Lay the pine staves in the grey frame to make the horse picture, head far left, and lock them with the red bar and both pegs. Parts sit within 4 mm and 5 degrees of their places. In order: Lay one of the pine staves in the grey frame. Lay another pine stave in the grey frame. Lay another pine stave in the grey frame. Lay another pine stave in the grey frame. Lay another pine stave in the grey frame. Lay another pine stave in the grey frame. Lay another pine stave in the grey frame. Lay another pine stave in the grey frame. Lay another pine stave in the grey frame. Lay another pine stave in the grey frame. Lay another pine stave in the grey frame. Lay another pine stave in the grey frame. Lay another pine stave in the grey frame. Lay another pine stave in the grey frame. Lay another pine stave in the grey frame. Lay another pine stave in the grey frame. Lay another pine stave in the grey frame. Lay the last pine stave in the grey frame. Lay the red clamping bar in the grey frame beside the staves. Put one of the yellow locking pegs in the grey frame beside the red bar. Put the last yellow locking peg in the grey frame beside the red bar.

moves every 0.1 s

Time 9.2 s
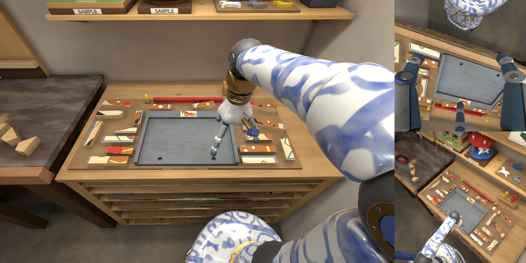C549 R523606338500600499402500519142t500418647i571541647m429541647e540531260

hold
R500497500
R500490500e500491500
R500482500e500482500
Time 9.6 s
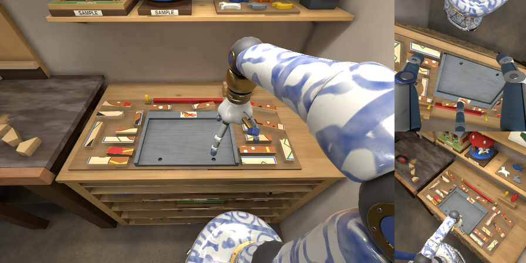C549 R523605338500600499402500519142t500418647i571541647m429541647e540532259

R500478500e500478500
R500480500e500479500
R500486500e500483500
R501494500e500491500
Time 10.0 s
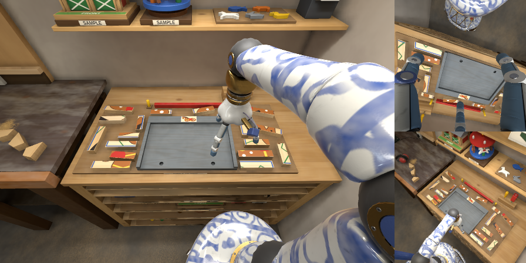C549 R523606338500600499402500519142t500418647i571541647m429541647e540532260

hold
hold
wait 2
B500501500
B502506503
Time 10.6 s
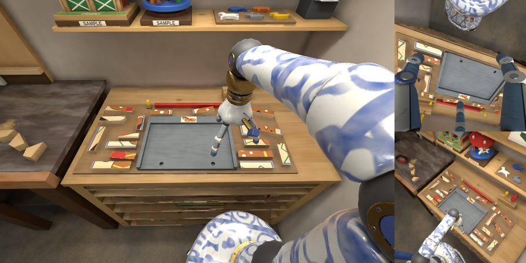C549 R523606338500600499402500519142t500418647i571541647m429541647e540531260

B505515507
R498500501 B508526512
B510536516
B512544520
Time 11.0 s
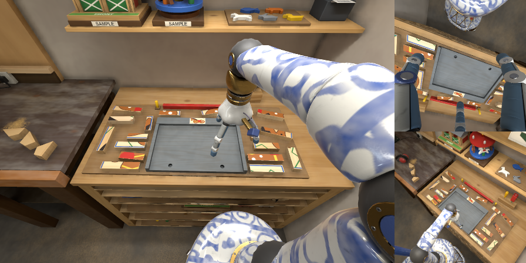C549 R523606338500600499402500519142t500418647i571541647m429541647e540531260

B514549523
B516554525
B516556526
B516557526
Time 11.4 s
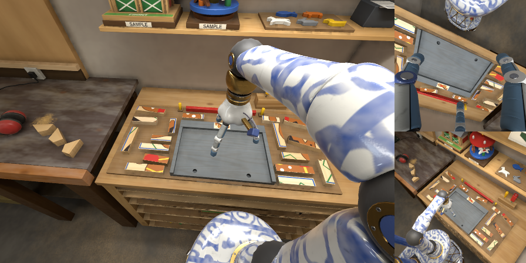C549 R523606338500600499402500519142t500418647i571541647m429541647e540531259

B515556526
B515552524
B514546522
B512540519
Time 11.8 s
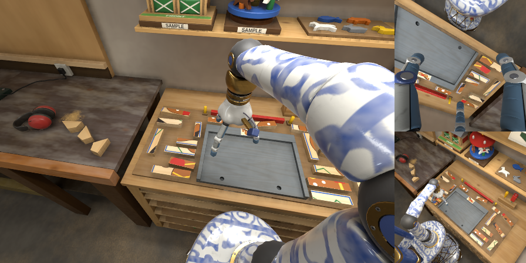C549 R523606338500600499402500519142t500418647i571541647m429541647e541531260

B509532515
B506522510
B503512505
hold
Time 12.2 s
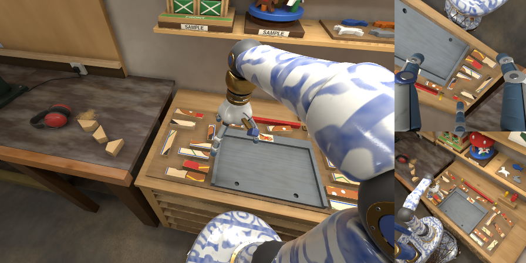C549 R523606338500600499402501519142t500418647i571541647m429541647e541531260

hold
hold
hold
hold
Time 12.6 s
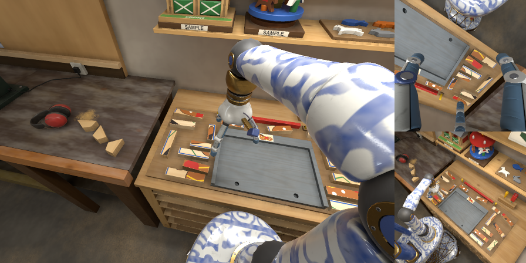C549 R523606338500600499402500519142t500418647i571541647m429541647e540531260

R500504505500507500500t500505500i495497500m505497500
R499510511500516500500t500511500i491495500m509495500
R498516519500525500500t500511500i490494500m510494500
R498520524500533500500t500510499i491495499m509495499
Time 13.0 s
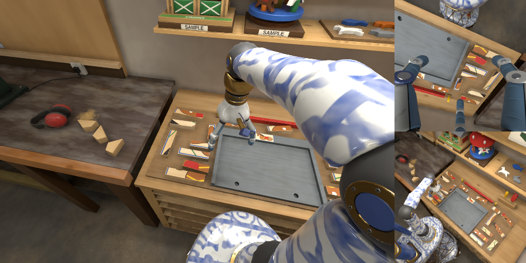C549 R522610343500600499408501540128t500428647i562536647m438536647e538532265

R498523528500539500500t500507500i491495500m509495500
R498525530501542500500t500505500i490494500m510495500
R498526530501543500500t500505500i490494500m510494500
R498525530501543500500t500506500i490494500m510494500
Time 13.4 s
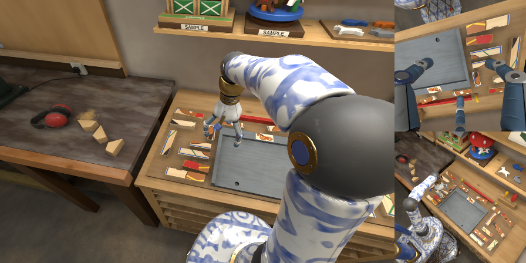C549 R522621355500600498449502586105t500436647i551529647m449530647e532535279

R498526531501542500500t500508500i490494500m510494500
R498526531501543500500t500508500i490494500m510494500
R498526530501543500500t500509500i490494500m510494500
R498526530502543500500t500509500i491495500m509495500e481519529
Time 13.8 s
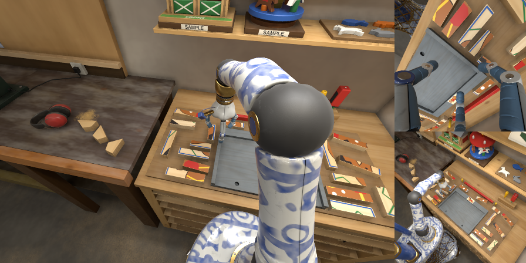C549 R521633369500600498512502599080t500446647i539522647m461523647e526542293

R497525531502543500500t500509500i495498500m504497500
R497525531501542500500t500510500i497498500m504498500
R498526531501542501500t500503500m502499500
R498526531502543500500t500506499i490494498m510494498
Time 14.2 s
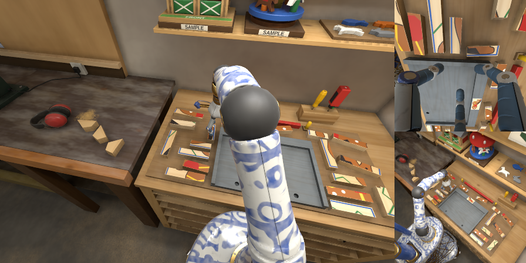C549 R520644382500600499570501571065t500457647i534519647m466519647e519552307

R497525530501543500500t500502500i499500500m501500500
R497525530501542500500t500505500i501501500
R498523527501538500500
R498519523502532501500i502501500m498501500
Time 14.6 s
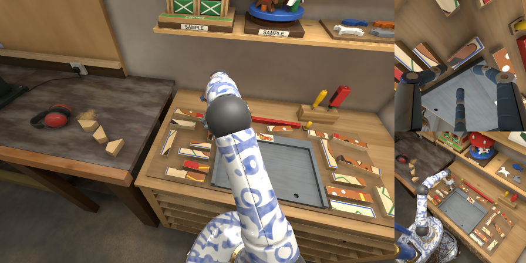C549 R519655395501600499599500517059t500461647i532519647m468519647e514566318

R498514517502524501500
R499510512501518500500
R500505507501511500500
R500502504501505500500
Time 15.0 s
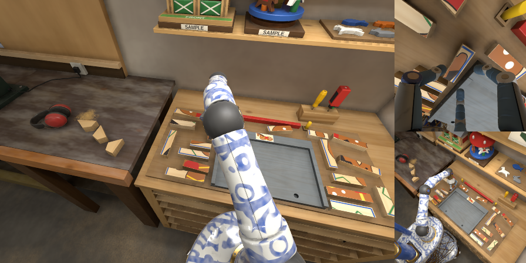C549 R518660401500600500599500488060t500462647i533519647m467519647e513573323

hold
hold
hold
hold
hold
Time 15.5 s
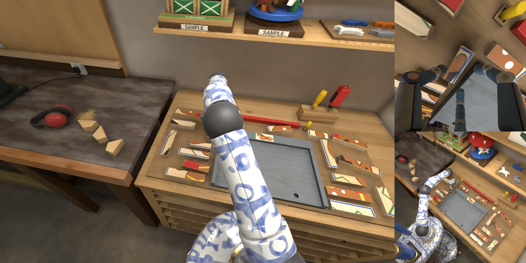C549 R518660401500600500599500486060t500462647i533519647m467519647e513574323

R500506500
R500511500
R500511500
R500508500
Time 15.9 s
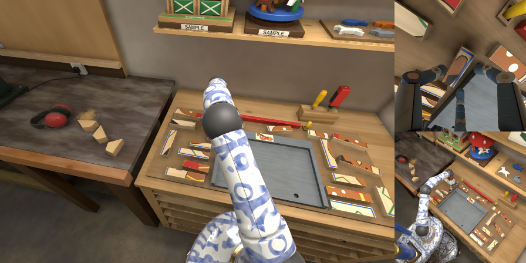C549 R518664401500600500599500487060t500462647i533519647m467519647e513575324

R500506500
R500504500
R500502500
hold
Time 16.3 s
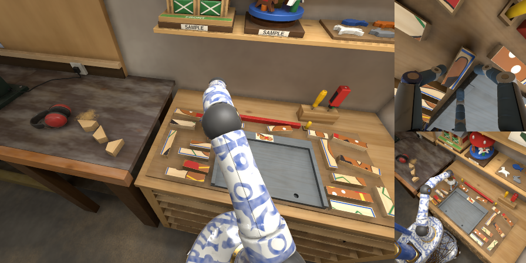C549 R518666401500600500599500487060t500462647i533519647m467519647e512576324

hold
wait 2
R501503501499500500500
R502507503
R502511504
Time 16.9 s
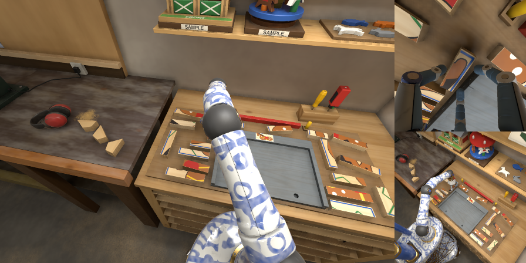C549 R519668402500600499599500487060t500462647i533519647m467519647e513578325

R501512503
R501513502
R501513501
R500510500
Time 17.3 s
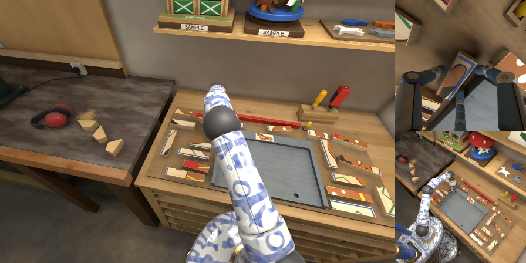C549 R519674403500600499599500487060t500462647i533519647m467518646e513581327

R500506500
R500504500500500500500
hold
R501500499500500500500m500502500
Rm500503500
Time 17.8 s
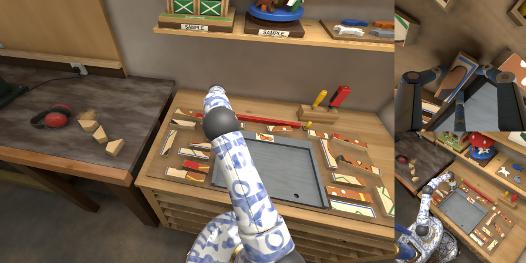C549 R519675403501600499599499486059t500462647i533519647m468517646e513582328

Rt500503500i498499500m502501500
Rt500508500i493496500m507498500
Rt500503500i499499500m501500500
Rt500506498i492495498m508496498
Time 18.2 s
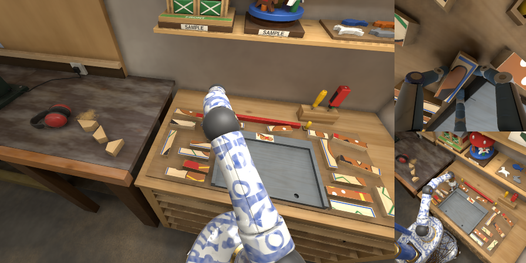C549 R519675403501600499599499486051t500466647i529517647m472516646e513582328

Rt500512496i484491494m516491494
Rt500519493i476486489m524486489
R500498500t500519493i482487491m519487491
R500493500t500523492i489487495m512487494
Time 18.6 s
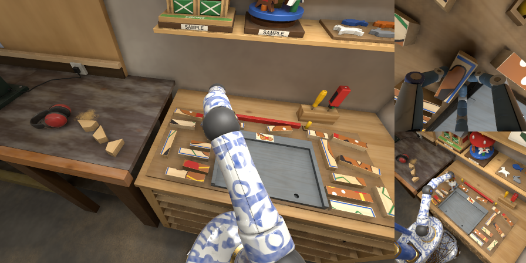C549 R519674403501600499599499486030t500467646i513513641m489514641e513581327

R500486500t500522492i490488494m510488494
R500479500i492489495m508488495
R501474499500499500500
R504473497500493500500t500520493i493489495m506488495
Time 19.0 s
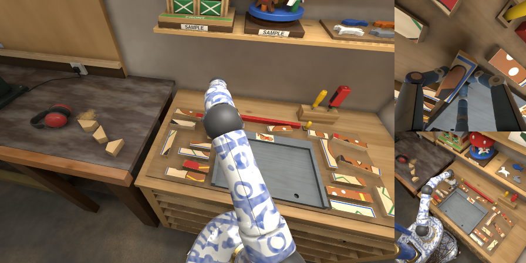C549 R519665403501600499599499488029t500468646i512514642m489514642e514578326

R508476493500484500500i495489495m505488495e502484492
R514483489500474500500t500519494i495489496m504488496
R518489485499466499500i496489496m504489496
R521495483499460499500t500519494i497490497
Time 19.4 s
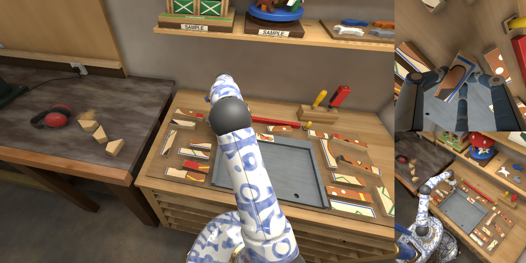C549 R526659397501600499595499531029t500467647i512513642m489514642e516569322

R523499482499457499500t500518494m503489497
R523500481499456499500i498490497m502489497
R523501482499456499500t500517495i499490498m501490498
R521503484499461499500
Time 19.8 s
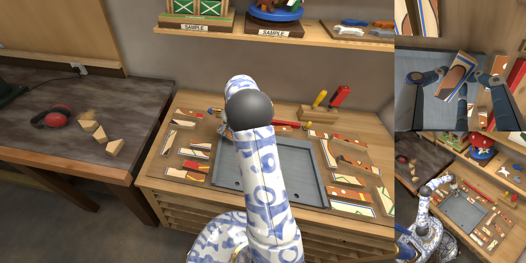C549 R536659389502600500556499583030t500467647i512513642m488513642e524561317

R517505486499467500500t500516495i500491499m500490498
R513505489499474500500
R509505492500482500500t500516495i501491499m499491499
R505504496500489500500t500515495m498491499
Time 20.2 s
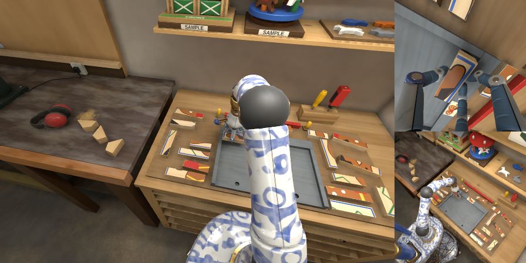C549 R541662385502600500522499597030t500467647i513513642m488513642e530557315

R503503498499495499500i502492499
R501502499t500514495m498491499
R500501500500500500500
hold
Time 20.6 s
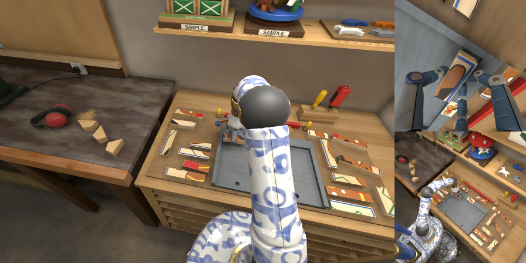C549 R542662385503600500521499598030t500466647i513513642m488513643e530557315

Rt500515495i499494498m501494498
hold
Rt500516495i498493498m502493498
Rt500516495m502492498
Rt500517495m503492498
R500500499
R500506499497500501500t500516495
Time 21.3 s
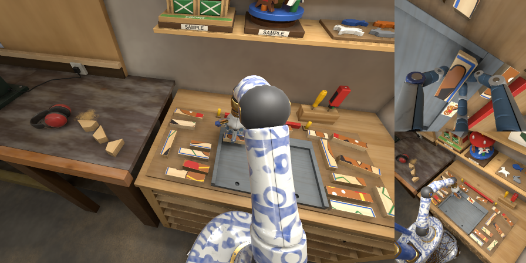C549 R541663385502600499521500598030t500467647i512514642m488514642e530557316

R500512498494500501500t500515495m501492498
R500516499i499493498m500492498
R499515500498500500500t500514496i500493499
R497510500i500494499m499493499
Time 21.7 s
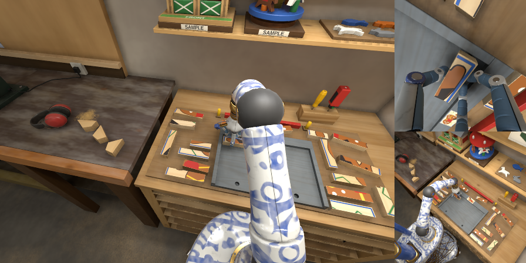C549 R541669384502600493521506598030t500467647i513514642m488514642e530562320

R497507501
R497504501
R499502500
R499501500
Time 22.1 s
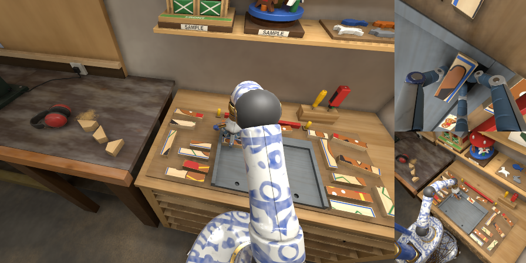C549 R540671384502600494521506598031t500467647i512514642m487514643e529563321

Rt500513496i501494500m500494499
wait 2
Rt500507498i501497499m500497499
Rt500501500i500500499m501500500
Rt500499500i501500500m499500500
Rt500498500i502500500m498500500
Rt500498500i503501501m497501500
Rt500498500i504501501
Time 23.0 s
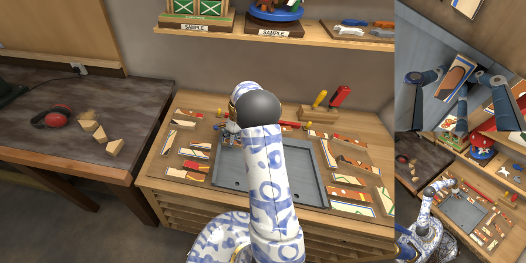C549 R540671384502600494521506598035t500464647i513515642m486515643e529563321

Rt500494500i514505503m486505503
Rt500495499i515504503m485504503
Rt500499499i514503503m486503503
Rt500502500
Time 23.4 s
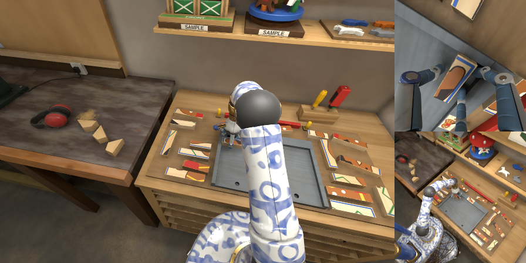C549 R540671384502600494521506598056t500460647i527519645m472519646e529563321

R501498499506500500500i505500501m496500501
R502494497516500499500m497500501
R502490495522500498500
R502491494521500497500m499500500
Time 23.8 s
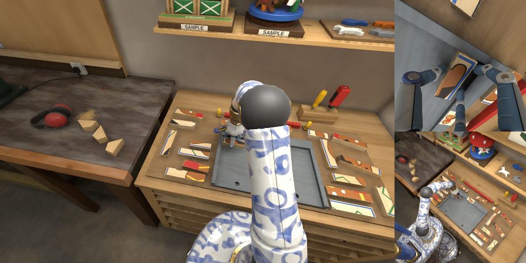C549 R541669384503599514521486597059t500462647i532519646m468519647e529555313

R502493499517500497500
R502495506512500497500
R503497511507500498500
R503500514
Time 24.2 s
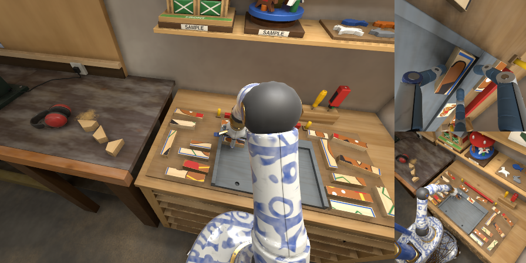C549 R542667386507594532520467592059t500462647i532519646m468519647e529550308

R502500512501500500500
R501500508
R501500504t500501499
hold
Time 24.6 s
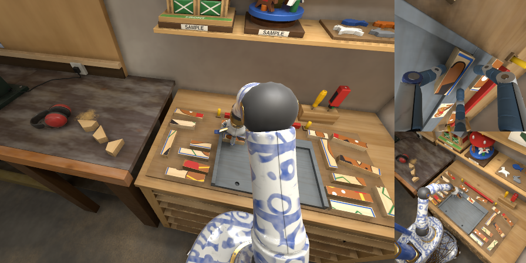C549 R543667390507594533520466592059t500462647i532519646m468519647e529552310

hold
hold
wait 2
R500488497
R498477495500499500500t500501500
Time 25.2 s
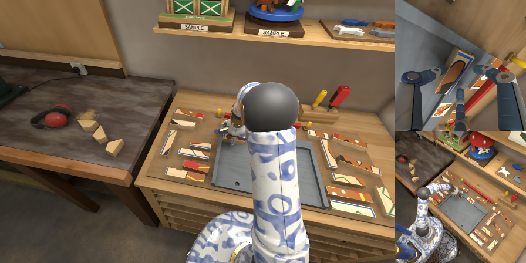C549 R543665390507594533520466592059t500462646i532519646m468519647e529551308

R489480495498495498500
R479489498496489496500
R465493499495482495500
R454496498493476494500
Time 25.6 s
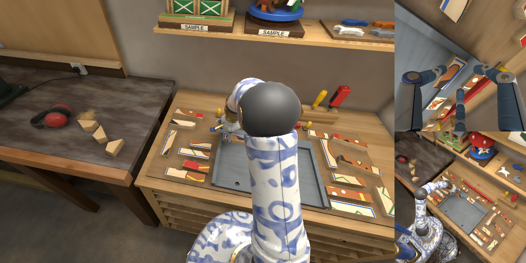C549 R531658388506596529498471596059t500463646i532519646m468519647e524549305

R447498497492472494500t500499500e481506502
R443500497491470494500e481508504
R442499497492470494500
R441499497492469495500
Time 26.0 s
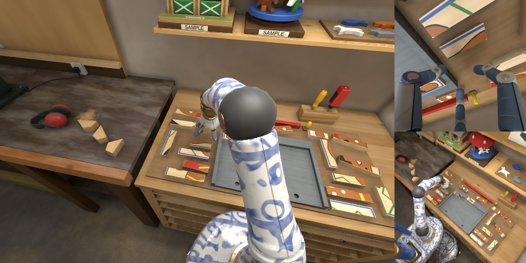C549 R509658387505598520459483590059t500462646i532519646m468519647e518552306

R442500497492468496500
R442501498492468497500
R442503497492469498500
R443505497493469499500
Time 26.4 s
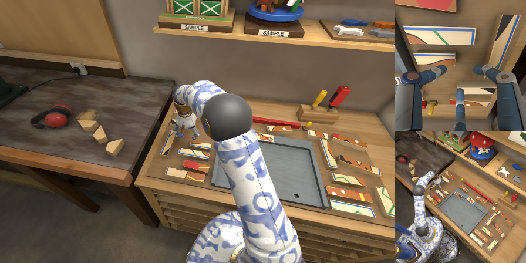C549 R483659385503600509421497561059t500462646i532519646m468519647e511560312

R449508498494472500500
R456511498495476501500
R467513498496482501500
R477513499497487501500
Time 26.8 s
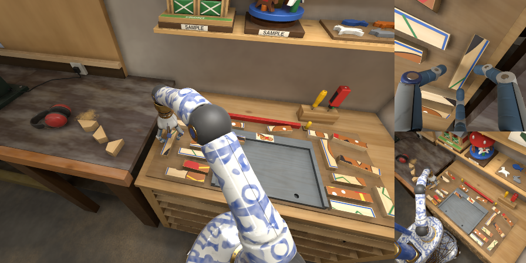C549 R464663384501600501404500528059t500462646i532519646m468519647e504572318

R486511499499492501500
R493509500
R498504500500499500500
R500501500
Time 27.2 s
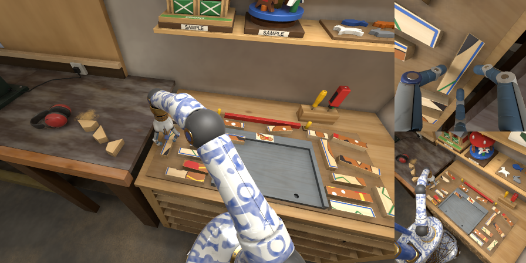C549 R460667384500600500402500521059t500462646i532519646m468519647e502577320

hold
hold
hold
R500507501
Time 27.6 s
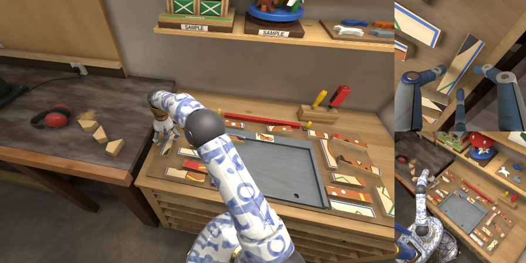C549 R460667384500600500402500521059t500462646i532519646m468519647e502577320

R500515501499501500500
R500519501
R499517501
R500513500
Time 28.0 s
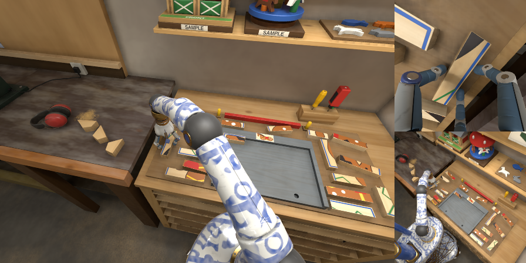C549 R459675384500600499402501521059t500462646i532519646m468519647e501581322

R500508500
hold
hold
hold
Rt500505500i496497500m505497500
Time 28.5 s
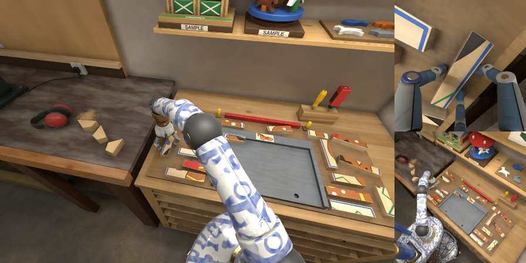C549 R459677384500600499402501521059t500462646i532519646m468519647e501582322

Rt500511500i491495500m509495500
Rt500503499i496498499m504497499
Rt500507498i490494497m510494497
Rt500514495i483489492m517489492
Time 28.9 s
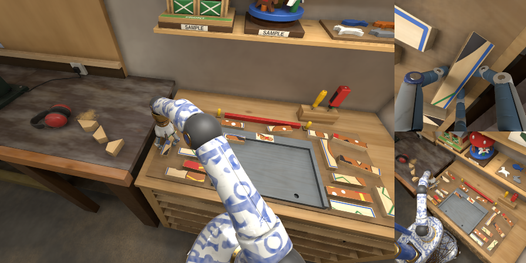C549 R459677384500600499402501521044t500467646i524515645m476515645e501582322

Rt500519493i480487490m520487490
R500496500t500519493i486488493m514488493
R500490500t500522493i486488493m514488493
R500483500i489488494m511488494
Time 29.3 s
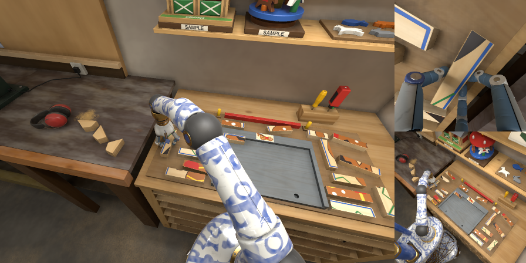C549 R459674384500600499402501521030t500467646i512514642m488514642e501581322

R501475500
R507472499500502500500t500521493i493488495
R517474498500506500500t500519493i495490496m505489496
R530480498500511500500t500517494i497491497m503491497
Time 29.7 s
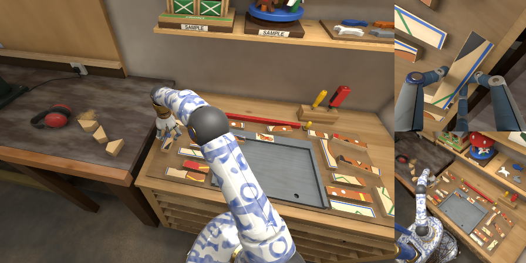C549 R465663384500600500404500528029t500467647i511514642m489514642e504574319

R544486497500517500500t500516495i498492498m502491498
R554492496499521500500t500515495i499492498m501492498
R561497496499523500500i500492499m500492498e523476490
R564499496500524500500t500514496i501493499m500493499
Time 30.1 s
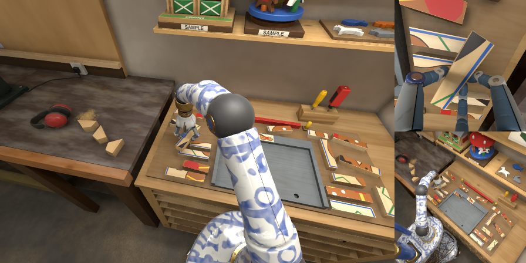C549 R489660382499600500418500557030t500467647i511514642m489514642e514562315

R564499496500524500500
R564499496499524500500m500493499
R564500496499524499500t500513496i501493499m499493499
R563500496500524499500
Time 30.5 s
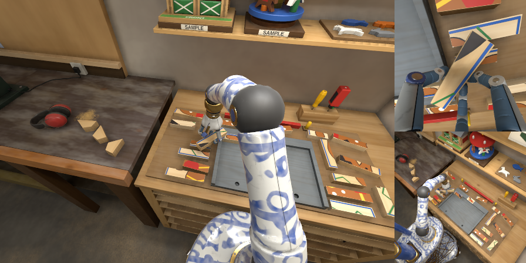C549 R517660380499600500444500583030t500467647i512514642m488514642e525555312

R563499496500524499500i502494500
R564499496499524500500t500512496
R564499496500524500500m498494500
R564500496500525500500
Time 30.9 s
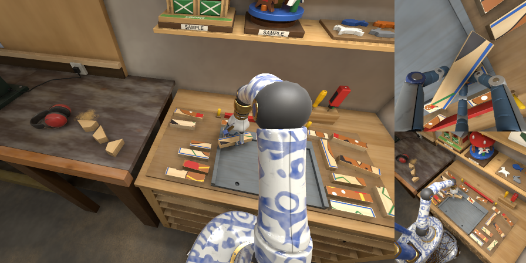C549 R545660378499600500478500598031t500467647i512514642m488514643e535552311

R563501495500524499500
R560503496499522499500
R552504497500520500500e515507507
R542505497500516500500
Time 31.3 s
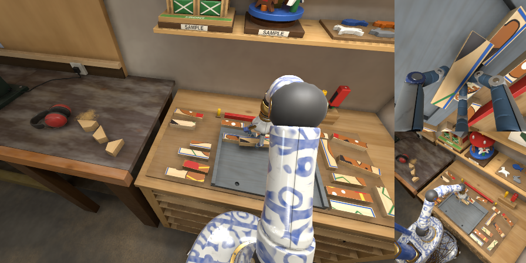C549 R569662377499600500511501599031t500467647i512514642m488514643e543554313

R531505498500512499500
R521504499500508499500
R511504499500504499500
R504502499
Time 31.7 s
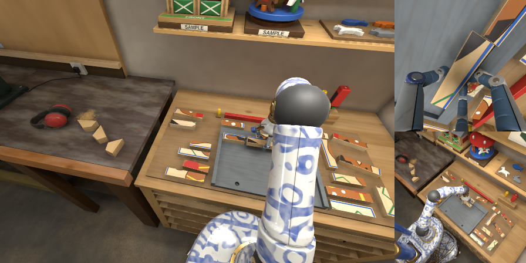C549 R577664376500600499521501598031t500467647i512514642m488514643e547556315

hold
R500500500
hold
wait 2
R499505500497500501500
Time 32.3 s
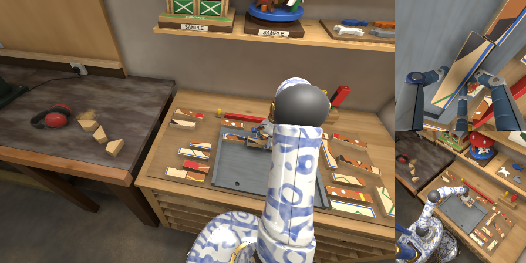C549 R577664376500600500521500598031t500467647i512514642m488514643e547556315

R498511500495500502500
R498515500496500502500
R498515500
R497511500
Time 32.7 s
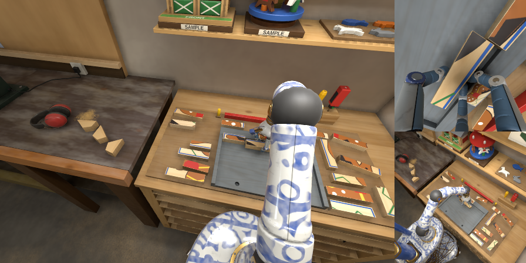C549 R576670376498600494521506598031t500467647i512514642m488514643e548561319

R495507500
R496504500
R498502500
hold
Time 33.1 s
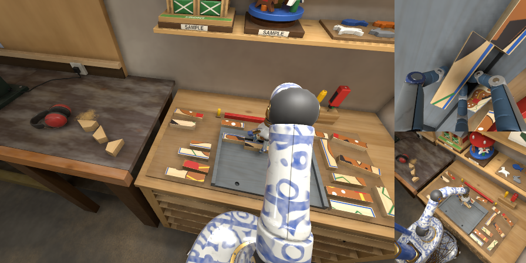C549 R575672376498600494521506598031t500467647i512514642m488514643e548562320

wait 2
Rt500506499i501497500m499497500
Rt500501500i499500500m501500500
Rt500499500i501500500m499500500
Rt500499499i502500500m498501500
Rt500498499i503501500m497501500
R500500500t500498499i504501500m497501500
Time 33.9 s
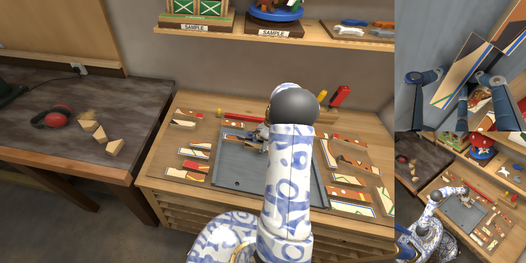C549 R575672376498600494521506598035t500465647i513516642m486516643e548562320

Rt500493500i515505502m487504502
Rt500495500i516504503m485504503
Rt500498500i514502503m486503503
Rt500502500i508500502m491501502
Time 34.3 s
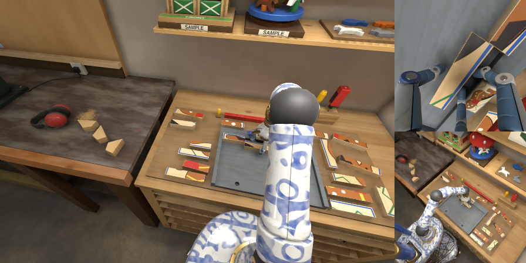C549 R575672376498600494521506598056t500459646i528519645m472519646e548562320

R499497499506500499500i504500501
R498492498517500496500t500502500i503500501
R497489496522500495500
R497489496520500495500m499500500
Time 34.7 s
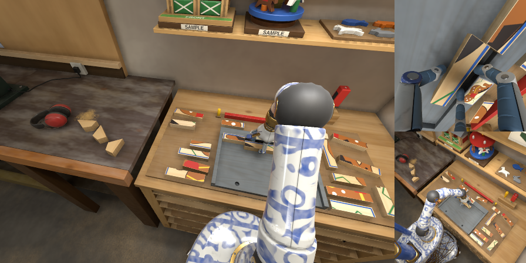C549 R574669376502599515521485597059t500462646i532519647m468519647e547553312

R499492501516500496500
R501495507512500497500
R503497512508500499500
R504499514
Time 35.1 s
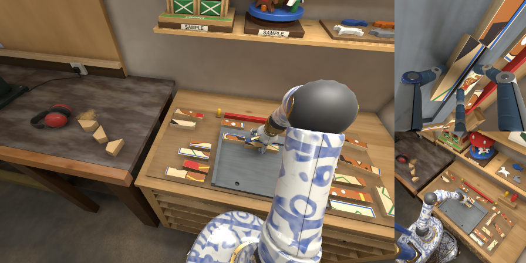C549 R575667380506594534520466592060t500462646i533519647m468519647e549549307

R503500512501500500500
R501500508
hold
hold
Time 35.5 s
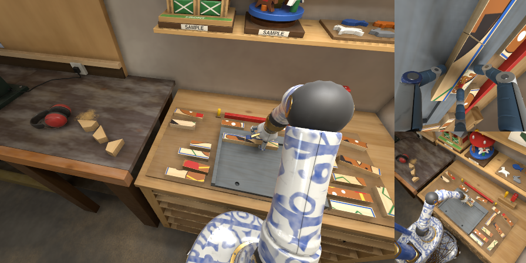C549 R575667383506594534520465592060t500462647i533519647m468519647e549550308

R500500500
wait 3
R500488498
R500477494
R507479488499500500500
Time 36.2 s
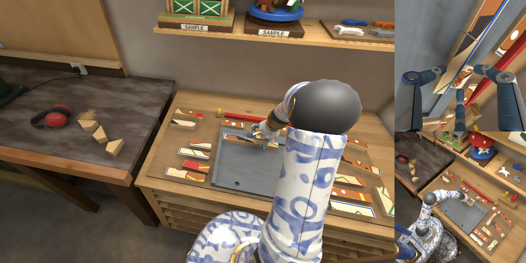C549 R576661381506594534520465592060t500462646i533519647m468519647e548548305

R516488482498500500500
R527494474496501501500
R534496464495501501500
R540498458494500501500
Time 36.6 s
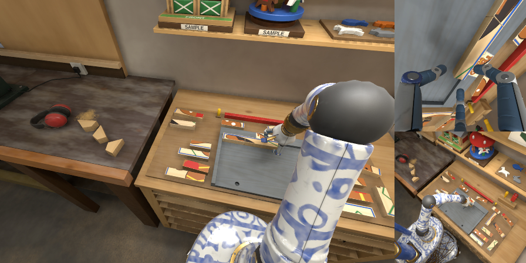C549 R588658368506596529521471593060t500462646i533519647m467519647e553544298

R543500455494500501500
R545500455493500501500
R544500454493500501500
R544500454493500501500
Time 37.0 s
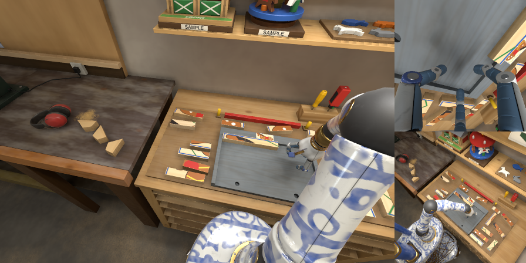C549 R607658347504598520521480596060t500462646i533519647m467519647e561542292

R545500454493500501500e516502495
R545500454493500501500
R544500454493500501500
R544502454494501501500
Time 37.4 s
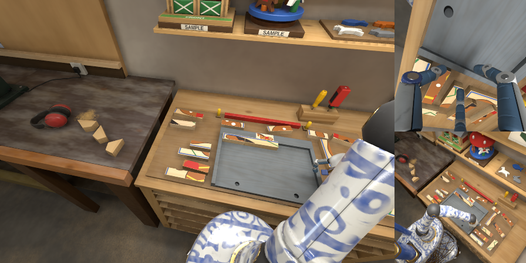C549 R627658327501599510521489597060t500462646i533519647m467519647e569544289

R543505455494501501500
R539508460494500500500
R533510466495500500500
R525511474496500500500
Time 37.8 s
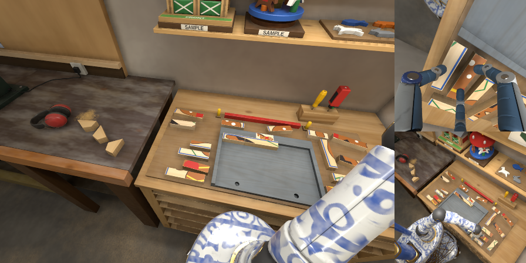C549 R643662310500600503521497598060t500462646i533519647m467519647e580549288

R518511482497500500500
R510510489
R505507495
R502504498
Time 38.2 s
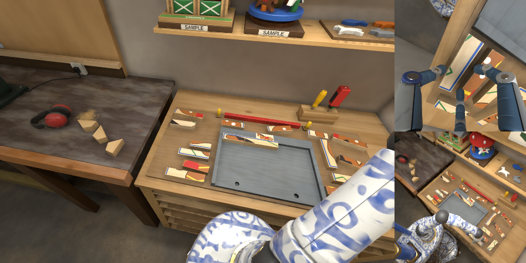C549 R647666306500600501521499598060t500462646i533519647m467519647e585552289

R500501500499500500500
hold
hold
hold
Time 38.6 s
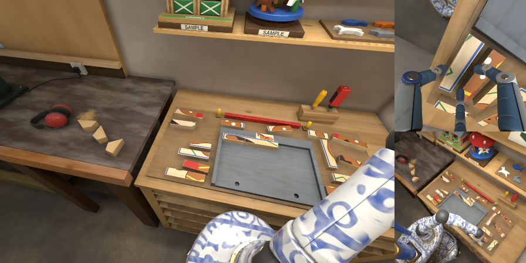C549 R647666306499600500521500598060t500462646i533519647m467519647e585553289

R499507501
R497514502
R497517501
R498516500
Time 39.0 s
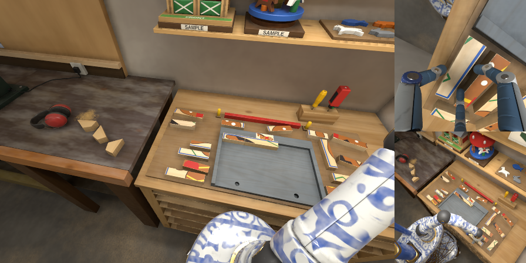C549 R646672306499600500521500598060t500462646i533519647m467519647e587555290

R500512500
R500507500
R500503500
hold
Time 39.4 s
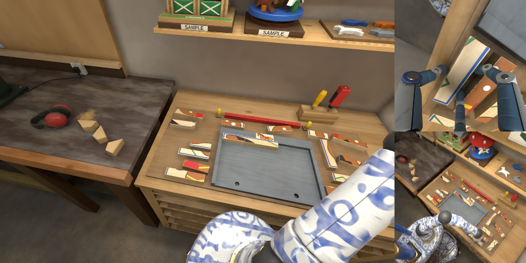C549 R646675306499600500521500598060t500462646i533519647m467519647e588556291

hold
Rt500503500i497499500m502498500
Rt500508500i493496500m507496500
Rt500502500i497499500m502499500
R500500500t500508498i489494497m511494497
Rt500514495i482489492m518489492
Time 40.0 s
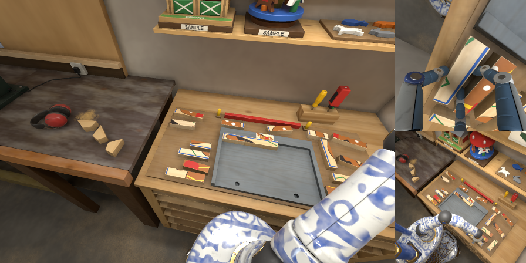C549 R646675306499600500521500598049t500467646i527516646m472517646e588556291

Rt500520493i477486489m523486489
R500499500t500520493i484488492m516488492
R500493500t500522493i486488493m514488493
R500486500t500522492i491488494m509488494
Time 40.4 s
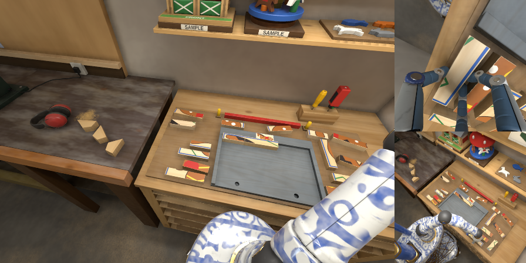C549 R646674306499600500521500598030t500468646i512514642m487514641e588556291

R500479500i491488494
R499473501t500520493i494488496m506489496
R495473508t500519493i495489496m505489496
R489477518t500518494i496489497m504490497
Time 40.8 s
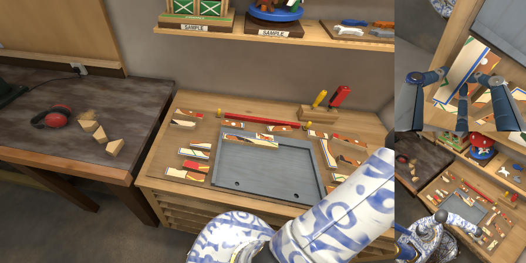C549 R645663308500600500521500598029t500468646i511514642m489514641e583551289

R482484529t500517494i497490497m503490497
R477490538m502491497
R473495545t500516495i498491497m502491498
R471498548i499491498m501492498
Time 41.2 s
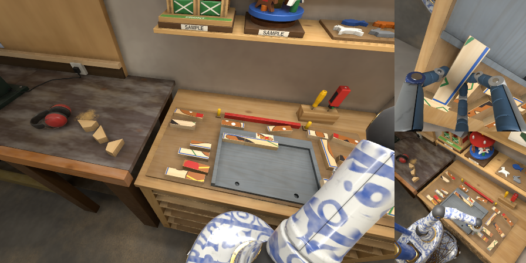C549 R636658323500600500521500598029t500468646i511514642m489514642e576549293

R471500549t500515495e484505521
R471500550e484507522
R470501549
R471502548i499492498m500492499
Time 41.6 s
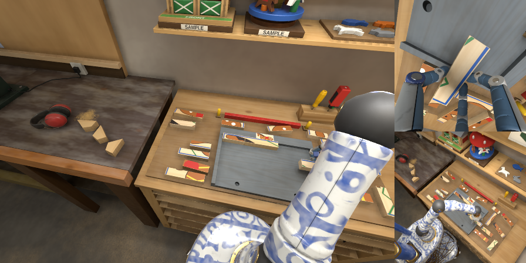C549 R623659345500600499521501598030t500467647i511514642m488514642e569552303

R474503543
R478504537
R483505528
R488505519
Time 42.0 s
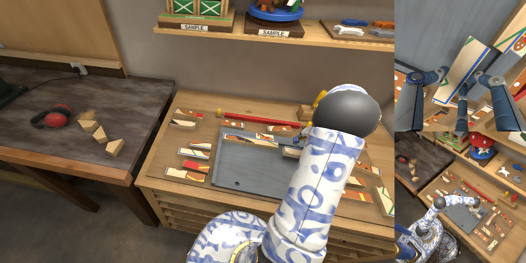C549 R613661361500600499521501598030t500467647i511514642m488514642e565556310

R493504511
R497503505
hold
R500500500
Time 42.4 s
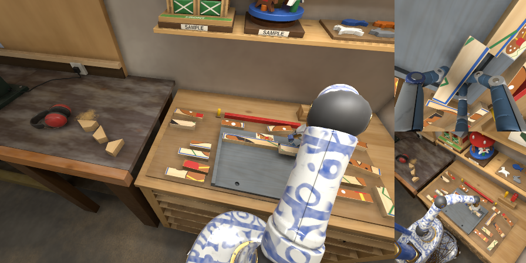C549 R611662365500600500521500598030t500467647i511514642m488514642e564558312

hold
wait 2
R502507501497499500500
R503514502493499500500
R502516502
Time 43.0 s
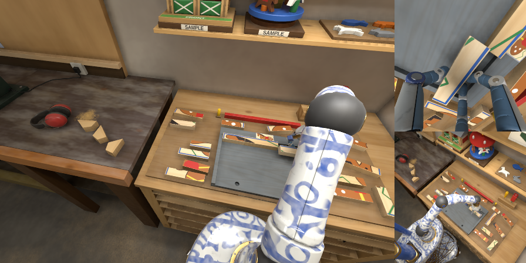C549 R612666365499600494521506598030t500467647i511514642m488514642e566563316

R501515500498500500500
R503510498
R504506499
R504503503
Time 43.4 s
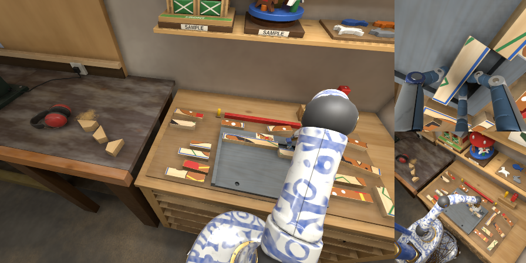C549 R613670365499600493521507598030t500467647i511514642m488514642e567565317

R503501506
R502501508
R502502508t500514496i500491498m501493498
R501501506
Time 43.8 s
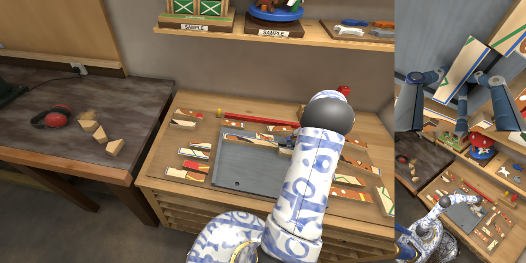C549 R614671368499600493521507598030t500467647i511514642m488514642e568567319

hold
R500500500
hold
Rt500511497i499496499m501496499
Rt500504499i500498500m500498500
Rt500499500i501500500m499500500
Rt500499500i501500500m499500500
Rt500498500i502501500m498501500
Rt500498500i503501500m497501500
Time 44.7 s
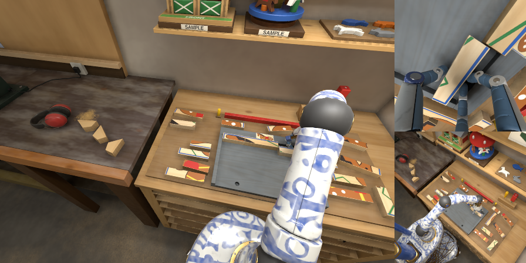C549 R614671368499600493521507598033t500465647i512515642m488515642e568568319

Rt500495500i509503502m491503502
Rt500494499i515504503m485504503
Rt500497500i515503504m485503504
Rt500501500i512502503m489502503
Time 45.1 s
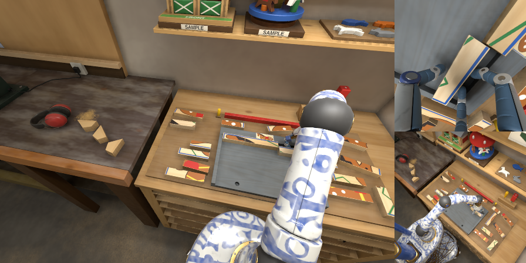C549 R614671368499600493521507598053t500459647i525518645m475518645e568568319

R500499500502500499500t500503500m493501501
R501496498511500498500m496501501
R501492496521500498500i502500500
R500491495523500497500
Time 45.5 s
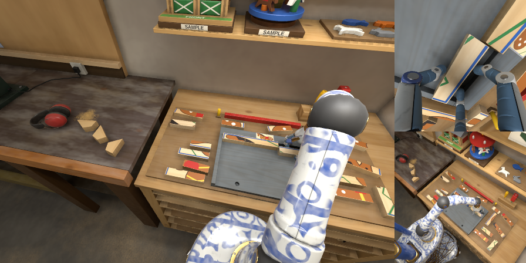C549 R614669368502600510521490597059t500462647i532519647m468519647e568560312

R501493497520500496500
R501495503514500497500
R503496508510500498500
R503498512506500499500
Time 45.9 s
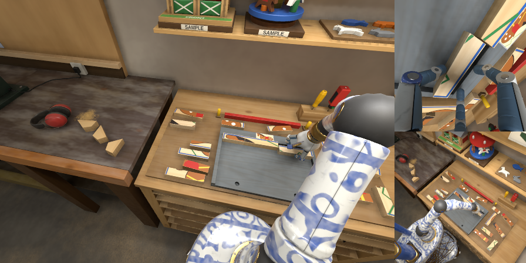C549 R615667370507594532520467592060t500462647i532519647m467519647e571553303

R502499513
R502500510
R501500506
hold
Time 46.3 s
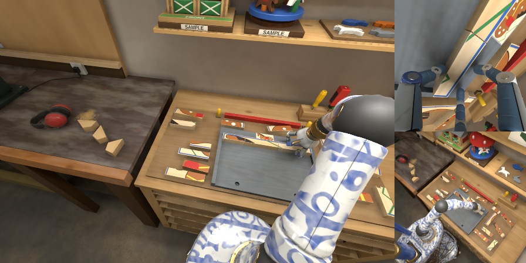C549 R616667374507594534520465592060t500462647i532519647m467519647e572555305

hold
Rt500501500
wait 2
R500488497
R501477494500501500500
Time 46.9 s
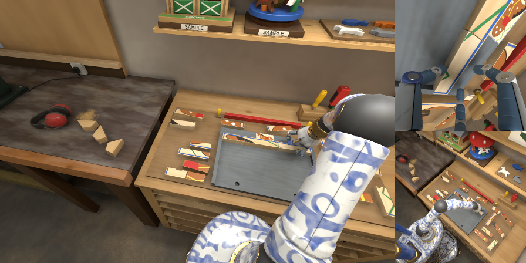C549 R616663373507594534520465592059t500462647i532519647m467519647e571554303

R506480490499505502500
R514489486498510504500
R526494478497516506500
R535495470497521508500
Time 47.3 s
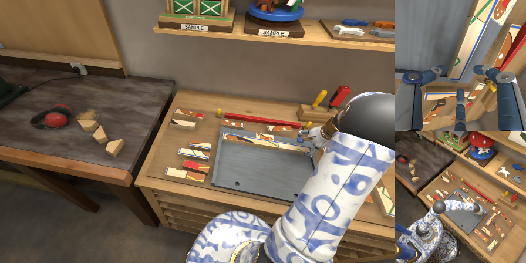C549 R624658365506595530539470587059t500462647i532519647m467519647e571551301

R540498465496525509500
R543500463496527509500e514509502
R544500462496528508500
R544500462495528507500
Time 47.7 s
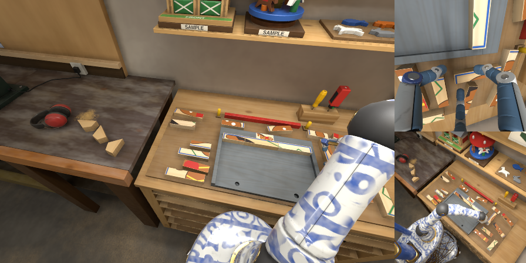C549 R643658349504597522574482564059t500462647i532519647m467519647e577555301

R544500462495528507500
R544500462495528506500
R543500462495528505500
R543500463495529505500
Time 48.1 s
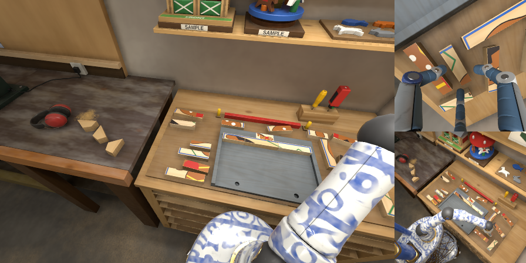C549 R662658332502599513596494528059t500462647i532519647m467519647e588563301

R544502462494529504500
R543506463494528503500
R538509467495525502500
R532511472496521501500
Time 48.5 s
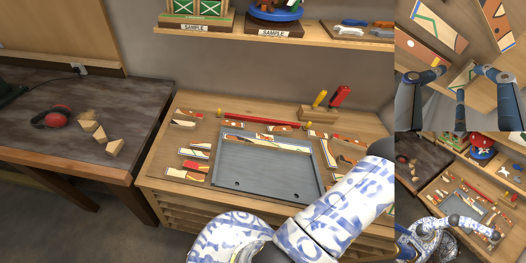C549 R681662315500600503599500484059t500462647i532519647m467519647e603579298

R525513478497516501500
R518514485498512500500
R511511491499507499500
R505508496499503499500
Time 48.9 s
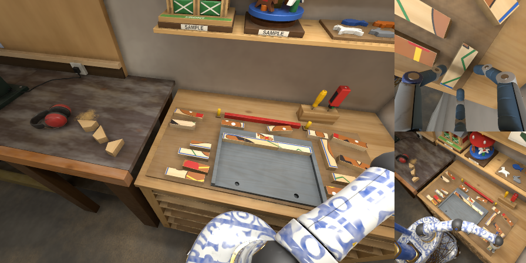C549 R686666310500600501596500472059t500462647i532519647m467519647e608585296

R501504498
hold
R500499500500500500500
hold
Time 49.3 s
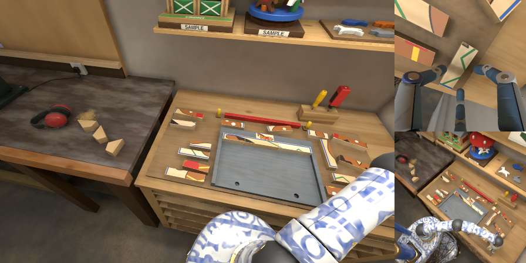C549 R687667310500600500596500472059t500462647i532519647m467519647e608586296

hold
hold
R500507501
R500515502500500501500
R500518502
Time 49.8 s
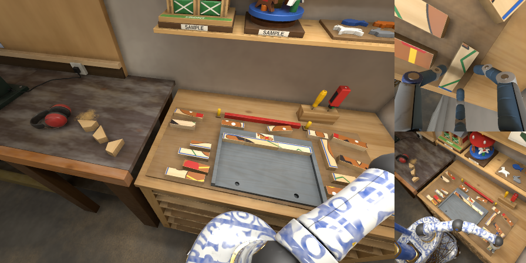C549 R687670310499600500596501472059t500462647i532519647m467519647e609588296

R500517500
R500512500
R500507500
R499503500
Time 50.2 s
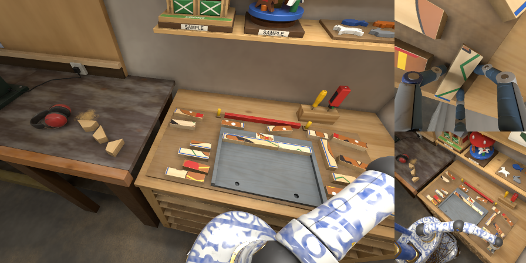C549 R687676310499600500596501472059t500462647i532519647m467519647e610591296

R499501500
hold
hold
Rt500506500i495497500m505497500
Rt500511500i491495500m509494500
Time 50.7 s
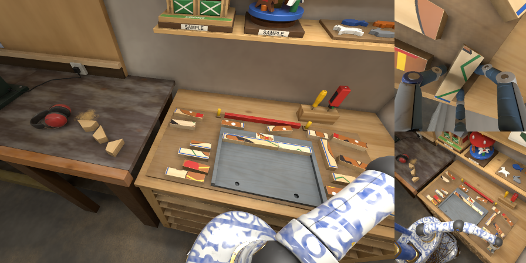C549 R686676310499600500596501472057t500463647i532518647m468519647e610591296

Rt500505498i493496498m507495498
Rt500510496i487492495m514492494
Rt500517493i480487490m520487490
Rt500519493i482487491
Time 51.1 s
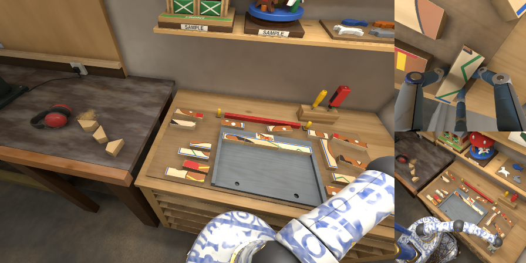C549 R686676310499600500596501472038t500468646i520515644m481515644e610591296

R500496500t500523492i487487494m513487494
R500490500t500524491i494487496m506487496
R500482500t500522492i496486497m504486497
R500475500i497485496m503485496
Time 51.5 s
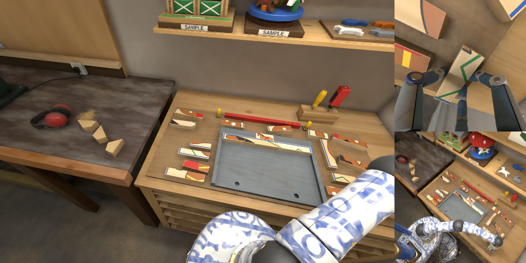C549 R686672310499600500596501472032t500468646i514514643m486514643e609589296

R495472503499497500500
R486475509499492500500t500521492i499485496m501484496
R476480517500485500500t500520493i500485497m500485497
R465486524500477500500i501485497m498485497e471471517
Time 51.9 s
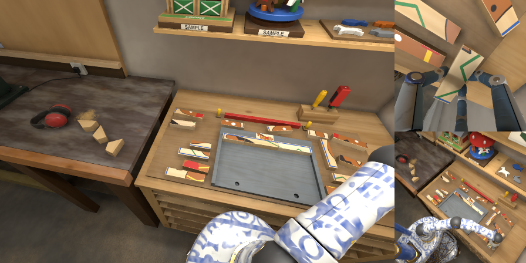C549 R679661316500600500599500489032t500467647i515513643m485513643e600576300

R456492530500471501500i502485498
R451496533499468501500i503485498m497485498
R449499534499467500500i504486498m496486498
R448500535500467500500
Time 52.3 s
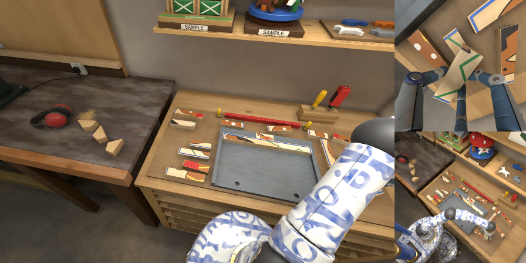C549 R660659328500600499595500531033t500466647i515512643m485512643e588567305

R448500535500467501500
R449499535499467501500t500520492i504487498m496487498
R449500535499466501500
R449501534500466501500
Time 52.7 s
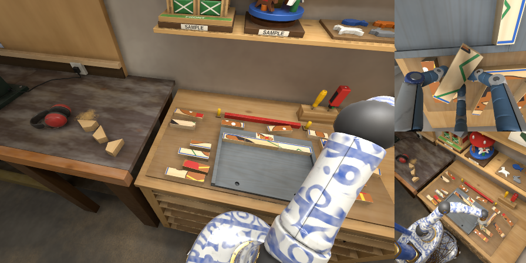C549 R637660344500600499567501574033t500466647i515512643m485512643e576559307

R453503532500469500500t500522492i503486498m497486498
R458504529500473500500t500524491i502485497m498485497
R466505523500478501500i502484497
R475505517500484501500
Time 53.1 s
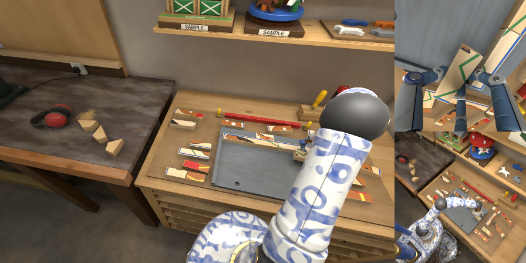C549 R619661356501600499531501595033t500466647i515512643m485512643e568556308

R484504511500490500500
R492504506500495500500
R496502502500498501500
R499501500
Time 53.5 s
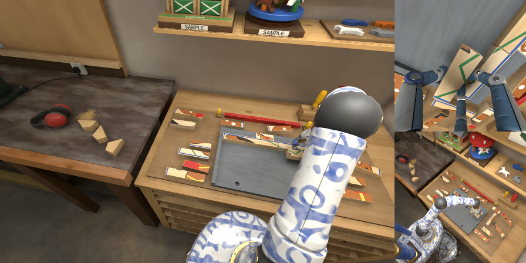C549 R614663359500600499521501598033t500466647i515512643m485512643e567557310

R500500500500500500500
hold
hold
hold
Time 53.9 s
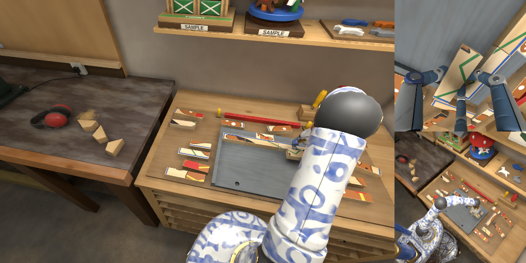C549 R614663360500600499521501598033t500466647i515512643m485512643e567557310

R501506498498501501500
R501513497496501503500i503485497
R501516499
R501515500498500501500
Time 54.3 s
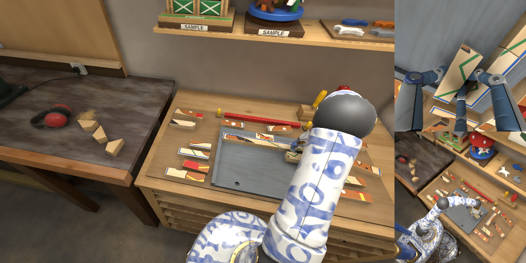C549 R614669359497600495521505598033t500466647i515512643m485512643e569560312

R502511499
R504507499
R504503499
R502502499
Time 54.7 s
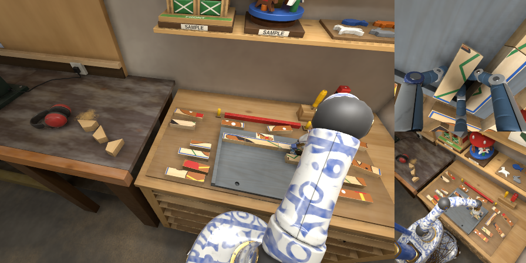C549 R616672358497600494521506597033t500466647i515512643m485512643e570563314

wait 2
Rt500519493i500492498m500492498
Rt500507499i500497500m499497500
Rt500499500i501500500m499500500
Rt500498500i502500500m498500500
Rt500498500i502500500m497500500
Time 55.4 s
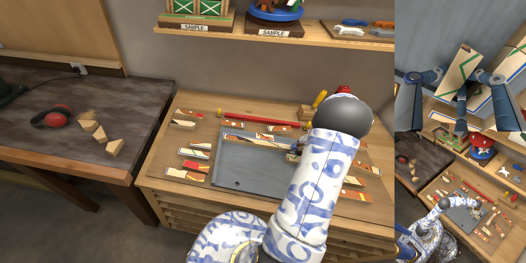C549 R616672358497600494522506597035t500463647i516513643m485513643e570563314

Rt500498499i503501500m497501500
Rt500495500i508503501m491503501
Rt500495500i514505502m486505502
Rt500498500i512505502m487505502
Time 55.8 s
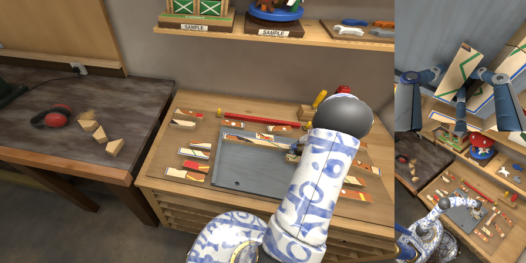C549 R616672358497600494521506597049t500459647i523515644m477516644e570563314

Rt500501500i509503502m491503502
R500499500502500499500t500503500m495502502
R500495499511500497500t500503500i503501501m496502502
R501490497520499495500i503502501
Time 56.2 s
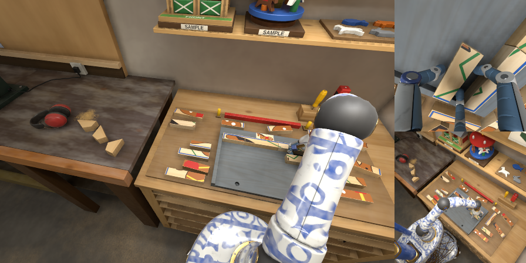C549 R616671358499600501522499598059t500461647i532518646m468518647e570560310

R501488494522499495500i502501500m499501500
R501490496519500496500i500501500
R502493502514501497500
R503496508510500498500
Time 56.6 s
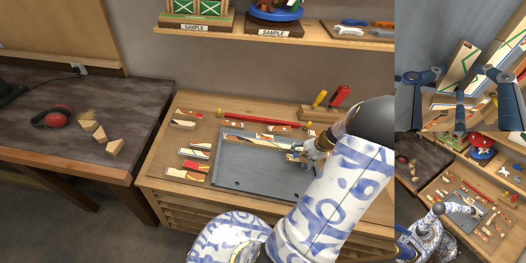C549 R617667359506595529520470593061t500462647i533519647m467519647e573550298

R503498513
R503500515i500499500
R502500512
R501500506
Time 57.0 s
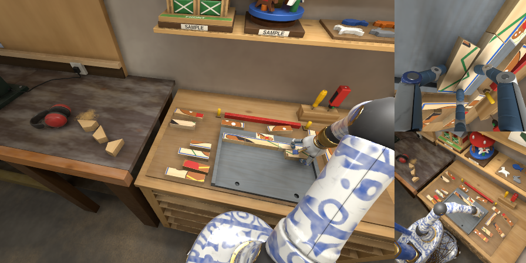C549 R618667364507594533520466592061t500462647i533519647m467519647e574552298

hold
hold
Rt500501500
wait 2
R500488498e492493497
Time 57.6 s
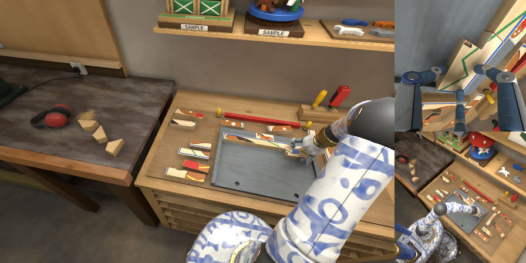C549 R618667364507594533520466592060t500462647i533519647m467519647e574552299

R497477496
R489480501
R480489507499500500500
R466494515497500500500
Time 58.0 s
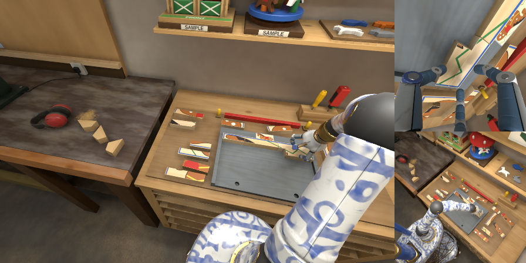C549 R613659365507594533520467592060t500462647i533519647m467519647e568548297

R455495520496500501500
R448498523495499501500
R445500524495499501500
R443500524496500501500
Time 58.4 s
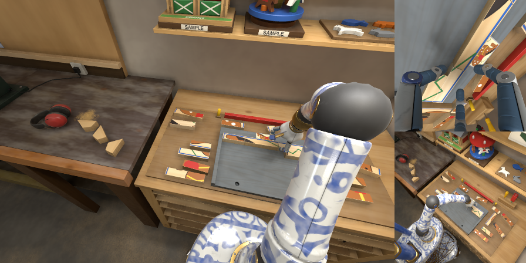C549 R592658374505596526519473594060t500462647i533519647m467519647e555547303

R443499525496500501500
R442499525495499501500
R443500525495499501500
R443500524495499502500
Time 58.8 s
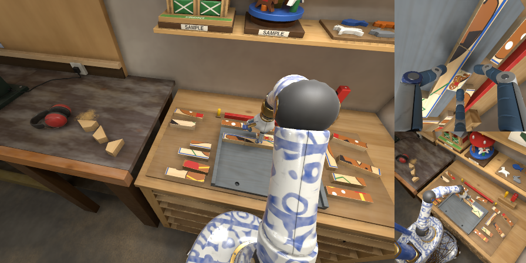C549 R566658385505598519519480596060t500462647i533519647m467519647e542550309

R443500524496499502500
R443500525496499501500
R443500525496500501500e472520517
R443500524496500502500e473523517
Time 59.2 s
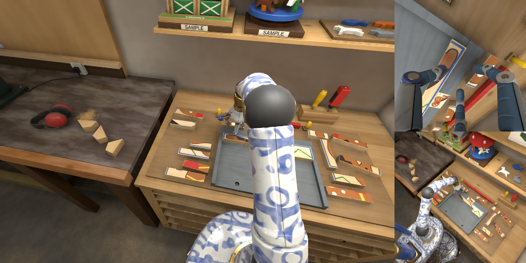C549 R541658396503599512519487597060t500462647i533519647m467519647e530558316

R443500524496499502500
R444501524496499501500
R444502524496499501500
R450503522496499501500
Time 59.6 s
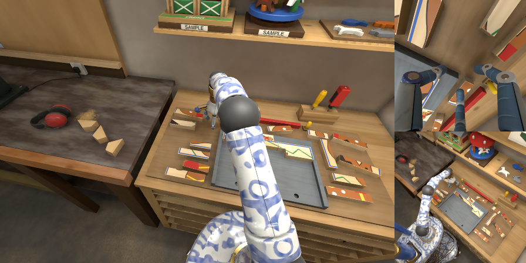C549 R516659406501600505518495598060t500462647i533519647m467519647e520572325

R458503519497499502500
R468504515498500502500
R477504511499500501500
R487504506
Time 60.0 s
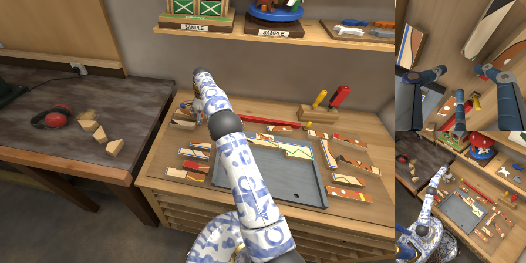C549 R501661412500600500517500598060t500462647i533519647m467519647e517590332

R494503503
hold
hold
hold
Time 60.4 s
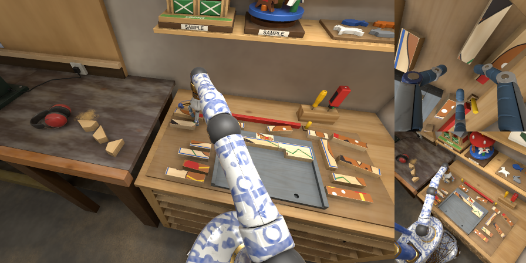C549 R499661413500600501517499598060t500462647i533519647m467519647e516593333

hold
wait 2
B500507500
B500518500
B501529499
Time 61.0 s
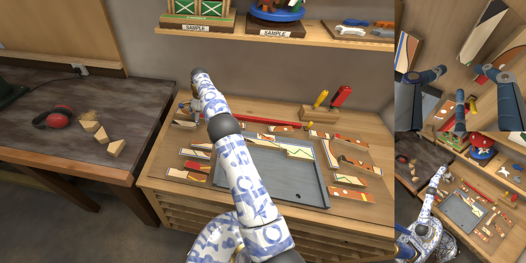C549 R499661413500600501517499598060t500462647i533519647m467519647e516593333

B501536499
B501539500
B501537500
B501530500
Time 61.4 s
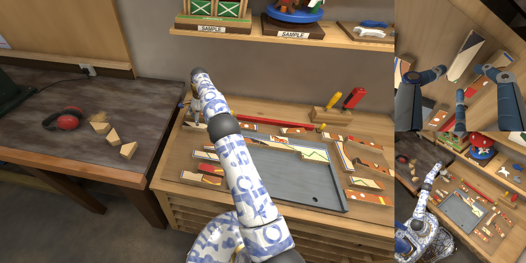C549 R500661413500600501517499599060t500462647i533519647m467519647e517593333

B501519499
B500508500
hold
hold
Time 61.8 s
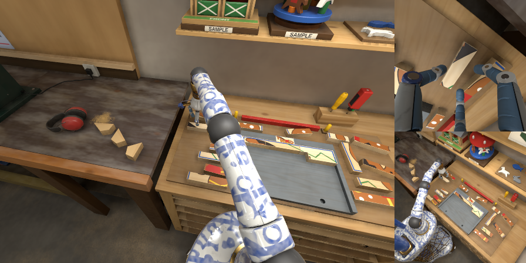C549 R500661413500600501517499598060t500462647i533519647m467519647e516593333

hold
hold
hold
R501501500
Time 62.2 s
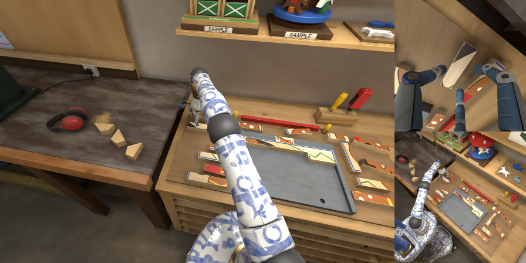C549 R500661413500600501517499598060t500462647i533519647m467519647e516593333

R503506501
R505511502499500500500
R505517502
R504522502499501499500
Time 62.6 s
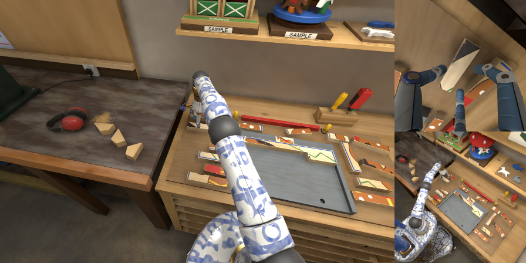C549 R501667414500600500517500598060t500462647i533519647m467519647e517596334

R502523501
R501522501500500500500
R501517500
R500510500
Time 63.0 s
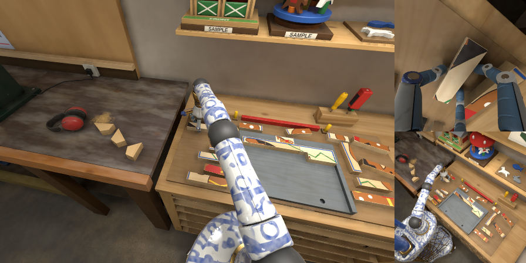C549 R502676414500600499518501598060t500462647i533519647m467519647e518601335

hold
R500501500
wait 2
Rt500503500i497499500m503499500
Rt500508500i493496500m507496500
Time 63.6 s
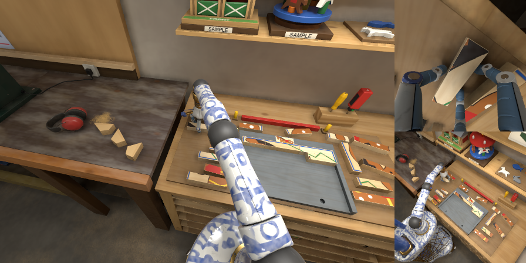C549 R502677414500600499518501598057t500464647i532518647m468519647e518602335

Rt500502500i499499500m502499500
Rt500505498i493496498m507496498
Rt500511496i486492494m514492494
Rt500518493i477487490m522487490
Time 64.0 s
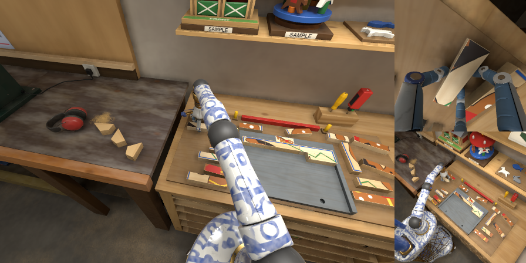C549 R502677414500600499518501598042t500468646i522515644m477515644e518602335

R500498500t500518493i482488491
R500493500t500522492i487487494m512487494
R500487500t500521493i489488494m510488495
R500479499
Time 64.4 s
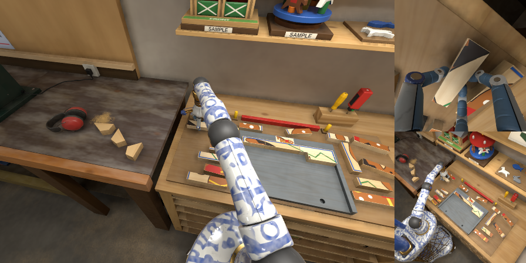C549 R502673414500600499518501598031t500468646i513514642m486514642e518601335

R502472499
R510472495
R521476490i494488495m508489495
R534483483t500520493i495489496m507489495
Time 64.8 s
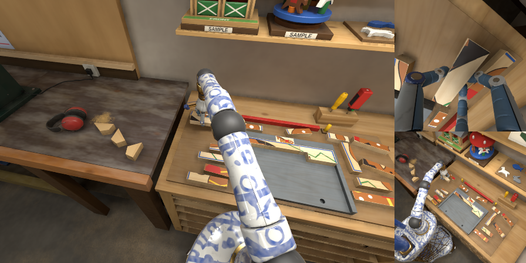C549 R508662411500600500518500598030t500468646i512514642m488514642e519589332

R544489477t500519493m506489495
R552494473t500519494i495490496m505490496
R555498471499501500500t500518494i496490496
R557500471m504491496
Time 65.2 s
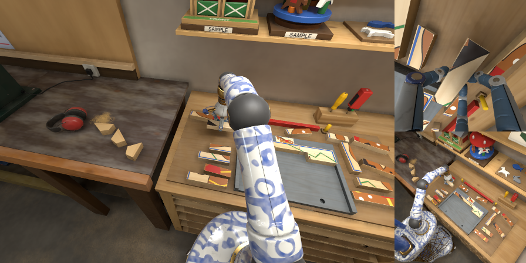C549 R531660399500600500519500598030t500468646i512514642m488514642e527569324

R557500471t500517494i497491497m504491497
R557500471500501499500m503491497
R557500471e520483487
R557499472i498491498e520487489
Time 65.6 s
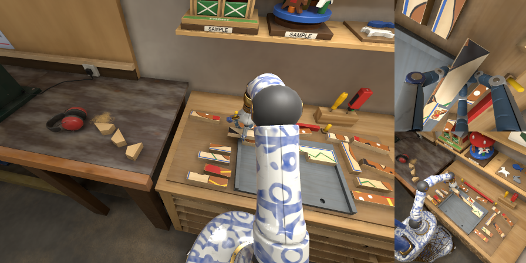C549 R556660387500600500519500598030t500468646i512514642m487514642e537559318

R557499472
R557500472
R556500471499501500500
R556501471
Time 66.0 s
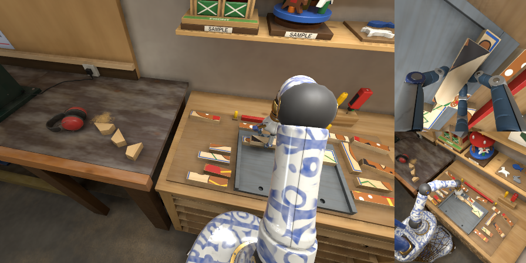C549 R581660374500600500520500598031t500468646i512514642m487514642e548554313

R555501472
R550503475499501499500
R542504479t500516495m502492498
R532505484
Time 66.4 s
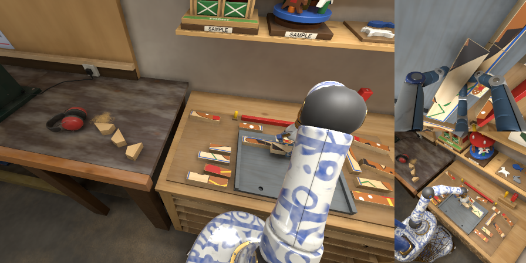C549 R601662364500600499521501598031t500468646i512514642m487514642e558554310

R523505489
R513504494
R506503497i498492498
R502502498t500515495
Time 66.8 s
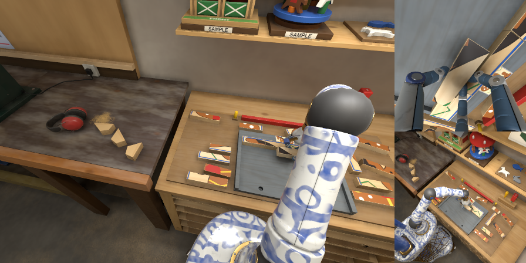C549 R607664361500600499521501598031t500468647i512514642m487514642e562555310

Ri499492498m501492498
hold
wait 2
R500505499497500501500
R500512497495500502500
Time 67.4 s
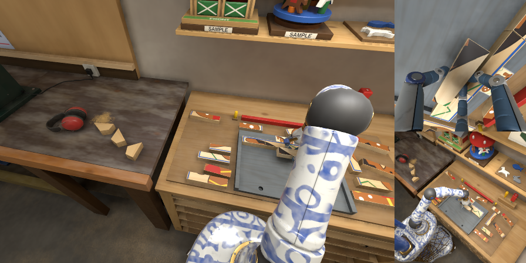C549 R607665361500600497521503598031t500468647i512514642m487514642e563556311

R501515498496500502500
R501515499
R502511499
R504507499
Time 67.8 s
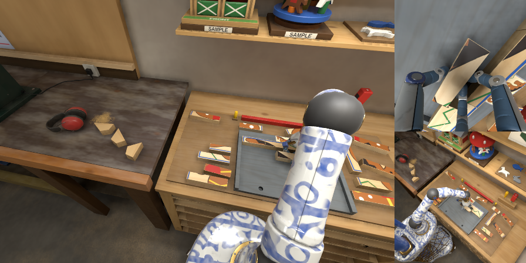C549 R607671360498600494521507598031t500468647i512514642m487514642e565560314

R503503499
R502502500
hold
hold
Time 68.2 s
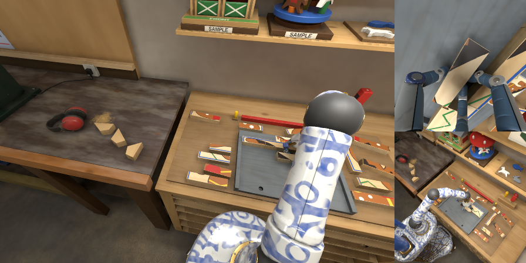C549 R608672360498600494521506598031t500468647i513514642m487514642e566561315

hold
Rt500513496i499496499m501496499
Rt500506498i507500502m493500502
Rt500497500i515505504m485505504
Rt500494500i518506504m482506504
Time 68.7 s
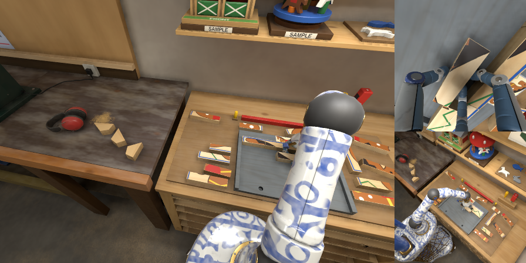C549 R608672360498600494521506598043t500466646i521517645m479517645e565561315

Rt500494500i517505503m483505503
Ri511502501m486503501
Rt500499500i508501500m489502501
Ri505500500
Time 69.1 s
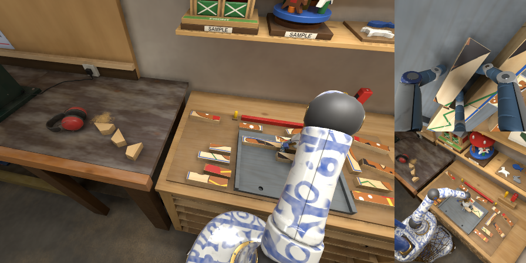C549 R608672360498600494521506598063t500462647i535519647m464519647e566561315

R500497499506500499500
R501492497517500497500
R501488495522500495500i498500500m500502500
R501489495521500495500i497500500m504500500
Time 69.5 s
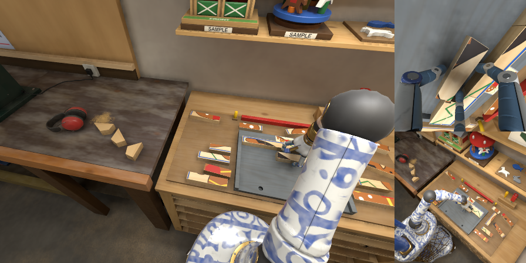C549 R609669360503598518521481596066t500462647i536519647m461521647e566553306

R502492500517500496500i497500500m505499500
R503494506512500498500i498500500m505498500
R503497512507500499500
R503499514
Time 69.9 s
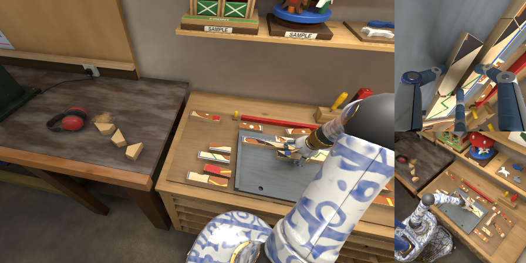C549 R610667363507594533520466592061t500462647i534519647m466519647e570549298

R503500512501500500500
R502500508
R501500504
R500500501
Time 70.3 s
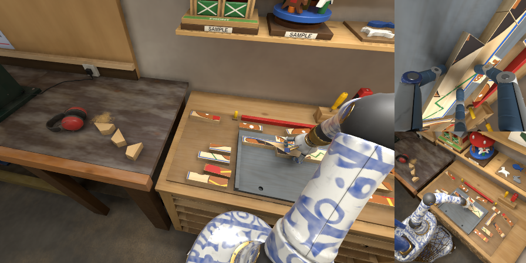C549 R611667366507594534520466592061t500462647i534519647m467519647e570550299

hold
Rt500501500
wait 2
R499488498
R497477497499501500500
R487481503492507504500
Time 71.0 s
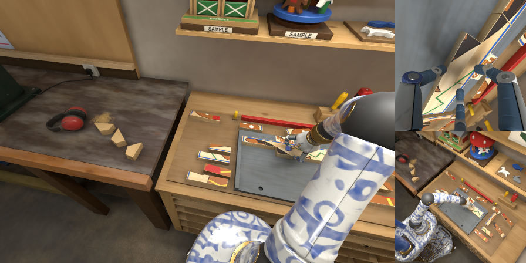C549 R610662365507594533521466592060t500462647i534519647m467519647e568548298

R476491512484514508500
R473499516480517508500
R475502513481517506500
R483503508487512503500
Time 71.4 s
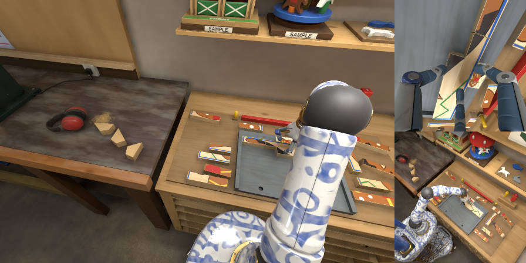C549 R600660370501600507544493590060t500462647i534519647m467519647e557554310

R491504505493506501500
R497502502497502501500
hold
hold
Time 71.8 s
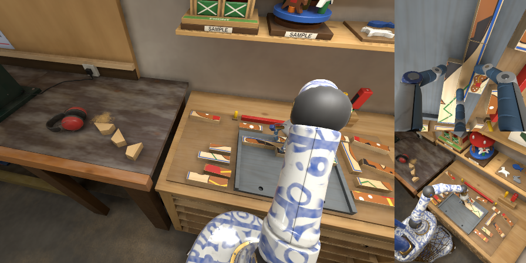C549 R597661371500600500549500587060t500462647i534519647m467519647e556557314

hold
B500498500
B500494500
B500487500
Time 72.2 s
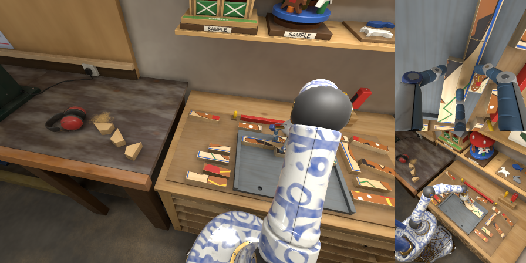C549 R597661371500600500549500587060t500462647i534519647m467519647e556557314

B500480500
B500473500
B500467500
B500462500
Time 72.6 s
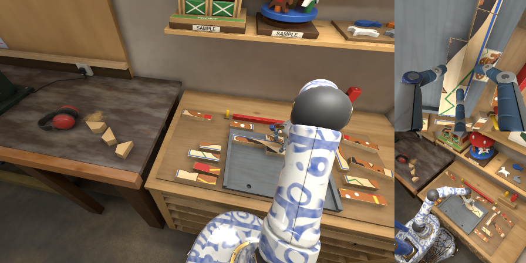C549 R597661371500600501549500587060t500462647i534519647m467519647e554557314

B499457500
B499452500
B500448500
B500445500
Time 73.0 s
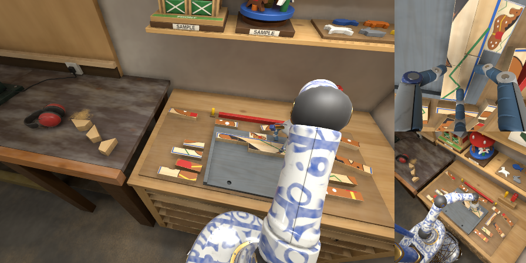C549 R597661371500600501549500587060t500462647i534519647m467519647e553557314

B500443500
B500442500
B500441500
B499441500
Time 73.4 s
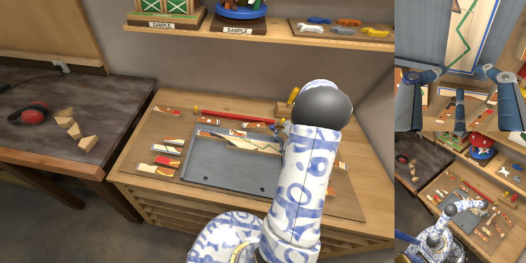C549 R597661371500600501549500587060t500462647i534519647m467519647e553557314

B499442500
B500444500
B500447501
B500451500
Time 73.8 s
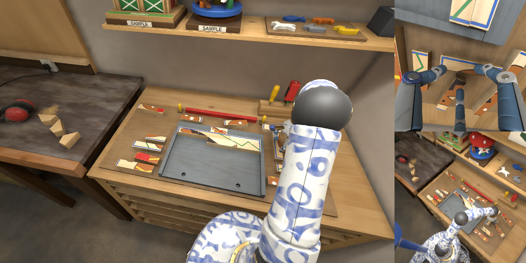C549 R597661371500600500549500587060t500462647i534519647m467519647e553557314

B499454500
B499459500
B500464500
R499500500 B500471500
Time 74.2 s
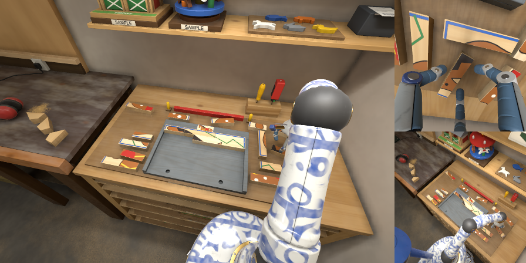C549 R597661371500600501549500587060t500462647i534519647m467519647e554557314

B500477500
B500483500
B500490500
hold
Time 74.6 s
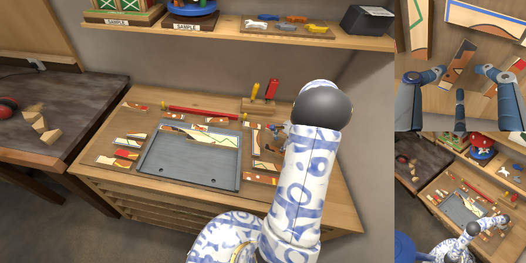C549 R597661371500600501549500587060t500462647i534519647m467519647e556557314

hold
hold
hold
R504505498
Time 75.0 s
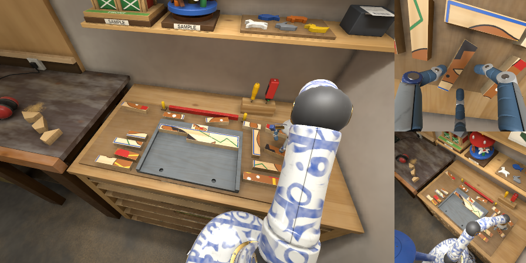C549 R597661371500600501549500587060t500462647i534519647m467519647e556557314

R506512497
R507518497
R506522497
R503522498
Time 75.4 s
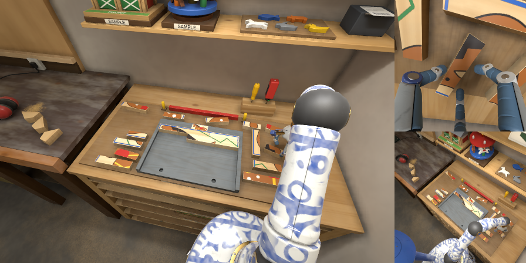C549 R600670369500600500549500587060t500462647i534519647m467519647e559560316

R500521499
R499515500
R500510500
hold
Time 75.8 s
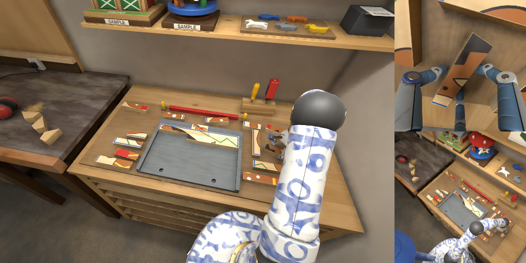C549 R600676369500600500549500587060t500462647i534519647m467519647e560563318

R500501500
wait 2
Rt500503500i497499500m504498499
Rt500508500i492496500m506497499
Ri490494500
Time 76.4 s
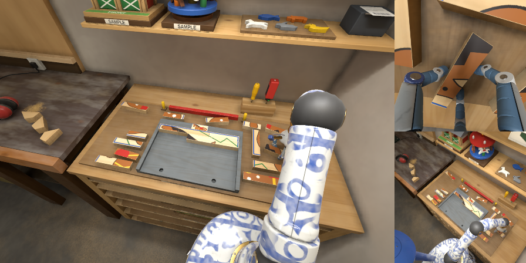C549 R600676369500600501549500587051t500467647i529517647m470517646e560563318

Ri495497500m504498500
Rt500499500i496497500m499500500
Rt500509497i492494496m508494497
Rt500517494i483489492m517489493
Rt500523491i478485488m524485489
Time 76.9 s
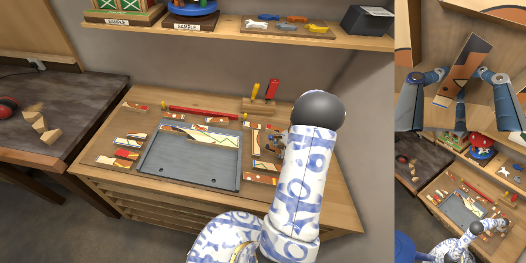C549 R600676369500600501549500587042t500468647i521515645m476516645e560563318

R500499500i483486490m518486491
R500493500t500524490i490485493m510486494
R500486500t500522492i496485497m503486497
R500478500t500520493i499485498m500486498
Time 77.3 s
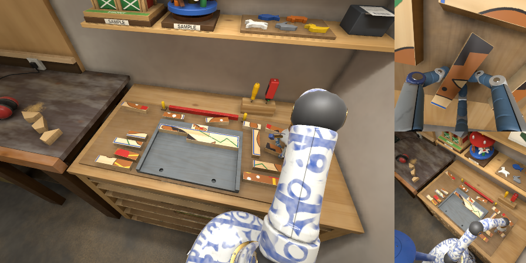C549 R600673369500600501549500587031t500468647i513514643m486514643e560562317

R498473500500499500500i501485498m498486498
R489473500499493500500t500519493i503486498m497487498
R479477501499485500500t500518494i506487499m494489499
R465484503500475500500t500517494i507489499m493490500
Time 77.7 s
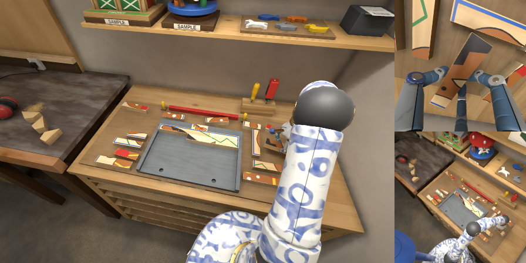C549 R595662370500600500538500592032t500467647i514513644m485513643e556556313

R453490504500466500500t500516495i507490500
R445495505499461500500i497493497m503494498
R441498505499458500500i494492496m506494496
R440499505499457500500t500517494i493492496m506493496
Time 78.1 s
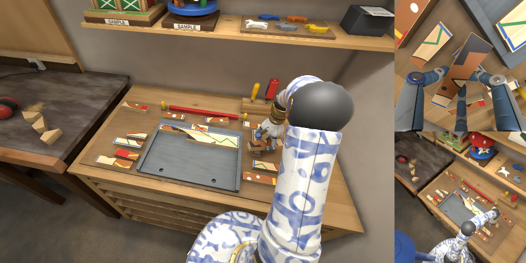C549 R572659372500600500482500598034t500467647i515514643m484514643e549551308

R440499505500457500500i494491497m505492497
R440500505500457501500
R440500505500458501500
R440500505500458500500
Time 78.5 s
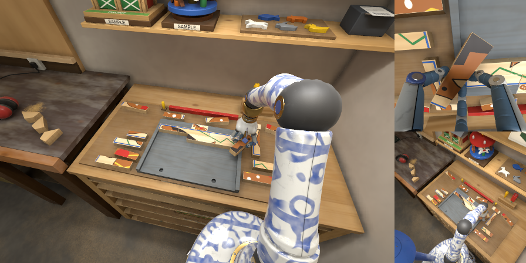C549 R546659374500600500425500566033t500468647i514514644m484514643e543549307

R440499505500457500500
R440499505499457500500
R440500505500457500500t500516495i496491496m504493497e481508508
R440500505500458500500
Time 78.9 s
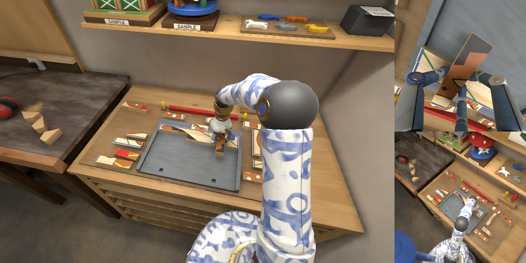C549 R516659376501600499400501498033t500468647i514514644m484514643e533553311

R440499505500458500500
R440500505500457500500
R440500505500457501500
R440501505500457501500
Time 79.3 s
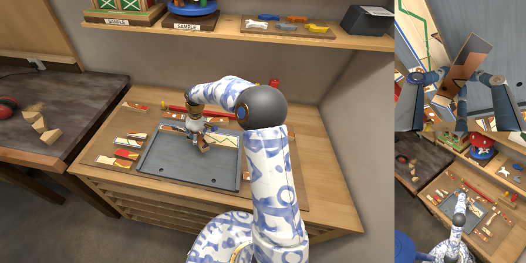C549 R489659379501600499422500437033t500468647i514514643m484514643e525561318

R441502504500458500500
R447503504501462500500i495490497m505492497
R455504504501468501500
R467505503500476501500
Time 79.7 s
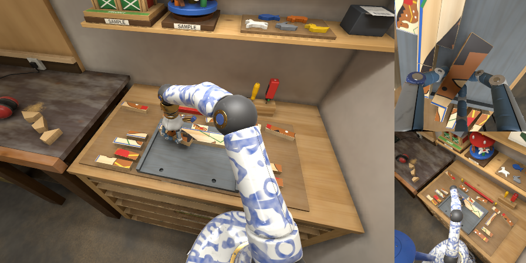C549 R469661380501600499462500408033t500468647i514514643m484514643e518569322

R477506502500483501500
R486504501501490501500
R493503500501495500500
hold
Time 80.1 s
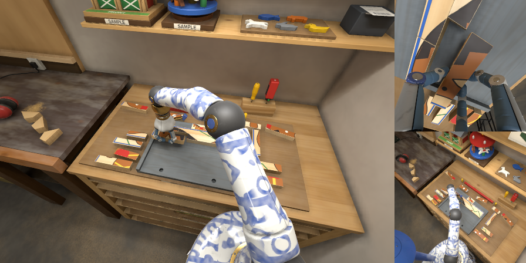C549 R462663381501600500479500402033t500468647i514514644m484514643e513574324

hold
Ri496491496m504493497
hold
hold
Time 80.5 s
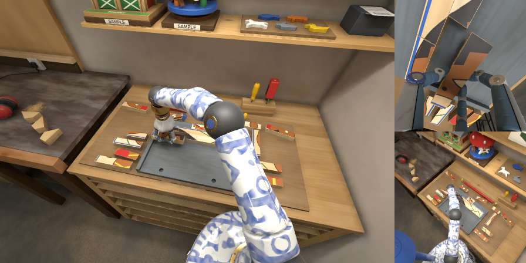C549 R462663381501600500479500402033t500468647i514514643m484514643e513574324

R503506500502500500500
R505512500504501499500i495490497m505492498
R504514500503501499500
R500514500502500500500
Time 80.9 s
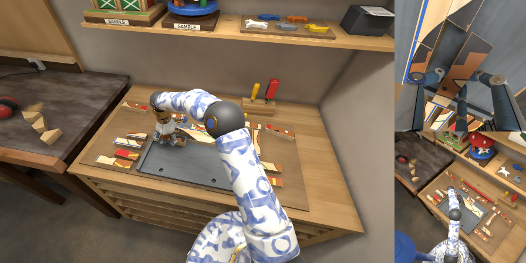C549 R463667381502600504479504402033t500468647i514514643m484515644e514573323

R498510501
R497506501i496491497m504492497
R498503503t500515495i496492497m503493497
R501501506i497492498m502493498
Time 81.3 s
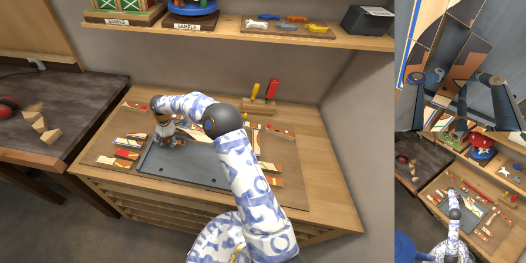C549 R463671382501600504479505402033t500468647i514515644m484515644e513575324

R502500508t500514496
R502501507
R501501504
R501500501
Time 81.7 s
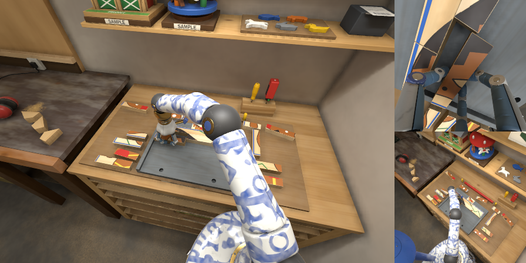C549 R463671385501600504479505402034t500468647i515515644m484515644e512578325

hold
Ri498493498m501494499
Rt500510497i498495498m501496499
Rt500503499i499498499m500498499
Rt500499500i501500500m499500500
Rt500499500i501500500m499500500
Rt500499500i502501500m498501500
Rt500498499i503501500m498501500
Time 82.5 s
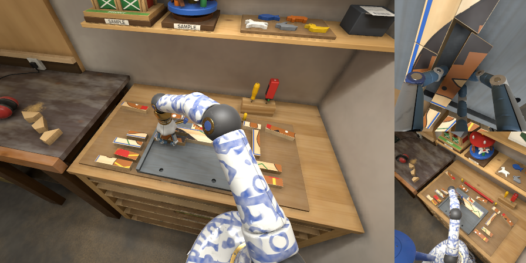C549 R463671385501600504479505402037t500465647i516516644m483516644e513577325

Rt500495499i509503501m492503501
Rt500494499i513504502m488504502
Rt500497500i513503502m488503502
Rt500501500i509501502
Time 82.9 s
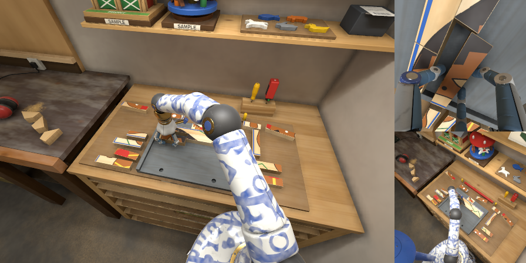C549 R463671385501600505479505402055t500460646i527519645m472519645e513577325

Ri505500501m495500501
R500497499504500499500
R500494499509500498500i502500500
R500492498514500497500
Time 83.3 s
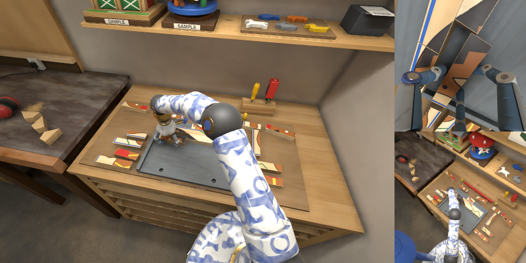C549 R463670385503599511479511403059t500462647i532519646m468519646e512574323

R499493498516500497500
R500495503514500498500
R502497510510500498500
R503499514505500498500
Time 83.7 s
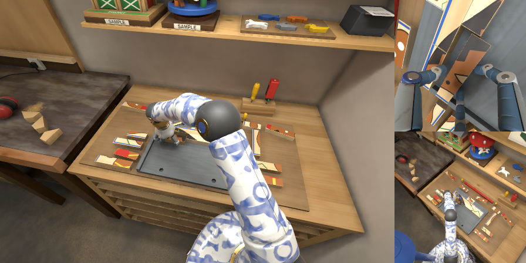C549 R464668387506595531480531407060t500462647i533519646m468519646e508567317

R503500513502500499500
R503500510
R502499506
hold
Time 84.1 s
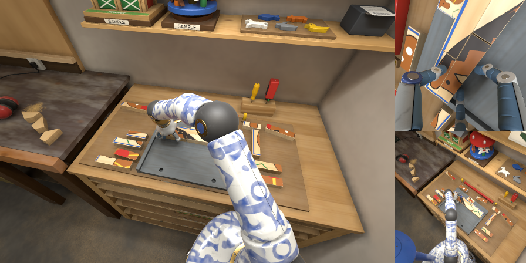C549 R465668391507594532480533408060t500462647i533519646m468519646e508569318

hold
R500500500
Rm499499500
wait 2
R500488498i500499500
R501478496500501501500
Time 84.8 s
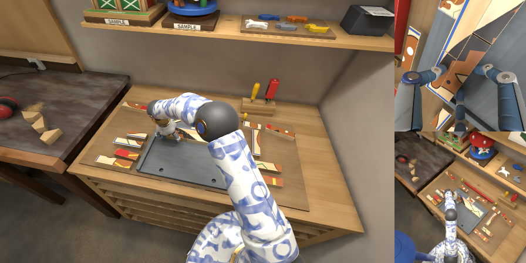C549 R465666391507594532480533408060t500462647i533519646m467519646e509568317

R507481498500506503500
R515489503499513505500
R526494507498523508500
R535496509498530510500
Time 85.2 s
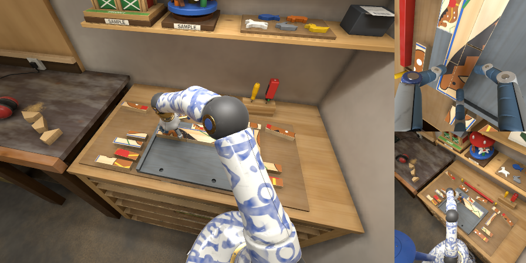C549 R471660392506595530459530414060t500462647i533519646m467519646e513564316

R541497511499535512500
R543499512498537512500
R545500512497539512500
R545500512498539511500
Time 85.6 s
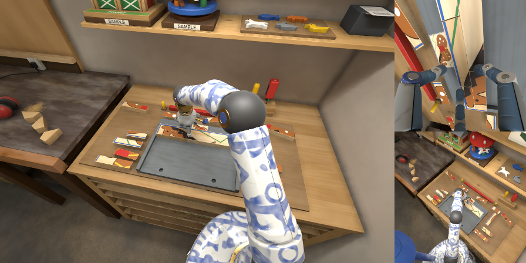C549 R490660397504597524415516450060t500462647i533519646m467518646e522562318

R545499512498539510500
R544499512497539510500
R544500512497539509500
R544500512497539508500e511505507
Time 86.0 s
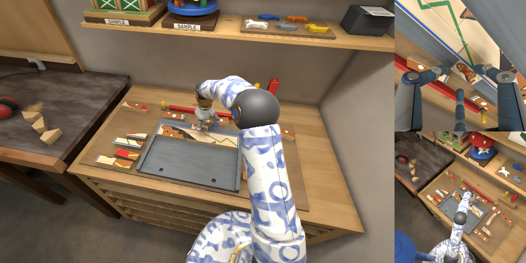C549 R509660402503598518400501507060t500462647i533519646m467518646e529562320

R544500512497539508500e510507508
R544500512497540507500e512510509
R545500512497540506500
R544500512497539506500
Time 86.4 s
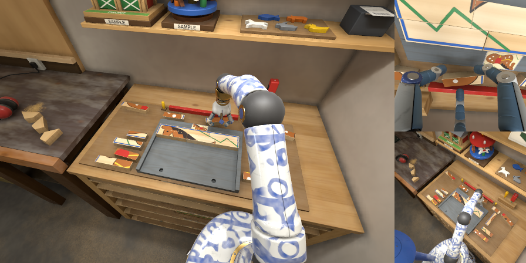C549 R529660407501599512423493564060t500462647i533519646m467518646e534567324

R545500512497540505500
R545500512497540504500
R543500512497540504500
R543501512497540503500
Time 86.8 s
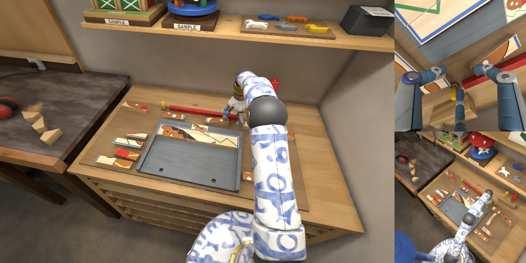C549 R548660412500600507475494597060t500462647i533519646m467518646e541576330

R539502510497535502500
R533503509497530502500
R525503507498523501500
R518504505499516500500
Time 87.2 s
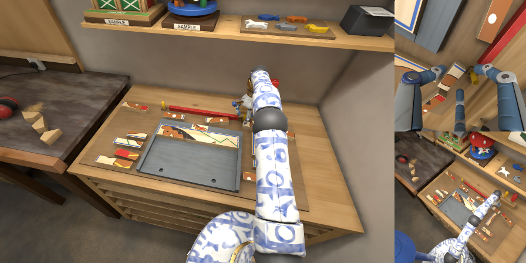C549 R563661416500600502521498598060t500462647i533519646m467518646e548590335

R510503502500510500500
R505502501500505500500
R502500501
hold
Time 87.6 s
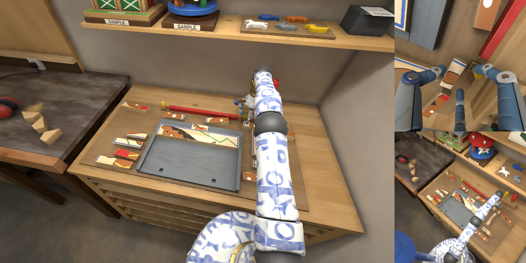C549 R566662417500600501531499595060t500462647i533519646m467518646e551594336

hold
hold
hold
R499511501499500500500
R499521502498499500500
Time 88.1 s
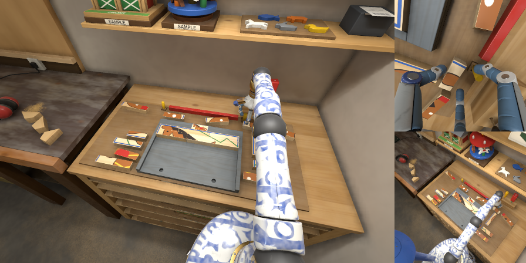C549 R566665417500600500530500595060t500462647i533519646m467518646e551596337

R499523502
R500518501
R500511500
R500506500
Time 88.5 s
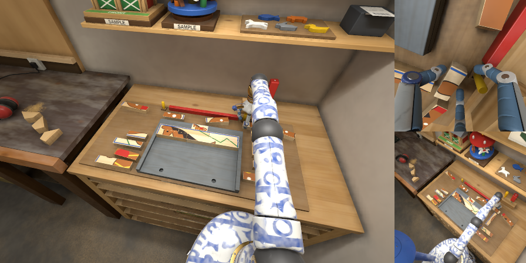C549 R566672417500600499530501595060t500462647i533519646m467518646e551603338

R499502499
R499500497
R499499496
R499498496
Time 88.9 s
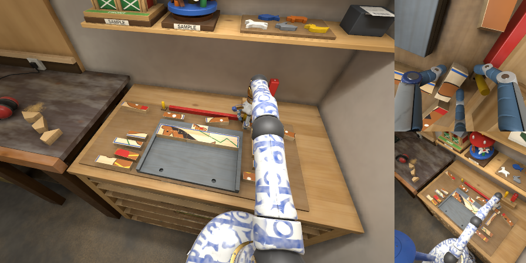C549 R565672416500600500530501596060t500462647i533519646m467519646e550599337

R499494498
R500486500
R501477501
R502472500
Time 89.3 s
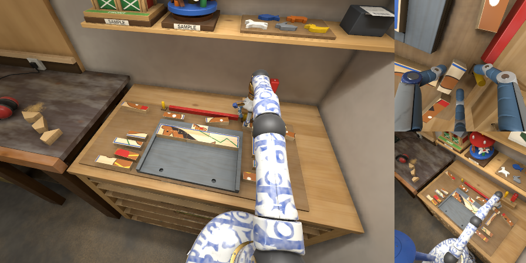C549 R565665416500600500530500596060t500462647i533519646m467519646e550596337

R507481498
R513494496
R515500495
R514500495
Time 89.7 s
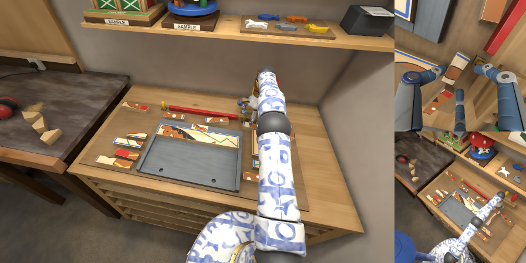C549 R570662415500600500530501596060t500462647i533519646m467519646e553594336

R509500497
R505499499
hold
hold
hold
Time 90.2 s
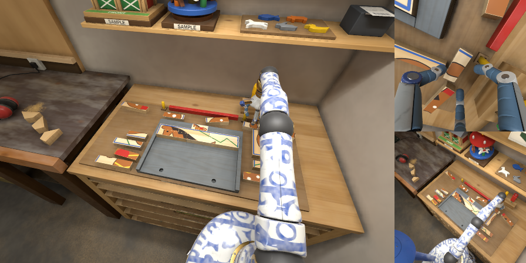C549 R572662414500600500530501596060t500462647i533519646m467519646e554593335

hold
hold
R500505499
R500511499500501500500
R500515500
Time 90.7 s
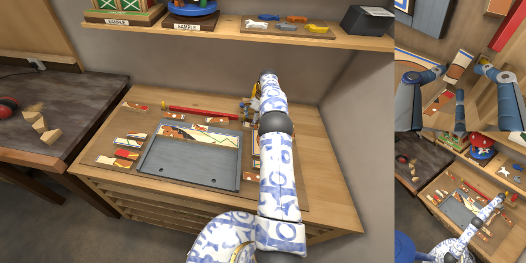C549 R572665414500600499530501595060t500462647i533519646m467519646e554593335

R500518500
R500520500
R500519500
R500514500
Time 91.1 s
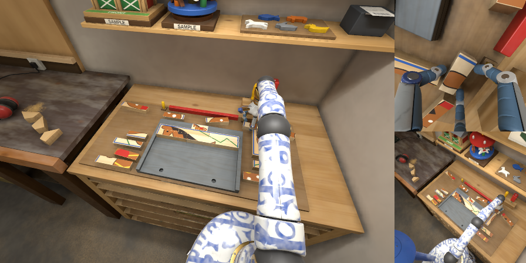C549 R572673414500600499530501595060t500462647i533519646m467519646e554596336

R500508500
R500504500
hold
hold
hold
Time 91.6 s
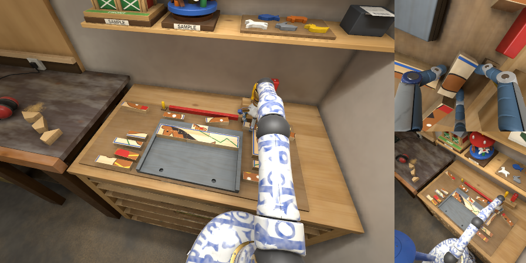C549 R572675414500600500530501595060t500462647i533519646m467519646e554597336

Rt500505500i495498500m505498500
Rt500511500i490495500m510495500
Rt500503499i496498499m504498499
Rt500509497i489493496m511494496
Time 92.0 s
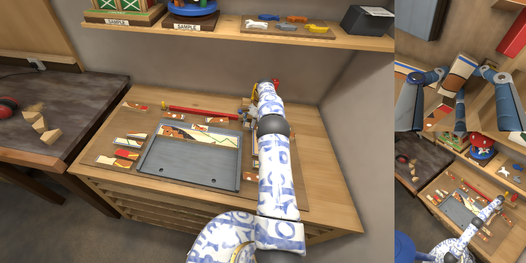C549 R572675414500600500530501595048t500467647i527517647m473517647e554597337

Rt500516494i482488492m518488492
Rt500520492i479487490m521486490
R500496500t500520493i486488493m514487493
R500490500t500522493i487488493m513488493
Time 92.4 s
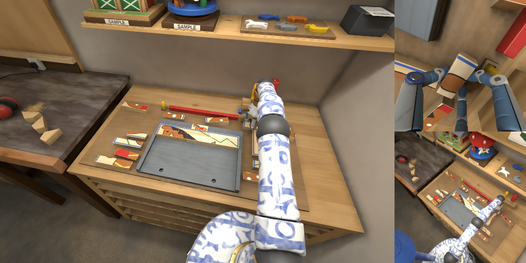C549 R572674414500600500530501595032t500468646i513514642m486514642e554597336

R500483499t500522492i492488495m509488495
R500475500i494488496m507488495
R495472498t500520493i495489496m506489496
R486474496t500519493i496490497m503490497
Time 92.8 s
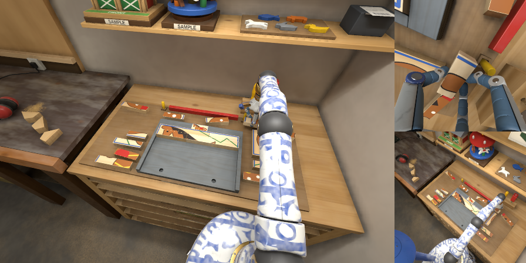C549 R572665414500600500530500595028t500468646i510514641m490514641e553592335

R473479493t500518494i498491498m502491498
R460486489500499500500t500517494i499491498m501491498
R451493487500498500500t500516495
R445497485i500492498m500492498
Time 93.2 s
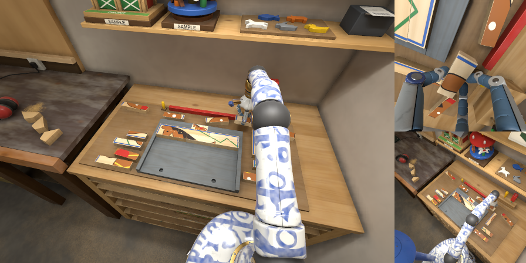C549 R555659410500600500529500596029t500468646i510514641m490514642e543578331

R444499485500499500500t500515495i500492499
R443499485500499500500i501493499m499492499e468483488
R443499484499498501500e469488489
R443500484i500492499
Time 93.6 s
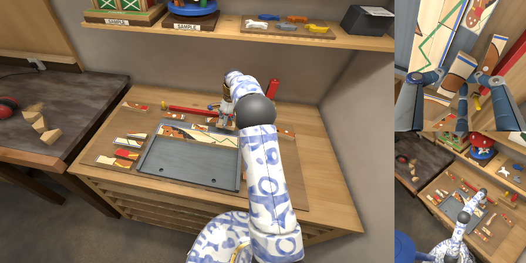C549 R530658403500600500527500596029t500467647i511514642m489514642e529570325

R443500485500499500500
R443499485500499500500
R443499485499498501500
R444500485
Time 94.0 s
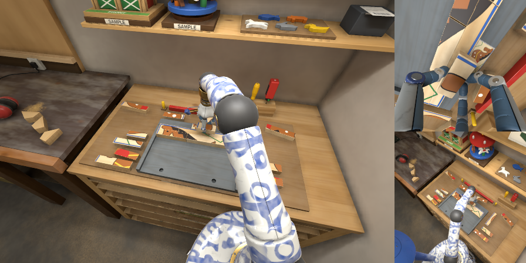C549 R505658396500600500525500597029t500467647i511514642m489514642e518567321

R443500485500499500500i501493499m499493499
R443499485500498500500
R443500484
R443502484500499501500
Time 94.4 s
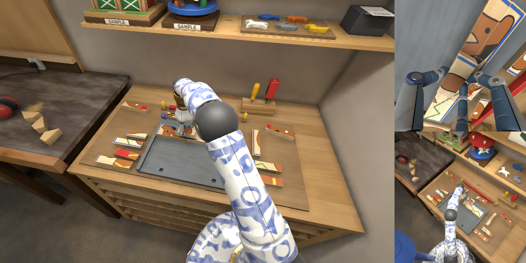C549 R480658389500600499523501597029t500467647i511514642m489514642e506569317

R447503486500499501500
R454504488
R463504490500499500500
R472505492
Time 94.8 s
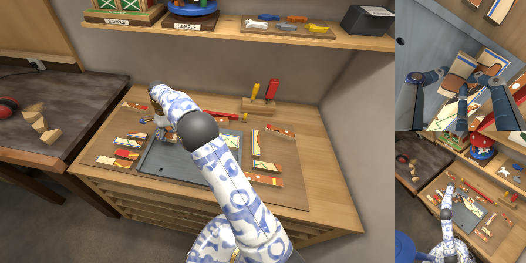C549 R460660384500600499522500598029t500467647i511514642m489514642e497575315

R482505495500499501500
R491504498
R496502499
hold
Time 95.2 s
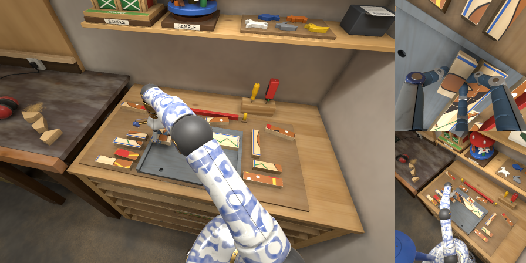C549 R454662383500600499521501598029t500467647i511514642m489514642e495577315

R500500500
hold
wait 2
R501506501498500499500
R501512502496500499500
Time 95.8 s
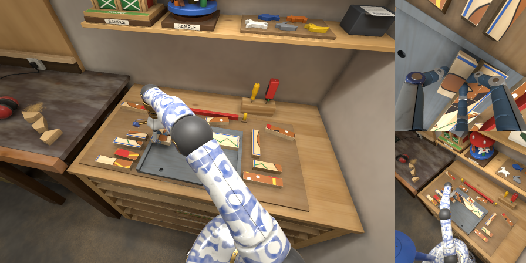C549 R454663383500600498521502598029t500467647i511514642m489514642e494579316

R500515502497500500500
R500514501
R498511500
R496507501
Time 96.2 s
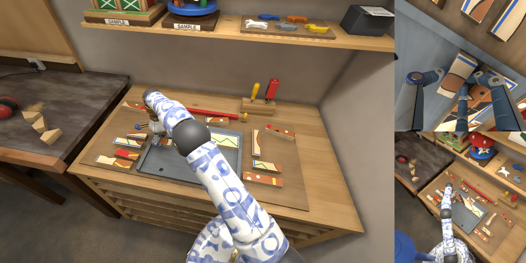C549 R454669383500600496521504598029t500467647i511514642m489514642e494584319

R497504500
R499502500
hold
hold
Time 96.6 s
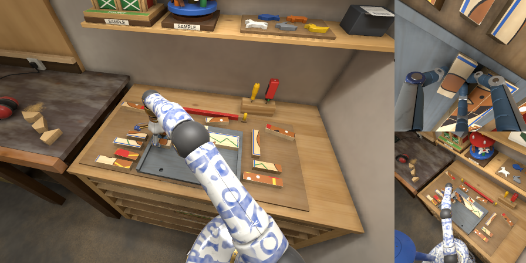C549 R453670383500600496521504598030t500467647i510515642m489515642e493585319

Rt500511497i500496499m501496499
Rt500504499i500498500m500498500
Rt500499500i501500500m499500500
Rt500499500i502500500m498500500
Rt500498500i502501500m498501500
Ri503501500m497501500
Rt500495500i509503502m491503502
Rt500494499i516504503m485504503
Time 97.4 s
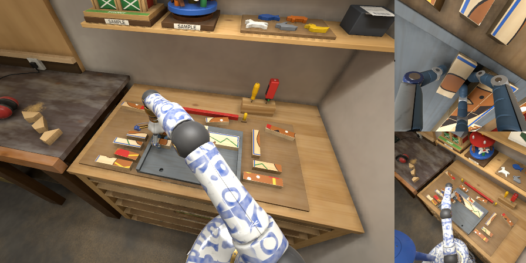C549 R453670383500600496521504598041t500462647i516517643m483517643e493585319

Rt500496500i516503504m485503504
Rt500501500i512502503m488502503
R500499500501500499500i509501502m493501502
R499497499510500498500i507501502
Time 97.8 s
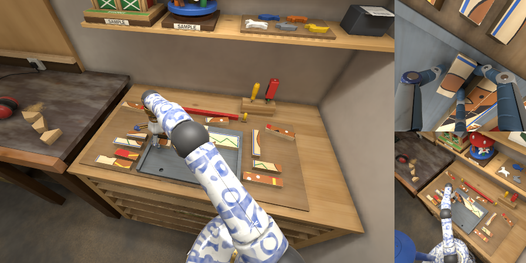C549 R453670383501600498521502598058t500461647i532519646m469519646e493585318

R498494497519500497500i504500501m498500500
R499491494521500497500i501500500
R499492497519500497500i499500500m499500500
R500495503515500497500
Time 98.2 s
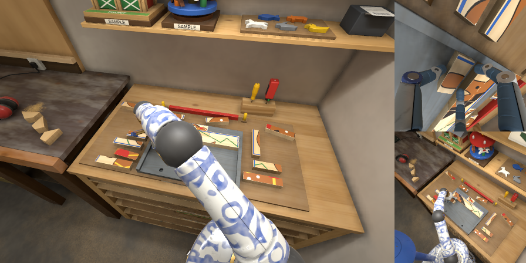C549 R453667384506595529520470593060t500462647i533519647m468519646e487571303

R502496509510500497500i499500500
R503498512505500498500
R503500513
R502500509
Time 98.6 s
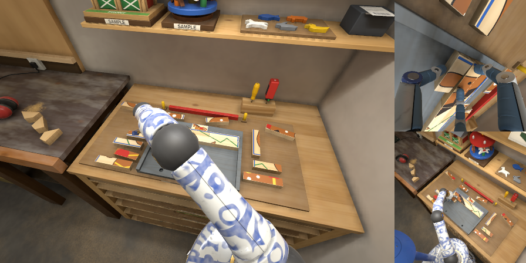C549 R454667389508594533519466592060t500462647i533519647m468519647e486572304

R501500505
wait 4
Rt500501500
hold
hold
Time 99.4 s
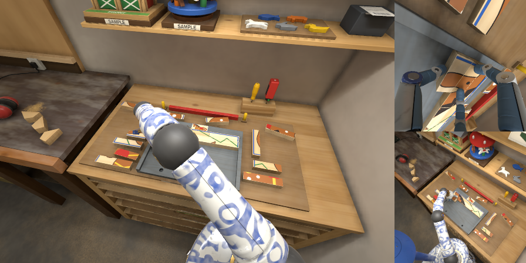C549 R454667389508594533519466592060t500462647i533519647m468519647e487573305

R500488498
R501477496
R511480497500501501500
R523489501499502501500
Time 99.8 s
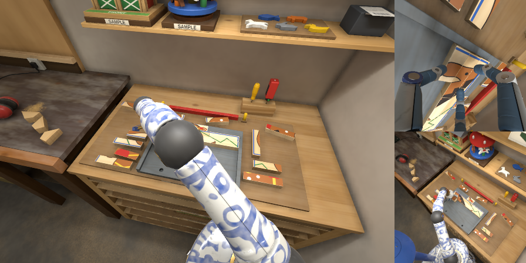C549 R457659388507594533521466592059t500462647i533519647m468519647e489568303

R537493505498502501500
R549496506497502501500
R557498506497503501500
R561499507497503501500
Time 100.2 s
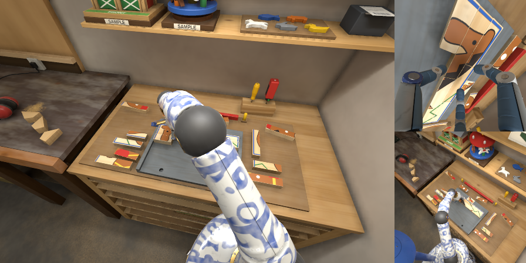C549 R479658391506595529525470592059t500462647i533519647m468519647e499561304

R562500507496503501500
R563500507496503501500
R563499507497503501500
R563499507497503501500e527496509
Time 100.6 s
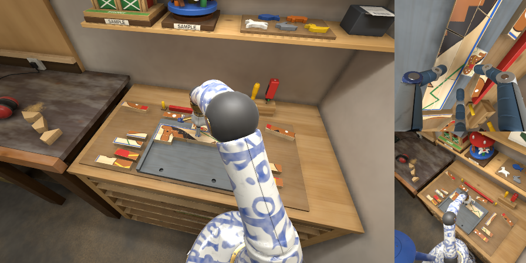C549 R507658394505597524529475592059t500462647i533519647m468519647e513556308

R562500507496504501500e526498510
R562500507496504501500
R563500507496503501500
R563500507497503501500
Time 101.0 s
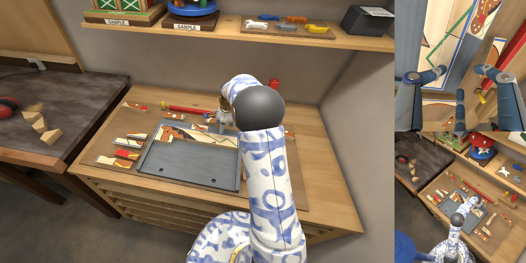C549 R534658397504598518534481592059t500462647i533519647m468519647e526556313

R562500507497503500500
R562499507497503500500
R562499506496503501500
R563500506496503501500
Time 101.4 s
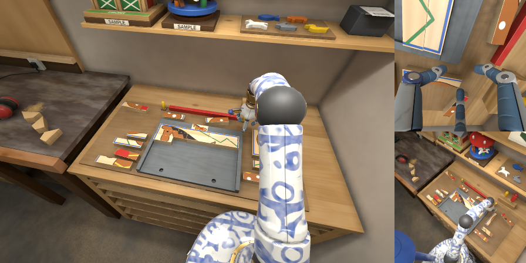C549 R561658399504599513539487591059t500462647i533519647m468519647e540560319

R562500507497503501500
R562500507497504500500
R562503507497504500500
R561506507497503500500
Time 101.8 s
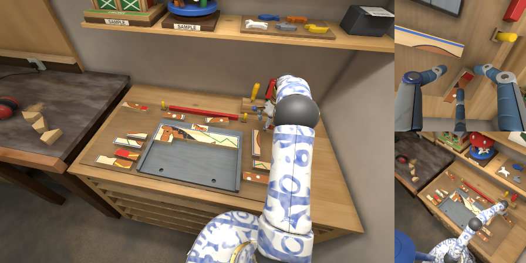C549 R589659402503600507544492590059t500462647i533519647m468519647e555570325

R555508506498503500500
R546511505498502500500
R535512504498502500500
R525513504
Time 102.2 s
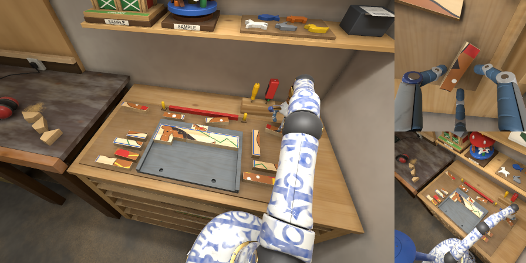C549 R608665404502600503547496588059t500462647i533519647m468519647e570591330

R515511502
R507508501
R502504501500500500500
hold
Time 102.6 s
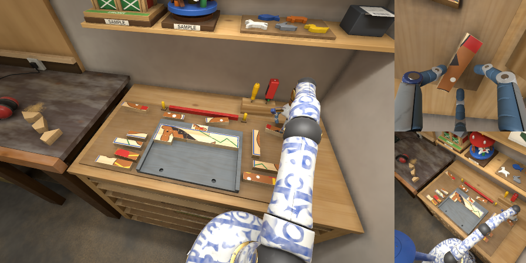C549 R610667405502600503547496588059t500462647i533519647m468519647e572594330

R500500500
hold
hold
R499508500500500501500
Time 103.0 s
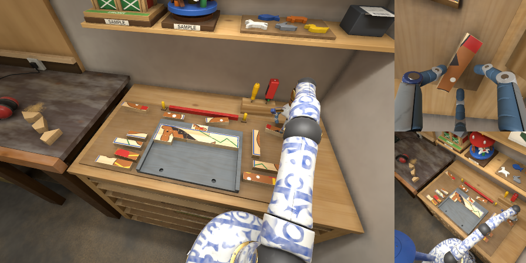C549 R610667405502600504547496588059t500462647i533519647m468519647e572594331

R498516500499500502500
R499519501
R500518501
R500513500
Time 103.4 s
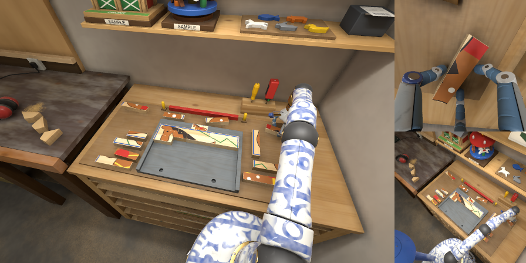C549 R610675405500600503547498588059t500462647i533519647m468519647e573599331

R500508500
R500504500
hold
hold
hold
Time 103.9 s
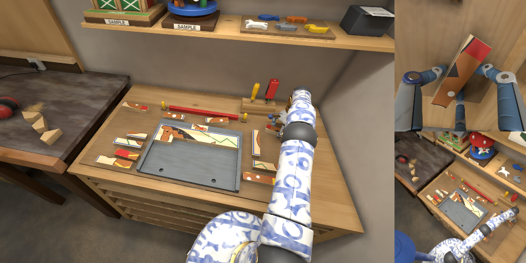C549 R610677405500600503547497588059t500462647i533519647m468519647e573600332

hold
Rt500506500i495497500m505497500
Rt500511500i490494500m509495500
Rt500506498i493496498m507496498
Rt500509496i487493495m512493495
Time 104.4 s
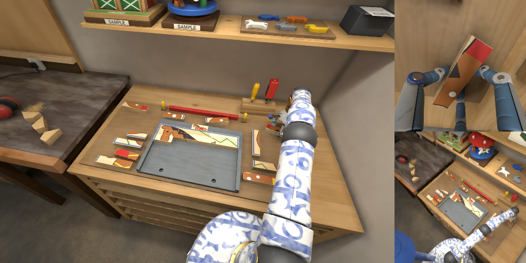C549 R610677405500600503547497588047t500467647i526516646m474516646e573600332

Rt500516493i481488490m519487491
Rt500519493i483487491m517487492
R500496500t500522492i487486493m514486493
R500490500t500524491i493487496m508487495
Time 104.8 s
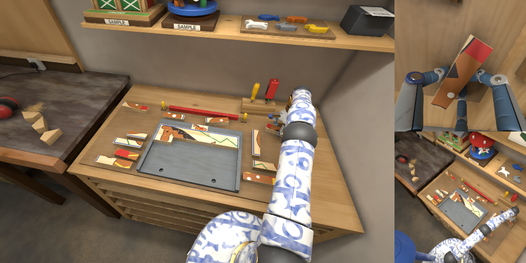C549 R610676405500600503547497588033t500468646i515514642m485514643e573600332

R500482499t500521492i488488493m512488493
R500475499i488488493
R494473498500496500500
R486475496500489500500t500521493i493488495m507488495
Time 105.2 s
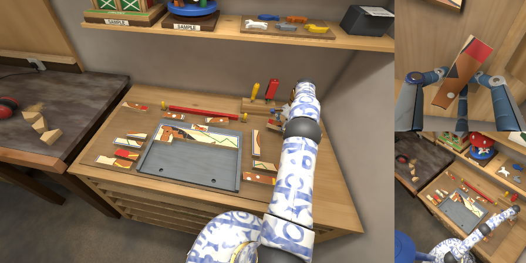C549 R608666404500600503543497590030t500468646i511514642m489514642e571594330

R474479493499480500500t500520493i495488496m505488496
R462486490499471500500i496488496m504488496
R453492487499464499500t500519494i497488497m503488497
R447496485499459499500t500518494i498488497m502488497
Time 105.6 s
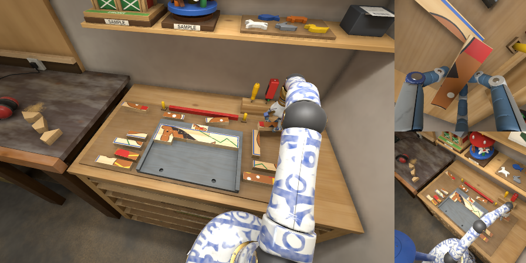C549 R591661400500600503497497600030t500468646i511514642m488514642e563576326

R445499485499458499500i499488497m501489497
R446500485498458500500t500518494i500489498m500489498
R446499485498457500500t500517495i498492498m502492498
R445499486499457500500t500516495e480482489
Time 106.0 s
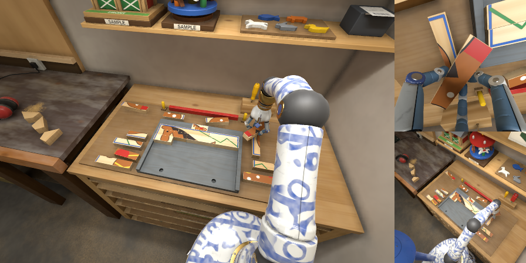C549 R566660393500600501436499577030t500467647i512514642m488514642e554563320

R445500486499458500500i499492498m501493498
R445500485498458500500t500515495i500493498m500493498
R446499485499458499500i500493499
R445499485499457500500t500514495i501493499m499493499
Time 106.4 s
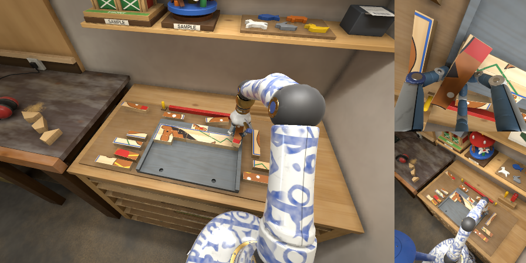C549 R542660386500600500403500523030t500467647i512514642m488514642e546557316

R445500485499457500500i500493499m500493499
R445500486499457500500
R445500486499458500500
R445499485499458500500
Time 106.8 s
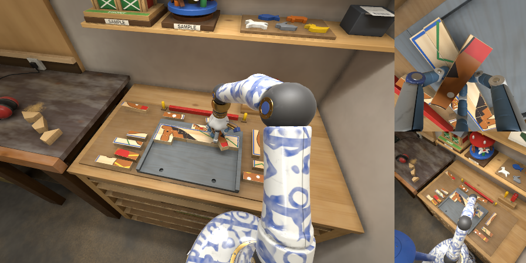C549 R518660380500600499409500458031t500467647i512514642m488514642e540555314

R445500485499457500500
R445501485499458501500
R449503486499461501500
R456504488500465501500
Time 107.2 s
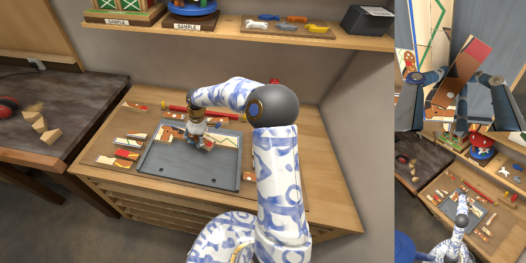C549 R492662373501600498456499410031t500467647i512514642m488514642e532558316

R464505490500472501500
R473505493500480500500
R482505496500486500500
R491504497500493501500
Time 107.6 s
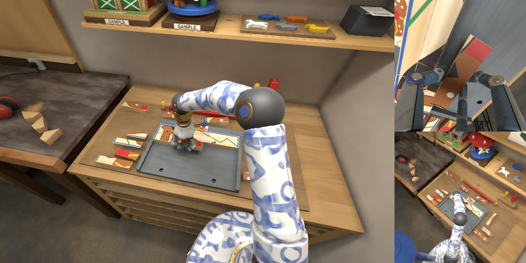C549 R484664371501600498477499403031t500467647i512514642m488514642e529560318

R497502499500497501500
hold
R500500500
hold
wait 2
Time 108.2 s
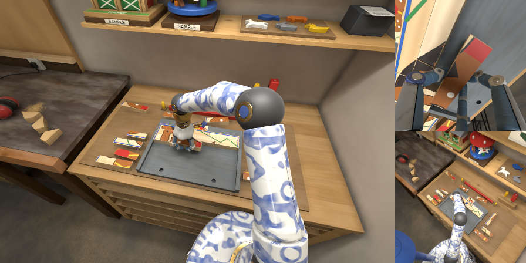C549 R484664371500600498479498402031t500467647i512514642m488514642e529560318

R500506499504501499500
R500513497507501499500
R500515498506500499500
R500514499
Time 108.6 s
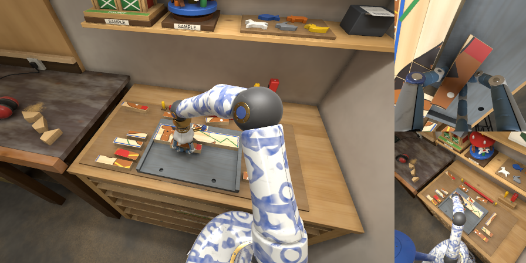C549 R484669371502600505478505403031t500467647i512514642m488514642e527560317

R497511500
R496507501t500515495i499493498m501493498
R497504501
hold
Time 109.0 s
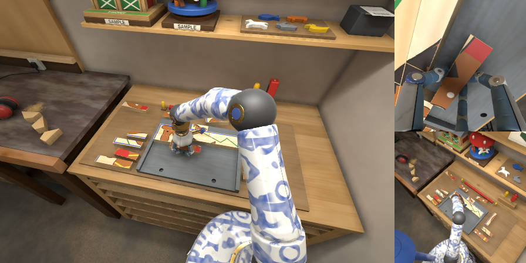C549 R482673371502600506478506403030t500467647i512514642m488514642e526562319

R499500500
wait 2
Rt500512497i499496499m501496499
Rt500504499i500498500m500498500
Rt500499500i501500500m499500500
Rt500498500i501500500m498500500
Rt500498500i502501500m498501500
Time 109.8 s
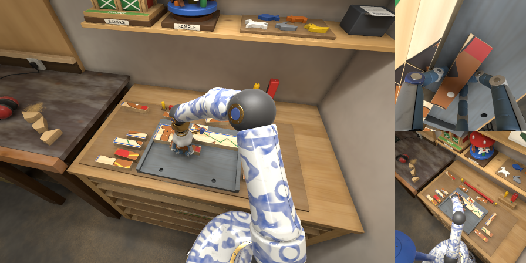C549 R482673371502600506478506403033t500465647i513515642m488515642e526562319

Rt500498500i502501500m497501500
Rt500495499i508503501m491503501
Rt500494500i514504503m486504503
Rt500497500i515503504m486503504
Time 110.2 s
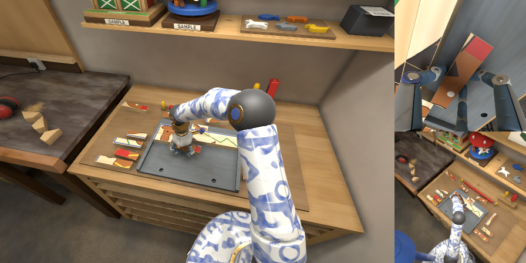C549 R482673371502600506478506403046t500461647i520518643m480518643e526562319

Rt500501500i511501503m489502503
R501500500501500500500i508501502m492501502
R500497499504500499500t500502500i507501502m493501502
R500493499508500498500i507501501m493500501
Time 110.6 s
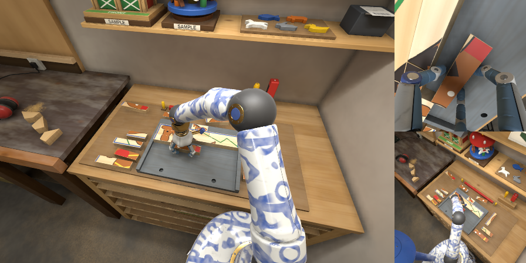C549 R482672371502600508478509403058t500461647i531519646m469519646e525560317

R499490497512500498500i503500500m497500500
R500490498515500497500m500500499
R501493504514500497500i499500500m501500500
R502497511510500498500m501500500
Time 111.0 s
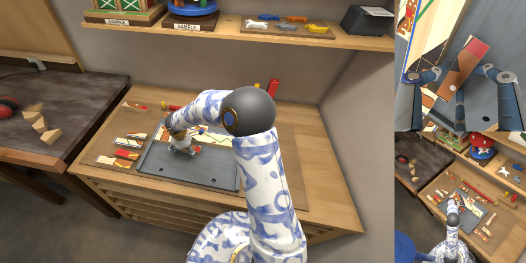C549 R483668372506595529479530407061t500462647i534519647m466519646e519554309

R503499514506500498500
R503500514502500499500
R502500510
R502499506
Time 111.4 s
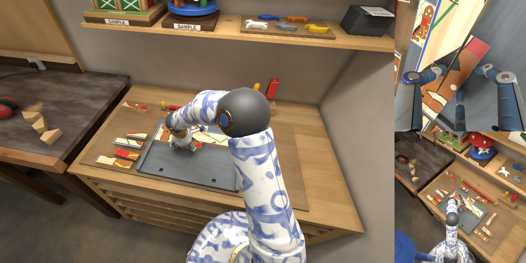C549 R484668377508594532479533408061t500462647i533519647m467519646e519555310

R501500502
hold
hold
R500499500
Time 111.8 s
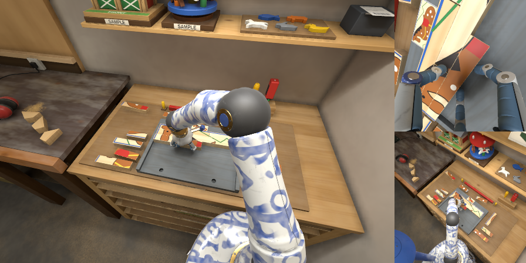C549 R484668378508594532479533408061t500462647i533519647m467519646e519555310

hold
hold
hold
R500488497
R500477497
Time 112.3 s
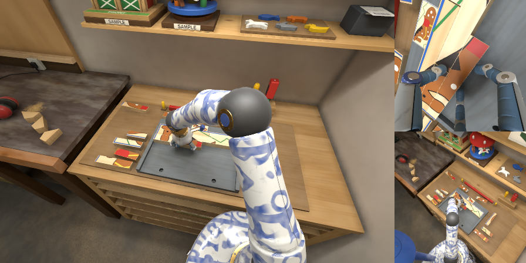C549 R484666377507594532479533408060t500462647i533519647m467519646e519554309

R506479505499500500500
R512488517498500501500
R520494531496501502500
R526496541495502503500
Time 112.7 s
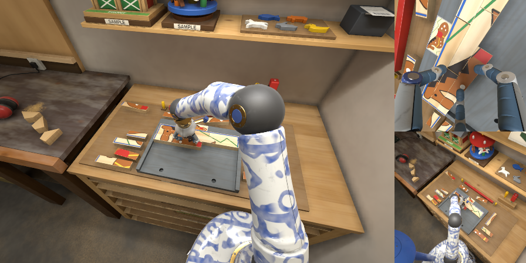C549 R489660384506595529478530407060t500462647i533519647m467519646e525554312

R531498548495502503500
R534499551495502503500
R534500551495502503500
R534500551495502503500
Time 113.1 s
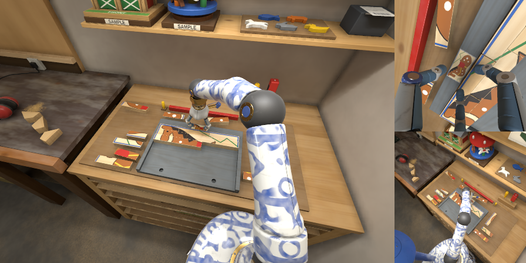C549 R502659406503598520474520405060t500462647i533519647m467519646e534568325

R531500547496501503500
R525500540497501502500
R519500530498502501500
R513500522499501501500
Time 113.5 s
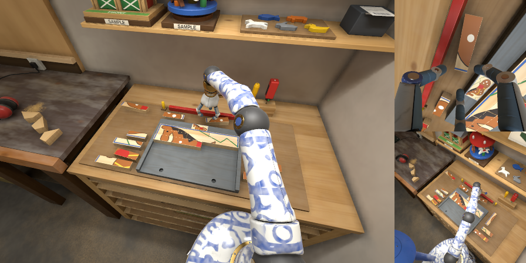C549 R515660423499599513472512405060t500462647i533519647m467519646e533596337

R508499514
R503499506500501500500
R501499502
hold
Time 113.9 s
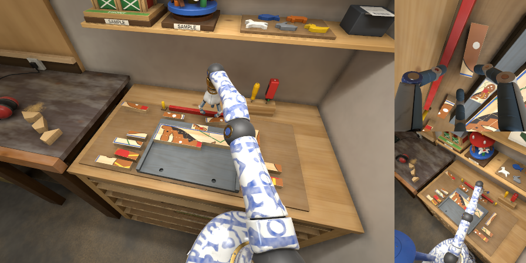C549 R516660426498599512471511405060t500462647i533519647m467519646e530603338

hold
hold
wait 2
B500501500
B500505500
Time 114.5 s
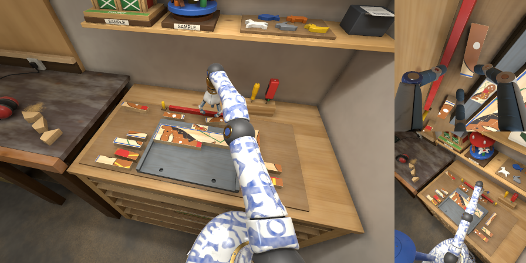C549 R516660426499599513471512405060t500462647i533519647m467519646e529603338

B500510500
B500516500
B500521500
B500526500
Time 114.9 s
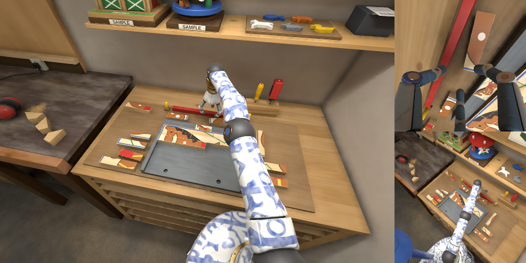C549 R516660426499599513471512405060t500462647i533519647m467519646e530603338

B501530500
B501535500
B500539500
B500543500
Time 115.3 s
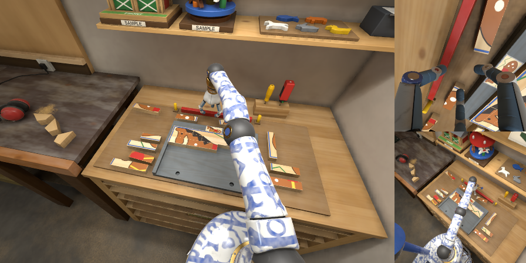C549 R516660426499599513471512405060t500462647i533519647m467519646e530603338

B500546500
B501548500
B501550500
B500552500
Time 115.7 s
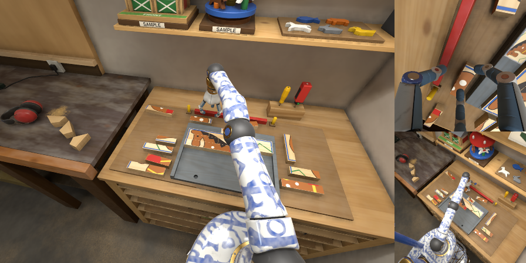C549 R516660426499599513471512405060t500462647i533519647m467519646e530603338

B500554500
B501555500
B501554500
B500554500
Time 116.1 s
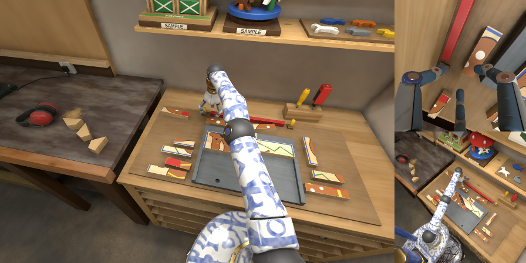C549 R516660426499599513471512405060t500462647i533519647m467519646e530603338

B500553500
B500552500
B501550500
B501547500
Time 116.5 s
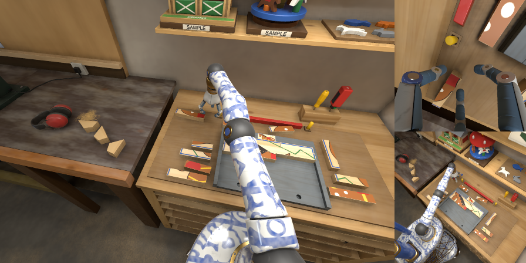C549 R516660426499599513471512405060t500462647i533519647m467519646e530603338

B500544500
B500540500
B500536500
B501533500
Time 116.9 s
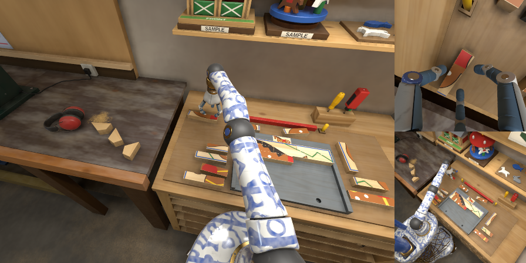C549 R516660426499599513471512405060t500462647i533519647m467519646e530603338

B501528500
B500523500
B500518500
B500513500
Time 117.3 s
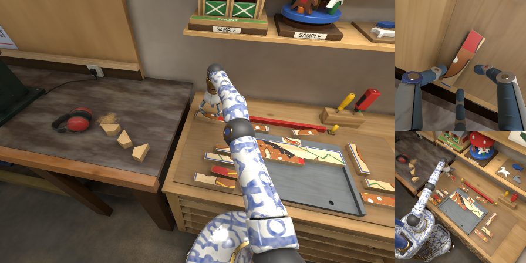C549 R516660426499599513471512405060t500462647i533519647m467519646e530603338

B500508500
hold
hold
hold
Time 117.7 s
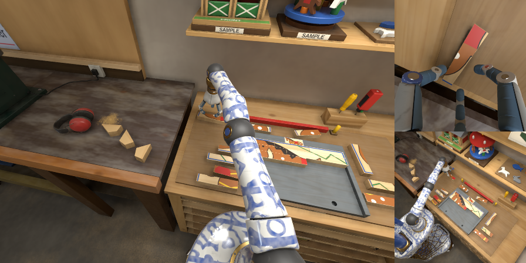C549 R516660426499599513471512405060t500462647i533519647m467519646e530603338

hold
R503506500
R507513500501500501500
R508519500
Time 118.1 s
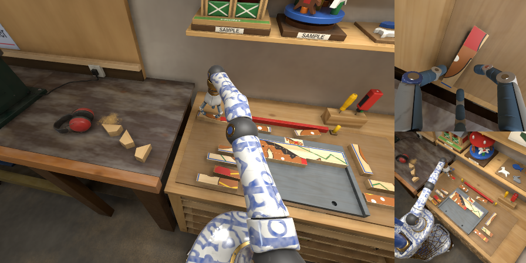C549 R518663426498599513471512405060t500462647i533519647m467519646e533600338

R506523500501501500500
R502525501
R501524500
R501517500
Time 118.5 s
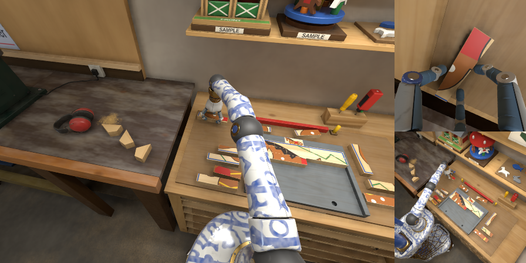C549 R519673426498599514470513405060t500462647i533519647m467519646e536601338

R500510500
R500505500
hold
hold
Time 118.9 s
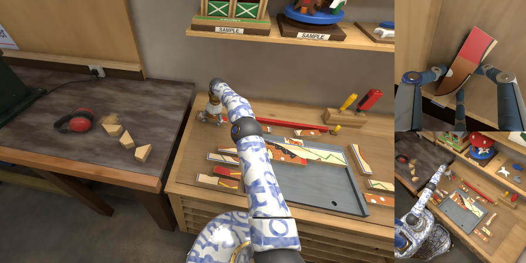C549 R519676426498599514470513405060t500462647i533519647m467519646e536602338

hold
Rt500506500i495497500m505497500
Rt500511500i491494500m509495500
Rt500503499i495497499m504498499
Rt500508497i489493496m511494496
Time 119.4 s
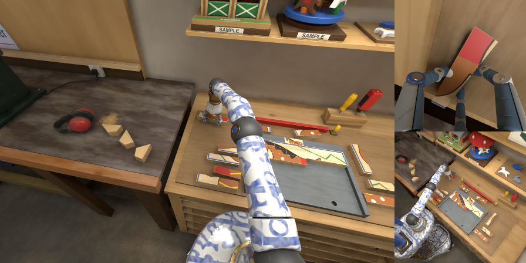C549 R519676426498599514470513405049t500467647i527516647m472517646e536602338

Rt500516494i481488491m518489492
Rt500520493i479487489m521487490
R500496500i485488492m514488493
R500490500t500524491i491487495m509487495
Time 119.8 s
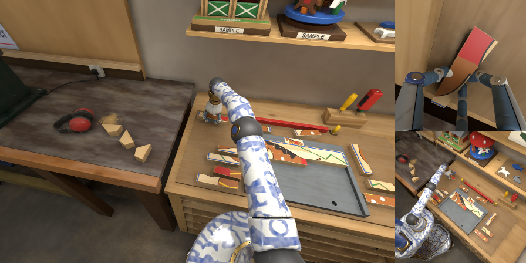C549 R519675426498599514470513405031t500468646i513514641m486514642e536602338

R500482500t500522492i490488494m510488494
R500475500
R505473496500503501500
R514474490499509502500t500520493i493488495m507488495
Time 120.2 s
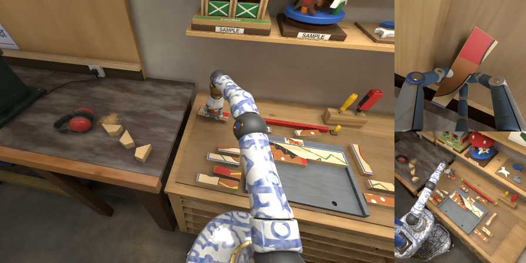C549 R521665425498599514467513407030t500468646i511515642m488515642e537596337

R525479482498518503500t500519494i495489496m505489496
R537486474498526503500t500518494i496489497m504490497
R546492468497532504500i497490497
R550496465497536504500t500517494i498490497m502491497
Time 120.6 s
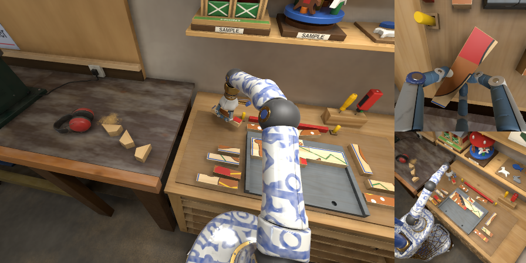C549 R538660414498599512431507428030t500468647i511515642m488515642e549577330

R552499463496537504500t500516495i499491498m501492498
R553500462496538504500t500515495i500492498m500492498
R553500463496538503500i500492499m500492499
R553500464497538502500t500514496
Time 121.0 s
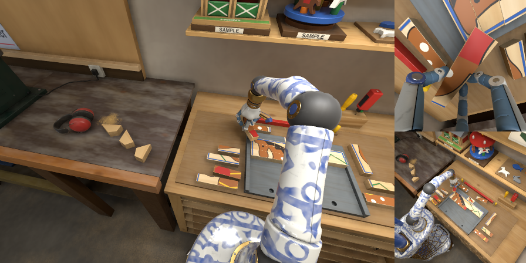C549 R561660397499600508402501478031t500468647i511515642m488515642e559564319

R553500464497538502500i500492499
R553499463497538502500
R553499463497538501500i501493499m500493499
R553499463497538501500t500513496m499494499
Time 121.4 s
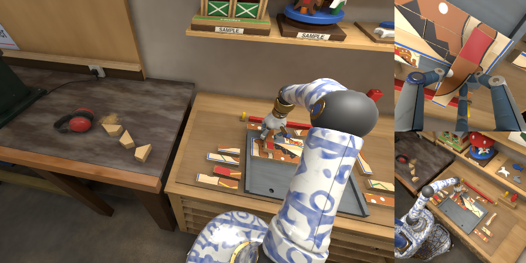C549 R584660381500600505407499536031t500468647i512515642m488515642e565556310

R552500463498537501500i502493500m498494500
R552500463498537500500t500512496
R553499463497538499500i503494500m497494500
R553500463498538499500
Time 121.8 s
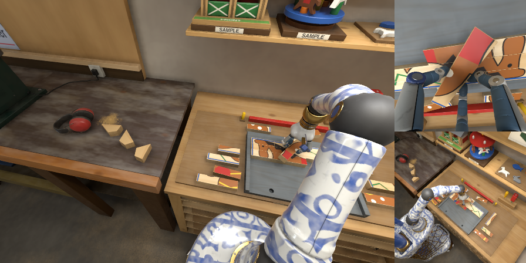C549 R607660364502600501442500582031t500468647i512515643m487515643e570554304

R553500464498538499500
R552501464498538498500t500511497
R549503466499535498500
R543504469499531498500
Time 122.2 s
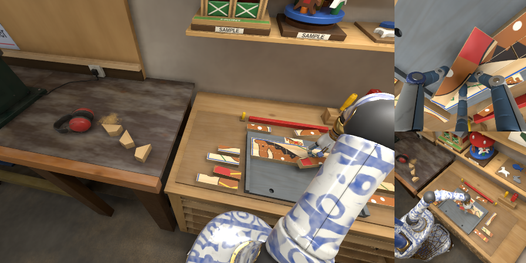C549 R630661349503600498494503600032t500468647i512515643m486515643e576555302

R535504475499525498500
R525506482499519498500
R516505489500512498500
R509504494500506498500
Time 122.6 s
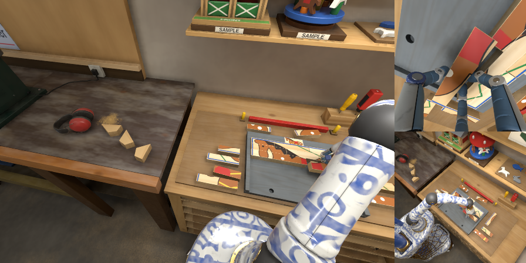C549 R640663342505600496520503598032t500468647i513515643m486515643e581558302

R504502497499503499500
R501501499
R500500500
hold
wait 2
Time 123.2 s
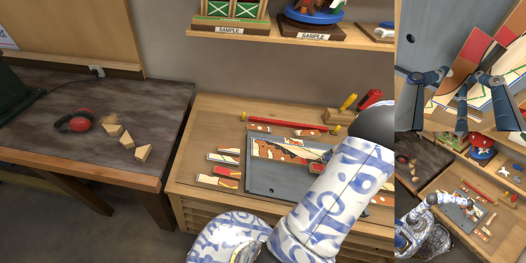C549 R640664341505600495521504598032t500468647i513515643m486515643e581559302

R498504499498500501500
R496509498497500501500
R497512498497500501500
R500513499
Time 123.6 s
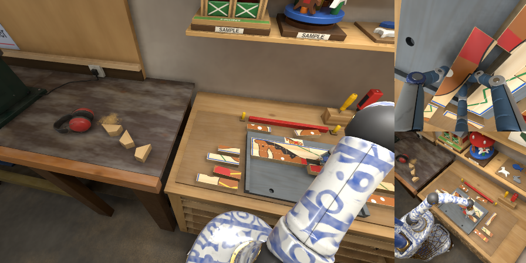C549 R639667340504600491521508597032t500468647i513515643m486515643e582561304

R503510499
R504506500
R503503503
R502501506
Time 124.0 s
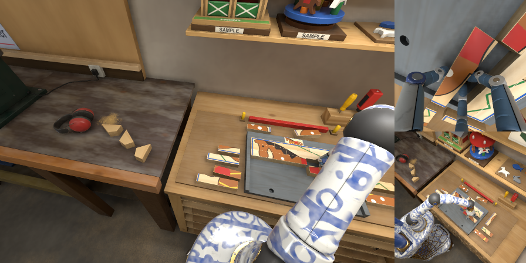C549 R640670341504600491521508597032t500467647i513515643m486514643e583563306

R502501508
R502502508
hold
hold
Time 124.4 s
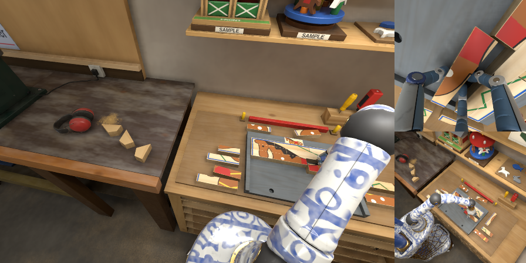C549 R641671344504600491521508597032t500467647i513515643m486514643e584565307

hold
Rt500506498i501497500m499498500
Rt500499500i500499500m501500500
Ri501500500m499500500
R500500500t500499500i502501500m498501500
Rt500499500i503501500m497501500
Rt500498499i503501500m496501500
Rt500493499i514504502m488504502
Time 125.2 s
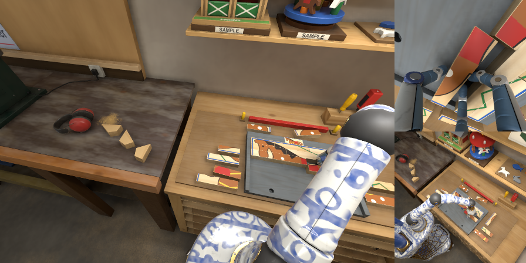C549 R641671344504600491521508597039t500464647i516516643m483516643e584565307

Rt500495500i515504503m486503503
Rt500498500i513503503m487503503
Rt500502500i509502502m492501502
R500497499507500500500i507501502
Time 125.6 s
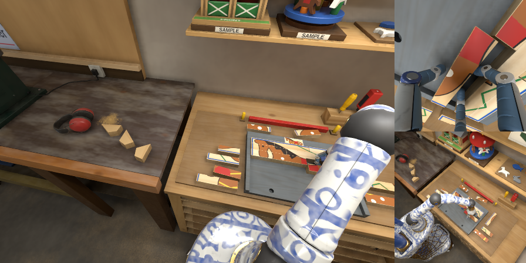C549 R641671344504600492521507598058t500461647i530518646m469519646e584565307

R501494497519500501500i506501501m498500500
R502491495525499501500
R502491494523499499500i500500499m499500500
R502493499518500497500i498500500
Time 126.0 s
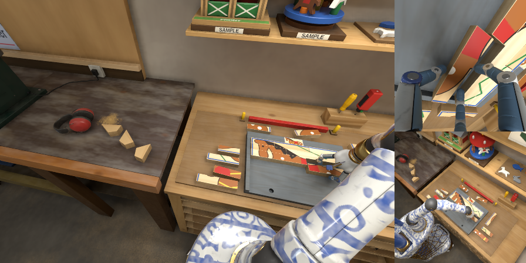C549 R642668343505597525520475595060t500462647i534519647m468519646e587556292

R502495506513500497500
R503497512508500499500
R503499514
R502500512
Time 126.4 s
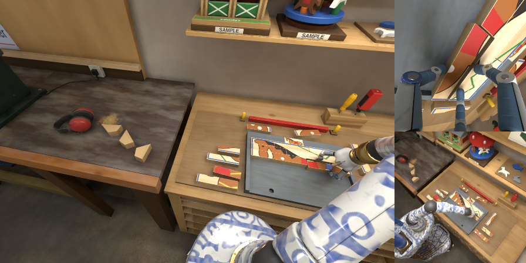C549 R643667348506594534520465592060t500461647i533519647m468519646e590555287

R502500508
R501500503
Rt500501500
hold
hold
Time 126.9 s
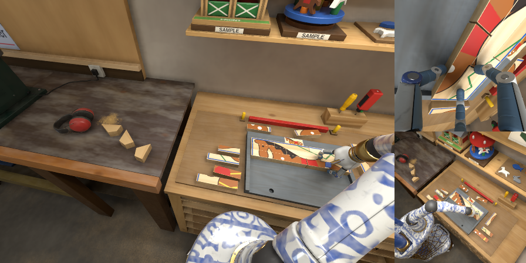C549 R643667350506594534520465592060t500462647i533519647m468519646e590556288

hold
hold
R499488498
R497477496
R488480495
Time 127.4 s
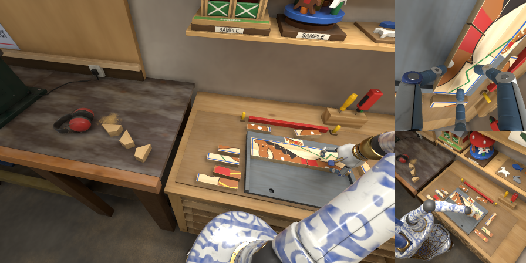C549 R642661349507594534520465592059t500462647i533519647m468519646e588553287

R477489496498500500500
R462494497497500501500
R449496497496500501500
R441497495495500501500
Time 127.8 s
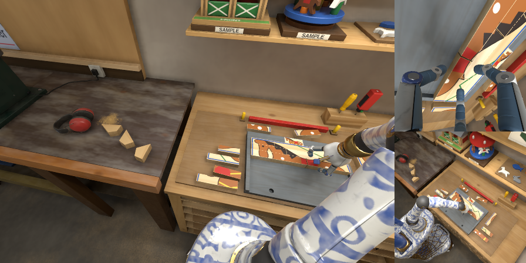C549 R624658347506595530520469593059t500462647i533519647m468519646e577546285

R437499494495500502500
R435500495495500502500
R435500495495500502500
R435500495495500502500
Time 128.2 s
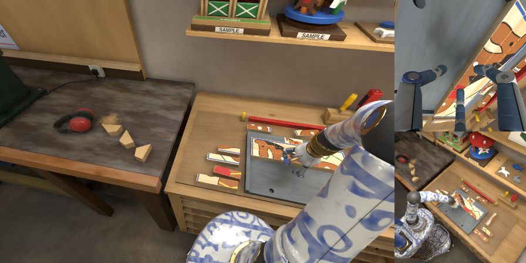C549 R595658344505597523521476595059t500462647i533519647m468519646e561539283

R434500494495500502500
R434500494494500502500
R435500495494499502500
R435500495495499502500
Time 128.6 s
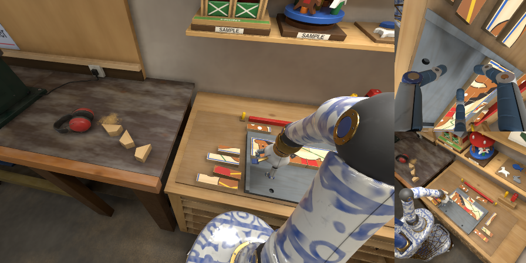C549 R567658341503599515521484597059t500462647i533519647m468519646e549535280

R435500495495500502500
R435500494495500502500
R435500495495500502500
R435502495495500502500
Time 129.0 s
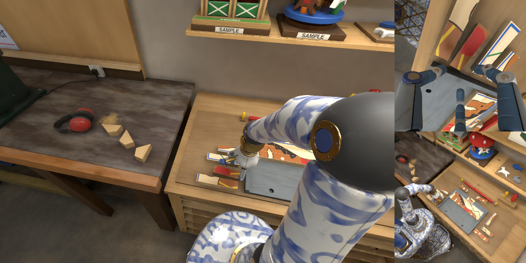C549 R538658338502600508521491597059t500462647i533519647m468519646e540534279

R436505495495500502500
R442507496495500502500
R450509496496500502500
R462510498497500502500
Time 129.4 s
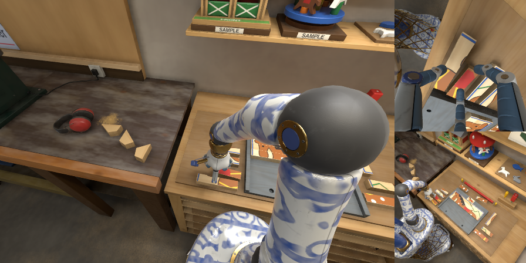C549 R515661336501600502521498598059t500462647i533519647m468519646e533536284

R473511498
R484509499
R492507500
R498504500499499501500
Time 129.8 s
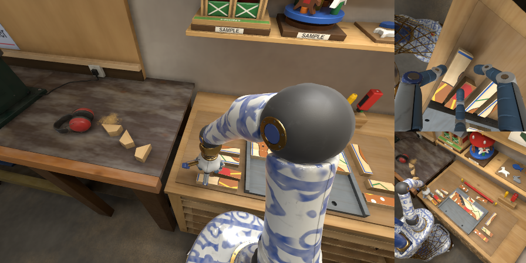C549 R508665336500600501521499598059t500462647i533519647m468519646e529539288

R500501500
hold
hold
hold
R500506500
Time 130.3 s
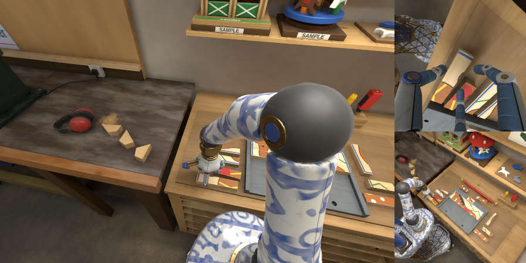C549 R508665336500600500521500598059t500462647i533519647m468519646e530539289

R501514500
R501517500
R500515500
R500512499
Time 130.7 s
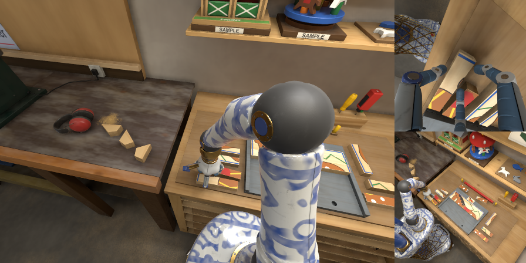C549 R509672336500600500521500598059t500462647i533519647m468519646e528541294

R500508500
hold
hold
hold
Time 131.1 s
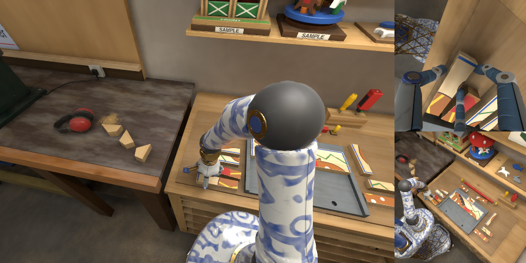C549 R509674336500600500521500598059t500462647i533519647m468519646e527542295

hold
Rt500506500i495497500m504497500
Rt500511500i491494500m509495500
Rt500505499i493496498m506497499
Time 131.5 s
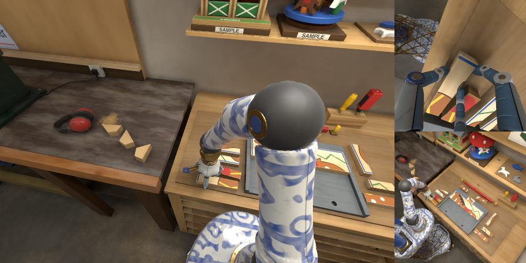C549 R509674336500600500521500598049t500468647i528517647m472517647e527542295

Rt500510496i486492494m514492495
Rt500517493i479487490m520487491
Rt500520493i482487491m519486491
R500496499t500523491i487486493m514486492
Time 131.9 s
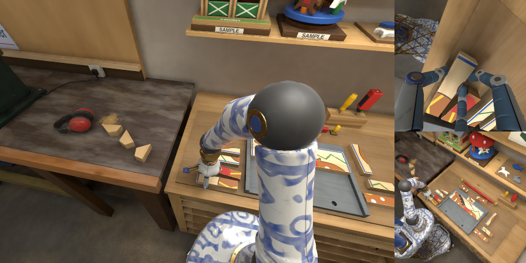C549 R509674335500600500521500598033t500468646i514514642m485514643e527542295

R500490499t500521492i488487493m512487493
R500483500m511488493
R500476500
R506473501t500521493i494488496m507489495
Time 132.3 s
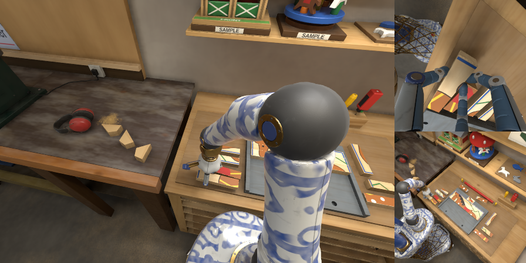C549 R509665335500600500521500598029t500468646i511514641m489514642e529539290

R517474504499500499500t500520494i496488497m505489496
R531479508t500519494i497489497m504489497
R544486511500500498500t500518494i498489497m502490497
R554493513500500498500t500516494i501490498m500491498
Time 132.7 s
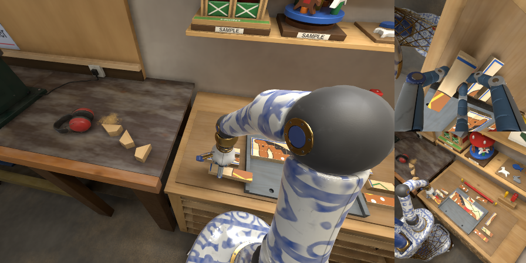C549 R528657340501600500521500598030t500468647i511514642m488514642e537536284

R560497515499500498500t500514495i503491499m498492499
R562500515499500498500t500513496i504492500m497492500
R564502516500500497500
R561503514
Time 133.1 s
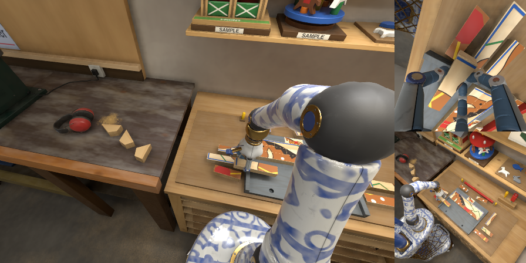C549 R551658346503600499520500598031t500467647i512514642m487514643e542538288

R553504512500501497500i503492500m498492499
R542505510
R531506508500500498500
R521505505i504492500m497492499
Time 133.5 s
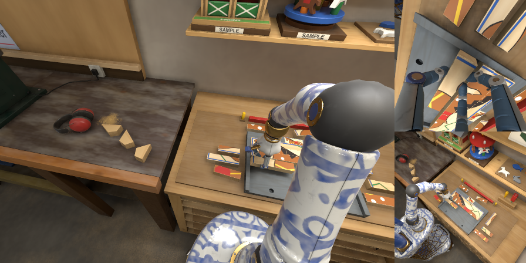C549 R568660350505600498521501598031t500467647i512514642m487514643e549541293

R511504503t500513496i502494500m498494499
R504502501
hold
R500500500
hold
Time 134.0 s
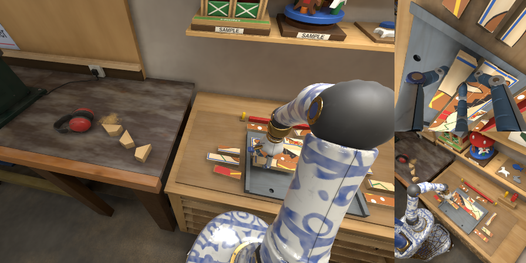C549 R570661350505600499521500598031t500467647i512514643m487514643e550542295

hold
hold
R498507500497500498500
R497514500494501496500
R498516501495501497500
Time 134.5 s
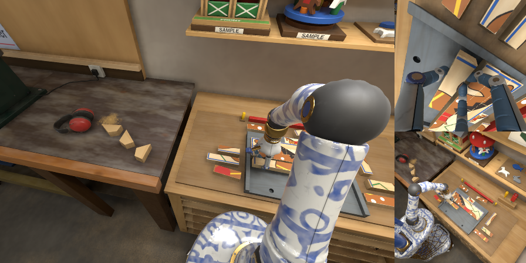C549 R570664350508600494522504598031t500467647i512514643m487514643e549544299

R499514501e496508513
R498511500
R496507500
R497504500i501494499m500494499
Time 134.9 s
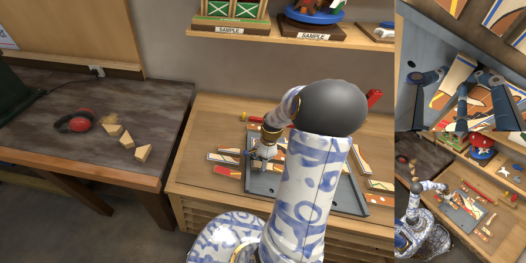C549 R569669350509599492522505597031t500467647i512514643m487514643e548546303

R498502500
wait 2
Rt500507498i501497500m500497499
Rt500499500i500500501m501500500
Ri501500500m499500500
Rt500498500i502500500m498500500
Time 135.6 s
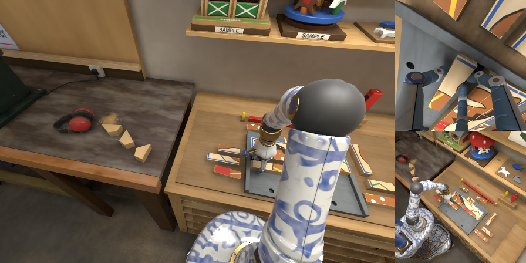C549 R568670350509599493522505597033t500466647i512515643m486515643e547546303

Rt500498500i503501500m497501500
R500500500t500498500i504501500m497501500
Rt500494499i513504502m487504502
Rt500496499i515504503m486503503
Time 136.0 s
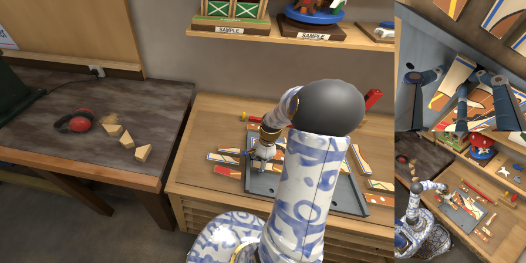C549 R568670350509599493522505597041t500462647i517516643m482517643e547546303

Rt500499500i513504503m487503503
Rt500502500i512503503m492501502
R505498499506500502500i511503502
R514495495518499506500i509503502
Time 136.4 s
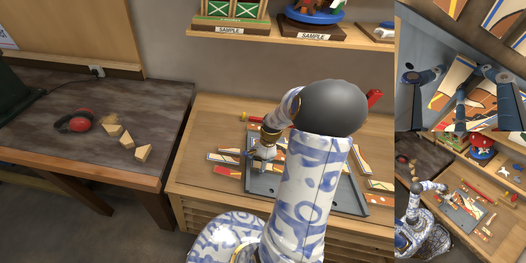C549 R570670350506600500521499598060t500462646i534519647m468519646e552543297

R521493491523498505500i506502501
R523493490522499500500i499500500m499500500
R517495493517500497500i497499499
R508497496511500497500i496499499
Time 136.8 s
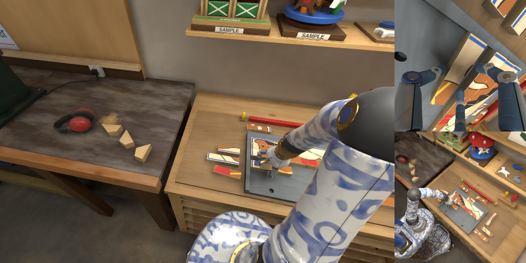C549 R577667348505596527520472594061t500462646i535520647m468519646e557539288

R503498501506500499500
R502499508504500499500
R502499512
R502499514
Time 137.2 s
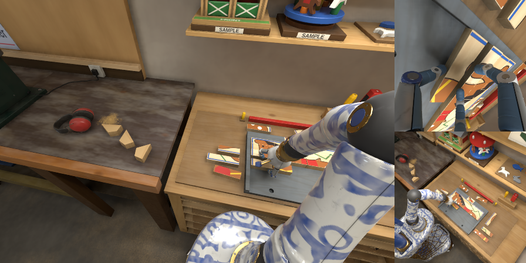C549 R578666351507594534520465592060t500462646i533519646m467519646e559540287

R502500512
R502500508
hold
hold
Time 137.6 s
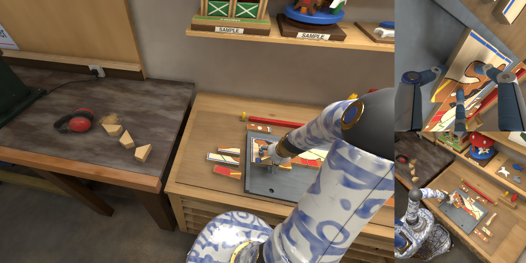C549 R579666354507594534520466592060t500462647i533519646m467519646e559541289

R500500500
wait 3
R500488498t500501500
R498477496500499500500
R491480496499493498500
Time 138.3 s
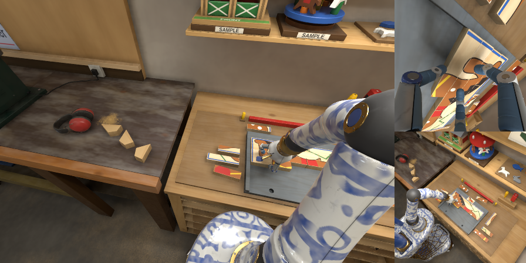C549 R579662354507594534519465592060t500462646i533519646m467519646e557538285

R483488498497486495500
R472494500495477493500
R463496499494469491500
R457498499493464490500t500499500
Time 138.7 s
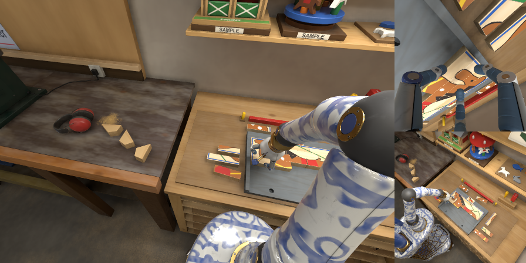C549 R567658353506595530484471594060t500463646i533519646m467519646e551536282

R453499499493461489500
R452500499493460490500
R453500499493460491500
R453500499493459491500
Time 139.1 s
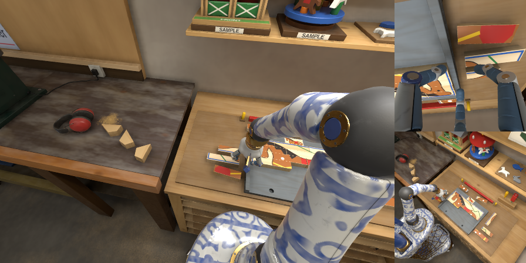C549 R544658352505597522424489564060t500462646i533519646m467519646e544536284

R452500499493459492500
R452500499493459493500
R453500499493459494500
R453500499493459495500
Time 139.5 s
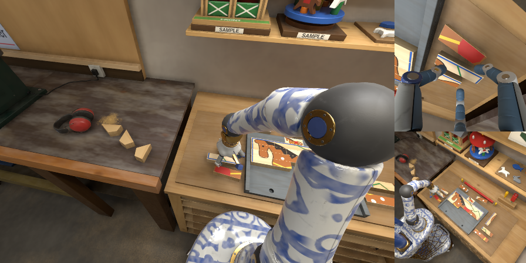C549 R526658351504599516401502514060t500462646i533519646m467519646e542537287

R453500499494458496500
R453500499494458497500
R452500499494458497500
R452501499495458498500
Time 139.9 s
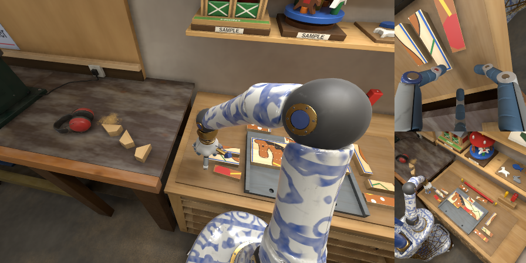C549 R505658351503600508413506451060t500462646i533519646m467519646e539541296

R454503499495459499500
R459503499496463499500
R465504499496469500500
R473505499497476501500
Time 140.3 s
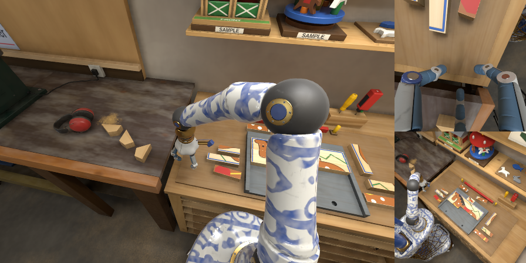C549 R486659350501600502453502412060t500462646i533519646m467519646e536548306

R481505500498483501500
R489504500499490501500
R495503500500496500500
R499501499500499500500
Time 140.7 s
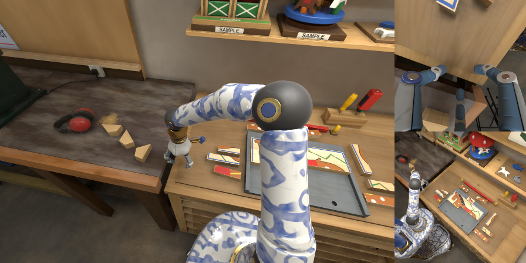C549 R481661350501600500469500405060t500462646i533519646m467519646e534552310

hold
R500500500
hold
B500499500
B500494500
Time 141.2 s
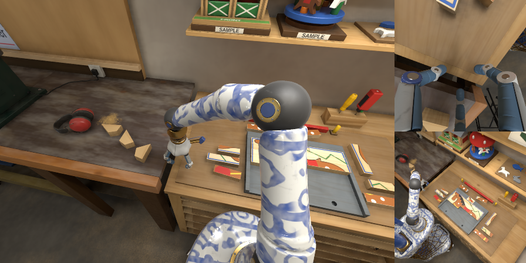C549 R480661350500600500469500405060t500462646i533519646m467519646e535552310

B500483500
B499470501
B499460501
B499453501
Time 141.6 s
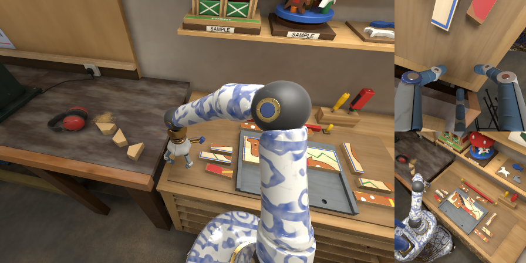C549 R480661350500600500469500405060t500462646i533519646m467519646e537552310

B499448501
B499446501
B499448500
B499453500
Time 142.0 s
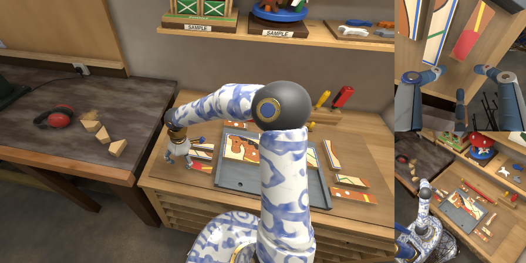C549 R480661350500600500469500405060t500462646i533519646m467519646e534552310

B499459501
B499468501
B500480500
B500492500
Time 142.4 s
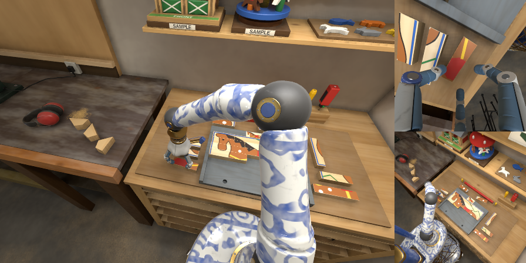C549 R480661350500600500469500405060t500462646i533519646m467519646e534552311

hold
hold
hold
hold
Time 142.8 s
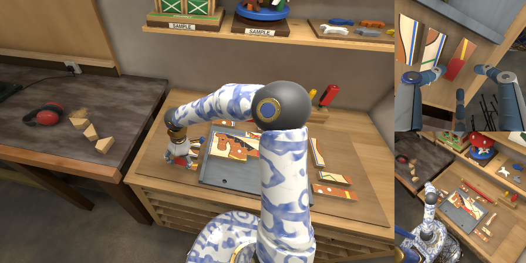C549 R480661350500600500469500405060t500462646i533519646m467519646e534552310

R502505500
R503512501499501500500
R503518502
R503521501499501500500
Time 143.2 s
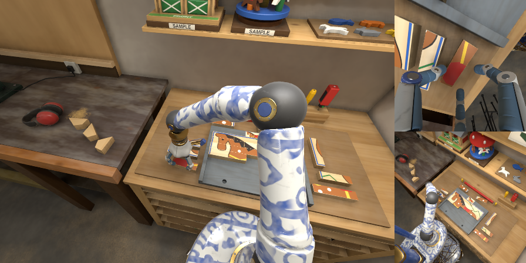C549 R481666350500600499468499405060t500462646i533519646m467519646e534554313

R502521500
R501520500
R500516500
R500510500
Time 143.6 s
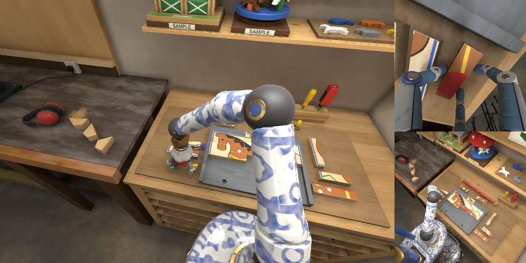C549 R482675350501600498468498405060t500462646i533519646m467519646e533558317

R500504500
hold
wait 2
Rt500503500i498499500m502499500
Rt500508500i493496500m507496500
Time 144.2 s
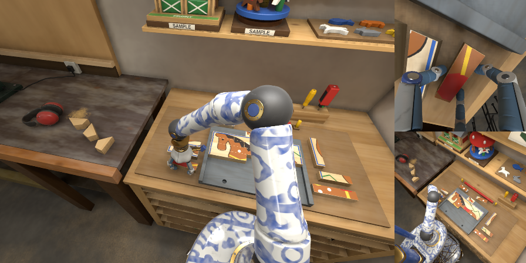C549 R482676350500600498468499405058t500463647i533519646m468518646e532559317

Rt500503500i498499500m501499500
Rt500505498i493496498m507496498
Rt500511496i486492494m514492494
Rt500518494i478487490m523487490
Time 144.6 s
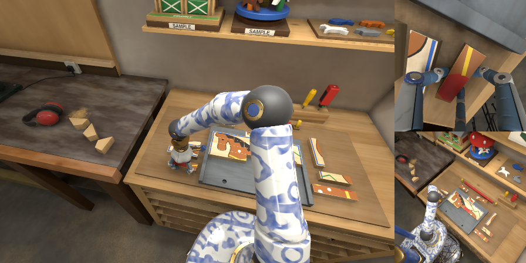C549 R482676350500600498468499405038t500468646i520515643m481515643e532559317

R500499500t500518494i482488492m518488492
R500493500t500520493i485488493m516487492
R500486500t500522492i491488495m509488495
R500479499t500521493i491489495m509488495
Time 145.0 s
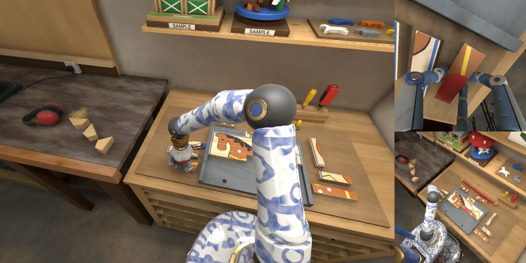C549 R482672350500600498468499405030t500468646i512514641m488514641e533557316

R502473499500501500500
R508474500500507500500
R515477500500515500500
R525483500500524500500t500520493i494489496
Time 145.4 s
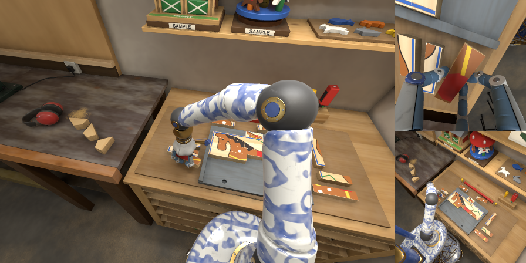C549 R487661350500600499453499412030t500468646i512514641m489514642e536551309

R533489500499532500500t500519493i495489496m506489495
R538495500499538501500i496490496m505489495
R541499500500541500500t500518494i496490497m504489496
R542500500500542500500i497490497
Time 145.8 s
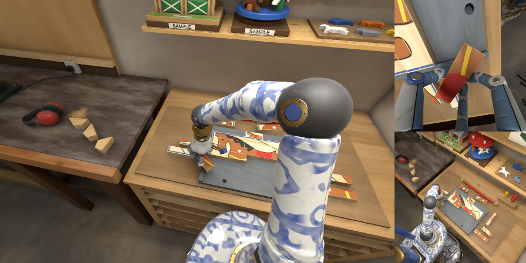C549 R504659350499600499412498453030t500468646i512514642m489514642e541545301

R542499500500542500500
R542499500500542500500
R542500500499542500500t500517494m503490496
R542500500499541500500i498491497m503490497
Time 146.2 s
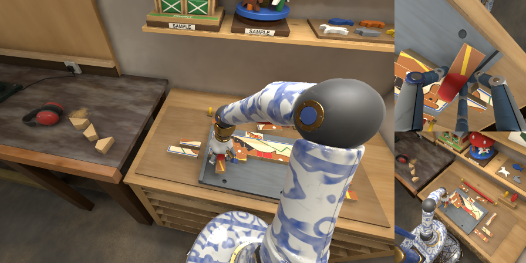C549 R522659350498600499401498516030t500467646i512514642m489514642e544541295

R542499500500541500500
R542499500500542500500
R542500500500542499500
R542500499500541499500t500518494i497490497
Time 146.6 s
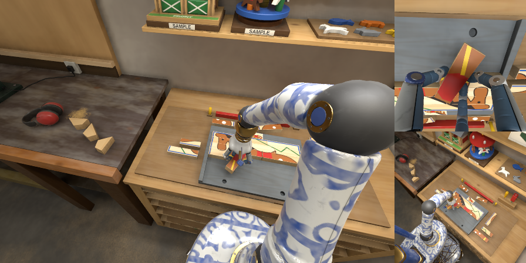C549 R541659350498600501430498572030t500467646i512514642m489514642e547540292

R542500499500541500500
R542500500500542500500
R541502501500541500500
R536503500500537500500
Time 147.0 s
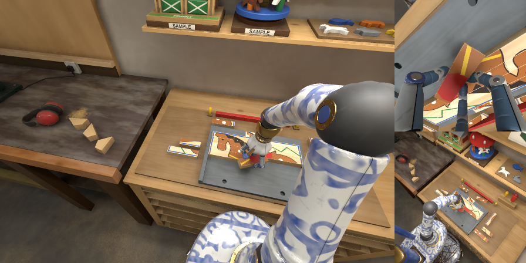C549 R559660350498600501486498599030t500468646i512514642m488514642e550540291

R531504500500531500500
R524505500500524499500
R517505500500517499500
R510504500500510500500
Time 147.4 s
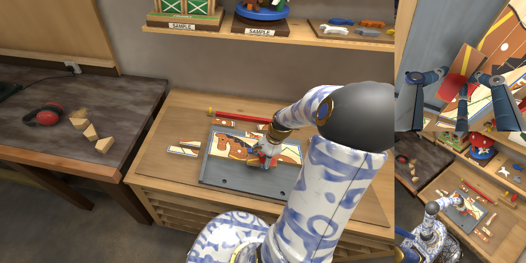C549 R568662350499600502519499598030t500468646i512514642m488514642e552541294

R505503499500504500500
R502502500500501499500
Rm503489496
R499500500500500500500
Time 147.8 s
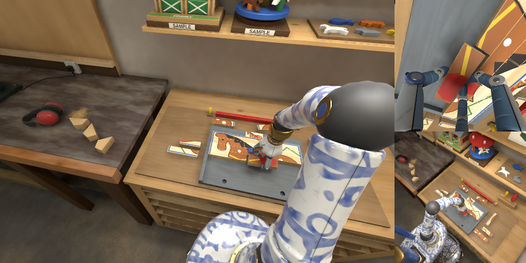C549 R569663350500600502521499598030t500467646i512514642m488514642e553542294

hold
hold
R500499500
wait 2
R501507499496501502500
R502513498493501503500
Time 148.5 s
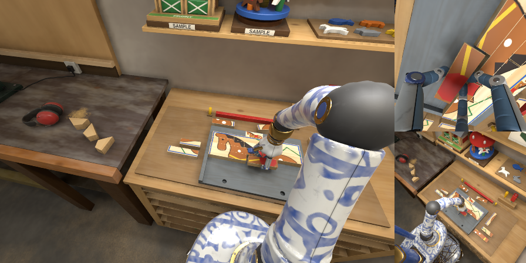C549 R569665350498600498522503597030t500467646i512514642m489514642e554544298

R501516500494501503500i498489497m503488497
R499515500
R498511500
R496506500
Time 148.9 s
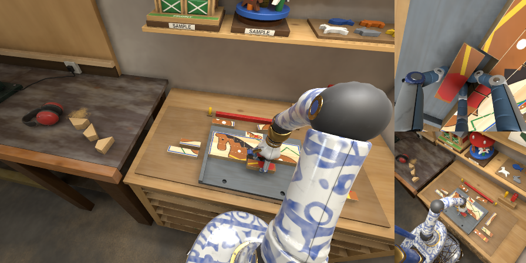C549 R569670350496600494523507597030t500467646i512513642m489514642e556547301

R497504500
R498503500
Rt500517494i499490498m501489497
R500500500
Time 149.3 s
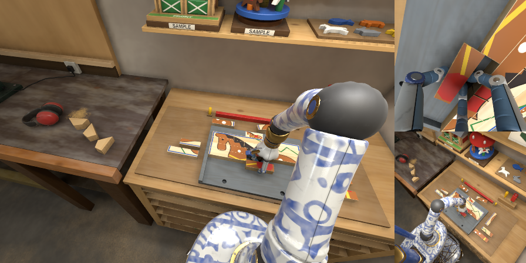C549 R568672350496600494523507597030t500467646i512513642m488514642e555547302

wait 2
Rt500509498i499496499m501495499
Rt500501500i499500500m501500500
Rt500499500i501500500m499500500
Rt500499500i502500500m498500500
Rt500498500i503501500m497501500
Rt500498499i503501500m497501500
Rt500493500i514505503m485505503
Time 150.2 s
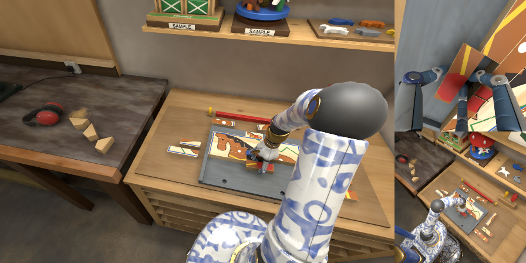C549 R568672350496600494523507597037t500463647i515515642m485516642e555547302

Rt500495500i515504504m484504504
Rt500498500i514503503m486503503
Rt500502500i510502502m492501502
R499497500506499498500t500503500i508502502m494501501
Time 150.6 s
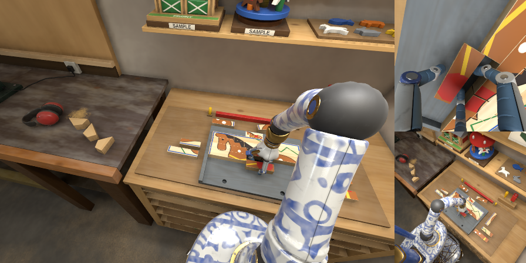C549 R568672350496600495523506597058t500460647i531518646m470518646e555547302

R496492498516499495500i506502501
R495488497522499493500
R495489496521500494500i499500500m499500500
R498492501516500496500
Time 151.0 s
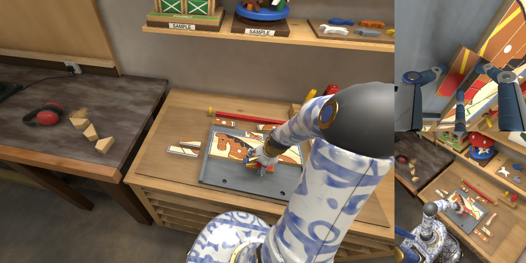C549 R566667350505597524521475595061t500462647i535520647m467519647e551540291

R501495507512500498500
R502497512508500499500
R503499514
R502500513
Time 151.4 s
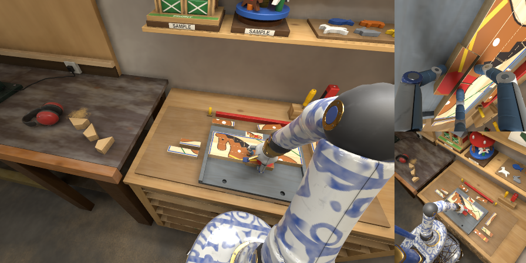C549 R567666355507594533521466592060t500462647i533519647m467519647e552539289

R502500508
R501499504
hold
hold
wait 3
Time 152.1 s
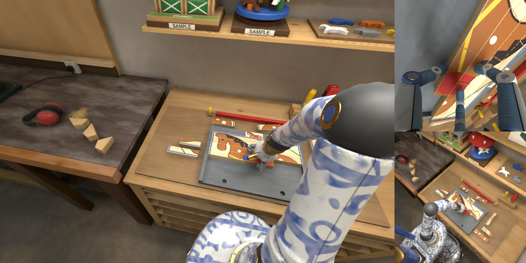C549 R567666357507594533521466592061t500462647i533519647m467519647e552540291

R500489498
R499479497
R494481505499500500500
R489488518498500500500
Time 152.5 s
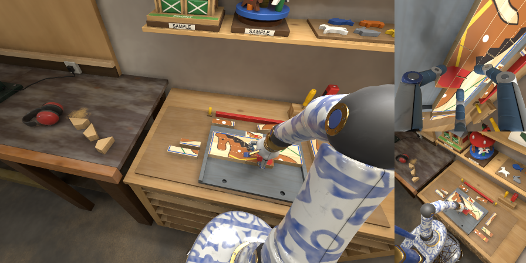C549 R566660357507594533521466592061t500462647i533519647m467519647e550538287

R484493533497500501500
R479496543496500501500
R475498550495500501500
R473499554495500501500
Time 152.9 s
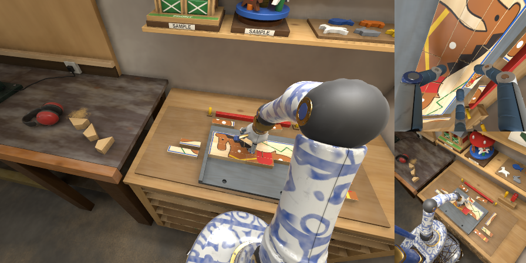C549 R556658377505597526521474594061t500462647i533519647m467519647e544545302

R472499556495500501500
R472500555495500501500
R472502555496500501500
R473504555496500501500
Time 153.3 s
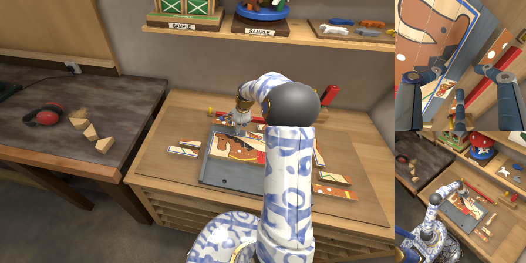C549 R545658398504598518522482596060t500462647i533519647m467519647e540557316

R475506549497499501500
R479509542498499501500
R484510533498500501500
R490511524499500501500
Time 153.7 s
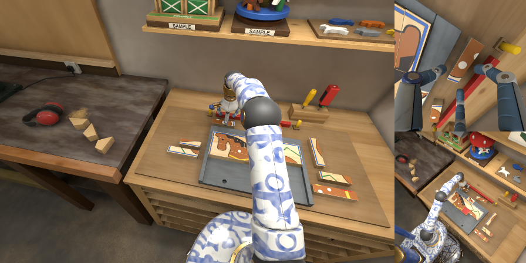C549 R536662416503599511521488597060t500462647i533519647m467519647e537578331

R494509514
R497506506
R499503502
R500501501
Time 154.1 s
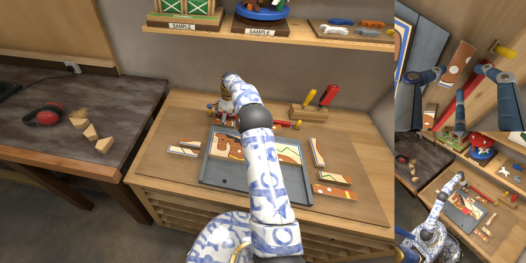C549 R534665420503599512521488597060t500462647i533519647m467519647e536584334

hold
hold
hold
R500506500
R500512500499500500500
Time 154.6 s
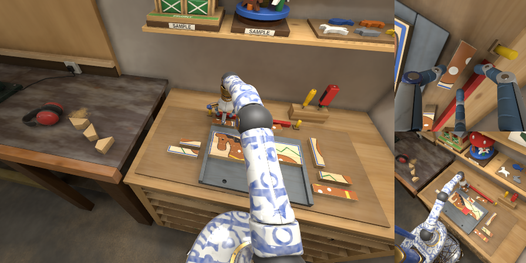C549 R534667420503599512521488597060t500462647i533519647m467519647e536585334

R500513500
R500510500
R500506499
R500503500
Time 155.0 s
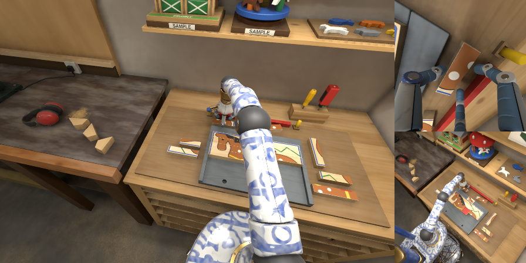C549 R534671420503599511521489597060t500462647i533519647m467519647e536587335

R501500504
R502500507
R502500509
R502500508
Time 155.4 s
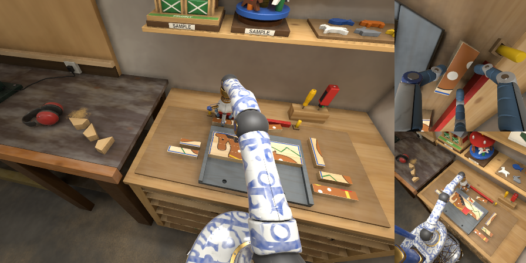C549 R535671423503599511521489597061t500462647i533519647m467519647e536592336

R502497505
R501494501499500501500
R500494499498500502500
R500495499497500502500
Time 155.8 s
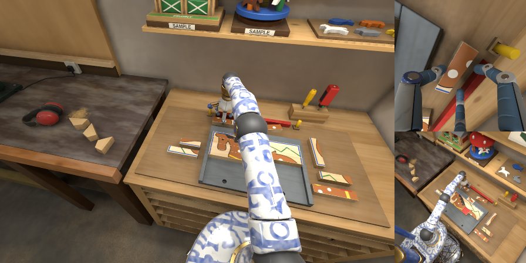C549 R535669424500600508521492597061t500462647i533519647m467519647e537598338

hold
R500499499
hold
hold
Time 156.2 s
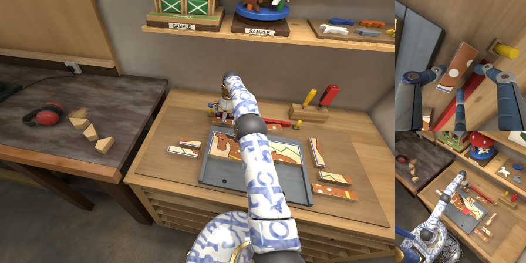C549 R535669424500600508521493597061t500462647i533519647m467519647e537598338

hold
R501506499500502501500
R501511498
R501513499500502500500
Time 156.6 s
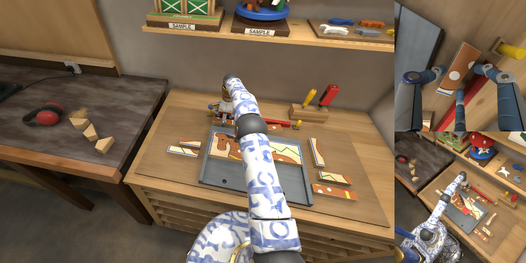C549 R535672423500600508524493597061t500462647i533519647m467519647e538598338

R500513499500501500500
R500510500
R500506500
hold
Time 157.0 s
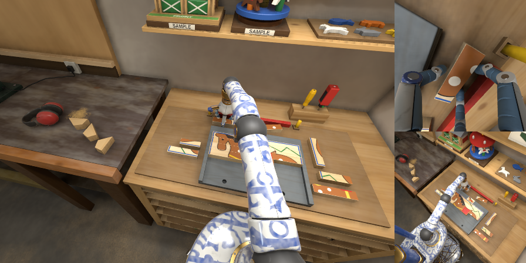C549 R535676423500600507524493597061t500462647i533519647m467519647e538599338

hold
hold
Rt500506500i495497500m505497500
R500500500t500511500i490494500m510495500
Rt500505499i493496499m506496499
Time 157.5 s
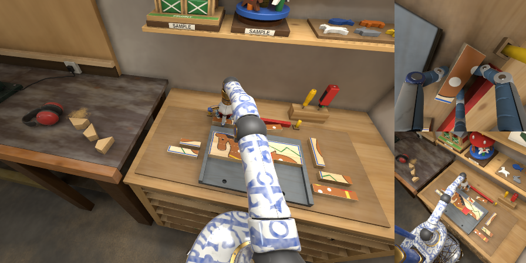C549 R535676423500600507524493597049t500468647i528517647m472517647e538599338

Rt500510496i486492495m514492495
Rt500517493i479487490m520487490
Rt500519492i480487489m520487489
R500496500t500523492i485486492m515487492
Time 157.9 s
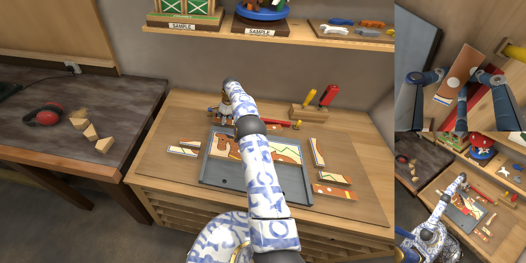C549 R535676423500600507524493597032t500468646i513514642m486514641e538599338

R500490500t500524491i493487495m508487496
R500482499t500522492i496486496m504487497
R500475499i496485496m503486497
R504472495i498485497m501485497
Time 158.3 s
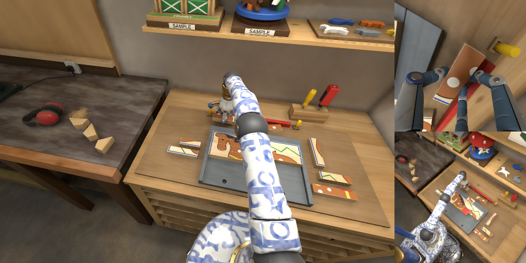C549 R535667423500600508524493597031t500468646i513514642m487514642e538596337

R510474487t500521492i499485497m500486497
R518479476t500520493i501485498m499486498
R526486465499500500500t500520493i502486498m498487498
R532492456t500519493i503486498m496487498
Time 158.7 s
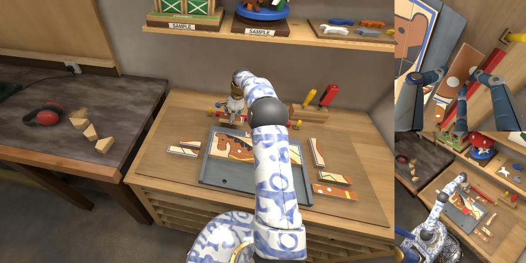C549 R544660411499600508524493597031t500467647i514513643m486513643e542576330

R536497450498499500500t500519493i504487498m495487499
R537499448i506487499m493488500
R538500448i506488499
R538501448498500500500i505487499m495488499
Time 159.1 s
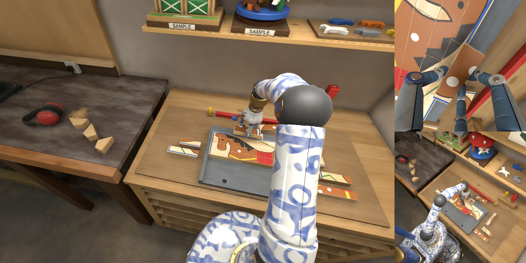C549 R561659389499600507523493597033t500466647i515512643m484512644e549557316

R538501448
R538500449497499500500t500521493m497487498
R538500449t500520494i493492495m508492495
R538501449
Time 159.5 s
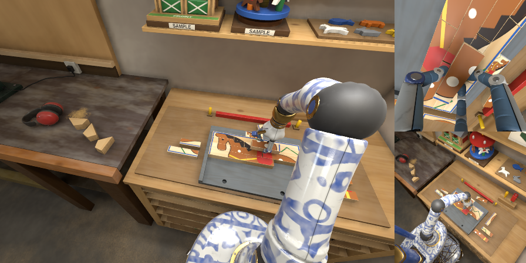C549 R577659366499600505522495597032t500467647i514513643m486513643e556548303

R538502449498500501500
R535503452t500518494i495491496m505491496
R531505458498500500500t500517495i496492497m504492497
R524505467t500516495i497492498m503493498
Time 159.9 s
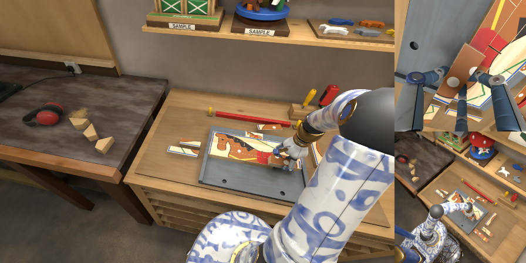C549 R591661346498600504522496597032t500467647i513514643m486514643e561543293

R518506475t500515495i498493498m502493498
R512506484499499500500
R507504492t500514495i499493498m501493498
R503503496499500500500m501494498
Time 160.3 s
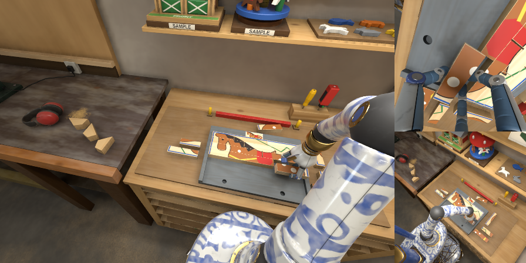C549 R596663340498600503522497598032t500467647i514514643m486514643e564543290

hold
Rt500513496
Rt500514495i498493498m502493498
Rt500515495i497492498
Rm503492498
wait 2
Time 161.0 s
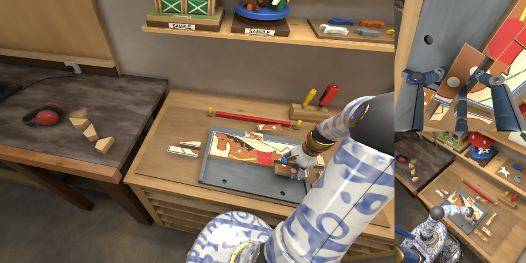C549 R596663340498600503522498598032t500468647i514514643m486514643e564543291

R500505501496500500500
R499511503492500501500
R500515503494501501500t500514496i498493498m502493498
R501515501
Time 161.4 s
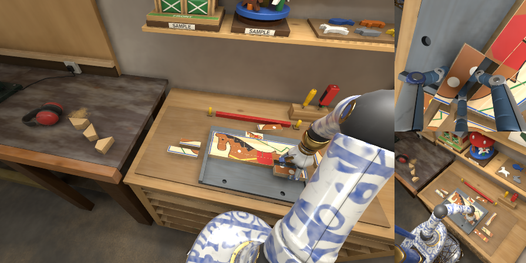C549 R596669340497600495522506597032t500467647i514514643m486514643e566546296

R503510499500500500500
R504506499
R504503502i499493498m501494498
R503501506t500513496m500494499
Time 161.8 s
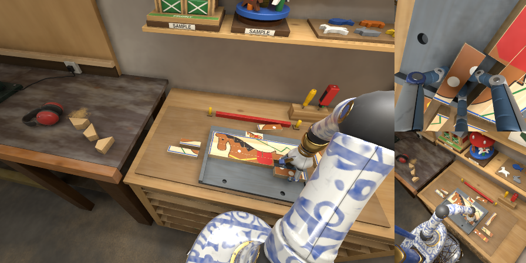C549 R597671341497600495522506597032t500467647i514514643m486514643e568548298

R502501508i499494499
R502501508
hold
hold
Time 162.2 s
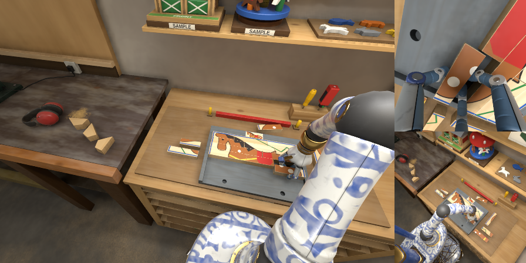C549 R598672343497600495522506597033t500467647i514514643m486514643e568550300

hold
R500500500t500507498i499497499m500497499
Rt500499500i499500500m500499500
Ri501500500m499500500
Rt500499500i502501500m498501500
Rt500499500i503501500m497501500
Rt500498499i503501500m497501500
Rt500493499i512504502m488504502
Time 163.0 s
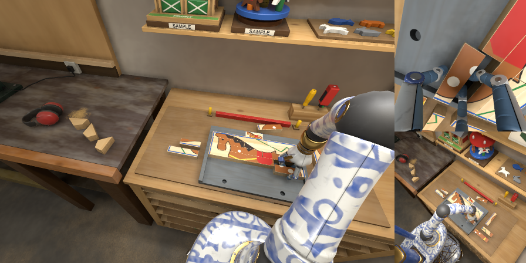C549 R598672343497600495522506597038t500464647i516516643m483516643e568550300

Rt500495500i514503503m487503503
Rt500498500i513504503m488503503
Rt500502500i511502502m490502502
R500497500505500498500i508502501m492502501
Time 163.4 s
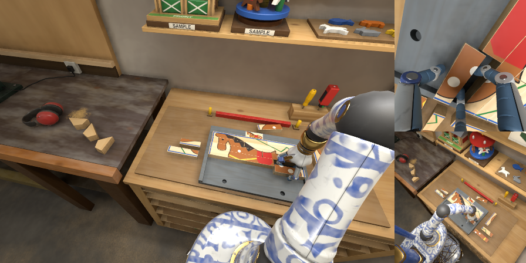C549 R598672343497600495522505597057t500460647i530518647m470518646e568550300

R500492498515500496500i507502500m493502501
R500489496521500495500
R500489495520500495500i499500500m500501500
R501492500516500496500i497499500m503499500
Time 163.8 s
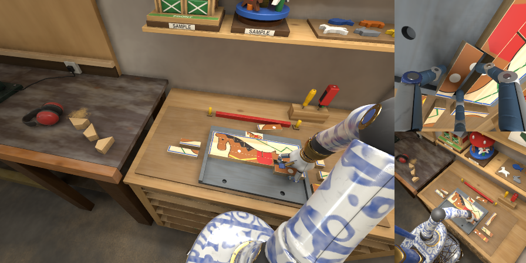C549 R598668343504598521522479595065t500462647i536520647m464520647e567542288

R502495507512500497500
R503497511508500498500
R503499514i499500500
R503500513
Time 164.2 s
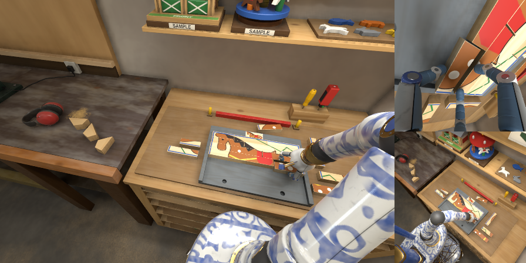C549 R599666348507594533521466592061t500462647i534519647m467519647e570542284

R502500508
R501500503
hold
hold
Rt500501500
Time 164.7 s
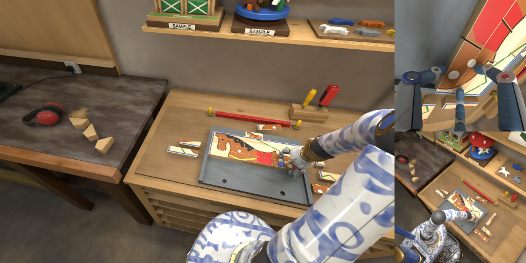C549 R600666350507594533521466592061t500461647i533519647m467519647e570543286

hold
hold
R499488498
R499478497500501500500
R498480501500506502500
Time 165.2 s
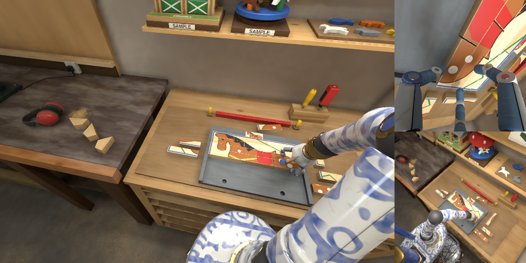C549 R599660349507594533523466591060t500462647i533519647m467519647e567540283

R499488509499513505500
R499494517499522509500
R498496523499530511500
R498498526498534512500
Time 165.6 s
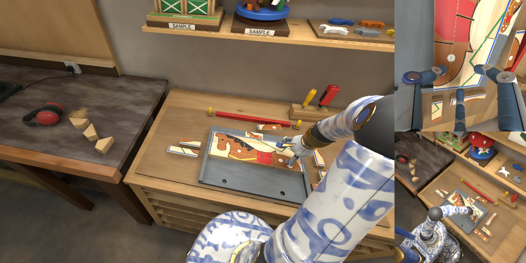C549 R599658357506596529559474577060t500462647i533519647m467519647e563541288

R498499528498537512500
R498500529498539511500
R497500529498539510500
R497500529498539510500
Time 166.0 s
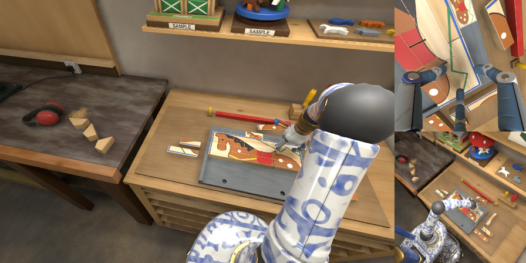C549 R598658369504598522594489531060t500462647i533519647m467519647e559547300

R498499528498539509500
R498499528498540508500
R497500529498540508500
R497500529497539507500
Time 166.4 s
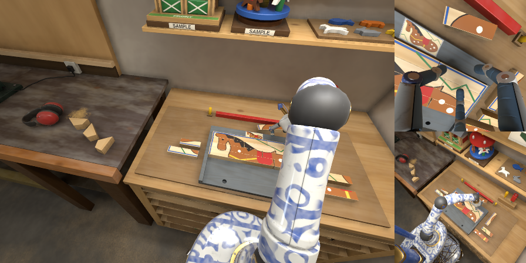C549 R596658383503599514594502465060t500462647i533519647m467519647e553558316

R498500528497539506500
R497500528497540505500
R497500528497540505500
R498503529497540504500
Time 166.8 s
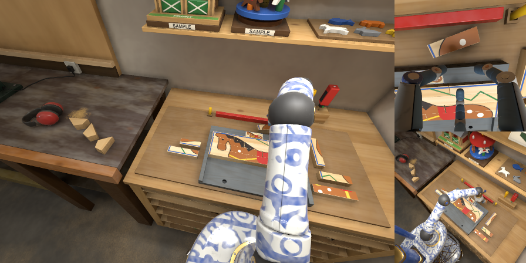C549 R595658394502600507562504422060t500462647i533519647m467519647e551568324

R498506528497540504500
R498509525497536503500
R499510521498530502500
R499512517499523501500
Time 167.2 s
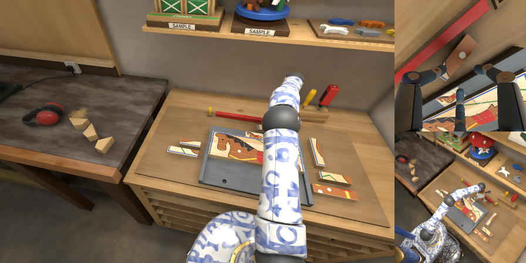C549 R594662404501600501516501401060t500462647i533519647m467519647e554585332

R499513512499516500500
R500511507499509500500
R500508504500505500500
R500504501
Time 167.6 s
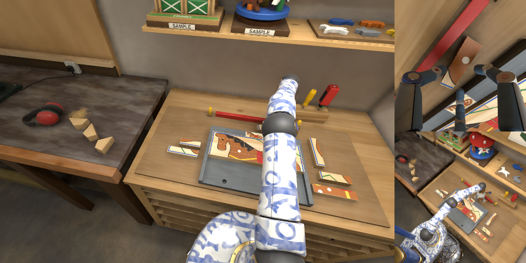C549 R594667407501600500503500400060t500462647i533519647m467519647e557593335

R500501500
hold
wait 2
R502503500
R505507500499500501500
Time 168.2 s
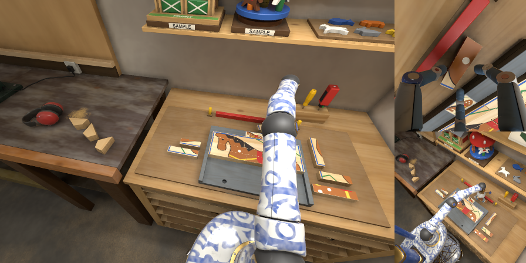C549 R595667407501600500503500400060t500462647i533519647m467519647e557594335

R505511500
R504514500
R502514500
R501513500
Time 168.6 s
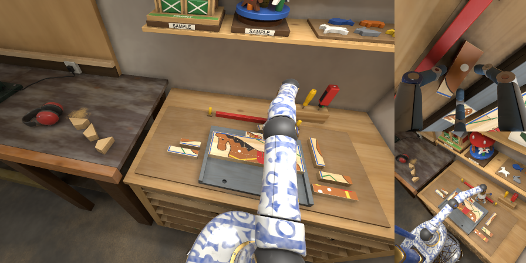C549 R596673407500600499503499400060t500462647i533519647m467519647e560598336

R500510500
R500506500
hold
hold
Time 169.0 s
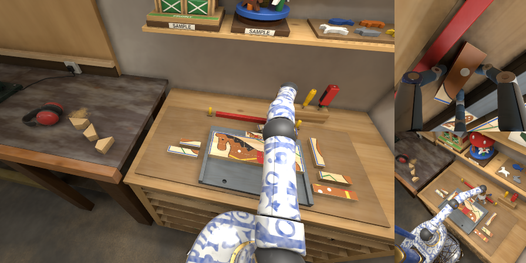C549 R596676407500600499503499400060t500462647i533519647m467519647e560600336

hold
Rt500506500i495497500m506497500
Rt500511500i490494500m510495500
Rt500505499i493496498m507496498
Rt500511496i486492495m514492494
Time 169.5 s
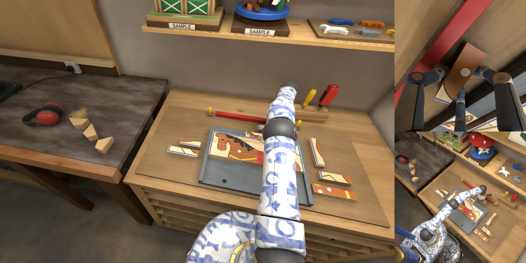C549 R596676407500600499503499400047t500467647i526516646m474516646e560600336

Rt500518492i480487490m520486489
Rt500520492i482487491m518487491
R500496500t500521492i483487491m517486491
R500490500i488488493m513487493
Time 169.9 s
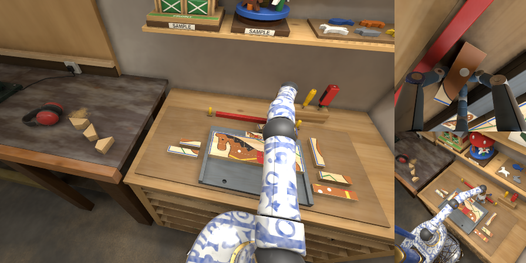C549 R596675407500600499503499400031t500468646i513514642m488514642e560599336

R500483500i490488494
R500476499i493488495m507488495
R500473496499496500500t500520493i495489496m505488496
R499473491500489500500t500519494i496489497m504489497
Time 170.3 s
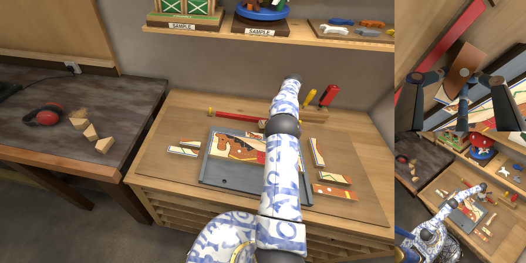C549 R596665406500600499508499400029t500468646i511514642m490514642e560595335

R499480484500481500500t500518494i497490497m503489497
R499486476499473500500t500517494i498490497m502489497
R500492470499466500500t500516495i499491498m501490498
R499497467500462500500t500515495i500491498m499491498
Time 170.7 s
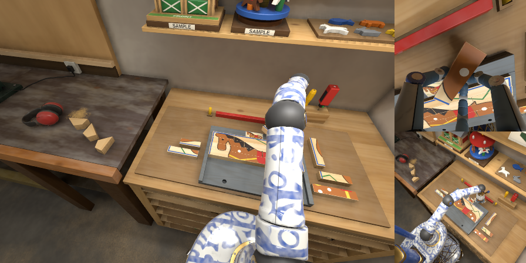C549 R596660395500600499550499413029t500468647i511514642m489514642e554578330

R499499465500460500500i501492499m499491499
R499499465499460499500t500515495i502492499m499491499
R499499465499460499500
R499500465499460500500m499491499
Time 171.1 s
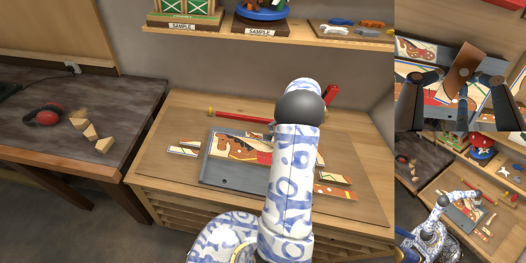C549 R595660380501600500591499458030t500468647i512514642m489514642e552563320

R500500465499460500500t500514496
R500499466499460500500
R499499466499460500500
R499500466499460500500m498492499
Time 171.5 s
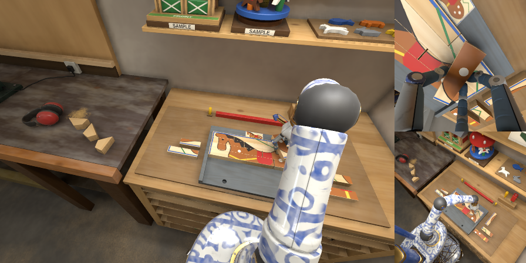C549 R595660364501600501598499518030t500467647i512514642m489514642e555553310

R499500466499460500500i503493500m497492499
R500499465499460500500t500514495
R500500465499460499500
R499501466499459500500
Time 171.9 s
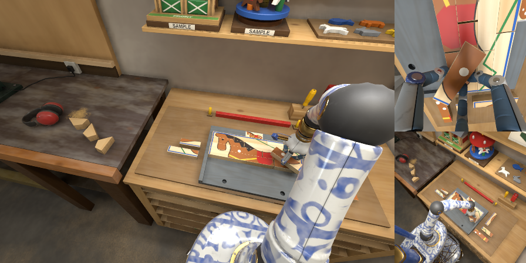C549 R595660349502600501570498571030t500467647i512514642m488514642e557545299

R499502468499462500500t500515495i501492499m499492499
R500504472499467500500m499491499
R500505477499474500500
R500505483499481500500
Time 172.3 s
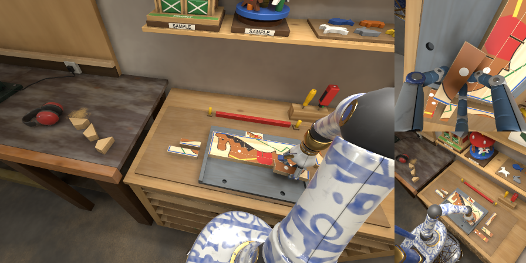C549 R595662338501600501531499595030t500467647i512514642m488514642e560541290

R499505489500487500500
R500504494500493500500
R500502498499497500500
hold
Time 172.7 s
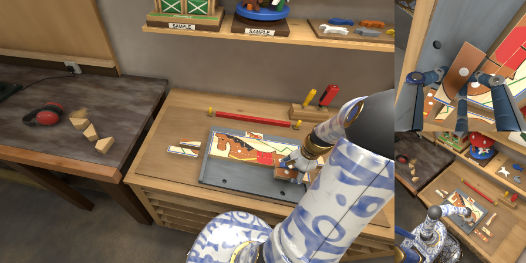C549 R594663335501600501521499598030t500467647i512514642m488514642e561541289

R500500500
hold
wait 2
R499506500496501502500
R499512500492501503500
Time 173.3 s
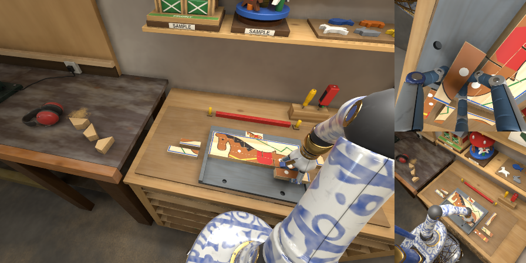C549 R594665335499600497522504597030t500467647i512514642m488514642e562543294

R500515500494500502500
R500514499498500501500
R502511499
R504507499
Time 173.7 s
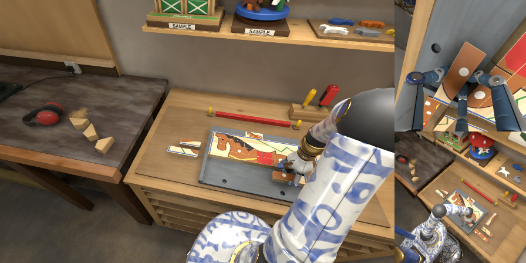C549 R594670335497600493522508597030t500467647i512514642m488514642e564546297

R503504499
R501502500
R501501500
hold
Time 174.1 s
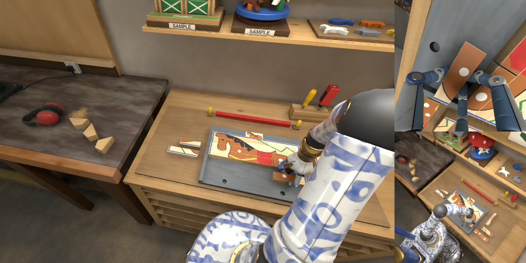C549 R595672335497600493522508597031t500466647i512514642m489514642e565547297

hold
Rt500508498i501497500m499497500
Rt500500499i499500500m500499500
Rt500499500i501500500m499500500
Rt500499500i502500500m498500500
Rt500499500i503501500m497501500
Rt500498500i503501500m496501500
Rt500493500i515505503m484505503
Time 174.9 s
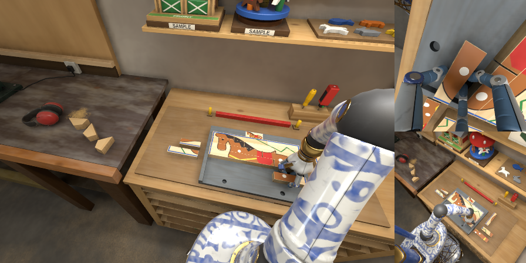C549 R595672335497600493522507597036t500464647i515515642m486515642e565547297

Rt500494500i515504504m483504504
Rt500498499i514504503m486503503
Rt500502500i511503502m490502502
R500497499506500499500t500503500i509502502m492502502
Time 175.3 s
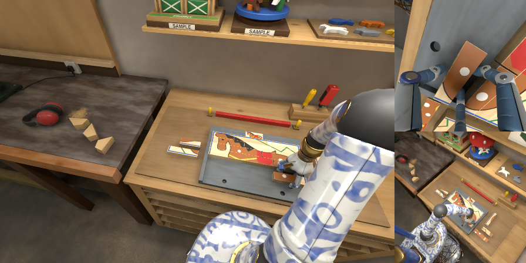C549 R595672335497600493522507597057t500460646i530518646m470518646e565547297

R500492497517500496500i508502501m493502501
R501489496523500495500m497501501
R502489495522500495500i499500500m501500500
R503492499517500496500i496499500
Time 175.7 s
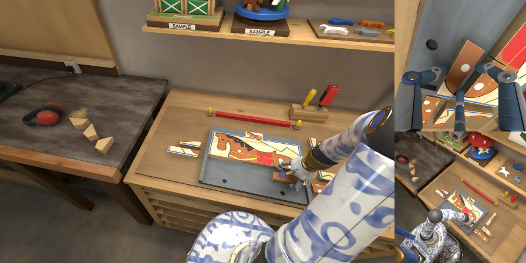C549 R596668334504597522522478595064t500462647i537520647m465519647e566540283

R503495506512500497500m502500500
R503498512507500498500
R503499514
R502499513
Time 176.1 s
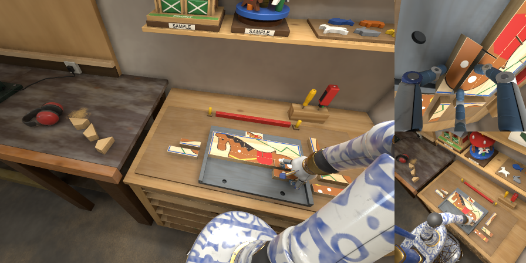C549 R597666339507594533521466592061t500462647i533519647m466519647e568540279

R501500508
R501500504
hold
R500500500501500500500
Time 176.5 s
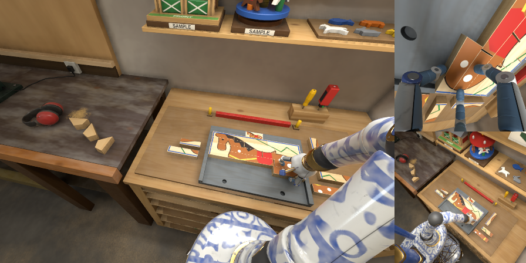C549 R598666341507594533521466592061t500461647i533519647m466519647e569540280

hold
Rt500501500
hold
hold
R499488498
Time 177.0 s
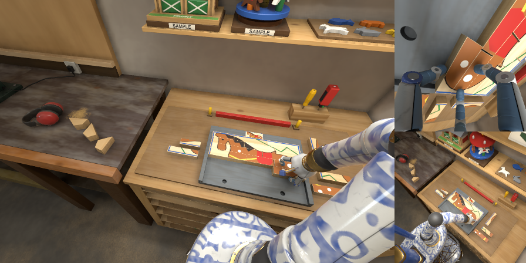C549 R598666341507594534521465592061t500462647i533519647m466519647e569540280

R500478495t500501499
R506480493498500500500
R515488493496500501500
R525493492494500502500t500499500
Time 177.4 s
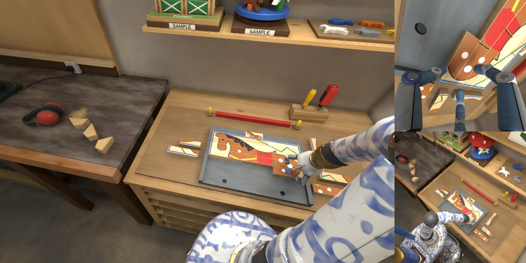C549 R601659338507595531521468592060t500463646i533519647m466519647e564537276

R533496487492500502500
R538498484490500502500
R541500484490500502500
R542502484490500502500
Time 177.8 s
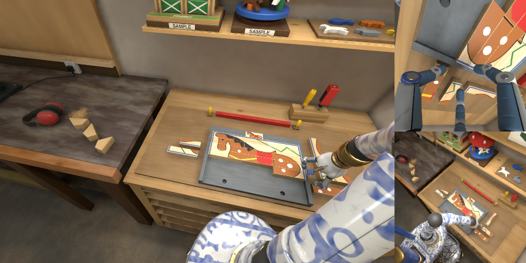C549 R617658331503598518521481596061t500462646i533519647m467519647e571540279

R541505483490500502500
R536509485491500501500
R531511488492500501500
R524512491494500501500
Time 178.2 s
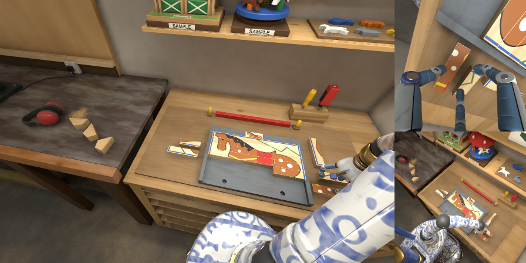C549 R633661325500600505522495598061t500462646i533519647m467519647e581547285

R517513493496500500500
R509512496497501500500
R504509498
hold
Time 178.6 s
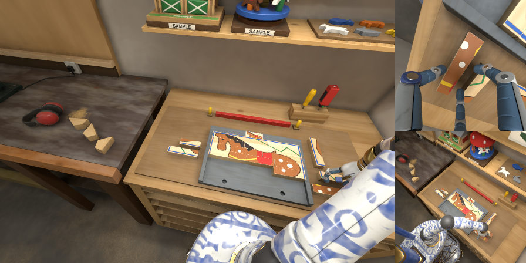C549 R638666322499600500522500597061t500462646i533519647m467519647e585552288

hold
R500500500
hold
hold
hold
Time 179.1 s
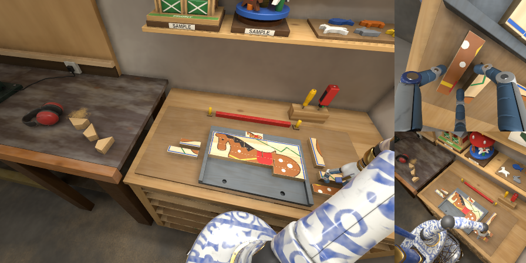C549 R638667322499600500522500597061t500462646i533519647m467519647e585552288

R500507500500499500500
R500515500
R500518500
R500516500
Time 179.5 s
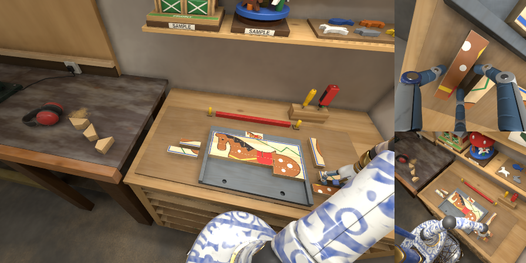C549 R638672322499600500521500598061t500462646i533519647m467519647e587554289

R500512500
R500508500
hold
hold
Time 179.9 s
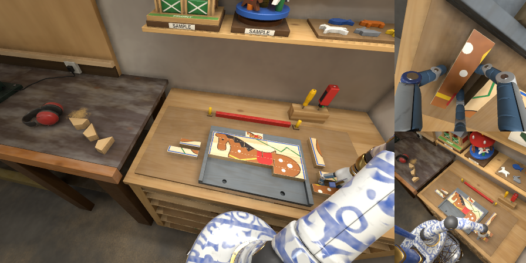C549 R638676322499600500522500598061t500462646i533519647m467519647e589556290

hold
R500500500t500505501i495497500m506497500
Rt500510501m510494500
Rt500510500i494497499m505497499
Rt500500499i494497499m505497499
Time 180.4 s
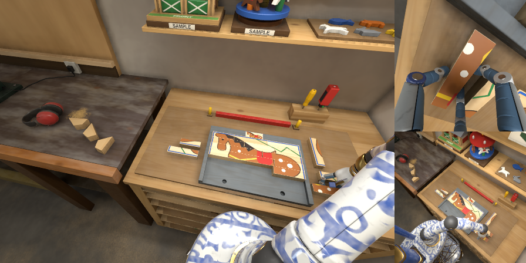C549 R638676322499600500522500598049t500468647i529517647m473517647e589556290

Rt500498499m500499499
hold
Rt500511498i492495497m508494497
Rt500519495i484490493m518489493
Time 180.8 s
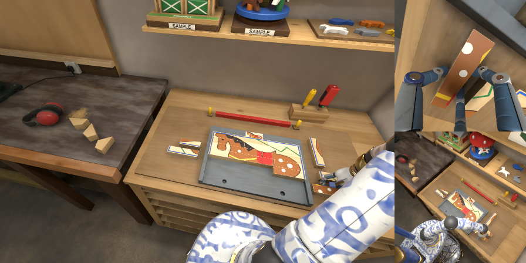C549 R638676322499600500522500598043t500467647i523515646m476515646e589556290

Rt500524491i479486488m524486488
Ri483486490m518486490
R500496500t500522492i487487492m513487492
R500490500t500521492i492488495m507488495
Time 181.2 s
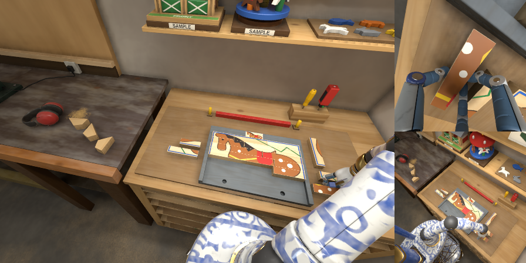C549 R638675322499600500522500598030t500468647i512515642m489515642e588555290

R500483500t500519494i495490497m505489497
R500475500t500518494i498490498m503490497
R495472501t500517495i498491498m502491498
R485474504t500515495i500492498m500492498
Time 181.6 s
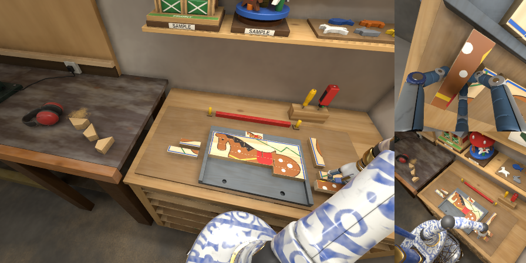C549 R637666323499600500522500598030t500468647i512515642m489515642e584551287

R472480507t500514495i501493499m499493499
R461487510t500513496i503494500m498493500
R452493513t500512496m497494500
R446497515
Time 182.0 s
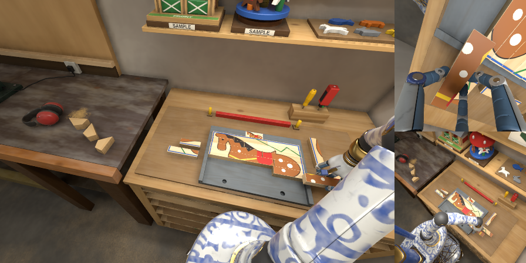C549 R621660327500600500522500598031t500468647i513515643m488515643e574544286

R444499515t500511497
R443500515i503494500
R443500515
R443500515m497494500
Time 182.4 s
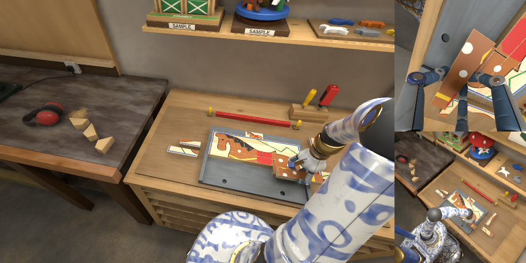C549 R596659333500600500521500598032t500468647i513515643m487515643e562540286

R443500515
R443501515
R447502514
R454504512501500501500
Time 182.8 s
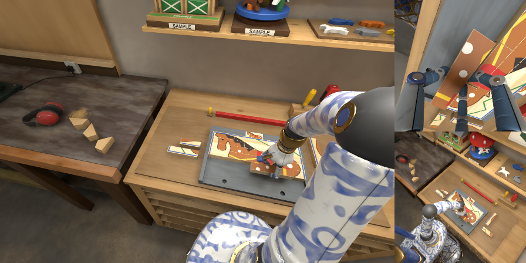C549 R571660340500600500522500598032t500468647i513515643m487515643e553538287

R463505510
R472505508
R482505505
R491504502
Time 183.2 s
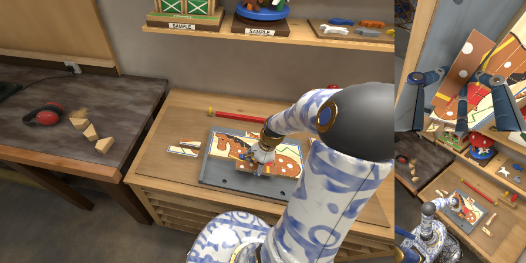C549 R559662343500600500522500598032t500468647i513515643m487515643e549539289

R496502501
hold
hold
hold
hold
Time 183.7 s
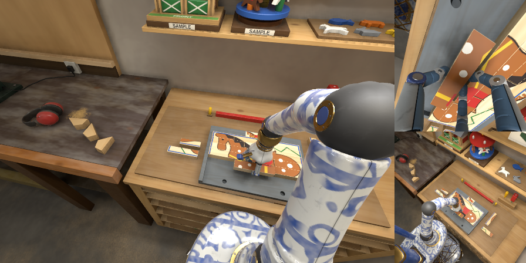C549 R557663343499600501522500598032t500468647i513515643m487515643e549539290

hold
R501506499496500501500
R502513499493500502500
R502515500494500501500
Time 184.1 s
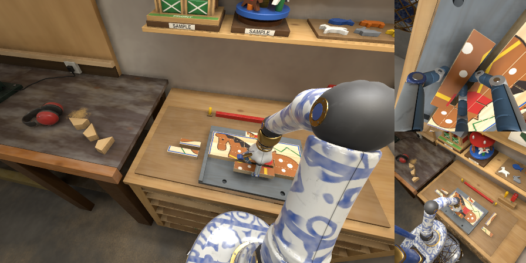C549 R558667343498600494522506597032t500468647i513515643m487515643e550541294

R502514499
R503510499
R505507499
R504504499
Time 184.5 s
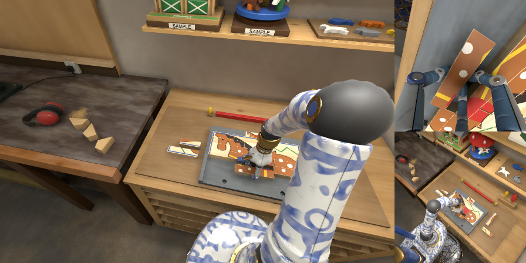C549 R559671342498600493522507597032t500468647i513515643m487515643e551544298

R502502499
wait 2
Rt500509497i501497500m499497500
Rt500503499i500499500m500498500
Rt500499500i501500500m499500500
Rt500499500i501500500m498500500
Rt500498500i502501500m497501500
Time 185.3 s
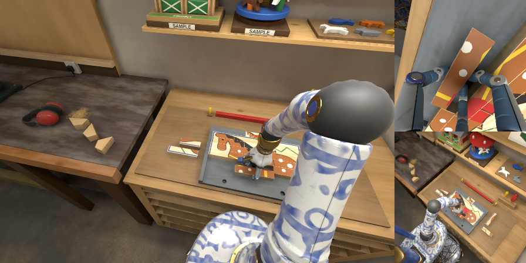C549 R560672342498600493522507597035t500466647i514516643m486516643e552544298

R500500500t500498500i503501500m497501500
Rt500495499i508503501m491503501
Rt500495499i513504502m487503502
Rt500498500i513503503m487504503
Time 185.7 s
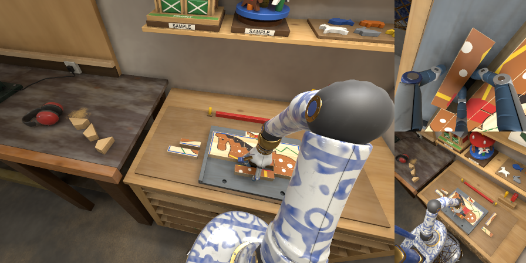C549 R560672342498600493522507597050t500461647i524518644m476518644e552544298

Rt500501500i511502503m487503503
R500499500502500500500i509501502m489502502
R501495498511500498500i507501501m491502502
R501490496521500495500m493502501
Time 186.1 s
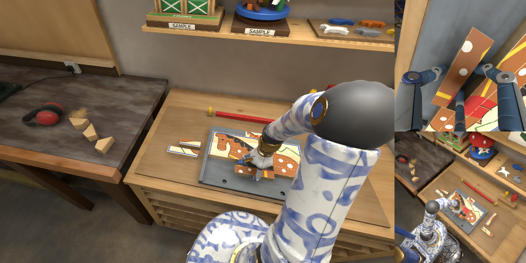C549 R560670342500600505522496598063t500462647i534519647m464520647e551542295

R501488495522500495500i501500500m499501500
R501490497519500496500i498500500m503499500
R502494504514500497500
R502496510510500497500m503499500
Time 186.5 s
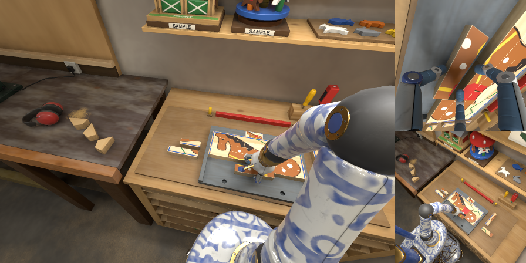C549 R561666344506595530521469593061t500462647i533519647m466519647e548536284

R503498513
R503500513502500500500
R503500510
R501500506
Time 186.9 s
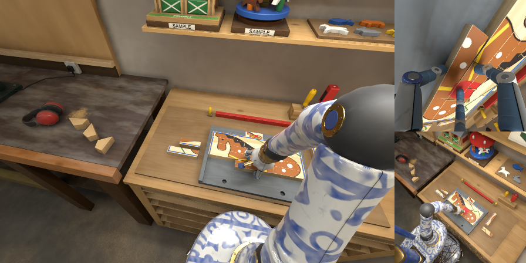C549 R562666348507594533521466592061t500462647i533519647m466519647e549537286

hold
hold
hold
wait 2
R500488498
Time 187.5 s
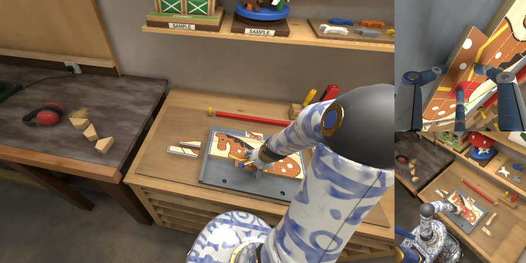C549 R562666348507594533521466592061t500462647i533519647m466519647e549537286

R501477495
R510480494499500500500
R522489497497500500500
R536494498495500501500
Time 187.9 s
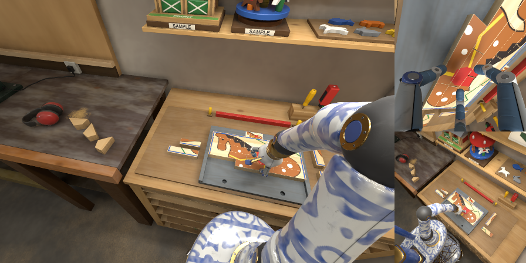C549 R568658347507595531521469593061t500462647i533519647m466519647e549535278

R548496495494500501500
R556498494494500501500
R559499494493500501500
R561500494493500501500
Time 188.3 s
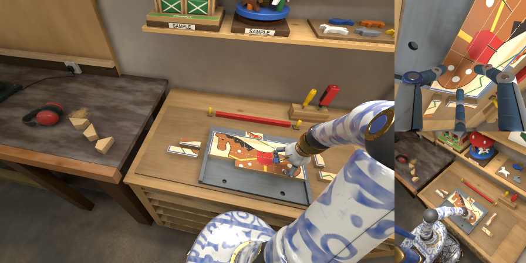C549 R596658344503598520521480596061t500462647i533519647m466519647e563539282

R561500494493500501500
R562499493493500501500
R561500493493500501500
R561503494493501500500
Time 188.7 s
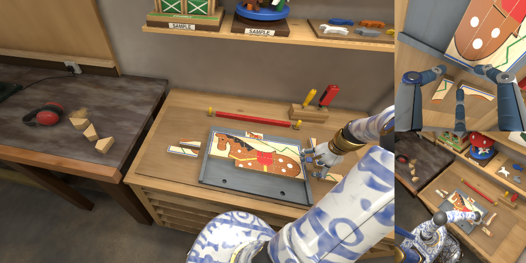C549 R620658341501599511521489597061t500462647i533519647m466519647e574544286

R560505494493500500500
R553508495494500500500
R545511496495500500500
R534513497496500500500
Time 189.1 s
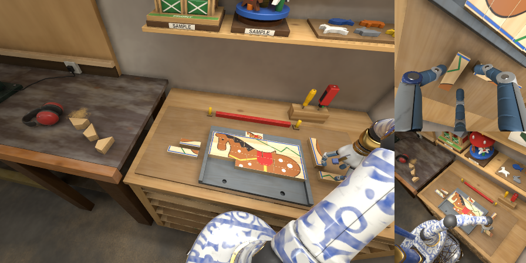C549 R642662338499600502521498598061t500462647i533519647m466519647e587556292

R524513498497500500500
R514511499
R507509499
hold
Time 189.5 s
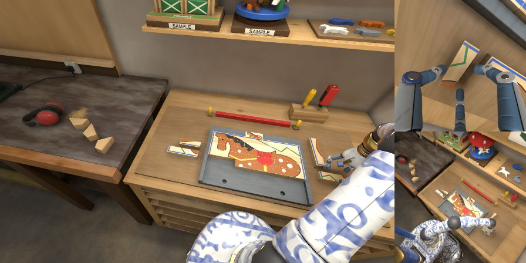C549 R647667338499600500521501598061t500462647i533519647m466519647e593562294

R500501500
hold
hold
hold
R499507500
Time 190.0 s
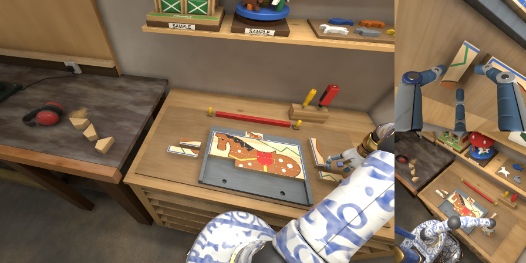C549 R647667338499600500521500598061t500462647i533519647m466519647e593562294

R498515501
R499518501501501499500
R499517500
R499513499500500500500
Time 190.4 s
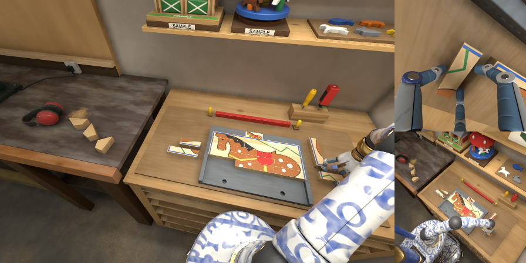C549 R647674338500600501522499598061t500462647i533519647m466519647e594565296

R500507500
R500503500
hold
R500500500
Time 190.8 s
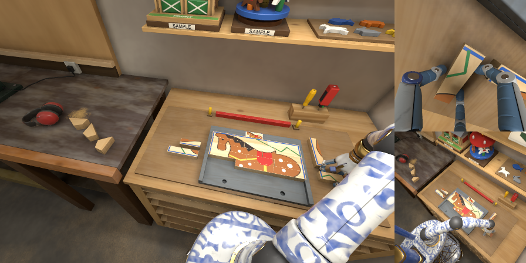C549 R647676338500600500522500598061t500462647i533519647m466519647e595566296

hold
Rt500503500i497498500m503498500
Rt500509500i492495500m508495500
Rt500503499i497498499m504498499
Rt500509497i489494496m511494496
Rt500515495i482489492m518489492
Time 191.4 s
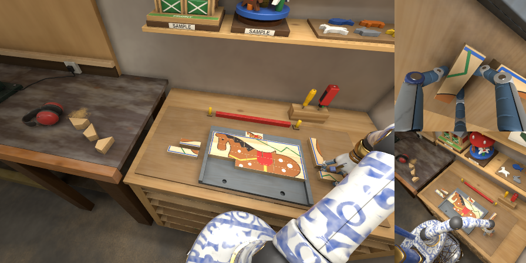C549 R647676338500600500522500598048t500467646i527516646m473516646e595566296

Rt500520493i478486490m522486490
R500499500i485487493m515488493
R500493500t500523491i491487495m510487495
R500486500i496486496m505486496
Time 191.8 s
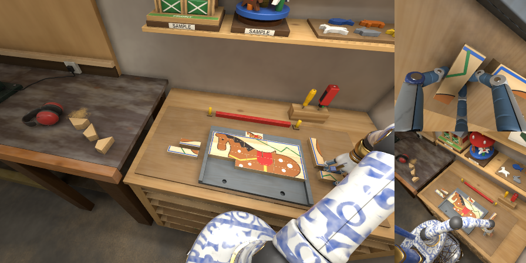C549 R647675338500600500522500598032t500468646i514514642m486514642e594565296

R500479500t500522492i496485496m504485496
R498473500
R489473500i497484496m503484496
R479477501t500522492i498484496m502484496
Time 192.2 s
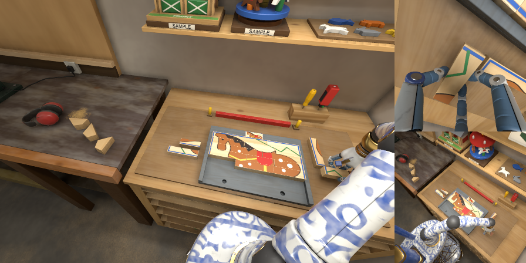C549 R645664338500600501522499598032t500467646i514513643m485513643e590559293

R465484503t500522492i500484496m500484496
R453490504t500522492i501485497m499485497
R446494504t500522492i502485497m498485497
R442498504t500521492i503485498m497485498
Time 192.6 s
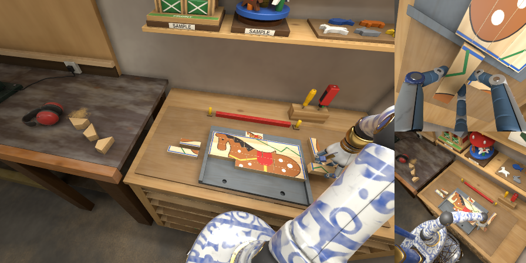C549 R626659339501600501522499598032t500466647i515513643m485512643e579550291

R440500505i504485498m496485498
R440500505500500501500
R440500505
R440500505
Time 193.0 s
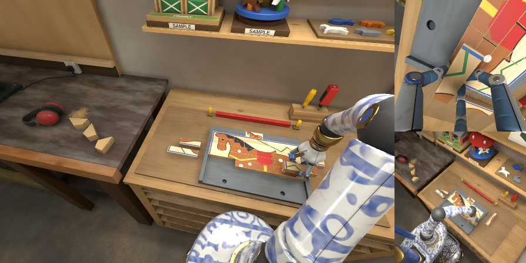C549 R600659341501600501522499598033t500466647i515512643m484512644e565543290

R441499505
R441499504t500523491i503486497m497486497
R441500504
R440500505
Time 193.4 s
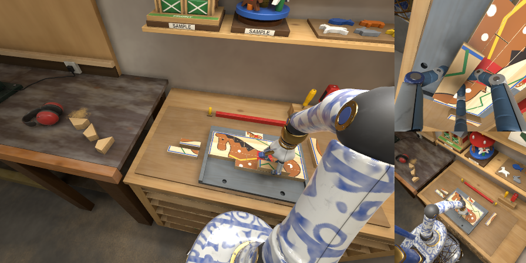C549 R573659343501600500522499598033t500466647i515512643m484512643e554539288

R440500505
R441500505t500525490i502485497m498485497
R441500505i502484497m498484497
R442502504
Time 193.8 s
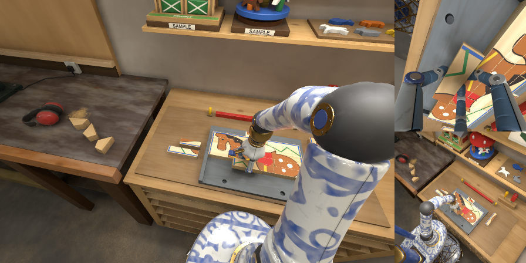C549 R547659345501600500522499598033t500466647i516512643m484512643e545538288

R447503503
R455504504
R467505503
R476506502
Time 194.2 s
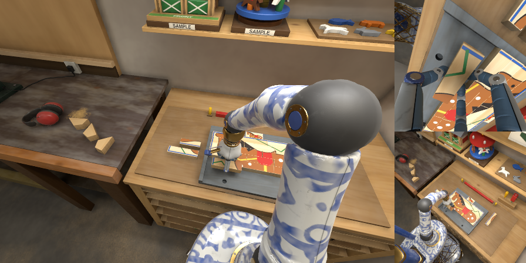C549 R528662347501600500522500598033t500466647i515512643m484512644e539539292

R486504501
R493503501
R498502500500500501500i502485497m497485497
hold
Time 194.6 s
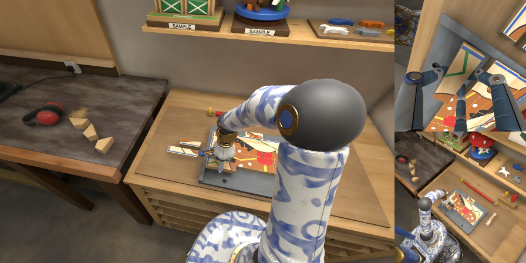C549 R523663347501600500522500598033t500466647i515512643m484512644e537540293

hold
R500499500
hold
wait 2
R501506501498500500500
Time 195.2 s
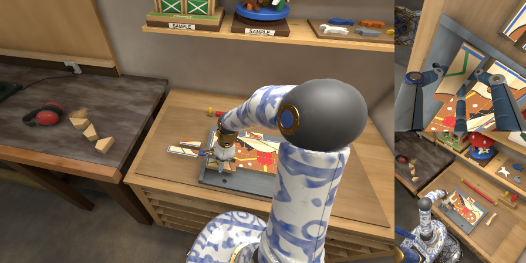C549 R523663347500600500522500598033t500466647i515512643m484512644e537540293

R501512503495500500500
R501515503496500500500
R500514501
R497510500
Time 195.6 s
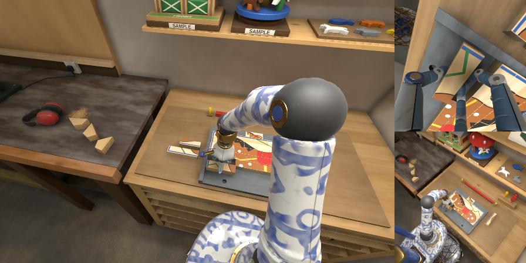C549 R524669348500600495522505598033t500466647i515512643m484512644e537544300

R496506501500500500500
R498503504
R500501506
R501501507
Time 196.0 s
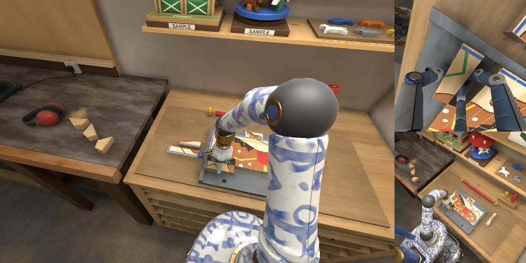C549 R523671349500600495521505598033t500466647i515512643m484512644e537545302

R501501506
R501501504
hold
hold
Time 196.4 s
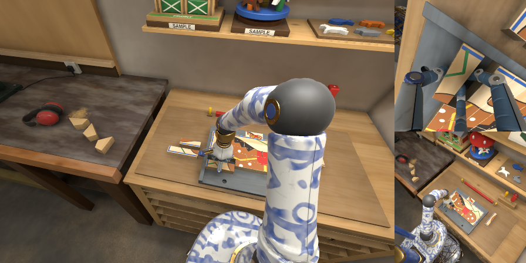C549 R523672351500600495521505598033t500466646i515512643m484512643e537546303

hold
Rt500519493i500492498m501492498
Rt500507498i500497499m500497499
Rt500499500i501500500m499500500
Rt500498500i502500500m498500500
Rt500498500i503500500m497500500
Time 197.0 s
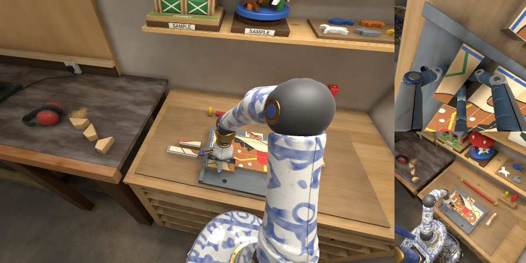C549 R523672351500600495522505598036t500463647i516513643m484513643e537546303

Rt500498500i503500500m497500500
Rt500495500i508503501m492503501
Rt500495500i515506503m487505502
Rt500497500i513505503
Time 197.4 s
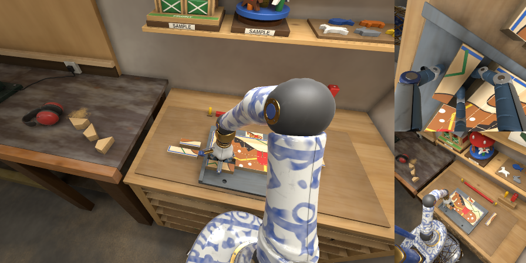C549 R523672351500600495522505598053t500458647i526517645m474516645e537546303

Rt500501500m491503502
R500499500501500500500t500503500i504501501m495502501
R500495499510500498500t500504500i503501501
R499490497519500497500
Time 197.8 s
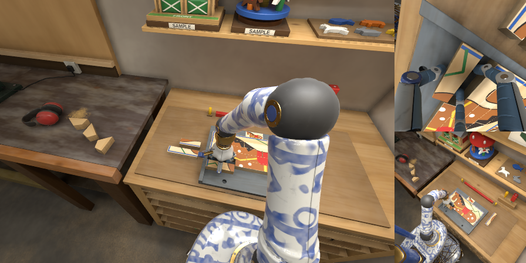C549 R523670351502600505522494597059t500461647i532518647m468518646e536544300

R498488495521500496500t500501500m499501501
R498490496519500496500
R499494503515500497500
R501496509510500498500
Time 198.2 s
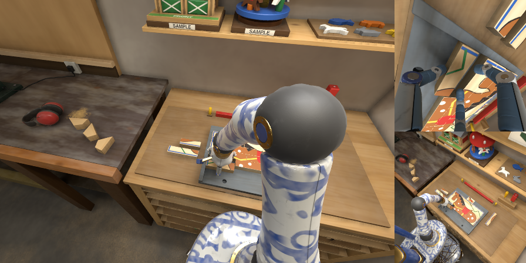C549 R523666352507595531521469593060t500462647i533519647m467519647e528539289

R503498513505500499500
R504499515
R503500511
R501500506
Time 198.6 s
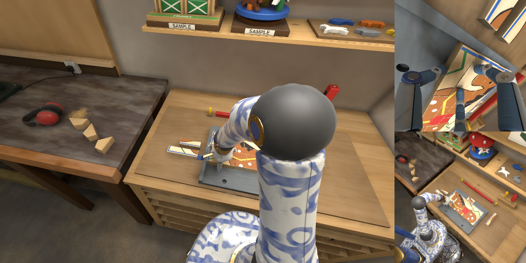C549 R524666357507594533521466592060t500462647i533519647m467519647e526540290

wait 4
Rt500501500
hold
hold
R500488498
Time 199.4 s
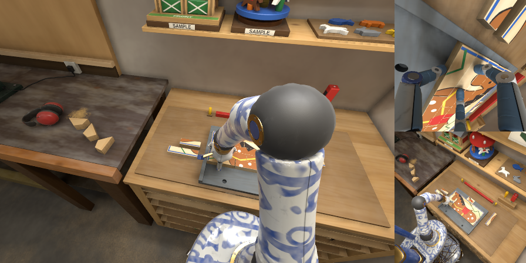C549 R524666357507594533521466592060t500462647i533519647m467519647e526540290

R499477496
R493480499498500500500
R484488505496500501500
R473494511494500501500
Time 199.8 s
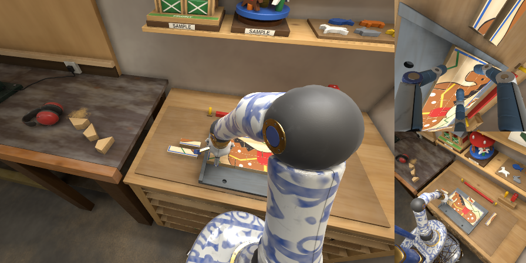C549 R519658358507595530521470593060t500462647i533519647m467519647e530537286

R465496513492500501500
R460498515491500502500
R457499517490500503500
R456502517490499503500
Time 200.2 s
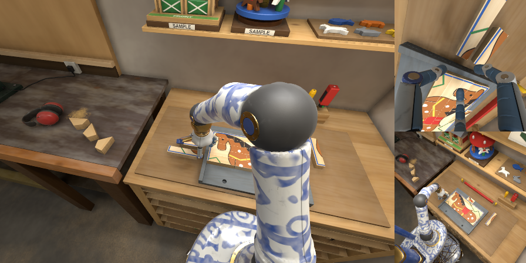C549 R501658364504599515521484596060t500462647i533519647m467519647e525543295

R456505517491499503500
R461509515492500502500
R467511512493500502500
R475513509494500502500
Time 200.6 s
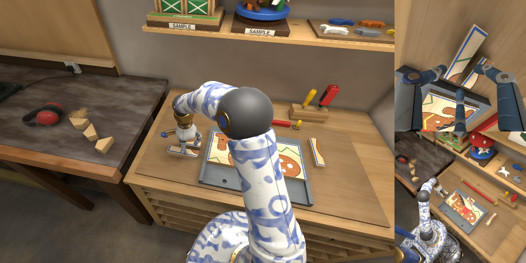C549 R485662370502600503521497598060t500462647i533519647m467519647e518553307

R483513507496500502500
R490511505498500501500
R495508502
R499505500
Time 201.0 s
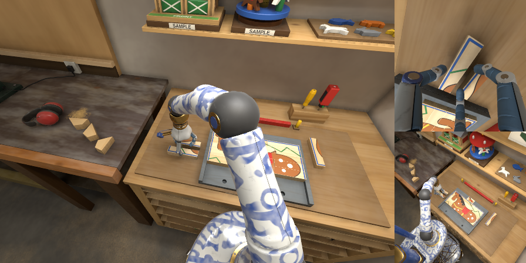C549 R481666371501600499521500598060t500462647i533519647m467519647e515559313

hold
hold
hold
R500499500
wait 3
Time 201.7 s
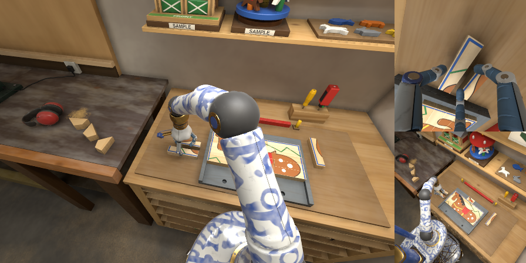C549 R481666371500600500521500598060t500462647i533519647m467519647e515559313

R500506501
R500513501
R500516500
R500515500
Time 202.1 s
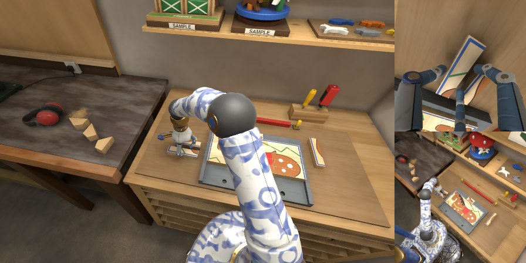C549 R481671372501600500521500598060t500462647i533519647m467519647e514561314

R500511500
R500507500
hold
hold
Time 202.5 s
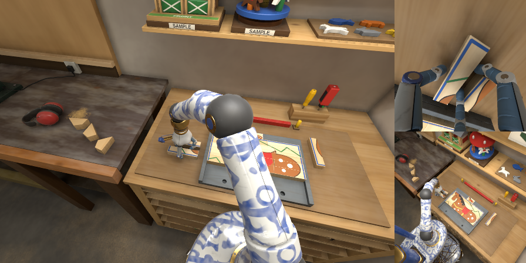C549 R481675372501600500521500598060t500462647i533519647m467519647e514563316

hold
Rt500506500i494497500m505497500
Rt500511500i490495500m510494500
Rt500505499i492496498m507496498
Rt500511496i485491494m515491494
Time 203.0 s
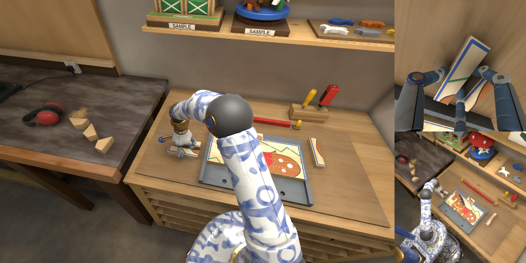C549 R481674372500600500521500598044t500467647i524516646m475516646e514563315

Rt500518492i480486489m521487489
Rt500520492m519487491
R500496500t500522492i483487491m517487491
R500490500i488487494m510487495
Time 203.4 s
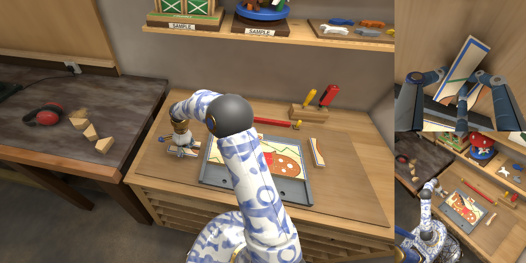C549 R481673372501600500521500598030t500468646i512514641m489514641e514562315

R500483499i490487494m509487494
R500475499t500521493i493488495m506488495
R505473497t500519494i495489496m505489496
R512475492t500518494i497490497m503490497
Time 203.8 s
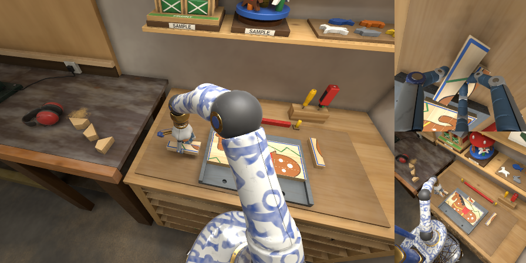C549 R482663370500600500521500598029t500468647i511514642m489514642e516557311

R523480486t500516495i498491498m502491498
R533486479t500515495i500492499m500492499
R540492474t500514495i501493499m499493499
R544497471t500513496i501493499m498493499
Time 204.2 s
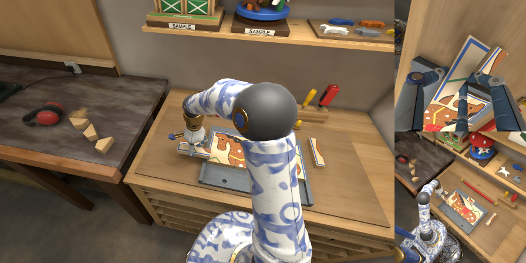C549 R497658361500600501521499598030t500468647i512515642m488515642e524548303

R547500469i502493499
R548501469
R544503471499500499500
R539504475
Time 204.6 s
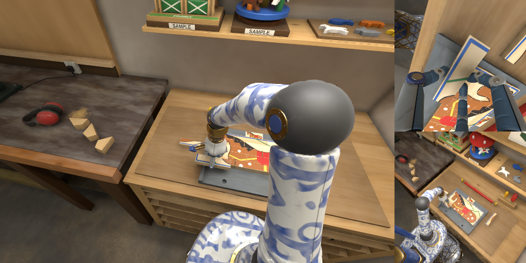C549 R517659348500600500521500598031t500468647i512514642m488514642e533540292

R531505480i501493499
R523505485
R515505491
R508504495
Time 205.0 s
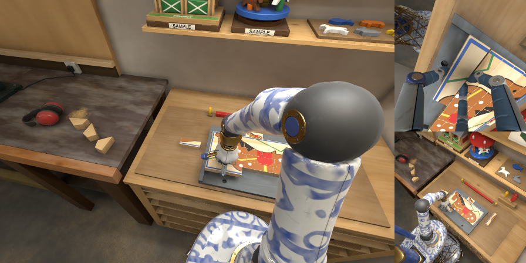C549 R526661342500600500521500598030t500468647i512514642m488514642e536538288

R503503497
hold
hold
hold
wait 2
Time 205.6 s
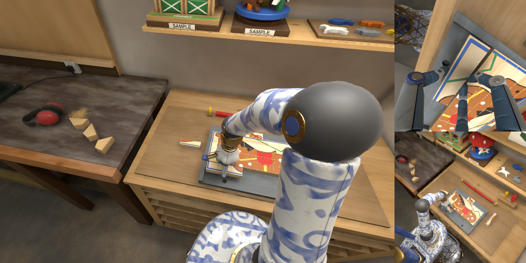C549 R526662342501600500521500598030t500468647i512514642m488514642e537538288

R500506501496500501500
R499512501493500502500
R499515501494500501500
R499515500
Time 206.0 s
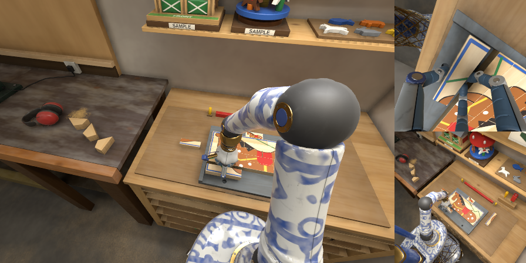C549 R526667342499600492521508597030t500468647i512514642m488514642e537541295

R498511499
R497507500
R497504501
hold
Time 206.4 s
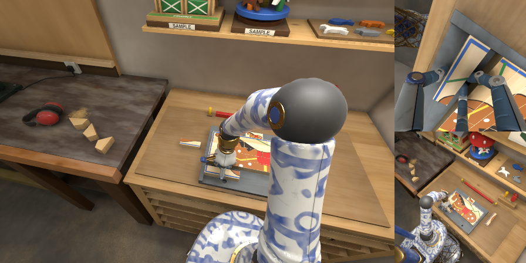C549 R525670342499600492521508597030t500468647i512514642m488514642e536543298

R499500500500500501500
hold
R500500500
hold
Rt500510497i500496500m500496500
Rt500503499i500498500m500498500
Rt500499500i501500500m499500500
Rt500499500i502500500m499500500
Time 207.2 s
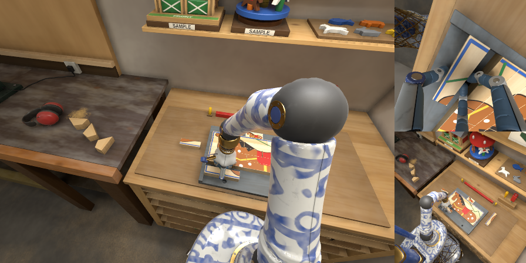C549 R525670342498600492521508597032t500466647i512515642m488515642e536543298

Rt500499500i503501500m498501500
Rt500498500i503501500m497501500
Rt500495499i509503501m491503501
R500500500t500493499i517505503m483506503
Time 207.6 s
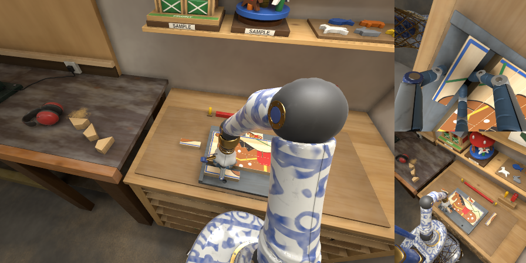C549 R524670342498600492521508597041t500462647i517516642m483516643e536543298

Rt500497500i520507504m480507504
Rt500501500i520505503m480506503
R500500501502500499500i516504502m483504502
R499497500512500497500i511503502
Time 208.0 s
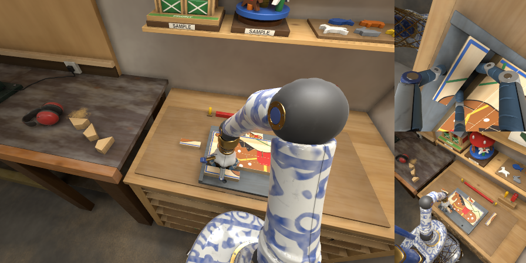C549 R524670342500600496522504598068t500461646i539520646m461520646e536542297

R498493498522500495500m493503501
R497491496523500495500i499500501m501501501
R496493497520500496500i492498499m508498500
R498496503514500498500i491497499m509497499
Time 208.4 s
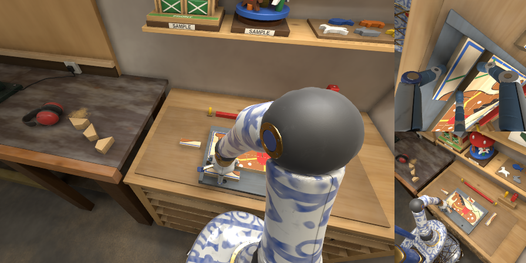C549 R524667342506596529521470593065t500462646i536520647m463520647e527537283

R500497509510500499500m507498499
R503498513
R503499513502500499500
R503499509t500501500i499500500
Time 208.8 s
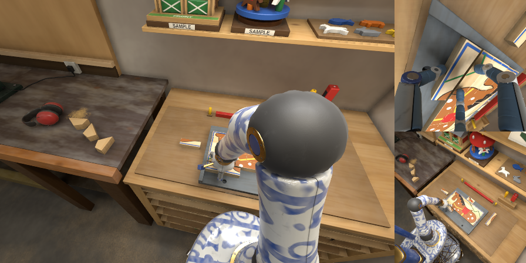C549 R524666347507594534521466592061t500461646i534519647m467519646e524538284

R502499505
R501500502
hold
hold
hold
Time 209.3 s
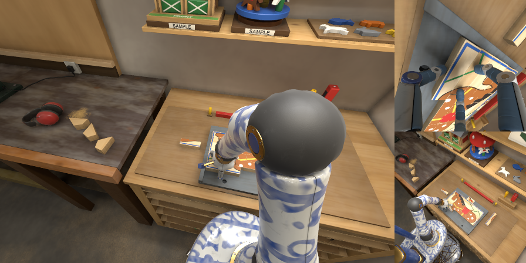C549 R525666348507594534521465592061t500462646i533519647m467519646e524538284

hold
R500488498
R499477497
R494480503498500500500
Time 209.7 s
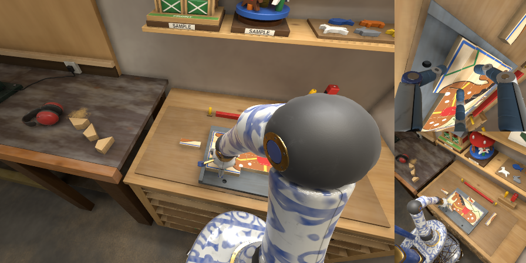C549 R524660348507594534520466592060t500462646i533519647m467519646e527536280

R487489513496500500500
R478493525494500501500
R472495532492500502500
R468498536491500502500
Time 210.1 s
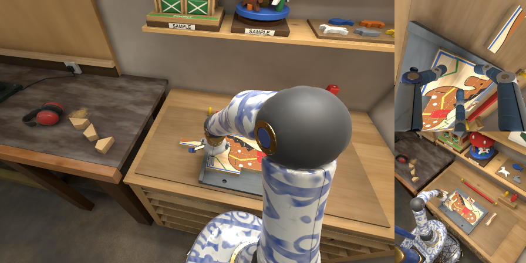C549 R514658358506597523521476595060t500462646i533519647m467519646e527538286

R465500539490499502500
R464502540490499503500
R465505540491500503500
R469508536492500502500
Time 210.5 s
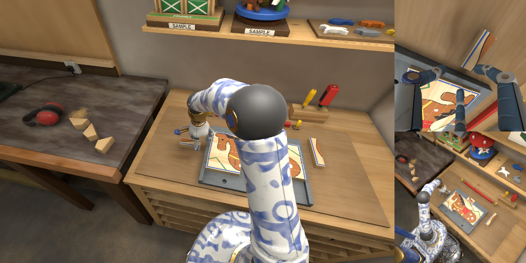C549 R498659375503600508521492597060t500462646i533519647m467519646e521549304

R473511530493500502500
R480512523495500502500
R486513517497500501500
R492511510499500501500
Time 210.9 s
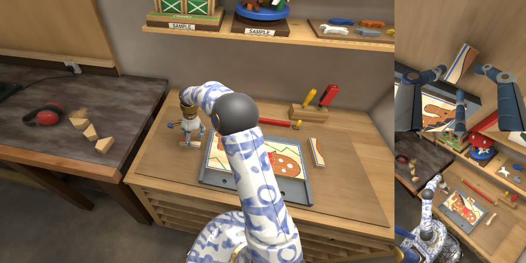C549 R490666384501600499521500598060t500462646i533519647m467519646e517564318

R496508505
R499504502
R500501500500499500500
R500500500
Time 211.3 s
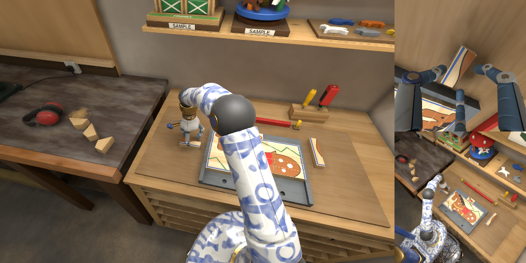C549 R489667385501600500520500598060t500462646i533519647m467519646e516565318

R500500500500500500500
hold
hold
R500507500
R500515501
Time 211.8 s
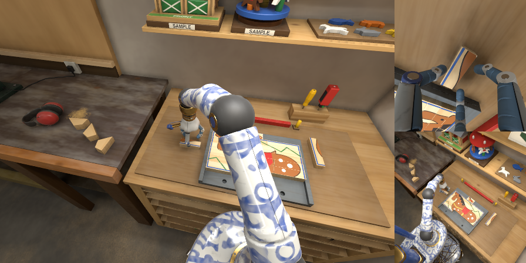C549 R489669385501600499521500598060t500462646i533519647m467519646e516566319

R500518501
R500517500
R500513500
R500508500
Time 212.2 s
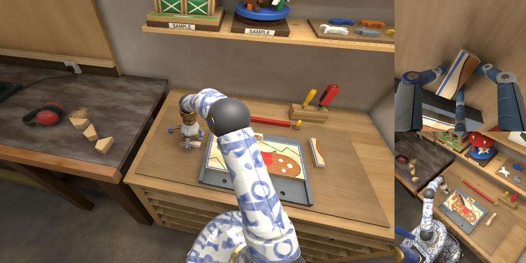C549 R489676385501600499521500598060t500462646i533519647m467519646e515569321

hold
hold
hold
Rt500505500i495497500m504497500
Rt500511500i490494500m509495500
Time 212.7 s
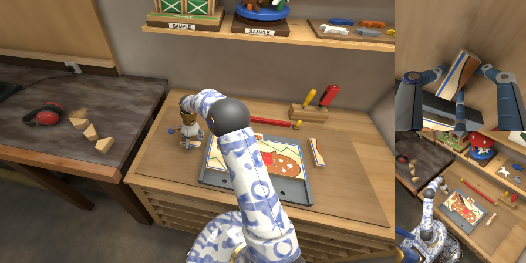C549 R489676385501600500521500598055t500465647i531518647m468518646e515569321

Rt500502500i497498500m502498500
Rt500506498i491495497m509495497
Rt500513494i484490492m516490493
Rt500519492i479487489m521487490
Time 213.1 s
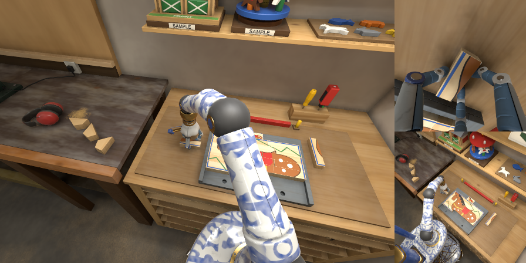C549 R489676385501600500521500598039t500468646i520515644m479515644e515569321

R500497500t500519493i485488492m515488493
R500491500t500521493i486487493m514488493
R501482500
R501475500
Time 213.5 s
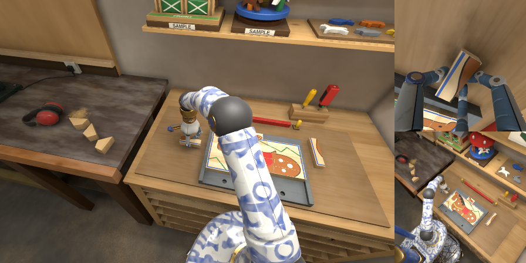C549 R489671385501600500521500598030t500468646i511514641m488514641e516567320

R505473496m507488495
R512474490t500520493i494488495m506489496
R523479483i495489496m504490497
R533487476t500519494i496490497
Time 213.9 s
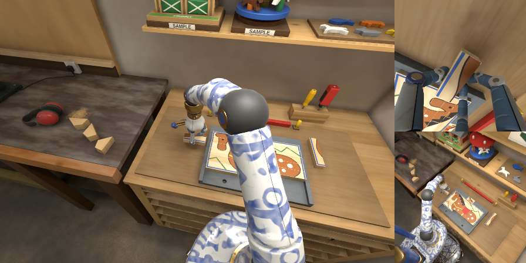C549 R497661380501600500521500598029t500468646i511514641m489514641e520559314

R541493470t500518494i497490497m503490497
R546497466m502491497
R549499464499501500500t500517494i498491498m501491498
R549500464t500516494i499491498m500492498
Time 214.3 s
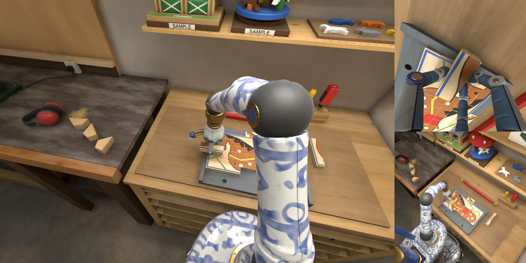C549 R517660365500600500521500598030t500468647i511514642m489514642e530547303

R549500464t500515495m500492499
R549500464i500491498
R549500465
R549501464
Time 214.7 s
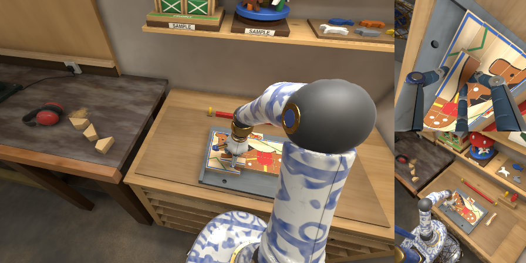C549 R538660349500600500521500598030t500468647i511514642m488514642e539540292

R546503466
R540504471
R532505477
R524505483
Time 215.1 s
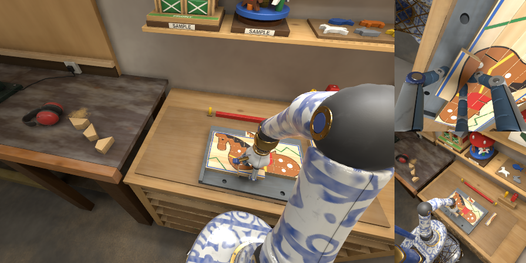C549 R554662337500600500521500598030t500468647i511514642m488514642e544537285

R516505488
R508504494i500492499
R503503498
hold
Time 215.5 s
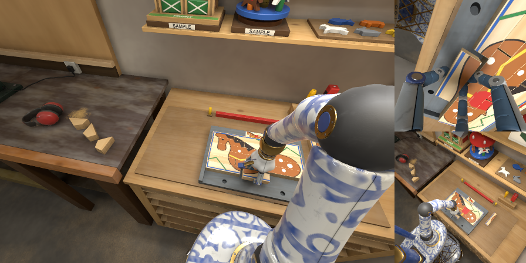C549 R558663334500600500521500598030t500468647i511515642m488514642e546537285

R501500500
hold
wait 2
R498505500497500500500t500514496i501492499m500493499
R497511499494500500500
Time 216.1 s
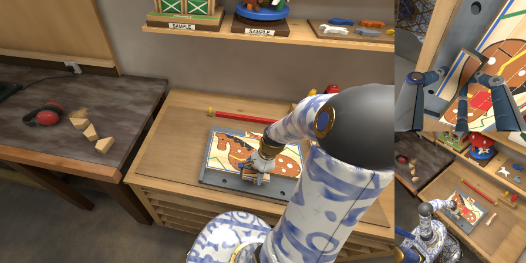C549 R557664334500600498521502598030t500468647i512515642m488514642e546537287

R498515500495500500500
R498515500m499493499
R497511500t500514495i501493499m498494499
R495507501
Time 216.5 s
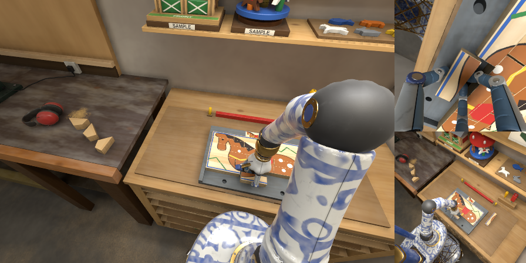C549 R556671334500600493521507597030t500468647i512514642m488514642e546541294

R496504501t500513496i502493500m498494500
Ri501493499m499493500
R500500500t500514495i500492498m500493499
hold
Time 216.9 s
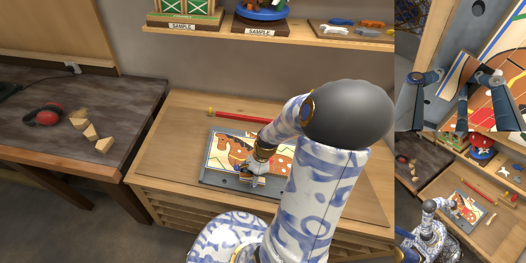C549 R555672334500600493521507597030t500468647i512514642m488514642e546541294

R500500500
Ri501493499m499493499
Rt500510497i500496500m500496500
Rt500503499i500498500m500498500
Rt500499500i501500500m499500500
Rt500499500i501500500m499500500
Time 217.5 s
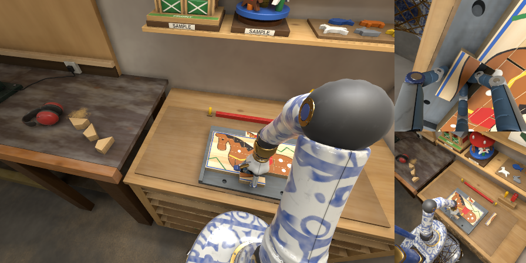C549 R555672334500600493521507597033t500466647i512515642m488515642e546541294

Rt500499500i502501500m498501500
Rt500498500i503501500m497501500
Rt500495499i509503501m491503501
Rt500493500i515504503m485504503
Rt500496500i514505504m486505504
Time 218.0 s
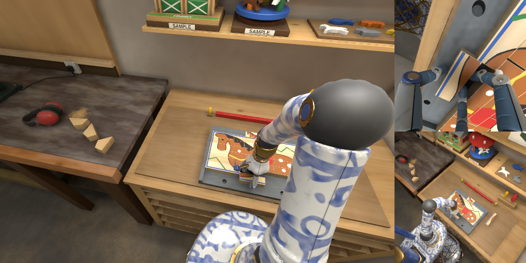C549 R555672334500600493521507597045t500461646i520517643m480517643e546541294

R500500500t500501500i514504503m486504503
R500499501i512502502m488502502
R500491501i511501502m489501502
R500483501499500500500i511501501
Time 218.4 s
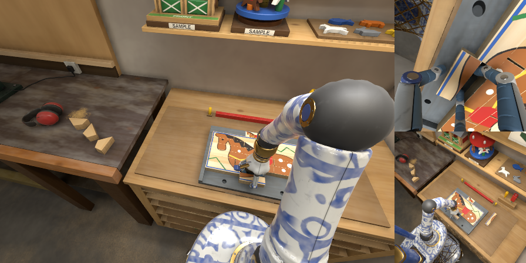C549 R555670334500600493522506597061t500462646i531519646m465519647e546540293

R499481500i509501501m499500500
R499483497i499500500m504500499
R497489484500500501500i495500500m505499499
R495496471501500501500
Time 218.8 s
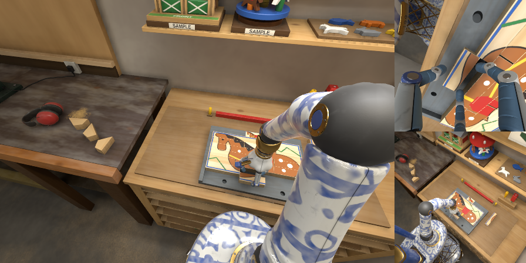C549 R555663331500600493522507597064t500462646i536520647m465520647e545537285

R493501464501500501500
R494505466m501500500
R497512480
R499516496
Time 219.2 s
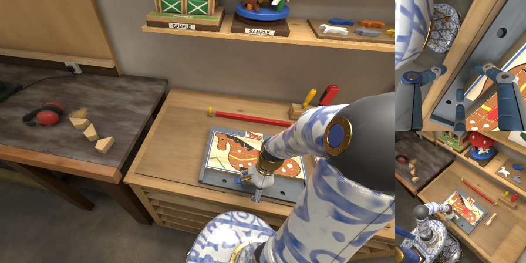C549 R552666319499600494522506597061t500462646i534520647m467519646e544535279

R502512509
R503505515
R504502516
R504500516501500500500
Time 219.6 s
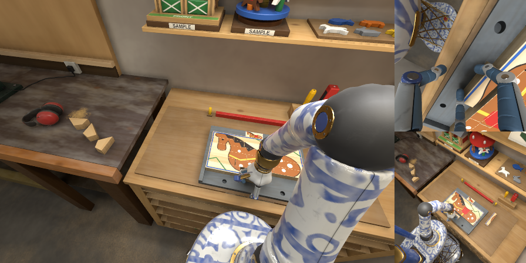C549 R554669325499600494522507597061t500462646i534520647m467519646e546537287

R503500512
R501500506
R500500503
Ri499501499
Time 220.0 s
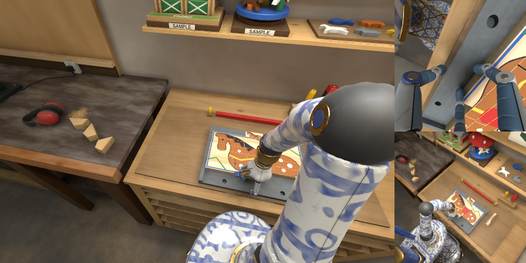C549 R554669327499600494522506597059t500462646i533517647m467517646e546538288

hold
Ri500503500m501503500
hold
Rm501504500
Ri500504500
Rm501505500
R500498501
R500488499i500505501m501505501
R501478498500501500500
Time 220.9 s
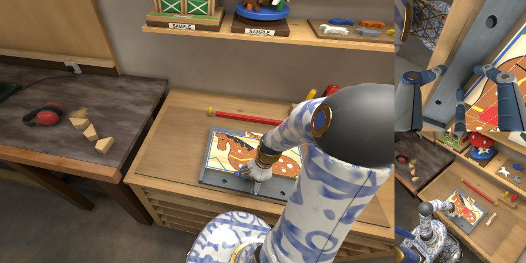C549 R554667327499600495522506597060t500462646i532520646m468520646e545537285

R509480500500505500500i501500500m499501500
R520488507500510500500i500498500m499498500
R533494516500516499500i500497500m499497500
R543497521500521499500m500498500
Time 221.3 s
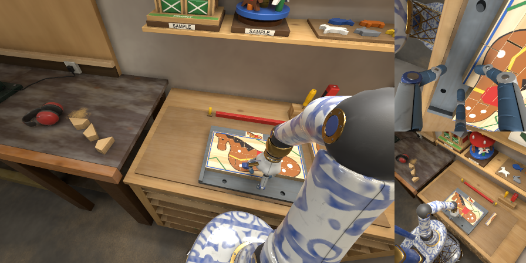C549 R562661330498600495536505593061t500462646i533520647m467520647e547536283

R550498524500524498500
R554499525501526498500
R555500526501528498500
R556500526501528498500
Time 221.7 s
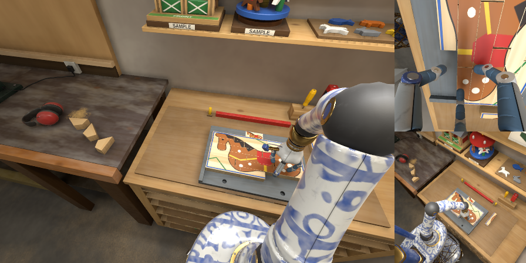C549 R585660341498600496569504572060t500462646i533519647m467519647e554542294

R556500527501527498500
R555500527502527498500
R555500527502528498500
R556500526502528498500
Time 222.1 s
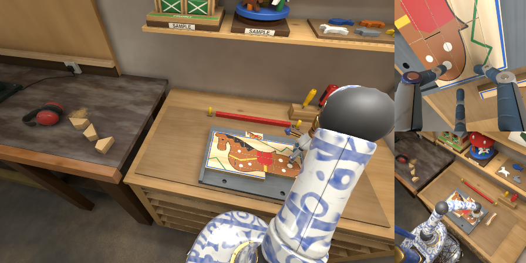C549 R613660354499600497595502532060t500462646i533519647m467519647e567555308

R556501527502527498500
R554503526502526499500
R549506524502524499500
R542508520501521499500
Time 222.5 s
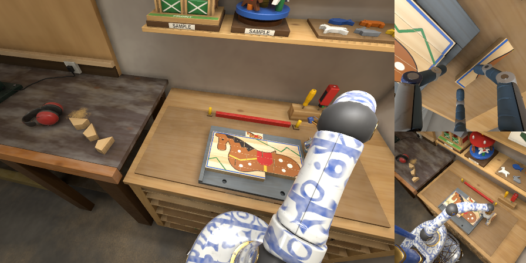C549 R633662364499600499600501499060t500462646i533519647m467519647e576568315

R531509516501516499500
R522510512502511498500
R513508507502507499500
R506505503
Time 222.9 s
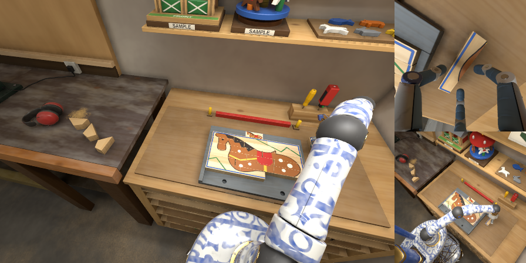C549 R644666369499600500598500480060t500462646i533519647m467519647e584581318

R503503502500501499500
R500501501
hold
hold
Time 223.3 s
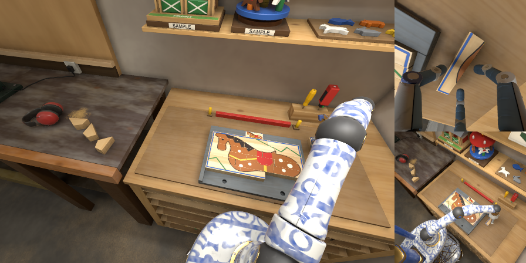C549 R644666369500600500598500479060t500462646i533519647m467519647e584581319

hold
R500508500
R500515500501500501500
R500518500
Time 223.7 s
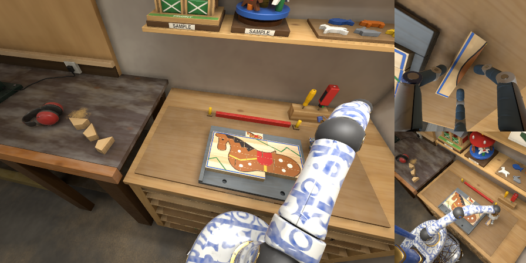C549 R644670369500600500598500479060t500462646i533519647m467519647e585583319

R500517500
R500513500
R500508500
R500503500
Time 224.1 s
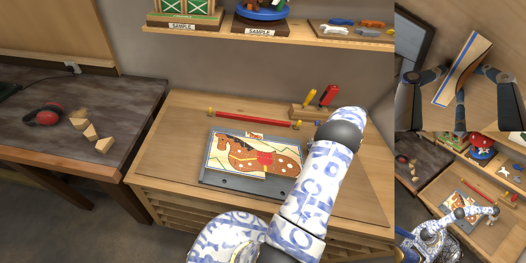C549 R644676369499600500598501479060t500462646i533519647m467519647e586585320

hold
hold
Rt500505500i495497500m505497500
Rt500511500i491495500m510494500
Rt500503500i495497499m505497499
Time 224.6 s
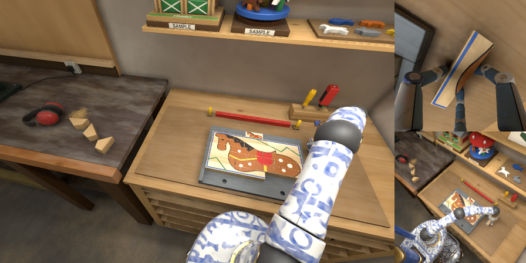C549 R644676369499600500598501479051t500466647i529517647m471517647e586586320

Rt500508498i488493496m511493496
Rt500515494i481488491m518488491
Rt500520492i478486489m522486489
R500496500i484488491m517488491
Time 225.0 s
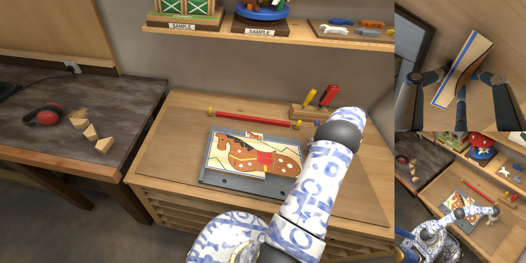C549 R644676369499600500598501479034t500468646i515514643m484514643e586586320

R500490500t500523491i488487493m512487493
R500483500t500523492i493487495m507487496
R500475499t500521492i491488494m508488494
R495473496499497500500t500520493i492488495m508488495
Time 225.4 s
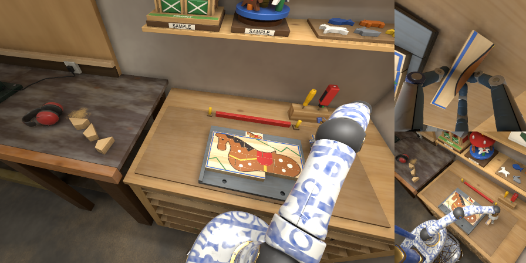C549 R644669369499600501598501479030t500468646i512514642m488514642e585582318

R488474490499491500500t500519493i493489495m506489495
R478479482500482500500t500518494i495490496m505490496
R467486473500474500500i496490496m504490496
R458492467499468500500t500517495i497490497m503491497
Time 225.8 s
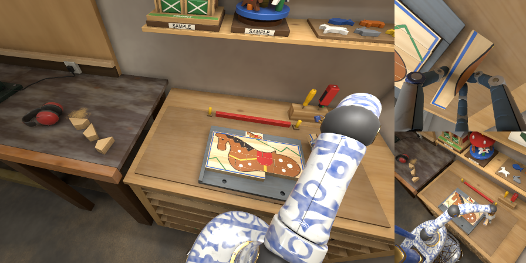C549 R635660362500600501600500505030t500468646i511514642m488514642e577566313

R454497464499465500500t500516495i498491498
R452499462499463501500m502491498
R451500461499462501500t500516495i499492498m501492498
R451501461499462501500t500515495
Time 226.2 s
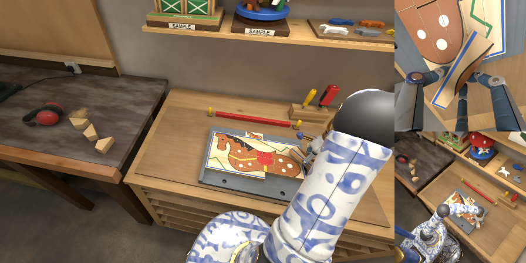C549 R614659346500600501582500557030t500467647i512514642m488514642e567548299

R452501462499462500500i499493498m500493498
R455503464499464500500t500514496i500493499m500493499
R460504468498469501500
R468505475498475501500
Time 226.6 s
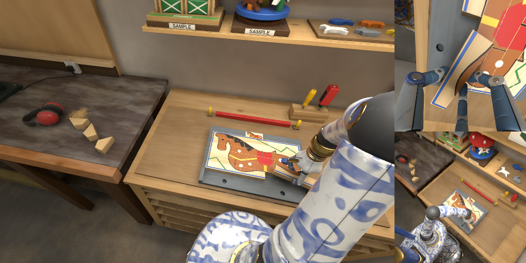C549 R595660330500600500542500591031t500467647i512514643m488514643e559539286

R476506481499481501500
R485505488499488501500
R492504494499494501500t500513496i500493499m499493499
R497503497500498500500i501493499
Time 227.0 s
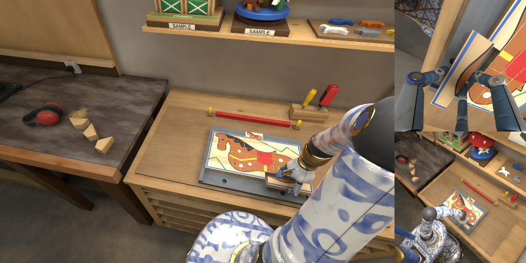C549 R587663324500600499523501597031t500467647i512514643m488514643e556537282

R499501499500499500500t500512496m499494499
Ri501494499
hold
hold
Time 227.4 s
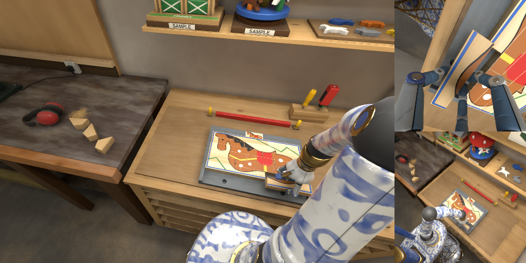C549 R587663324500600499522501598031t500467647i512514642m487514642e556537282

Rt500513496i500493499m500493499
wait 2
R500505500497500501500
R501511501495500502500
R501514501496500502500
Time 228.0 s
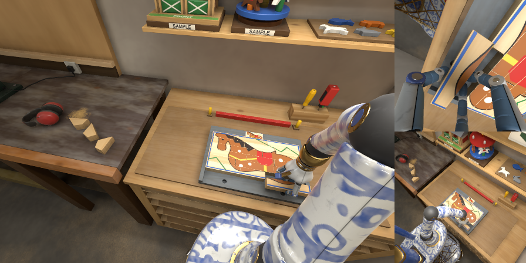C549 R587666324498600496522505597031t500467647i512514642m488514643e558539286

R501514500498500501500
R503510499
R504506499
R503503503
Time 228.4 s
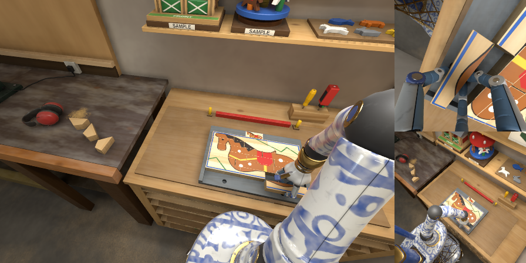C549 R588670324497600494522507597031t500467647i512514643m488514642e561541290

R502501506
R502501508
R502501508
R501501505
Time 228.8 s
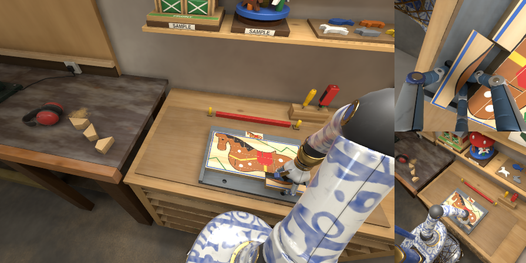C549 R589671327497600494522507597031t500467647i512514643m488514642e562543292

hold
hold
Rt500512496i501494499m499494499
Rt500508497i505496501m494497501
Rt500501499i514501503m486501503
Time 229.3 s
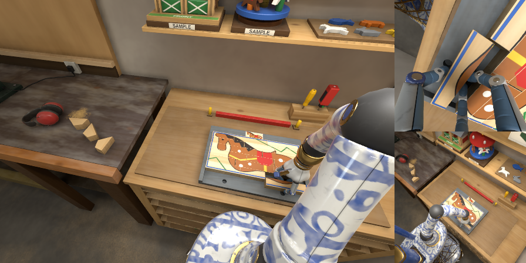C549 R589671327497600494522507597033t500467647i514515643m486515643e562543292

Rt500495500i519504504m481504504
Rt500495500i517506503m483506503
Rt500495500i514504502m486504502
Rt500498500i507502501m492503501
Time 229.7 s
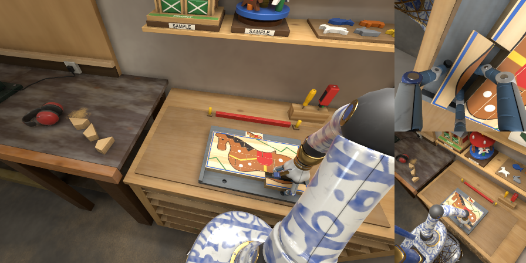C549 R589671327497600494522507597060t500461647i533518647m467518647e562543292

Ri504502500
R500499501502500500500t500501500
R500495499511500498500
R501491497521500495500m499503500
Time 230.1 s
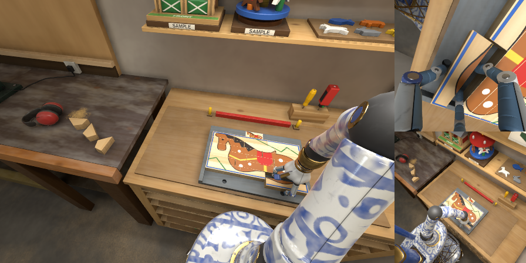C549 R589670327500600505522495597063t500462647i535519647m464519647e561541288

R501489495522500495500i500501500m501502500
R501491496519500495500i498500500m502500500
R503495503514500496500i498499500m503499500
R504496509510500498500
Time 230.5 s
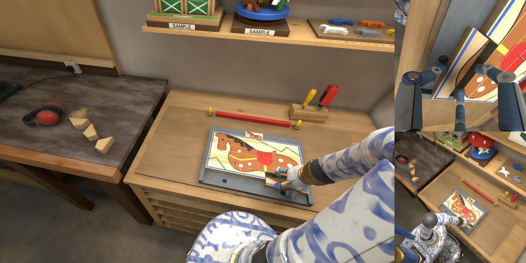C549 R590667328506595531521469593062t500462647i534519647m466520647e563537274

R503498513
R503499513502500500500
R502500511
R501500506
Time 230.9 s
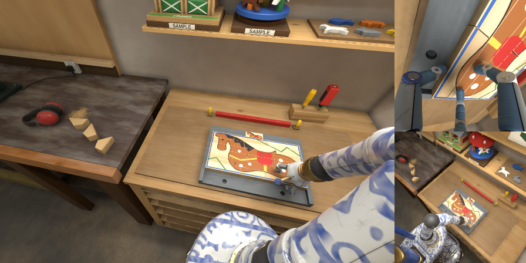C549 R591666333507594534521466592061t500462647i533519647m467520647e566537274

hold
hold
hold
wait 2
R499488498i496498500m505497500
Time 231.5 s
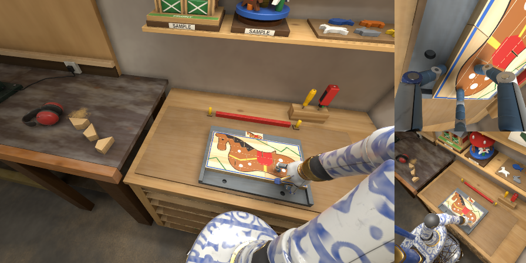C549 R591666333506594534521466592061t500462647i533519647m467519647e566538275

R499478497
R497481507i496498500m505497500
R497490521499500500500i496498500m504497500
R495495536t500503500m503498499
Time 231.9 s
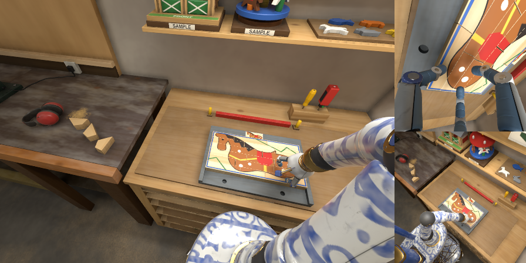C549 R590659339507594533521466592052t500462647i528516647m473516647e559535274

R493497547499500501500t500510498i490494497m511494496
R491498554498500501500t500505500i498499500m501500500
R491499559t500505500
R491499560499500500500t500504499i495497499m503498499
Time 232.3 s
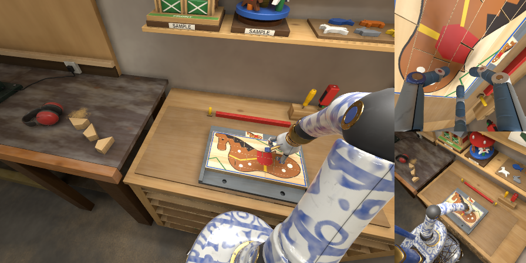C549 R586658366506595530521470593041t500470646i524514646m476514646e558542293

R491499560499500500500t500501500i502501500m498501500
R491500560499500500500
R490500560499500500500i504502501m496502501
R491500560
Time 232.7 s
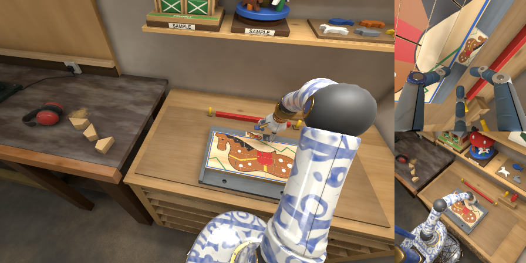C549 R582658389506596527521473594043t500470646i525515646m475515646e557550306

R491500560500500501500
R492502560499500501500
R492504559
R492507553500500500500
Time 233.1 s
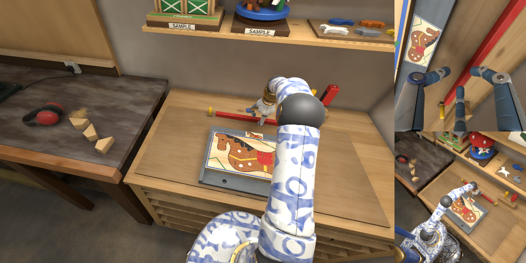C549 R578660415505597524521475595044t500470646i526515646m474515646e556568323

R494509546
R496511535500500501500
R497512524
R499511514
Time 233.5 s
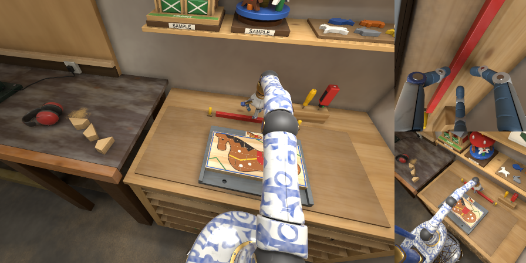C549 R576665428504597523521477595044t500470646i526515646m474515646e556591334

R500508507
hold
R500501501
hold
hold
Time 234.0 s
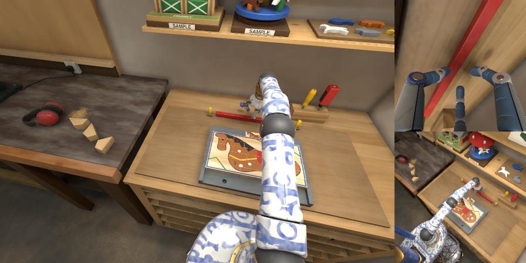C549 R576666429504597524521476595044t500470646i526515646m474515646e556595336

hold
R502507500
R503516500499500499500
R502520500
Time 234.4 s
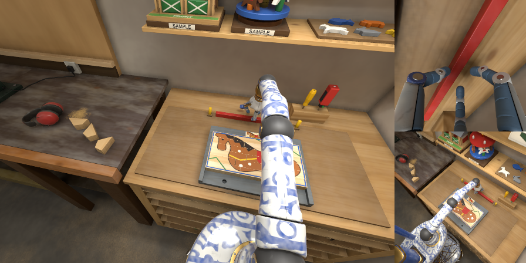C549 R577671429505597523521477595044t500470646i526515646m474515646e556598336

R501519500
R501513500
R500509500
R500504500
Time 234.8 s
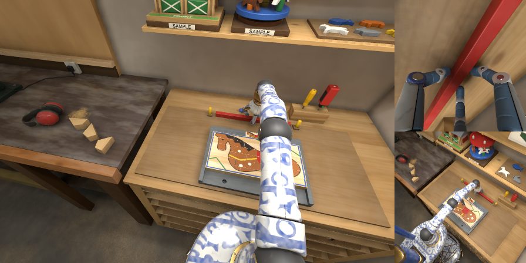C549 R577676430505597523521477595043t500471646i526515646m474515646e557601337

hold
Rt500499501
hold
Rt500501501i498499500m502499500
Rt500506500i493496500m507496500
Rt500511500i490494500m510494500
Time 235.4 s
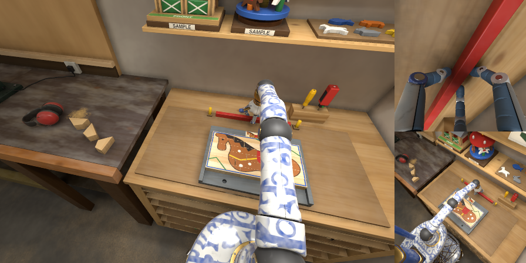C549 R577676429505597522521477595036t500474646i522513646m478513646e557601337

Rt500503499i497498499m503498499
Rt500505498i494497497m506496497
Rt500510495i488493493m512493493
R500500501t500513494i485491491m515491491
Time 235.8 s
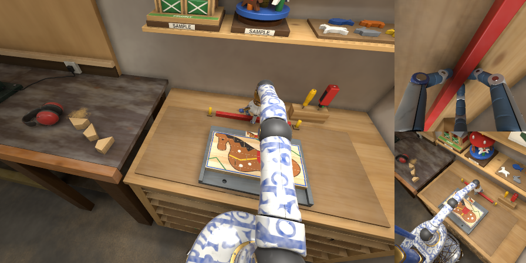C549 R577676429505597522521477595023t500476645i514510643m486510644e557601337

R500494501i489492493m511492493
R500487501t500515495i491492495m509492495
R500478500t500515494i495493497m505493497
R499472497i496493498m504493498
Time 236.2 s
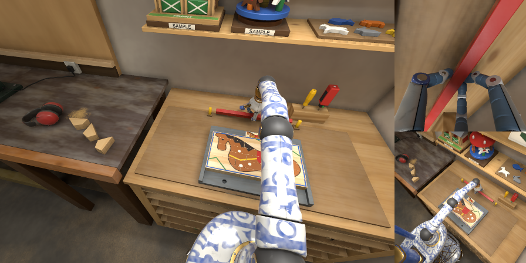C549 R577668429505597523521476595016t500477646i509509641m492509641e556596336

R498472489t500515493m503492497
R496475477499499501500
R493481463498500501500
R491487450497500500500t500514494i495492496m505493496
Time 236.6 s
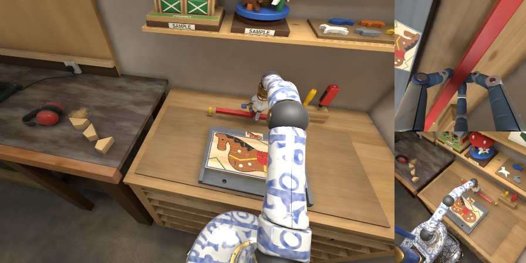C549 R575660417504597522521478595016t500477646i508509642m491509641e554578329

R489493441497500500500
R489498437496500501500
R489500436496500501500
R488500436496500501500
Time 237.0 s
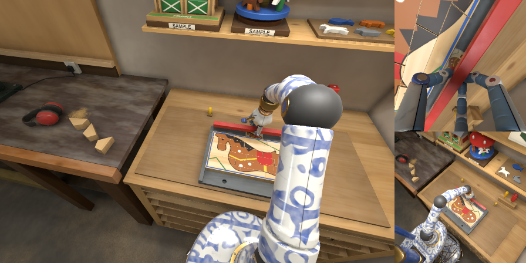C549 R570659390504598519521481596016t500476646i508509642m492509641e551555313

R488500436496500501500
R488500436495500501500
R488500437495500501500
R488501437496500501500
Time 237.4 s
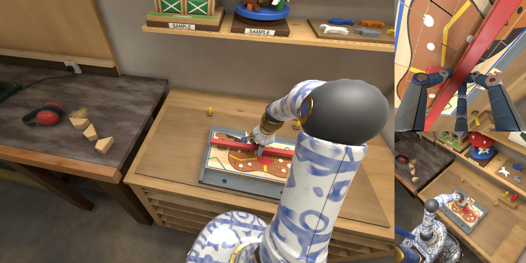C549 R564659362503599515521485597016t500477646i508509642m492509641e548543297

R489502437496500501500
R489503438496500501500
R490505444496500501500
R492507452496500501500
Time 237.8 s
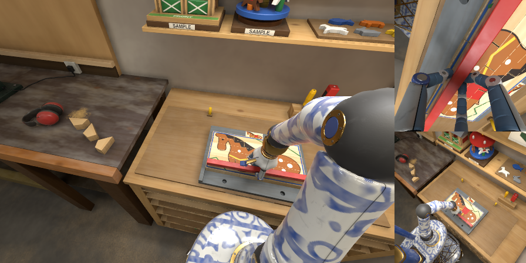C549 R559661336502599511521489597016t500476646i508509642m492509641e546535281

R494508464
R495507474
R497506485498500500500t500515494m504492497
R499505493
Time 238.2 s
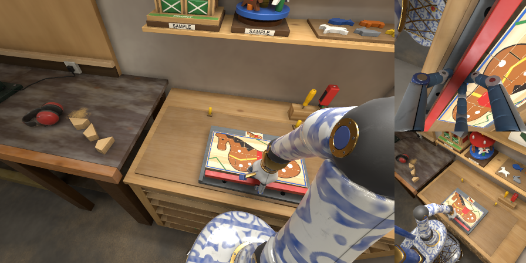C549 R558664326502600509521491597016t500476646i508509642m492509641e545534277

hold
hold
R500499500
hold
hold
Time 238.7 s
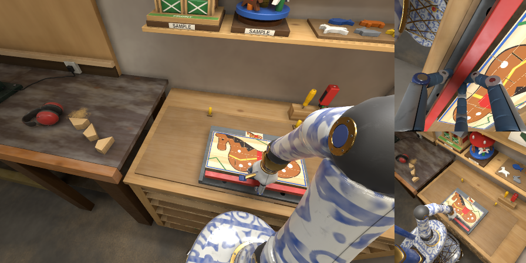C549 R557665326501600508521492597016t500476646i508509642m492509641e545534277

R500500500495500500500
R500501500492501500500
R499505501494501500500
R499507500497500500500
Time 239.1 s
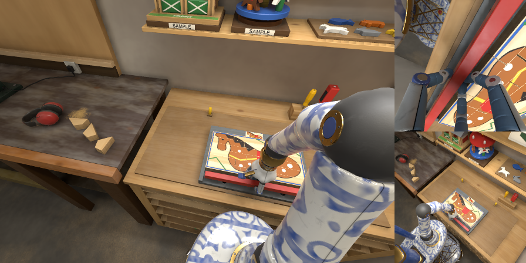C549 R557666326502600500522500598016t500476646i508509642m492509642e545535281

R497505500
R495502501
R496502501
R499503501
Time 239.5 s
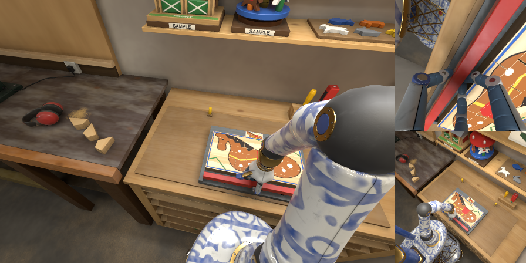C549 R556668326502600499522500598016t500476646i508509642m492509642e545536284

R500505500500500501500
R500506500501500502500
R500507500501500502500
R500506500
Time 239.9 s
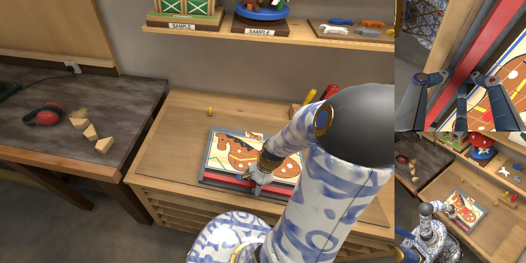C549 R556671326499600500522500598016t500477646i508509641m492509642e546537286

R500503500500500501500
hold
hold
hold
Rt500507497i498496498m502496498
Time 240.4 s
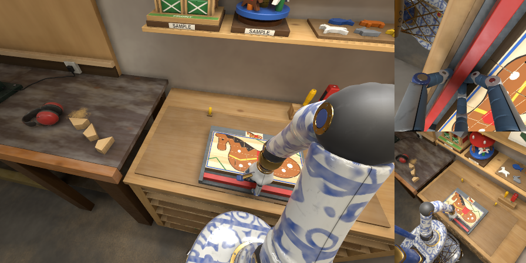C549 R556672326499600500522500598016t500476646i508509641m492509642e547538287

Rt500501500i499500500m501500500
Rt500499500i501500500m499500500
Rt500499500i502501500m498501500
Rt500498499i503501500m497501500
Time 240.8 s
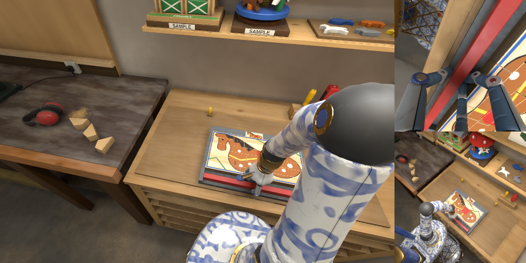C549 R556671326499600500522500598020t500474647i509511642m491511642e547538287

Rt500498499i503501500m497501500
Rt500495500i511503503m489504503
Ri512503504m488504504
Rt500498501i512503504m488503504
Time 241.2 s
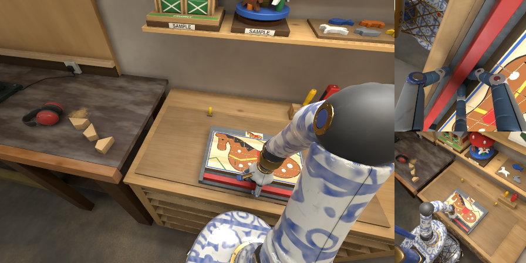C549 R556671326499600500522500598035t500469647i519513645m481513645e547538287

Ri508503502m490503503
R500496500t500501500i507502502m491503502
R500488500i506503501m493503501
R501482500i504502501m495503501
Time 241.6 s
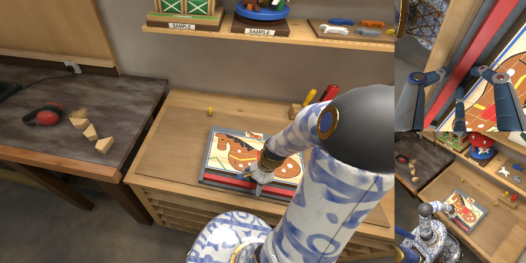C549 R556668326499600500522500598046t500470647i527515647m472516647e546537285

R500482500i501500500m500501500
R498486494497500500500i499499500m503499500
R496492483492500501500
R494498475489500502500
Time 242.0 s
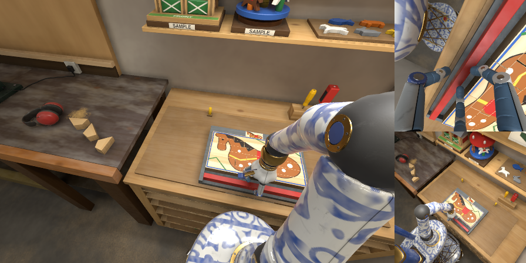C549 R555663321498600493522507597045t500470647i527515647m473515647e545535279

R493501473488499502500i499500500
R495507479491499502500
R498515491495500501500
R501515503
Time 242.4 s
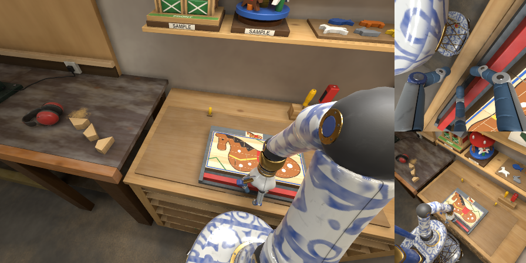C549 R553667314496598482521519596044t500470647i526515647m474515647e545536282

R502509512500500500500
R503503515
R504501516m500502500
R503501515
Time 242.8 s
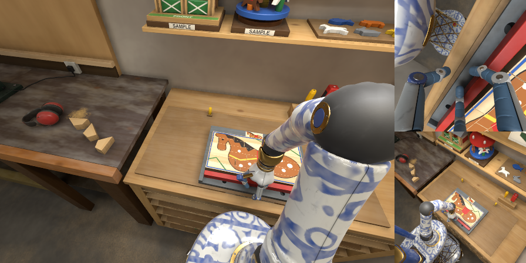C549 R554668320496598482521518596042t500470647i526513646m474513647e546538288

R502501509i501503501m500502500
R501501505i501503500
Rm500503500
Ri501504500m500504500
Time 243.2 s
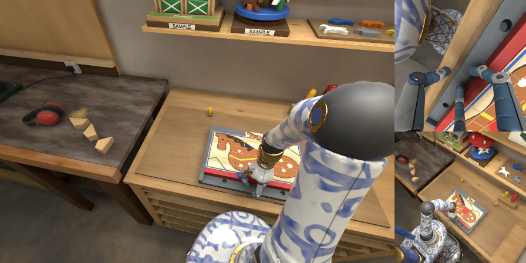C549 R555668322496598482521518596042t500470647i526514646m474513646e547539289

Ri501504501
hold
Ri501504501m500505501
hold
Ri501504501m499505501
hold
R500494500t500505500i496499500m504499500
R500483498i496498500
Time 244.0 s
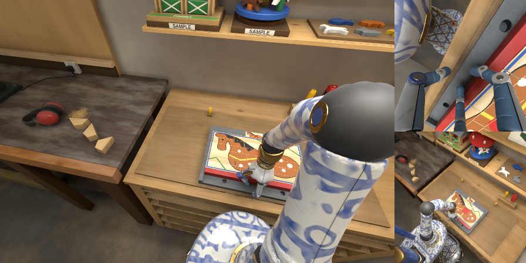C549 R555667322496598483521518596043t500471647i525516647m475515647e546538288

R498478501t500505500i495496500m504497500
R495481511502499500500t500502499i498498499m502498499
R491488526504498501500t500507498i492495497m508495497
R487493538505497501500t500501499i498499499m502499499
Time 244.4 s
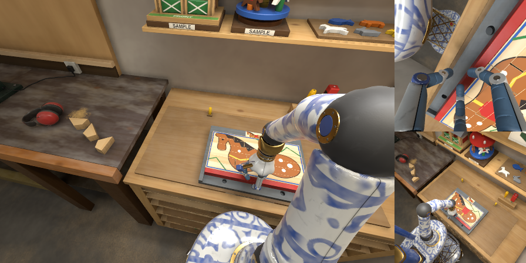C549 R552660327496599486520515597030t500477646i520512646m480512646e545536284

R485495547506496501500t500505499i493496498m507496498
R483497552508495501500t500498502i502501502m498501502
R482499555509495500500t500501500i498499500m502499500
R481500556509495500500t500497501i504502502m497502502
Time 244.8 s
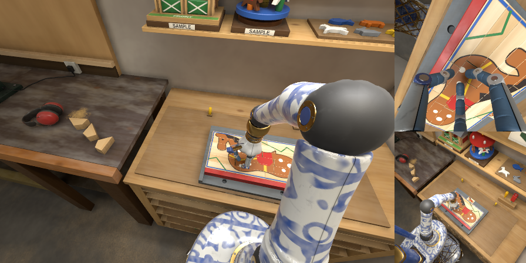C549 R545658350496600495513505599025t500479646i517510646m482510646e544540293

R481500555509495500500
R482500555509496500500
R482500555509496500500
R482500555509495500500m499500500
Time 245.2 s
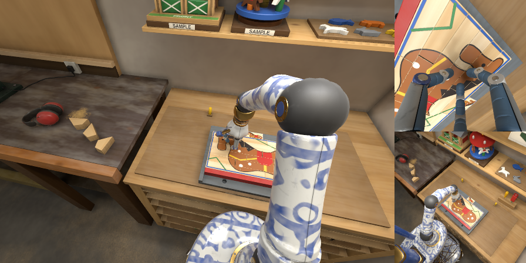C549 R537659374496600506506494600029t500477646i520511647m481511647e541547305

R482499556509495500500
R482500555509495500500
R482500556510495500500
R482500556510496499500
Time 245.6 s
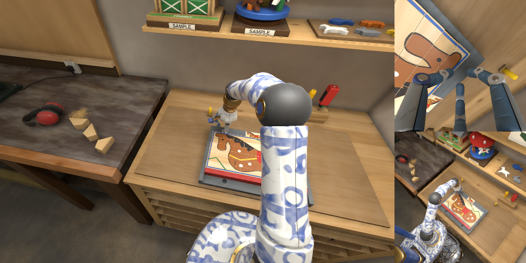C549 R529659399495598518498482598030t500477647i520511647m480511647e538557316

R482500555509496499500
R482500555509495499500
R483501553509495499500
R486501546508496499500
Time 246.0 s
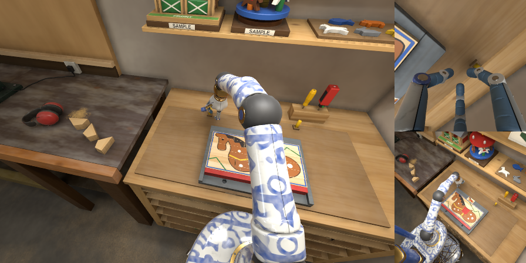C549 R521659423495596529491471595030t500477647i520511647m480511647e534573328

R489501537507497499500
R492502527506498499500
R495502518
R497501511503500500500
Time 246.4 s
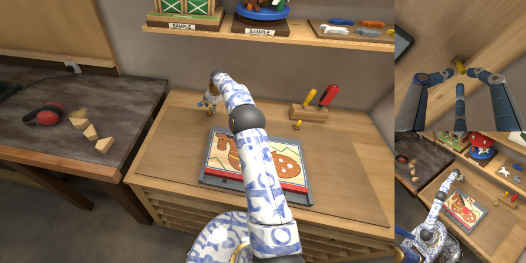C549 R517660435495594535488465593030t500477647i520511647m480511647e531586334

hold
R500500501
hold
hold
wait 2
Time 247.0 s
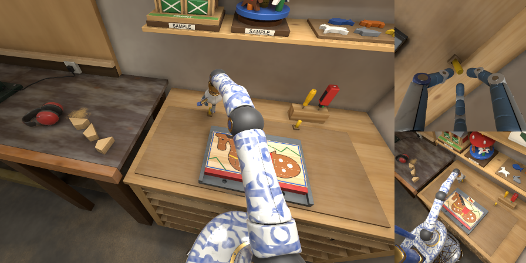C549 R517660437495593537488463592030t500477647i520511647m480511647e531587334

R501507503
R501514505
R501517506
R500516506
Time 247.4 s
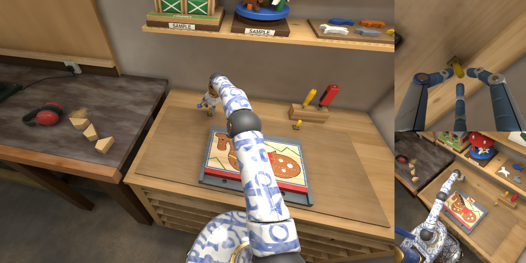C549 R517665438495593536488463592030t500477647i520511647m480511647e531592336

R500511505
R500506503
R500502501
hold
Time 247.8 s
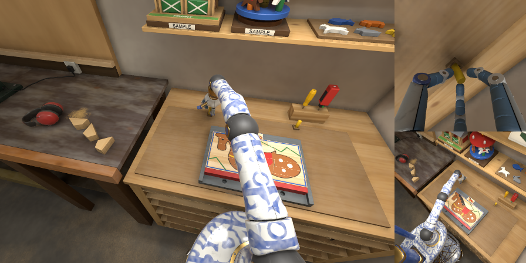C549 R517668440495593537488463592030t500477647i520511647m480511647e531597337

hold
Rt500505500i494497500m505497500
Rt500511500i490494500m510494500
Rt500512500i490494500m510494500
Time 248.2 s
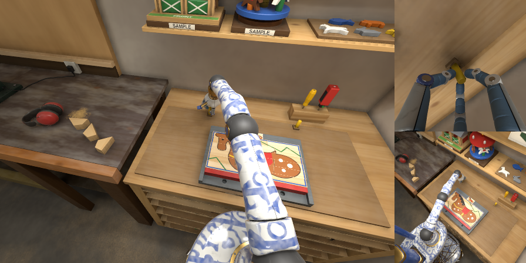C549 R517668440495593537488463592017t500484647i514508648m485508647e531597337

Rt500505498i493496497m507496497
Rt500510494i485491490m515492490
Rt500516490i478487483m522488484
R500498500t500517490
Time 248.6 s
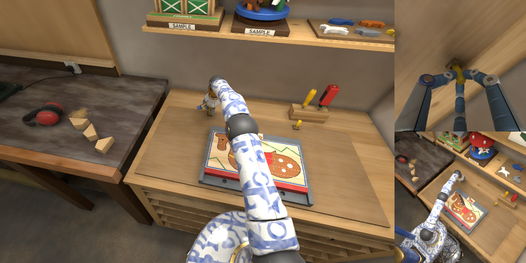C549 R517668440495593537488463592013t500485646i513507646m487507646e531597337

R500495500i478488484
R500490500i478488485m521489486
R500484500
R500479500
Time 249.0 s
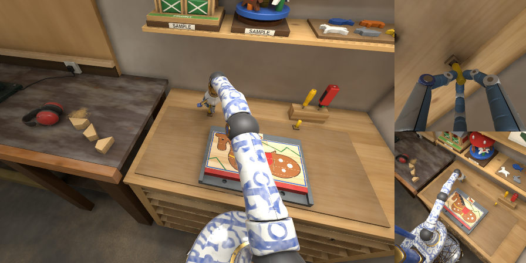C549 R517663440495593537488463592012t500485645i513507646m487507646e531595337

R500476500
R501478494499498499500
R502481485499495499500
R503485473498491498500
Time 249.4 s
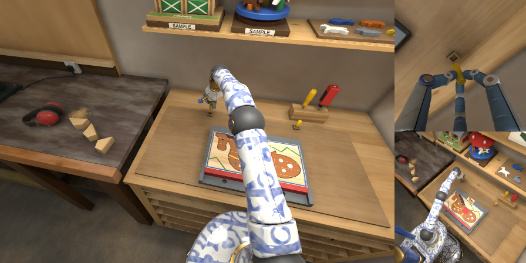C549 R517654435494593536483464592012t500485645i513507646m487507646e532587334

R505489460497487497500
R505494450496484496500
R506497444496483496500
R506499442495482497500
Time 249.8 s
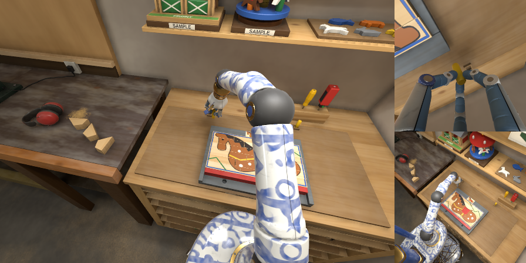C549 R520652413491595530459469586012t500485645i513507646m488507646e537563322

R507500442495481497500
R507500442495481497500
R506500442495481497500
R506500442495481497500
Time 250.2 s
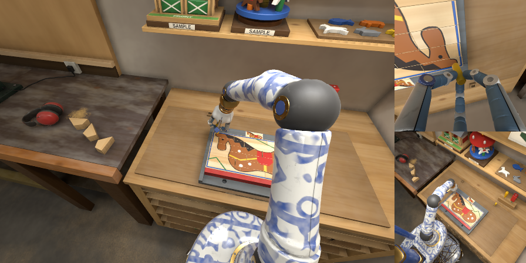C549 R522652387488597522435476572012t500485645i513507646m488507646e543549307

R507501443496480498500
R507501443496480499500
R506500442496481499500
R506500442496481499500
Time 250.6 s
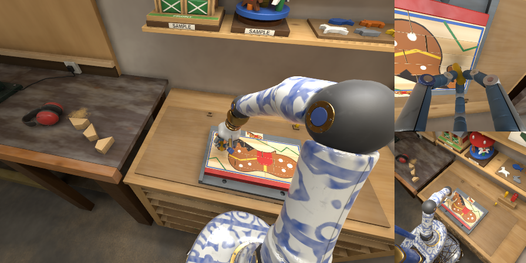C549 R525652362485598514416480551012t500485645i513507646m488507646e547540292

R506502443496480500500
R506504447496481500500
R505504453497484500500
R504505462498487501500
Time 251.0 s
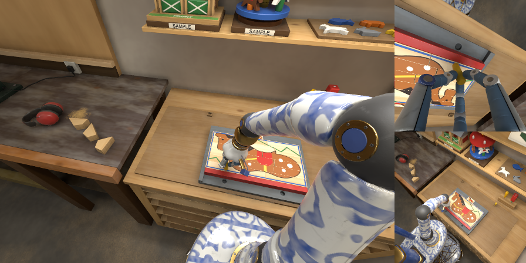C549 R527653339482598507406481528012t500485645i513507646m488507646e547535279

R503506472498490501500
R502506483498494500500
R501504491499497500500
R500502496
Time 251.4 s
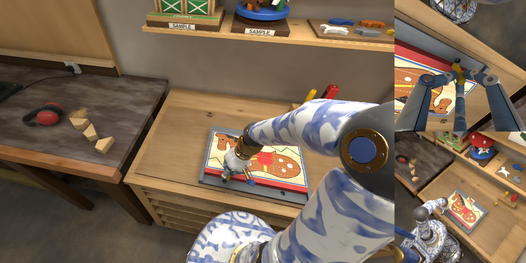C549 R528656332481598504404481521012t500485645i513507646m488507646e546534275

R500501499499499500500
hold
hold
hold
hold
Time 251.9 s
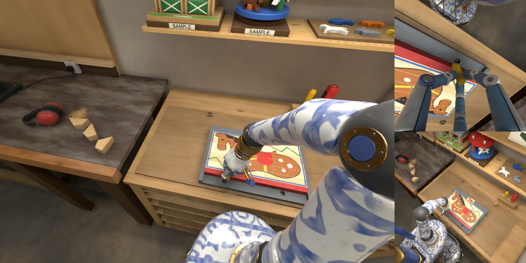C549 R528656332481598503404481520012t500485645i513507646m488507646e546534276

R500506499503501508500
R500513498505501514500
R501516499504501510500
R500515500502501504500
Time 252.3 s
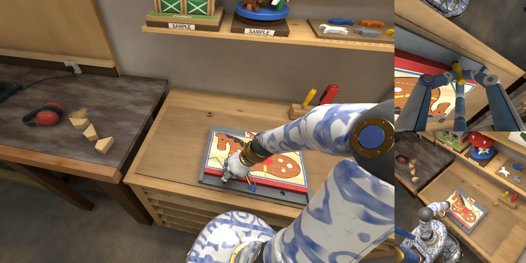C549 R527661332468594509408467520012t500485645i513507646m488507646e552535278

R500511500
R501507499
R500507500
R500508500501500500500
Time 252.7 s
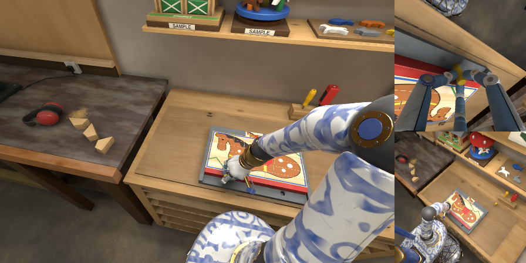C549 R527665332468594509408466520012t500486645i512507646m488507646e555537282

hold
R500503500500500500500
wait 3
Rt500508496i489493494m512494494
Rt500501500i499500500m501500500
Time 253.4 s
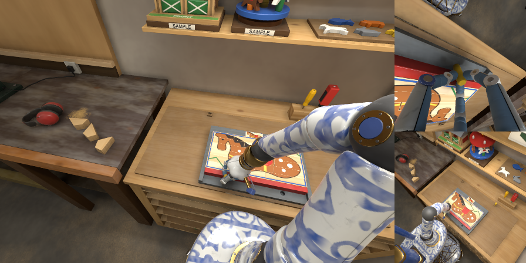C549 R527665332467594510408466520013t500486645i513508646m487507646e556537283

Rt500499500i501500500m499500500
Rt500498500i501500500m499500500
Rt500497500i501500500m499501500
Rt500497500i502501500m498501500
Rt500497499i502502499m497502499
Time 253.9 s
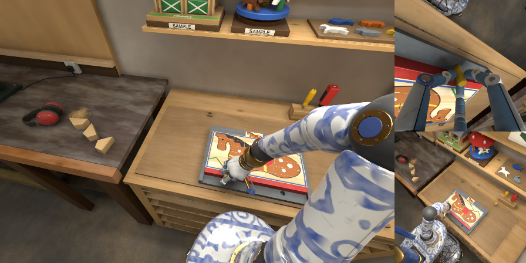C549 R527666332468594510408466520019t500483645i515509646m485508646e556537283

R500500500t500498500i503502500
Rt500498501m497502500
Rt500498502i502501501
R500496500500500499500t500498501
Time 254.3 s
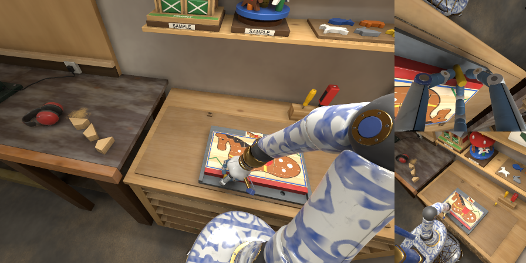C549 R527666332468594510408466520025t500480646i517511646m482510646e556538283

R500489500499500497500
R498483500497500494500t500499500i501500500
R496481501496500489500
R497484501495500485500
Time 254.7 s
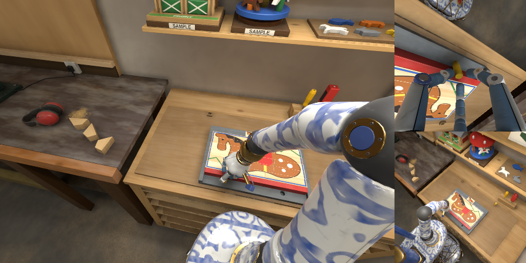C549 R527660332477597506405476521027t500478646i518511647m481511646e548535278

R497492501495500484500
R498498502496500488500
hold
hold
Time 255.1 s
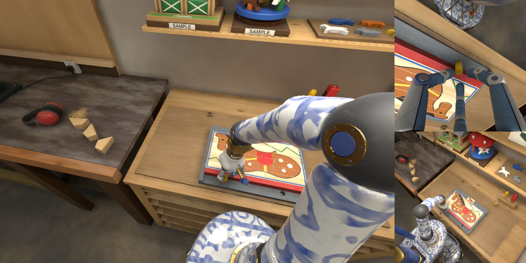C549 R526658332494600501403494522027t500478646i519511647m481511646e543534278

hold
hold
R500500500500500499500
hold
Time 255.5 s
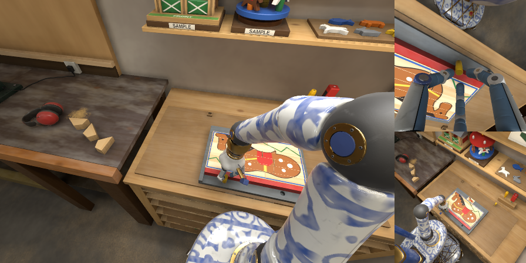C549 R526658332494600501403494522027t500478646i519511647m481511646e543534279

hold
R500500500500500499500t500502500i498499500m501499501
R500500500500500497500t500504500i496497500m503498501
R500501500499500497500t500504500i496497500m504498500
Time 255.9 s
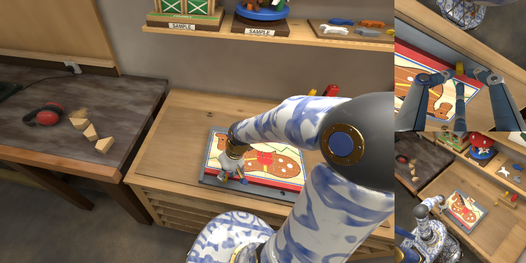C549 R527658332497600501402497522024t500480646i517510647m482510647e543534279

R500501499499500497500t500504500i495497500m505497500
Rt500504500i495498500m505497500
R500500500500500499500t500504500i495498500m505498500
R500500500500500499500t500504500i495497500m505497500
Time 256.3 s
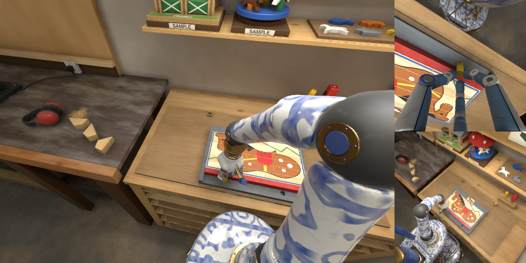C549 R527658332500600500402500522012t500485646i512507647m488507647e542535280

R500501500t500504501i495497500m505497500
R500502500t500504501i495497500m505497500
R500504500t500505500i495497500m505497500
R500507500t500506499m505497499
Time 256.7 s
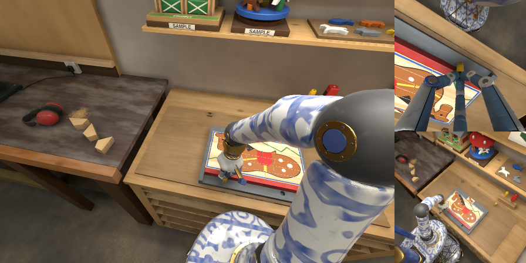C549 R527659332500600500402500522001t500491647i506504648m493504648e542535281

R500509500t500503499i496498498m504498498
R500511499t500505498i495497497m507497496
R500513499
R500513500
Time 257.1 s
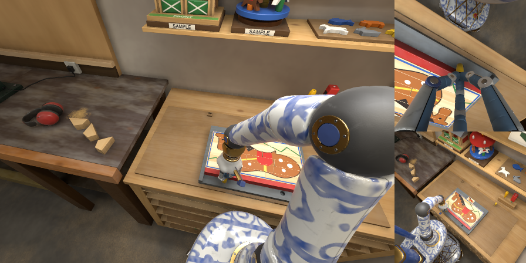C549 R526662332500600500402500522000t500492647i505503646m493503647e543536283

R500512500t500506497i492496496m509495495
R500514499
R500515499499500500500
hold
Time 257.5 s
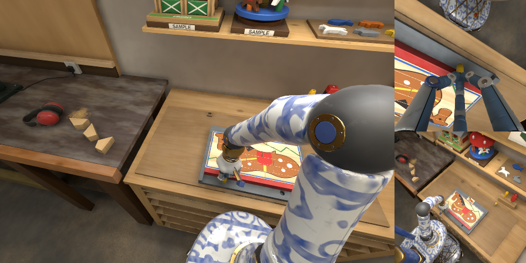C549 R526663333500600500402500522000t500492646i504502645m492504647e542536285

hold
R500505499t500504498i496497498m508496496
R500496499t500497499i504502500m501501497
R500491499t500489500i512507501m492506499
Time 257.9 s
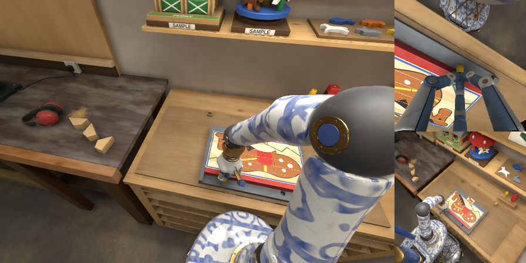C549 R526661332500600499402500522001t500490646i506503645m492504646e543536283

R500488499t500487500i514508501m489508500
hold
R500498501
hold
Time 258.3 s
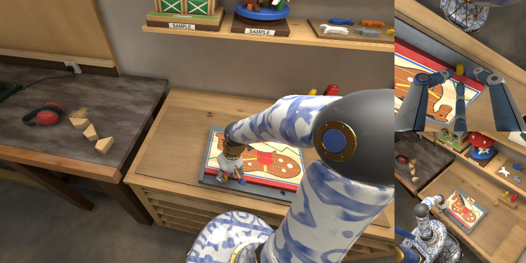C549 R526659332500600499402500522027t500478646i519511647m482511647e542535280

Rm499500500
hold
hold
R509495506501504500500t500499500i501501500m499501500
R520491514502510499500
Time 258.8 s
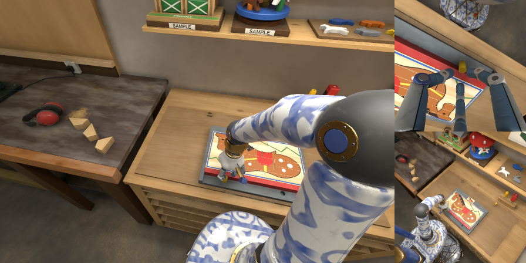C549 R529657334500600500404500526029t500477646i519511647m481511647e543535280

R532492522503516499500
R541495530504520499500m499500500
R548498535505524498500
R551499537505526498500
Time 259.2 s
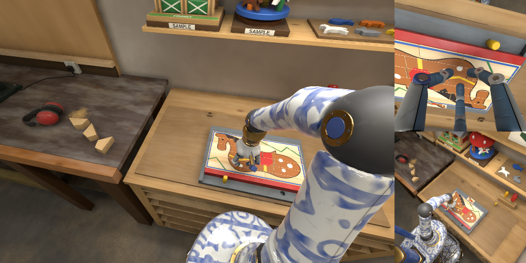C549 R548656347503600505417499556030t500477646i520512647m480512647e547536284

R552500538506526499500
R554500538507526499500
R554500538507526499500
R553500538508526500500
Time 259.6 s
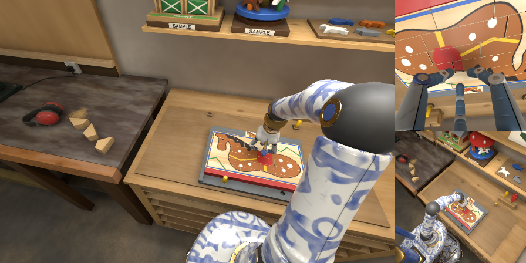C549 R571656364507599512445494583030t500477646i520512647m480512647e554541293

R552500538508527501500
R553499538508527501500
R553499538508526501500
R552500539509525502500
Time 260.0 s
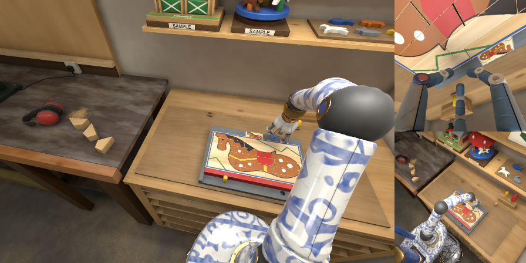C549 R594656381511598519482483597030t500477646i520512647m480512647e561549303

R552500539509525502500
R553500539509526502500
R552501539510526503500
R551502538510525504500
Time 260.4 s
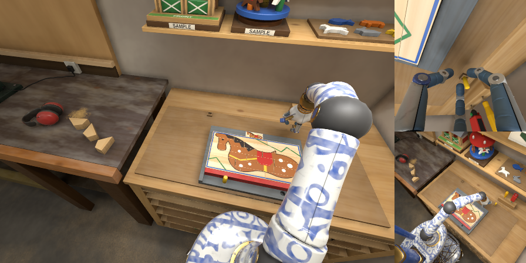C549 R617656398515595526521471594030t500477646i520512647m480512647e570563314

R546504534509522503500
R538505529508518503500
R529506523507514502500
R521506517506510501500
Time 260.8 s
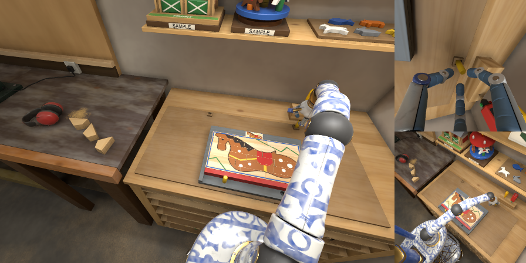C549 R633658409518593531544464582030t500477646i520512647m480512647e578581322

R512505510504506501500
R506504505502503500500
R502502502
hold
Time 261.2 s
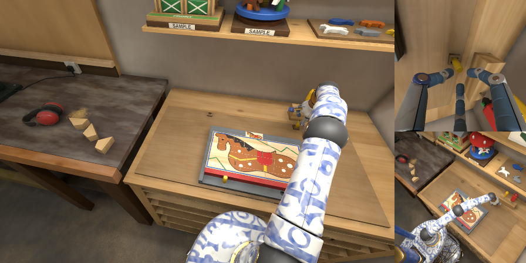C549 R635660411519593532548463579030t500477646i520512647m480512647e580587324

hold
hold
hold
R500507502499500501500
R500514503498500501500
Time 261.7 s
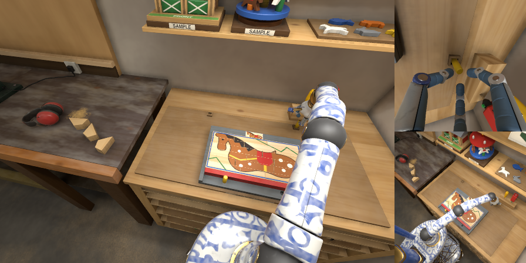C549 R635662412518593531548464580030t500477646i520512647m480512647e581588324

R501517504
R501515504499500500500
R501512503
R501507503
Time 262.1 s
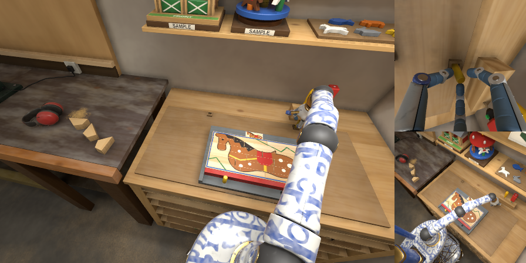C549 R636668413518594530548465580030t500477646i520512647m480512647e582596326

R501503501
hold
hold
R500499500
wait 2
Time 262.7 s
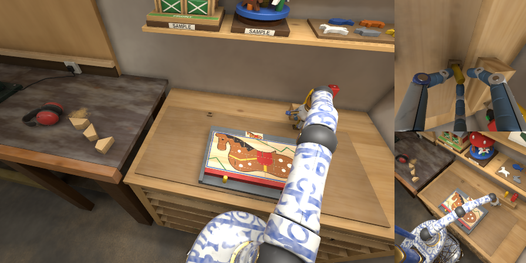C549 R636668414518594530548465580030t500477646i520512647m480512647e582597326

Rt500505500i495497500m505497500
Rt500511500i490494500m510494500
Rt500512500i490494500m510494500
Rt500505498i493496497m507496497
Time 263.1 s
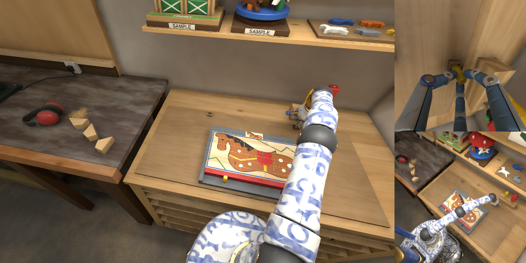C549 R636668414518594530548465580016t500485648i514508648m486508648e582597326

Rt500510494i486492490m515492490
Rt500516490i478487484m522487484
R500498500t500517490m522488484
R500494500i478488486m522488485
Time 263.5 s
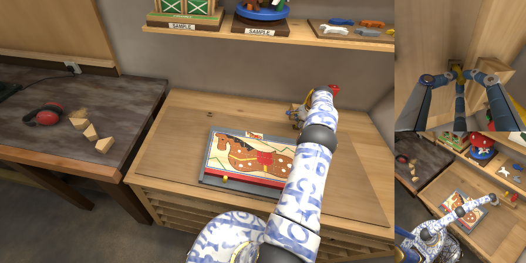C549 R636668414518594530548465580013t500486645i513507646m487507646e582597326

R500489501
R500485500i478489485
R500480500
R500476500
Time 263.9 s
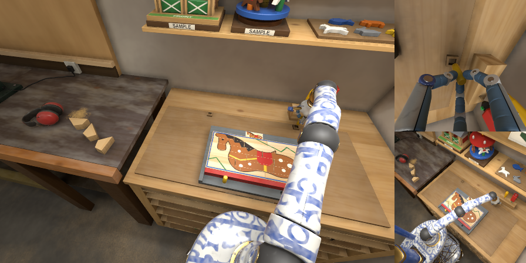C549 R636660414518594530548465580012t500486645i513507645m487507646e582595326

R498477495499498500500
R494481487498493499500
R488485476496487499500
R482489464494481498500
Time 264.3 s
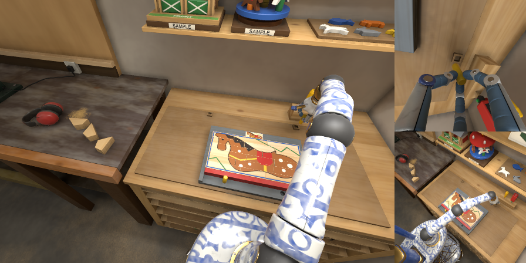C549 R632653406515595529535468588012t500486645i513507645m487507646e580582322

R477494455492476498500
R474497451491472498500
R474499450492471499500
R473500449492471500500
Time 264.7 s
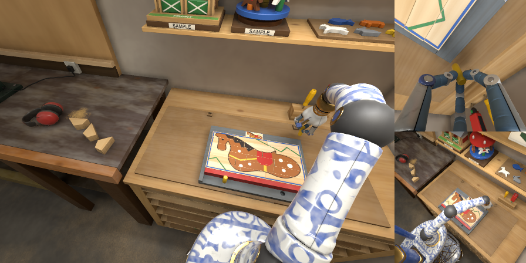C549 R621652385508597523495477597012t500486645i513507645m487507646e576561308

R473501448493471500500
R473501449493470500500
R474500449494470501500
R474500449495470502500
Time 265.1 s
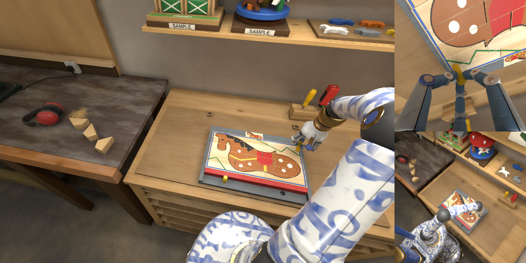C549 R609652362499599517453484587012t500486645i513507645m487507646e574548293

R474500449495470502500
R474500449496470502500
R474501449497470503500
R474502449497470503500
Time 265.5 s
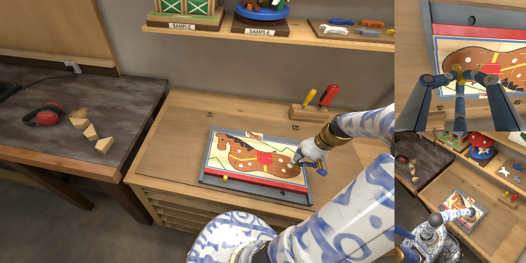C549 R597652339490599511420486558012t500486645i513507645m487507646e570540279

R475503452498472503500
R478505459499476504500
R483506467499480504500
R488506476499485503500
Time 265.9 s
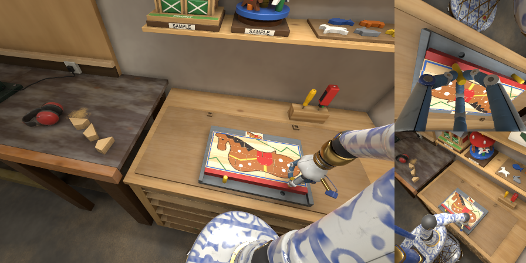C549 R587654322483598506406482528012t500486645i513507645m487507646e564536271

R492505484499490502500
R496504491499495501500
R499503496500498500500
hold
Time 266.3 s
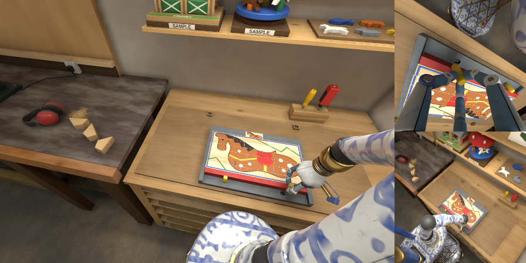C549 R586656319482598504404481521012t500486645i513507645m487507646e564536270

R499500500
Ri478490486
hold
hold
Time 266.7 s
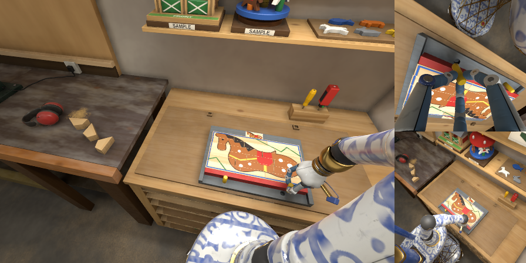C549 R586656319482598504404481521012t500486645i513507645m487507646e564536270

R501506500502500510500
R501513500504500518500
R502516500503501514500
R500515500
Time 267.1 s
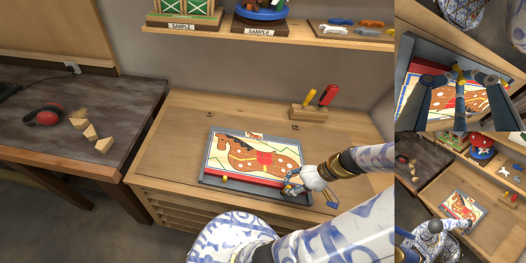C549 R585661319464593508409463521012t500486645i513507645m487507646e575540271

R499511500500500501500
R500508500
R501507500
R500507500
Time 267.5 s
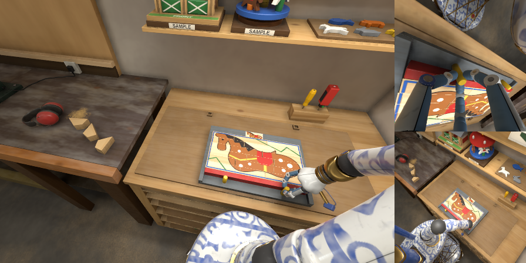C549 R585665319464593508409463520012t500486645i512507645m487507646e579542272

hold
hold
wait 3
Rt500508496i488494494m512494494
Rt500499500i499500500m501500500
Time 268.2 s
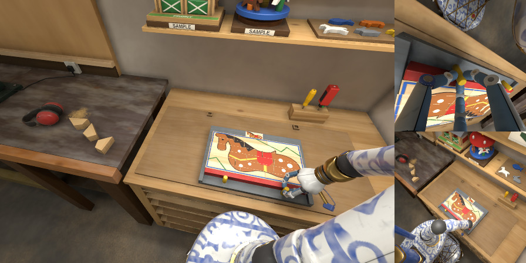C549 R585665319464593508409463520013t500486645i513507646m487507646e579543273

Ri501500500m499500500
Rt500499500i501501500m499500500
Rt500498500i501501500m499501500
Rt500497500i502501500m498501500
Rt500496500i503501499m498501499
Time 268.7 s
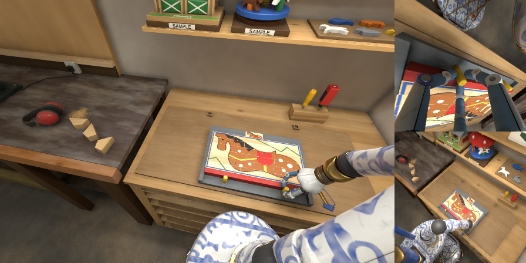C549 R585666319464593508409463520020t500482645i515509646m484509647e579543273

R500500500t500498500m498501499
Rt500498500i502501500m498502500
Rt500498501i502501501m498502501
R500496500500500499500
R499489500500500497500t500498501i501501501
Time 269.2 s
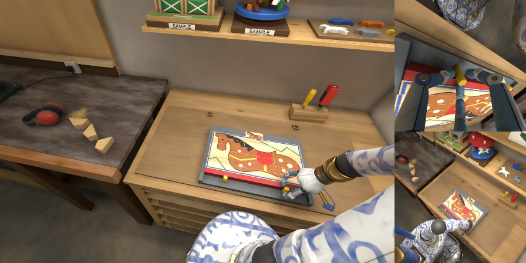C549 R585665319465593508409464520026t500479646i518510646m482511647e579542272

R498484500499500493500
R497481501497500487500m499500500
R496484501496500483500
R497492501496500483500
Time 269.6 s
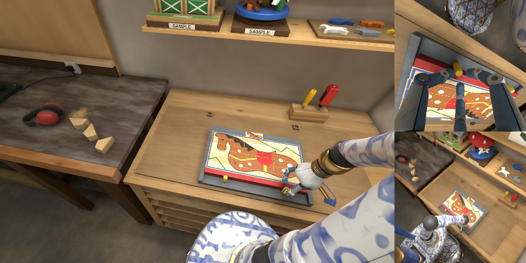C549 R585658319482598504404481521027t500478647i519511647m481511647e565536271

R498498501497500487500
hold
hold
hold
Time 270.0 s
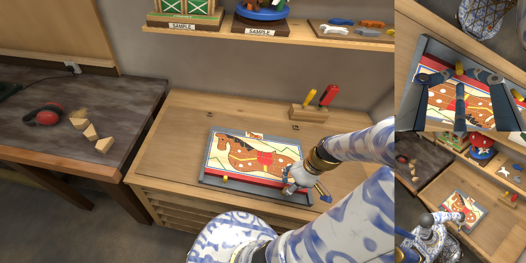C549 R585658319493600502403493522027t500478647i519511647m481511647e560535271

hold
hold
R500500500499500499500t500505500i496497500m505498500
R500501499499500497500
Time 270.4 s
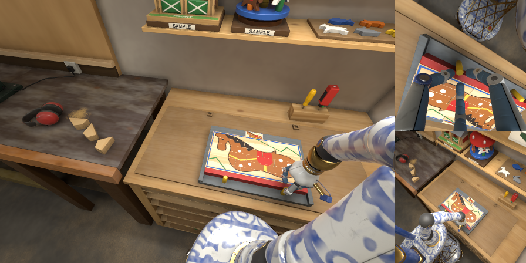C549 R585658319494600501403494522023t500481647i517510647m483510647e560535271

R500501499499500497500t500505500i495497500m505497500
R500500500499500497500t500505500i495497500m505497500
R500500500t500505500i495498500m505497500
R499500500500500499500t500505500i495497500m505497500
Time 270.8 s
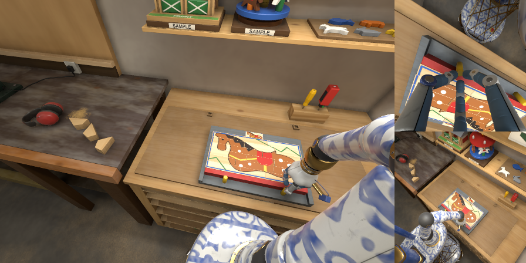C549 R585658319498600500402498522010t500487647i512507647m489507647e559535271

R500500500t500505500i495497500m505497500
R500501500t500505500i495497500m505497500
R500502500t500505500i495497500m505497500
R500504500t500505500i495498499m505497499
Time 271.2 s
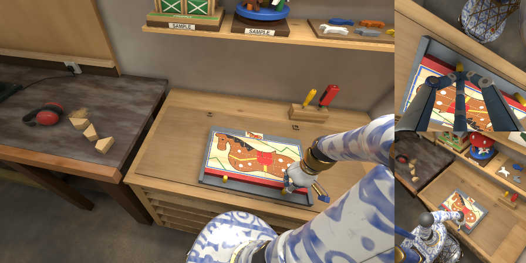C549 R585659319498600500402498522000t500492647i507504648m493504648e559535272

R500506500t500504498i494497497m506497497
R500508500t500505497i493496496m507496496
R501510500
R501511500t500505498
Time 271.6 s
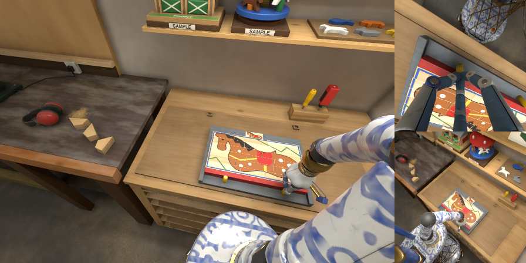C549 R585662319498600500402498522000t500492647i507504648m495503647e561536274

R501510500
R501512500t500507497i489495495m509495496
R501513500m508495496
R501514500i488494494
Rt500508496i487493493m509494496
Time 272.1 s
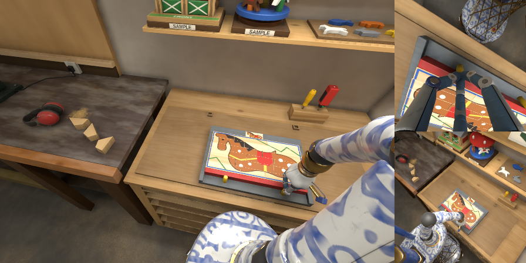C549 R585663319499600500402499522000t500493647i508504648m495503646e562536275

R501501502t500509496i486492492m510494495
Rt500510495i485492491m511493494
Rt500507497i490494495m508495496
hold
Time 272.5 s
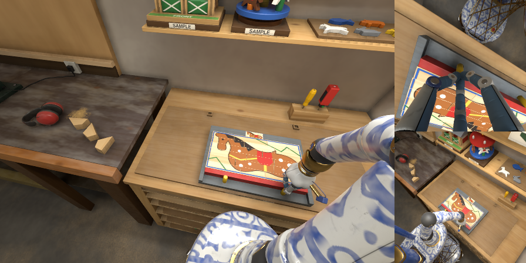C549 R585662319498600500402498522000t500493647i507504648m495503646e562536274

R501502500
hold
R500501500i490494494
R500500500m508496496
R500499500t500506497i491495495m507496496
R500498500t500499498i498499497m501500498
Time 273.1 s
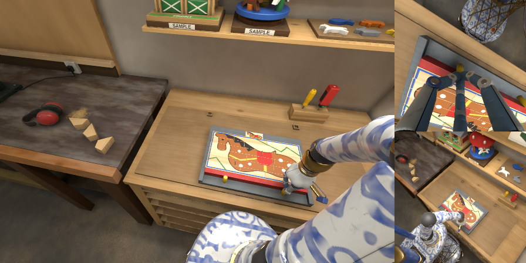C549 R585662319498600500402498522000t500492647i507503648m495503647e561536274

R500496499t500490499i508504498m491506499
R500492499t500486499i513507499m486509500
R499491500t500487500i512507500
hold
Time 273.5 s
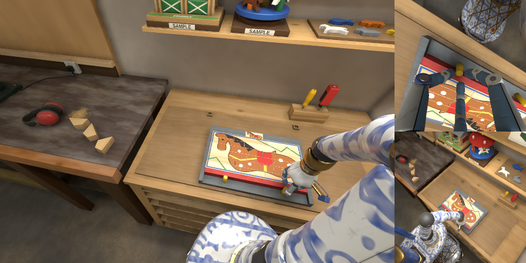C549 R585659319498600500402498522026t500478646i518509647m482511647e559535272

R500499500t500498500m497502500
Ri501501500m499500500
Ri500501500m500499500
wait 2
R500501501500500499500t500503500i497498500m503498500
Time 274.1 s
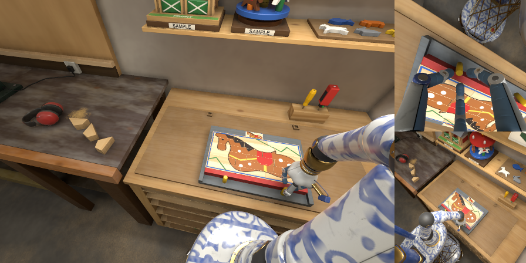C549 R585659319498600500402498522029t500477646i519511647m481511647e559535272

R501502502t500504500i496497500m505497500
R501503502i496497500
Rt500504501i495497500m505497500
R500501501t500504501i495498500m505497500
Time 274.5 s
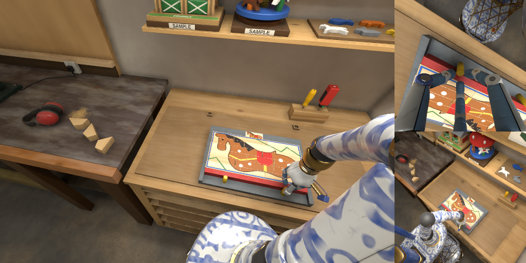C549 R585660319499600500402499522019t500482646i515508647m486508647e560535273

R500501500t500505500i495498500m505497500
R500501500t500506500i495497500m505497500
R500501500t500506500i495497500m505497500
R500502500t500505500i495497500m505497500
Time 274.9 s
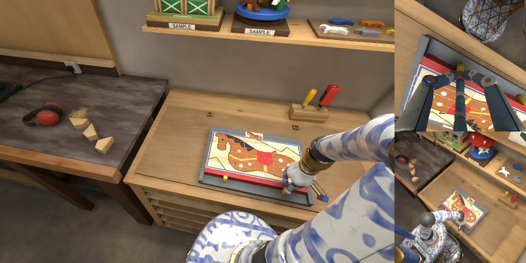C549 R585660320499600500402499522006t500489647i509505647m491505647e560535273

R500504500t500506500i495497500m505497500
R500505500t500506499i495497499m504498499
R500506499t500507497i491495495m509495495
R500506498t500505497i493496496m508496496
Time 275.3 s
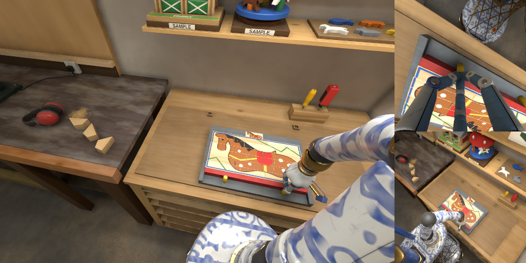C549 R585662319499600500402499522000t500492647i506503647m494504648e561536274

R500507498
R500508498
R500509497m508496496
Ri495498498
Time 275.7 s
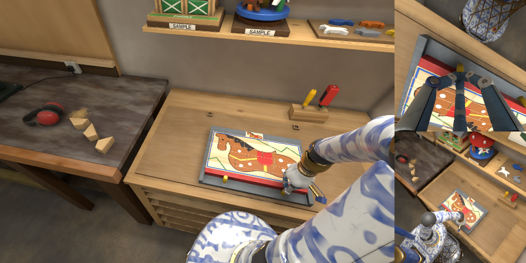C549 R585662319499600501402499522000t500492647i505503646m493503648e562536274

R500510498t500508496i492496496m511495494
hold
hold
R500503498t500506497i494497497m509496495
R500496498t500498499i502501500m501500498
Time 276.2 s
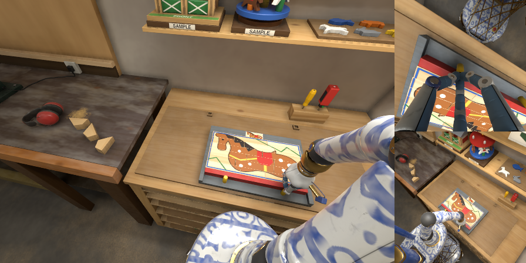C549 R585662319499600500402499522000t500492647i506503646m493504647e561536274

R500491499t500489500i510506500m491506499
R500489500t500487500i513508500m487507500
R500493500t500489500
hold
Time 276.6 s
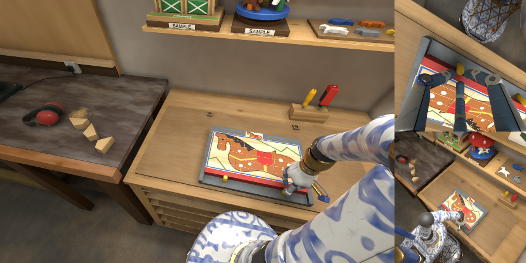C549 R585659319499600500402499522025t500479647i518510646m482510647e559535272

hold
hold
hold
R500492500t500497500i502501500m498502499
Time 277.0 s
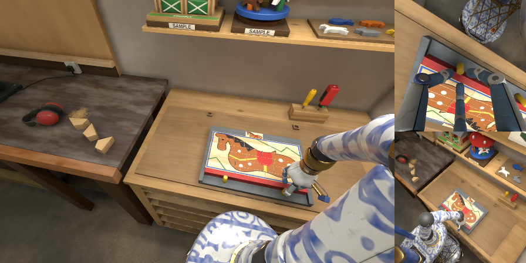C549 R585658319499600500402499522028t500478646i519511647m481511647e559535272

R500484500t500492500i507504500m493504499
R500476500t500489500i509505500m491506500
R502472501t500492500
R509472505
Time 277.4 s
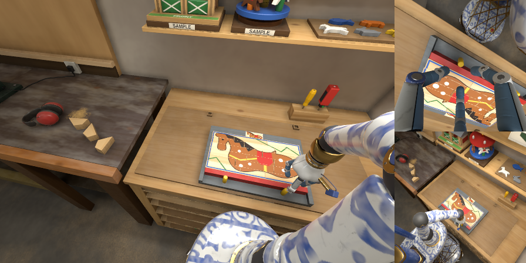C549 R586647319499600500402499522048t500468646i528516647m473516647e552533267

R518476510m498501500
R530480518
R538481524
R540480524
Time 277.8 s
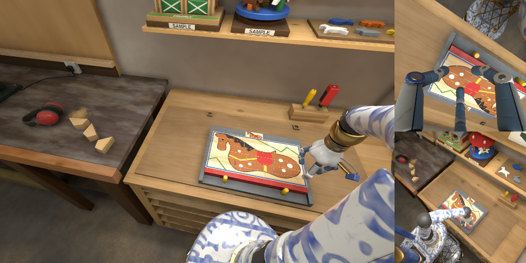C549 R599638328499600500402499522050t500467646i529516647m471517647e557534269

R537479522
R529486517
R520496513
R511500508
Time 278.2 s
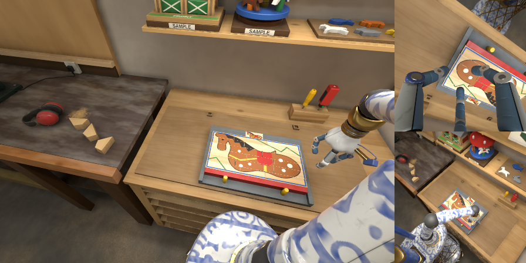C549 R611633335499600500402499522050t500467646i529516647m471517647e566538275

R505500504
R502500501
hold
hold
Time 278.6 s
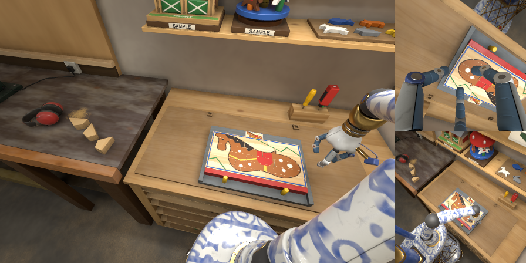C549 R612633335499600500402499522050t500467646i529516647m471517647e567538275

hold
hold
hold
hold
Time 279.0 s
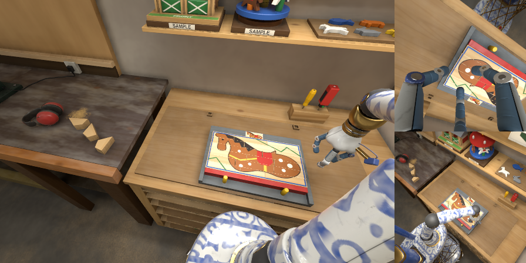C549 R612633335499600500402499522050t500467646i529516647m471517647e567538275

hold
hold
hold
hold
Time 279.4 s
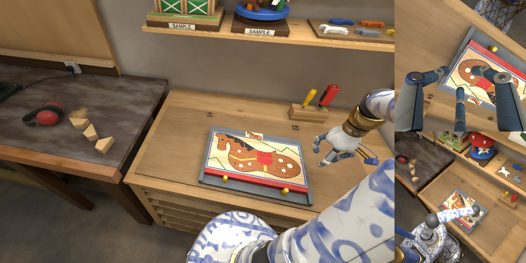C549 R612633335499600500402499522050t500467646i529516647m471517647e567538275

done
